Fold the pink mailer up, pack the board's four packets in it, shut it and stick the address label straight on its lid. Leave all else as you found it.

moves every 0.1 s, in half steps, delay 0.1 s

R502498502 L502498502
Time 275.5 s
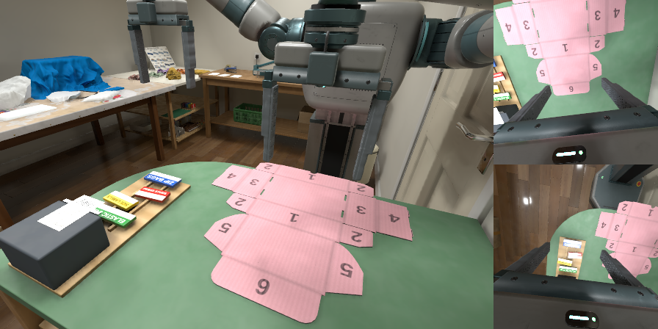C529 R451531409500600500592500462128e438446492 L526547337500600500592500462128e611490330

B499498501
B495492504
B490483508
B485474513
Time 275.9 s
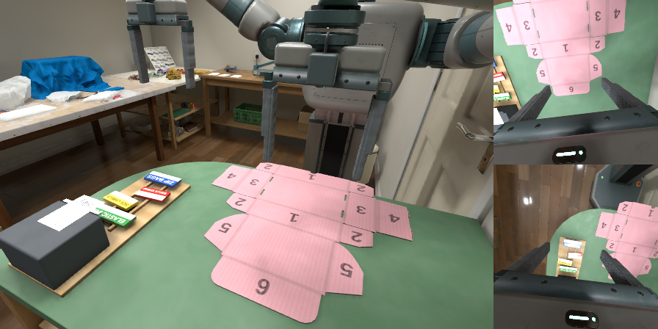C529 R450531410500600500593500463128e436446493 L526548338500600501593500463128e610490333

B481466517
B476459520
B473453523
B470448526
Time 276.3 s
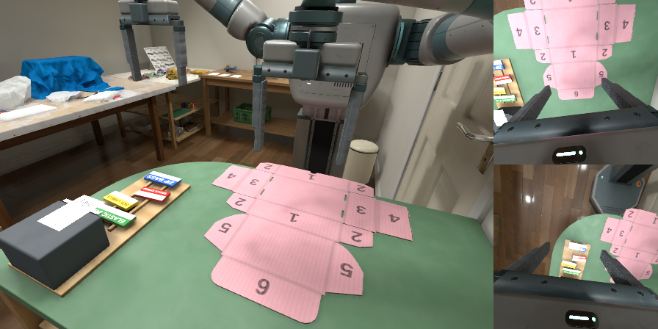C529 R442531418500600500595500468128e423446500 L522547350500600500595500468128e606490349

B468444528
R502498502 B466440530
B465438531
B465437531
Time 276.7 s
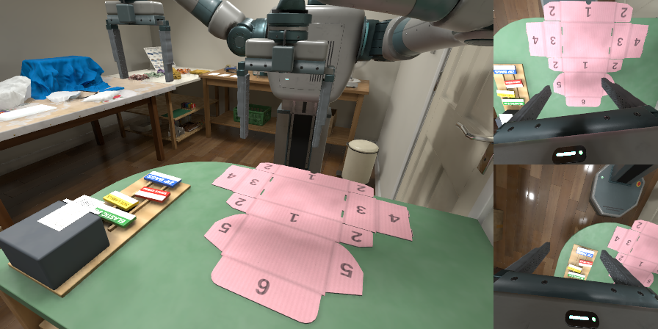C529 R430531428500600500597500476128e404446507 L515547367500600500597500476128e599490374

B465438531
B466440530
B468443529
B470447526
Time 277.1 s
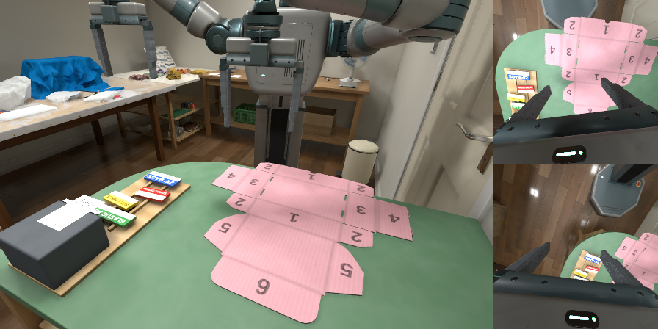C529 R416531437500600500599500485128e383446513 L506547384500600500599500485128e589490397

B473452524
B476458521
B480465518
B484473513
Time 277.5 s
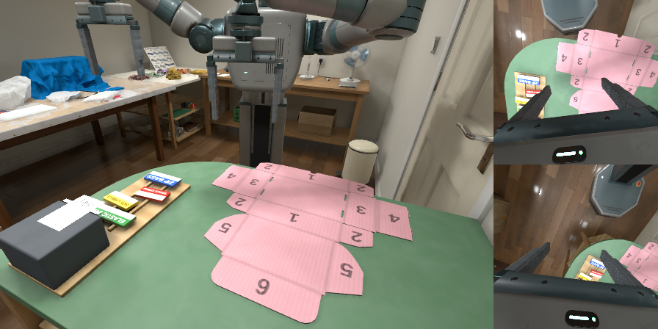C529 R405531442500600500600500491128e368446516 L498547395500600500600500491128e581490414

B489482509
B494490505
hold
hold
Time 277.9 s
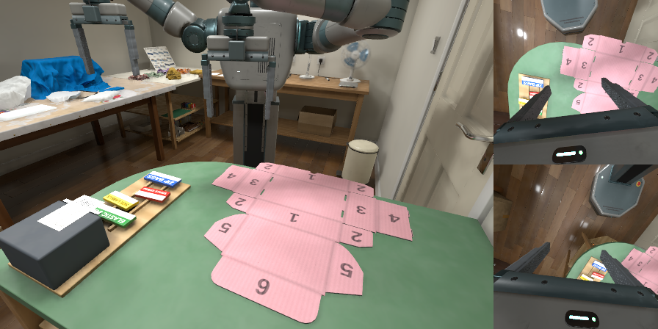C529 R402531444500600500600500493128e364446517 L496547398500600500600500493128e579490419

hold
hold
hold
hold
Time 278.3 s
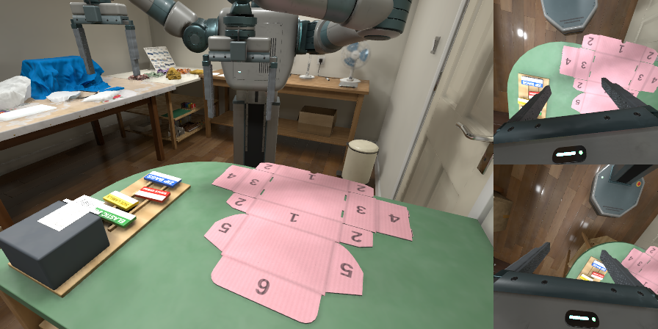C529 R402531443500600500600500493128e364446518 L496547398500600500600500493128e578490419

hold
hold
hold
hold
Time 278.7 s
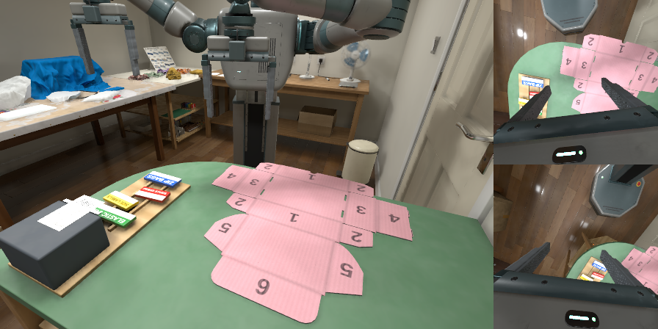C529 R402531443500600500600500493128e364446518 L496547398500600500600500493128e578490419

hold
R505512515505510493460 L510514510510496508460
R512530528509522482460 L520532520520488516460
R526558550518542466460 L538560537539476533460
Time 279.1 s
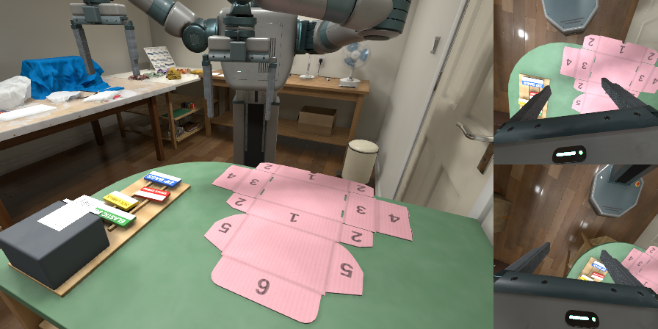C529 R403533445503600502599497489098e363448518 L497549399497600504600503495098e581492418

R544578565525562450460 L552580555556466546460
R561586571533574440460 L560582565566456556460
R575580568536580436460 L565572570571448559460
R585568556540580435460e442636546 L569552568571442559460
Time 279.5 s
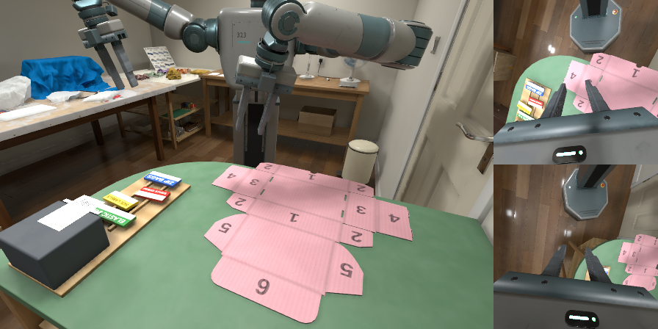C529 R410545454533594509585474454019e353465524 L505561407469590530595526519019e603513422

R591556545540580435481e454638544 L572536561569438557481
R596544530542578434500e462630546 L578520552568434556500
R597534515544578436500e473608540 L582508541566432552500
R598524499546576436500e483578528 L588494529565428548500
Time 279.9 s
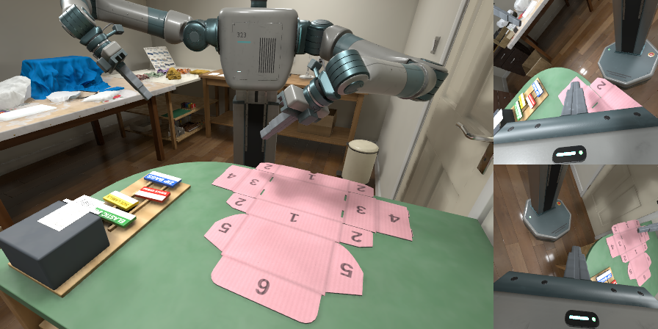C529 R424553459567574506546465418000e346485532 L516566416433562542571536560000e629533438

R597516486546576436500 L591482518562426547500
R592510471548574437500 L599474506562422543500
R590506459550574437500 L605466495561420541500e627512662
R583502446552572436500 L609460482560418537500
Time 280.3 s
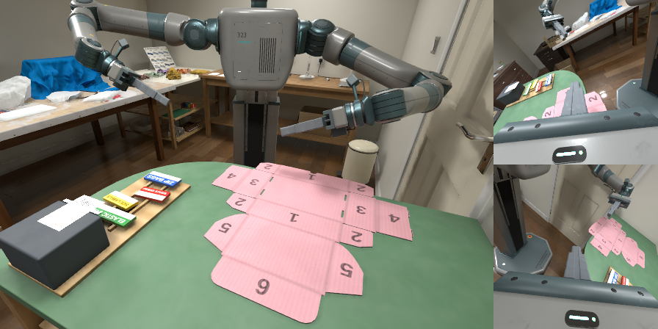C529 R439556456587547490499480402000e345493534 L530563418408531524532523592000e652540462

R579500437556572436500 L611456471558416533500
R575500426559570437500 L611454461557414529500
R571502418563568438500 L611456453557412527500
R570504412565564440500 L607460446558412525500
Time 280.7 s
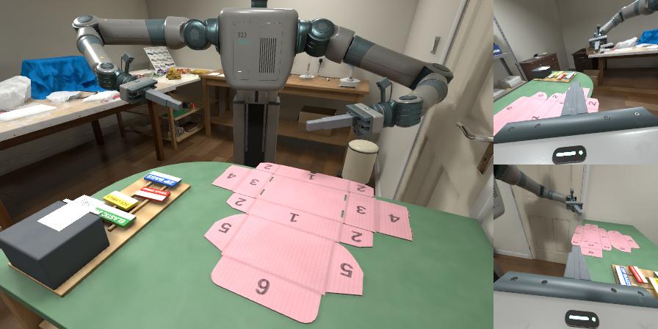C529 R451556445591523466462517409000e344511533 L547556412402514487486494599000e667534486

R569506408568562441500 L600466439556412523500
R568506413565556446500 L585476438553418520500
R565508417563550450500 L571486439551426518500
R562510424561542457500 L559496441546432517500
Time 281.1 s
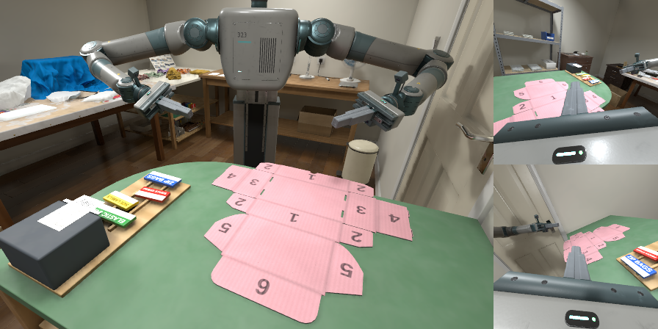C529 R461558431583513445449558437000e347532528 L561552402415513449448464578000e673525499

R562512432558538462500 L547506441544438516500
R561516439557532468500 L538514443544442514500
R564520444557532470500 L531520441544444514500
R576526442567534470500 L523534430554442516500
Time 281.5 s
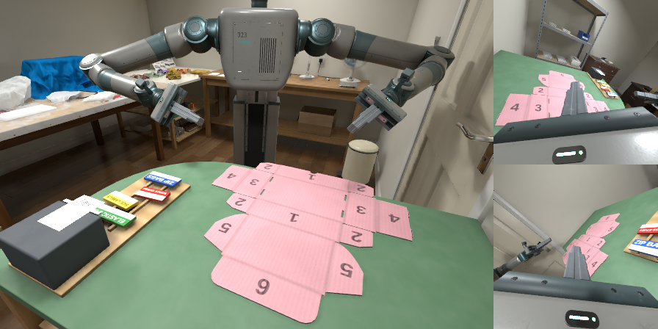C529 R470560420574515435454583468000e351540513 L567553393433521429432444547000e673524498

R592532441582536469500 L514554416567438517500
R605538446592538471500 L497572407579438517500
R613540455597538476500 L483584407588442513500e422552344
R616540470601540484500 L470586420593448508500
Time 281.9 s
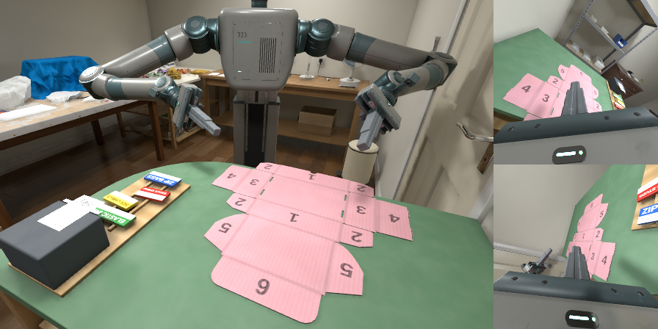C529 R485565411565534432469593516000e363550489 L569562378455545423430429499000e666530482

R613536485600542490500 L465578438596454503500
R611530502599546494500 L468562462600458498500
R607524515598550499500 L478544482601460496500
R604514530595556503500e696478338 L493522506603458493500
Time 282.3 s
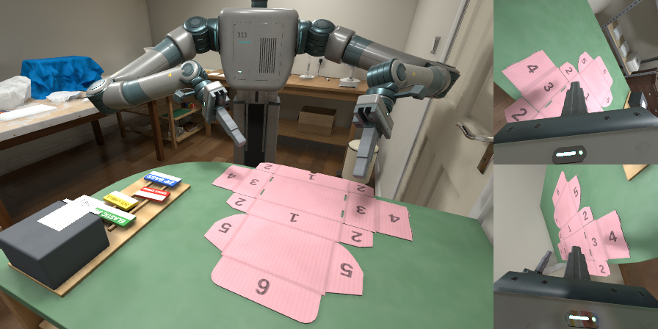C529 R503571408553564444484572567000e387553461 L564574369471579446437442448000e650532457

R601506543594560510500 L507498523602458492500
R600498559591566514500 L518474537596458491500
R599490574588568519500e700426390 L524456546588462492500
R595482585580570523500e679392405 L523452542570468494500
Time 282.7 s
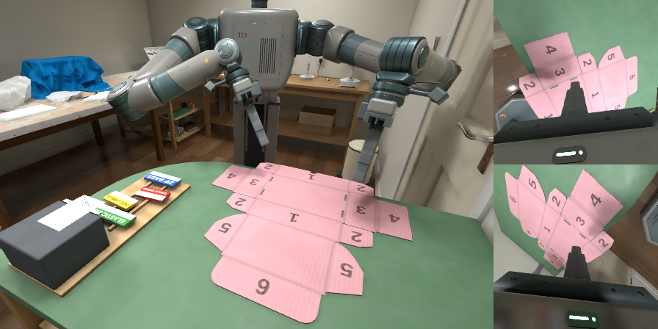C529 R519572415535588468510531595000e418548440 L566573372482598488451481415000e636525441

R583478587568566525500e647368421 L519458535548478496500
R562478573551554522500e607388446 L510474520526488497500
R539484553534538516500e573422469
R519488531518522509500e540458486 L499494504
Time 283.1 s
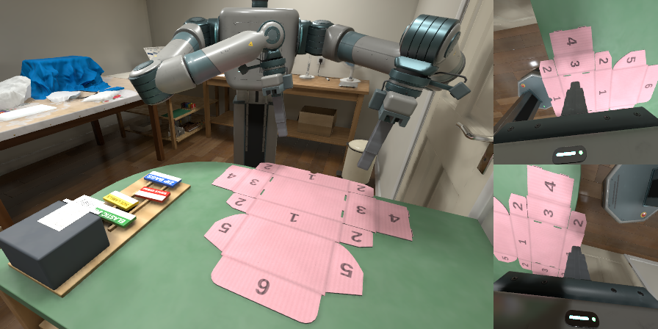C529 R530569427518598489537503593000e438530429 L569568376483598507459500409000e631521437

Re517482494 L496498501500500498500
hold
R501498504
hold
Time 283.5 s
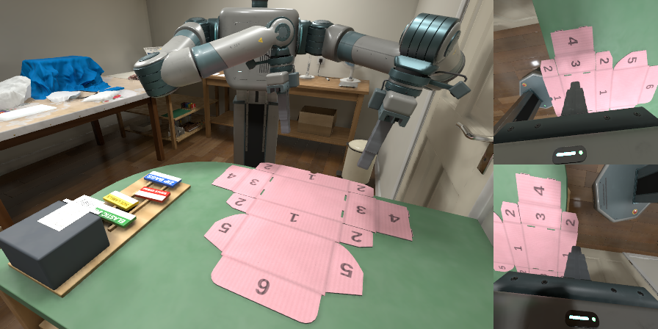C529 R531568428515598492541501591000e441528428 L568568376484598507459500409000e630521436

hold
R498498502
hold
R496498503 L497496505
R496496503
L497494505
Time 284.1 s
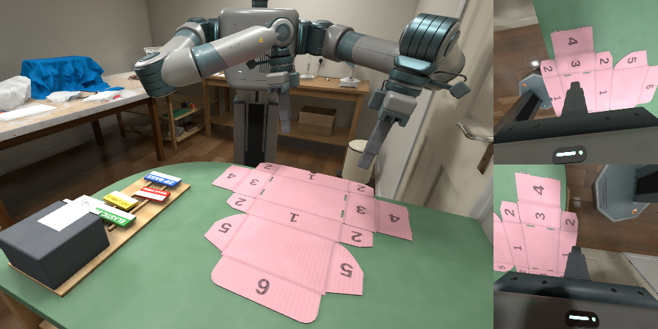C529 R532568428516598492541501591000e441528428 L568568376484598507459500409000e631521436

R496498503
R496498503
hold
hold
R509510502502500502500e505488497 L481510508501500506500
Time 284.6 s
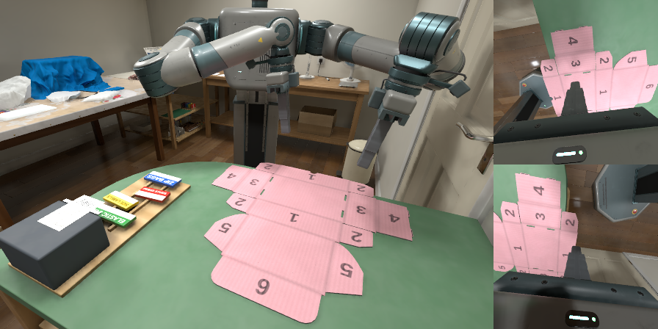C529 R531568428516598492541501591000e440528428 L568568376484598507459500409000e631521436

R522526500503500505500e521478494 L462524512504500511500
R542552498506500511500e552484494 L426548519509500523500
R562576494507502515500 L397566525515502532500
R574590491510502518500 L373580530518502539500
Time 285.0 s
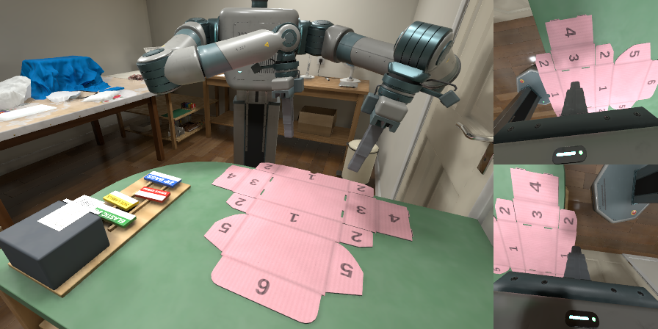C529 R536575428511599495541500591000e446525428 L560574379475596511459500409000e629526436

R580596492510502520500 L368584531519502541500
R570594492507500517500 L383584528516500538500
R554588495505500513500 L411584524512500528500
R532576496 L448578515
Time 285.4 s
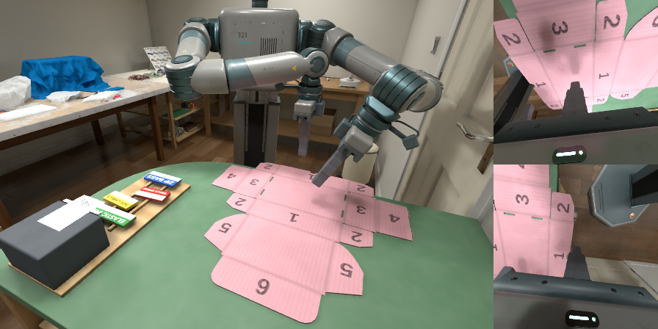C529 R548589426501600501542499591000e463530429 L542587383457588520458500409000e622539436

R513558495 L475570509502500508500e487536507
L493556504e493524506
R498514500 L498540502
L500524502
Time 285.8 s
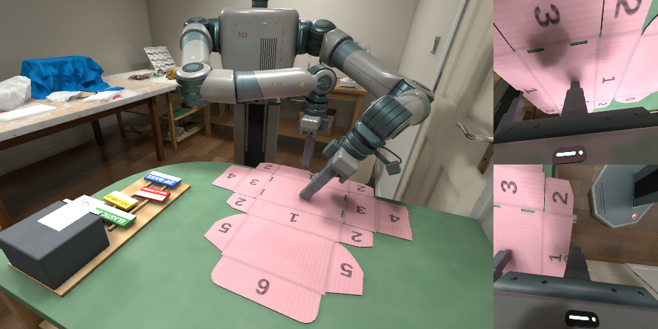C529 R550597425500600501542500591000e465534430 L539596383454586521458500409000e621543437

hold
hold
hold
hold
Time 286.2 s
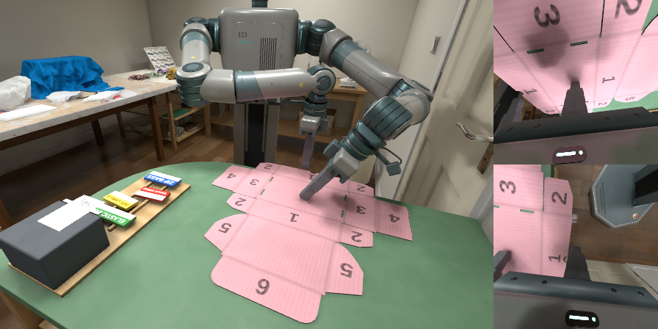C529 R550597426500600500542500591000e465534430 L539596383453586521458499409000e621544437

hold
R500498498
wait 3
R498506500
R498512498
R494512493
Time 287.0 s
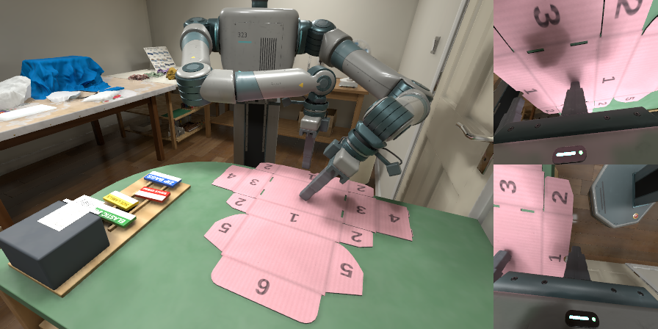C529 R550597425500600500542500591000e465535431 L539596383453586521458499409000e621544437

R491506486
R490502480
R490500480
R491494486
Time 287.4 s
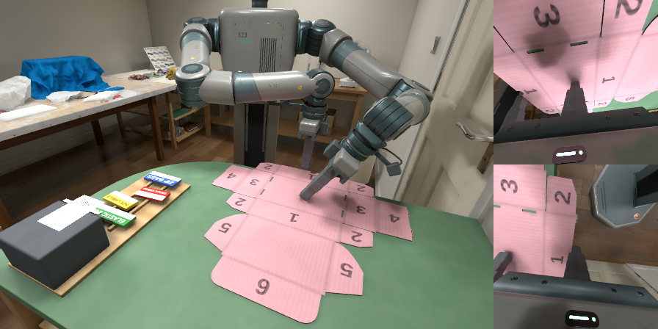C529 R549598424500600501541499591000e464535430 L539596383453586521458499409000e621544437

R493490487
R494484491
R494480491
R494474491
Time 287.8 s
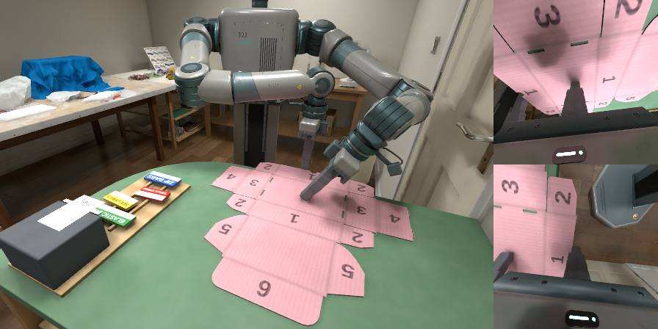C529 R549597423500600502541499591000e464534430 L539596383453586520458499409000e621544437

R494470489
R493464487
R491458484
R489454476
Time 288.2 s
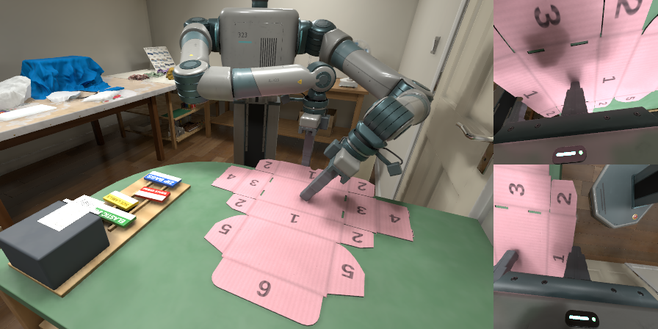C529 R548592422500600501541499591000e464532430 L539596383453586520458499409000e621544437

R486452470
R482452461
R476454452
R471464438
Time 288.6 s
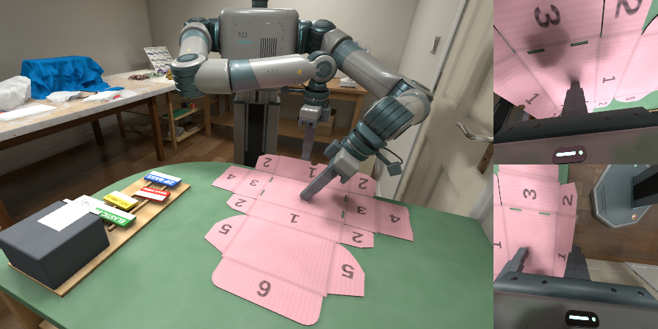C529 R546586418500600501541499591000e463527428 L539596383453586520458499409000e621544437

R465476429
R461498420
R460520414
R461544420e484506499
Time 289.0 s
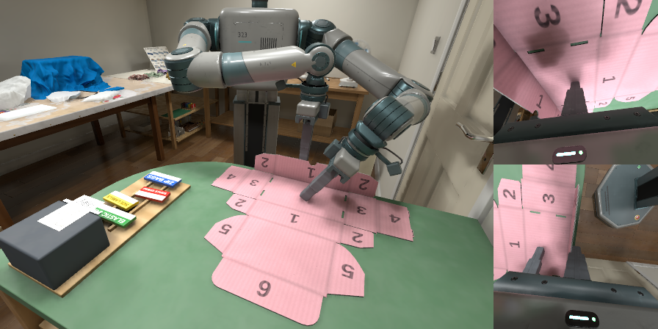C529 R541583407500600501541499591000e460525428 L539596383453586520458499409000e621544437

R468552433
R481522465
R494478501
R497442535
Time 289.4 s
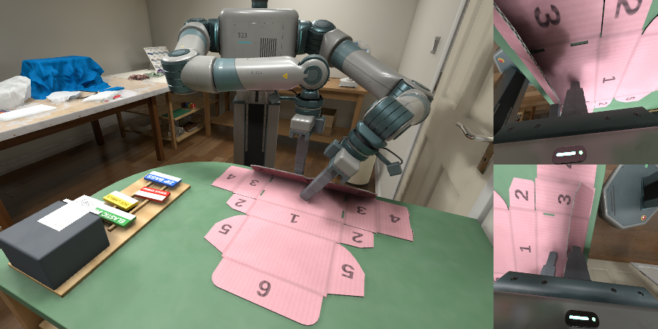C529 R538587400500600501542499591000e458525428 L539596383453586520458499409000e621544437

R490424559
R466440593
R440464618e424484497
R420506620e408492500
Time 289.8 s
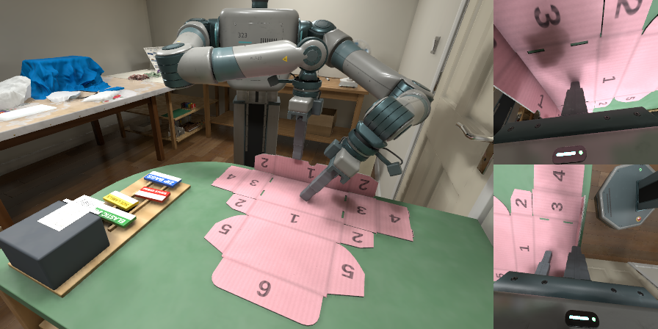C529 R535578412500600500542500591000e452522427 L539596383453586520458499409000e621544437

R409538604e401508506
R406568580e405534513
R410582557e408550519
R420574516e418542519
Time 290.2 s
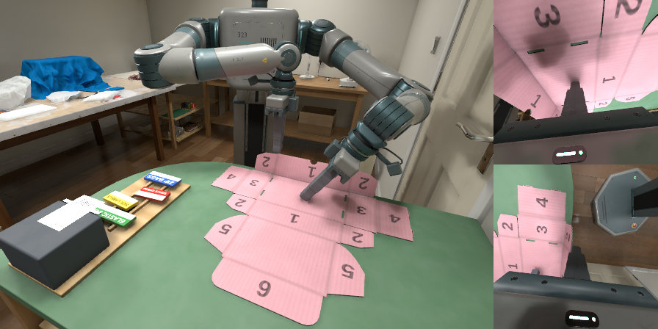C529 R523584426501600499541500591000e438524428 L539596383453586520458498409000e621544437

R425562472
R440540424
R464520393
R508506386
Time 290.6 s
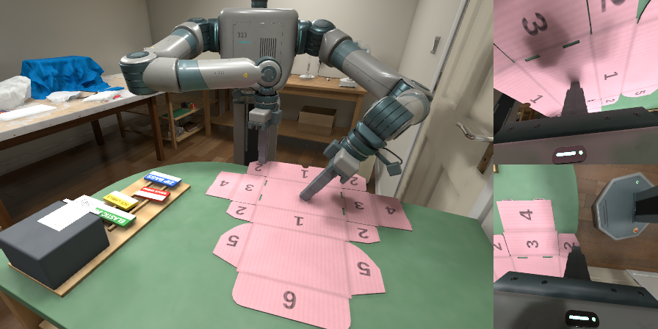C529 R513592419500600501542499591000e429528430 L539596383453586520458498409000e621544437

R548500396
R582498430
R600498468
R595498503498496498500
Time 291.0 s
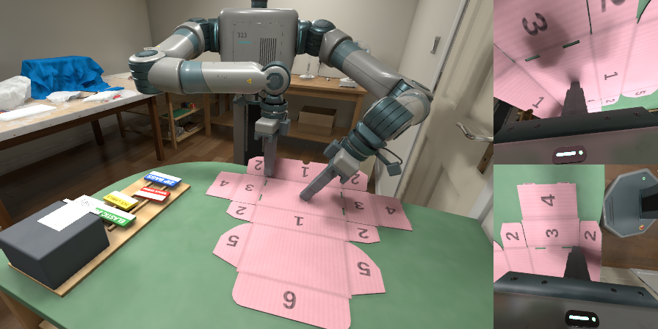C529 R522593406500600501542499591000e440526428 L539596383453586520458498409000e621544437

R576498521
R529498511498510498500
R484498491498530500500
R441498479500560500500e450504504
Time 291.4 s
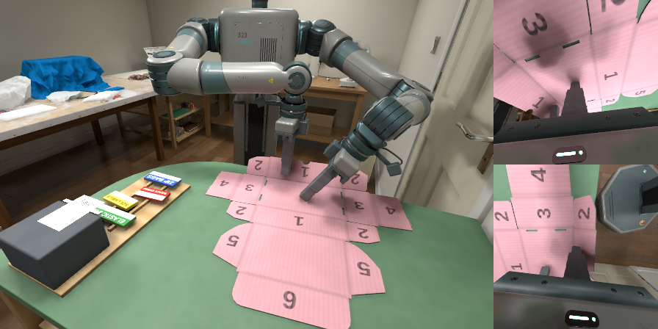C529 R530592407500600500545500589000e447527428 L539596383453586520458498409000e621544437

R414500477500584500500e426506507
R398500478500600500500e411512512
R391500477500606500500e405510515
R388500470500608500500
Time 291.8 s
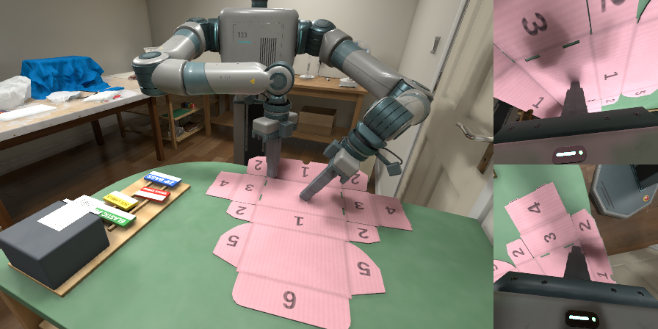C529 R516592403500600500581500559000e435528429 L539596383453586520458498409000e621544437

R386500460500610500500
R385498448500612500500
R385496438500610500500
R395498436500604500500
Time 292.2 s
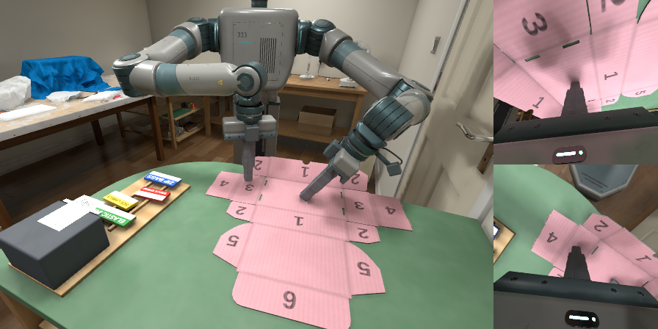C529 R498592396500600500600500505000e422529433 L539596383453586520458498409000e621544437

R410504441500590502500
R441518453500568502500
R470528463500546502500
R491526477500526500500
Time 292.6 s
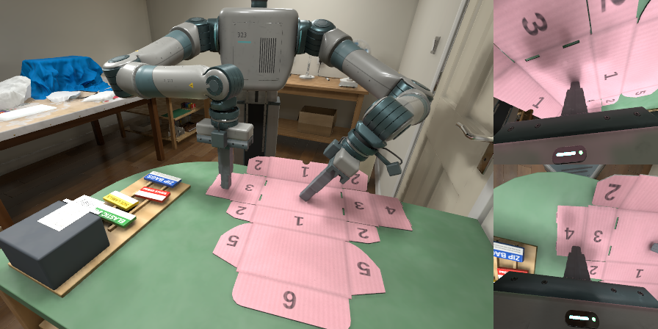C529 R487594388500600501593500464000e417531435 L539596383453586520458498409000e621544437

R500516488
hold
hold
hold
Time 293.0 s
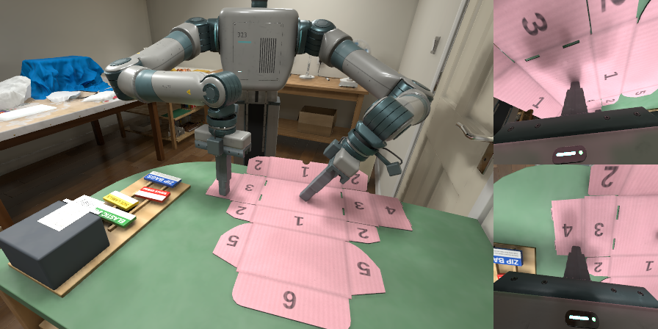C529 R487596387500600501591500459000e417532435 L539596383453586520458498409000e621544437

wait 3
R500502502
hold
hold
R500480500500502500500
R500456500e502470491
R502422500500500500500
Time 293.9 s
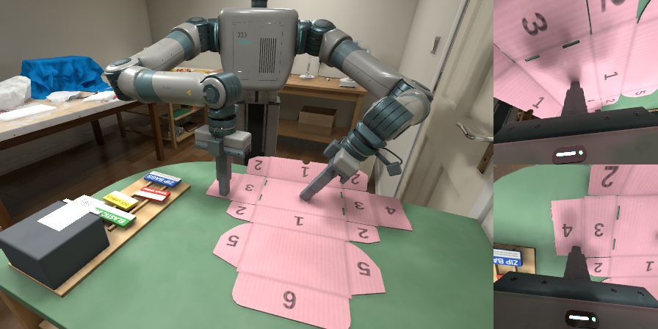C529 R487595387500600501591500458000e417531435 L539596383453586520458498409000e621544437

R502402502500490500500
R509414506500464500500
R518438509500438500500
R525464513500414500500
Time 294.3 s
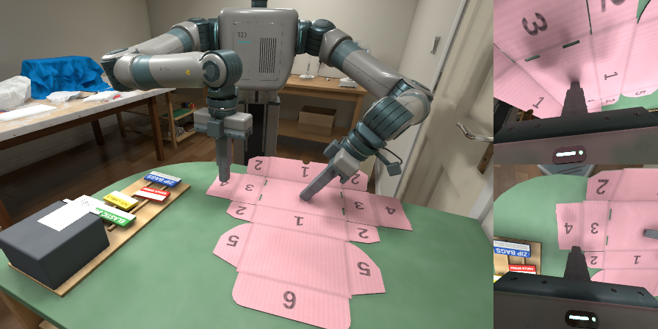C529 R488582387500600500594500466000e417524433 L539596383453586520458498409000e621544437

R529478514500402500500
R529482514500396500500
R529482514500394500500e522476489
R529482514500394500500
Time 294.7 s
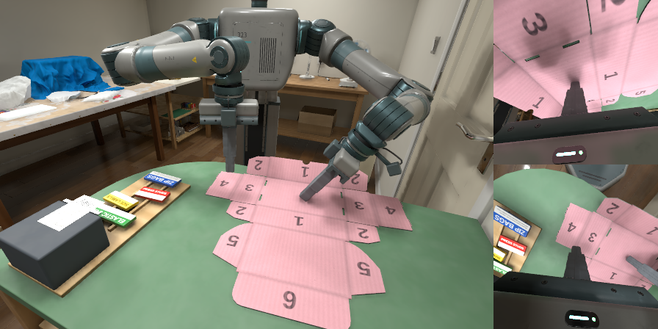C529 R492579389500600500599500516000e420521432 L539596383453586520458498409000e621544437

R529482514500394500500
R529482514500394500500
R529482514500394500500
R527482513500394500500
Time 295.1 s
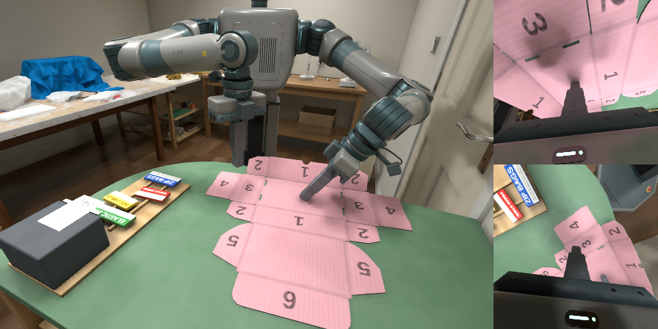C529 R497576391500600500575500567000e423518430 L539596383453586520458498409000e621544437

R527484515500400500500
R541488530500420500500
R560492553500444500500
R585500585e549504490
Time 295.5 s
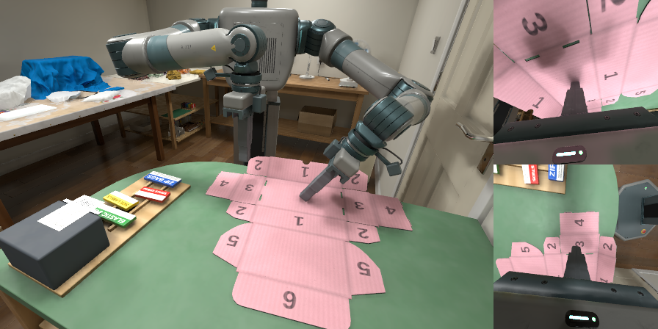C529 R502574394500600500533500594000e426516429 L539596383453586520458498409000e621544437

R603504608500488500500e565508489
R615506624e581510488
R618506629e594514489
R614510622e598518492
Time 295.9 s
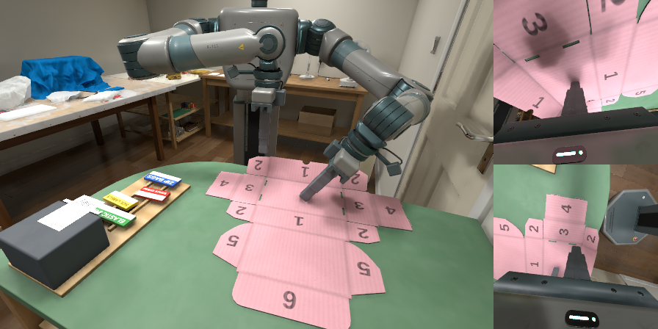C529 R518574410500600500525500597000e438517427 L539596383453586520458498409000e621544437

R605520607e593518495
R593548575
R580580543
R562600516
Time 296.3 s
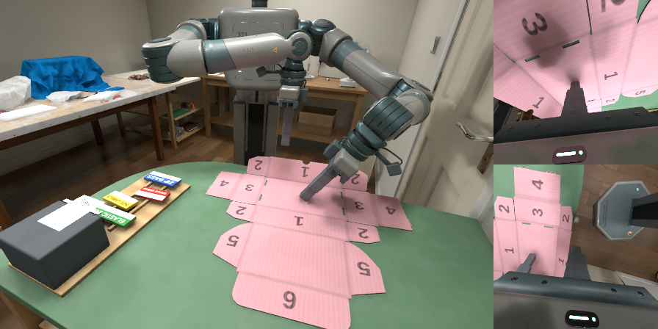C529 R534578425499600500525500597000e452521427 L539596383453586520458498409000e621544437

R547604501
R527588494
R513568495
R503546495500500498500
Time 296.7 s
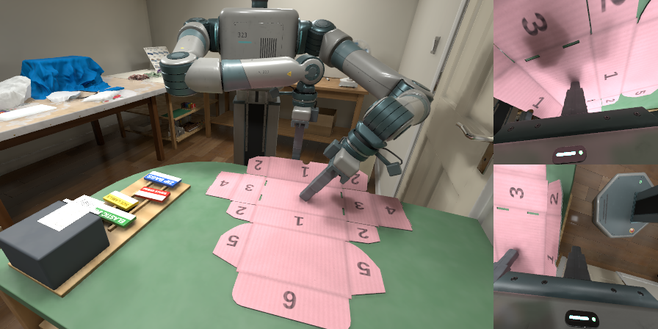C529 R541593425499600501525500597000e457530428 L539596383453586520458498409000e621544437

R498534498
R496518491
R494508483
R494502479
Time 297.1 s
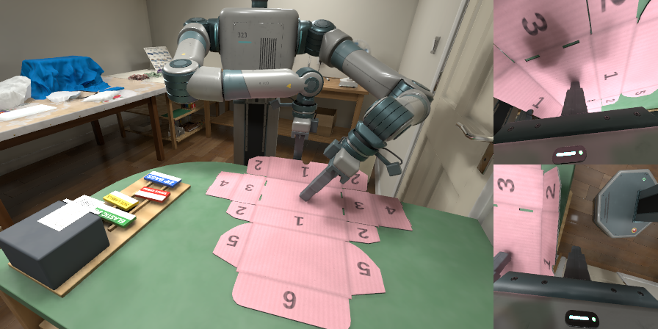C529 R542599425500600500525500597000e457532429 L539596383453586520458498409000e621544437

R494498479
R495494487
R497488495
R498484498
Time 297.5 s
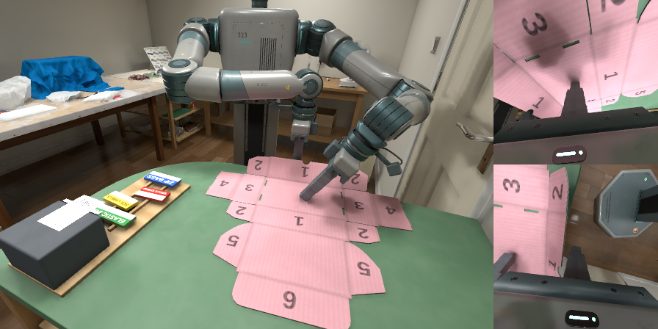C529 R541598422500600501525499597000e456532429 L539596383453586520458498409000e621544437

R498480500
R498476498
R497472496
R496466491
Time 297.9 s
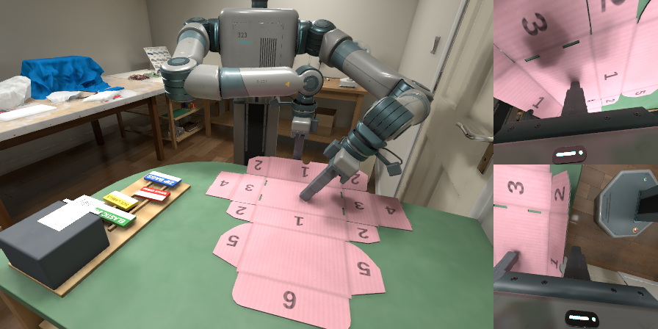C529 R541595421500600500525500597000e456530428 L539596383453586520458498409000e621544437

R496464489
R496470491
hold
hold
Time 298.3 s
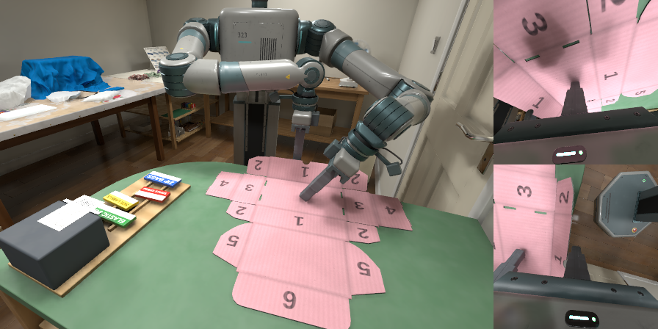C529 R540590420500600500525500597000e456527428 L539596383453586520458498409000e621544437

hold
hold
R496486493
R494474483
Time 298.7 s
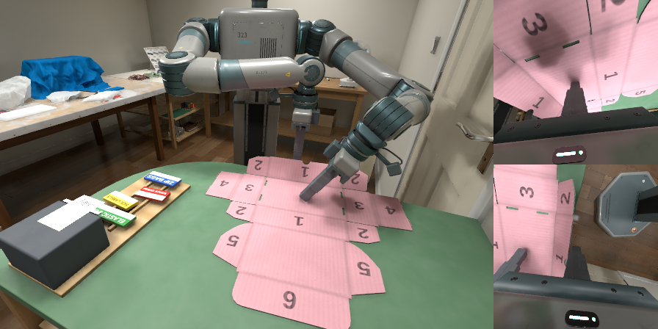C529 R540590420500600500525500597000e456527428 L539596383453586520458498409000e621544437

R492462469
R487460456
R484466442
R480478431
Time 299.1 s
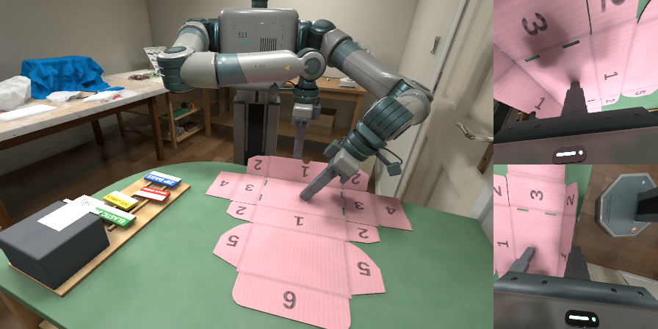C529 R539584414500600501525499597000e455523427 L539596383453586520458498409000e621544437

R478498423
R477518419
R478540423e502510502
R482550432e505516503
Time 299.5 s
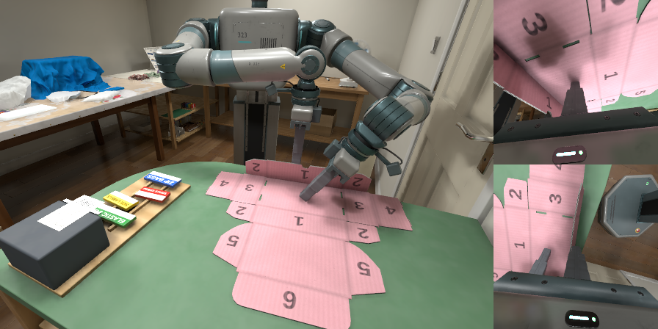C529 R536585402500600501525499597000e455522427 L539596383453586520458498409000e621544437

R489520466e502504502
R496478503e498488498
R493442534e483470495
R479426557
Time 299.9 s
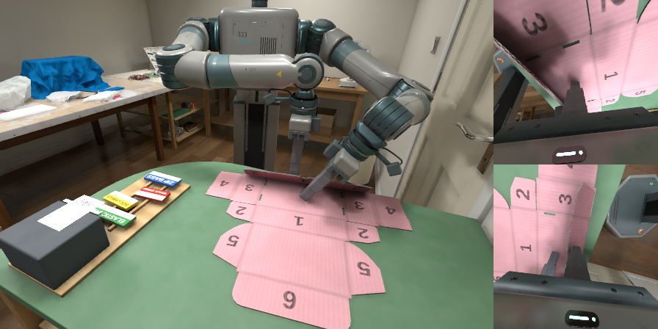C529 R535585399500600501525499597000e454521427 L539596383453586520458498409000e621544437

R450440588
R420466610
R401506608
R394540591
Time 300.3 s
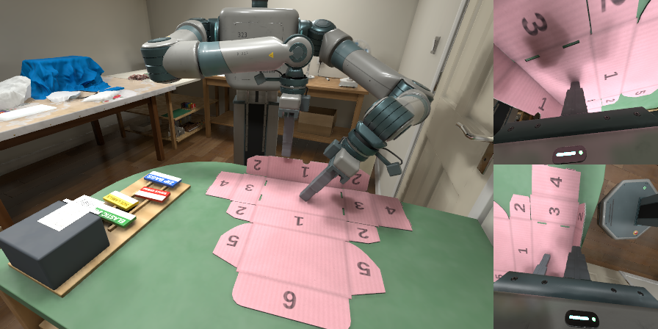C529 R526578413501600499525500597000e442519427 L539596383453586520458498409000e621544437

R395568566
R402582542
R417574503
R429566459
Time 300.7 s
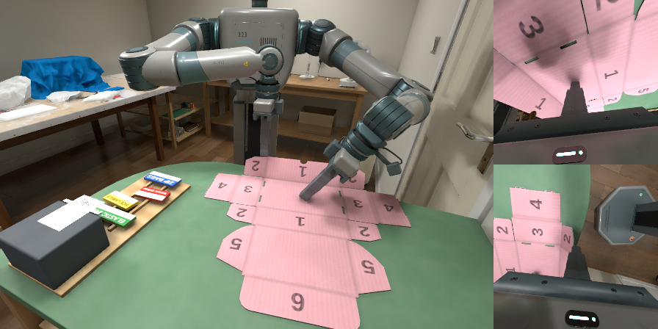C529 R512587422501600500525500597000e427527431 L539595383453586520458498409000e621544437

R456540415
R486520393
R529506392
R565500407e589482478
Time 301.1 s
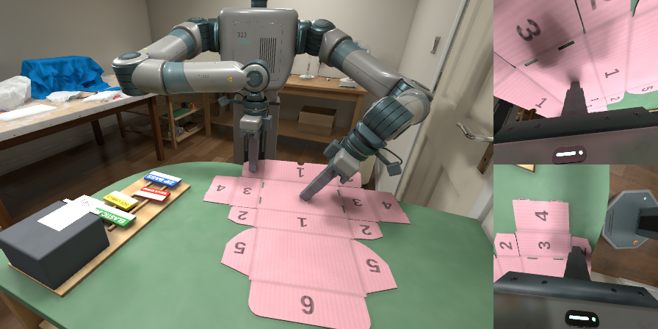C529 R507593407500600501525499597000e426528431 L539596383453586520458499409000e621544437

R593498446
R604498487
R594496520498496500500
R570496533
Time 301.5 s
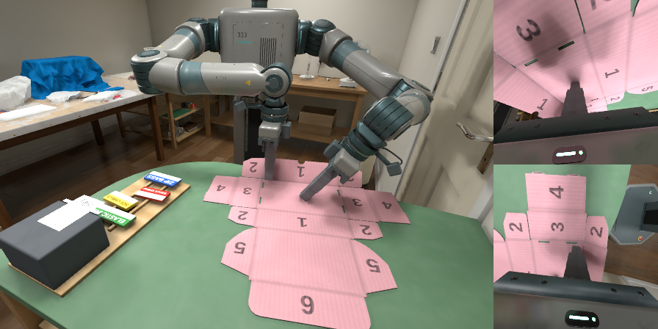C529 R522593402500600501525499597000e441526428 L539596383453586520458499409000e621544437

R526498515498510498500
R485500489500530498500
R445500468500560498500
R419500461500584500500
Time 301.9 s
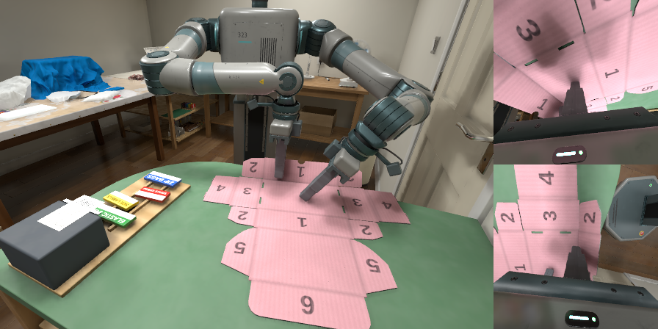C529 R523593402500600501536499593000e442527428 L539596383453586520458498409000e621544437

R402500461500600500500
R396500460500608500500e423510514
R394500452500608500500e424506515
R396498441500610500500e435502513
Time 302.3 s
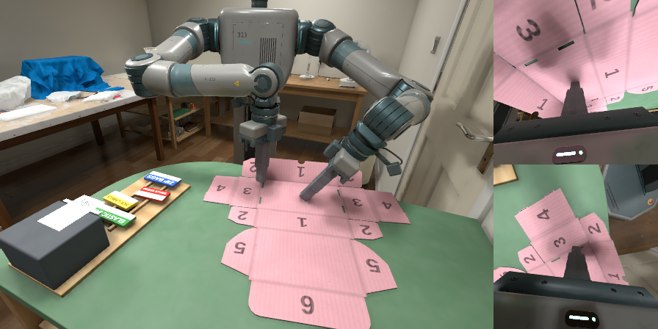C529 R508593396500600500579499561000e430529430 L539596383453586520458498409000e621544437

R396498429500610502500e446500513
R398496421500610502500e457498511
R408500419500602502500
R422506426500592500500
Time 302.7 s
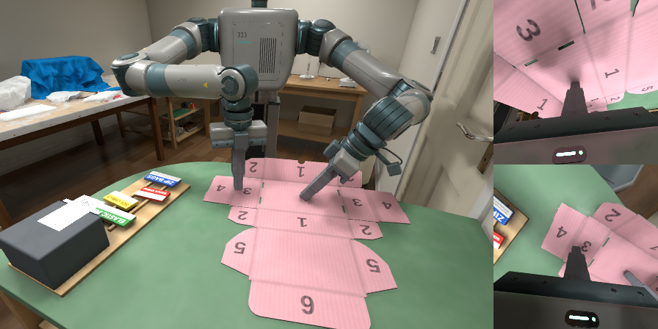C529 R492592384500600501600500508000e423529432 L539596383453586520458498409000e621544437

R452518442500568500500
R477528458498546500500
R495526476498526500500
hold
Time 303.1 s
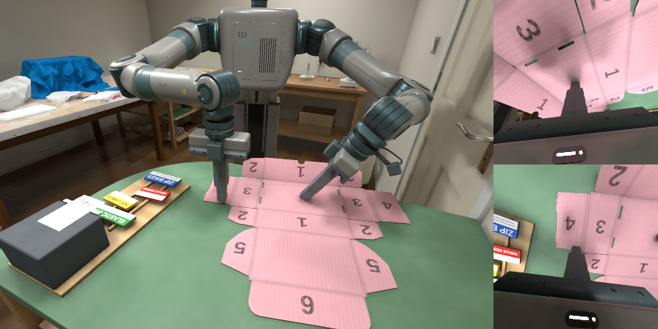C529 R487595377500600501597500477000e423530433 L539596383453586520458499409000e621544437

hold
hold
hold
R500480498
R498456498500502500500
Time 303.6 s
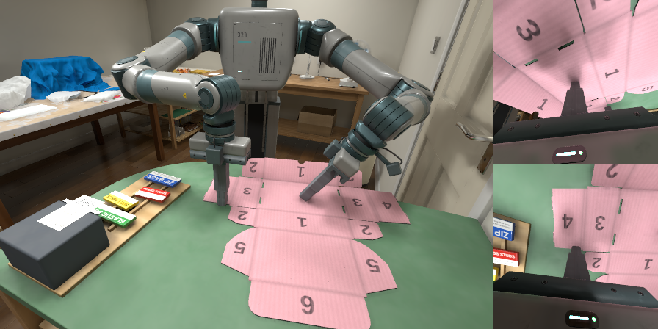C529 R487596376500600500597500474000e423531433 L539596383453586520458498409000e621544437

R500422500500498500500
R506402507500490500500
R517406525500462500500e500448490
R531428543500434500500e502456491
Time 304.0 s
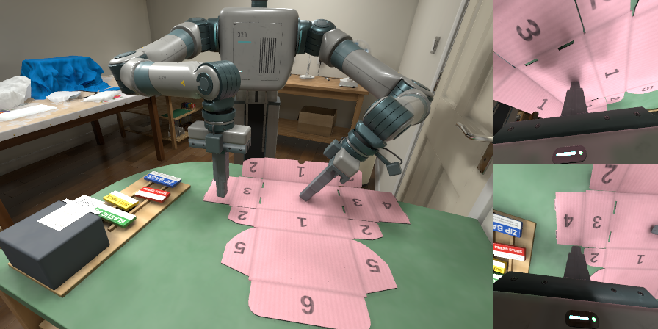C529 R487585376500600500597500477000e422524431 L539596383453586520458498409000e621544437

R540448557500410500500
R546460564502398500500
R546464566502394500500
R549470570502392500500
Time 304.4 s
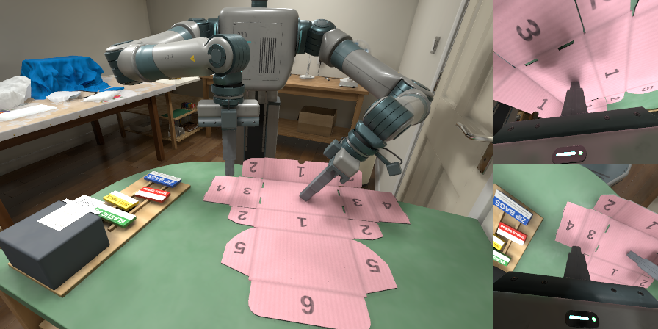C529 R493577385500600500598500522000e423520431 L539596383453586520458498409000e621544437

R557484582500394500500
R570498596500394500500
R581512610500392500500e537508492
R589520617502392500500e549510490
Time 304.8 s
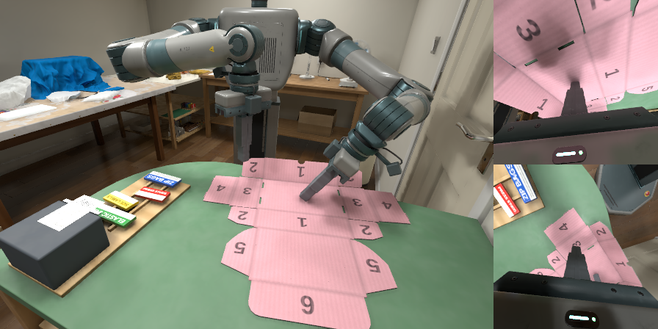C529 R502574397500600500571500571000e426520430 L539596383453586520458498409000e621544437

R584522612502398500500
R565528599502412500500
R523542571502438500500
R477560546
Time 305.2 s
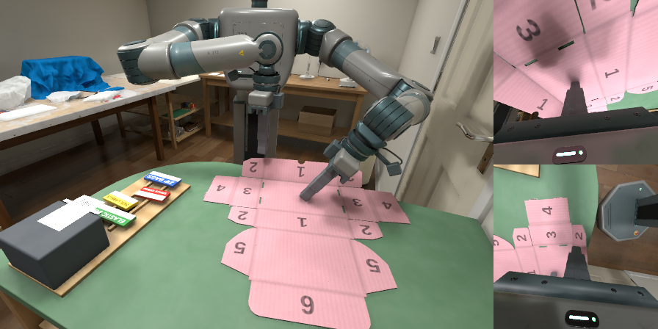C529 R515578413500600500525500597000e432522429 L539596383453586520458498409000e621544437

R440574526
R425576511
R433564481
R447546441
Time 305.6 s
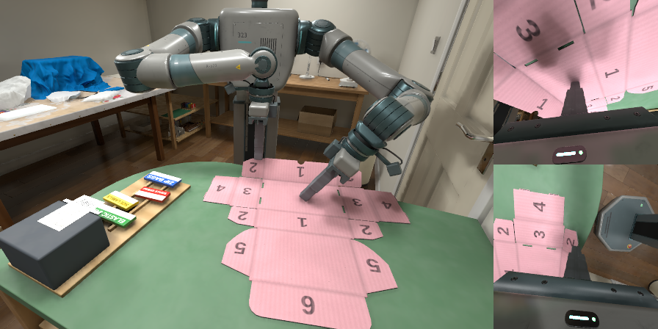C529 R508588418500600501515499599000e423528432 L539596383453586520458498409000e621544437

R477526409
R509510392
R547502401
R580498423
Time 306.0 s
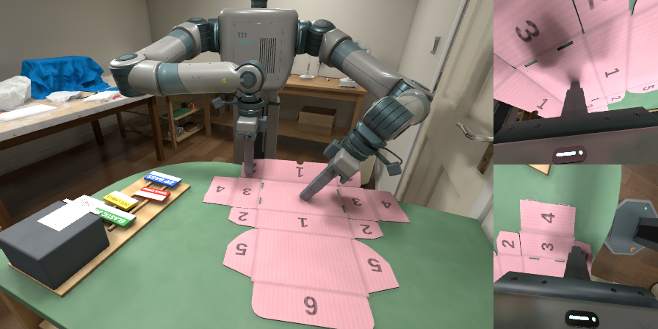C529 R504593405500600502515498599000e426529431 L539596383453586520458498409000e621544437

R599496464
R600496502e593494485
R586496530496498499500
R561498539
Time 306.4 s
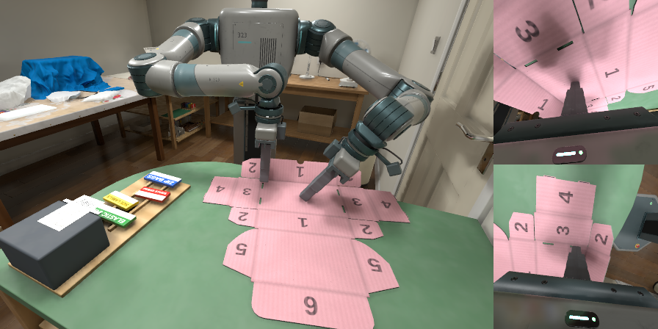C529 R518593399500600502515498599000e440528429 L539596383453586520458498409000e621544437

R524498518498510498500
R485500487500530500500
R450500463500558500500
R423500454500584500500
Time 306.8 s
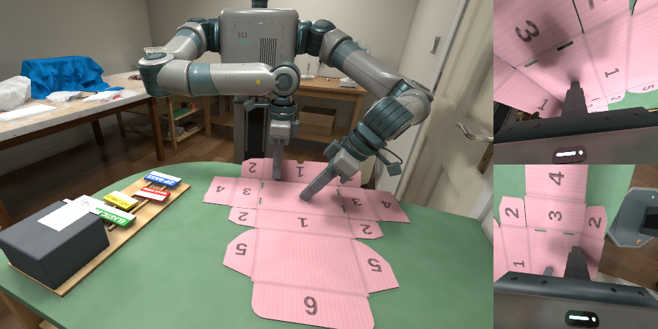C529 R522592401500600500522500597000e441528429 L539596383453586520458498409000e621544437

R408500451500600500500
R400500449500608500500e435506511
R400500441500608500500
R402498430500608500500
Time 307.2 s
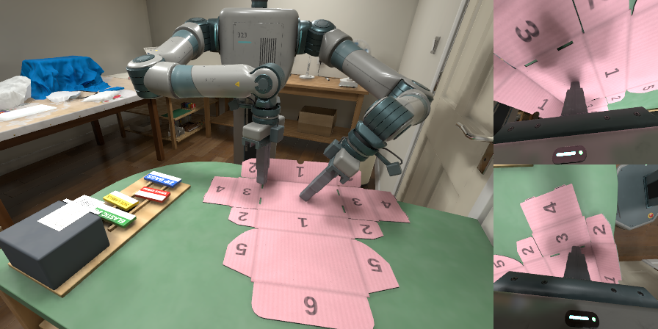C529 R508593394500600500567500574000e431529430 L539596383453586520458498409000e621544437

R404498417500610500500
R406496409500610500500
R415500411500604502500
R431506420500592502500
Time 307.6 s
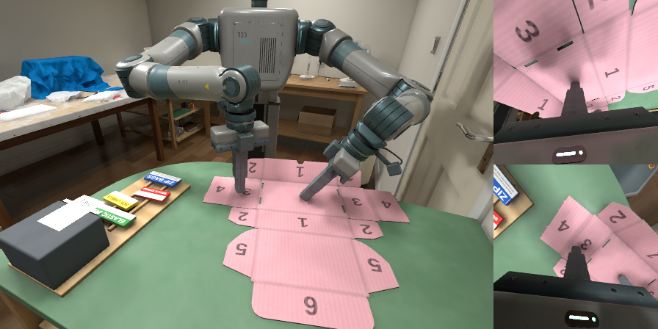C529 R494592381500600501597499525000e425530432 L539596383453586520458498409000e621544437

R457518439500568502500
R483528457498546500500
R497526476498526500500
hold
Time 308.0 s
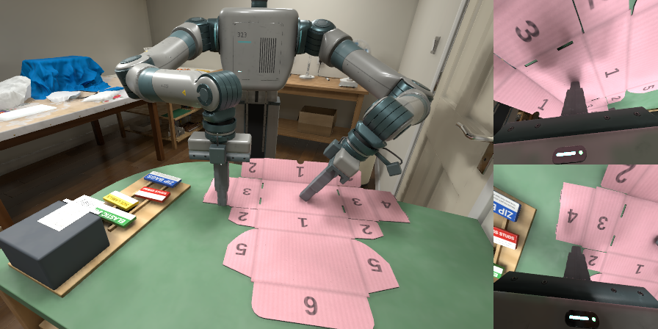C529 R487595372500600501599500488000e428531431 L539596383453586520458498409000e621544437

R501506496
hold
hold
hold
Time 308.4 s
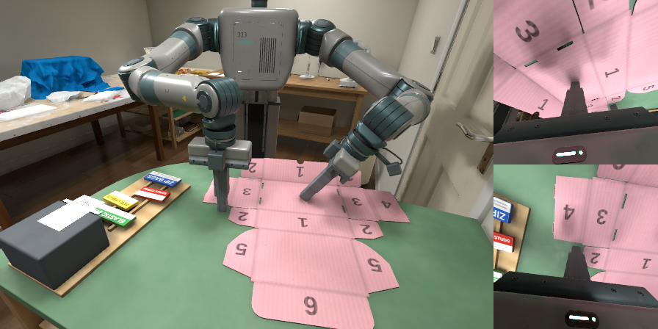C529 R487596371500600501599500484000e428532431 L539596383453586520458498409000e621544437

L502504510501502496540
L502486510501502496540
L500480502501496496540
L495474487502484500540
L489476455500464500540
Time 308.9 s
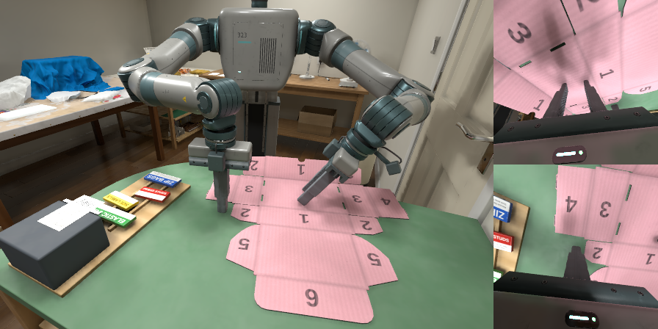C529 R487597370500600501599500485000e428532431 L539595383454587521459500409056e621543437

L485486434500450500519
L484498432500450500500
L489508447500462500500
L494520471
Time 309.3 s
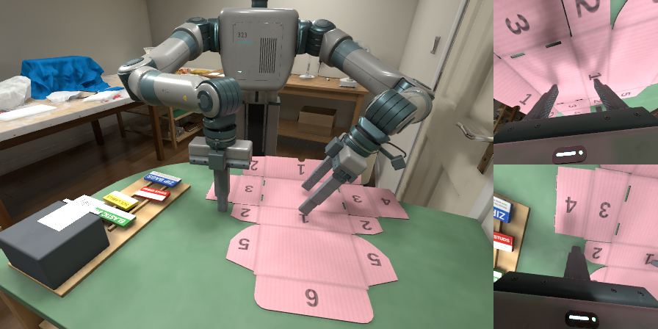C529 R487596370500600500599500485000e428531431 L537593374451587510481500402090e620543436

L496528491
L498530500
L499528504
L499526504
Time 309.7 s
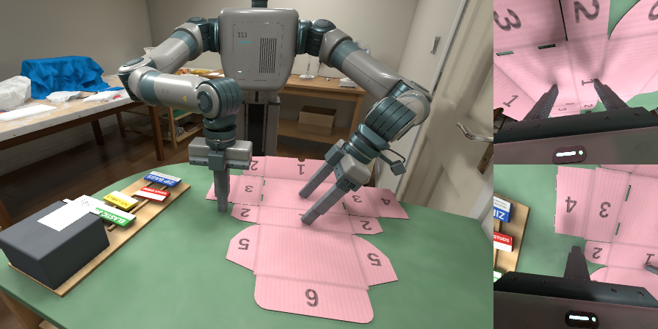C529 R488596371500600500599500485000e428531431 L537596371450586506487500401090e619544437

hold
hold
hold
R506498509500498500500e500492498
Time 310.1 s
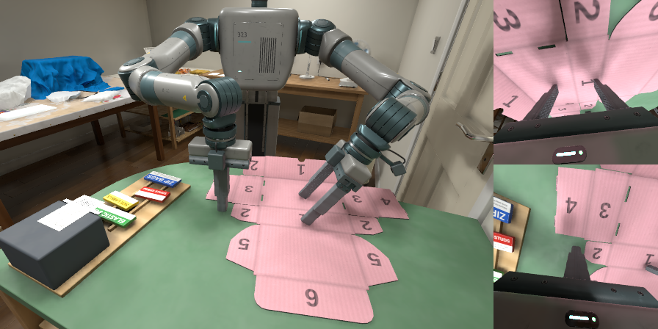C529 R487596371500600500599500485000e428532431 L537596371449586507487500401090e619544437

R512498518500496500500e496496501
R512508518
R510522510
R513522502
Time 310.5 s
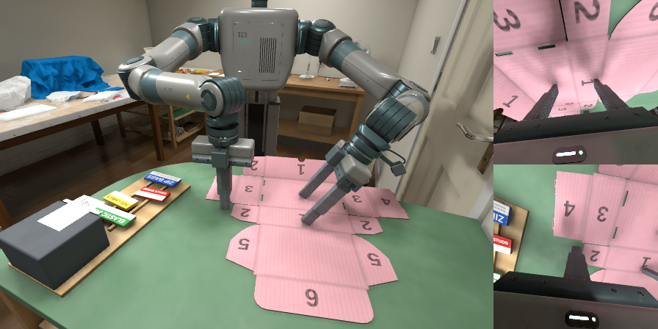C529 R489597373500600500599500486000e428532432 L537596371449586507487500401090e619544436

R518512498
R522508498
R526508497
R522502498
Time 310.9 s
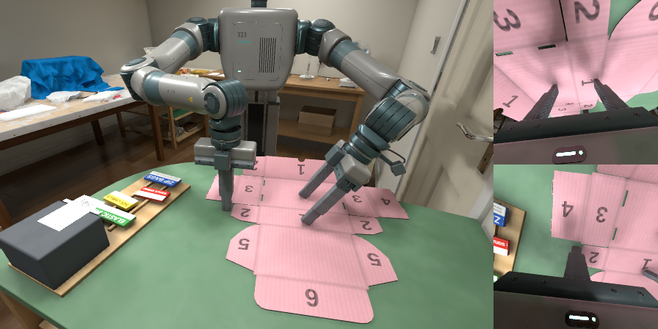C529 R490598373499600500599501486000e430532431 L537596371450586507487500401090e619544436

R514496499
R512488500
R512478500
R516466499
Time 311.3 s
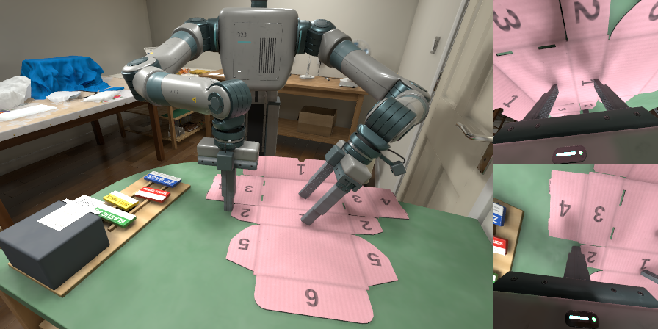C529 R491597372498600501599502486000e431531431 L537596371450586507487500401090e619544436

R520458498
R528454496
R536450497
R548450494499496496500
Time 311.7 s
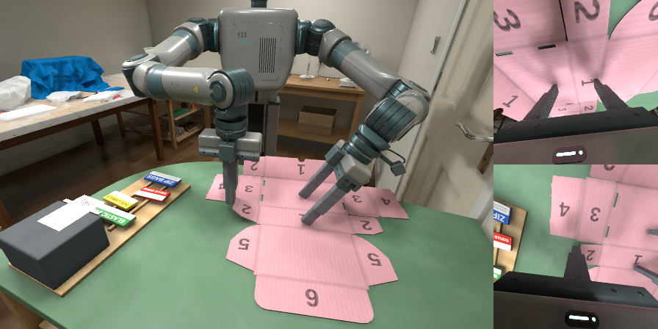C529 R493590372498600501599502486000e432528430 L537596371450586507487500401090e619544436

R560454492499486496500
R572468492499468496500
R580482490499446496500
R584508491500424498500
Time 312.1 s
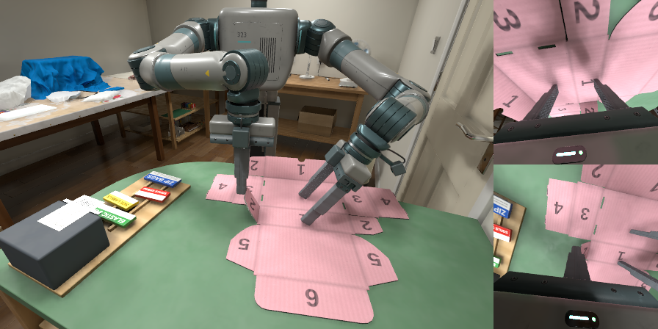C529 R501582371499600500600501498000e440523428 L537596371450586506487500401090e619544436

R584536491500410498500e579500496
R576562495502400500500e576512503
R561584498502398502500e572524504
R538594505505400503500
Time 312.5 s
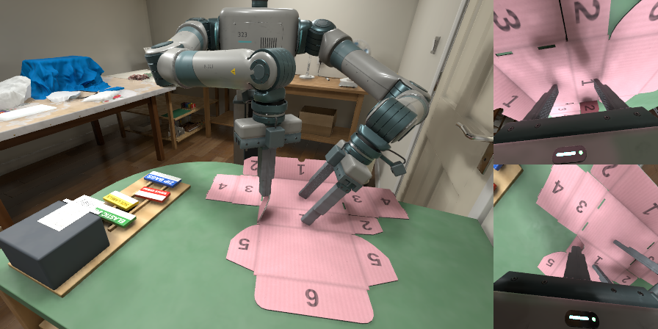C529 R515587369500600500589500545000e452522427 L537596371449586507487500401090e619544436

R525582501502406502500
R516532499500426500500
R510490500500442500500
R511444506500442498500
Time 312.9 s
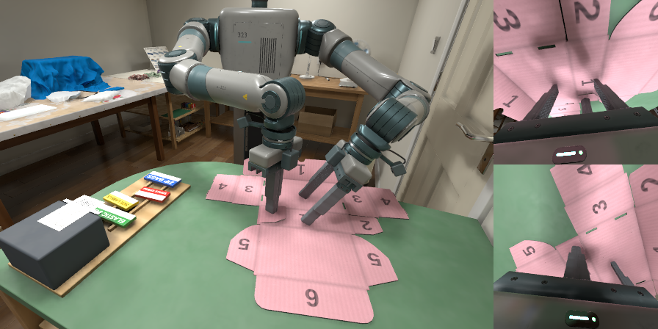C529 R517595369500600501562500578000e456526428 L537596371449586507487500401090e619544436

R515408511500432498500
R517394525500426498500
R520400537500430500500
R516424538500444500500e489458496
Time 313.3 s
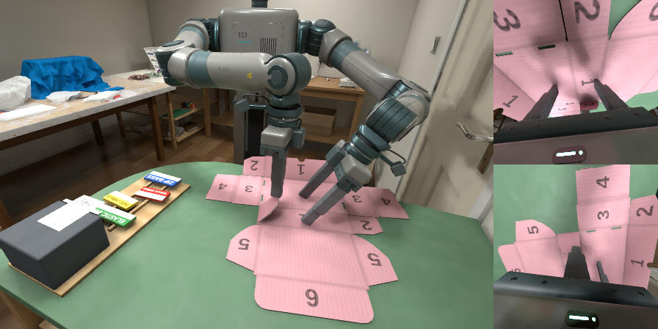C529 R520581372500600500530500595000e455518427 L537596371449586507487500401090e619544436

R510448529500462500500e497468495
R504472518
R502486508502490500500
hold
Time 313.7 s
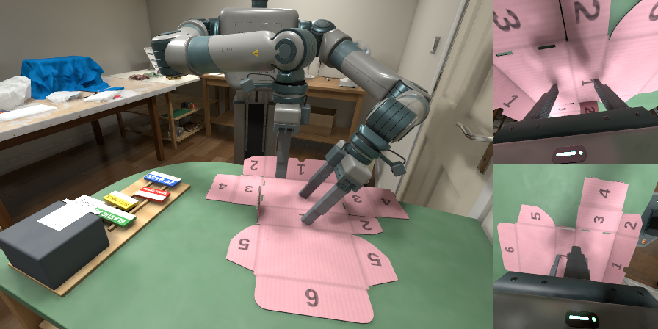C529 R522575375500600500514500599000e454514426 L537596371449586507487500401090e619545436

hold
R498500500500500500500
hold
hold
R501500514500504500500 L496516503499502496500
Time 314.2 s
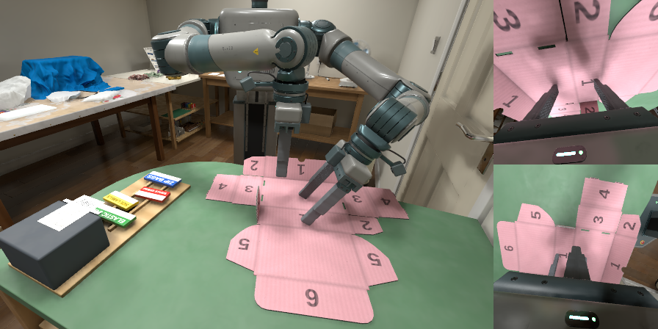C529 R522574375500600500514500599000e454514426 L537596371449586507487500401090e619545436

R507498535500510500500 L496510501500506498500
R517494576500520500500 L488510492500514498500
R525490611500530500500 L480510482500524498500
R540492637500532500500e480516502 L474510475500532498500
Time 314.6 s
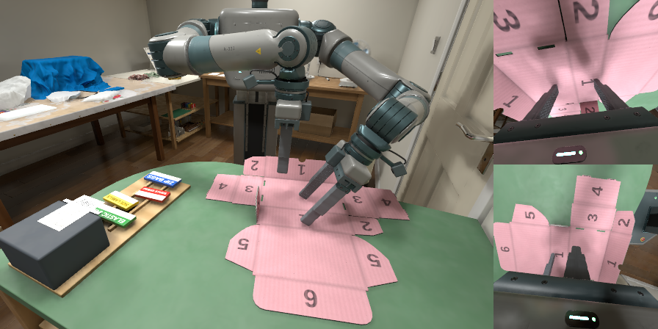C529 R524574384500600500522500598000e451516426 L536595370450586509483500402090e617544435

R552496645502528500500 L472510473500534498500
R568504643 L478518480500526498500
R581510637502508500500 L483526489
R581518620 L491526498
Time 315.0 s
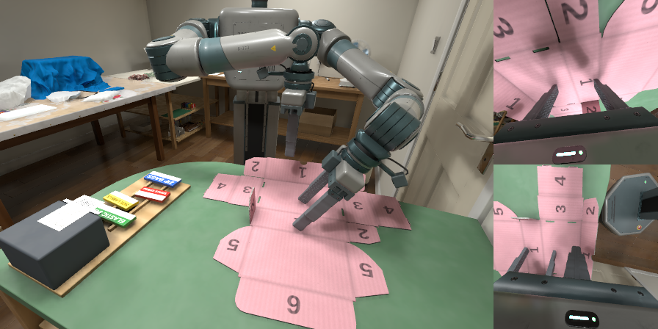C529 R534574405500600500533500594000e452518426 L533596366452586516469500405090e607541430

R571530600
R548556566
R524578536
R509578516
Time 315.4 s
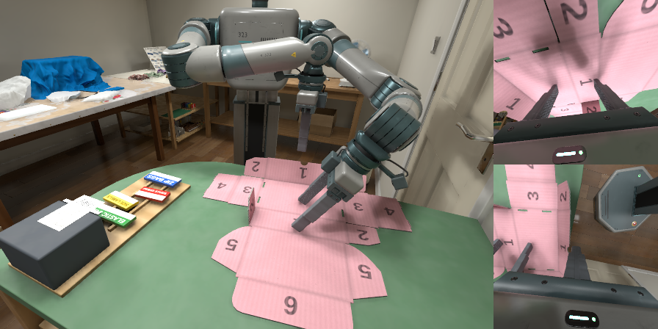C529 R543581418500600500533500594000e459524428 L533596366452586516469500405090e606541429

R501562506
R498538502
hold
R498506498
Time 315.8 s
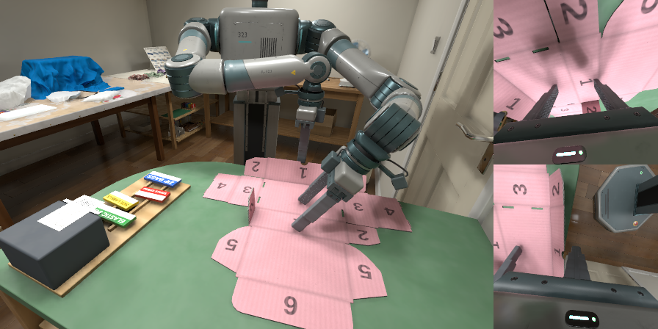C529 R543589419500600500533500594000e459529428 L533596366452586516469500405090e606541429

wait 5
R498500498
hold
R496500499
hold
hold
hold
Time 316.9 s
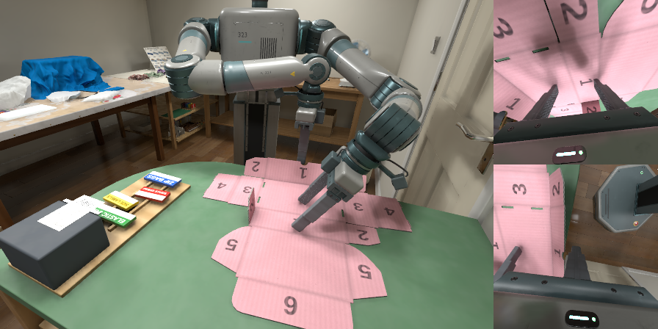C529 R543589418500600500533500594000e459529428 L533596366452586516469500405090e606541429

hold
R480500494500490500500
R465500489500482500500
R459488478500480500500
R465476466
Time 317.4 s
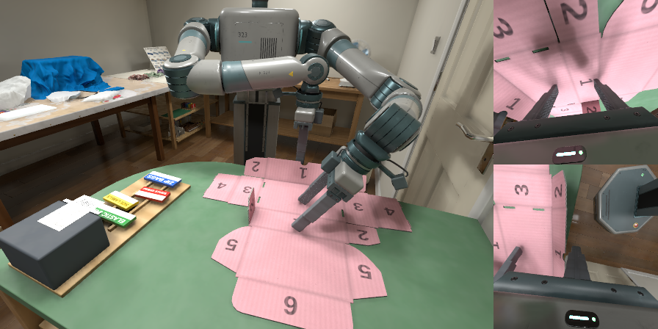C529 R541589417500600500528500596000e456529428 L533596366452586516469500405090e606541429

R474466450500492500500
R479466437
R479480425
R477496417e499478496
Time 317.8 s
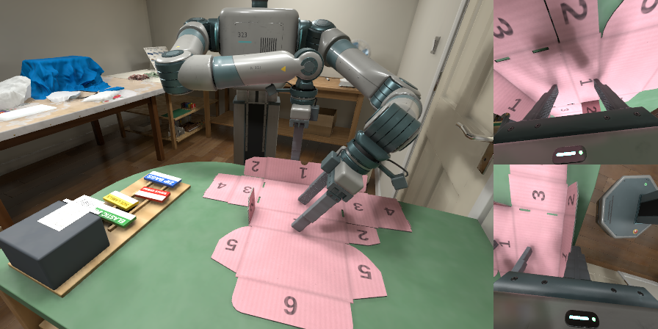C529 R537584410500600500523500597000e454525427 L533596366452586516469500405090e606541429

R477518417
R478536421
R483548434
R486548452
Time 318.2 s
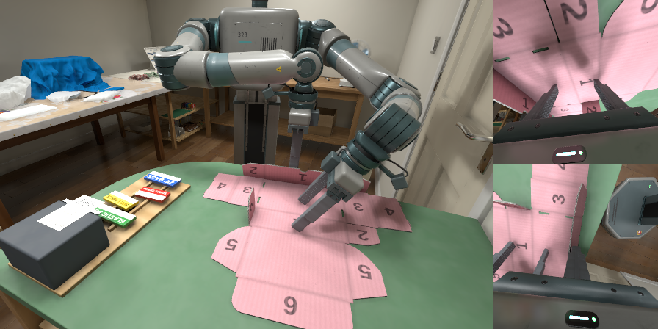C529 R534586398500600501523499597000e454524427 L533596366452586516469500405090e606541429

R492524479
R496492501
R498458519
R497432535
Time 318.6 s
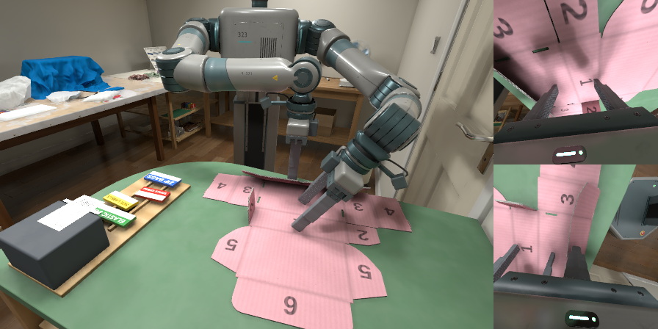C529 R533588395500600501523499597000e454524427 L533596366452586516469500405090e606541429

R484426554
R471440569
R457464580
R451482581
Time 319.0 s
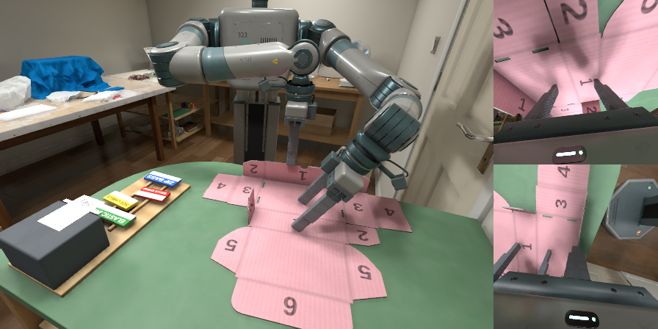C529 R531578403500600500524500597000e448521427 L533596366452586516469500405090e606541429

R457492568
R467496550
R482498530e482500502
Re490494500
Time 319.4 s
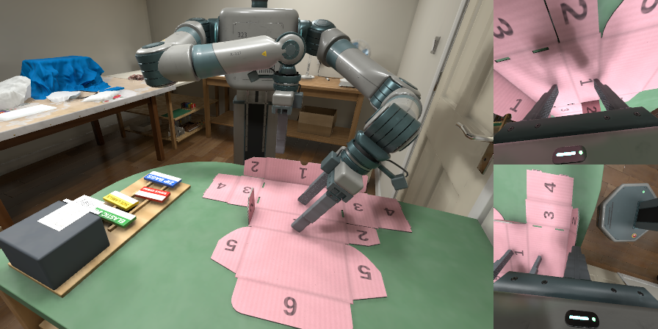C529 R525577413500600499524501597000e441522427 L533596366452586516469500405090e606541429

hold
hold
hold
R478500511
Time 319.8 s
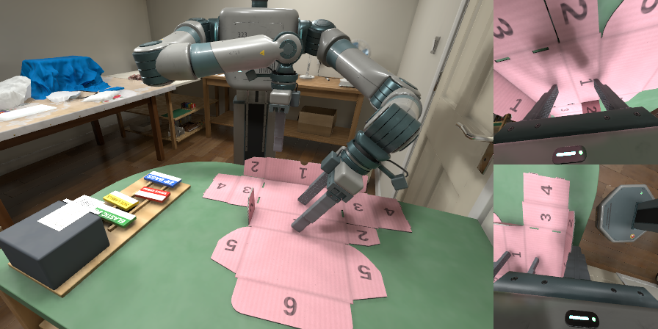C529 R524577414500600500523500597000e441521427 L533596366452586516469500405090e606541429

R458504523
R429528535
R414556538
R415582532
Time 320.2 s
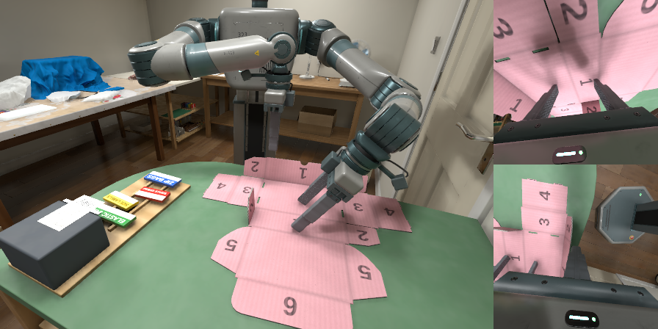C529 R518578417500600500523500597000e433524429 L533596366452586516469500405090e606541429

R426588515
R440572477
R455546438
R474522401
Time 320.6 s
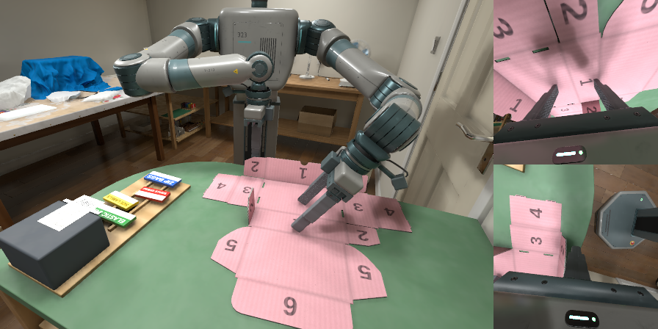C529 R507591419500600500523500597000e423530432 L533596366452586516469500405090e606541429

R499508384
R539502390
R574500412
R595498454
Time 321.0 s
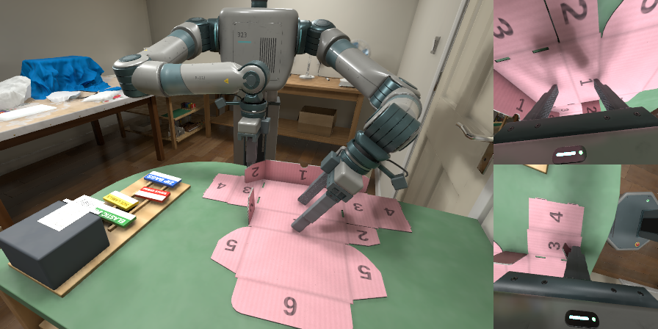C529 R507593403500600501523499597000e430529430 L533596366452586516469500405090e606541429

R599498496
R585500528
R563502540
R528494517500500500500
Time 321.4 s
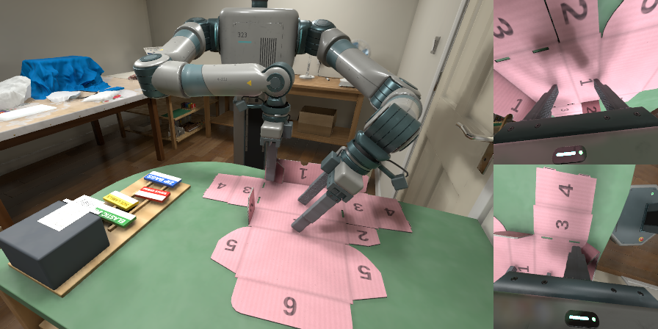C529 R521592401500600500523500597000e442529429 L533596366452586516469500405090e606541429

R504482489e509482496
R497458474498500492500
R503436477496500482500
R514416489494500473500
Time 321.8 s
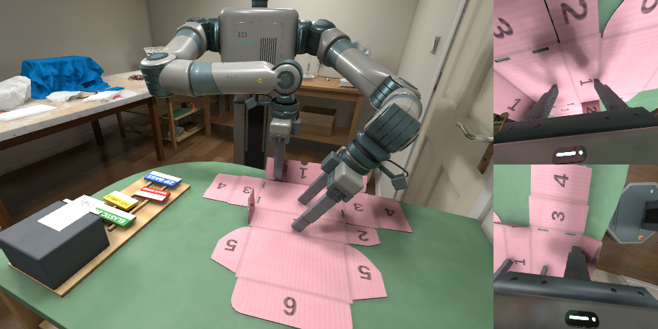C529 R524589400501600500523500597000e442526428 L533596366452586516469500405090e606541429

R522408498493500467500
R520420500494500471500
R515442501496500478500
R508466500
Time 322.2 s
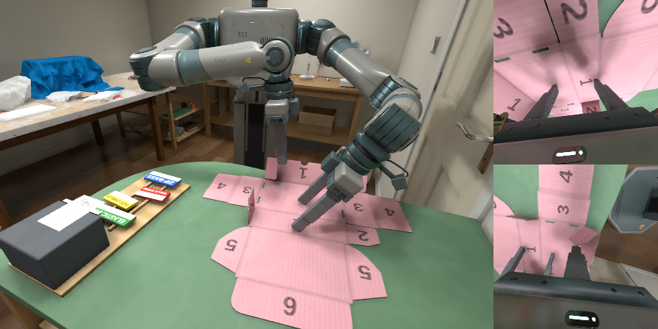C529 R527576399516599496523500597000e436524428 L533596366452586516469500405090e606541429

R502484502499500494500
hold
hold
hold
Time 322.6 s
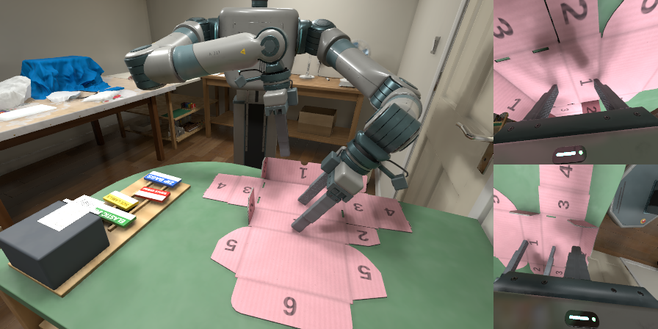C529 R527573400520598495523500597000e435524429 L533596366452586516469500405090e606541429

hold
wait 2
R498502500
hold
hold
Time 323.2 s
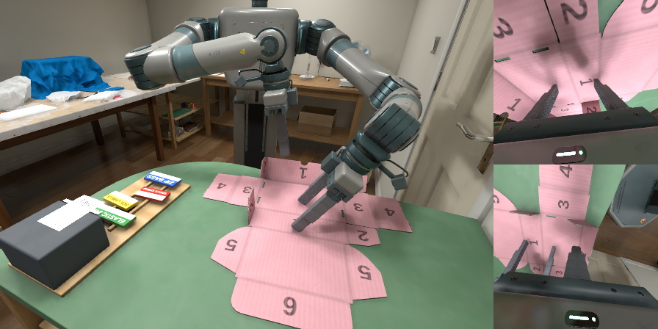C529 R527573400520598496523500597000e435524429 L533596366452586516469500405090e606541429

R518500509498500488540
R540500518495500476540
R570498531492502463535
R586498540489502455500
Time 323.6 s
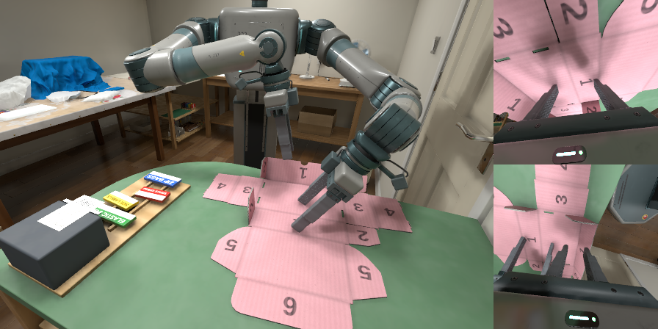C529 R532574402529596493523500597044e434527429 L533596366452586516469500405090e606541429

R591516537489502455500
R586540530492500463500
R571572516495500476500
R554592503
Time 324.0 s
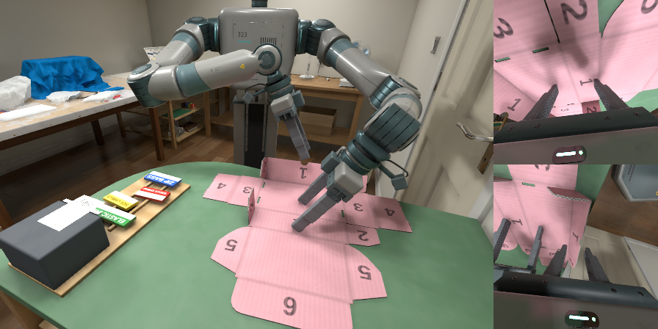C529 R546578407547587489524500597044e434539433 L533596366452586516469500405090e606541429

R534588489499500496500e523548514
R518566476
R501542455
R487526437
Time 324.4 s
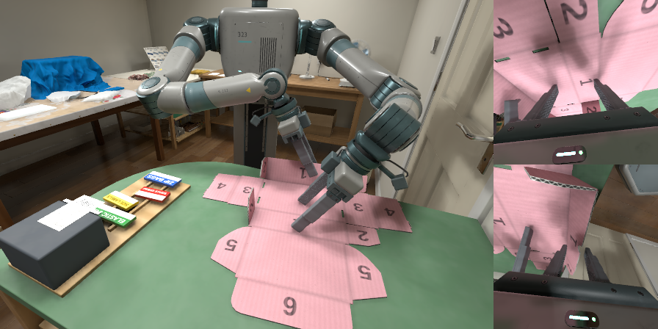C529 R550590404548587489524499597044e437545434 L533596366452586516469500405090e606541429

R482522432
R481526438
R486536460 L495528505500504500500
R492542481
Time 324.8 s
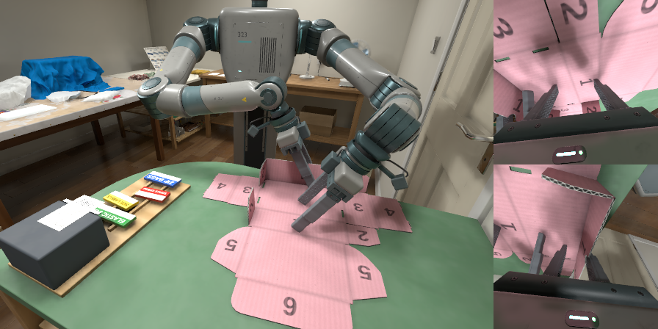C529 R548594395549587489524499597044e437546434 L533596366452586516469500405090e606541429

R497544495 L497516505500500498500
R498542498 L501500504497496495500
L505480503496492493500
L509460502496488491500e525476501
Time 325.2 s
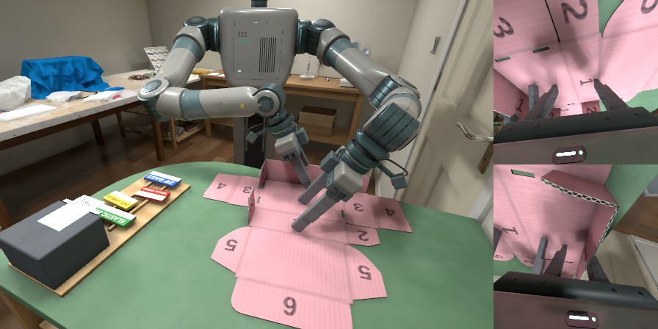C529 R548596394550586487524501597043e437547435 L533595366454587515470500405090e607541429

L510452498496488493500e522472500
L510458498499490494500e516474497
Le508486498
hold
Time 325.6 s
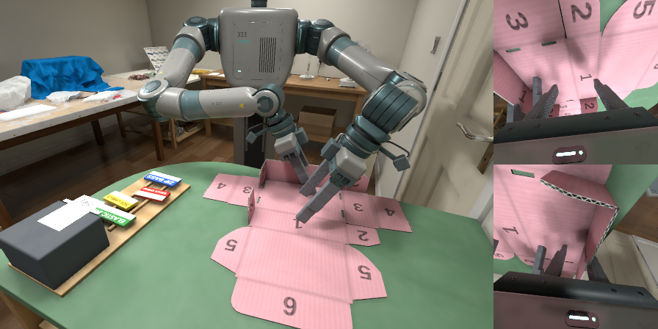C529 R548596394550586486524502597043e437548435 L534589366456589511475499403090e610537429

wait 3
L500500498
hold
L501502496
L503502493
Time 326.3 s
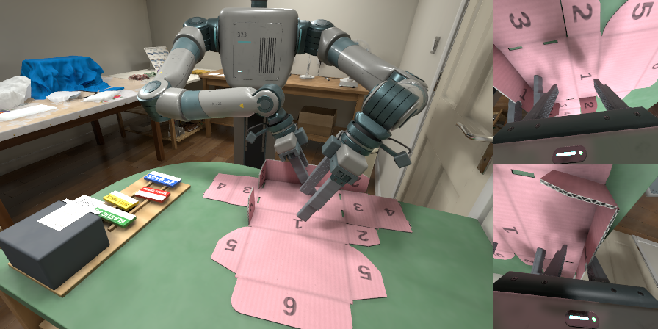C529 R548596394550586486524502597043e437548435 L534588366456589511476500403090e610537429

L503504493
hold
hold
hold
L506482501499500496460
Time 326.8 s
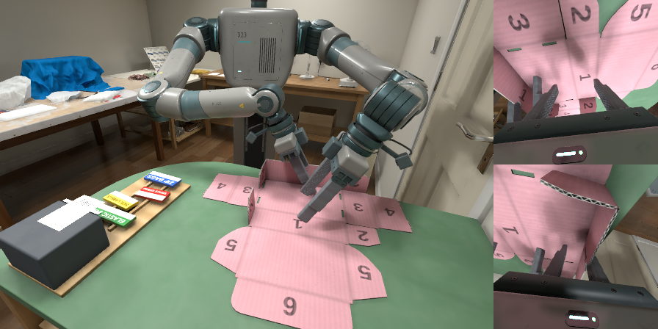C529 R548596394550586486524502597043e437548435 L534589366456589511476500403090e610537429

L518462507498500490460
L542440524494500483460
L567430548496500478460
L593434577495500476471
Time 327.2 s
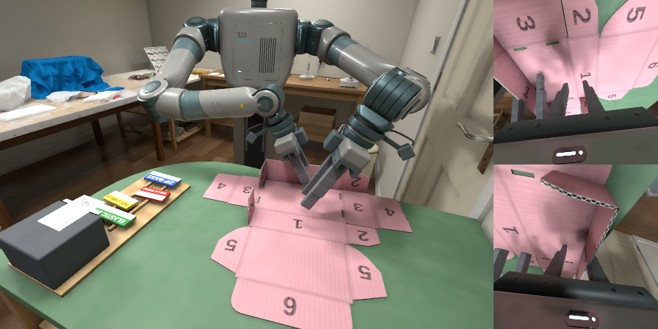C529 R548596394550586486524502597043e437548435 L538583367461592509476499403015e614532430

L614442601495500475500
L630462617494500469500e622462567
L639478621492500461500
L638490617491500455500
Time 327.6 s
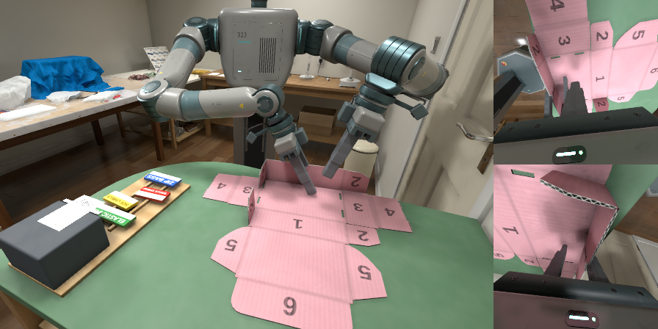C529 R548596394550586486524502597043e436548435 L555574382474597505476499403000e632527439

L630502608492500453500
L606530579494500462500
L579562549497500474500
L555594521
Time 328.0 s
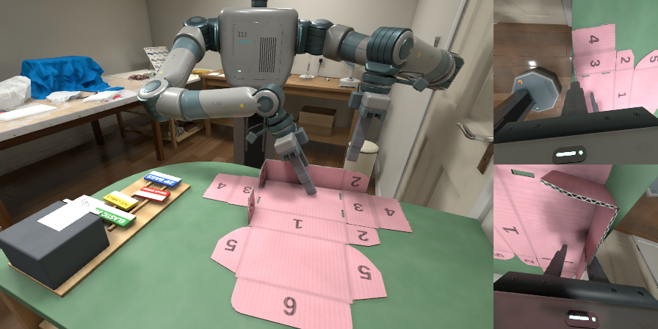C529 R548596394550586486524502597043e437548435 L573575397496600499476498403000e644524448

L537610501
L520592469502500500500
L504564440
L479532415
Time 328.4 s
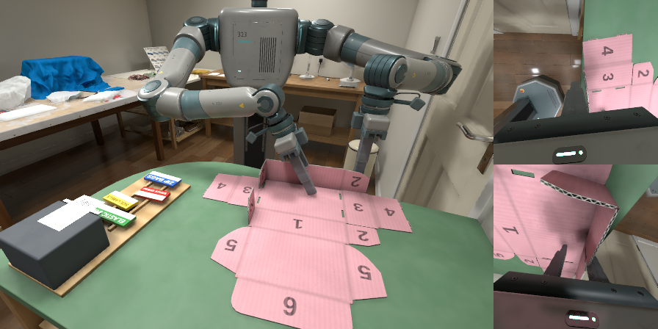C529 R548596394550586486524502597043e436548435 L579590397500600500476500403000e644530450

L450514406
L419504421
L396500452e413504434
L393500497e433504452
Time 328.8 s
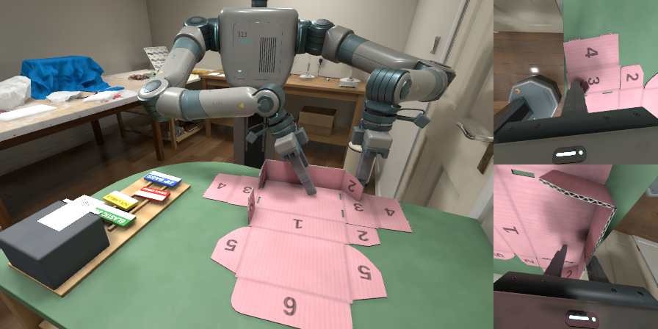C529 R548596394550586486524502597043e437548435 L572593384499600501476500403000e632532440

L405500536
L432502559498504500500
L457500560
L484500524500490500500
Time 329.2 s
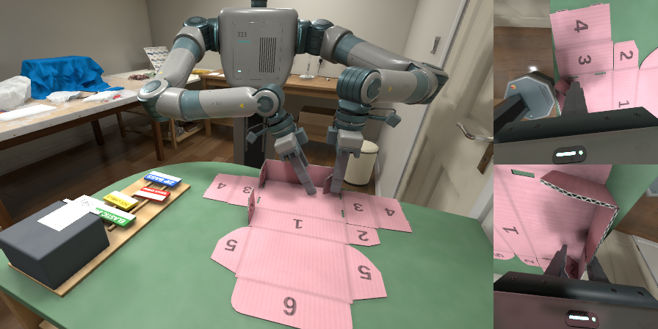C529 R548596394550586486524502597043e437548435 L558592389500600499475499403000e628533437

L507502482502470500500
L532502445502440502500
L552502426502416502500
L568502423500400502500
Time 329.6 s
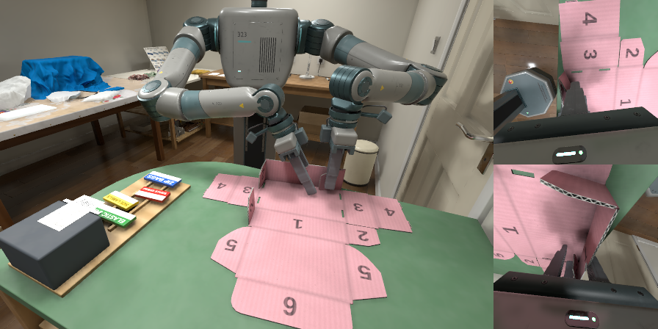C529 R548596394550586486524502597043e437548435 L559592387500600500493500400000e627533437

L575500426500394500500
L574500420500392500500
L567500409500390500500
L560498392500390500500
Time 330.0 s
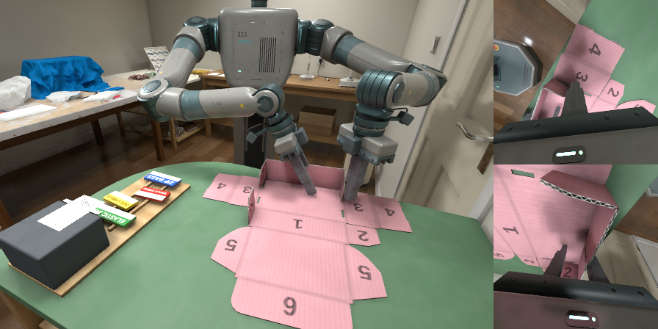C529 R548596394550586486524502597043e437548435 L570592375499600500547501412000e626533437

L553498381500390498500
L544500385498398498500e434480456
L534506397498408498500
L516518425498430498500
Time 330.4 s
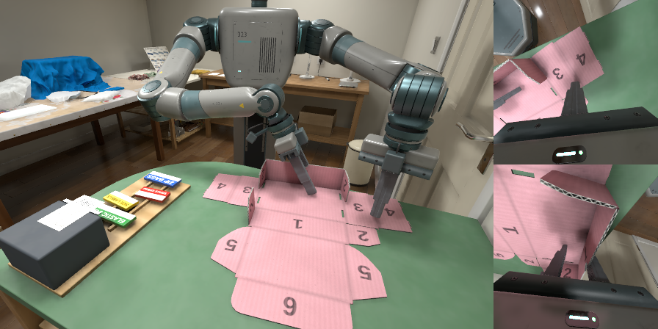C529 R548596394550586486524502597043e437548435 L577592358499600501587501451000e617531431

L500528451498452498500
L492528473
hold
hold
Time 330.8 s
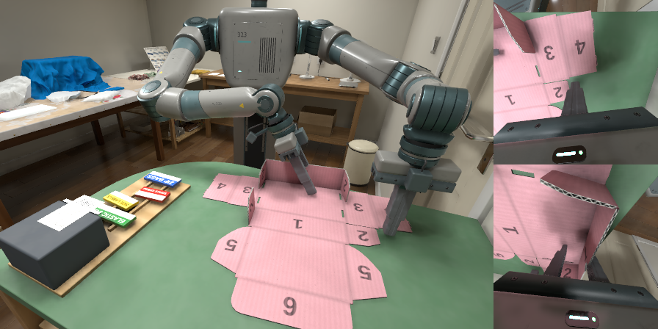C529 R548596394550586486524502597043e437548435 L578595350500600500597500475000e611531428

hold
L500502498500500500500
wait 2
L498512498
L496522499
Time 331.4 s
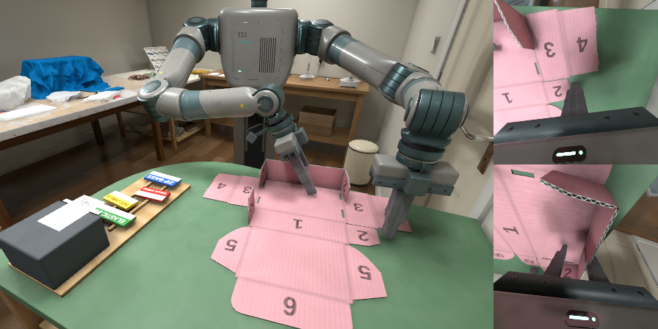C529 R548596394550586486524502597043e437548435 L578596350500600500597500476000e611532428

L490522500
L484514503
L480506504
L476504505
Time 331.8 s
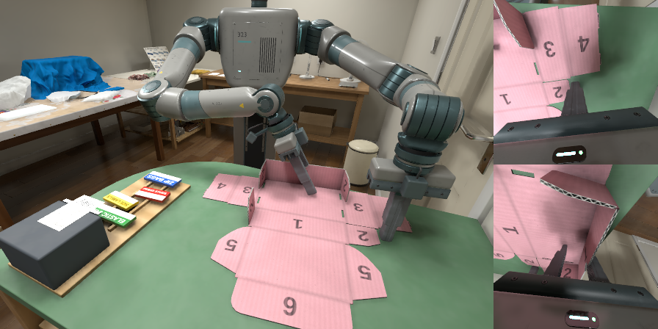C529 R548596394550586486524502597043e437548435 L577598350500600499597500476000e610533428

L480500504
L488494500
L488486500
L488476500
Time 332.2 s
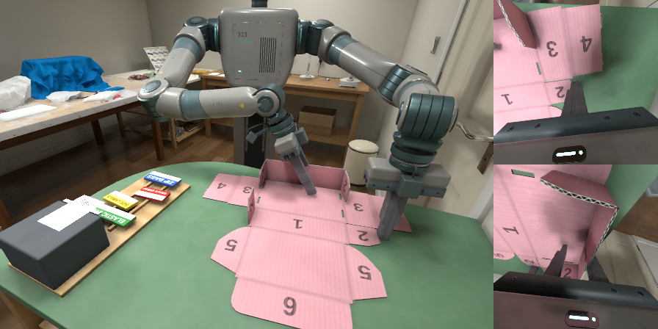C529 R548596394549586486524502597043e436548435 L576597350501600499597499476000e610533428

L484466503
L480460504
L475456505500498502500
L465454507
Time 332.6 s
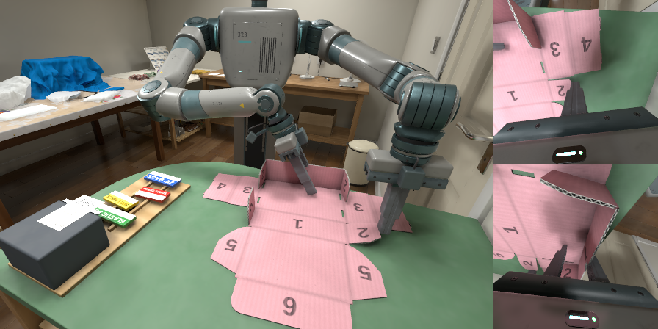C529 R548596394549586486524502597043e437548435 L575592351501600499597499477000e610530427

L453452510501504504500
L443456512503514504500
L431468514503534504500
L422484518502556502500e473488487
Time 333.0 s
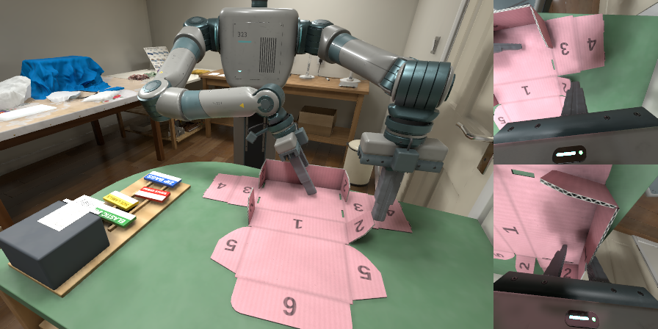C529 R548596394549586486524502597043e437548435 L568584352501600499596499472000e608527426

L418508519502576502500
L418534521502592500500
L428560519502598500500
L442582518502602498500
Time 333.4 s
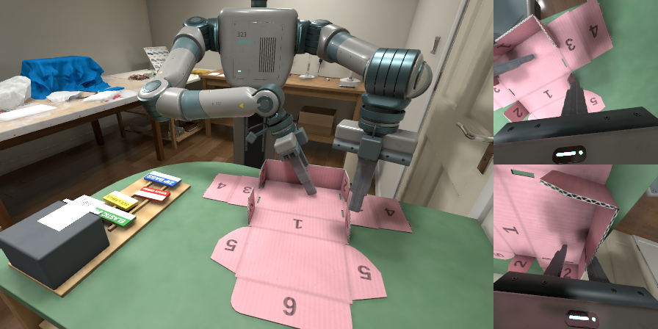C529 R548596394550585486524502597044e437548435 L555583354499600498576500435000e603526424

L466594515504600497500
R496538499 L482590510504594497500
L483536506500574500500
L489490504500556500500
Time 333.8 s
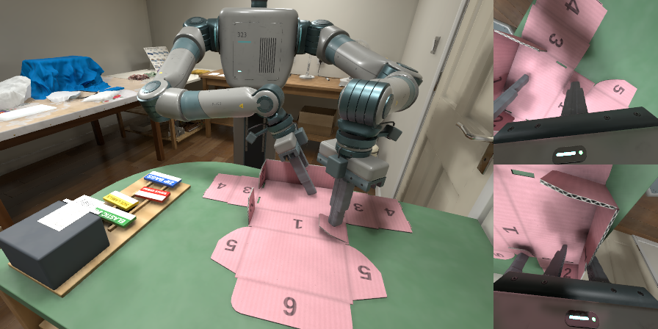C529 R548596394550586486524502597043e436548435 L550595357500600500536500407000e601532425

L493444506500556500500
L501414504500568500500e510442490
L515404503500574500500e519440494
L529410502500572500500e526440497
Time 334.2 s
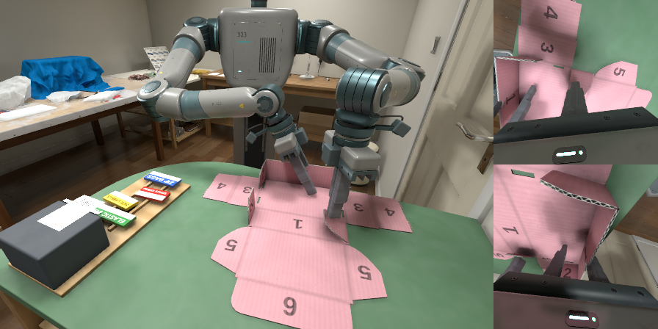C529 R548596394550586486524502597043e437548435 L550585357500600499503499400000e603525424

L533434501500556500500e522460500
L527456501500538500500
L516476501500522500500
hold
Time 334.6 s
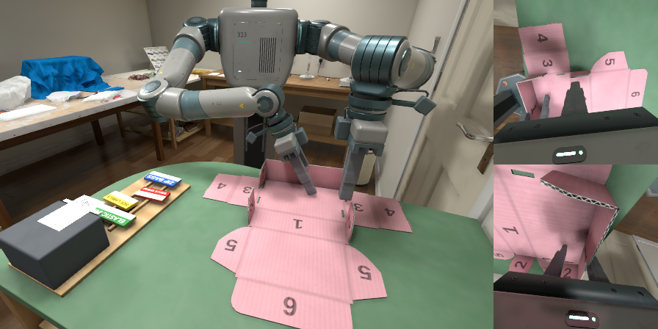C529 R548596394550586486524502597043e437548435 L554576358500600499478499403000e606520424

hold
hold
L502502498
hold
hold
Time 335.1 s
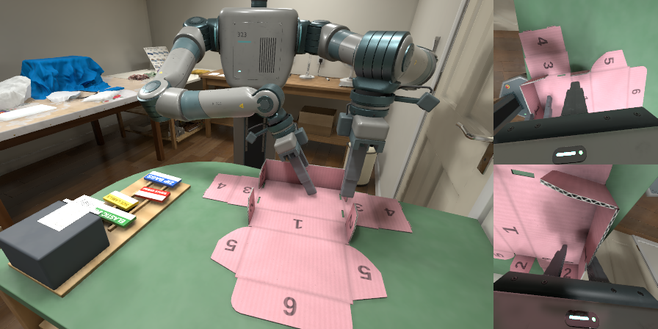C529 R548596394550586486524502597043e437548435 L555576358500600499476499403000e607520424

hold
hold
L502504498
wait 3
L505502497506500499540
L511504496512500498540
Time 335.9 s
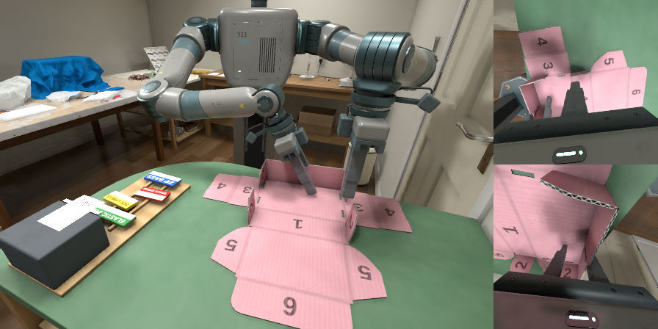C529 R548596394550586486524502597043e437548435 L555576358500600499476499403000e606520424

L519504494518500496540
L523506493522500496540
L523502493519500494540
L519502494515500495540
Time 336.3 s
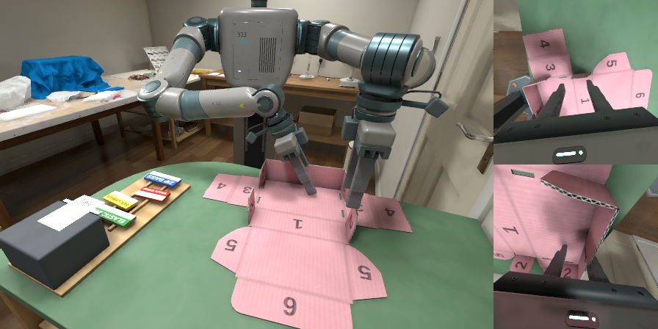C529 R548596394550586486524502597043e437548435 L557576357501600508476508403080e601518422

L511522496513500495538
L506548499516500497500
L502566502516500497500
L503568505516500497500
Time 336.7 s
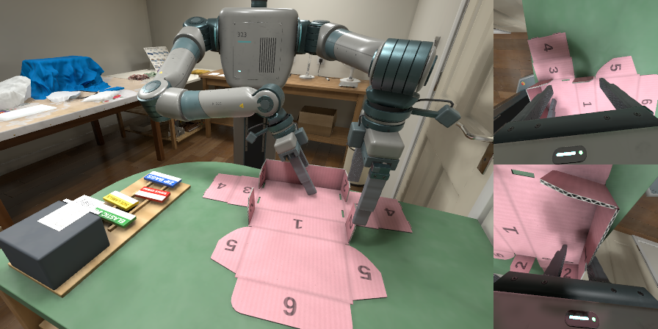C529 R548596394550586486524502597043e437548435 L559580356504599517476517404118e594519420

L506544517
L508514527
L511488533
L511474533
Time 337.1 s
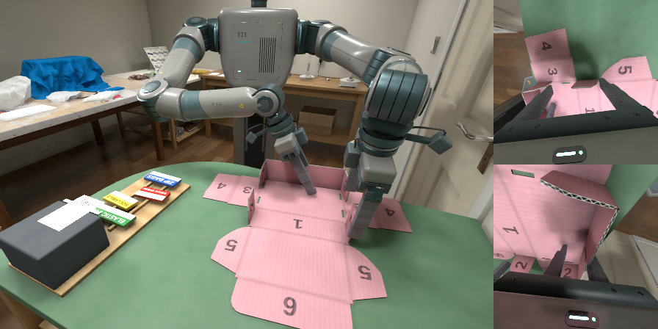C529 R548596394550586486524502597043e437548435 L560586359505597522477522405118e595522421

L512468538e551484512
L511466547502500500500e555472511
L516472558500500500500e571464516
L518480570498500500500e583472526
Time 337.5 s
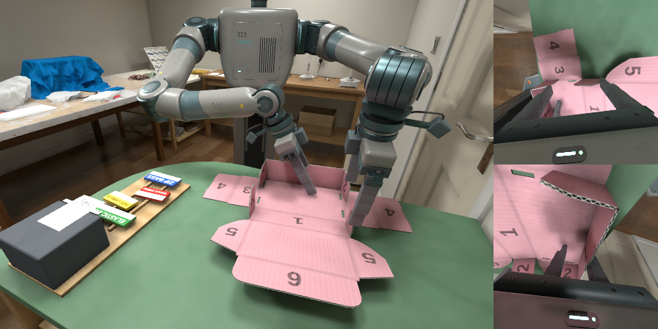C529 R548596394550586486524502597043e437548435 L561580364505598519476520405119e604518423

L521494575496500501500e586484532
L522506577495500503500
L519520574495500503500
L518528568496500503500
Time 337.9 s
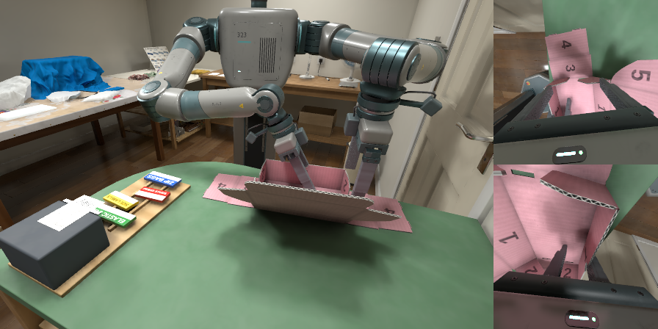C529 R548596394550586486524502597043e437548435 L563577374504599513476513404118e619516429

L515532556496500501500
L513534542492500502500
L507540525481500506500
L505544513469500508500
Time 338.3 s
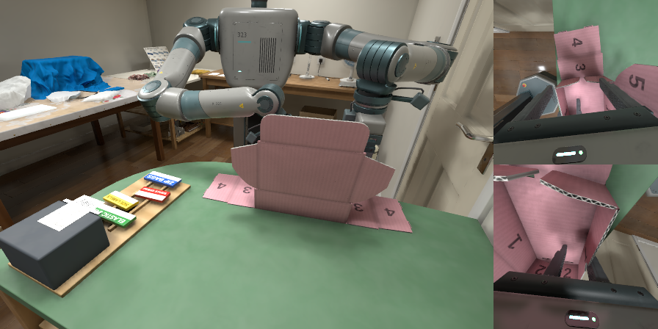C529 R548596394550586486524502597044e437548435 L565580382502600506476506403118e628519435

L501544506465500509500
L500540502471500508500
L500532500483500506500
hold
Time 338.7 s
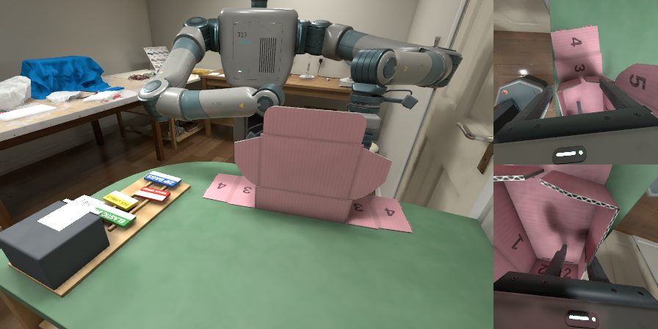C529 R548596394550586486524503597044e437548435 L566584383497599485476485404118e637522442

hold
hold
hold
R488522502 L499518494506500499481
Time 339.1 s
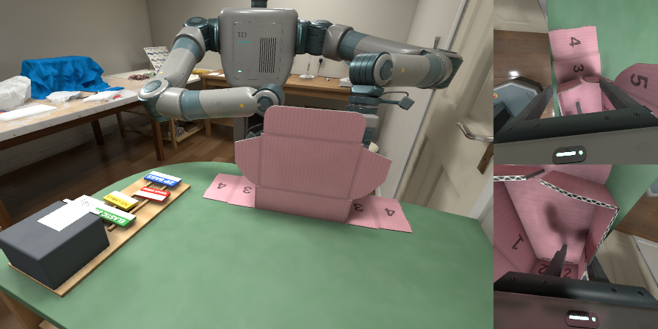C529 R548596394550586486524503597044e437548435 L566584383496598482476481405118e638523443

R479502506 L498518492
R462470512
R444436517507500503500
R441406520502498502500
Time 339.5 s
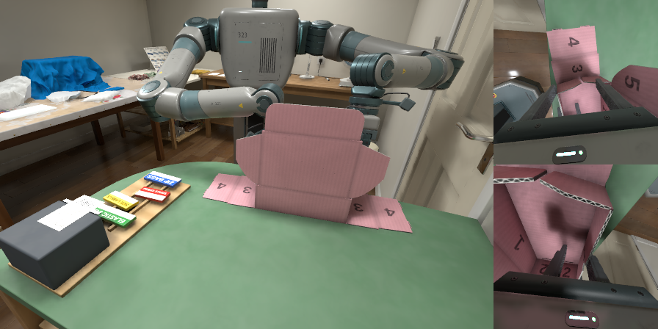C529 R545595394549586487524501597044e433546435 L566585381495598482476481405100e638523442

R441394522502500500500e445440491
R424410515509516502500 Le486514493
R397430507519538502500
R365446497527564505500 L501516504508500500500
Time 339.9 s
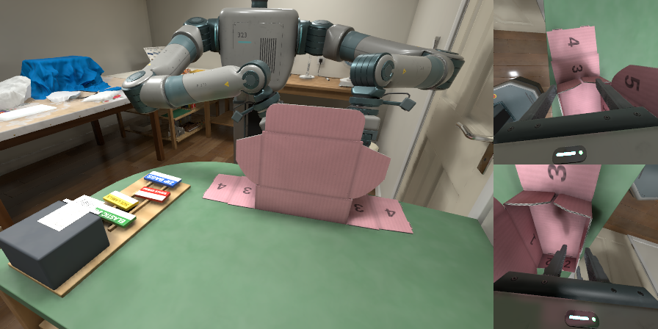C529 R535580397548587487527499596044e423538435 L566585381495598481476481405100e638523442

R343458493534582507500 L501516504509500506500
R338474496538592509500 L505516503510500510500
R342490504540594508500 L507516503511500514500
R349504508540596508500 L509516502512500518500
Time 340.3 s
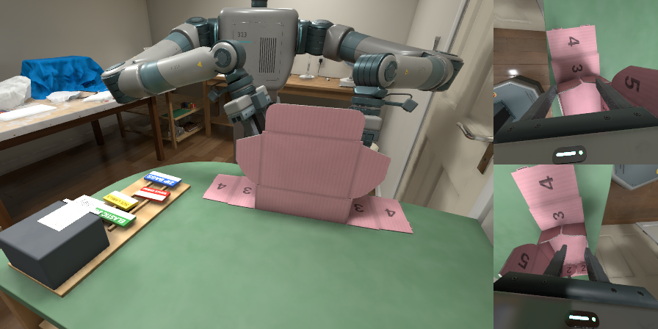C529 R512574397540591485564485576044e408534439 L566585381491598483476481405100e640524444

R351512512540596508500 L513516502512498520500
R352514516540596508500 L513518502512498520500
R352514516540598508500e425490542 L513518502511498516500
R360514516540592508500 L509518502511498512500
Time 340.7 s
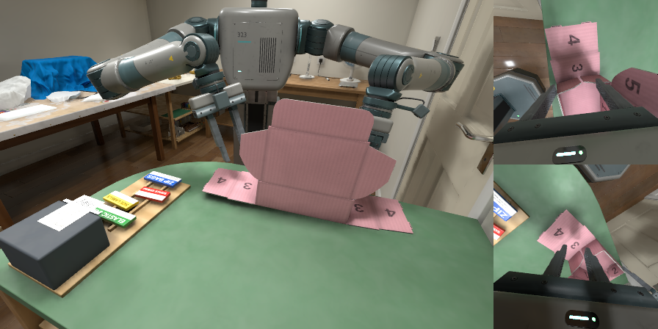C529 R489575398529595487592476530044e396534446 L567585381480597485478481404100e644526448

R373512516536584507500 L507518503
R402508512528566507500
R433506510519546504500
R462504506
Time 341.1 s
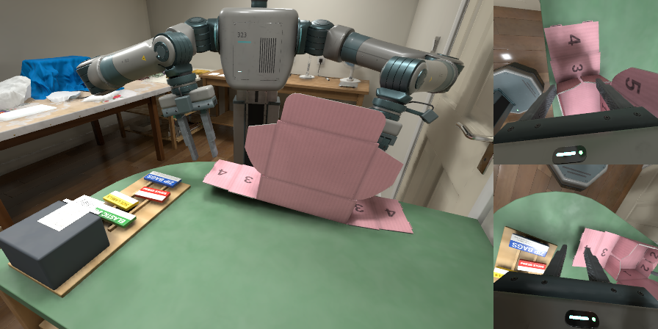C529 R470577401522597494596478485044e387533451 L567585381475596487479481404101e645526449

hold
R494500501502504502500
hold
hold
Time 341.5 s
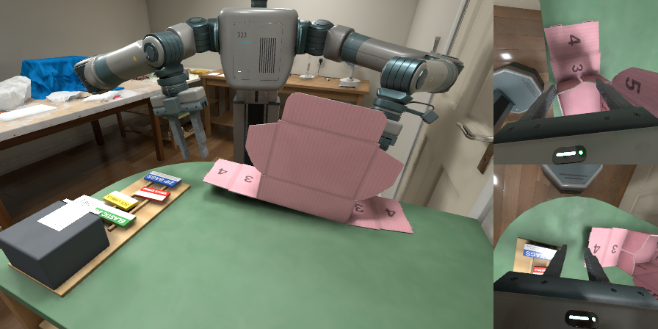C529 R467577401521598495595479476044e387532452 L567585381475596487479481404101e645526449

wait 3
R502500500
hold
hold
R496522501500500500512
R490546500
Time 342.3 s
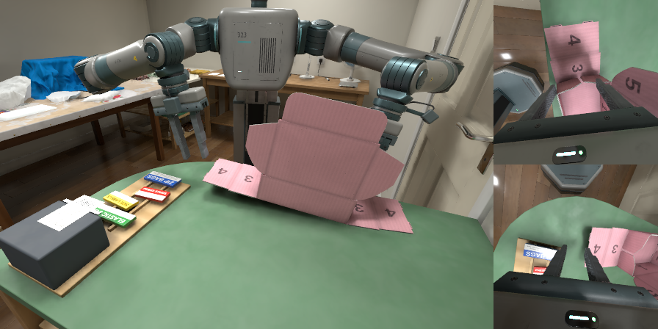C529 R467577401520598496595479476047e387533452 L567585381475596487479481404101e645526449

R490578500500500498500
R496592499499500496500
R519576494499500494500 L503518504508498498500
R541540490498500492500
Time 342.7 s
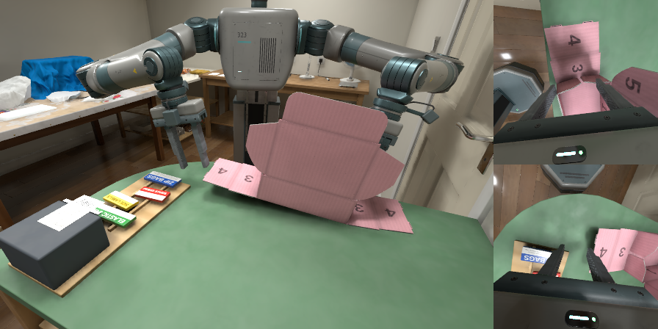C529 R466588401521598496595478476056e386539455 L567585381475596487479481404101e645526449

R551482488496500489500 L501518506507498493500
R553432487495500485500 L497516507505498485500
R566402485495500485500 L491516508501498473500
R588396480497500486500e549460449 L487516509500498467500
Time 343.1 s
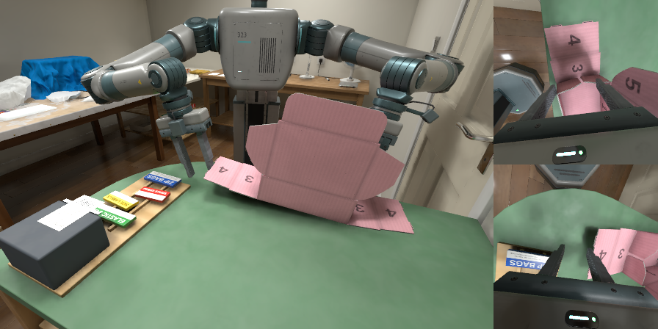C529 R473586399527596494593472477056e389539452 L567585381478597486479481404100e643526448

R607418476500500498500 L487516509500500467500
R619442474502500512500 L487516509501500473500
R621462473506500527500
R617470474508500537500 L497516505
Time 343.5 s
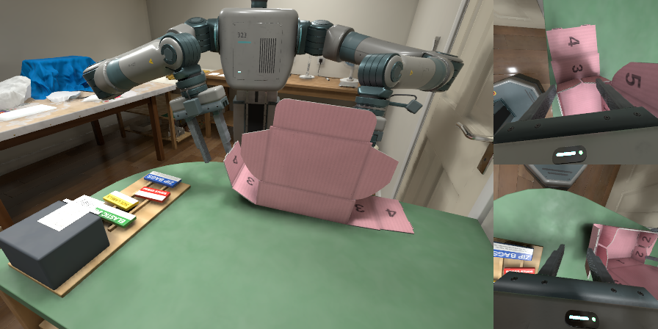C529 R488574395527596494593472477056e404532440 L566585381494598482476481405099e638524443

R611482475508500539500
R603498477508500537500
R586528483506500531500
R565554487505500524500
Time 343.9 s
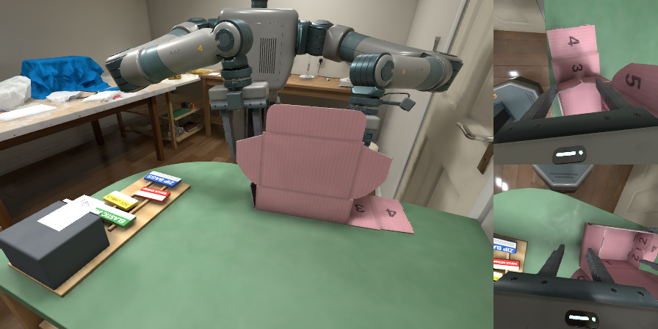C529 R505572391508600499597492476056e430524430 L565585381495598482476481405099e638524442

R539574492
R516586497
R502592502e506544509
R496592503
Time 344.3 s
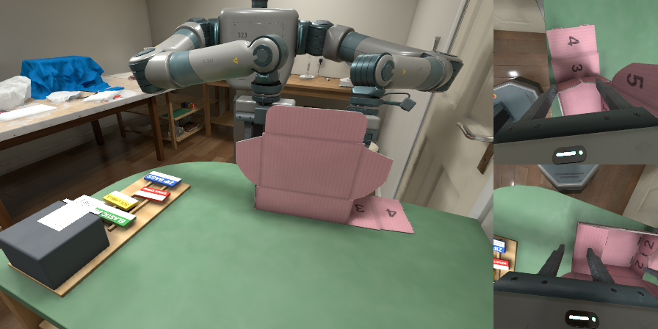C529 R512581389500600500597500476056e438528429 L565585381495598481476481405100e638524442

R495586503
R494572501
R494546501
hold
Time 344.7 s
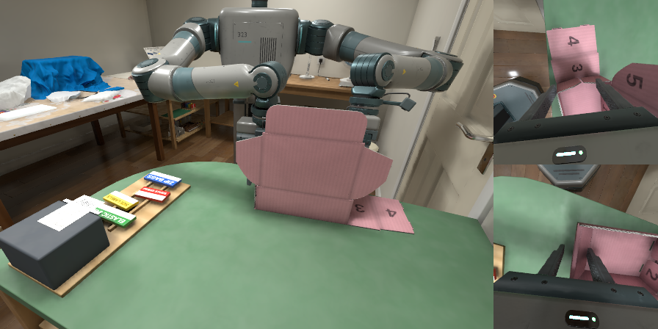C529 R512593390500600500597500476056e438534430 L565585381495598481476481405100e638524443

R496510501
hold
hold
hold
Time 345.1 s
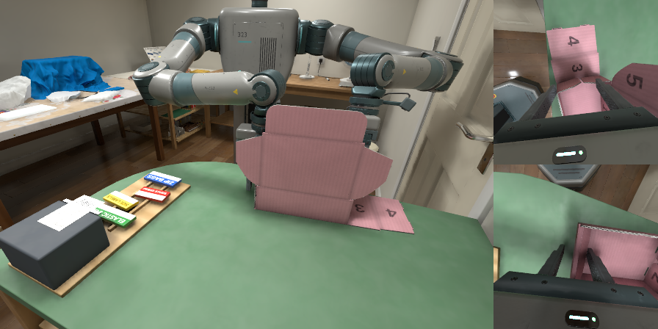C529 R512595390500600500597500476056e437534430 L565585381495598481476481405100e638524443

R496500501500500500460 L501520504
R496500501500500500460
R498500500500500500467 L499506506
L498488509
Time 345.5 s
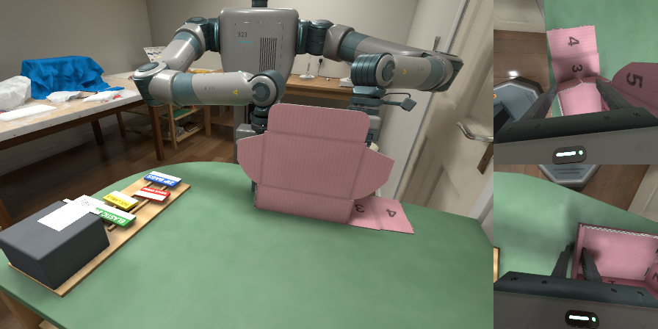C529 R512596390500600500597500476010e437534431 L566585381495598481476481405100e638524443

R498500500 L496464511
R498500502 L495440513
L492436512
L496448509
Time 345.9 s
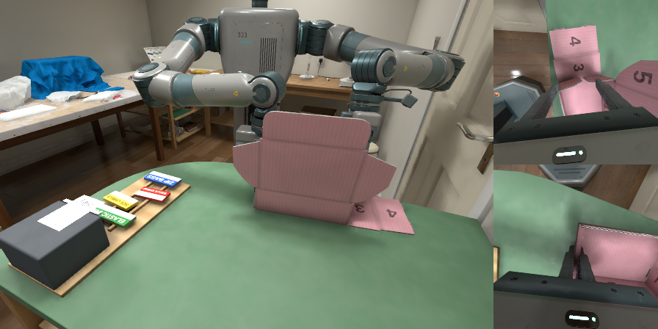C529 R512596389500600501597500476009e437535431 L565580382496599484476483404099e637521441

L497470507
hold
hold
hold
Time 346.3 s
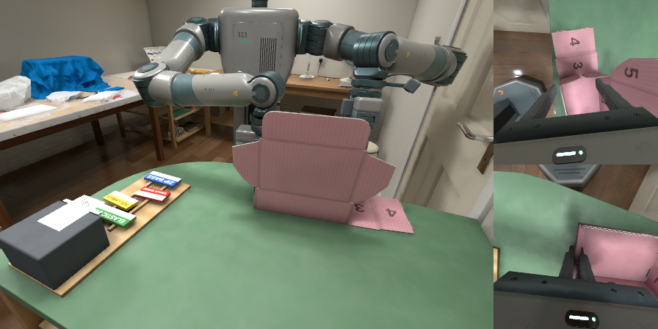C529 R511596389500600501597500476009e437535431 L565575383496599485476484404099e637519441

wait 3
L496496503
R496496503 L495494505
L495494507
hold
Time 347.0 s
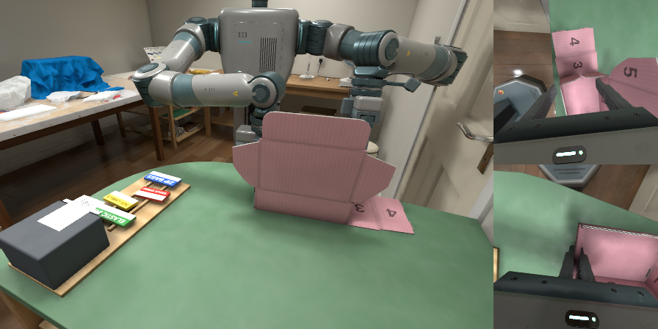C529 R511596390500600501597500476009e437535431 L565575383496599485476484404099e637519441

hold
hold
hold
R497498505 L483498507502496512460
R493498506 L464498513505492525460
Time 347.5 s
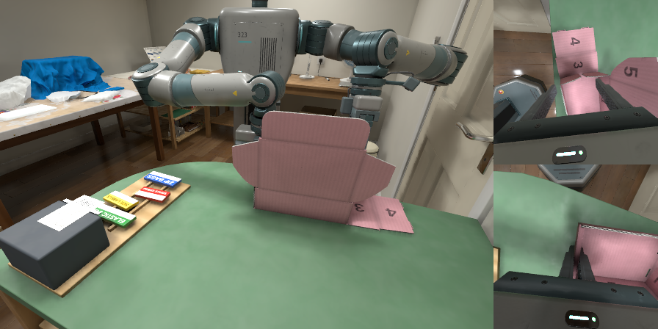C529 R511596390500600501597500476009e437535431 L564574383495599485476484404090e637519441

R487498509 L427498525510484551460e521528522
R480498510 L397496535515478574460
R474498513 L378492541519474592460
R470496514 L370488543521472602479
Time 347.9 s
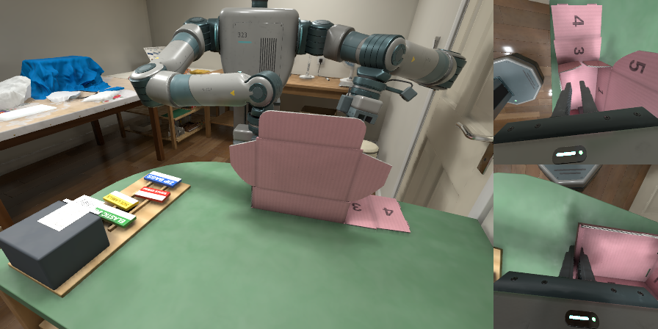C529 R509596391500600500597500476009e434535431 L552575388466593490491486401010e642525446

R468496515 L358484545520472600500
R470498514 L350486547518474590500
R476498511 L351492551514480569500
R481498508 L355502552509488545500e467570500
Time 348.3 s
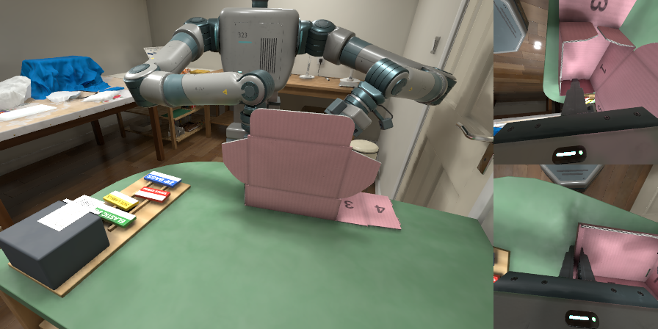C529 R505596393500600500597500476009e430536432 L530573395428568491509496400000e644539453

L363506550504492528500e453554481
L373512546502496518500
R498500502 L399520537
R500500502 L431528524
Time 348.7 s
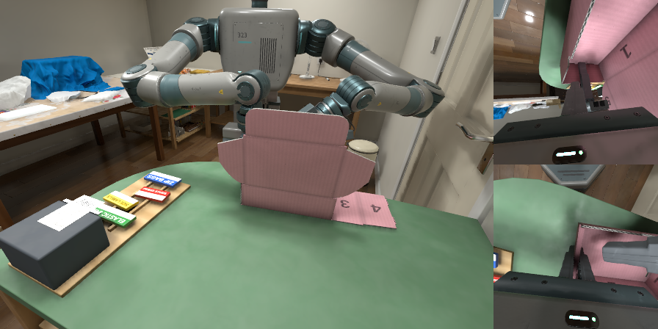C529 R503596393500600501597500476009e429536432 L510575402420559489513499401000e637547451

R500502502 L466540513
R500504502 L485548507500500500500
R500504502 L496552503
R501504504 L498556502
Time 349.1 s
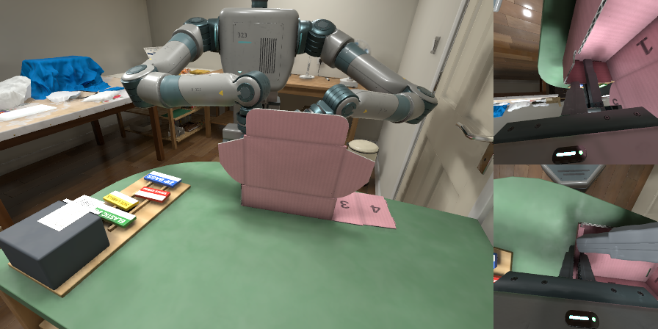C529 R503597393500600500597500476009e428536433 L506579403418557489513499401000e635551451

L498556502
hold
L495552505
hold
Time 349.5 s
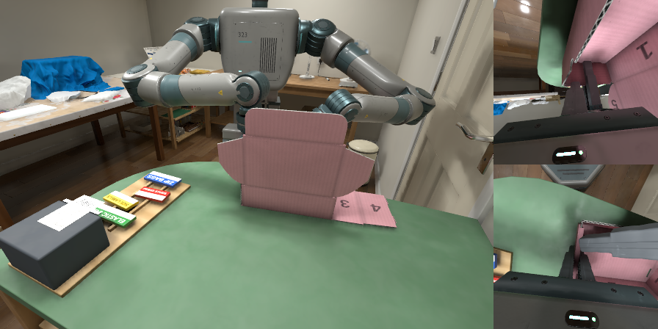C529 R503597393501600500597499476009e428537433 L507580402417555489513499401000e636552452

hold
L495542505
hold
hold
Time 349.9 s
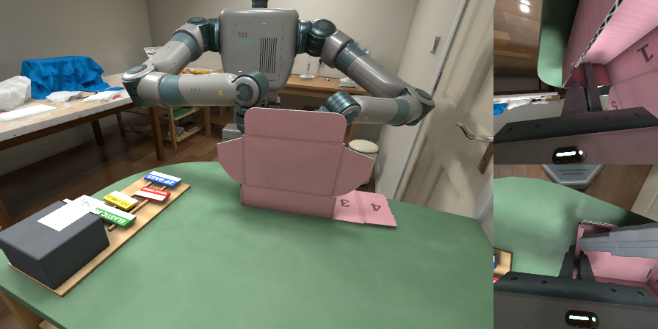C529 R503597393501600500597499476009e428537433 L507581402417554489513499401000e636553452

L493544506
L493550506
L493552506
L495554505
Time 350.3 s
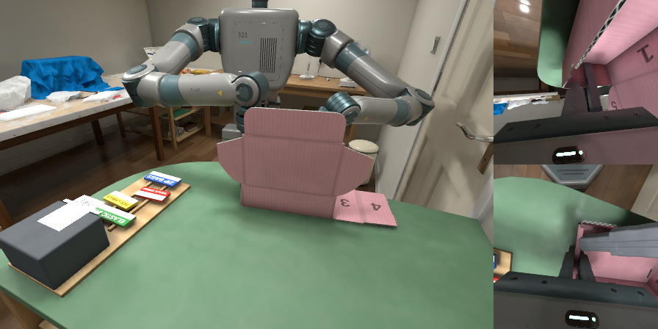C529 R503597393501600500597499476009e428537433 L507581402417554488513499401000e636553453

hold
hold
hold
hold
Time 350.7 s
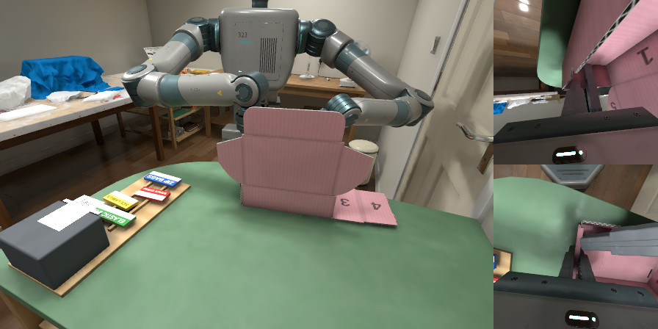C529 R503597393501600500597499476010e428537433 L507582402416554488513499401000e636554453

L491546508
hold
hold
hold
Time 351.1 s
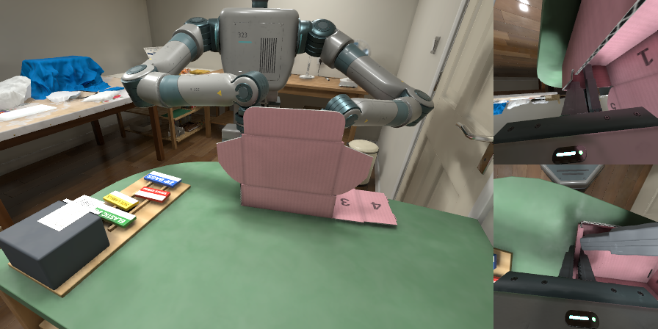C529 R503597393501600500597499476010e428537433 L507582402416554488513499401000e636554453

hold
hold
hold
hold
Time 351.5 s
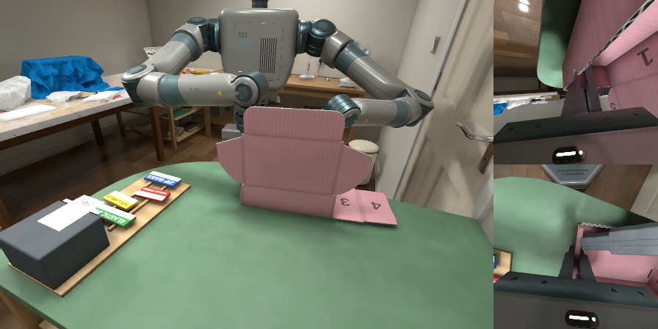C529 R503597393501600500597499476010e428537433 L507582402417554488514499401000e636554453

hold
hold
hold
hold
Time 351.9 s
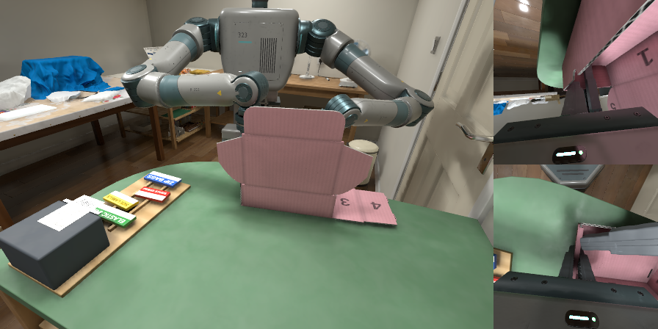C529 R503597393501600500597499476010e428537433 L507582402417554488514499401000e636554453

hold
hold
hold
hold
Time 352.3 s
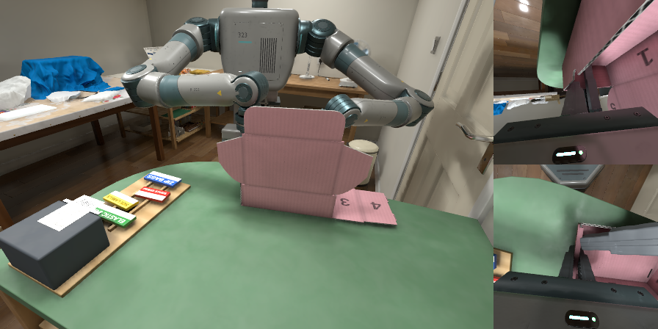C529 R503597393501600500597499476010e428537433 L507582402417554488514499401000e636554453

hold
hold
hold
hold
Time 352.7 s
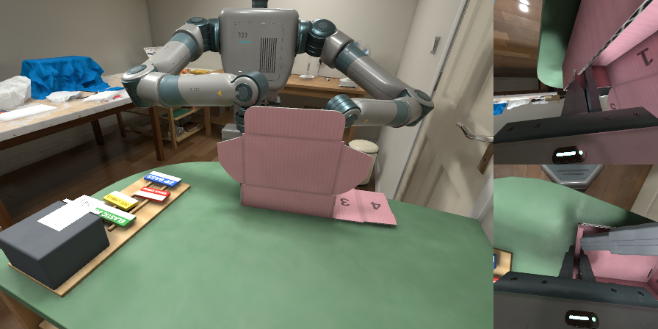C529 R503597393501600500597499476009e428537433 L507582402417554488514499401000e636554453

hold
R502504502 L493524507
L496502509
R502500502 L498472509
R502496502 L502444510
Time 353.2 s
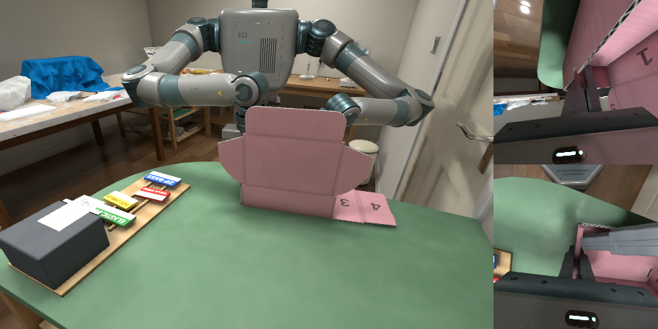C529 R503597393501600500597499476010e428537433 L508582402418557489514500401000e636552452

L522438506499506496500
L554448495
R499496504500500498500 L594468479505496495500e552454526
R499498504499500496500 L623476465514482489500
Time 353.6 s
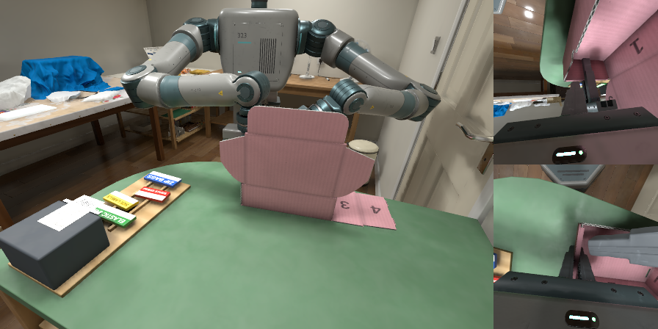C529 R504596393500600500597500476009e429536433 L514574402419558490512500401000e640547453

R498498502499500494500 L643476451532460475500
R496498503498500492500 L652478445546442466500
R496498503498500490500 L656474442555432458500
R496498503496500489500 L658476442556428456500
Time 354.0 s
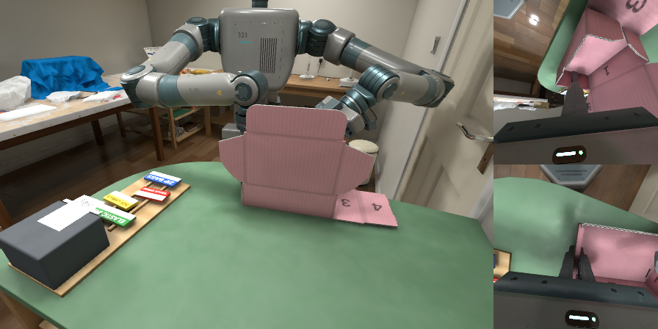C529 R504596393504600500597497476009e426537433 L536571393432572485537516408000e648535456

R498498500496500489500 L661488441555430458500
R498498500495500487500 L661502441549436461500e500440482
R498498502498500488500 L663516440546442466500e496452482
R498498502498500488500 L663522440542448467500
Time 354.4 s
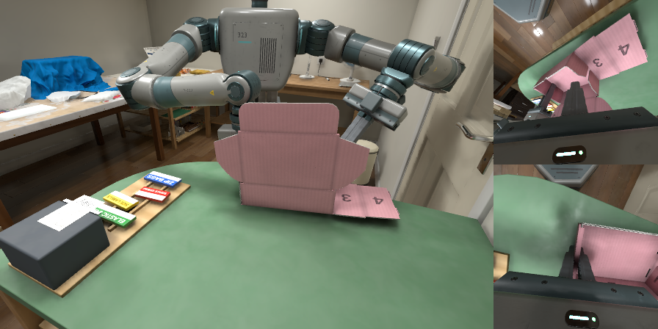C529 R504596393510600498597490476009e423539435 L561570384454588487569527433000e650525454

R498498502498500488500 L661526441541450469500
R498498502498500488500 L660526443541450469500
R498498502498500490500 L647524448537454470500
R496498503498500492500 L628520456533460473500
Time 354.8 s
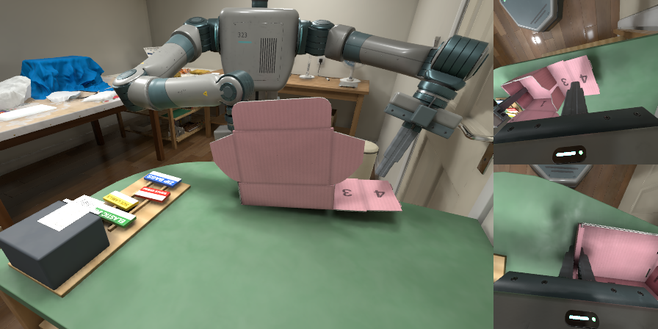C529 R504596393515599497596484477009e419540437 L586574374470595497588526460000e647521450

L596514468524470479500
L565510479515480485500
L536506489508488490500
hold
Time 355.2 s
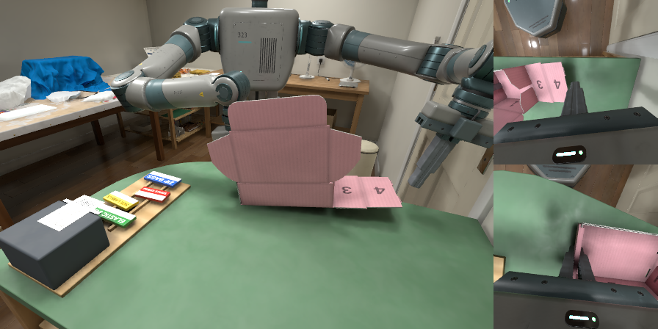C529 R503596393517598497596483477009e418541437 L598577369479598505594522475000e643519446

hold
hold
hold
R498500502500500498495 L508518500500500498540
R498500502500500498495 L514542499499500496540
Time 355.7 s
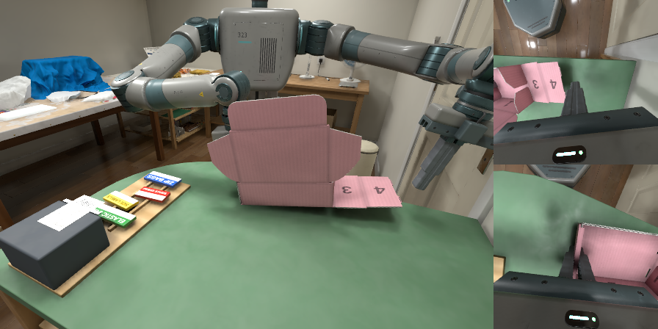C529 R503596393517598497596483477009e418541437 L599577369480598505595521477000e643519446

R498500502500500498495 L514570499500500498540e494526499
L502582500498500502528e494532501
L479560506499498504500
L458524513502500508500
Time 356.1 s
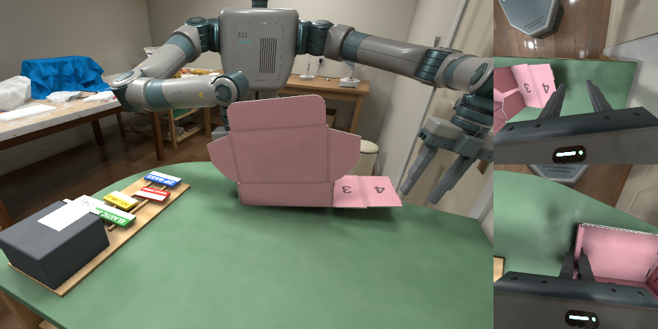C529 R503596393518598497596482477008e418541437 L601587368480598505595521477056e642523446

R498498502501500504500 L446468515502500512500
R498498502502500510500 L444426515504500518500
R500498502504500520500 L430406518504500518500
R506496501505500525500 L409410523503500514500
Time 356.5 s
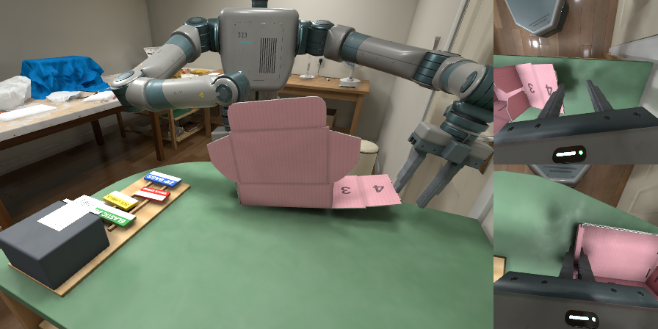C529 R503597393514599497596485477008e420540436 L594583370474596506594527477055e642522446

R504496501505500525500 L389432529500500502500
R502496500504500522500e551472479 L380454531498500488500e464480464
L380466531495500475500
L384472530493500465500
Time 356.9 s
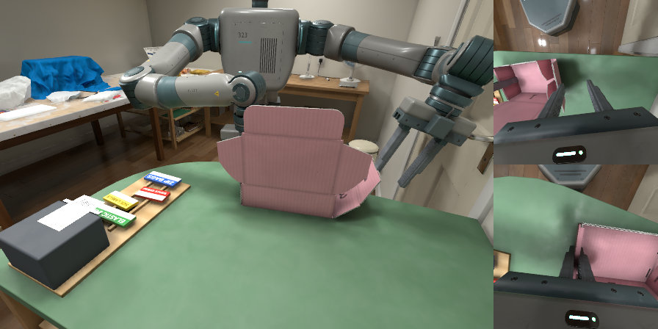C529 R504597393501600501597499476008e428536433 L578573374474596506594527477056e638519442

L391484528490500461500
R498498502 L399502527490500463500
L417528521492500471500
L436554517496500478500
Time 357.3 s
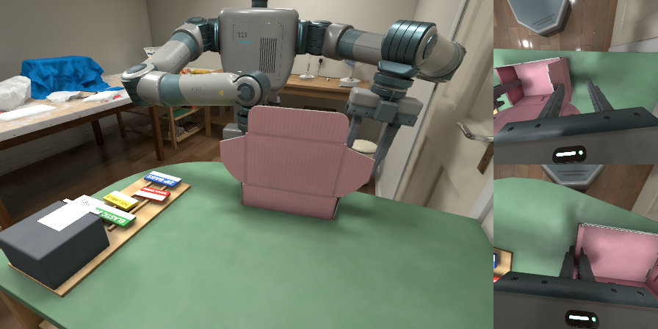C529 R504596393500600501597500476008e429535432 L562572378493600501597507477055e627516434

L462572512
L483582507
L496588503
L502586502e497542507
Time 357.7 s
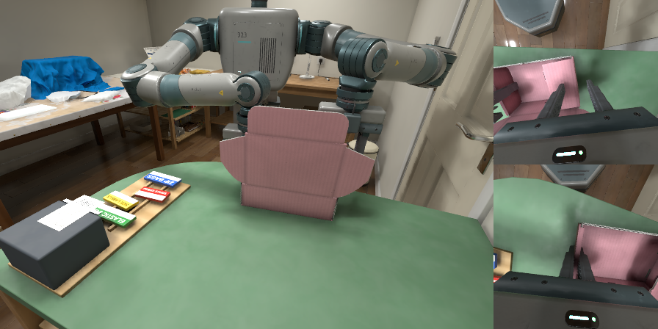C529 R504597393500600501597500476008e429536432 L556582379500600500597500477056e623521432

L502578502e497534505
L502566502
L502544502500500500500
hold
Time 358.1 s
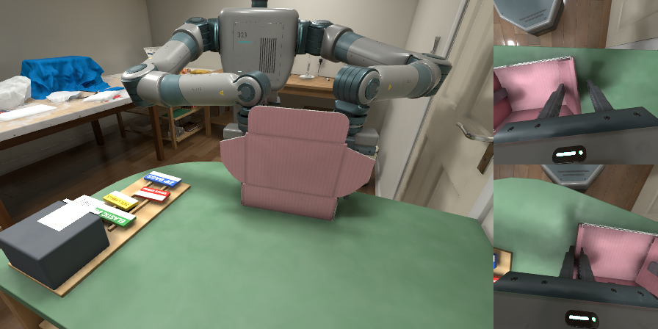C529 R504597393500600501597500476008e429536432 L556593379500600500597500477056e623526432

hold
hold
hold
hold
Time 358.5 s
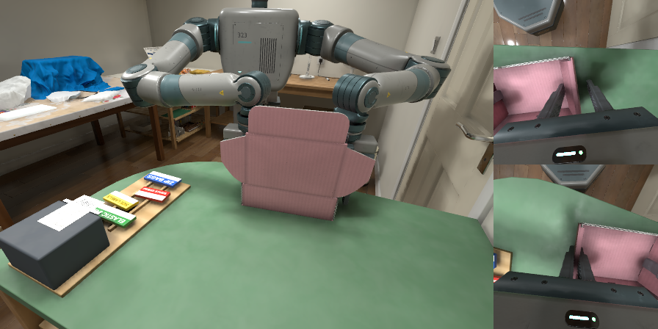C529 R504596393500600501597500476008e429536432 L556595379499600500597501477056e623526433

R498502502500500500515 L500498502500500500460
L500498502500500500460
R498488502 L500498502500500498460
R496466501 L502498502500500498482
R498430498 L498502502
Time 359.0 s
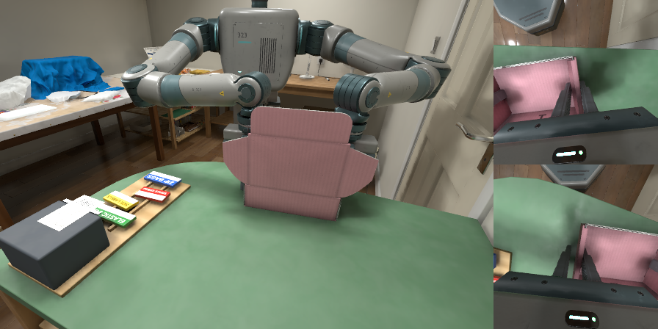C529 R504596393500600501597500476023e429535432 L556595379499600500597501477010e623526433

R498402498 L496504503
R505392505e505436485
R513396512e507418482
R516420517e505430487
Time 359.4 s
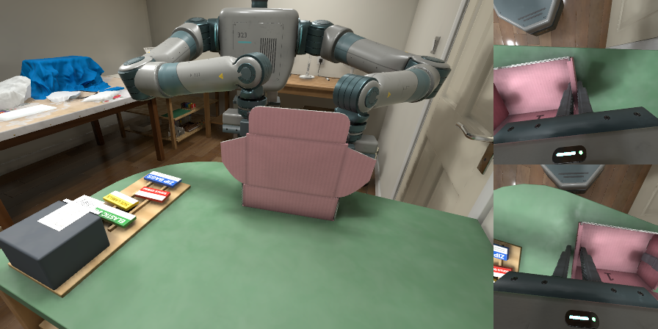C529 R504583393500600501597500476023e429526430 L556595379500600500597500477009e623526433

R513446516e506448491
R506470511
hold
hold
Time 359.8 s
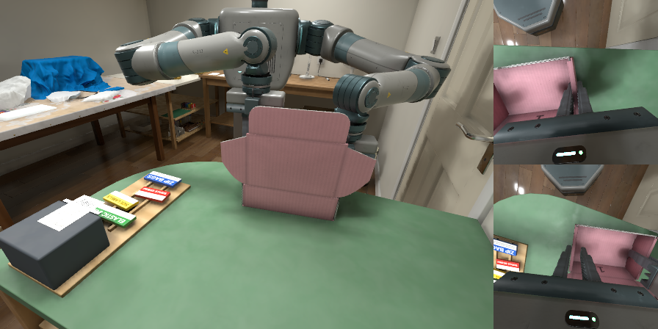C529 R506574395500600501597500476023e430519429 L556595379500600500597500477009e623526433

hold
hold
R506498501491490496476
R518498498482480491500
R536500497464458485500
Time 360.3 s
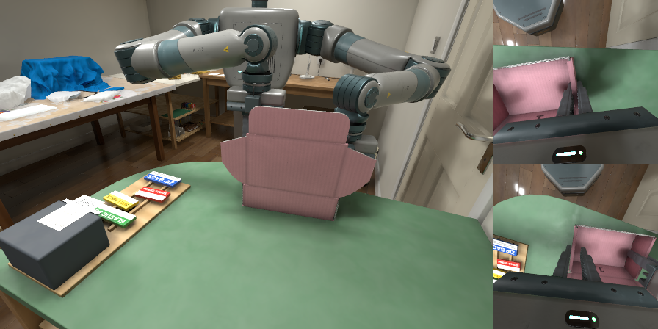C529 R507574395501600499598499478003e429520429 L556595379500600500597500477009e623526433

R554500495449440480500
R567498497438426476500
R573494497434420475500
R576492501431418473500
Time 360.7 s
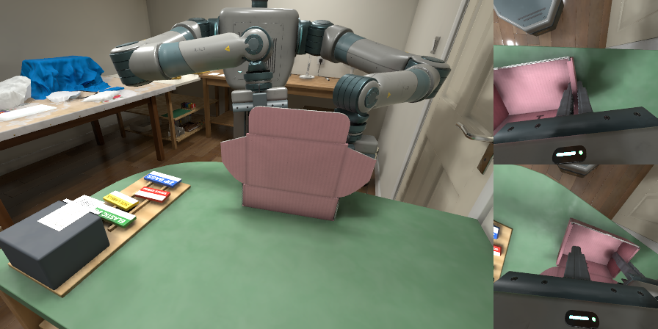C529 R515574393514596476599488510000e423523431 L556595379500600500597500477009e623526433

R576490503431418473500
R581490506429416472500e438560535
R591488506431418471500e448558533
R611494502440428475500
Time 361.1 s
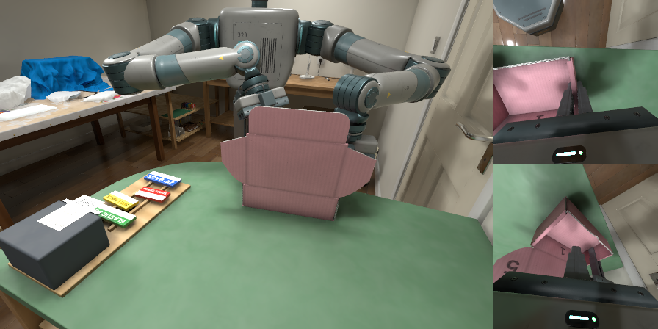C529 R527573393542579455582488556000e414531436 L556595379500600500597500477009e623526433

R632502498453444479500
R645510491466460484500
R642514487477474488500
R612522488487486495500e587530486
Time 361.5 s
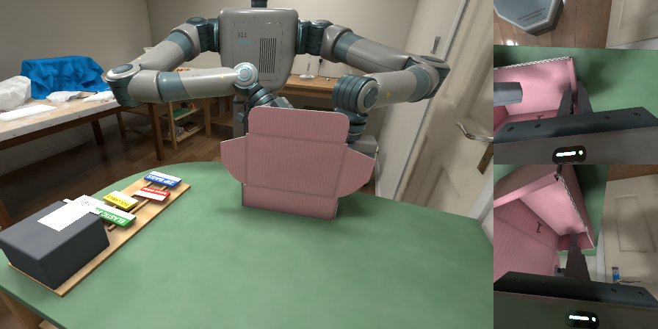C529 R546574392564562454560497580000e422539435 L556595379500600500597500477009e623526433

R575530489e566526493 L498504502
R537542492e539526500 L498506502
R512550498e516534509 L498508502
R502550500e504534511 L498510502
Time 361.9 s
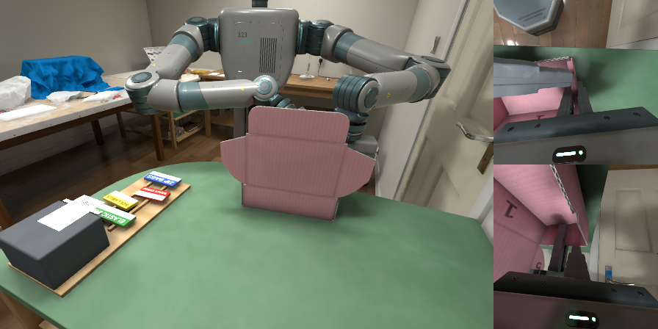C529 R559578390567559454557500582000e430543435 L556595379500600500597500477009e623527433

R498556500e504532511 L496512503
R498556500
R500554500505502505500 L496510503
hold
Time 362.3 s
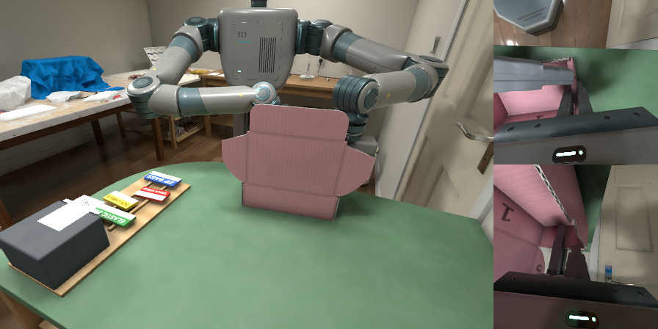C529 R558579390569555453557500582000e428546436 L556596379500600500597500476009e623527433

hold
hold
hold
R500526500
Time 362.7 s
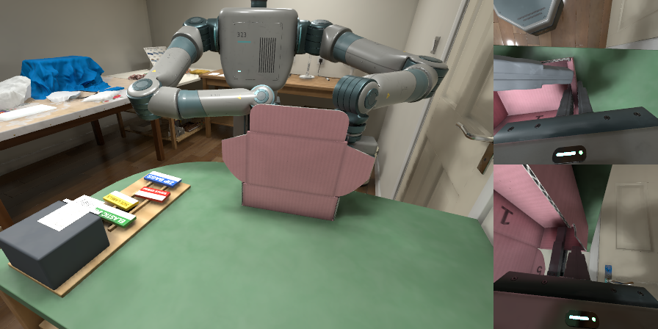C529 R558580391569555453557499582000e428547437 L556596379500600500597500476009e623527433

R498506500
R496482503 L498506502
R489458504 L498500502
R463448510507498515500
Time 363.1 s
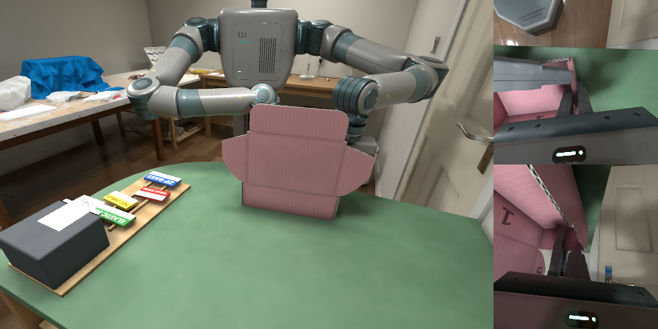C529 R557580391567558454557499582000e428544435 L556596379500600500597500476010e623527433

R429450514511494522500e457396478
R402462520515488532500e442382483
R392470520515486534500e439382490
R410476518514488528500e450406496
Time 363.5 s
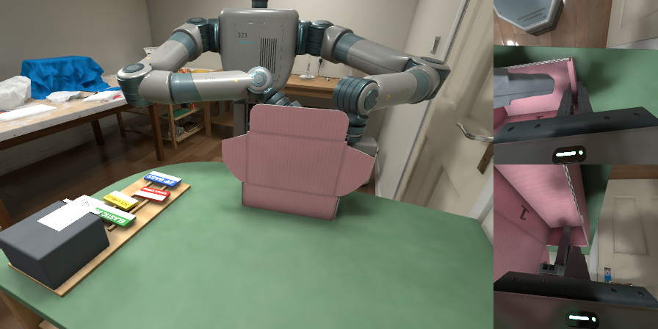C529 R548573392562567459554501584000e421529433 L556596379500600500597500476009e623527433

R434484515510492520500
R461490510507494513500
hold
hold
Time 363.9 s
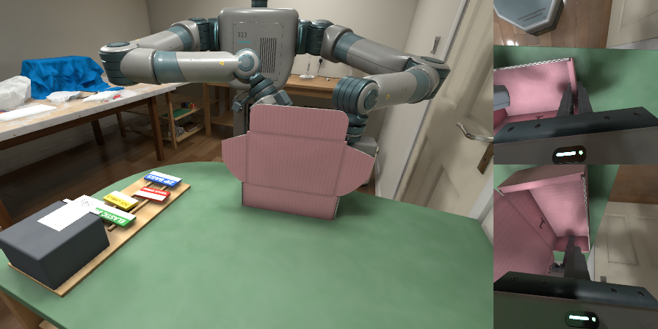C529 R538571394556575465550503587000e416520433 L556596380500600500597500476009e623527433

hold
hold
hold
R495500503503500505540 L498504502500500500521
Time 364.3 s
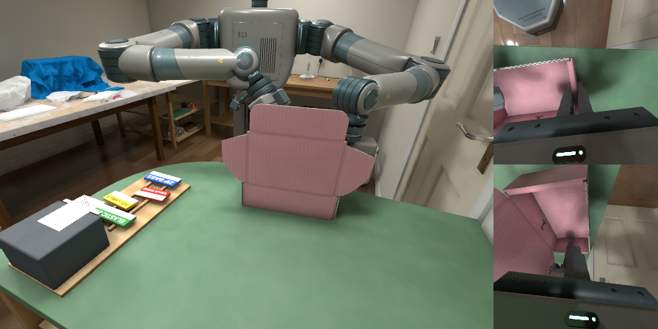C529 R537571394555576466549503587000e416520433 L556596379500600500597500476009e623527433

R485502505506500511540
R447502511507498515540 L498486502
R404504517510498518521 L500458502
R354502524513496522500 L498414502500498500500
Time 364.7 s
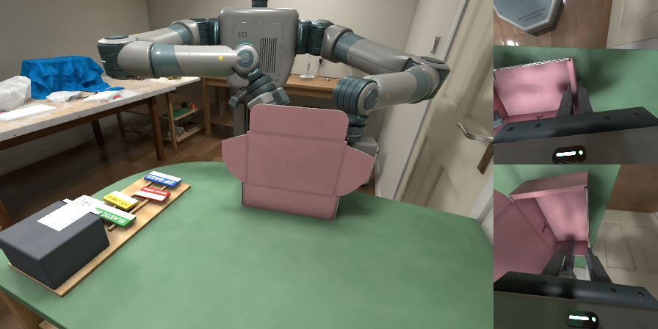C529 R532571395550581469549503587060e414517433 L556595379500600500597500476018e623526433

R320500530515496523500e387452547 L498376502
R305502533516496527500 L506374501500510500500
R299504535516496529500 L519390494500530498500
R297506527519494531500 L538420484500558498500
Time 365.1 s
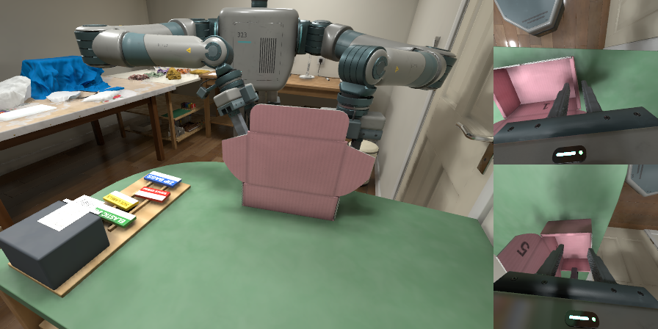C529 R504572400540589476547503588060e396510441 L557578379500600500596500472030e624518432

R297508517519494533500 L550440476500584500500
R294512503522494536500e422468559 L560452472500598500500e509482502
R294514491522494538500e440468547 L563456469500604500500e518468509
R300516481522494538500e460470535 L563456471500606500500
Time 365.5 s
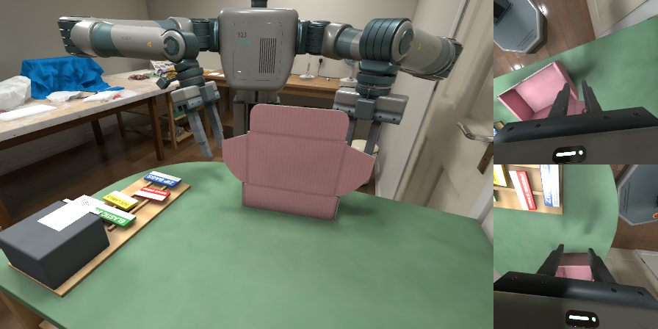C529 R473574401524596487544501590060e382505451 L565569375500600500574500432030e627514433

R312516477520494539500 L563454469500608500500
R345520478517494533500 L563454469500608498500
R382524483514496528500 L563454469498608498500e507468503
R429540492511498522500 L562456471498604498500
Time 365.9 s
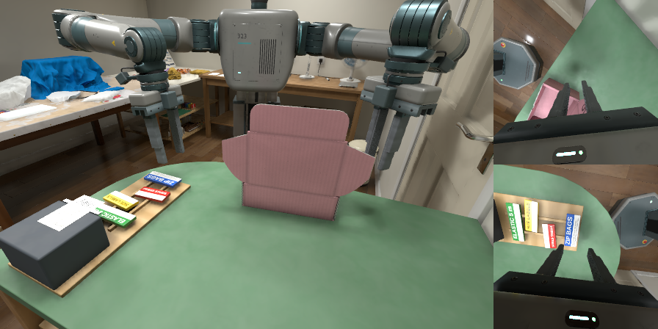C529 R447577397507600497541500591060e378502455 L575562370500600500526500403030e629509434

R467548499507498517500 L558460474498596500500
L545468481500574500500
R498518502 L530478486500552500500
L517486493
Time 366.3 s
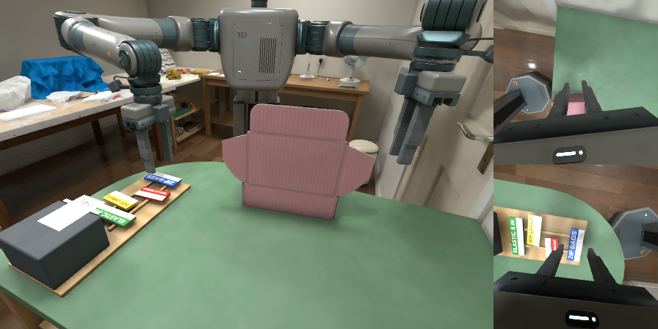C529 R443583397500600501540499592060e380504453 L582557366499600500482500402030e630505435

L506492499498514498500
hold
hold
L500498502
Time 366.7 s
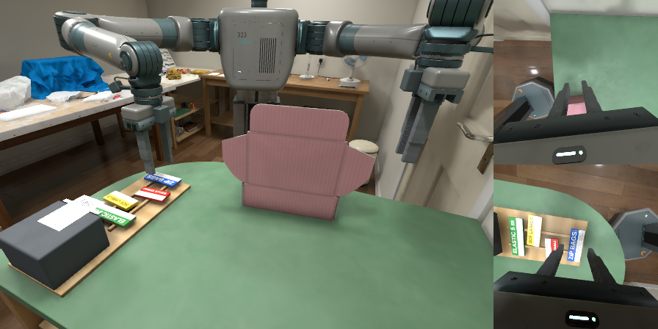C529 R443583397500600501540499592060e380504453 L583557365500600499476499403030e630505435

L500498502500500500500
hold
hold
R500498502
hold
R502498502
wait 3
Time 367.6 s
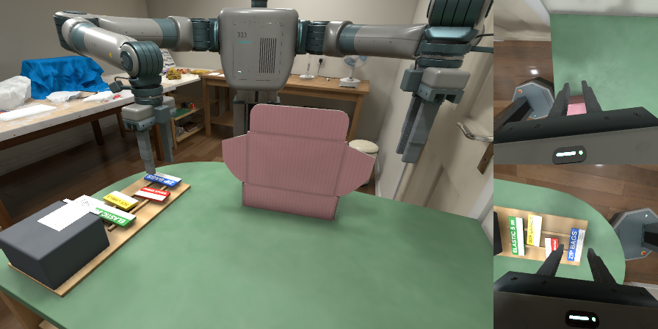C529 R444583397500600501540499592060e380504453 L583557365500600500476500403030e630505435

R500512502
R500526502
R503544504
R503552504
R503548504
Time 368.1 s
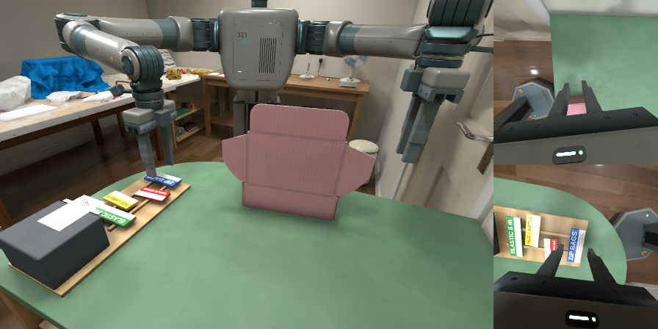C529 R444587397500600501540499592060e381507452 L583557365500600500476500403030e630505435

R500536502
R500522502
hold
hold
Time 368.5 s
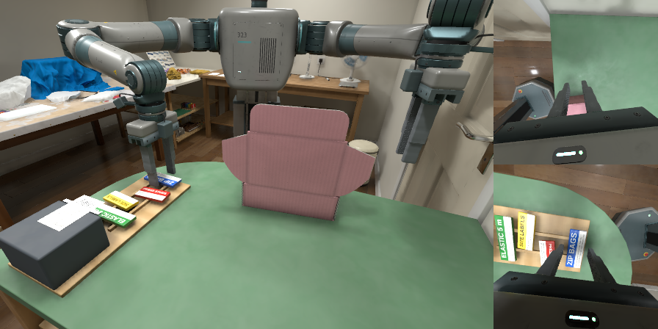C529 R444593397500600501540499592060e381509452 L583557365500600500476500403030e630505435

hold
hold
R498498502500500500477
hold
hold
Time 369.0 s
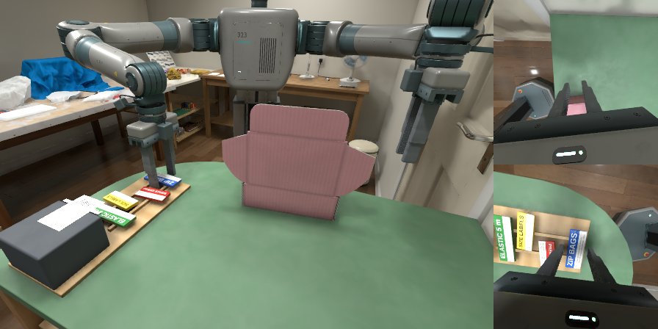C529 R444593397500600501540499592045e381509452 L583557365500600500476500403030e630505435

hold
R500498502
R500498502500500500497
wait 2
R500480502
R498456502
R498414500
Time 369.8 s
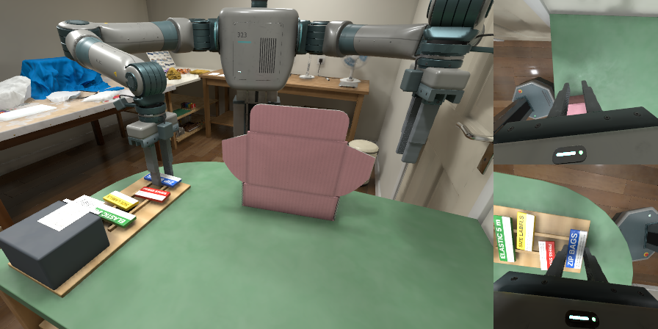C529 R444592397500600501540499592039e381509452 L583557365500600500476500403030e630505435

R500384502e498440502
R522386508500496500500
R552410514500494500500
R599450527500492500500
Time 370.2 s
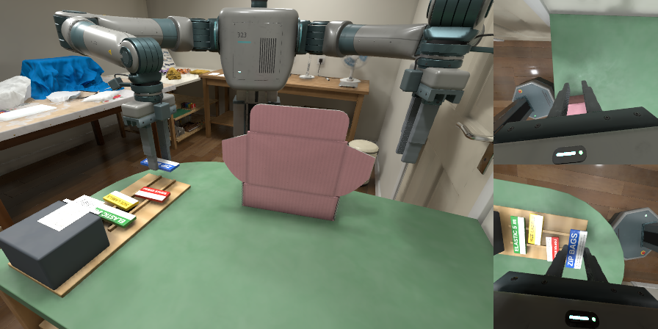C529 R445577397500600500539500592039e381500452 L583556365500600500476500403030e630505435

R637478533500492500500
R666494536500490500500e604494428
R679498529500490500500e625494422
R685498516500490500500e643498420
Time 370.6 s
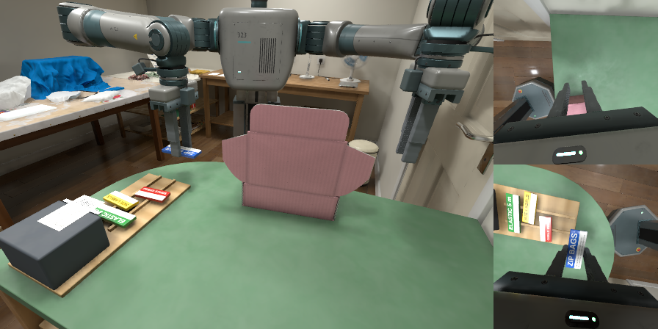C529 R465573401500600500535500594039e395498442 L583557365500600500476500403030e630505435

R684498500500490500500e652498426
R682498482500492498500e664504432
R681498465500492498500e674508440
R681496455500492498500e682508451
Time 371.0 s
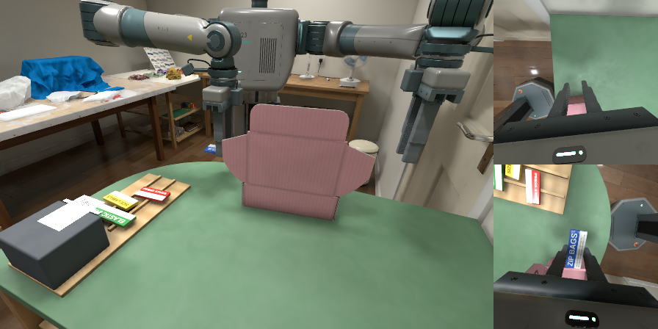C529 R493573400499600501530499595039e419498431 L583557365500600500476500403030e630505435

R680496451500492498500e688512462
R666502454498492498500e675512477
R645514460498494498500
R605550473498494498500
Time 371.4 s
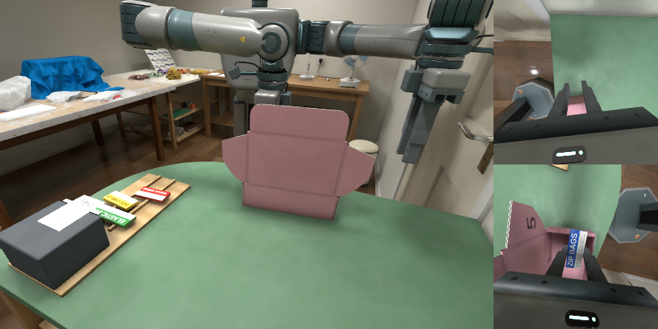C529 R521573393500600502526499597039e446499426 L584557365500600500476500403030e630505435

R566584483
R529612492
R505618497498498498500
R498598500e513560502
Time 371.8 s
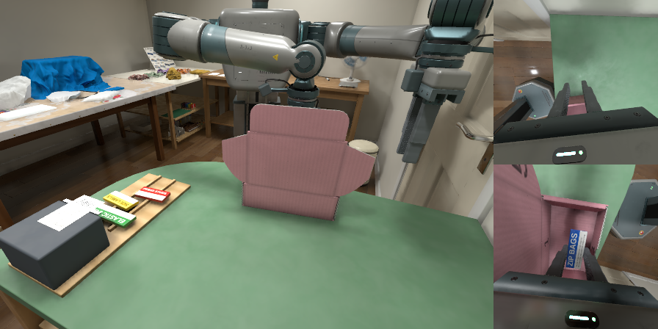C529 R532585390500600501524499597039e456509426 L583557365500600500476500403030e630505435

R496570503
hold
R498516502
hold
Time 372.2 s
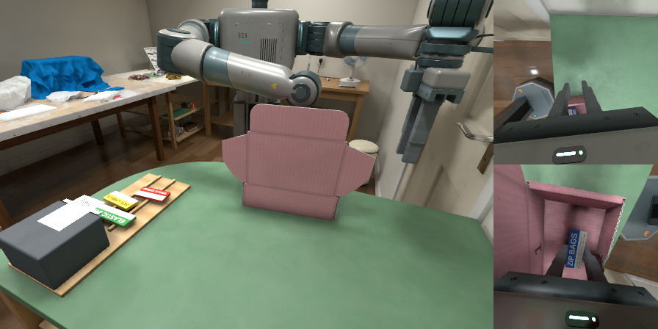C529 R532596389500600501524499597039e456514426 L583557365500600500476500403030e630505435

hold
hold
hold
R498482502500502500522
R498458502500504500500
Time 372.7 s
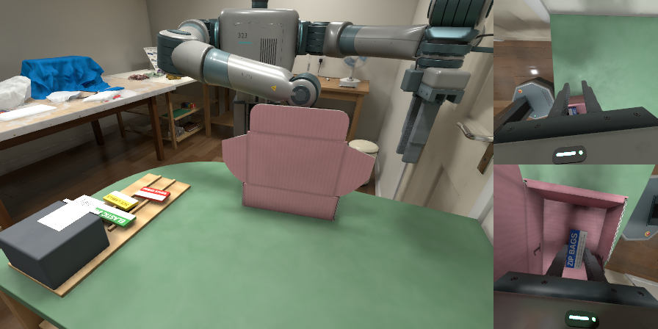C529 R532597389500600501524499597039e456514426 L583557365500600500476500403030e630505435

R500414502500508500500
R498378502500514500500
R479368508500524500500e477426498
R448384517500536500500e445428501
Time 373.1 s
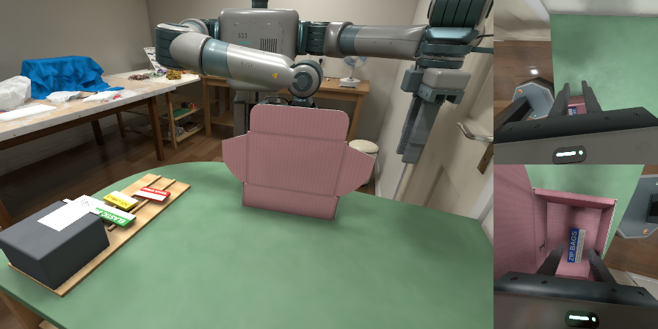C529 R532584389500600501528499596061e454505426 L583557365500600500476500403030e630505435

R400424530500550500500e395446505
R359464541500564500500e354466513
R331486551500572500500
R321496555502576500500
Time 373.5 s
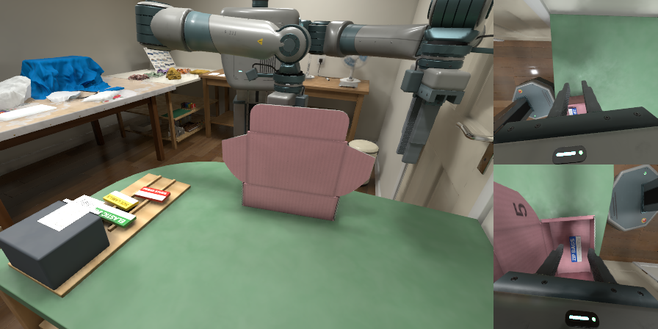C529 R517573393500600500553500585061e435498427 L584557365500600500476500403030e630505435

R318498547502576500500
R315500533502578502500
R315500505502578502500e354500556
R317500474502576502500e375500556
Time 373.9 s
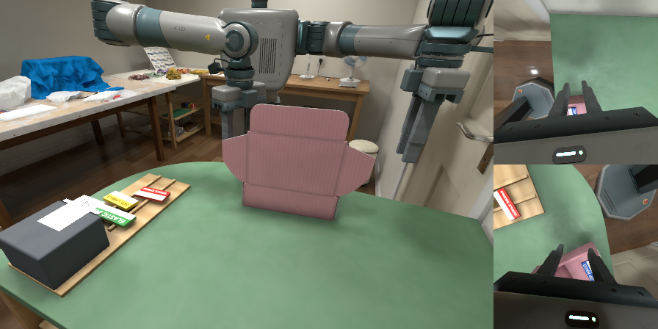C529 R490573400501600500582500557061e409497435 L583556365500600500476500403030e630505435

R328500439502572502500e404500548
R340502414502568502500e432508536
R350500396500564502500e460508522
R357500386500562500500e476512513
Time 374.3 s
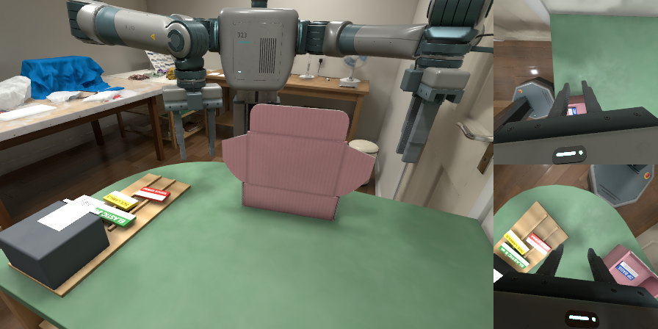C529 R464573391500600501597499522061e395497442 L583556365500600500476500403030e630505435

R355500380498560500500e494510501
R357498380498560500500
R365496387498556502500
R382498399498550502500
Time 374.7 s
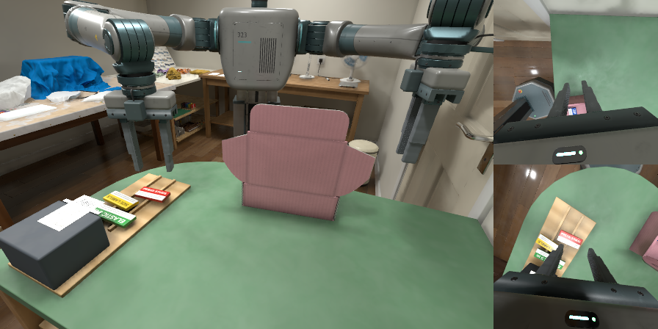C529 R442573373501600501599499490061e394499443 L583557365500600500476500403030e631505435

R414520428498544502500
R444546454498538502500
R473560479496530503500
R491556494498520502500
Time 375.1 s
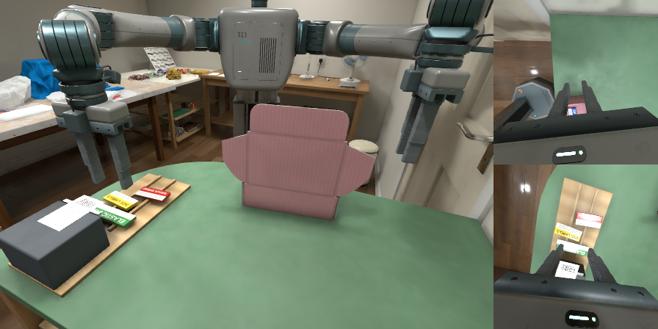C529 R428577361501600502594500467061e398503440 L583557365500600500476500403030e631505435

R500536500498512500500
R502518502498506500500
hold
hold
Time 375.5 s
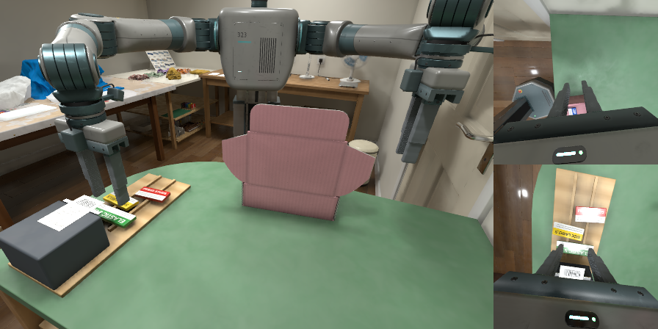C529 R428583361500600501592500460061e398505440 L583557365500600500476500403030e631505435

hold
R499496504500500500540
R499496504500500500540
R498508500500500500540
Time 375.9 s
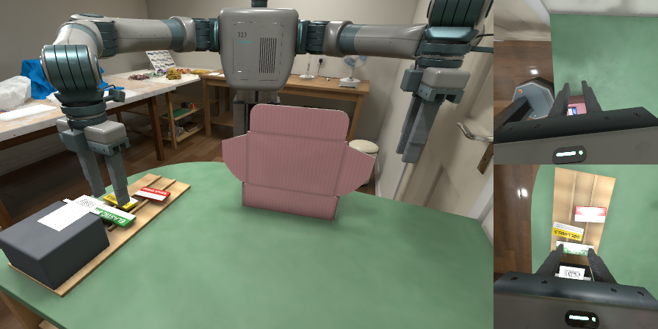C529 R428583361500600501592500460085e398505440 L583557365500600500476500403030e631505435

R495524495500500500528
R494544491e524526487
R492556489e528528486 Le493498497
R494552493e524526489
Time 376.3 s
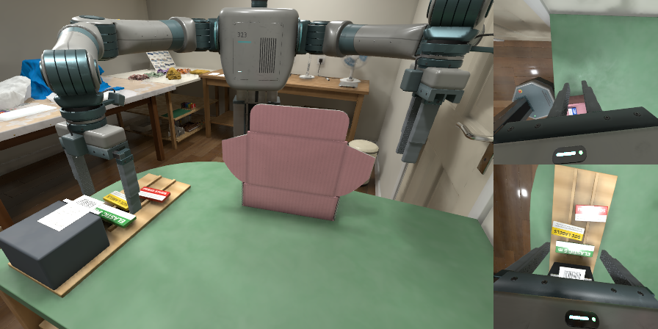C529 R427587360500600501592500460128e399508439 L583557365500600500476500403030e630505435

R497538496e519526492
Re515518493
R499510504
hold
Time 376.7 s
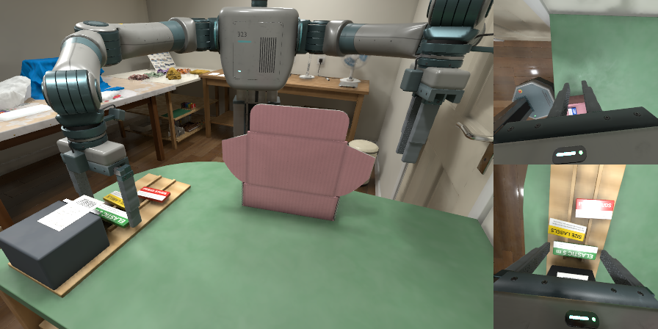C529 R427593359500600501592500460128e401511439 L583557365500600500476500403030e631504435

hold
hold
R500498502500502500478
hold
hold
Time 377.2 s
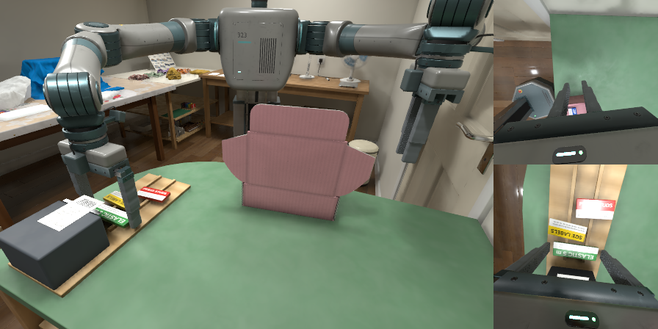C529 R427593359500600501591500460109e400511439 L583557365500600500476500403030e631504435

hold
hold
R499498504500500500495
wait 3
R500498502
R501488504
R501472506
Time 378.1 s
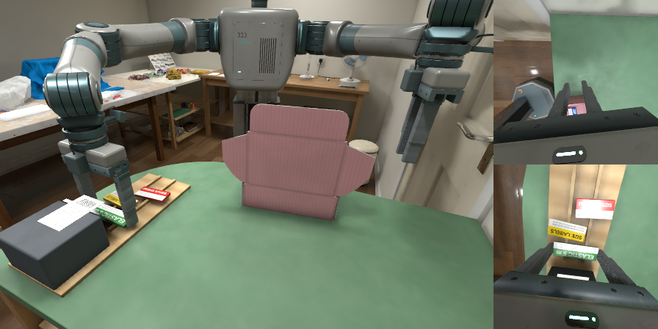C529 R427593359500600501591500459109e400510439 L583557365500600500476500403030e631504435

R505440513
R509408527
R513392534500498500500
R515396532500496500500e484442511
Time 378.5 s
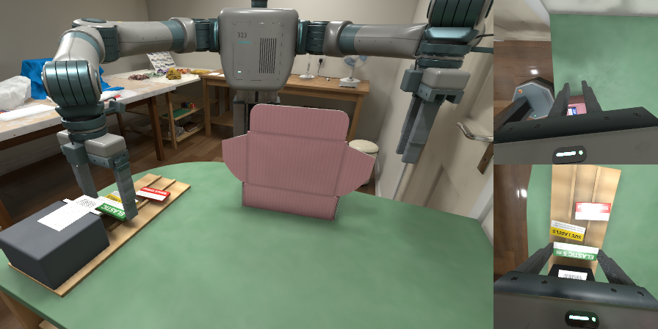C529 R428584361500600500591500459109e397505441 L583557365500600500476500403030e631504435

R532422538e489456508
R563456557500496500500e489468508
R596482583500496500500
R623494604500494500500
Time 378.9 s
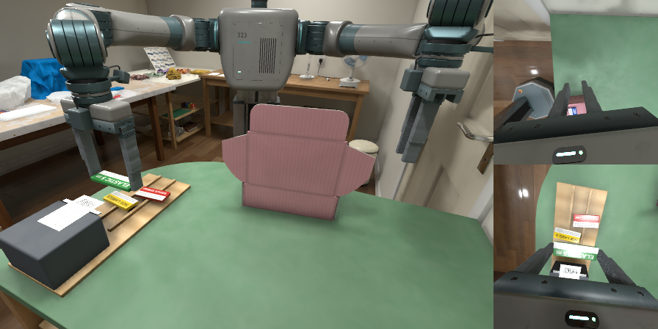C529 R434573367500600500592500461109e394498443 L583557365500600500476500403030e631504435

R638498619502492498500
R644498626
R646498628502494498500e527490484
R651498620502494498500
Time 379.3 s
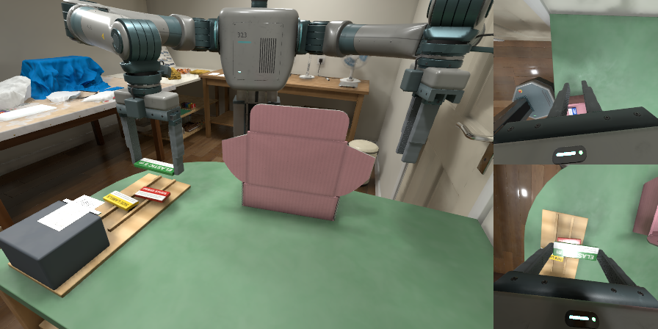C529 R454573384500600500593500464109e394497443 L583557365500600500476500403030e631504435

R660498604502492500500
R672498582502492500500
R681498549502492500500e632500438
R685498516502492498500e653504438
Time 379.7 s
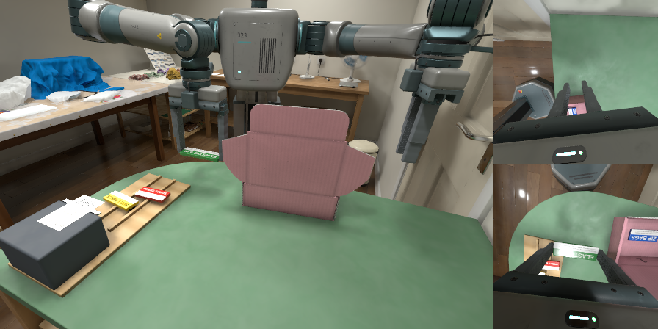C529 R479573398499600500595501468109e407495436 L583556365500600500476500403030e630504435

R687498487502492498500e672504443
R687498466500490498500
R683496457
R672496455498492498500
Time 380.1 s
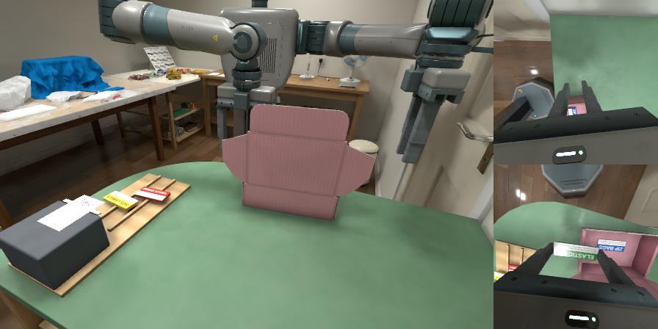C529 R508573396500600502596501472109e433496428 L583557365500600500476500403030e631504435

R643516461498494498500
R605548473498494498500e619542494
R562584483e577558497
R527610491498496498500e543568500
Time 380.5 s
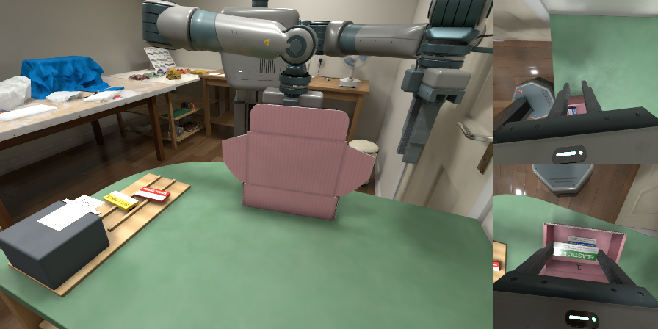C529 R530576390499600502597501475109e454501426 L584557365500600500476500403030e630504435

R504610497
R498588502
R496554503
hold
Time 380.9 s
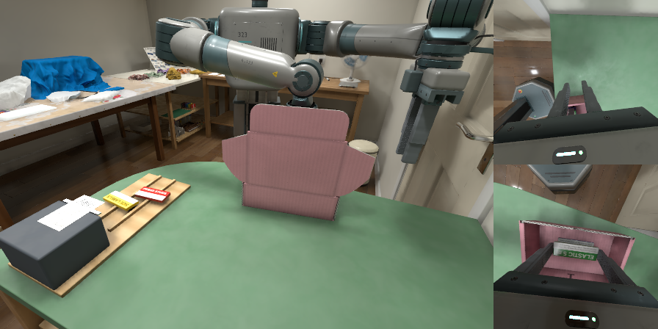C529 R532592389500600501597500476109e456510426 L583557365500600500476500403030e630504435

R498510502
hold
hold
hold
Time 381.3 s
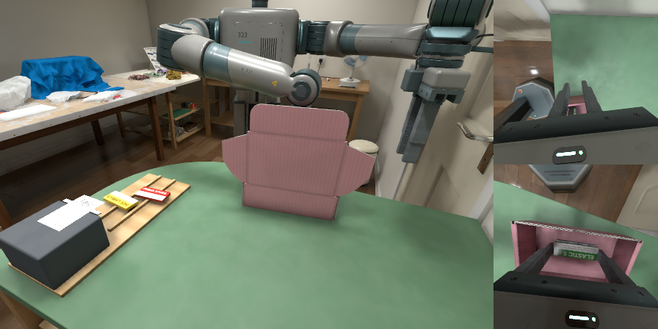C529 R532594389500600501597500476109e456511426 L584557365500600500476500403030e631504435

hold
R498480502500500500510
R500454502
R498408500500502500500
R493376504e490426502
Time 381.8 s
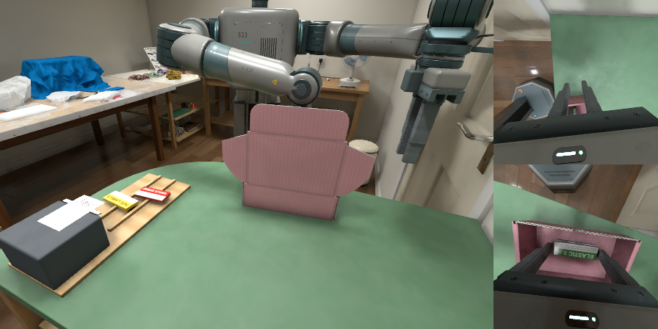C529 R532591389500600501597500476119e456508426 L583557365500600500476500403030e630504435

R466378511498506500500
R429404523500506500500
R383444536500510500500
R344474546500510500500
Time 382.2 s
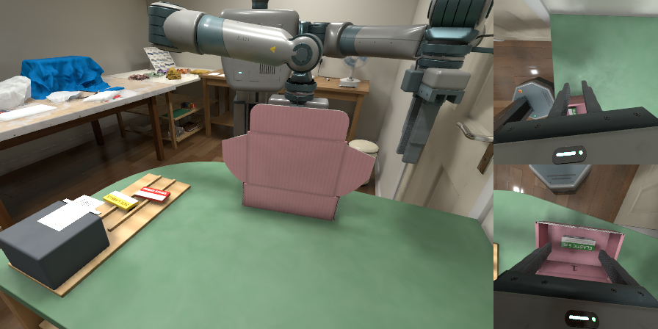C529 R526574391500600500597500474119e446497426 L584557365500600500476500403030e630505435

R321494555502512500500e324492526
R313498554502512500500e320492538
R309500543502512500500e324496550
R309502526502512500500e336502558
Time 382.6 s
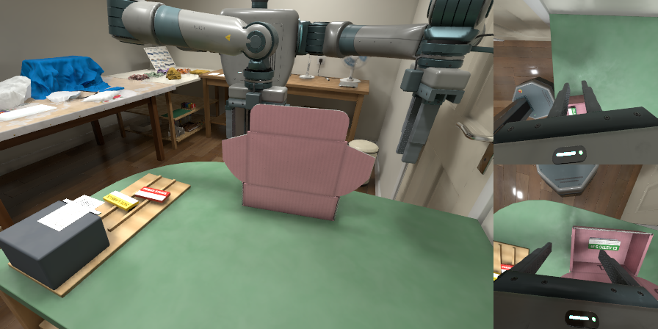C529 R500573398500600500595500468119e418495432 L583556365500600500476500403030e630504435

R310506498502512502500e351506563
R312508471502512502500
R319510441500512502500
R325510421500512502500
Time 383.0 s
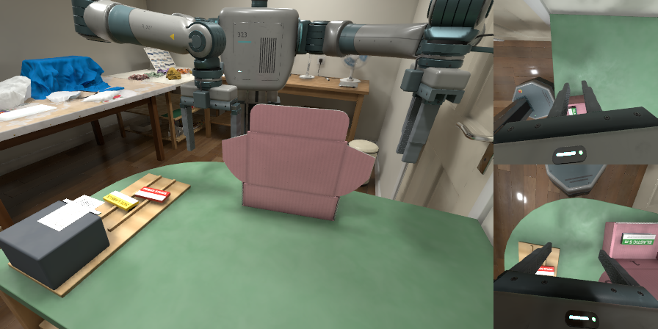C529 R472573397501600500593500462119e396496441 L583557365500600500476500403030e631504435

R330510406500512502500
R331510402500512500500e458516527
R340510404500510500500e477514515
R350510414498510502500
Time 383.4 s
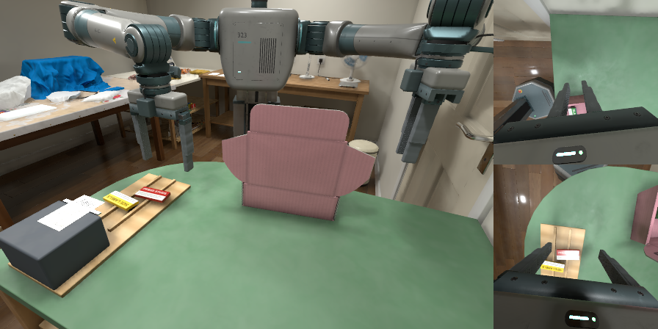C529 R446575383501600501590500456119e388499447 L583557365500600500476500403030e631504435

R380514430498508502500
R410520449
R449530471498504502500
R479538488498504500500
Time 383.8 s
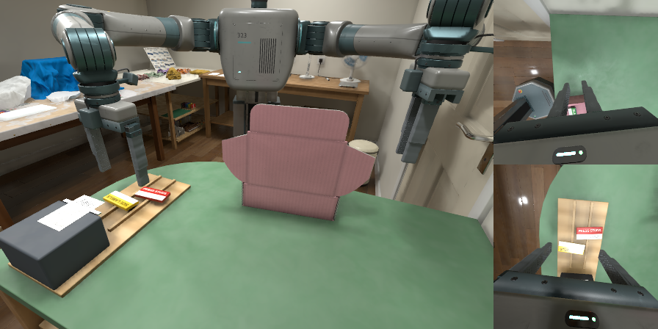C529 R427578373501600501588500453119e387501447 L583557365500600500476500403030e631504435

R496532499
R502520502498502500500
hold
hold
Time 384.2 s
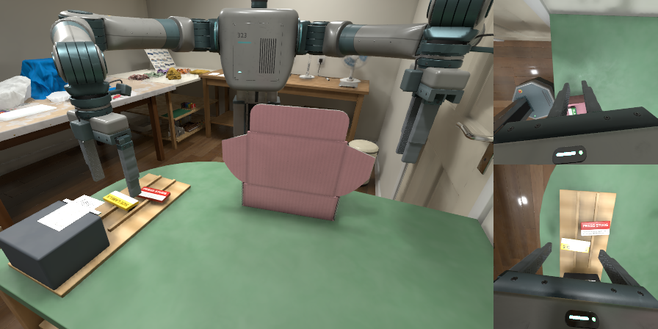C529 R426583372501600501587500452119e387504447 L583557365500600500476500403030e631504435

hold
hold
R499512504500500500487
R499526504
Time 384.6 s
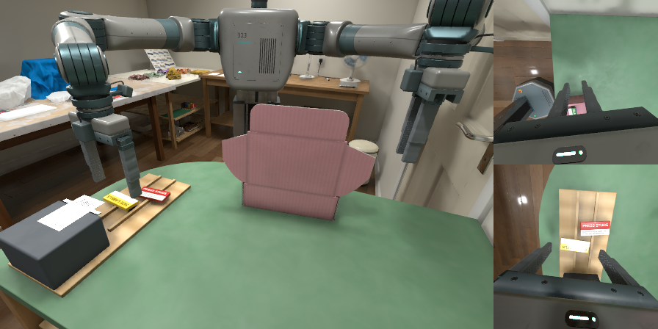C529 R426583372500600500587500452118e387504447 L583557365500600500476500403030e631504435

R499544504
R499552504e512526489
R501548504
R500536502
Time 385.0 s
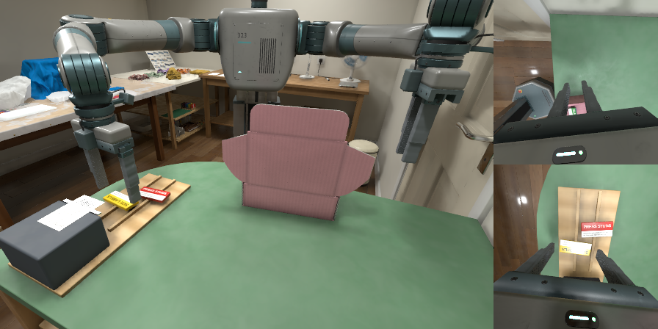C529 R426589372500600501587500452106e387507447 L583557365500600500476500403030e631504435

R501522504
hold
hold
hold
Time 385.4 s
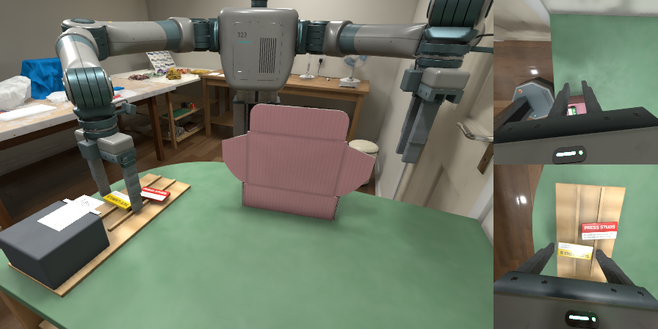C529 R426593372500600501587500452106e388508447 L583557365500600500476500403030e631504435

hold
R500498502500500500476
hold
hold
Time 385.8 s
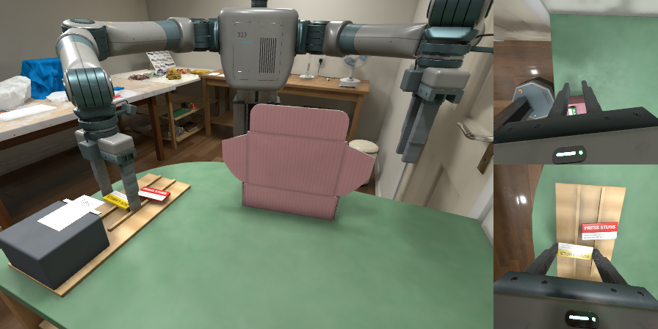C529 R426593372500600501587500452084e388509447 L583557365500600500476500403030e631504435

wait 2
R498498502500500500497
hold
R498498502500500500497
hold
R500498502
hold
R500488502
R500468502
R498432500
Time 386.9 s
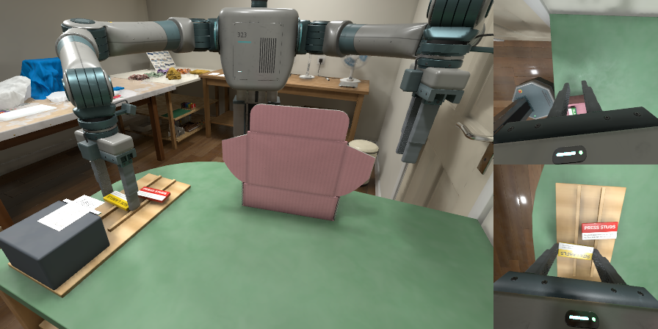C529 R426592372500600501587500452084e388508447 L583557365500600500476500403030e631504435

R498392500498498500500
R512382510500496500500e500444502
R538398525500494500500e502446502
R575434548500494500500
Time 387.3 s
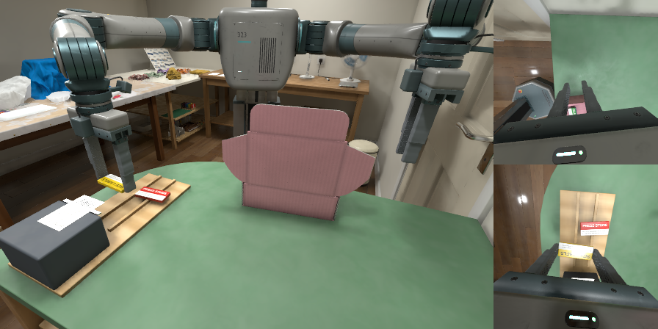C529 R427576373500600500588500453084e386500448 L583556365500600500476500403030e631504435

R615468573500492500500
R643488591500490500500
R658498603502490500500e536488476
R662498606502490500500
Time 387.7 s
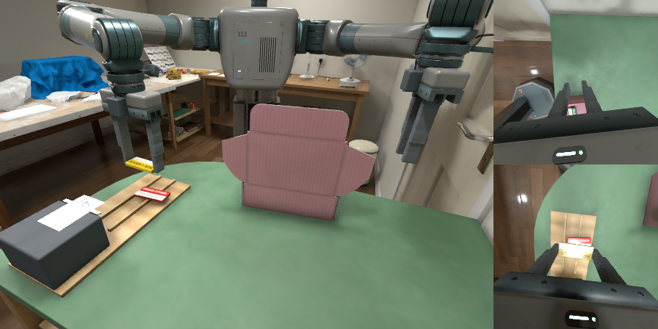C529 R446573384500600500590500457084e388497447 L583557365500600500476500403030e631504435

R666498603502490500500
R672498592502490500500
R678498574502488498500
R685500546502488498500e632502435
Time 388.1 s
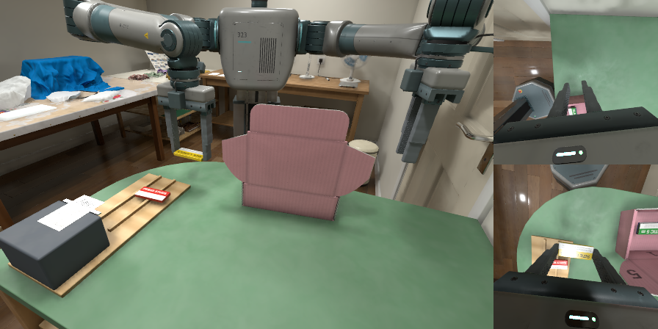C529 R472573398499600500592501462084e399495440 L583556365500600500476500403030e631504435

R689500517500488498500e654500434
R690498490500488498500e669500439
R689496468500488498500
R685494456500488498500
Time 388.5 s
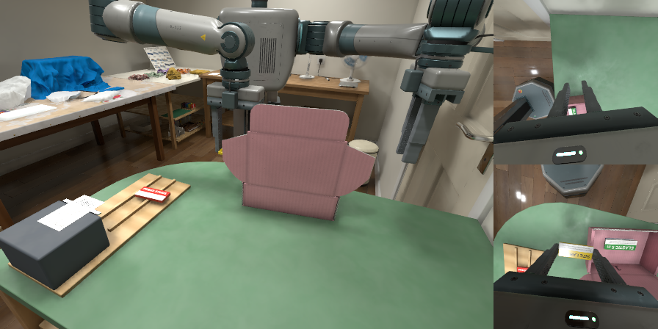C529 R501573398500600501595501468084e423495430 L583557365500600500476500403030e630504435

R680492451500488498500
R657506458498488498500
R622532467498490498500e639532490
R580566480498492498500e591546498
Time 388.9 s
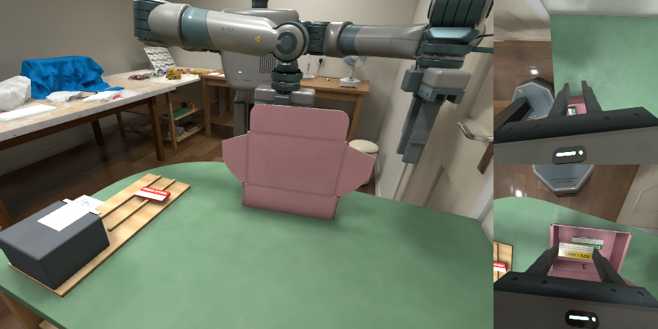C529 R527574391500600501596501474084e450498426 L584557365500600500476500403030e630504435

R537600490498494498500e551564498
R507608496e520568500
R498588500
R496556501
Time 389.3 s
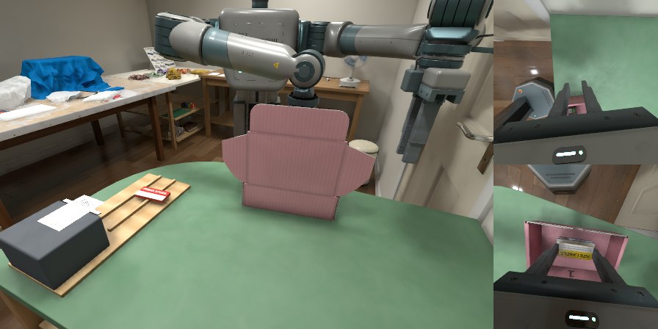C529 R532589389500600501597500476084e456507426 L583557365500600500476500403030e630504435

hold
hold
R498502502
R496500503
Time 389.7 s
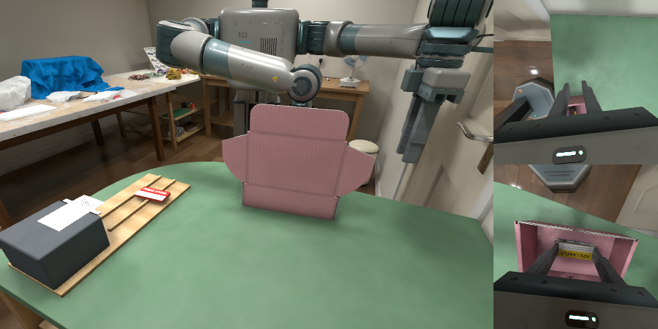C529 R532592389500600501597500476084e456509426 L584557365500600500476500403030e631504435

hold
hold
R498480502500500500516
R500456502
R498414500
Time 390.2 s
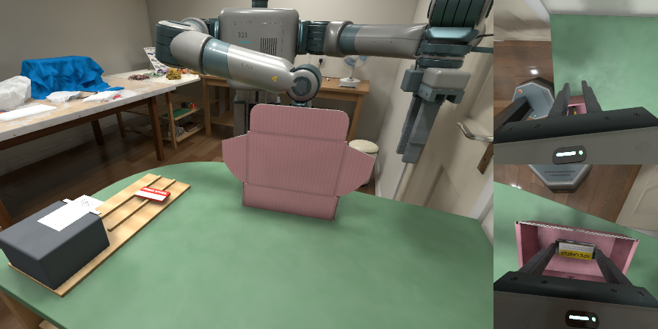C529 R532590389500600501597500476100e456508426 L583557365500600500476500403030e630504435

R493386504
R466390511500502500500e465438501
R431416522e431448502
R385454536e381462508
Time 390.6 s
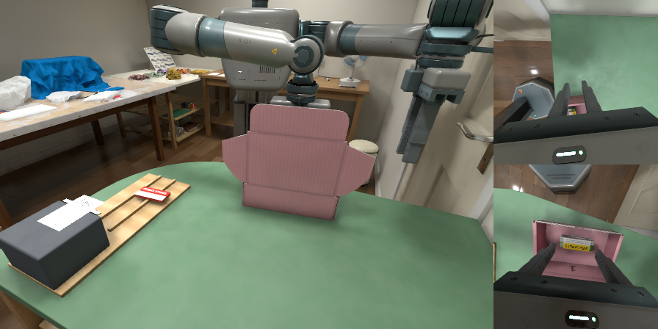C529 R528575390500600500597500476100e451499426 L584557365500600500476500403030e630504435

R348480547500502500500
R325494554502504500500
R319500555502504500500
R317500543502504500500e332502546
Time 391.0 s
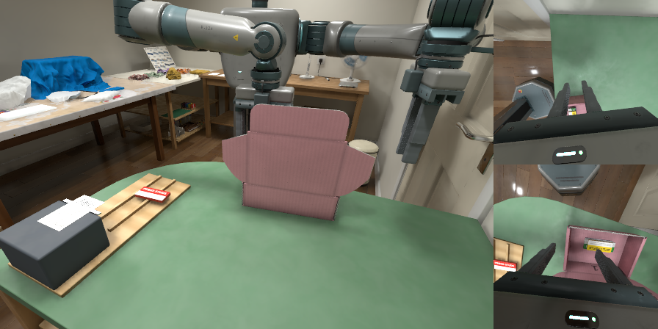C529 R504573397501600500597499474100e425496429 L583557365500600500476500403030e630504435

R315502525e342502555
R316506497502504502500e355504560
R318510469502504502500e377512558
R324512438e402518550
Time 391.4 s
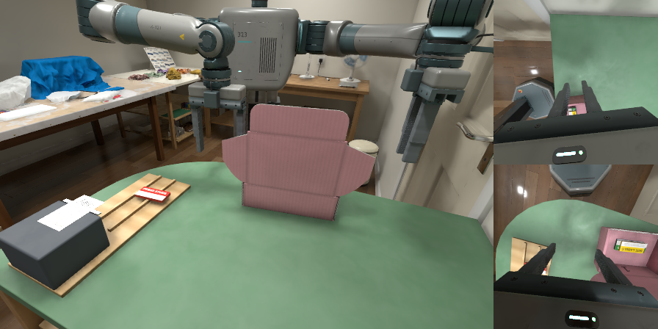C529 R477573398501600500596499473100e402496438 L583557365500600500476500403030e631504435

R334514415500504502500e430516539
R346512407500504502500
R364512411
R392516428498504500500
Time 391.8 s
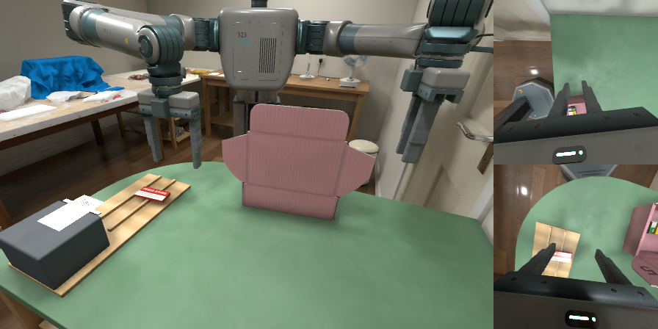C529 R452575385501600501596500471100e392498444 L583557365500600500476500403030e631504435

R422524448
R456534472
R482538489498502502500
R496530499
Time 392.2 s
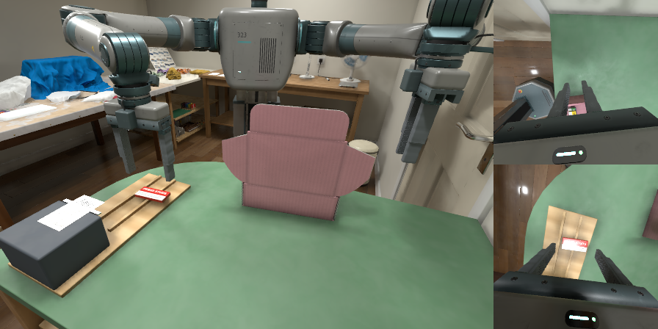C529 R443580379501600501595500470100e390502445 L583557365500600500476500403030e631504435

hold
R500506502
hold
hold
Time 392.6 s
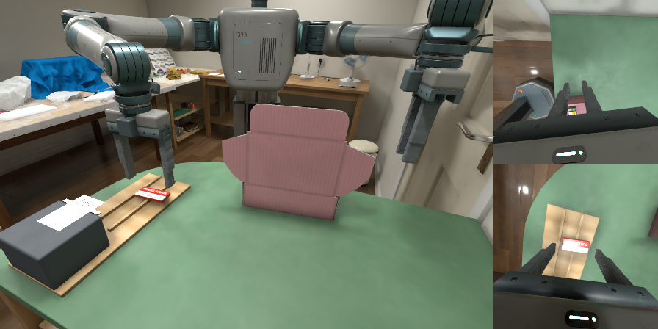C529 R443583379500600501595500469100e390503445 L583557365500600500476500403030e631504435

hold
R500512502
R500526502
R500544502
R498554502e511528492
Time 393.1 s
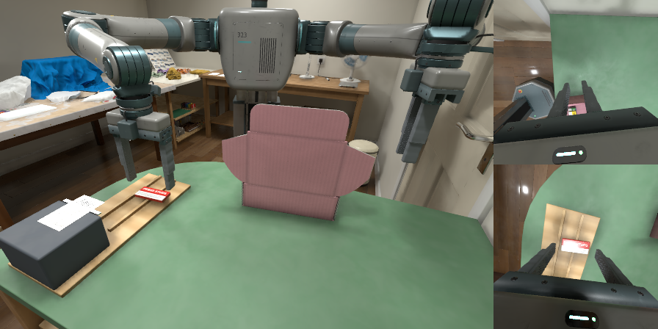C529 R443586379500600501595500469100e390505445 L583557365500600500476500403030e631504435

R498550502
R499536504
R501520504
hold
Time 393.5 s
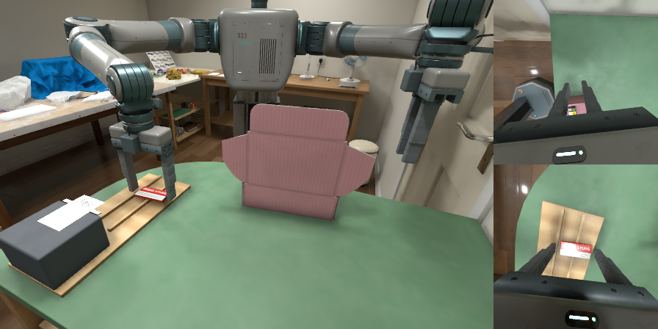C529 R443592379500600501595500469100e391508444 L583557365500600500476500403030e631504435

hold
hold
hold
R498498502500500500477
hold
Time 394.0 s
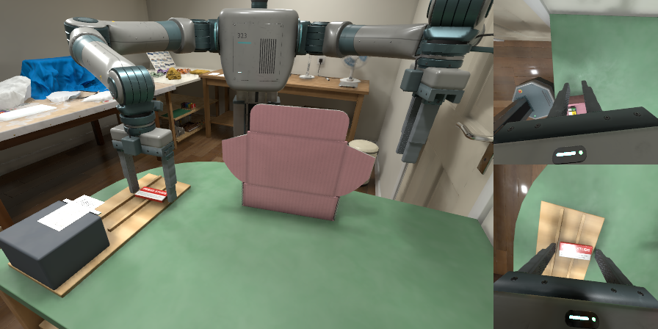C529 R443593379500600501595500469099e391508444 L583557365500600500476500403030e631504435

hold
R500498502500500500497
hold
R500498502
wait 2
R498480502
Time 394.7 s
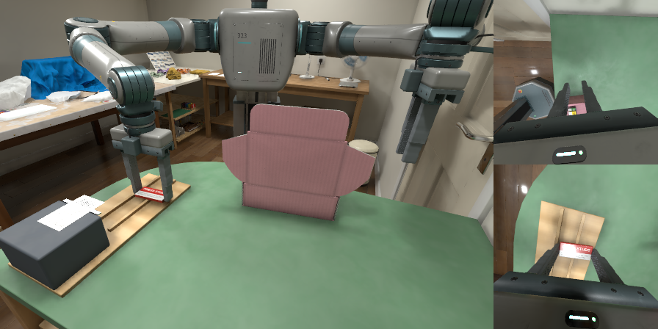C529 R443593379500600501595500469079e391508444 L583557365500600500476500403030e631504435

R498456500
R498414500
R500384502e500442502
R517386515500498500500
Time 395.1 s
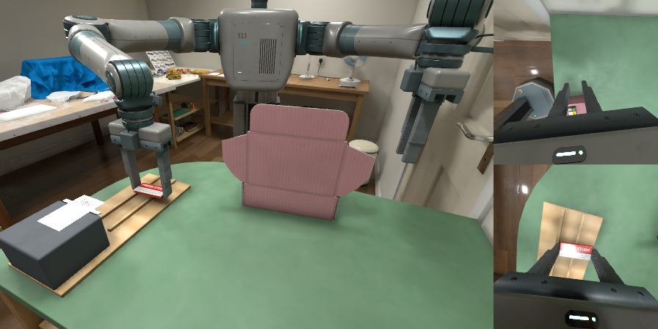C529 R443586379500600501595500469079e390503445 L583557365500600500476500403030e631504435

R544410534
R584450565500496500500
R617478586
R641494600502496500500e545488472
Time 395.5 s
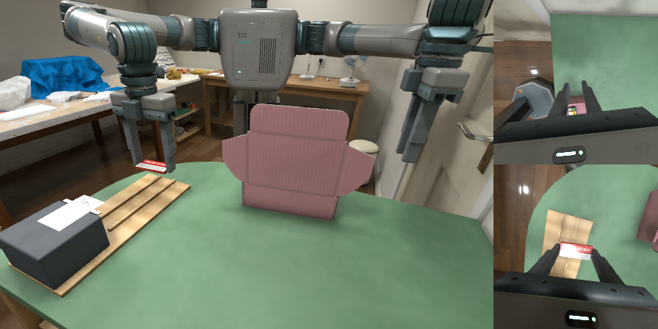C529 R450573384500600500595500470079e391497445 L583557365500600500476500403030e631504435

R655498601502496500500
R664498585502496498500
R674498565502496498500
R680498531502496498500e638502437
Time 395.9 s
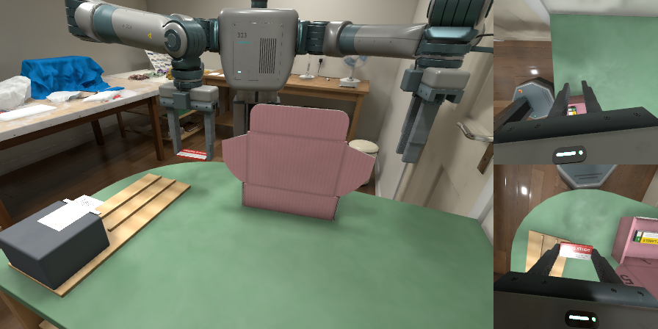C529 R474573398500600500596501472079e403495438 L583557365500600500476500403030e631504435

R684498503e657500440
R685498477500496498500
R684498463
R676494454498496498500
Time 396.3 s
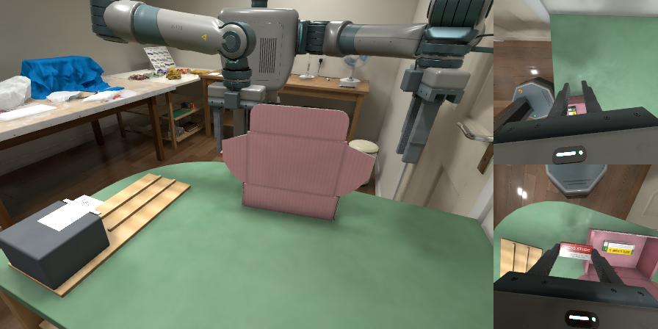C529 R502573398500600502597501474079e428496429 L583557365500600500476500403030e630504435

R664494454
R635512462498496498500e651522488
R601536473e615530495
R556572487
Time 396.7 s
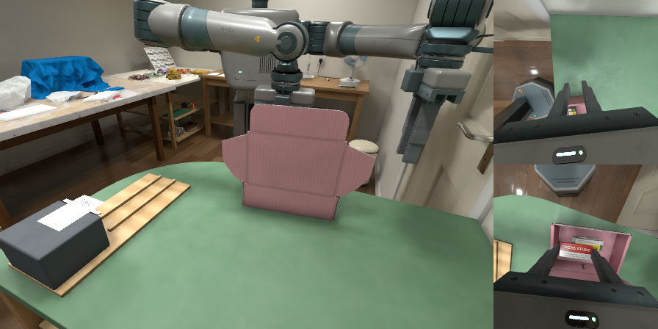C529 R527573391500600502597501476079e452498426 L584557365500600500476500403030e630504435

R521596494
R502592500
R498568500
R498538502
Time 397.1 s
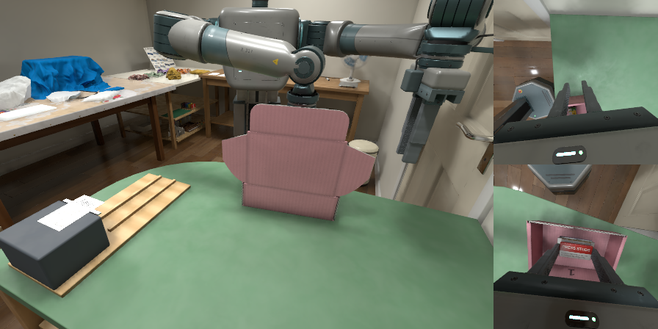C529 R532586389500600501597500476079e455507426 L583557365500600500476500403030e630504435

hold
hold
R496500503
hold
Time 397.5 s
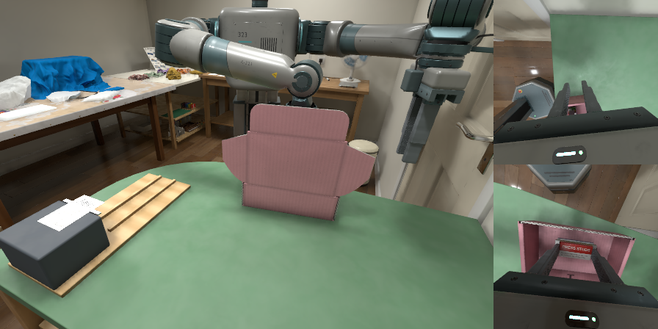C529 R532590389500600501597500476079e456508426 L584557365500600500476500403030e631504435

hold
R498480500500502500510
R498458502
R498420502500498500500e500452502
R489392506500488500500e488434502
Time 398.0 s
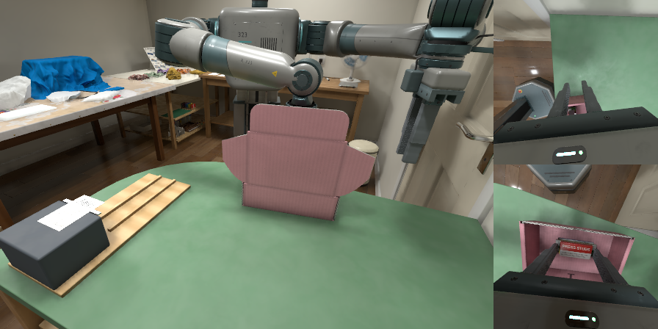C529 R532587389500600501597500476089e455505426 L583557365500600500476500403030e630504435

R462376516500458498500
R434372526500424498500
R409376533499400496500
R399378535502388498500
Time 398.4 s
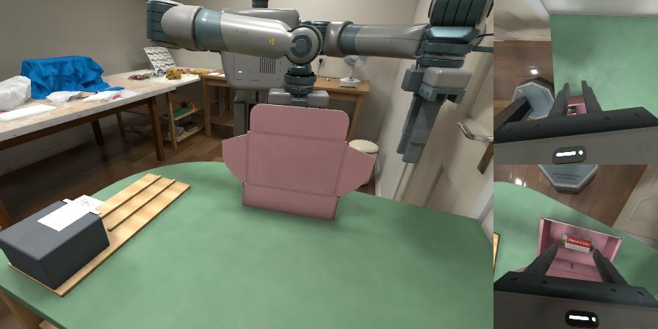C529 R526569391501600500600499499089e446494427 L584557365500600500476500403030e630504435

R395388525502384498500e400450518
R398402508502382498500
R400424479504382497500 L503496505
R401444453504384499500 L503496505
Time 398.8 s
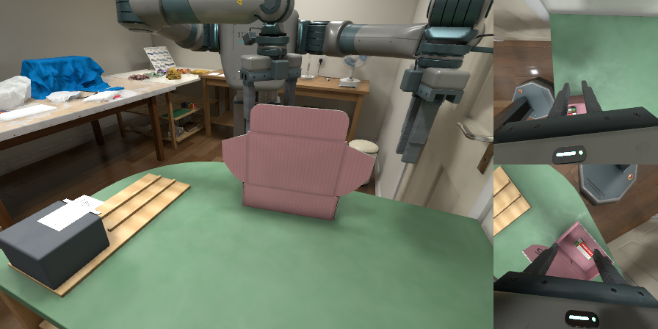C529 R511552394502600501582498556089e430487429 L583557365500600500476500403030e631504435

R404458440504390499500 L488498492502500500500
R414468438502398500500 L464502475504500499500
R432484434502422500500e496506501 L434504458506500499500
R450506433500448500500e513510495 L411504453506500499500
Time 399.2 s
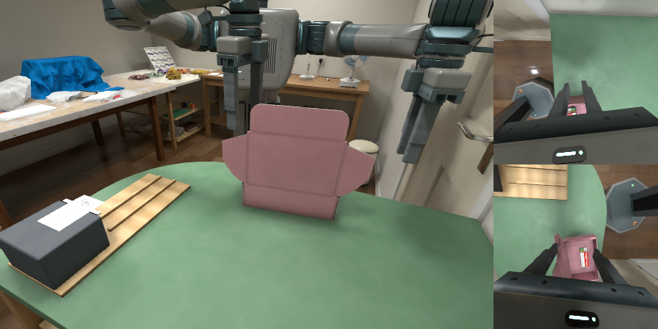C529 R497546385502600504538496592089e425488431 L581557363500600501476501403030e626504432

R470536443500474500500 L400504467505500497500
R486562460498490500500 L400502490
R494568481 L416500507
R497560496 L434496515
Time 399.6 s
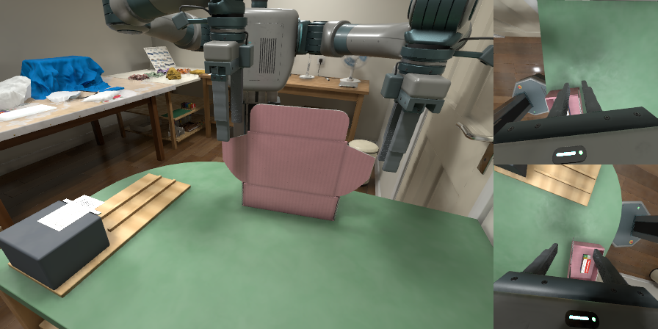C529 R492551377501600505523495597089e427492429 L567558358501600504476504403030e613504425

R500538502 L458496515
hold
hold
hold
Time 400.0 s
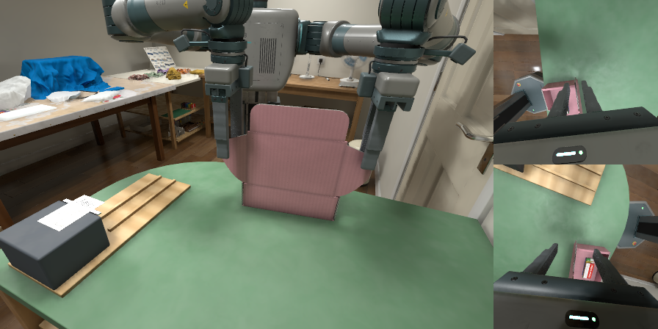C529 R492558376501600504523496597089e427495429 L560558360501600504476504403030e610504425

hold
hold
R499498504500502500460 L498498502500500500479
R499498504500502500460
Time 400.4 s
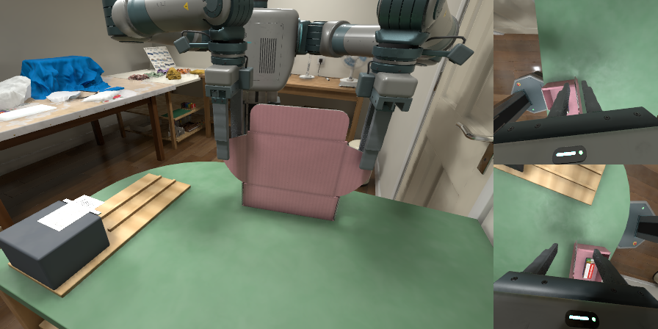C529 R492558376501600504523496597074e427495429 L560558360501600504476504403028e610504425

R499498504500500500460
R498498502500500500460
hold
hold
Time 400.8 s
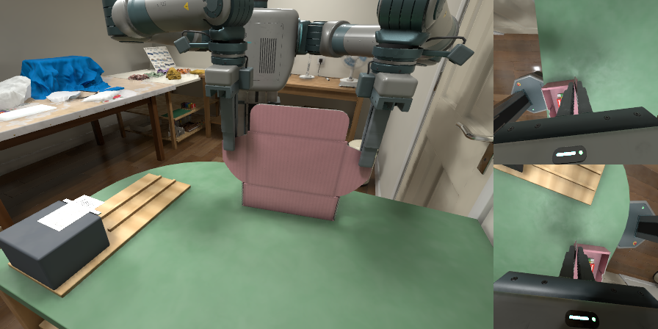C529 R492558376501600504524496597008e427495429 L560558360501600504476504403009e610504425

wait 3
R498498502500498498500 L498498502500502500500
R498498502500496498500
R499498504500506500500 L499496504498494500500
R500498510500522502500 L498496511498478500500
R506498517498550502500e502492500 L500496518498452498500
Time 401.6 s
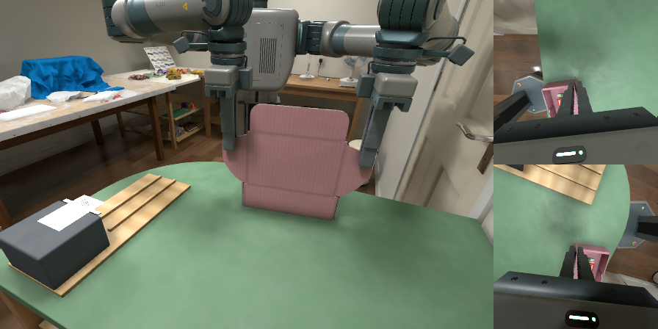C529 R492558376501600504524495597008e427495429 L560558360501600504477504403009e611504425

R509496527498572502500 L499496527498428498500
R514496530499590504500 L497496533498410498500e515504505
R519496531501596504497 L493496536500402498500e516506507
R524496528501600504500 L489496537500400498497e511504504
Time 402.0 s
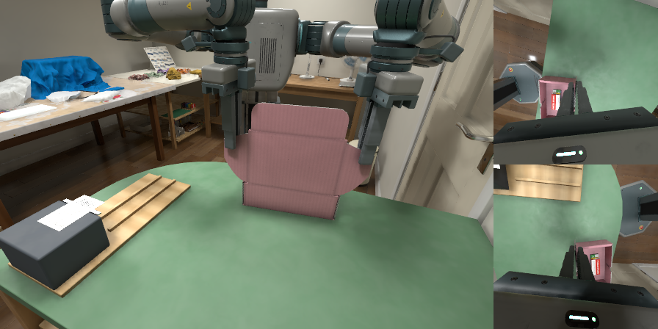C529 R494558380501600503558497582009e426493430 L560557363501600503513503401009e614505426

R528496525500600502500 L485498536500400498500e507504503
R529498521500600502506 L482498532499400496505
R530498518500600502500 L478498531499400496500
R533498514502600502500 L473498526500400498500
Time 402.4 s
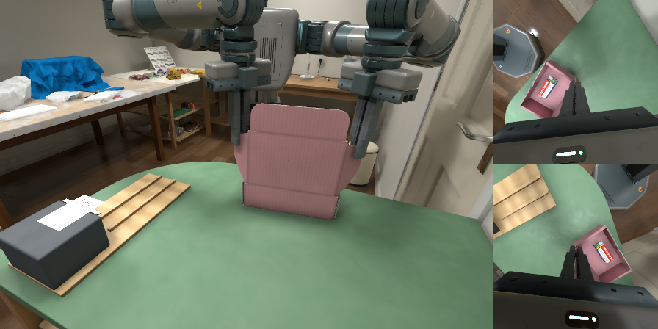C529 R498558383501600503591498542008e427492429 L558557368501600502561501421003e616505427

R535498509503600504500e534492495 L468498523500400498500
R535498503503602504500e540490494 L465498519500398498500
R536496499501602504500 L462498516502398498500
R533496493500598502500 L464498511500402498500
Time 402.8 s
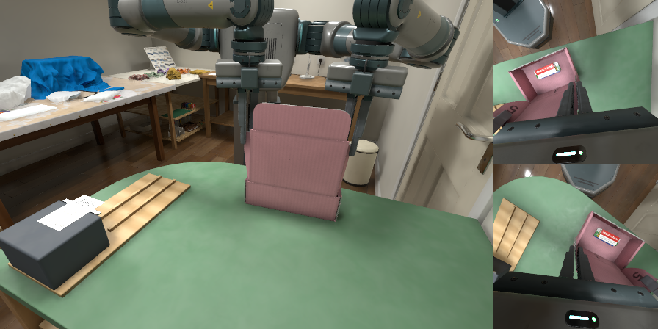C529 R503558384500600504599500490008e432490429 L554557371501600502593500463009e615506426

R531496492498588502500 L465498509500412498500
R523498491500572502500 L473498506500428498500e478500490
R515498495500554500500 L478498502500448500500e482496491
R506498499500524500500 L488498502500476500500
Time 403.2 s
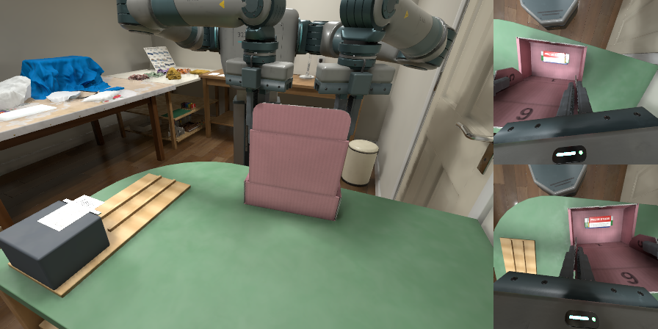C529 R508558382500600504585502447008e437490428 L550557372501600503600499508009e612506425

R496498503498496498500 L498498502500506502500
R491498508498470498500 L507498503500530502500
R486496509500456498500 L513498503500542502500
R486498509500460498500 L511498504500540502500
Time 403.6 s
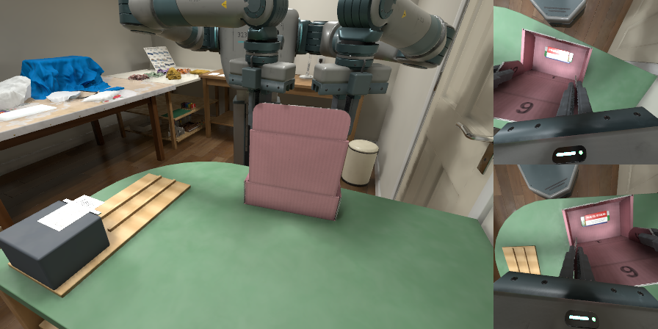C529 R508558382501600503585501447008e436490428 L549557372501600503600499507009e612506425

R489498508500468498500e492500502 L509498504500532500500
R493498506e498498500 L505498503
hold
hold
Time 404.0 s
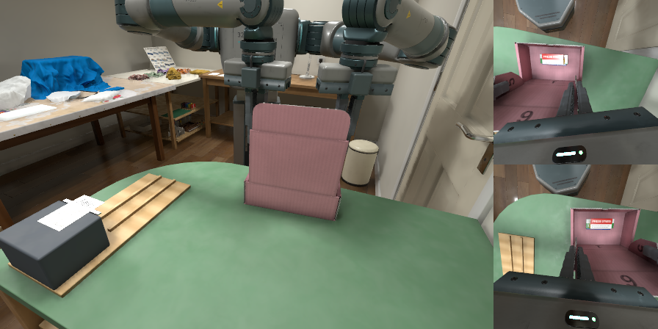C529 R506558383501600503593500462008e434490428 L551557372501600503600500491009e613506426

hold
hold
hold
R495478505500500500540 L504498520500500500540
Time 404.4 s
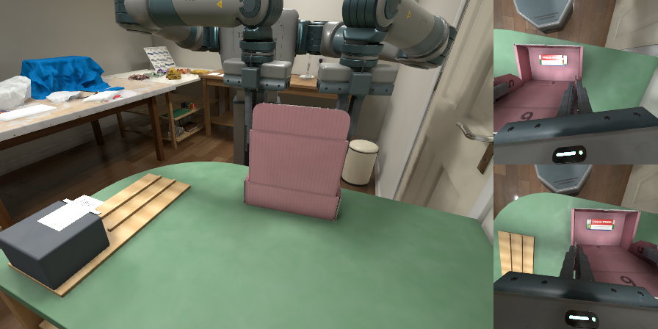C529 R506558383501600504593500463008e434490428 L551557372501600503599499490009e613506426

R497454505500500500540e502494502 L512502540500500500540e529490512
R512416498500498500540e524460505 L524506571500500500540e557486527
R531386490498492500540 L529512594501500504540e573492540
R551366481496488501540 L516528597502508522533
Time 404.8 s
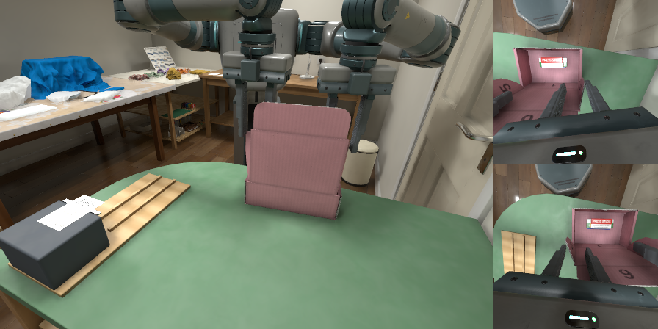C529 R506551383501600504593500463065e436485429 L553558378501600503599499490072e621504429

R561366479494484501500 L497546586505516546500
R557384478494486501500 L478560572509524565500
R544412475496488501500 L467562558511526573500e584612573
R519456463 L468556543509522564500e561600561
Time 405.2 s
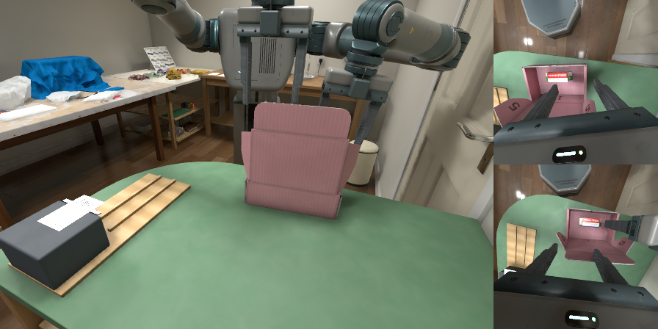C529 R515531379500600501595500470090e449475430 L553565391479598506596521482090e635515439

R499498453 L475550529506516548500e540580547
R488528460 L485546515
R489540478 L491542508
R496532503
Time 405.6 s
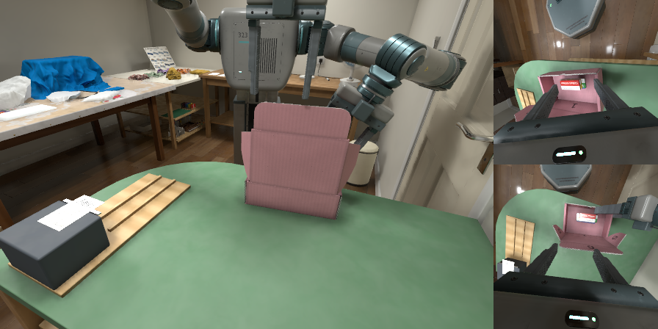C529 R516530373500600501596500473090e454477430 L550573395457589512586545475090e641525445

R502516522 L498514502500500500500
R507510533
R508514539
R509520545e484502499
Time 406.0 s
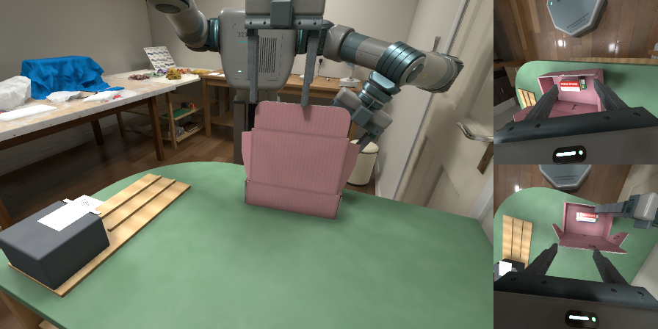C529 R517532375501600500596499473089e451478430 L550574396456589512586545474089e641525445

R511526547
R509530543
R507530535
R504528522
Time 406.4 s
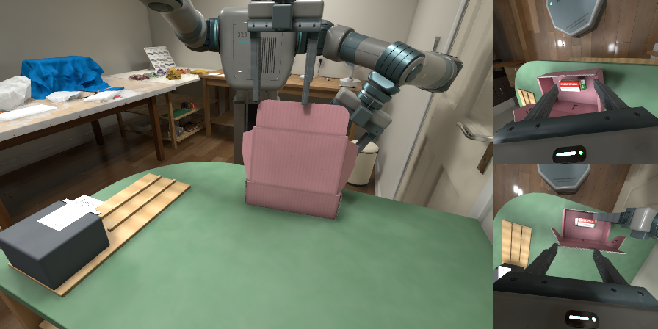C529 R519533382502600500596498473089e447477430 L550574396457589511586545474090e640525445

hold
R499522504
hold
hold
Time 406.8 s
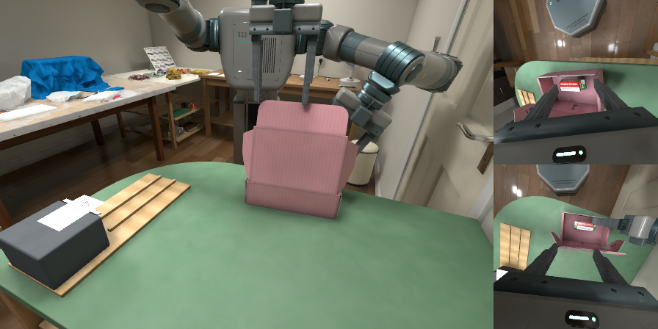C529 R519534384503600500596497473089e447478430 L550575396457589511586545474089e640525445

R498520498
hold
hold
hold
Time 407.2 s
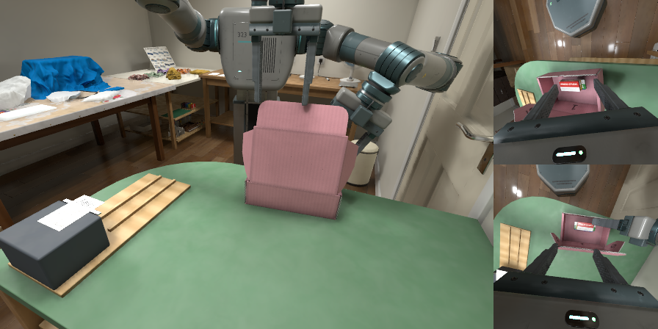C529 R519534384503600500596497473089e447478430 L550575396457589512586545474089e640525445

hold
hold
hold
hold
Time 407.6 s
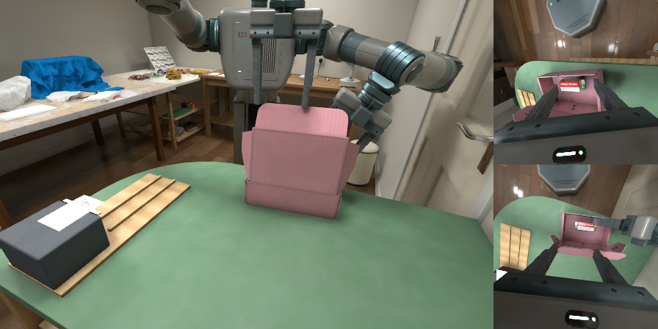C529 R519536384502600501596499473089e447478429 L550575395457589512586545475089e640525445

hold
R502516512498500502500
R505530524498498502500
R507552533500496502500
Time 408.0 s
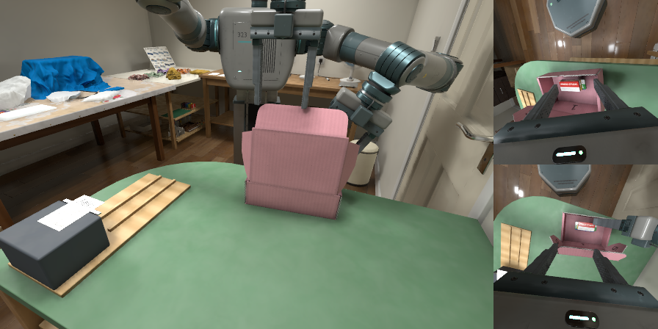C529 R519537385501600500596499473089e447479429 L550574395457589512586545475089e640525445

R508572537
R505586525
R502588510e500546490
R499578494e506542491
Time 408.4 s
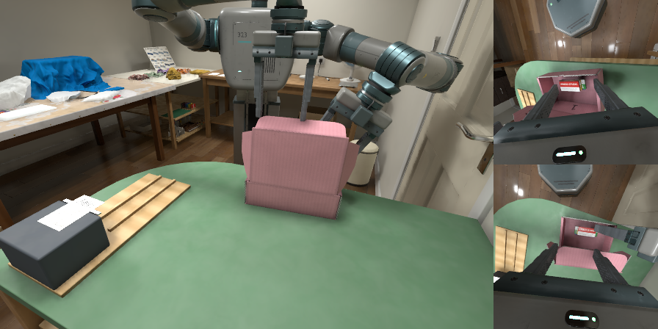C529 R521548389501600501597499475090e445484428 L550574395457589512586545475089e640525445

R495560487e505534493
R498524500e502512498 L496514503
R504482518
R508432529498498500500 L502498508
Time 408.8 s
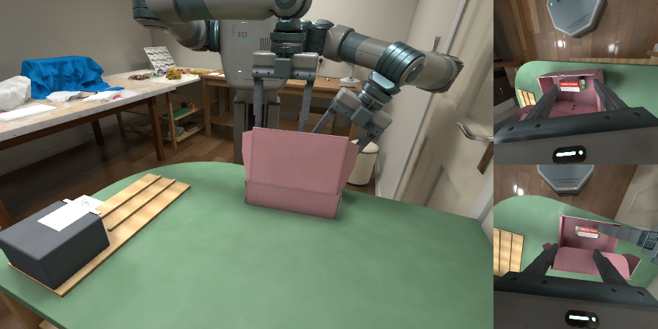C529 R520553389500600501597500475090e445487428 L550575395457589512586545475089e641525445

R508396529 L508476511502496502500
R499388516500502498500 L527446505502494502500
R483402506500510492500 L548416494502492502500
R449436482501528475500 L570394472502492500500
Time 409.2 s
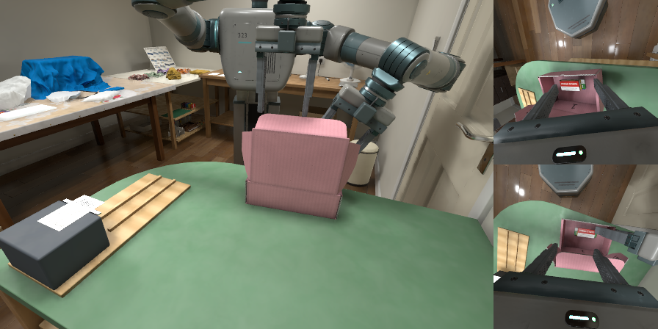C529 R521538391501600500597499474090e444478430 L553569395456589512586546477090e643523446

R418474459502544461500e368524512 L585390454502494500500
R397508443502554449500e332556518 L588396441504494499500
R390534441501558445500e322576528 L581406435504490499500
R403552452502556449500 L561428416511476496500
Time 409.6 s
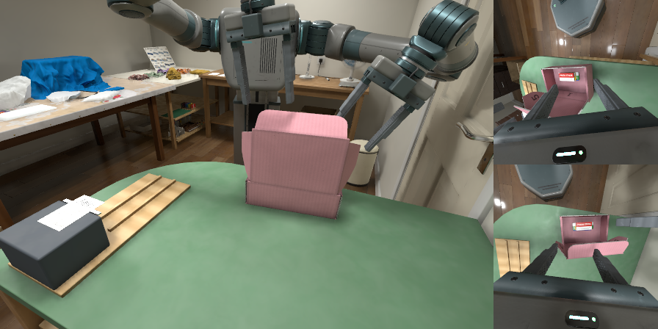C529 R508537384523597498585478451090e422484432 L566553387456589511587546481090e644515446

R420564465501550455500 L538448394519460494500
R440560477501538465500 L512466379525450493500e412458426
R458548484501528473500 L493480377527444492500
L461492406525450491500
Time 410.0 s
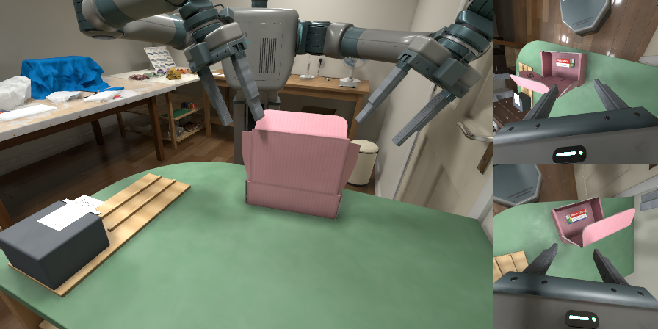C529 R497546379542590490565463434090e403496438 L571546370455589512589545506090e634509438

R490512500499506494500 L437500441519458492500
L430506475513470493500
R501498506 L442504493
L464502501504490497500
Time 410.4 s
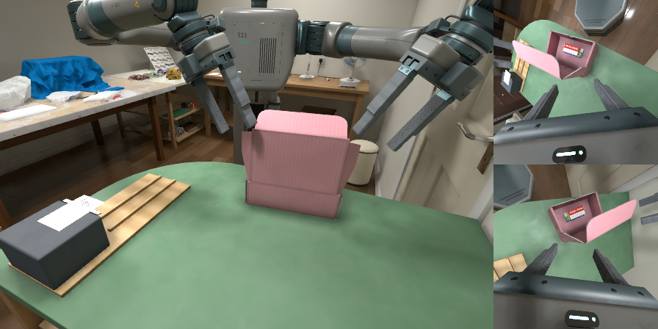C529 R496547379544589489562461432090e400498439 L562547363456589512588540527090e624507431

hold
L490500502500498500500
L496500503
R498498502
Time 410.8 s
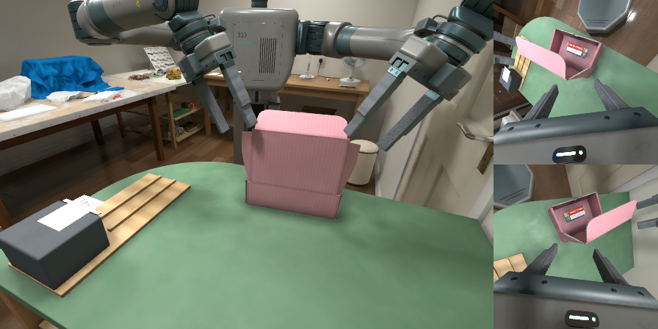C529 R496547379544589489562461432090e400498439 L559547363456589512587539529090e623507431

hold
hold
hold
R506516501 L497516505
R514538499 L493538506500498500500
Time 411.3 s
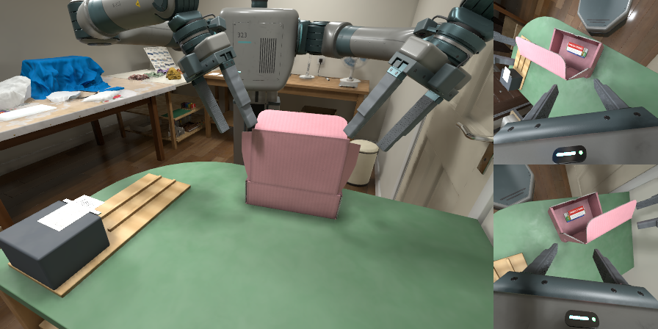C529 R496547379544589489562461432090e400498439 L559547363456589511587539529090e623507431

R522574498 L484576509
R528604496e523556485 L473606509e499556504
R534620495e529564484 L464622511e495560503
R540618494e537564482 L456618515
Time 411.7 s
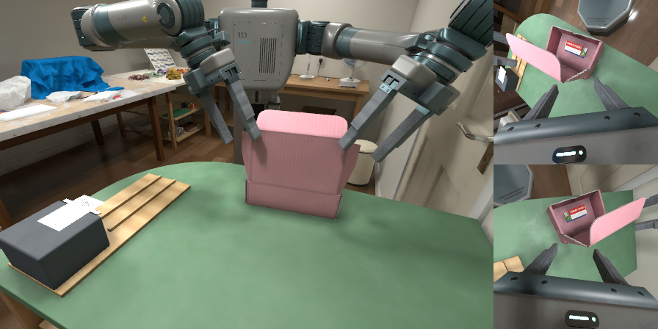C529 R500559378544589489562461432090e403505437 L557559364456589511587539529090e624515432

R550590496e545554481 L447588521
R560558496e556538476 L438556525
R564526495e560518476 L436524525
R562508496500500500500e557504478 L442508524
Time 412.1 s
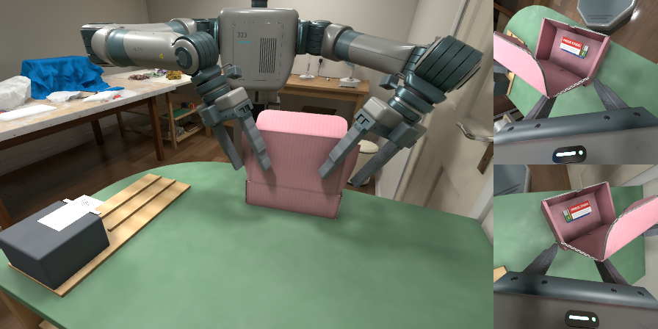C529 R508573377544589489562461432090e410511434 L549572366456589511587539529090e623520431

R544512495e542510485 L461510518
R522520500e527514491 L480520510498502500500
R509518506494490499500 L491518514493514504500
R505510513488476502500 L496510519487530505500
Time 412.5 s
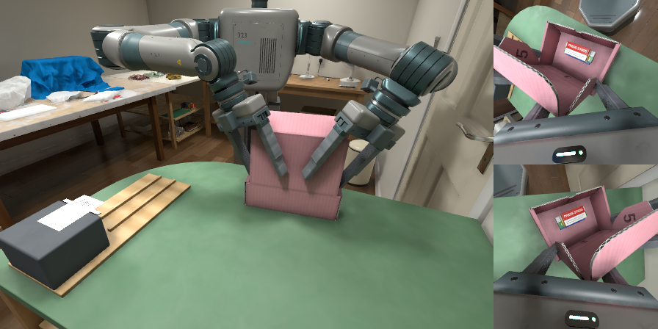C529 R514574376544589489562461432090e415512432 L543574369456589511587539529091e622522431

R508506521480462504500 L499506527481542506500
R509506525478454504500 L500506531476550505500
R509504527476450505500 L502506532475554507500
R508506527475448505500 L502506532475556507500
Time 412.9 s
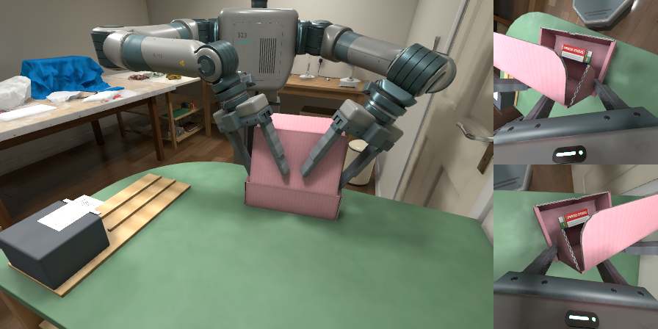C529 R515575378543589489573458446089e414512432 L544574371456589509590543511090e624523433

R506506527474448503500 L506508531477558507500
R504508528476448503500 L508510531481556506500
R502508528484446501500 L512510528489558504500
R499510527492446500500 L511510526495558503500
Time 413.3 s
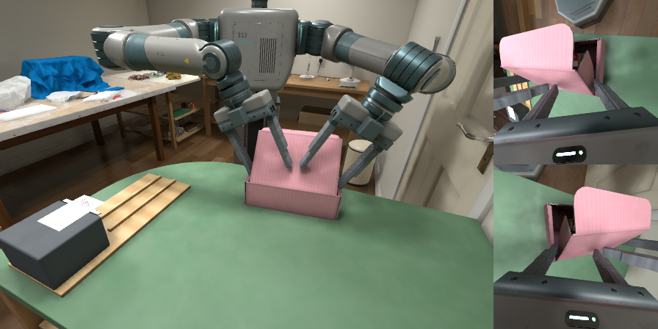C529 R516574382543589489585455472089e413512433 L544574375456589511587545481090e626524434

R497510523498450498500e506514499 L511510522500552502500
R496510519500458498500e508516498 L510508518500542500500
R495510513500472498500e504510499 L507508515500530500500
Re502510500
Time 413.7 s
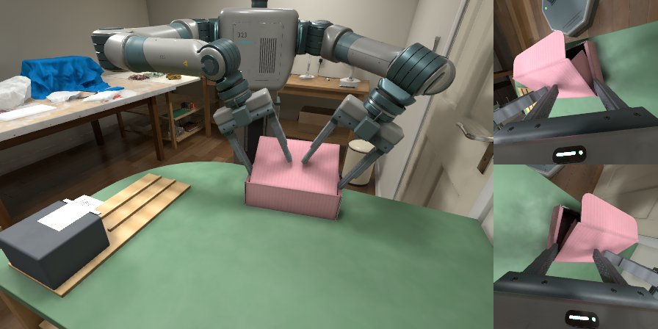C529 R516574385545589498589455494089e414513433 L546574378459589520580545460090e623524433

hold
hold
R496508503
hold
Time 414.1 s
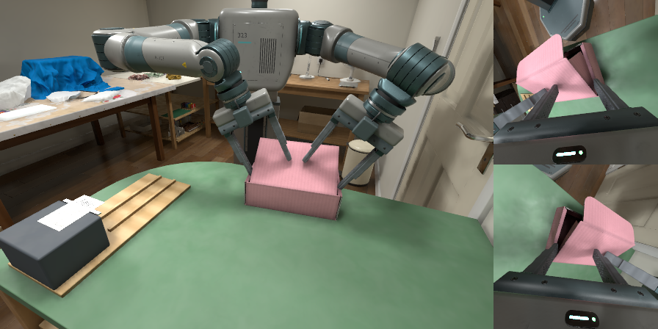C529 R516574386545589500589455498089e414513433 L547574378460589521578545456090e623524432

R495506505 L499506506502504500500
R493494514500506498500
R492478530500516498500
R488446560500532500500 L498510502502494500500
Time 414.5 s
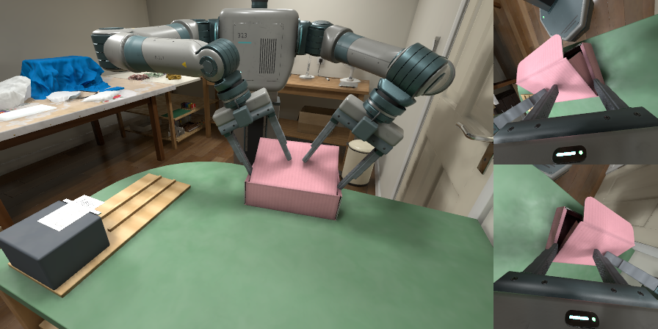C529 R516574387545589498589455496089e413512433 L546574378460589522577545455090e623524432

R487418588500542500500 L496514499500484500500
R502418622500536500500 L496512499500484500500
R518444647 L498512500
R530484657 L498512502502496500500
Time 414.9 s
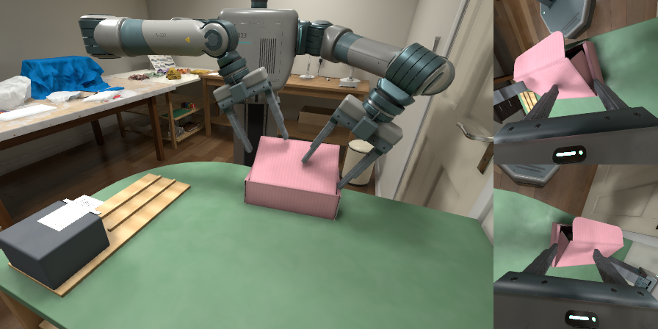C529 R516563403544589489587455479090e405504436 L546574378459589519580545460090e624524433

R533520652e504504497
R526562619e511530494
R518592578 Le496502499
R504608522
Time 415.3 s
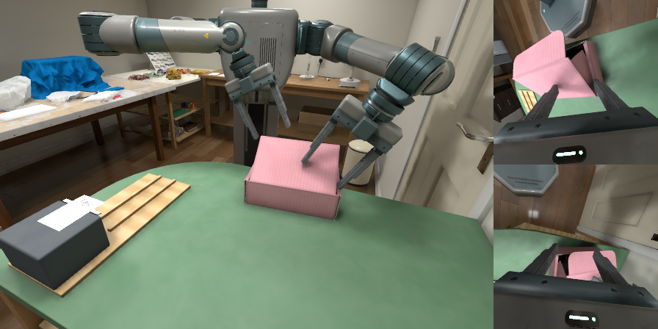C529 R520569422544589489586455478090e407506436 L546575378459589518580545460090e624524433

R493604477
R484582442
R479556427
R482530430
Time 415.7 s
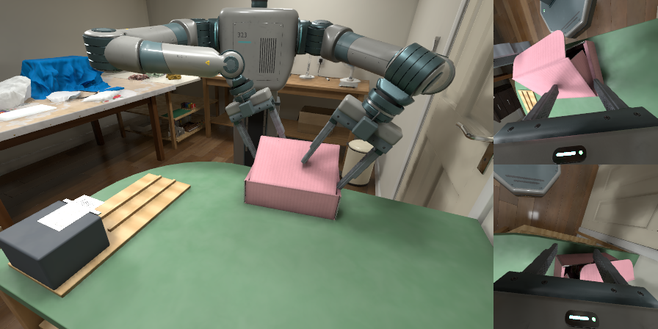C529 R519583417544589490587455478089e406515436 L546574378459589518581545461090e624524433

R485510438
R492498459
R495494476
hold
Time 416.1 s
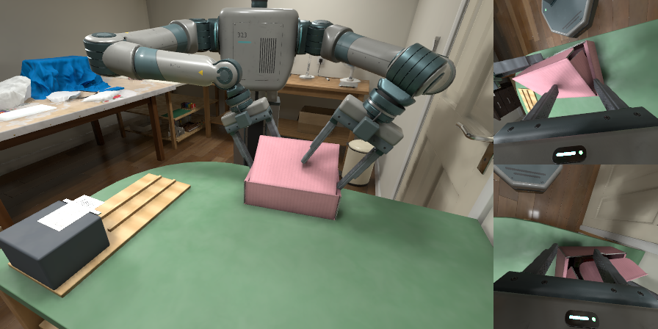C529 R517585410544589490587455478089e406516436 L546574377459589519581545462090e624524433

hold
hold
hold
R498496500 L504512509499514496500
R498496502500504498500 L505512513496520491500
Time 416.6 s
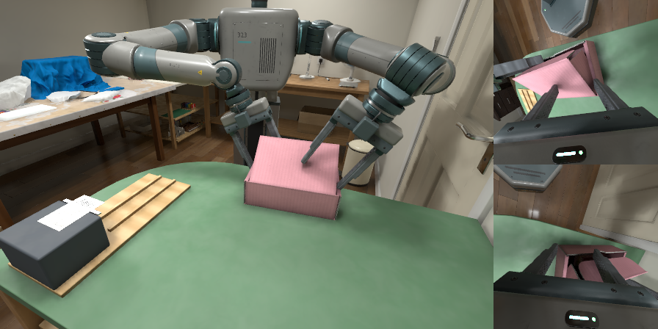C529 R517585409544589490587455478089e406516436 L546574377459589518581545462090e624524433

L503514514493520483500
L500518512489512478500
L500520508487506474500
L500520508486502472500
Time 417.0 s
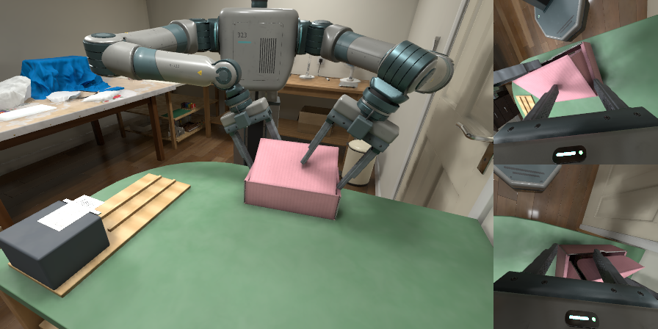C529 R517585410544589489586455477090e405517437 L546575378468593517581537454090e622522431

R498498502 L503520505483502467500
R500500508 L505520505480502459500
R506494527 L505518503477500456500
R512482549e505490497 L503514504477500458500
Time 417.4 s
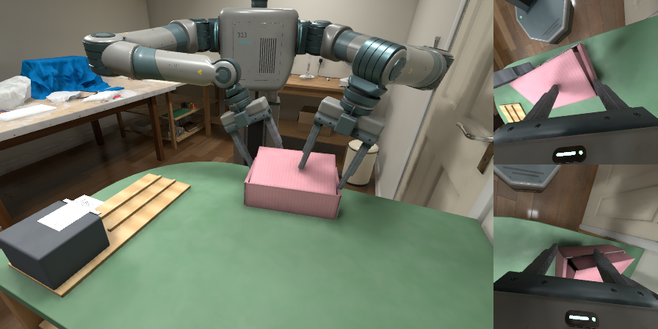C529 R517585410544589489586454477090e405517437 L546578379485598508585517451090e619519429

R516456558e507472494 L502512502481500465500
R515430552e505456495 L502512502485500475500
R498418529501494504500e499442496 L500514502
R474414501502486510500 L502512502e489500494
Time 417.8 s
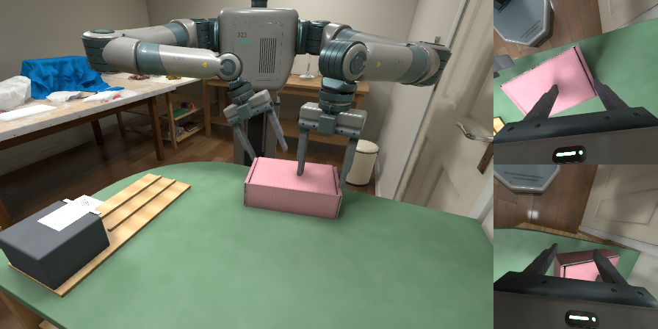C529 R519578417544589489586454477090e406511436 L546580379502600498586497450090e616516427

R434414466502472520500 L503492504499498496500e491494494
R397410437502458530500 L503468504e493476493
R365416417502444538500 L502454498500504502500e497476496
R346428407499434545500 L500448488500514512500
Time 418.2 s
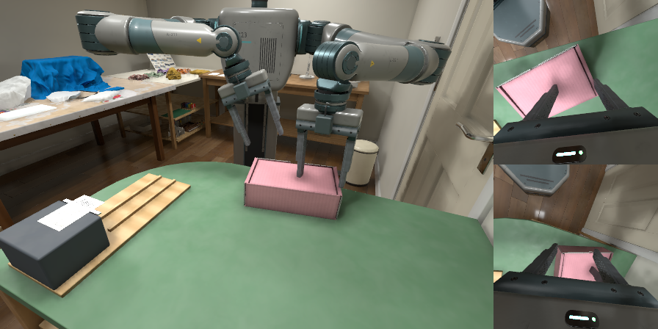C529 R509566412535593495593464490090e403499438 L547579379504600498587495450090e615514427

R335446399494426550500 L497460474501528526500
R329466392489422555500 L498478462502540540500
R326482384483418557500 L499488455501548547500
R325488380477418558500 L498488451502550551500
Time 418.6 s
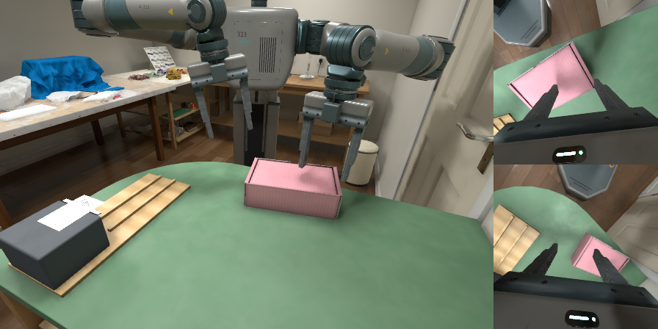C529 R485558396511599501596489527090e403490438 L546573375490600499578507438090e620515429

R324492376470416555500e486474513 L499488453500550551500
R326494376464418552500e467484521 L497486456500548551500
R335502378462424544500e453494528 L497488464500542543500
R346510384465432538500e447506529 L496488472500532533500
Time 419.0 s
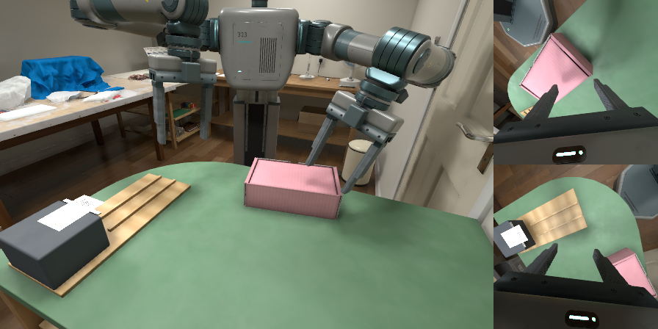C529 R459556378487598485574520565090e399487441 L546572368465593507555527421090e621520430

R360522392469444529500
R369532398472454522500
R379538408475464517500
R392538418478470513500
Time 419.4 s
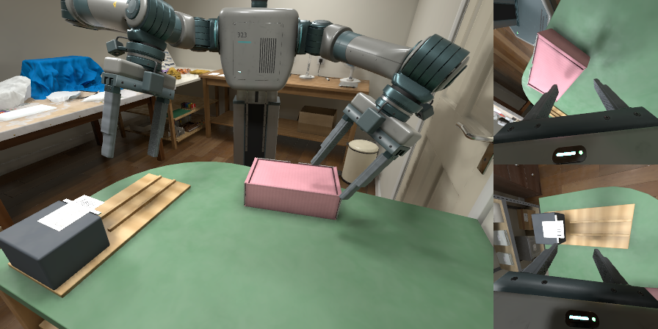C529 R437560361480592466548540578090e390490446 L546571365456589512543532416090e619522430

R416532437484478509500 L501498504
R442524457487484507500
R469514476
hold
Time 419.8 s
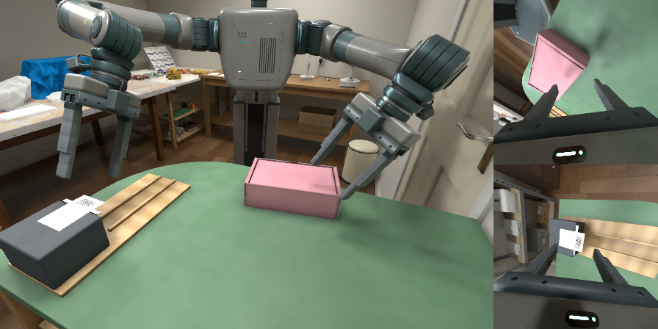C529 R424565351480588456536548580090e386495449 L546571365456589512543532416090e619522430

R495500497
hold
hold
hold
hold
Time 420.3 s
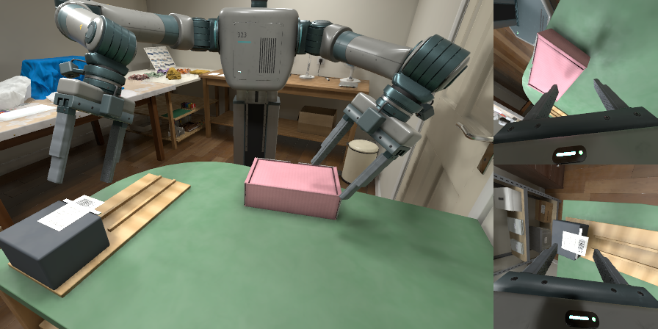C529 R423565350480587455535550580090e385495449 L546571365456589512543532416090e619522430

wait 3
R500514502500500500466
R500532502
R498552498e510526490
R495562495 L500498502
R491558486
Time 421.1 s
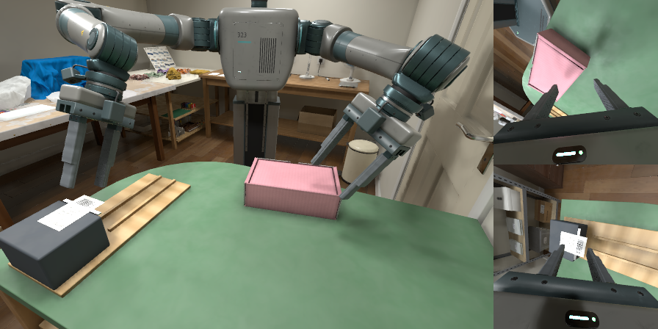C529 R423570350480587455535549580056e386498448 L546571365456589512543532416090e619522430

R489544478
R492516479
R493490487
R497472495
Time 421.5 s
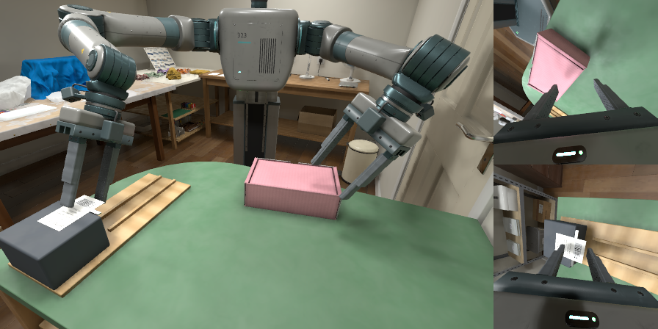C529 R422577347480587455535549580056e388501447 L546571365456589512543532416090e619522430

R498466498
hold
R498486500
hold
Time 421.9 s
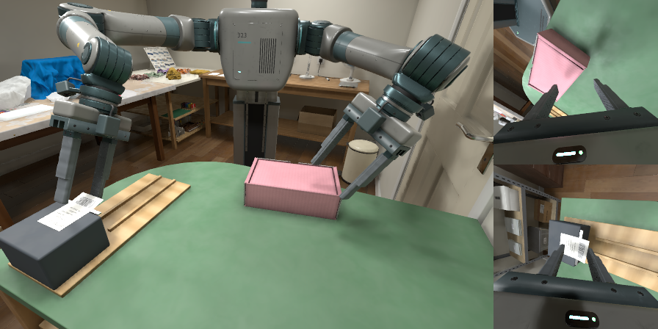C529 R421573346480587455535549580056e388499447 L546571365456589512543532416090e619522430

hold
hold
R501496504500500500460
R501496506500500500460
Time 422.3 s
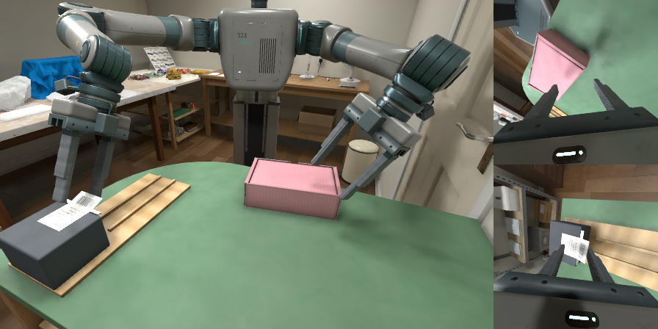C529 R421573346480587455535549580056e388499447 L546571365456589512543532416090e619522430

R502494508500500500460
R504496507500500500483
R503494505
R501496506
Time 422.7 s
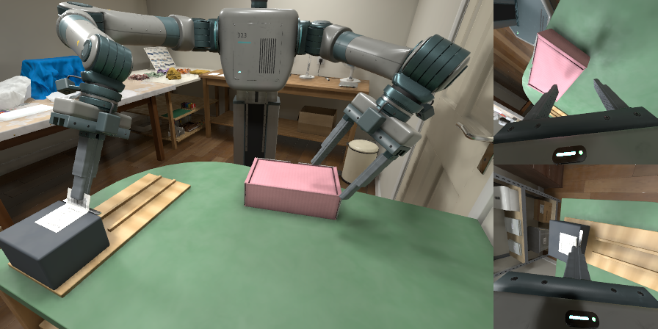C529 R421572347480587455535549580000e387499447 L546571365456589512543532416090e619522430

R501500506
hold
R500488500
R497474495
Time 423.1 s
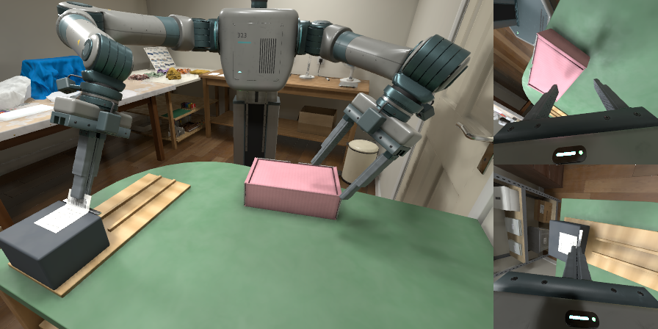C529 R422572347480587455535549580000e387499447 L546571365456589512543532416090e619522430

R496458489
R493452483
R492448481e516478491
R490442482e518470490
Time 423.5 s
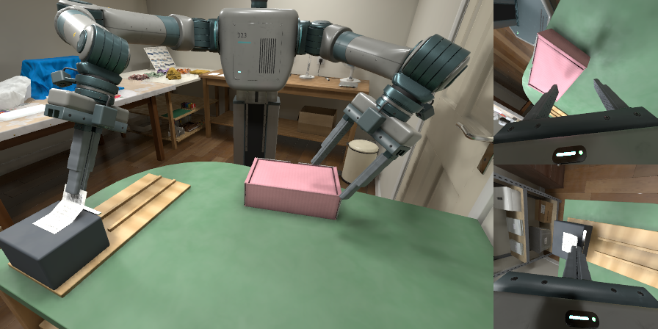C529 R421567345480587455535549580000e388496447 L546571365456589512543532416090e619522430

R491424487
R497410496
R522420510
R554444524498498500500
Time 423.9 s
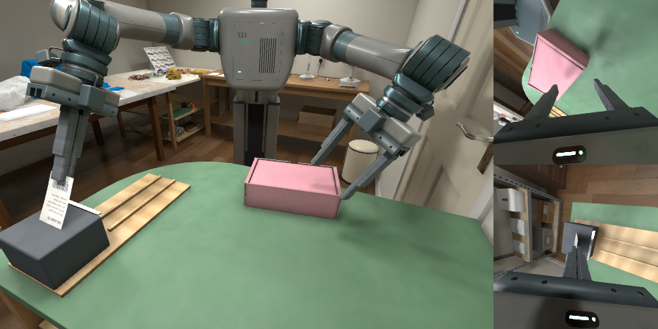C529 R420556343480587455535549580000e389490447 L546571365456589512543532416090e619522430

R601474543500494500500
R638488556500492500500e542482475
R665494567500492500500e555480468
R676494573500492500500e570480461
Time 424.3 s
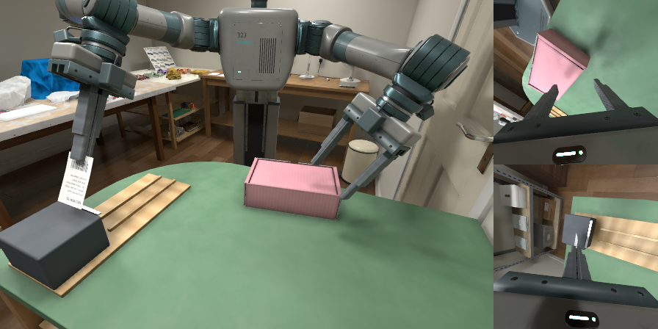C529 R434551349482587454533550580000e393487445 L546571365456589512543532416090e619522430

R676496574500492500500e576484460
R674498575500490500500e583486459
R672500573500490500500e593488457
R672502571502490500500e601490457
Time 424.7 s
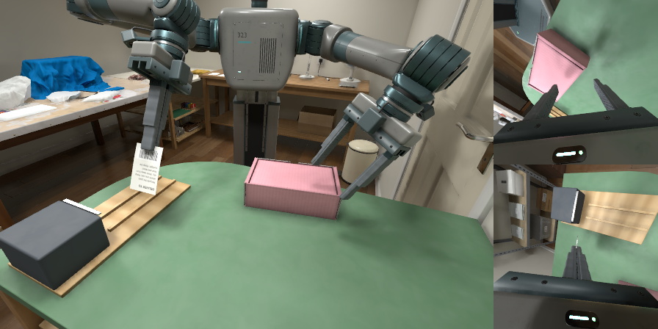C529 R462551359483587453529550582000e405484439 L546571365456589512543532416090e619522430

R669504570502492500500
R667508570502492500500
R665510571500492500500
R663514571500490498500e624506467
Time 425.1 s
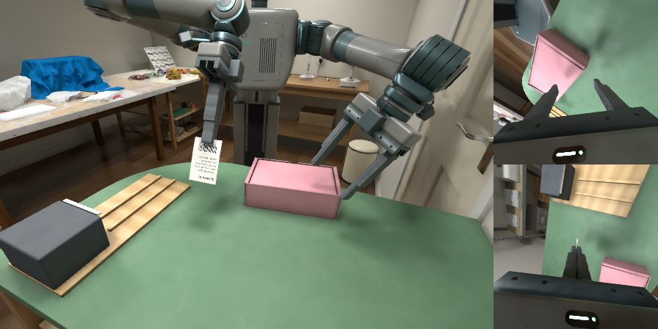C529 R488552369485587453525550583000e422483433 L546571365456589512543532416090e619522430

R665514571500490498500e633502473
R665514569
R654512567500492500500
R639510560500492500500
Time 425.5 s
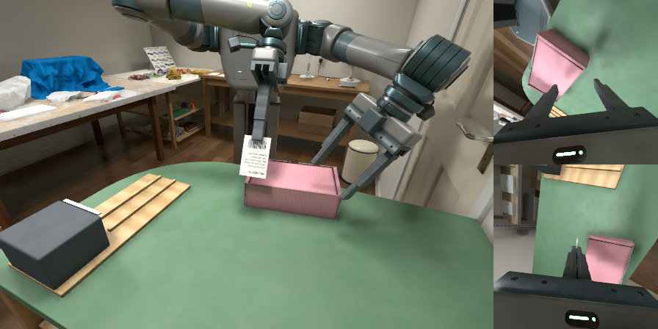C529 R513554379488587452522550584000e442483429 L546571365456589512543532416090e619522430

R603508546
R570506531
R537502519
hold
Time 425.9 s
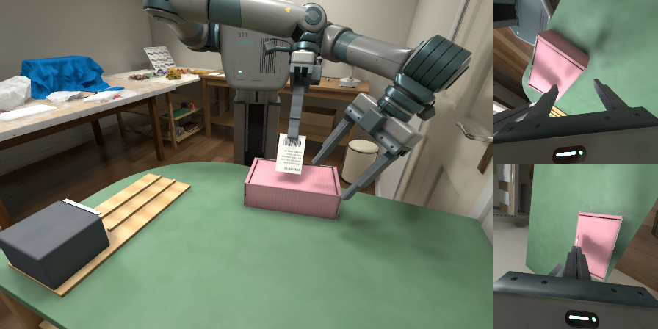C529 R530556386489587452519550585000e454484428 L546571365456589512543532416090e619522430

hold
hold
hold
R498516502
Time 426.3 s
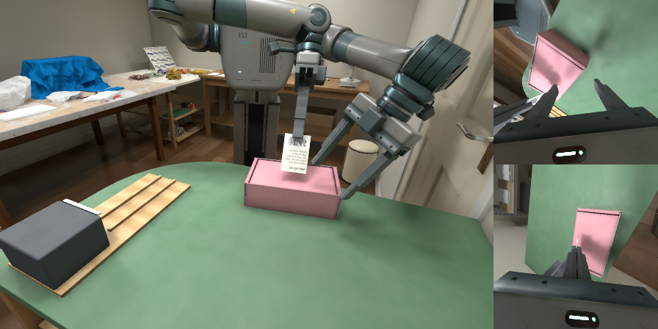C529 R531556386489587452519550585000e455484428 L546571365456589512543532416090e619522430

R499536504
R499552504 L500496502
R499556504
R500552508e505532495 L491506504500498500500
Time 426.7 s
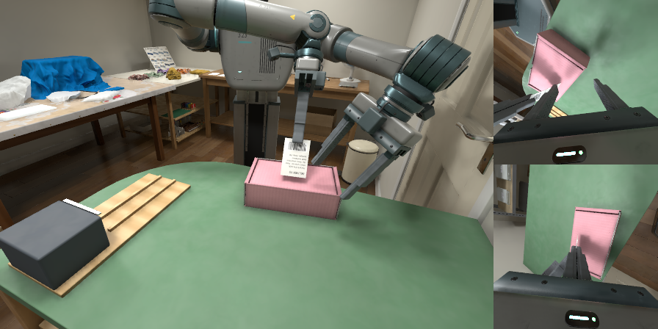C529 R531561387489587452519550585000e456488427 L546571365456589512543532416090e619522430

R501550516e509528496 L475522509
R503548524 L456542513500496500500
R504548530 L444554515500494500500
R504546530 L448556515
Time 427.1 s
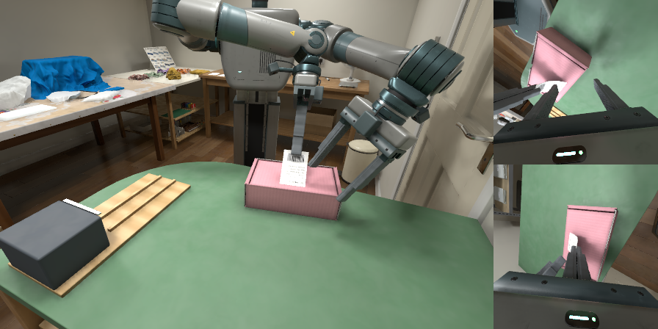C529 R532569389489587451519550585000e457492427 L543574366455589511544532416090e618525430

R504540528 L460550512
L477540509
L489532504
R499500504 L495520503
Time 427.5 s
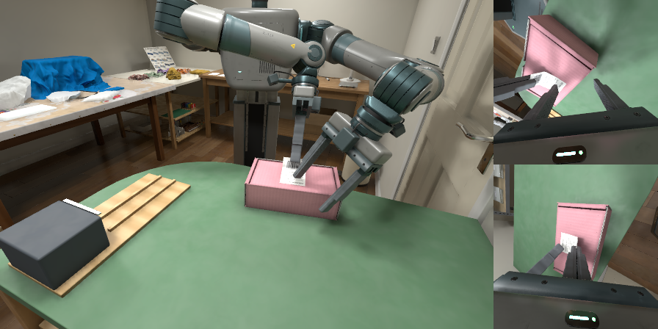C529 R533575392489587451519550585000e458495427 L537582367455589510545533417090e616529430

R498498502
hold
hold
hold
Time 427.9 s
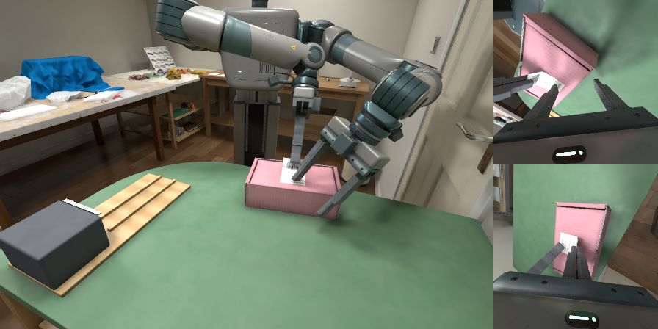C529 R533575392489587451519550585000e458495426 L537583367455588511545533417090e616529430

L496508503497498496500
R496496501 Le500496500
hold
hold
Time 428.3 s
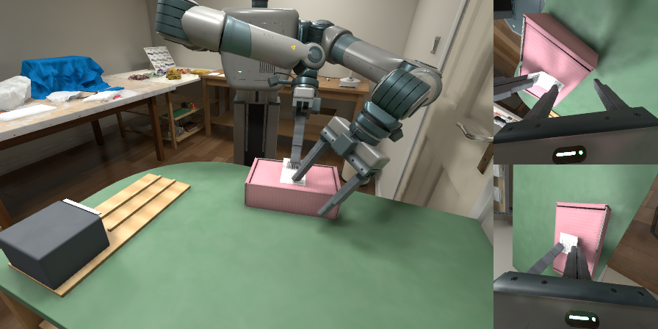C529 R533575392489587451519550585000e458495426 L537583367455589511546533417090e616529430

L496508503498500498500
hold
hold
hold
R499500516506500499520
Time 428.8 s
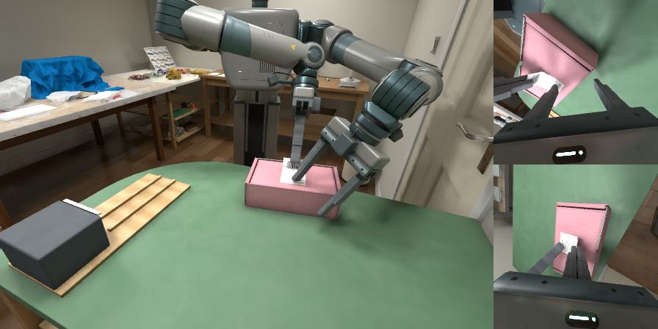C529 R533575392489587451519550585000e458495426 L537583367455588511546534418090e616528430

R502500532510500498500
R508500549516500497500
R508498551522500496500
R507486535531500494500 L494510501
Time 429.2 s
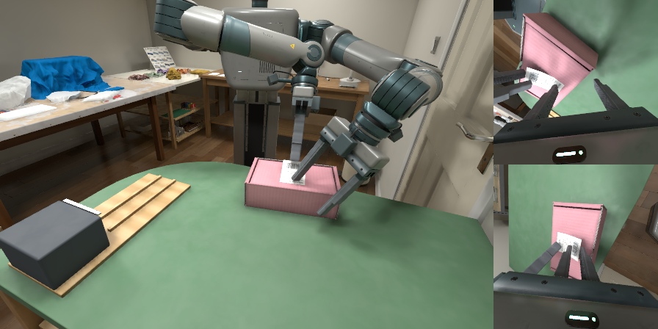C529 R533575397490589456519545587020e457496426 L537583367455588511545534417091e616528430

R500474510541500490500
R494478479547500489500 L500494500
R487492456549500488500 L512472498
R487510446547500489500 L545446491
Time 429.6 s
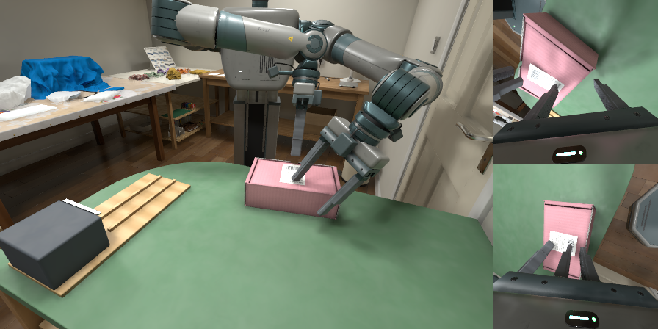C529 R534573398494597475521525594020e454498426 L537583367455589511545534418090e616528430

R487522447541500490500 L582420483
R491534467533500491500 L618404478
R495544485521500494500 L636398477
R497548496512500498500e512536500 L632404475e533442512
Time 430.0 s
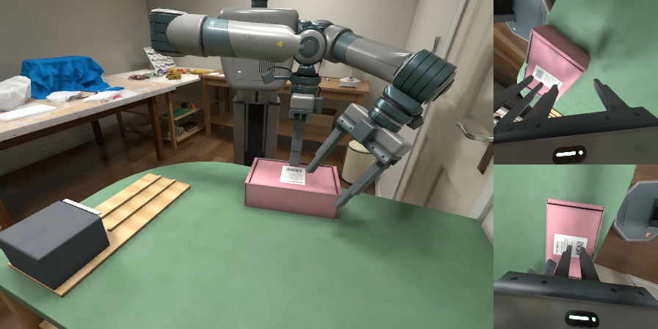C529 R532576390499600497522503598020e454505426 L549573364455589510546532417090e623521432

R498540502 L614416479
R500506502 L587436484
R500472502 L559454490
R491446506
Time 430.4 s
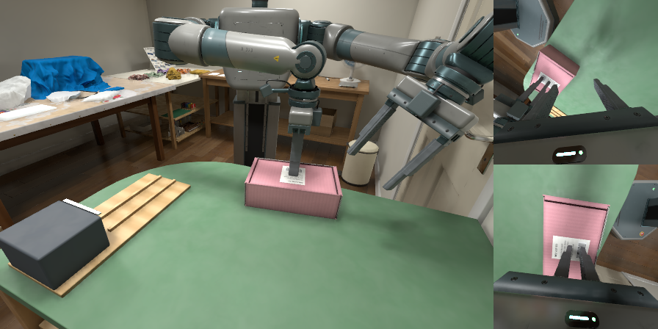C529 R532581390500600501522499598020e455506426 L566560361455589510546532417090e626514433

R473422509 L512488500
R437412523e437450501
R405408534e401446506
R382408540e378444512
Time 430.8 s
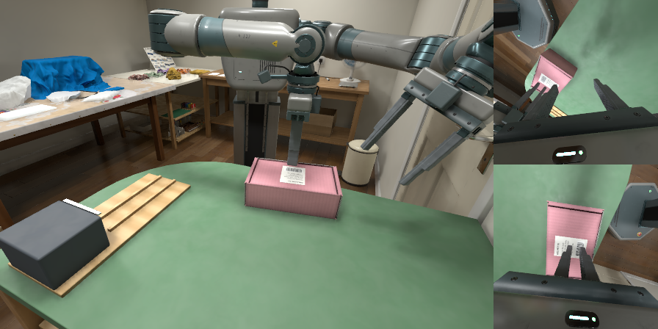C529 R528570391500600501522499598020e447499426 L569558360455589510546532417090e627513433

R374408544e373448520
R382414542e384452523
R398424539
R422442530
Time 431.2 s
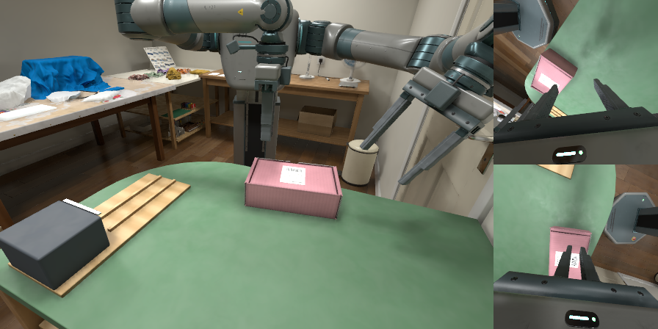C529 R510557397500600500522500598020e428491429 L569558360455589510546532417090e627514433

R447460521
R470476512
hold
hold
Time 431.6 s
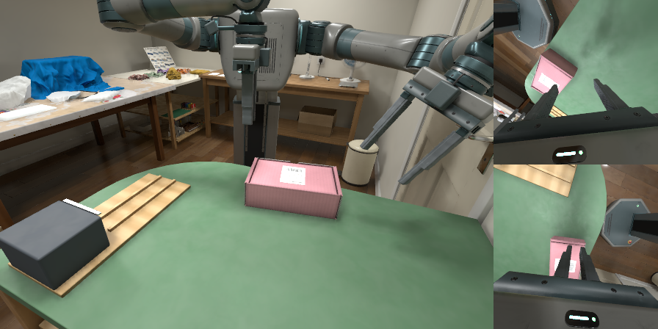C529 R502550400500600500522500598020e422488431 L569558360455589510546532417090e627514433

R496498503500500500500
hold
hold
hold
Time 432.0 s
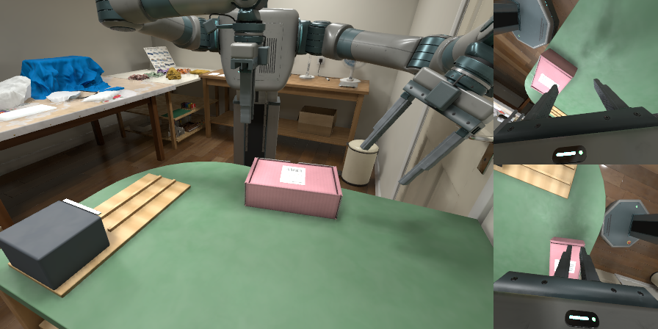C529 R501550400500600501522499598020e422488431 L569558360455589510546532417090e627514433

hold
L496498503
hold
hold
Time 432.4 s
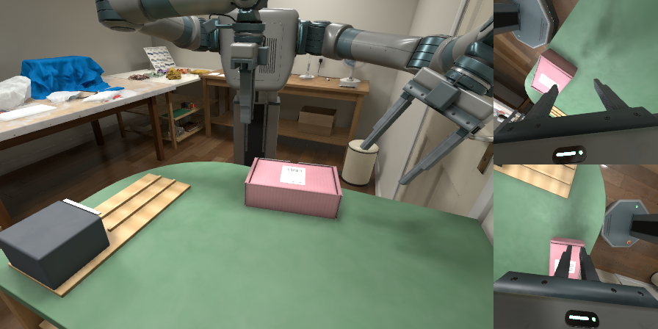C529 R501550400500600501522499598020e422488431 L569558360455589510546532417090e627514433

done
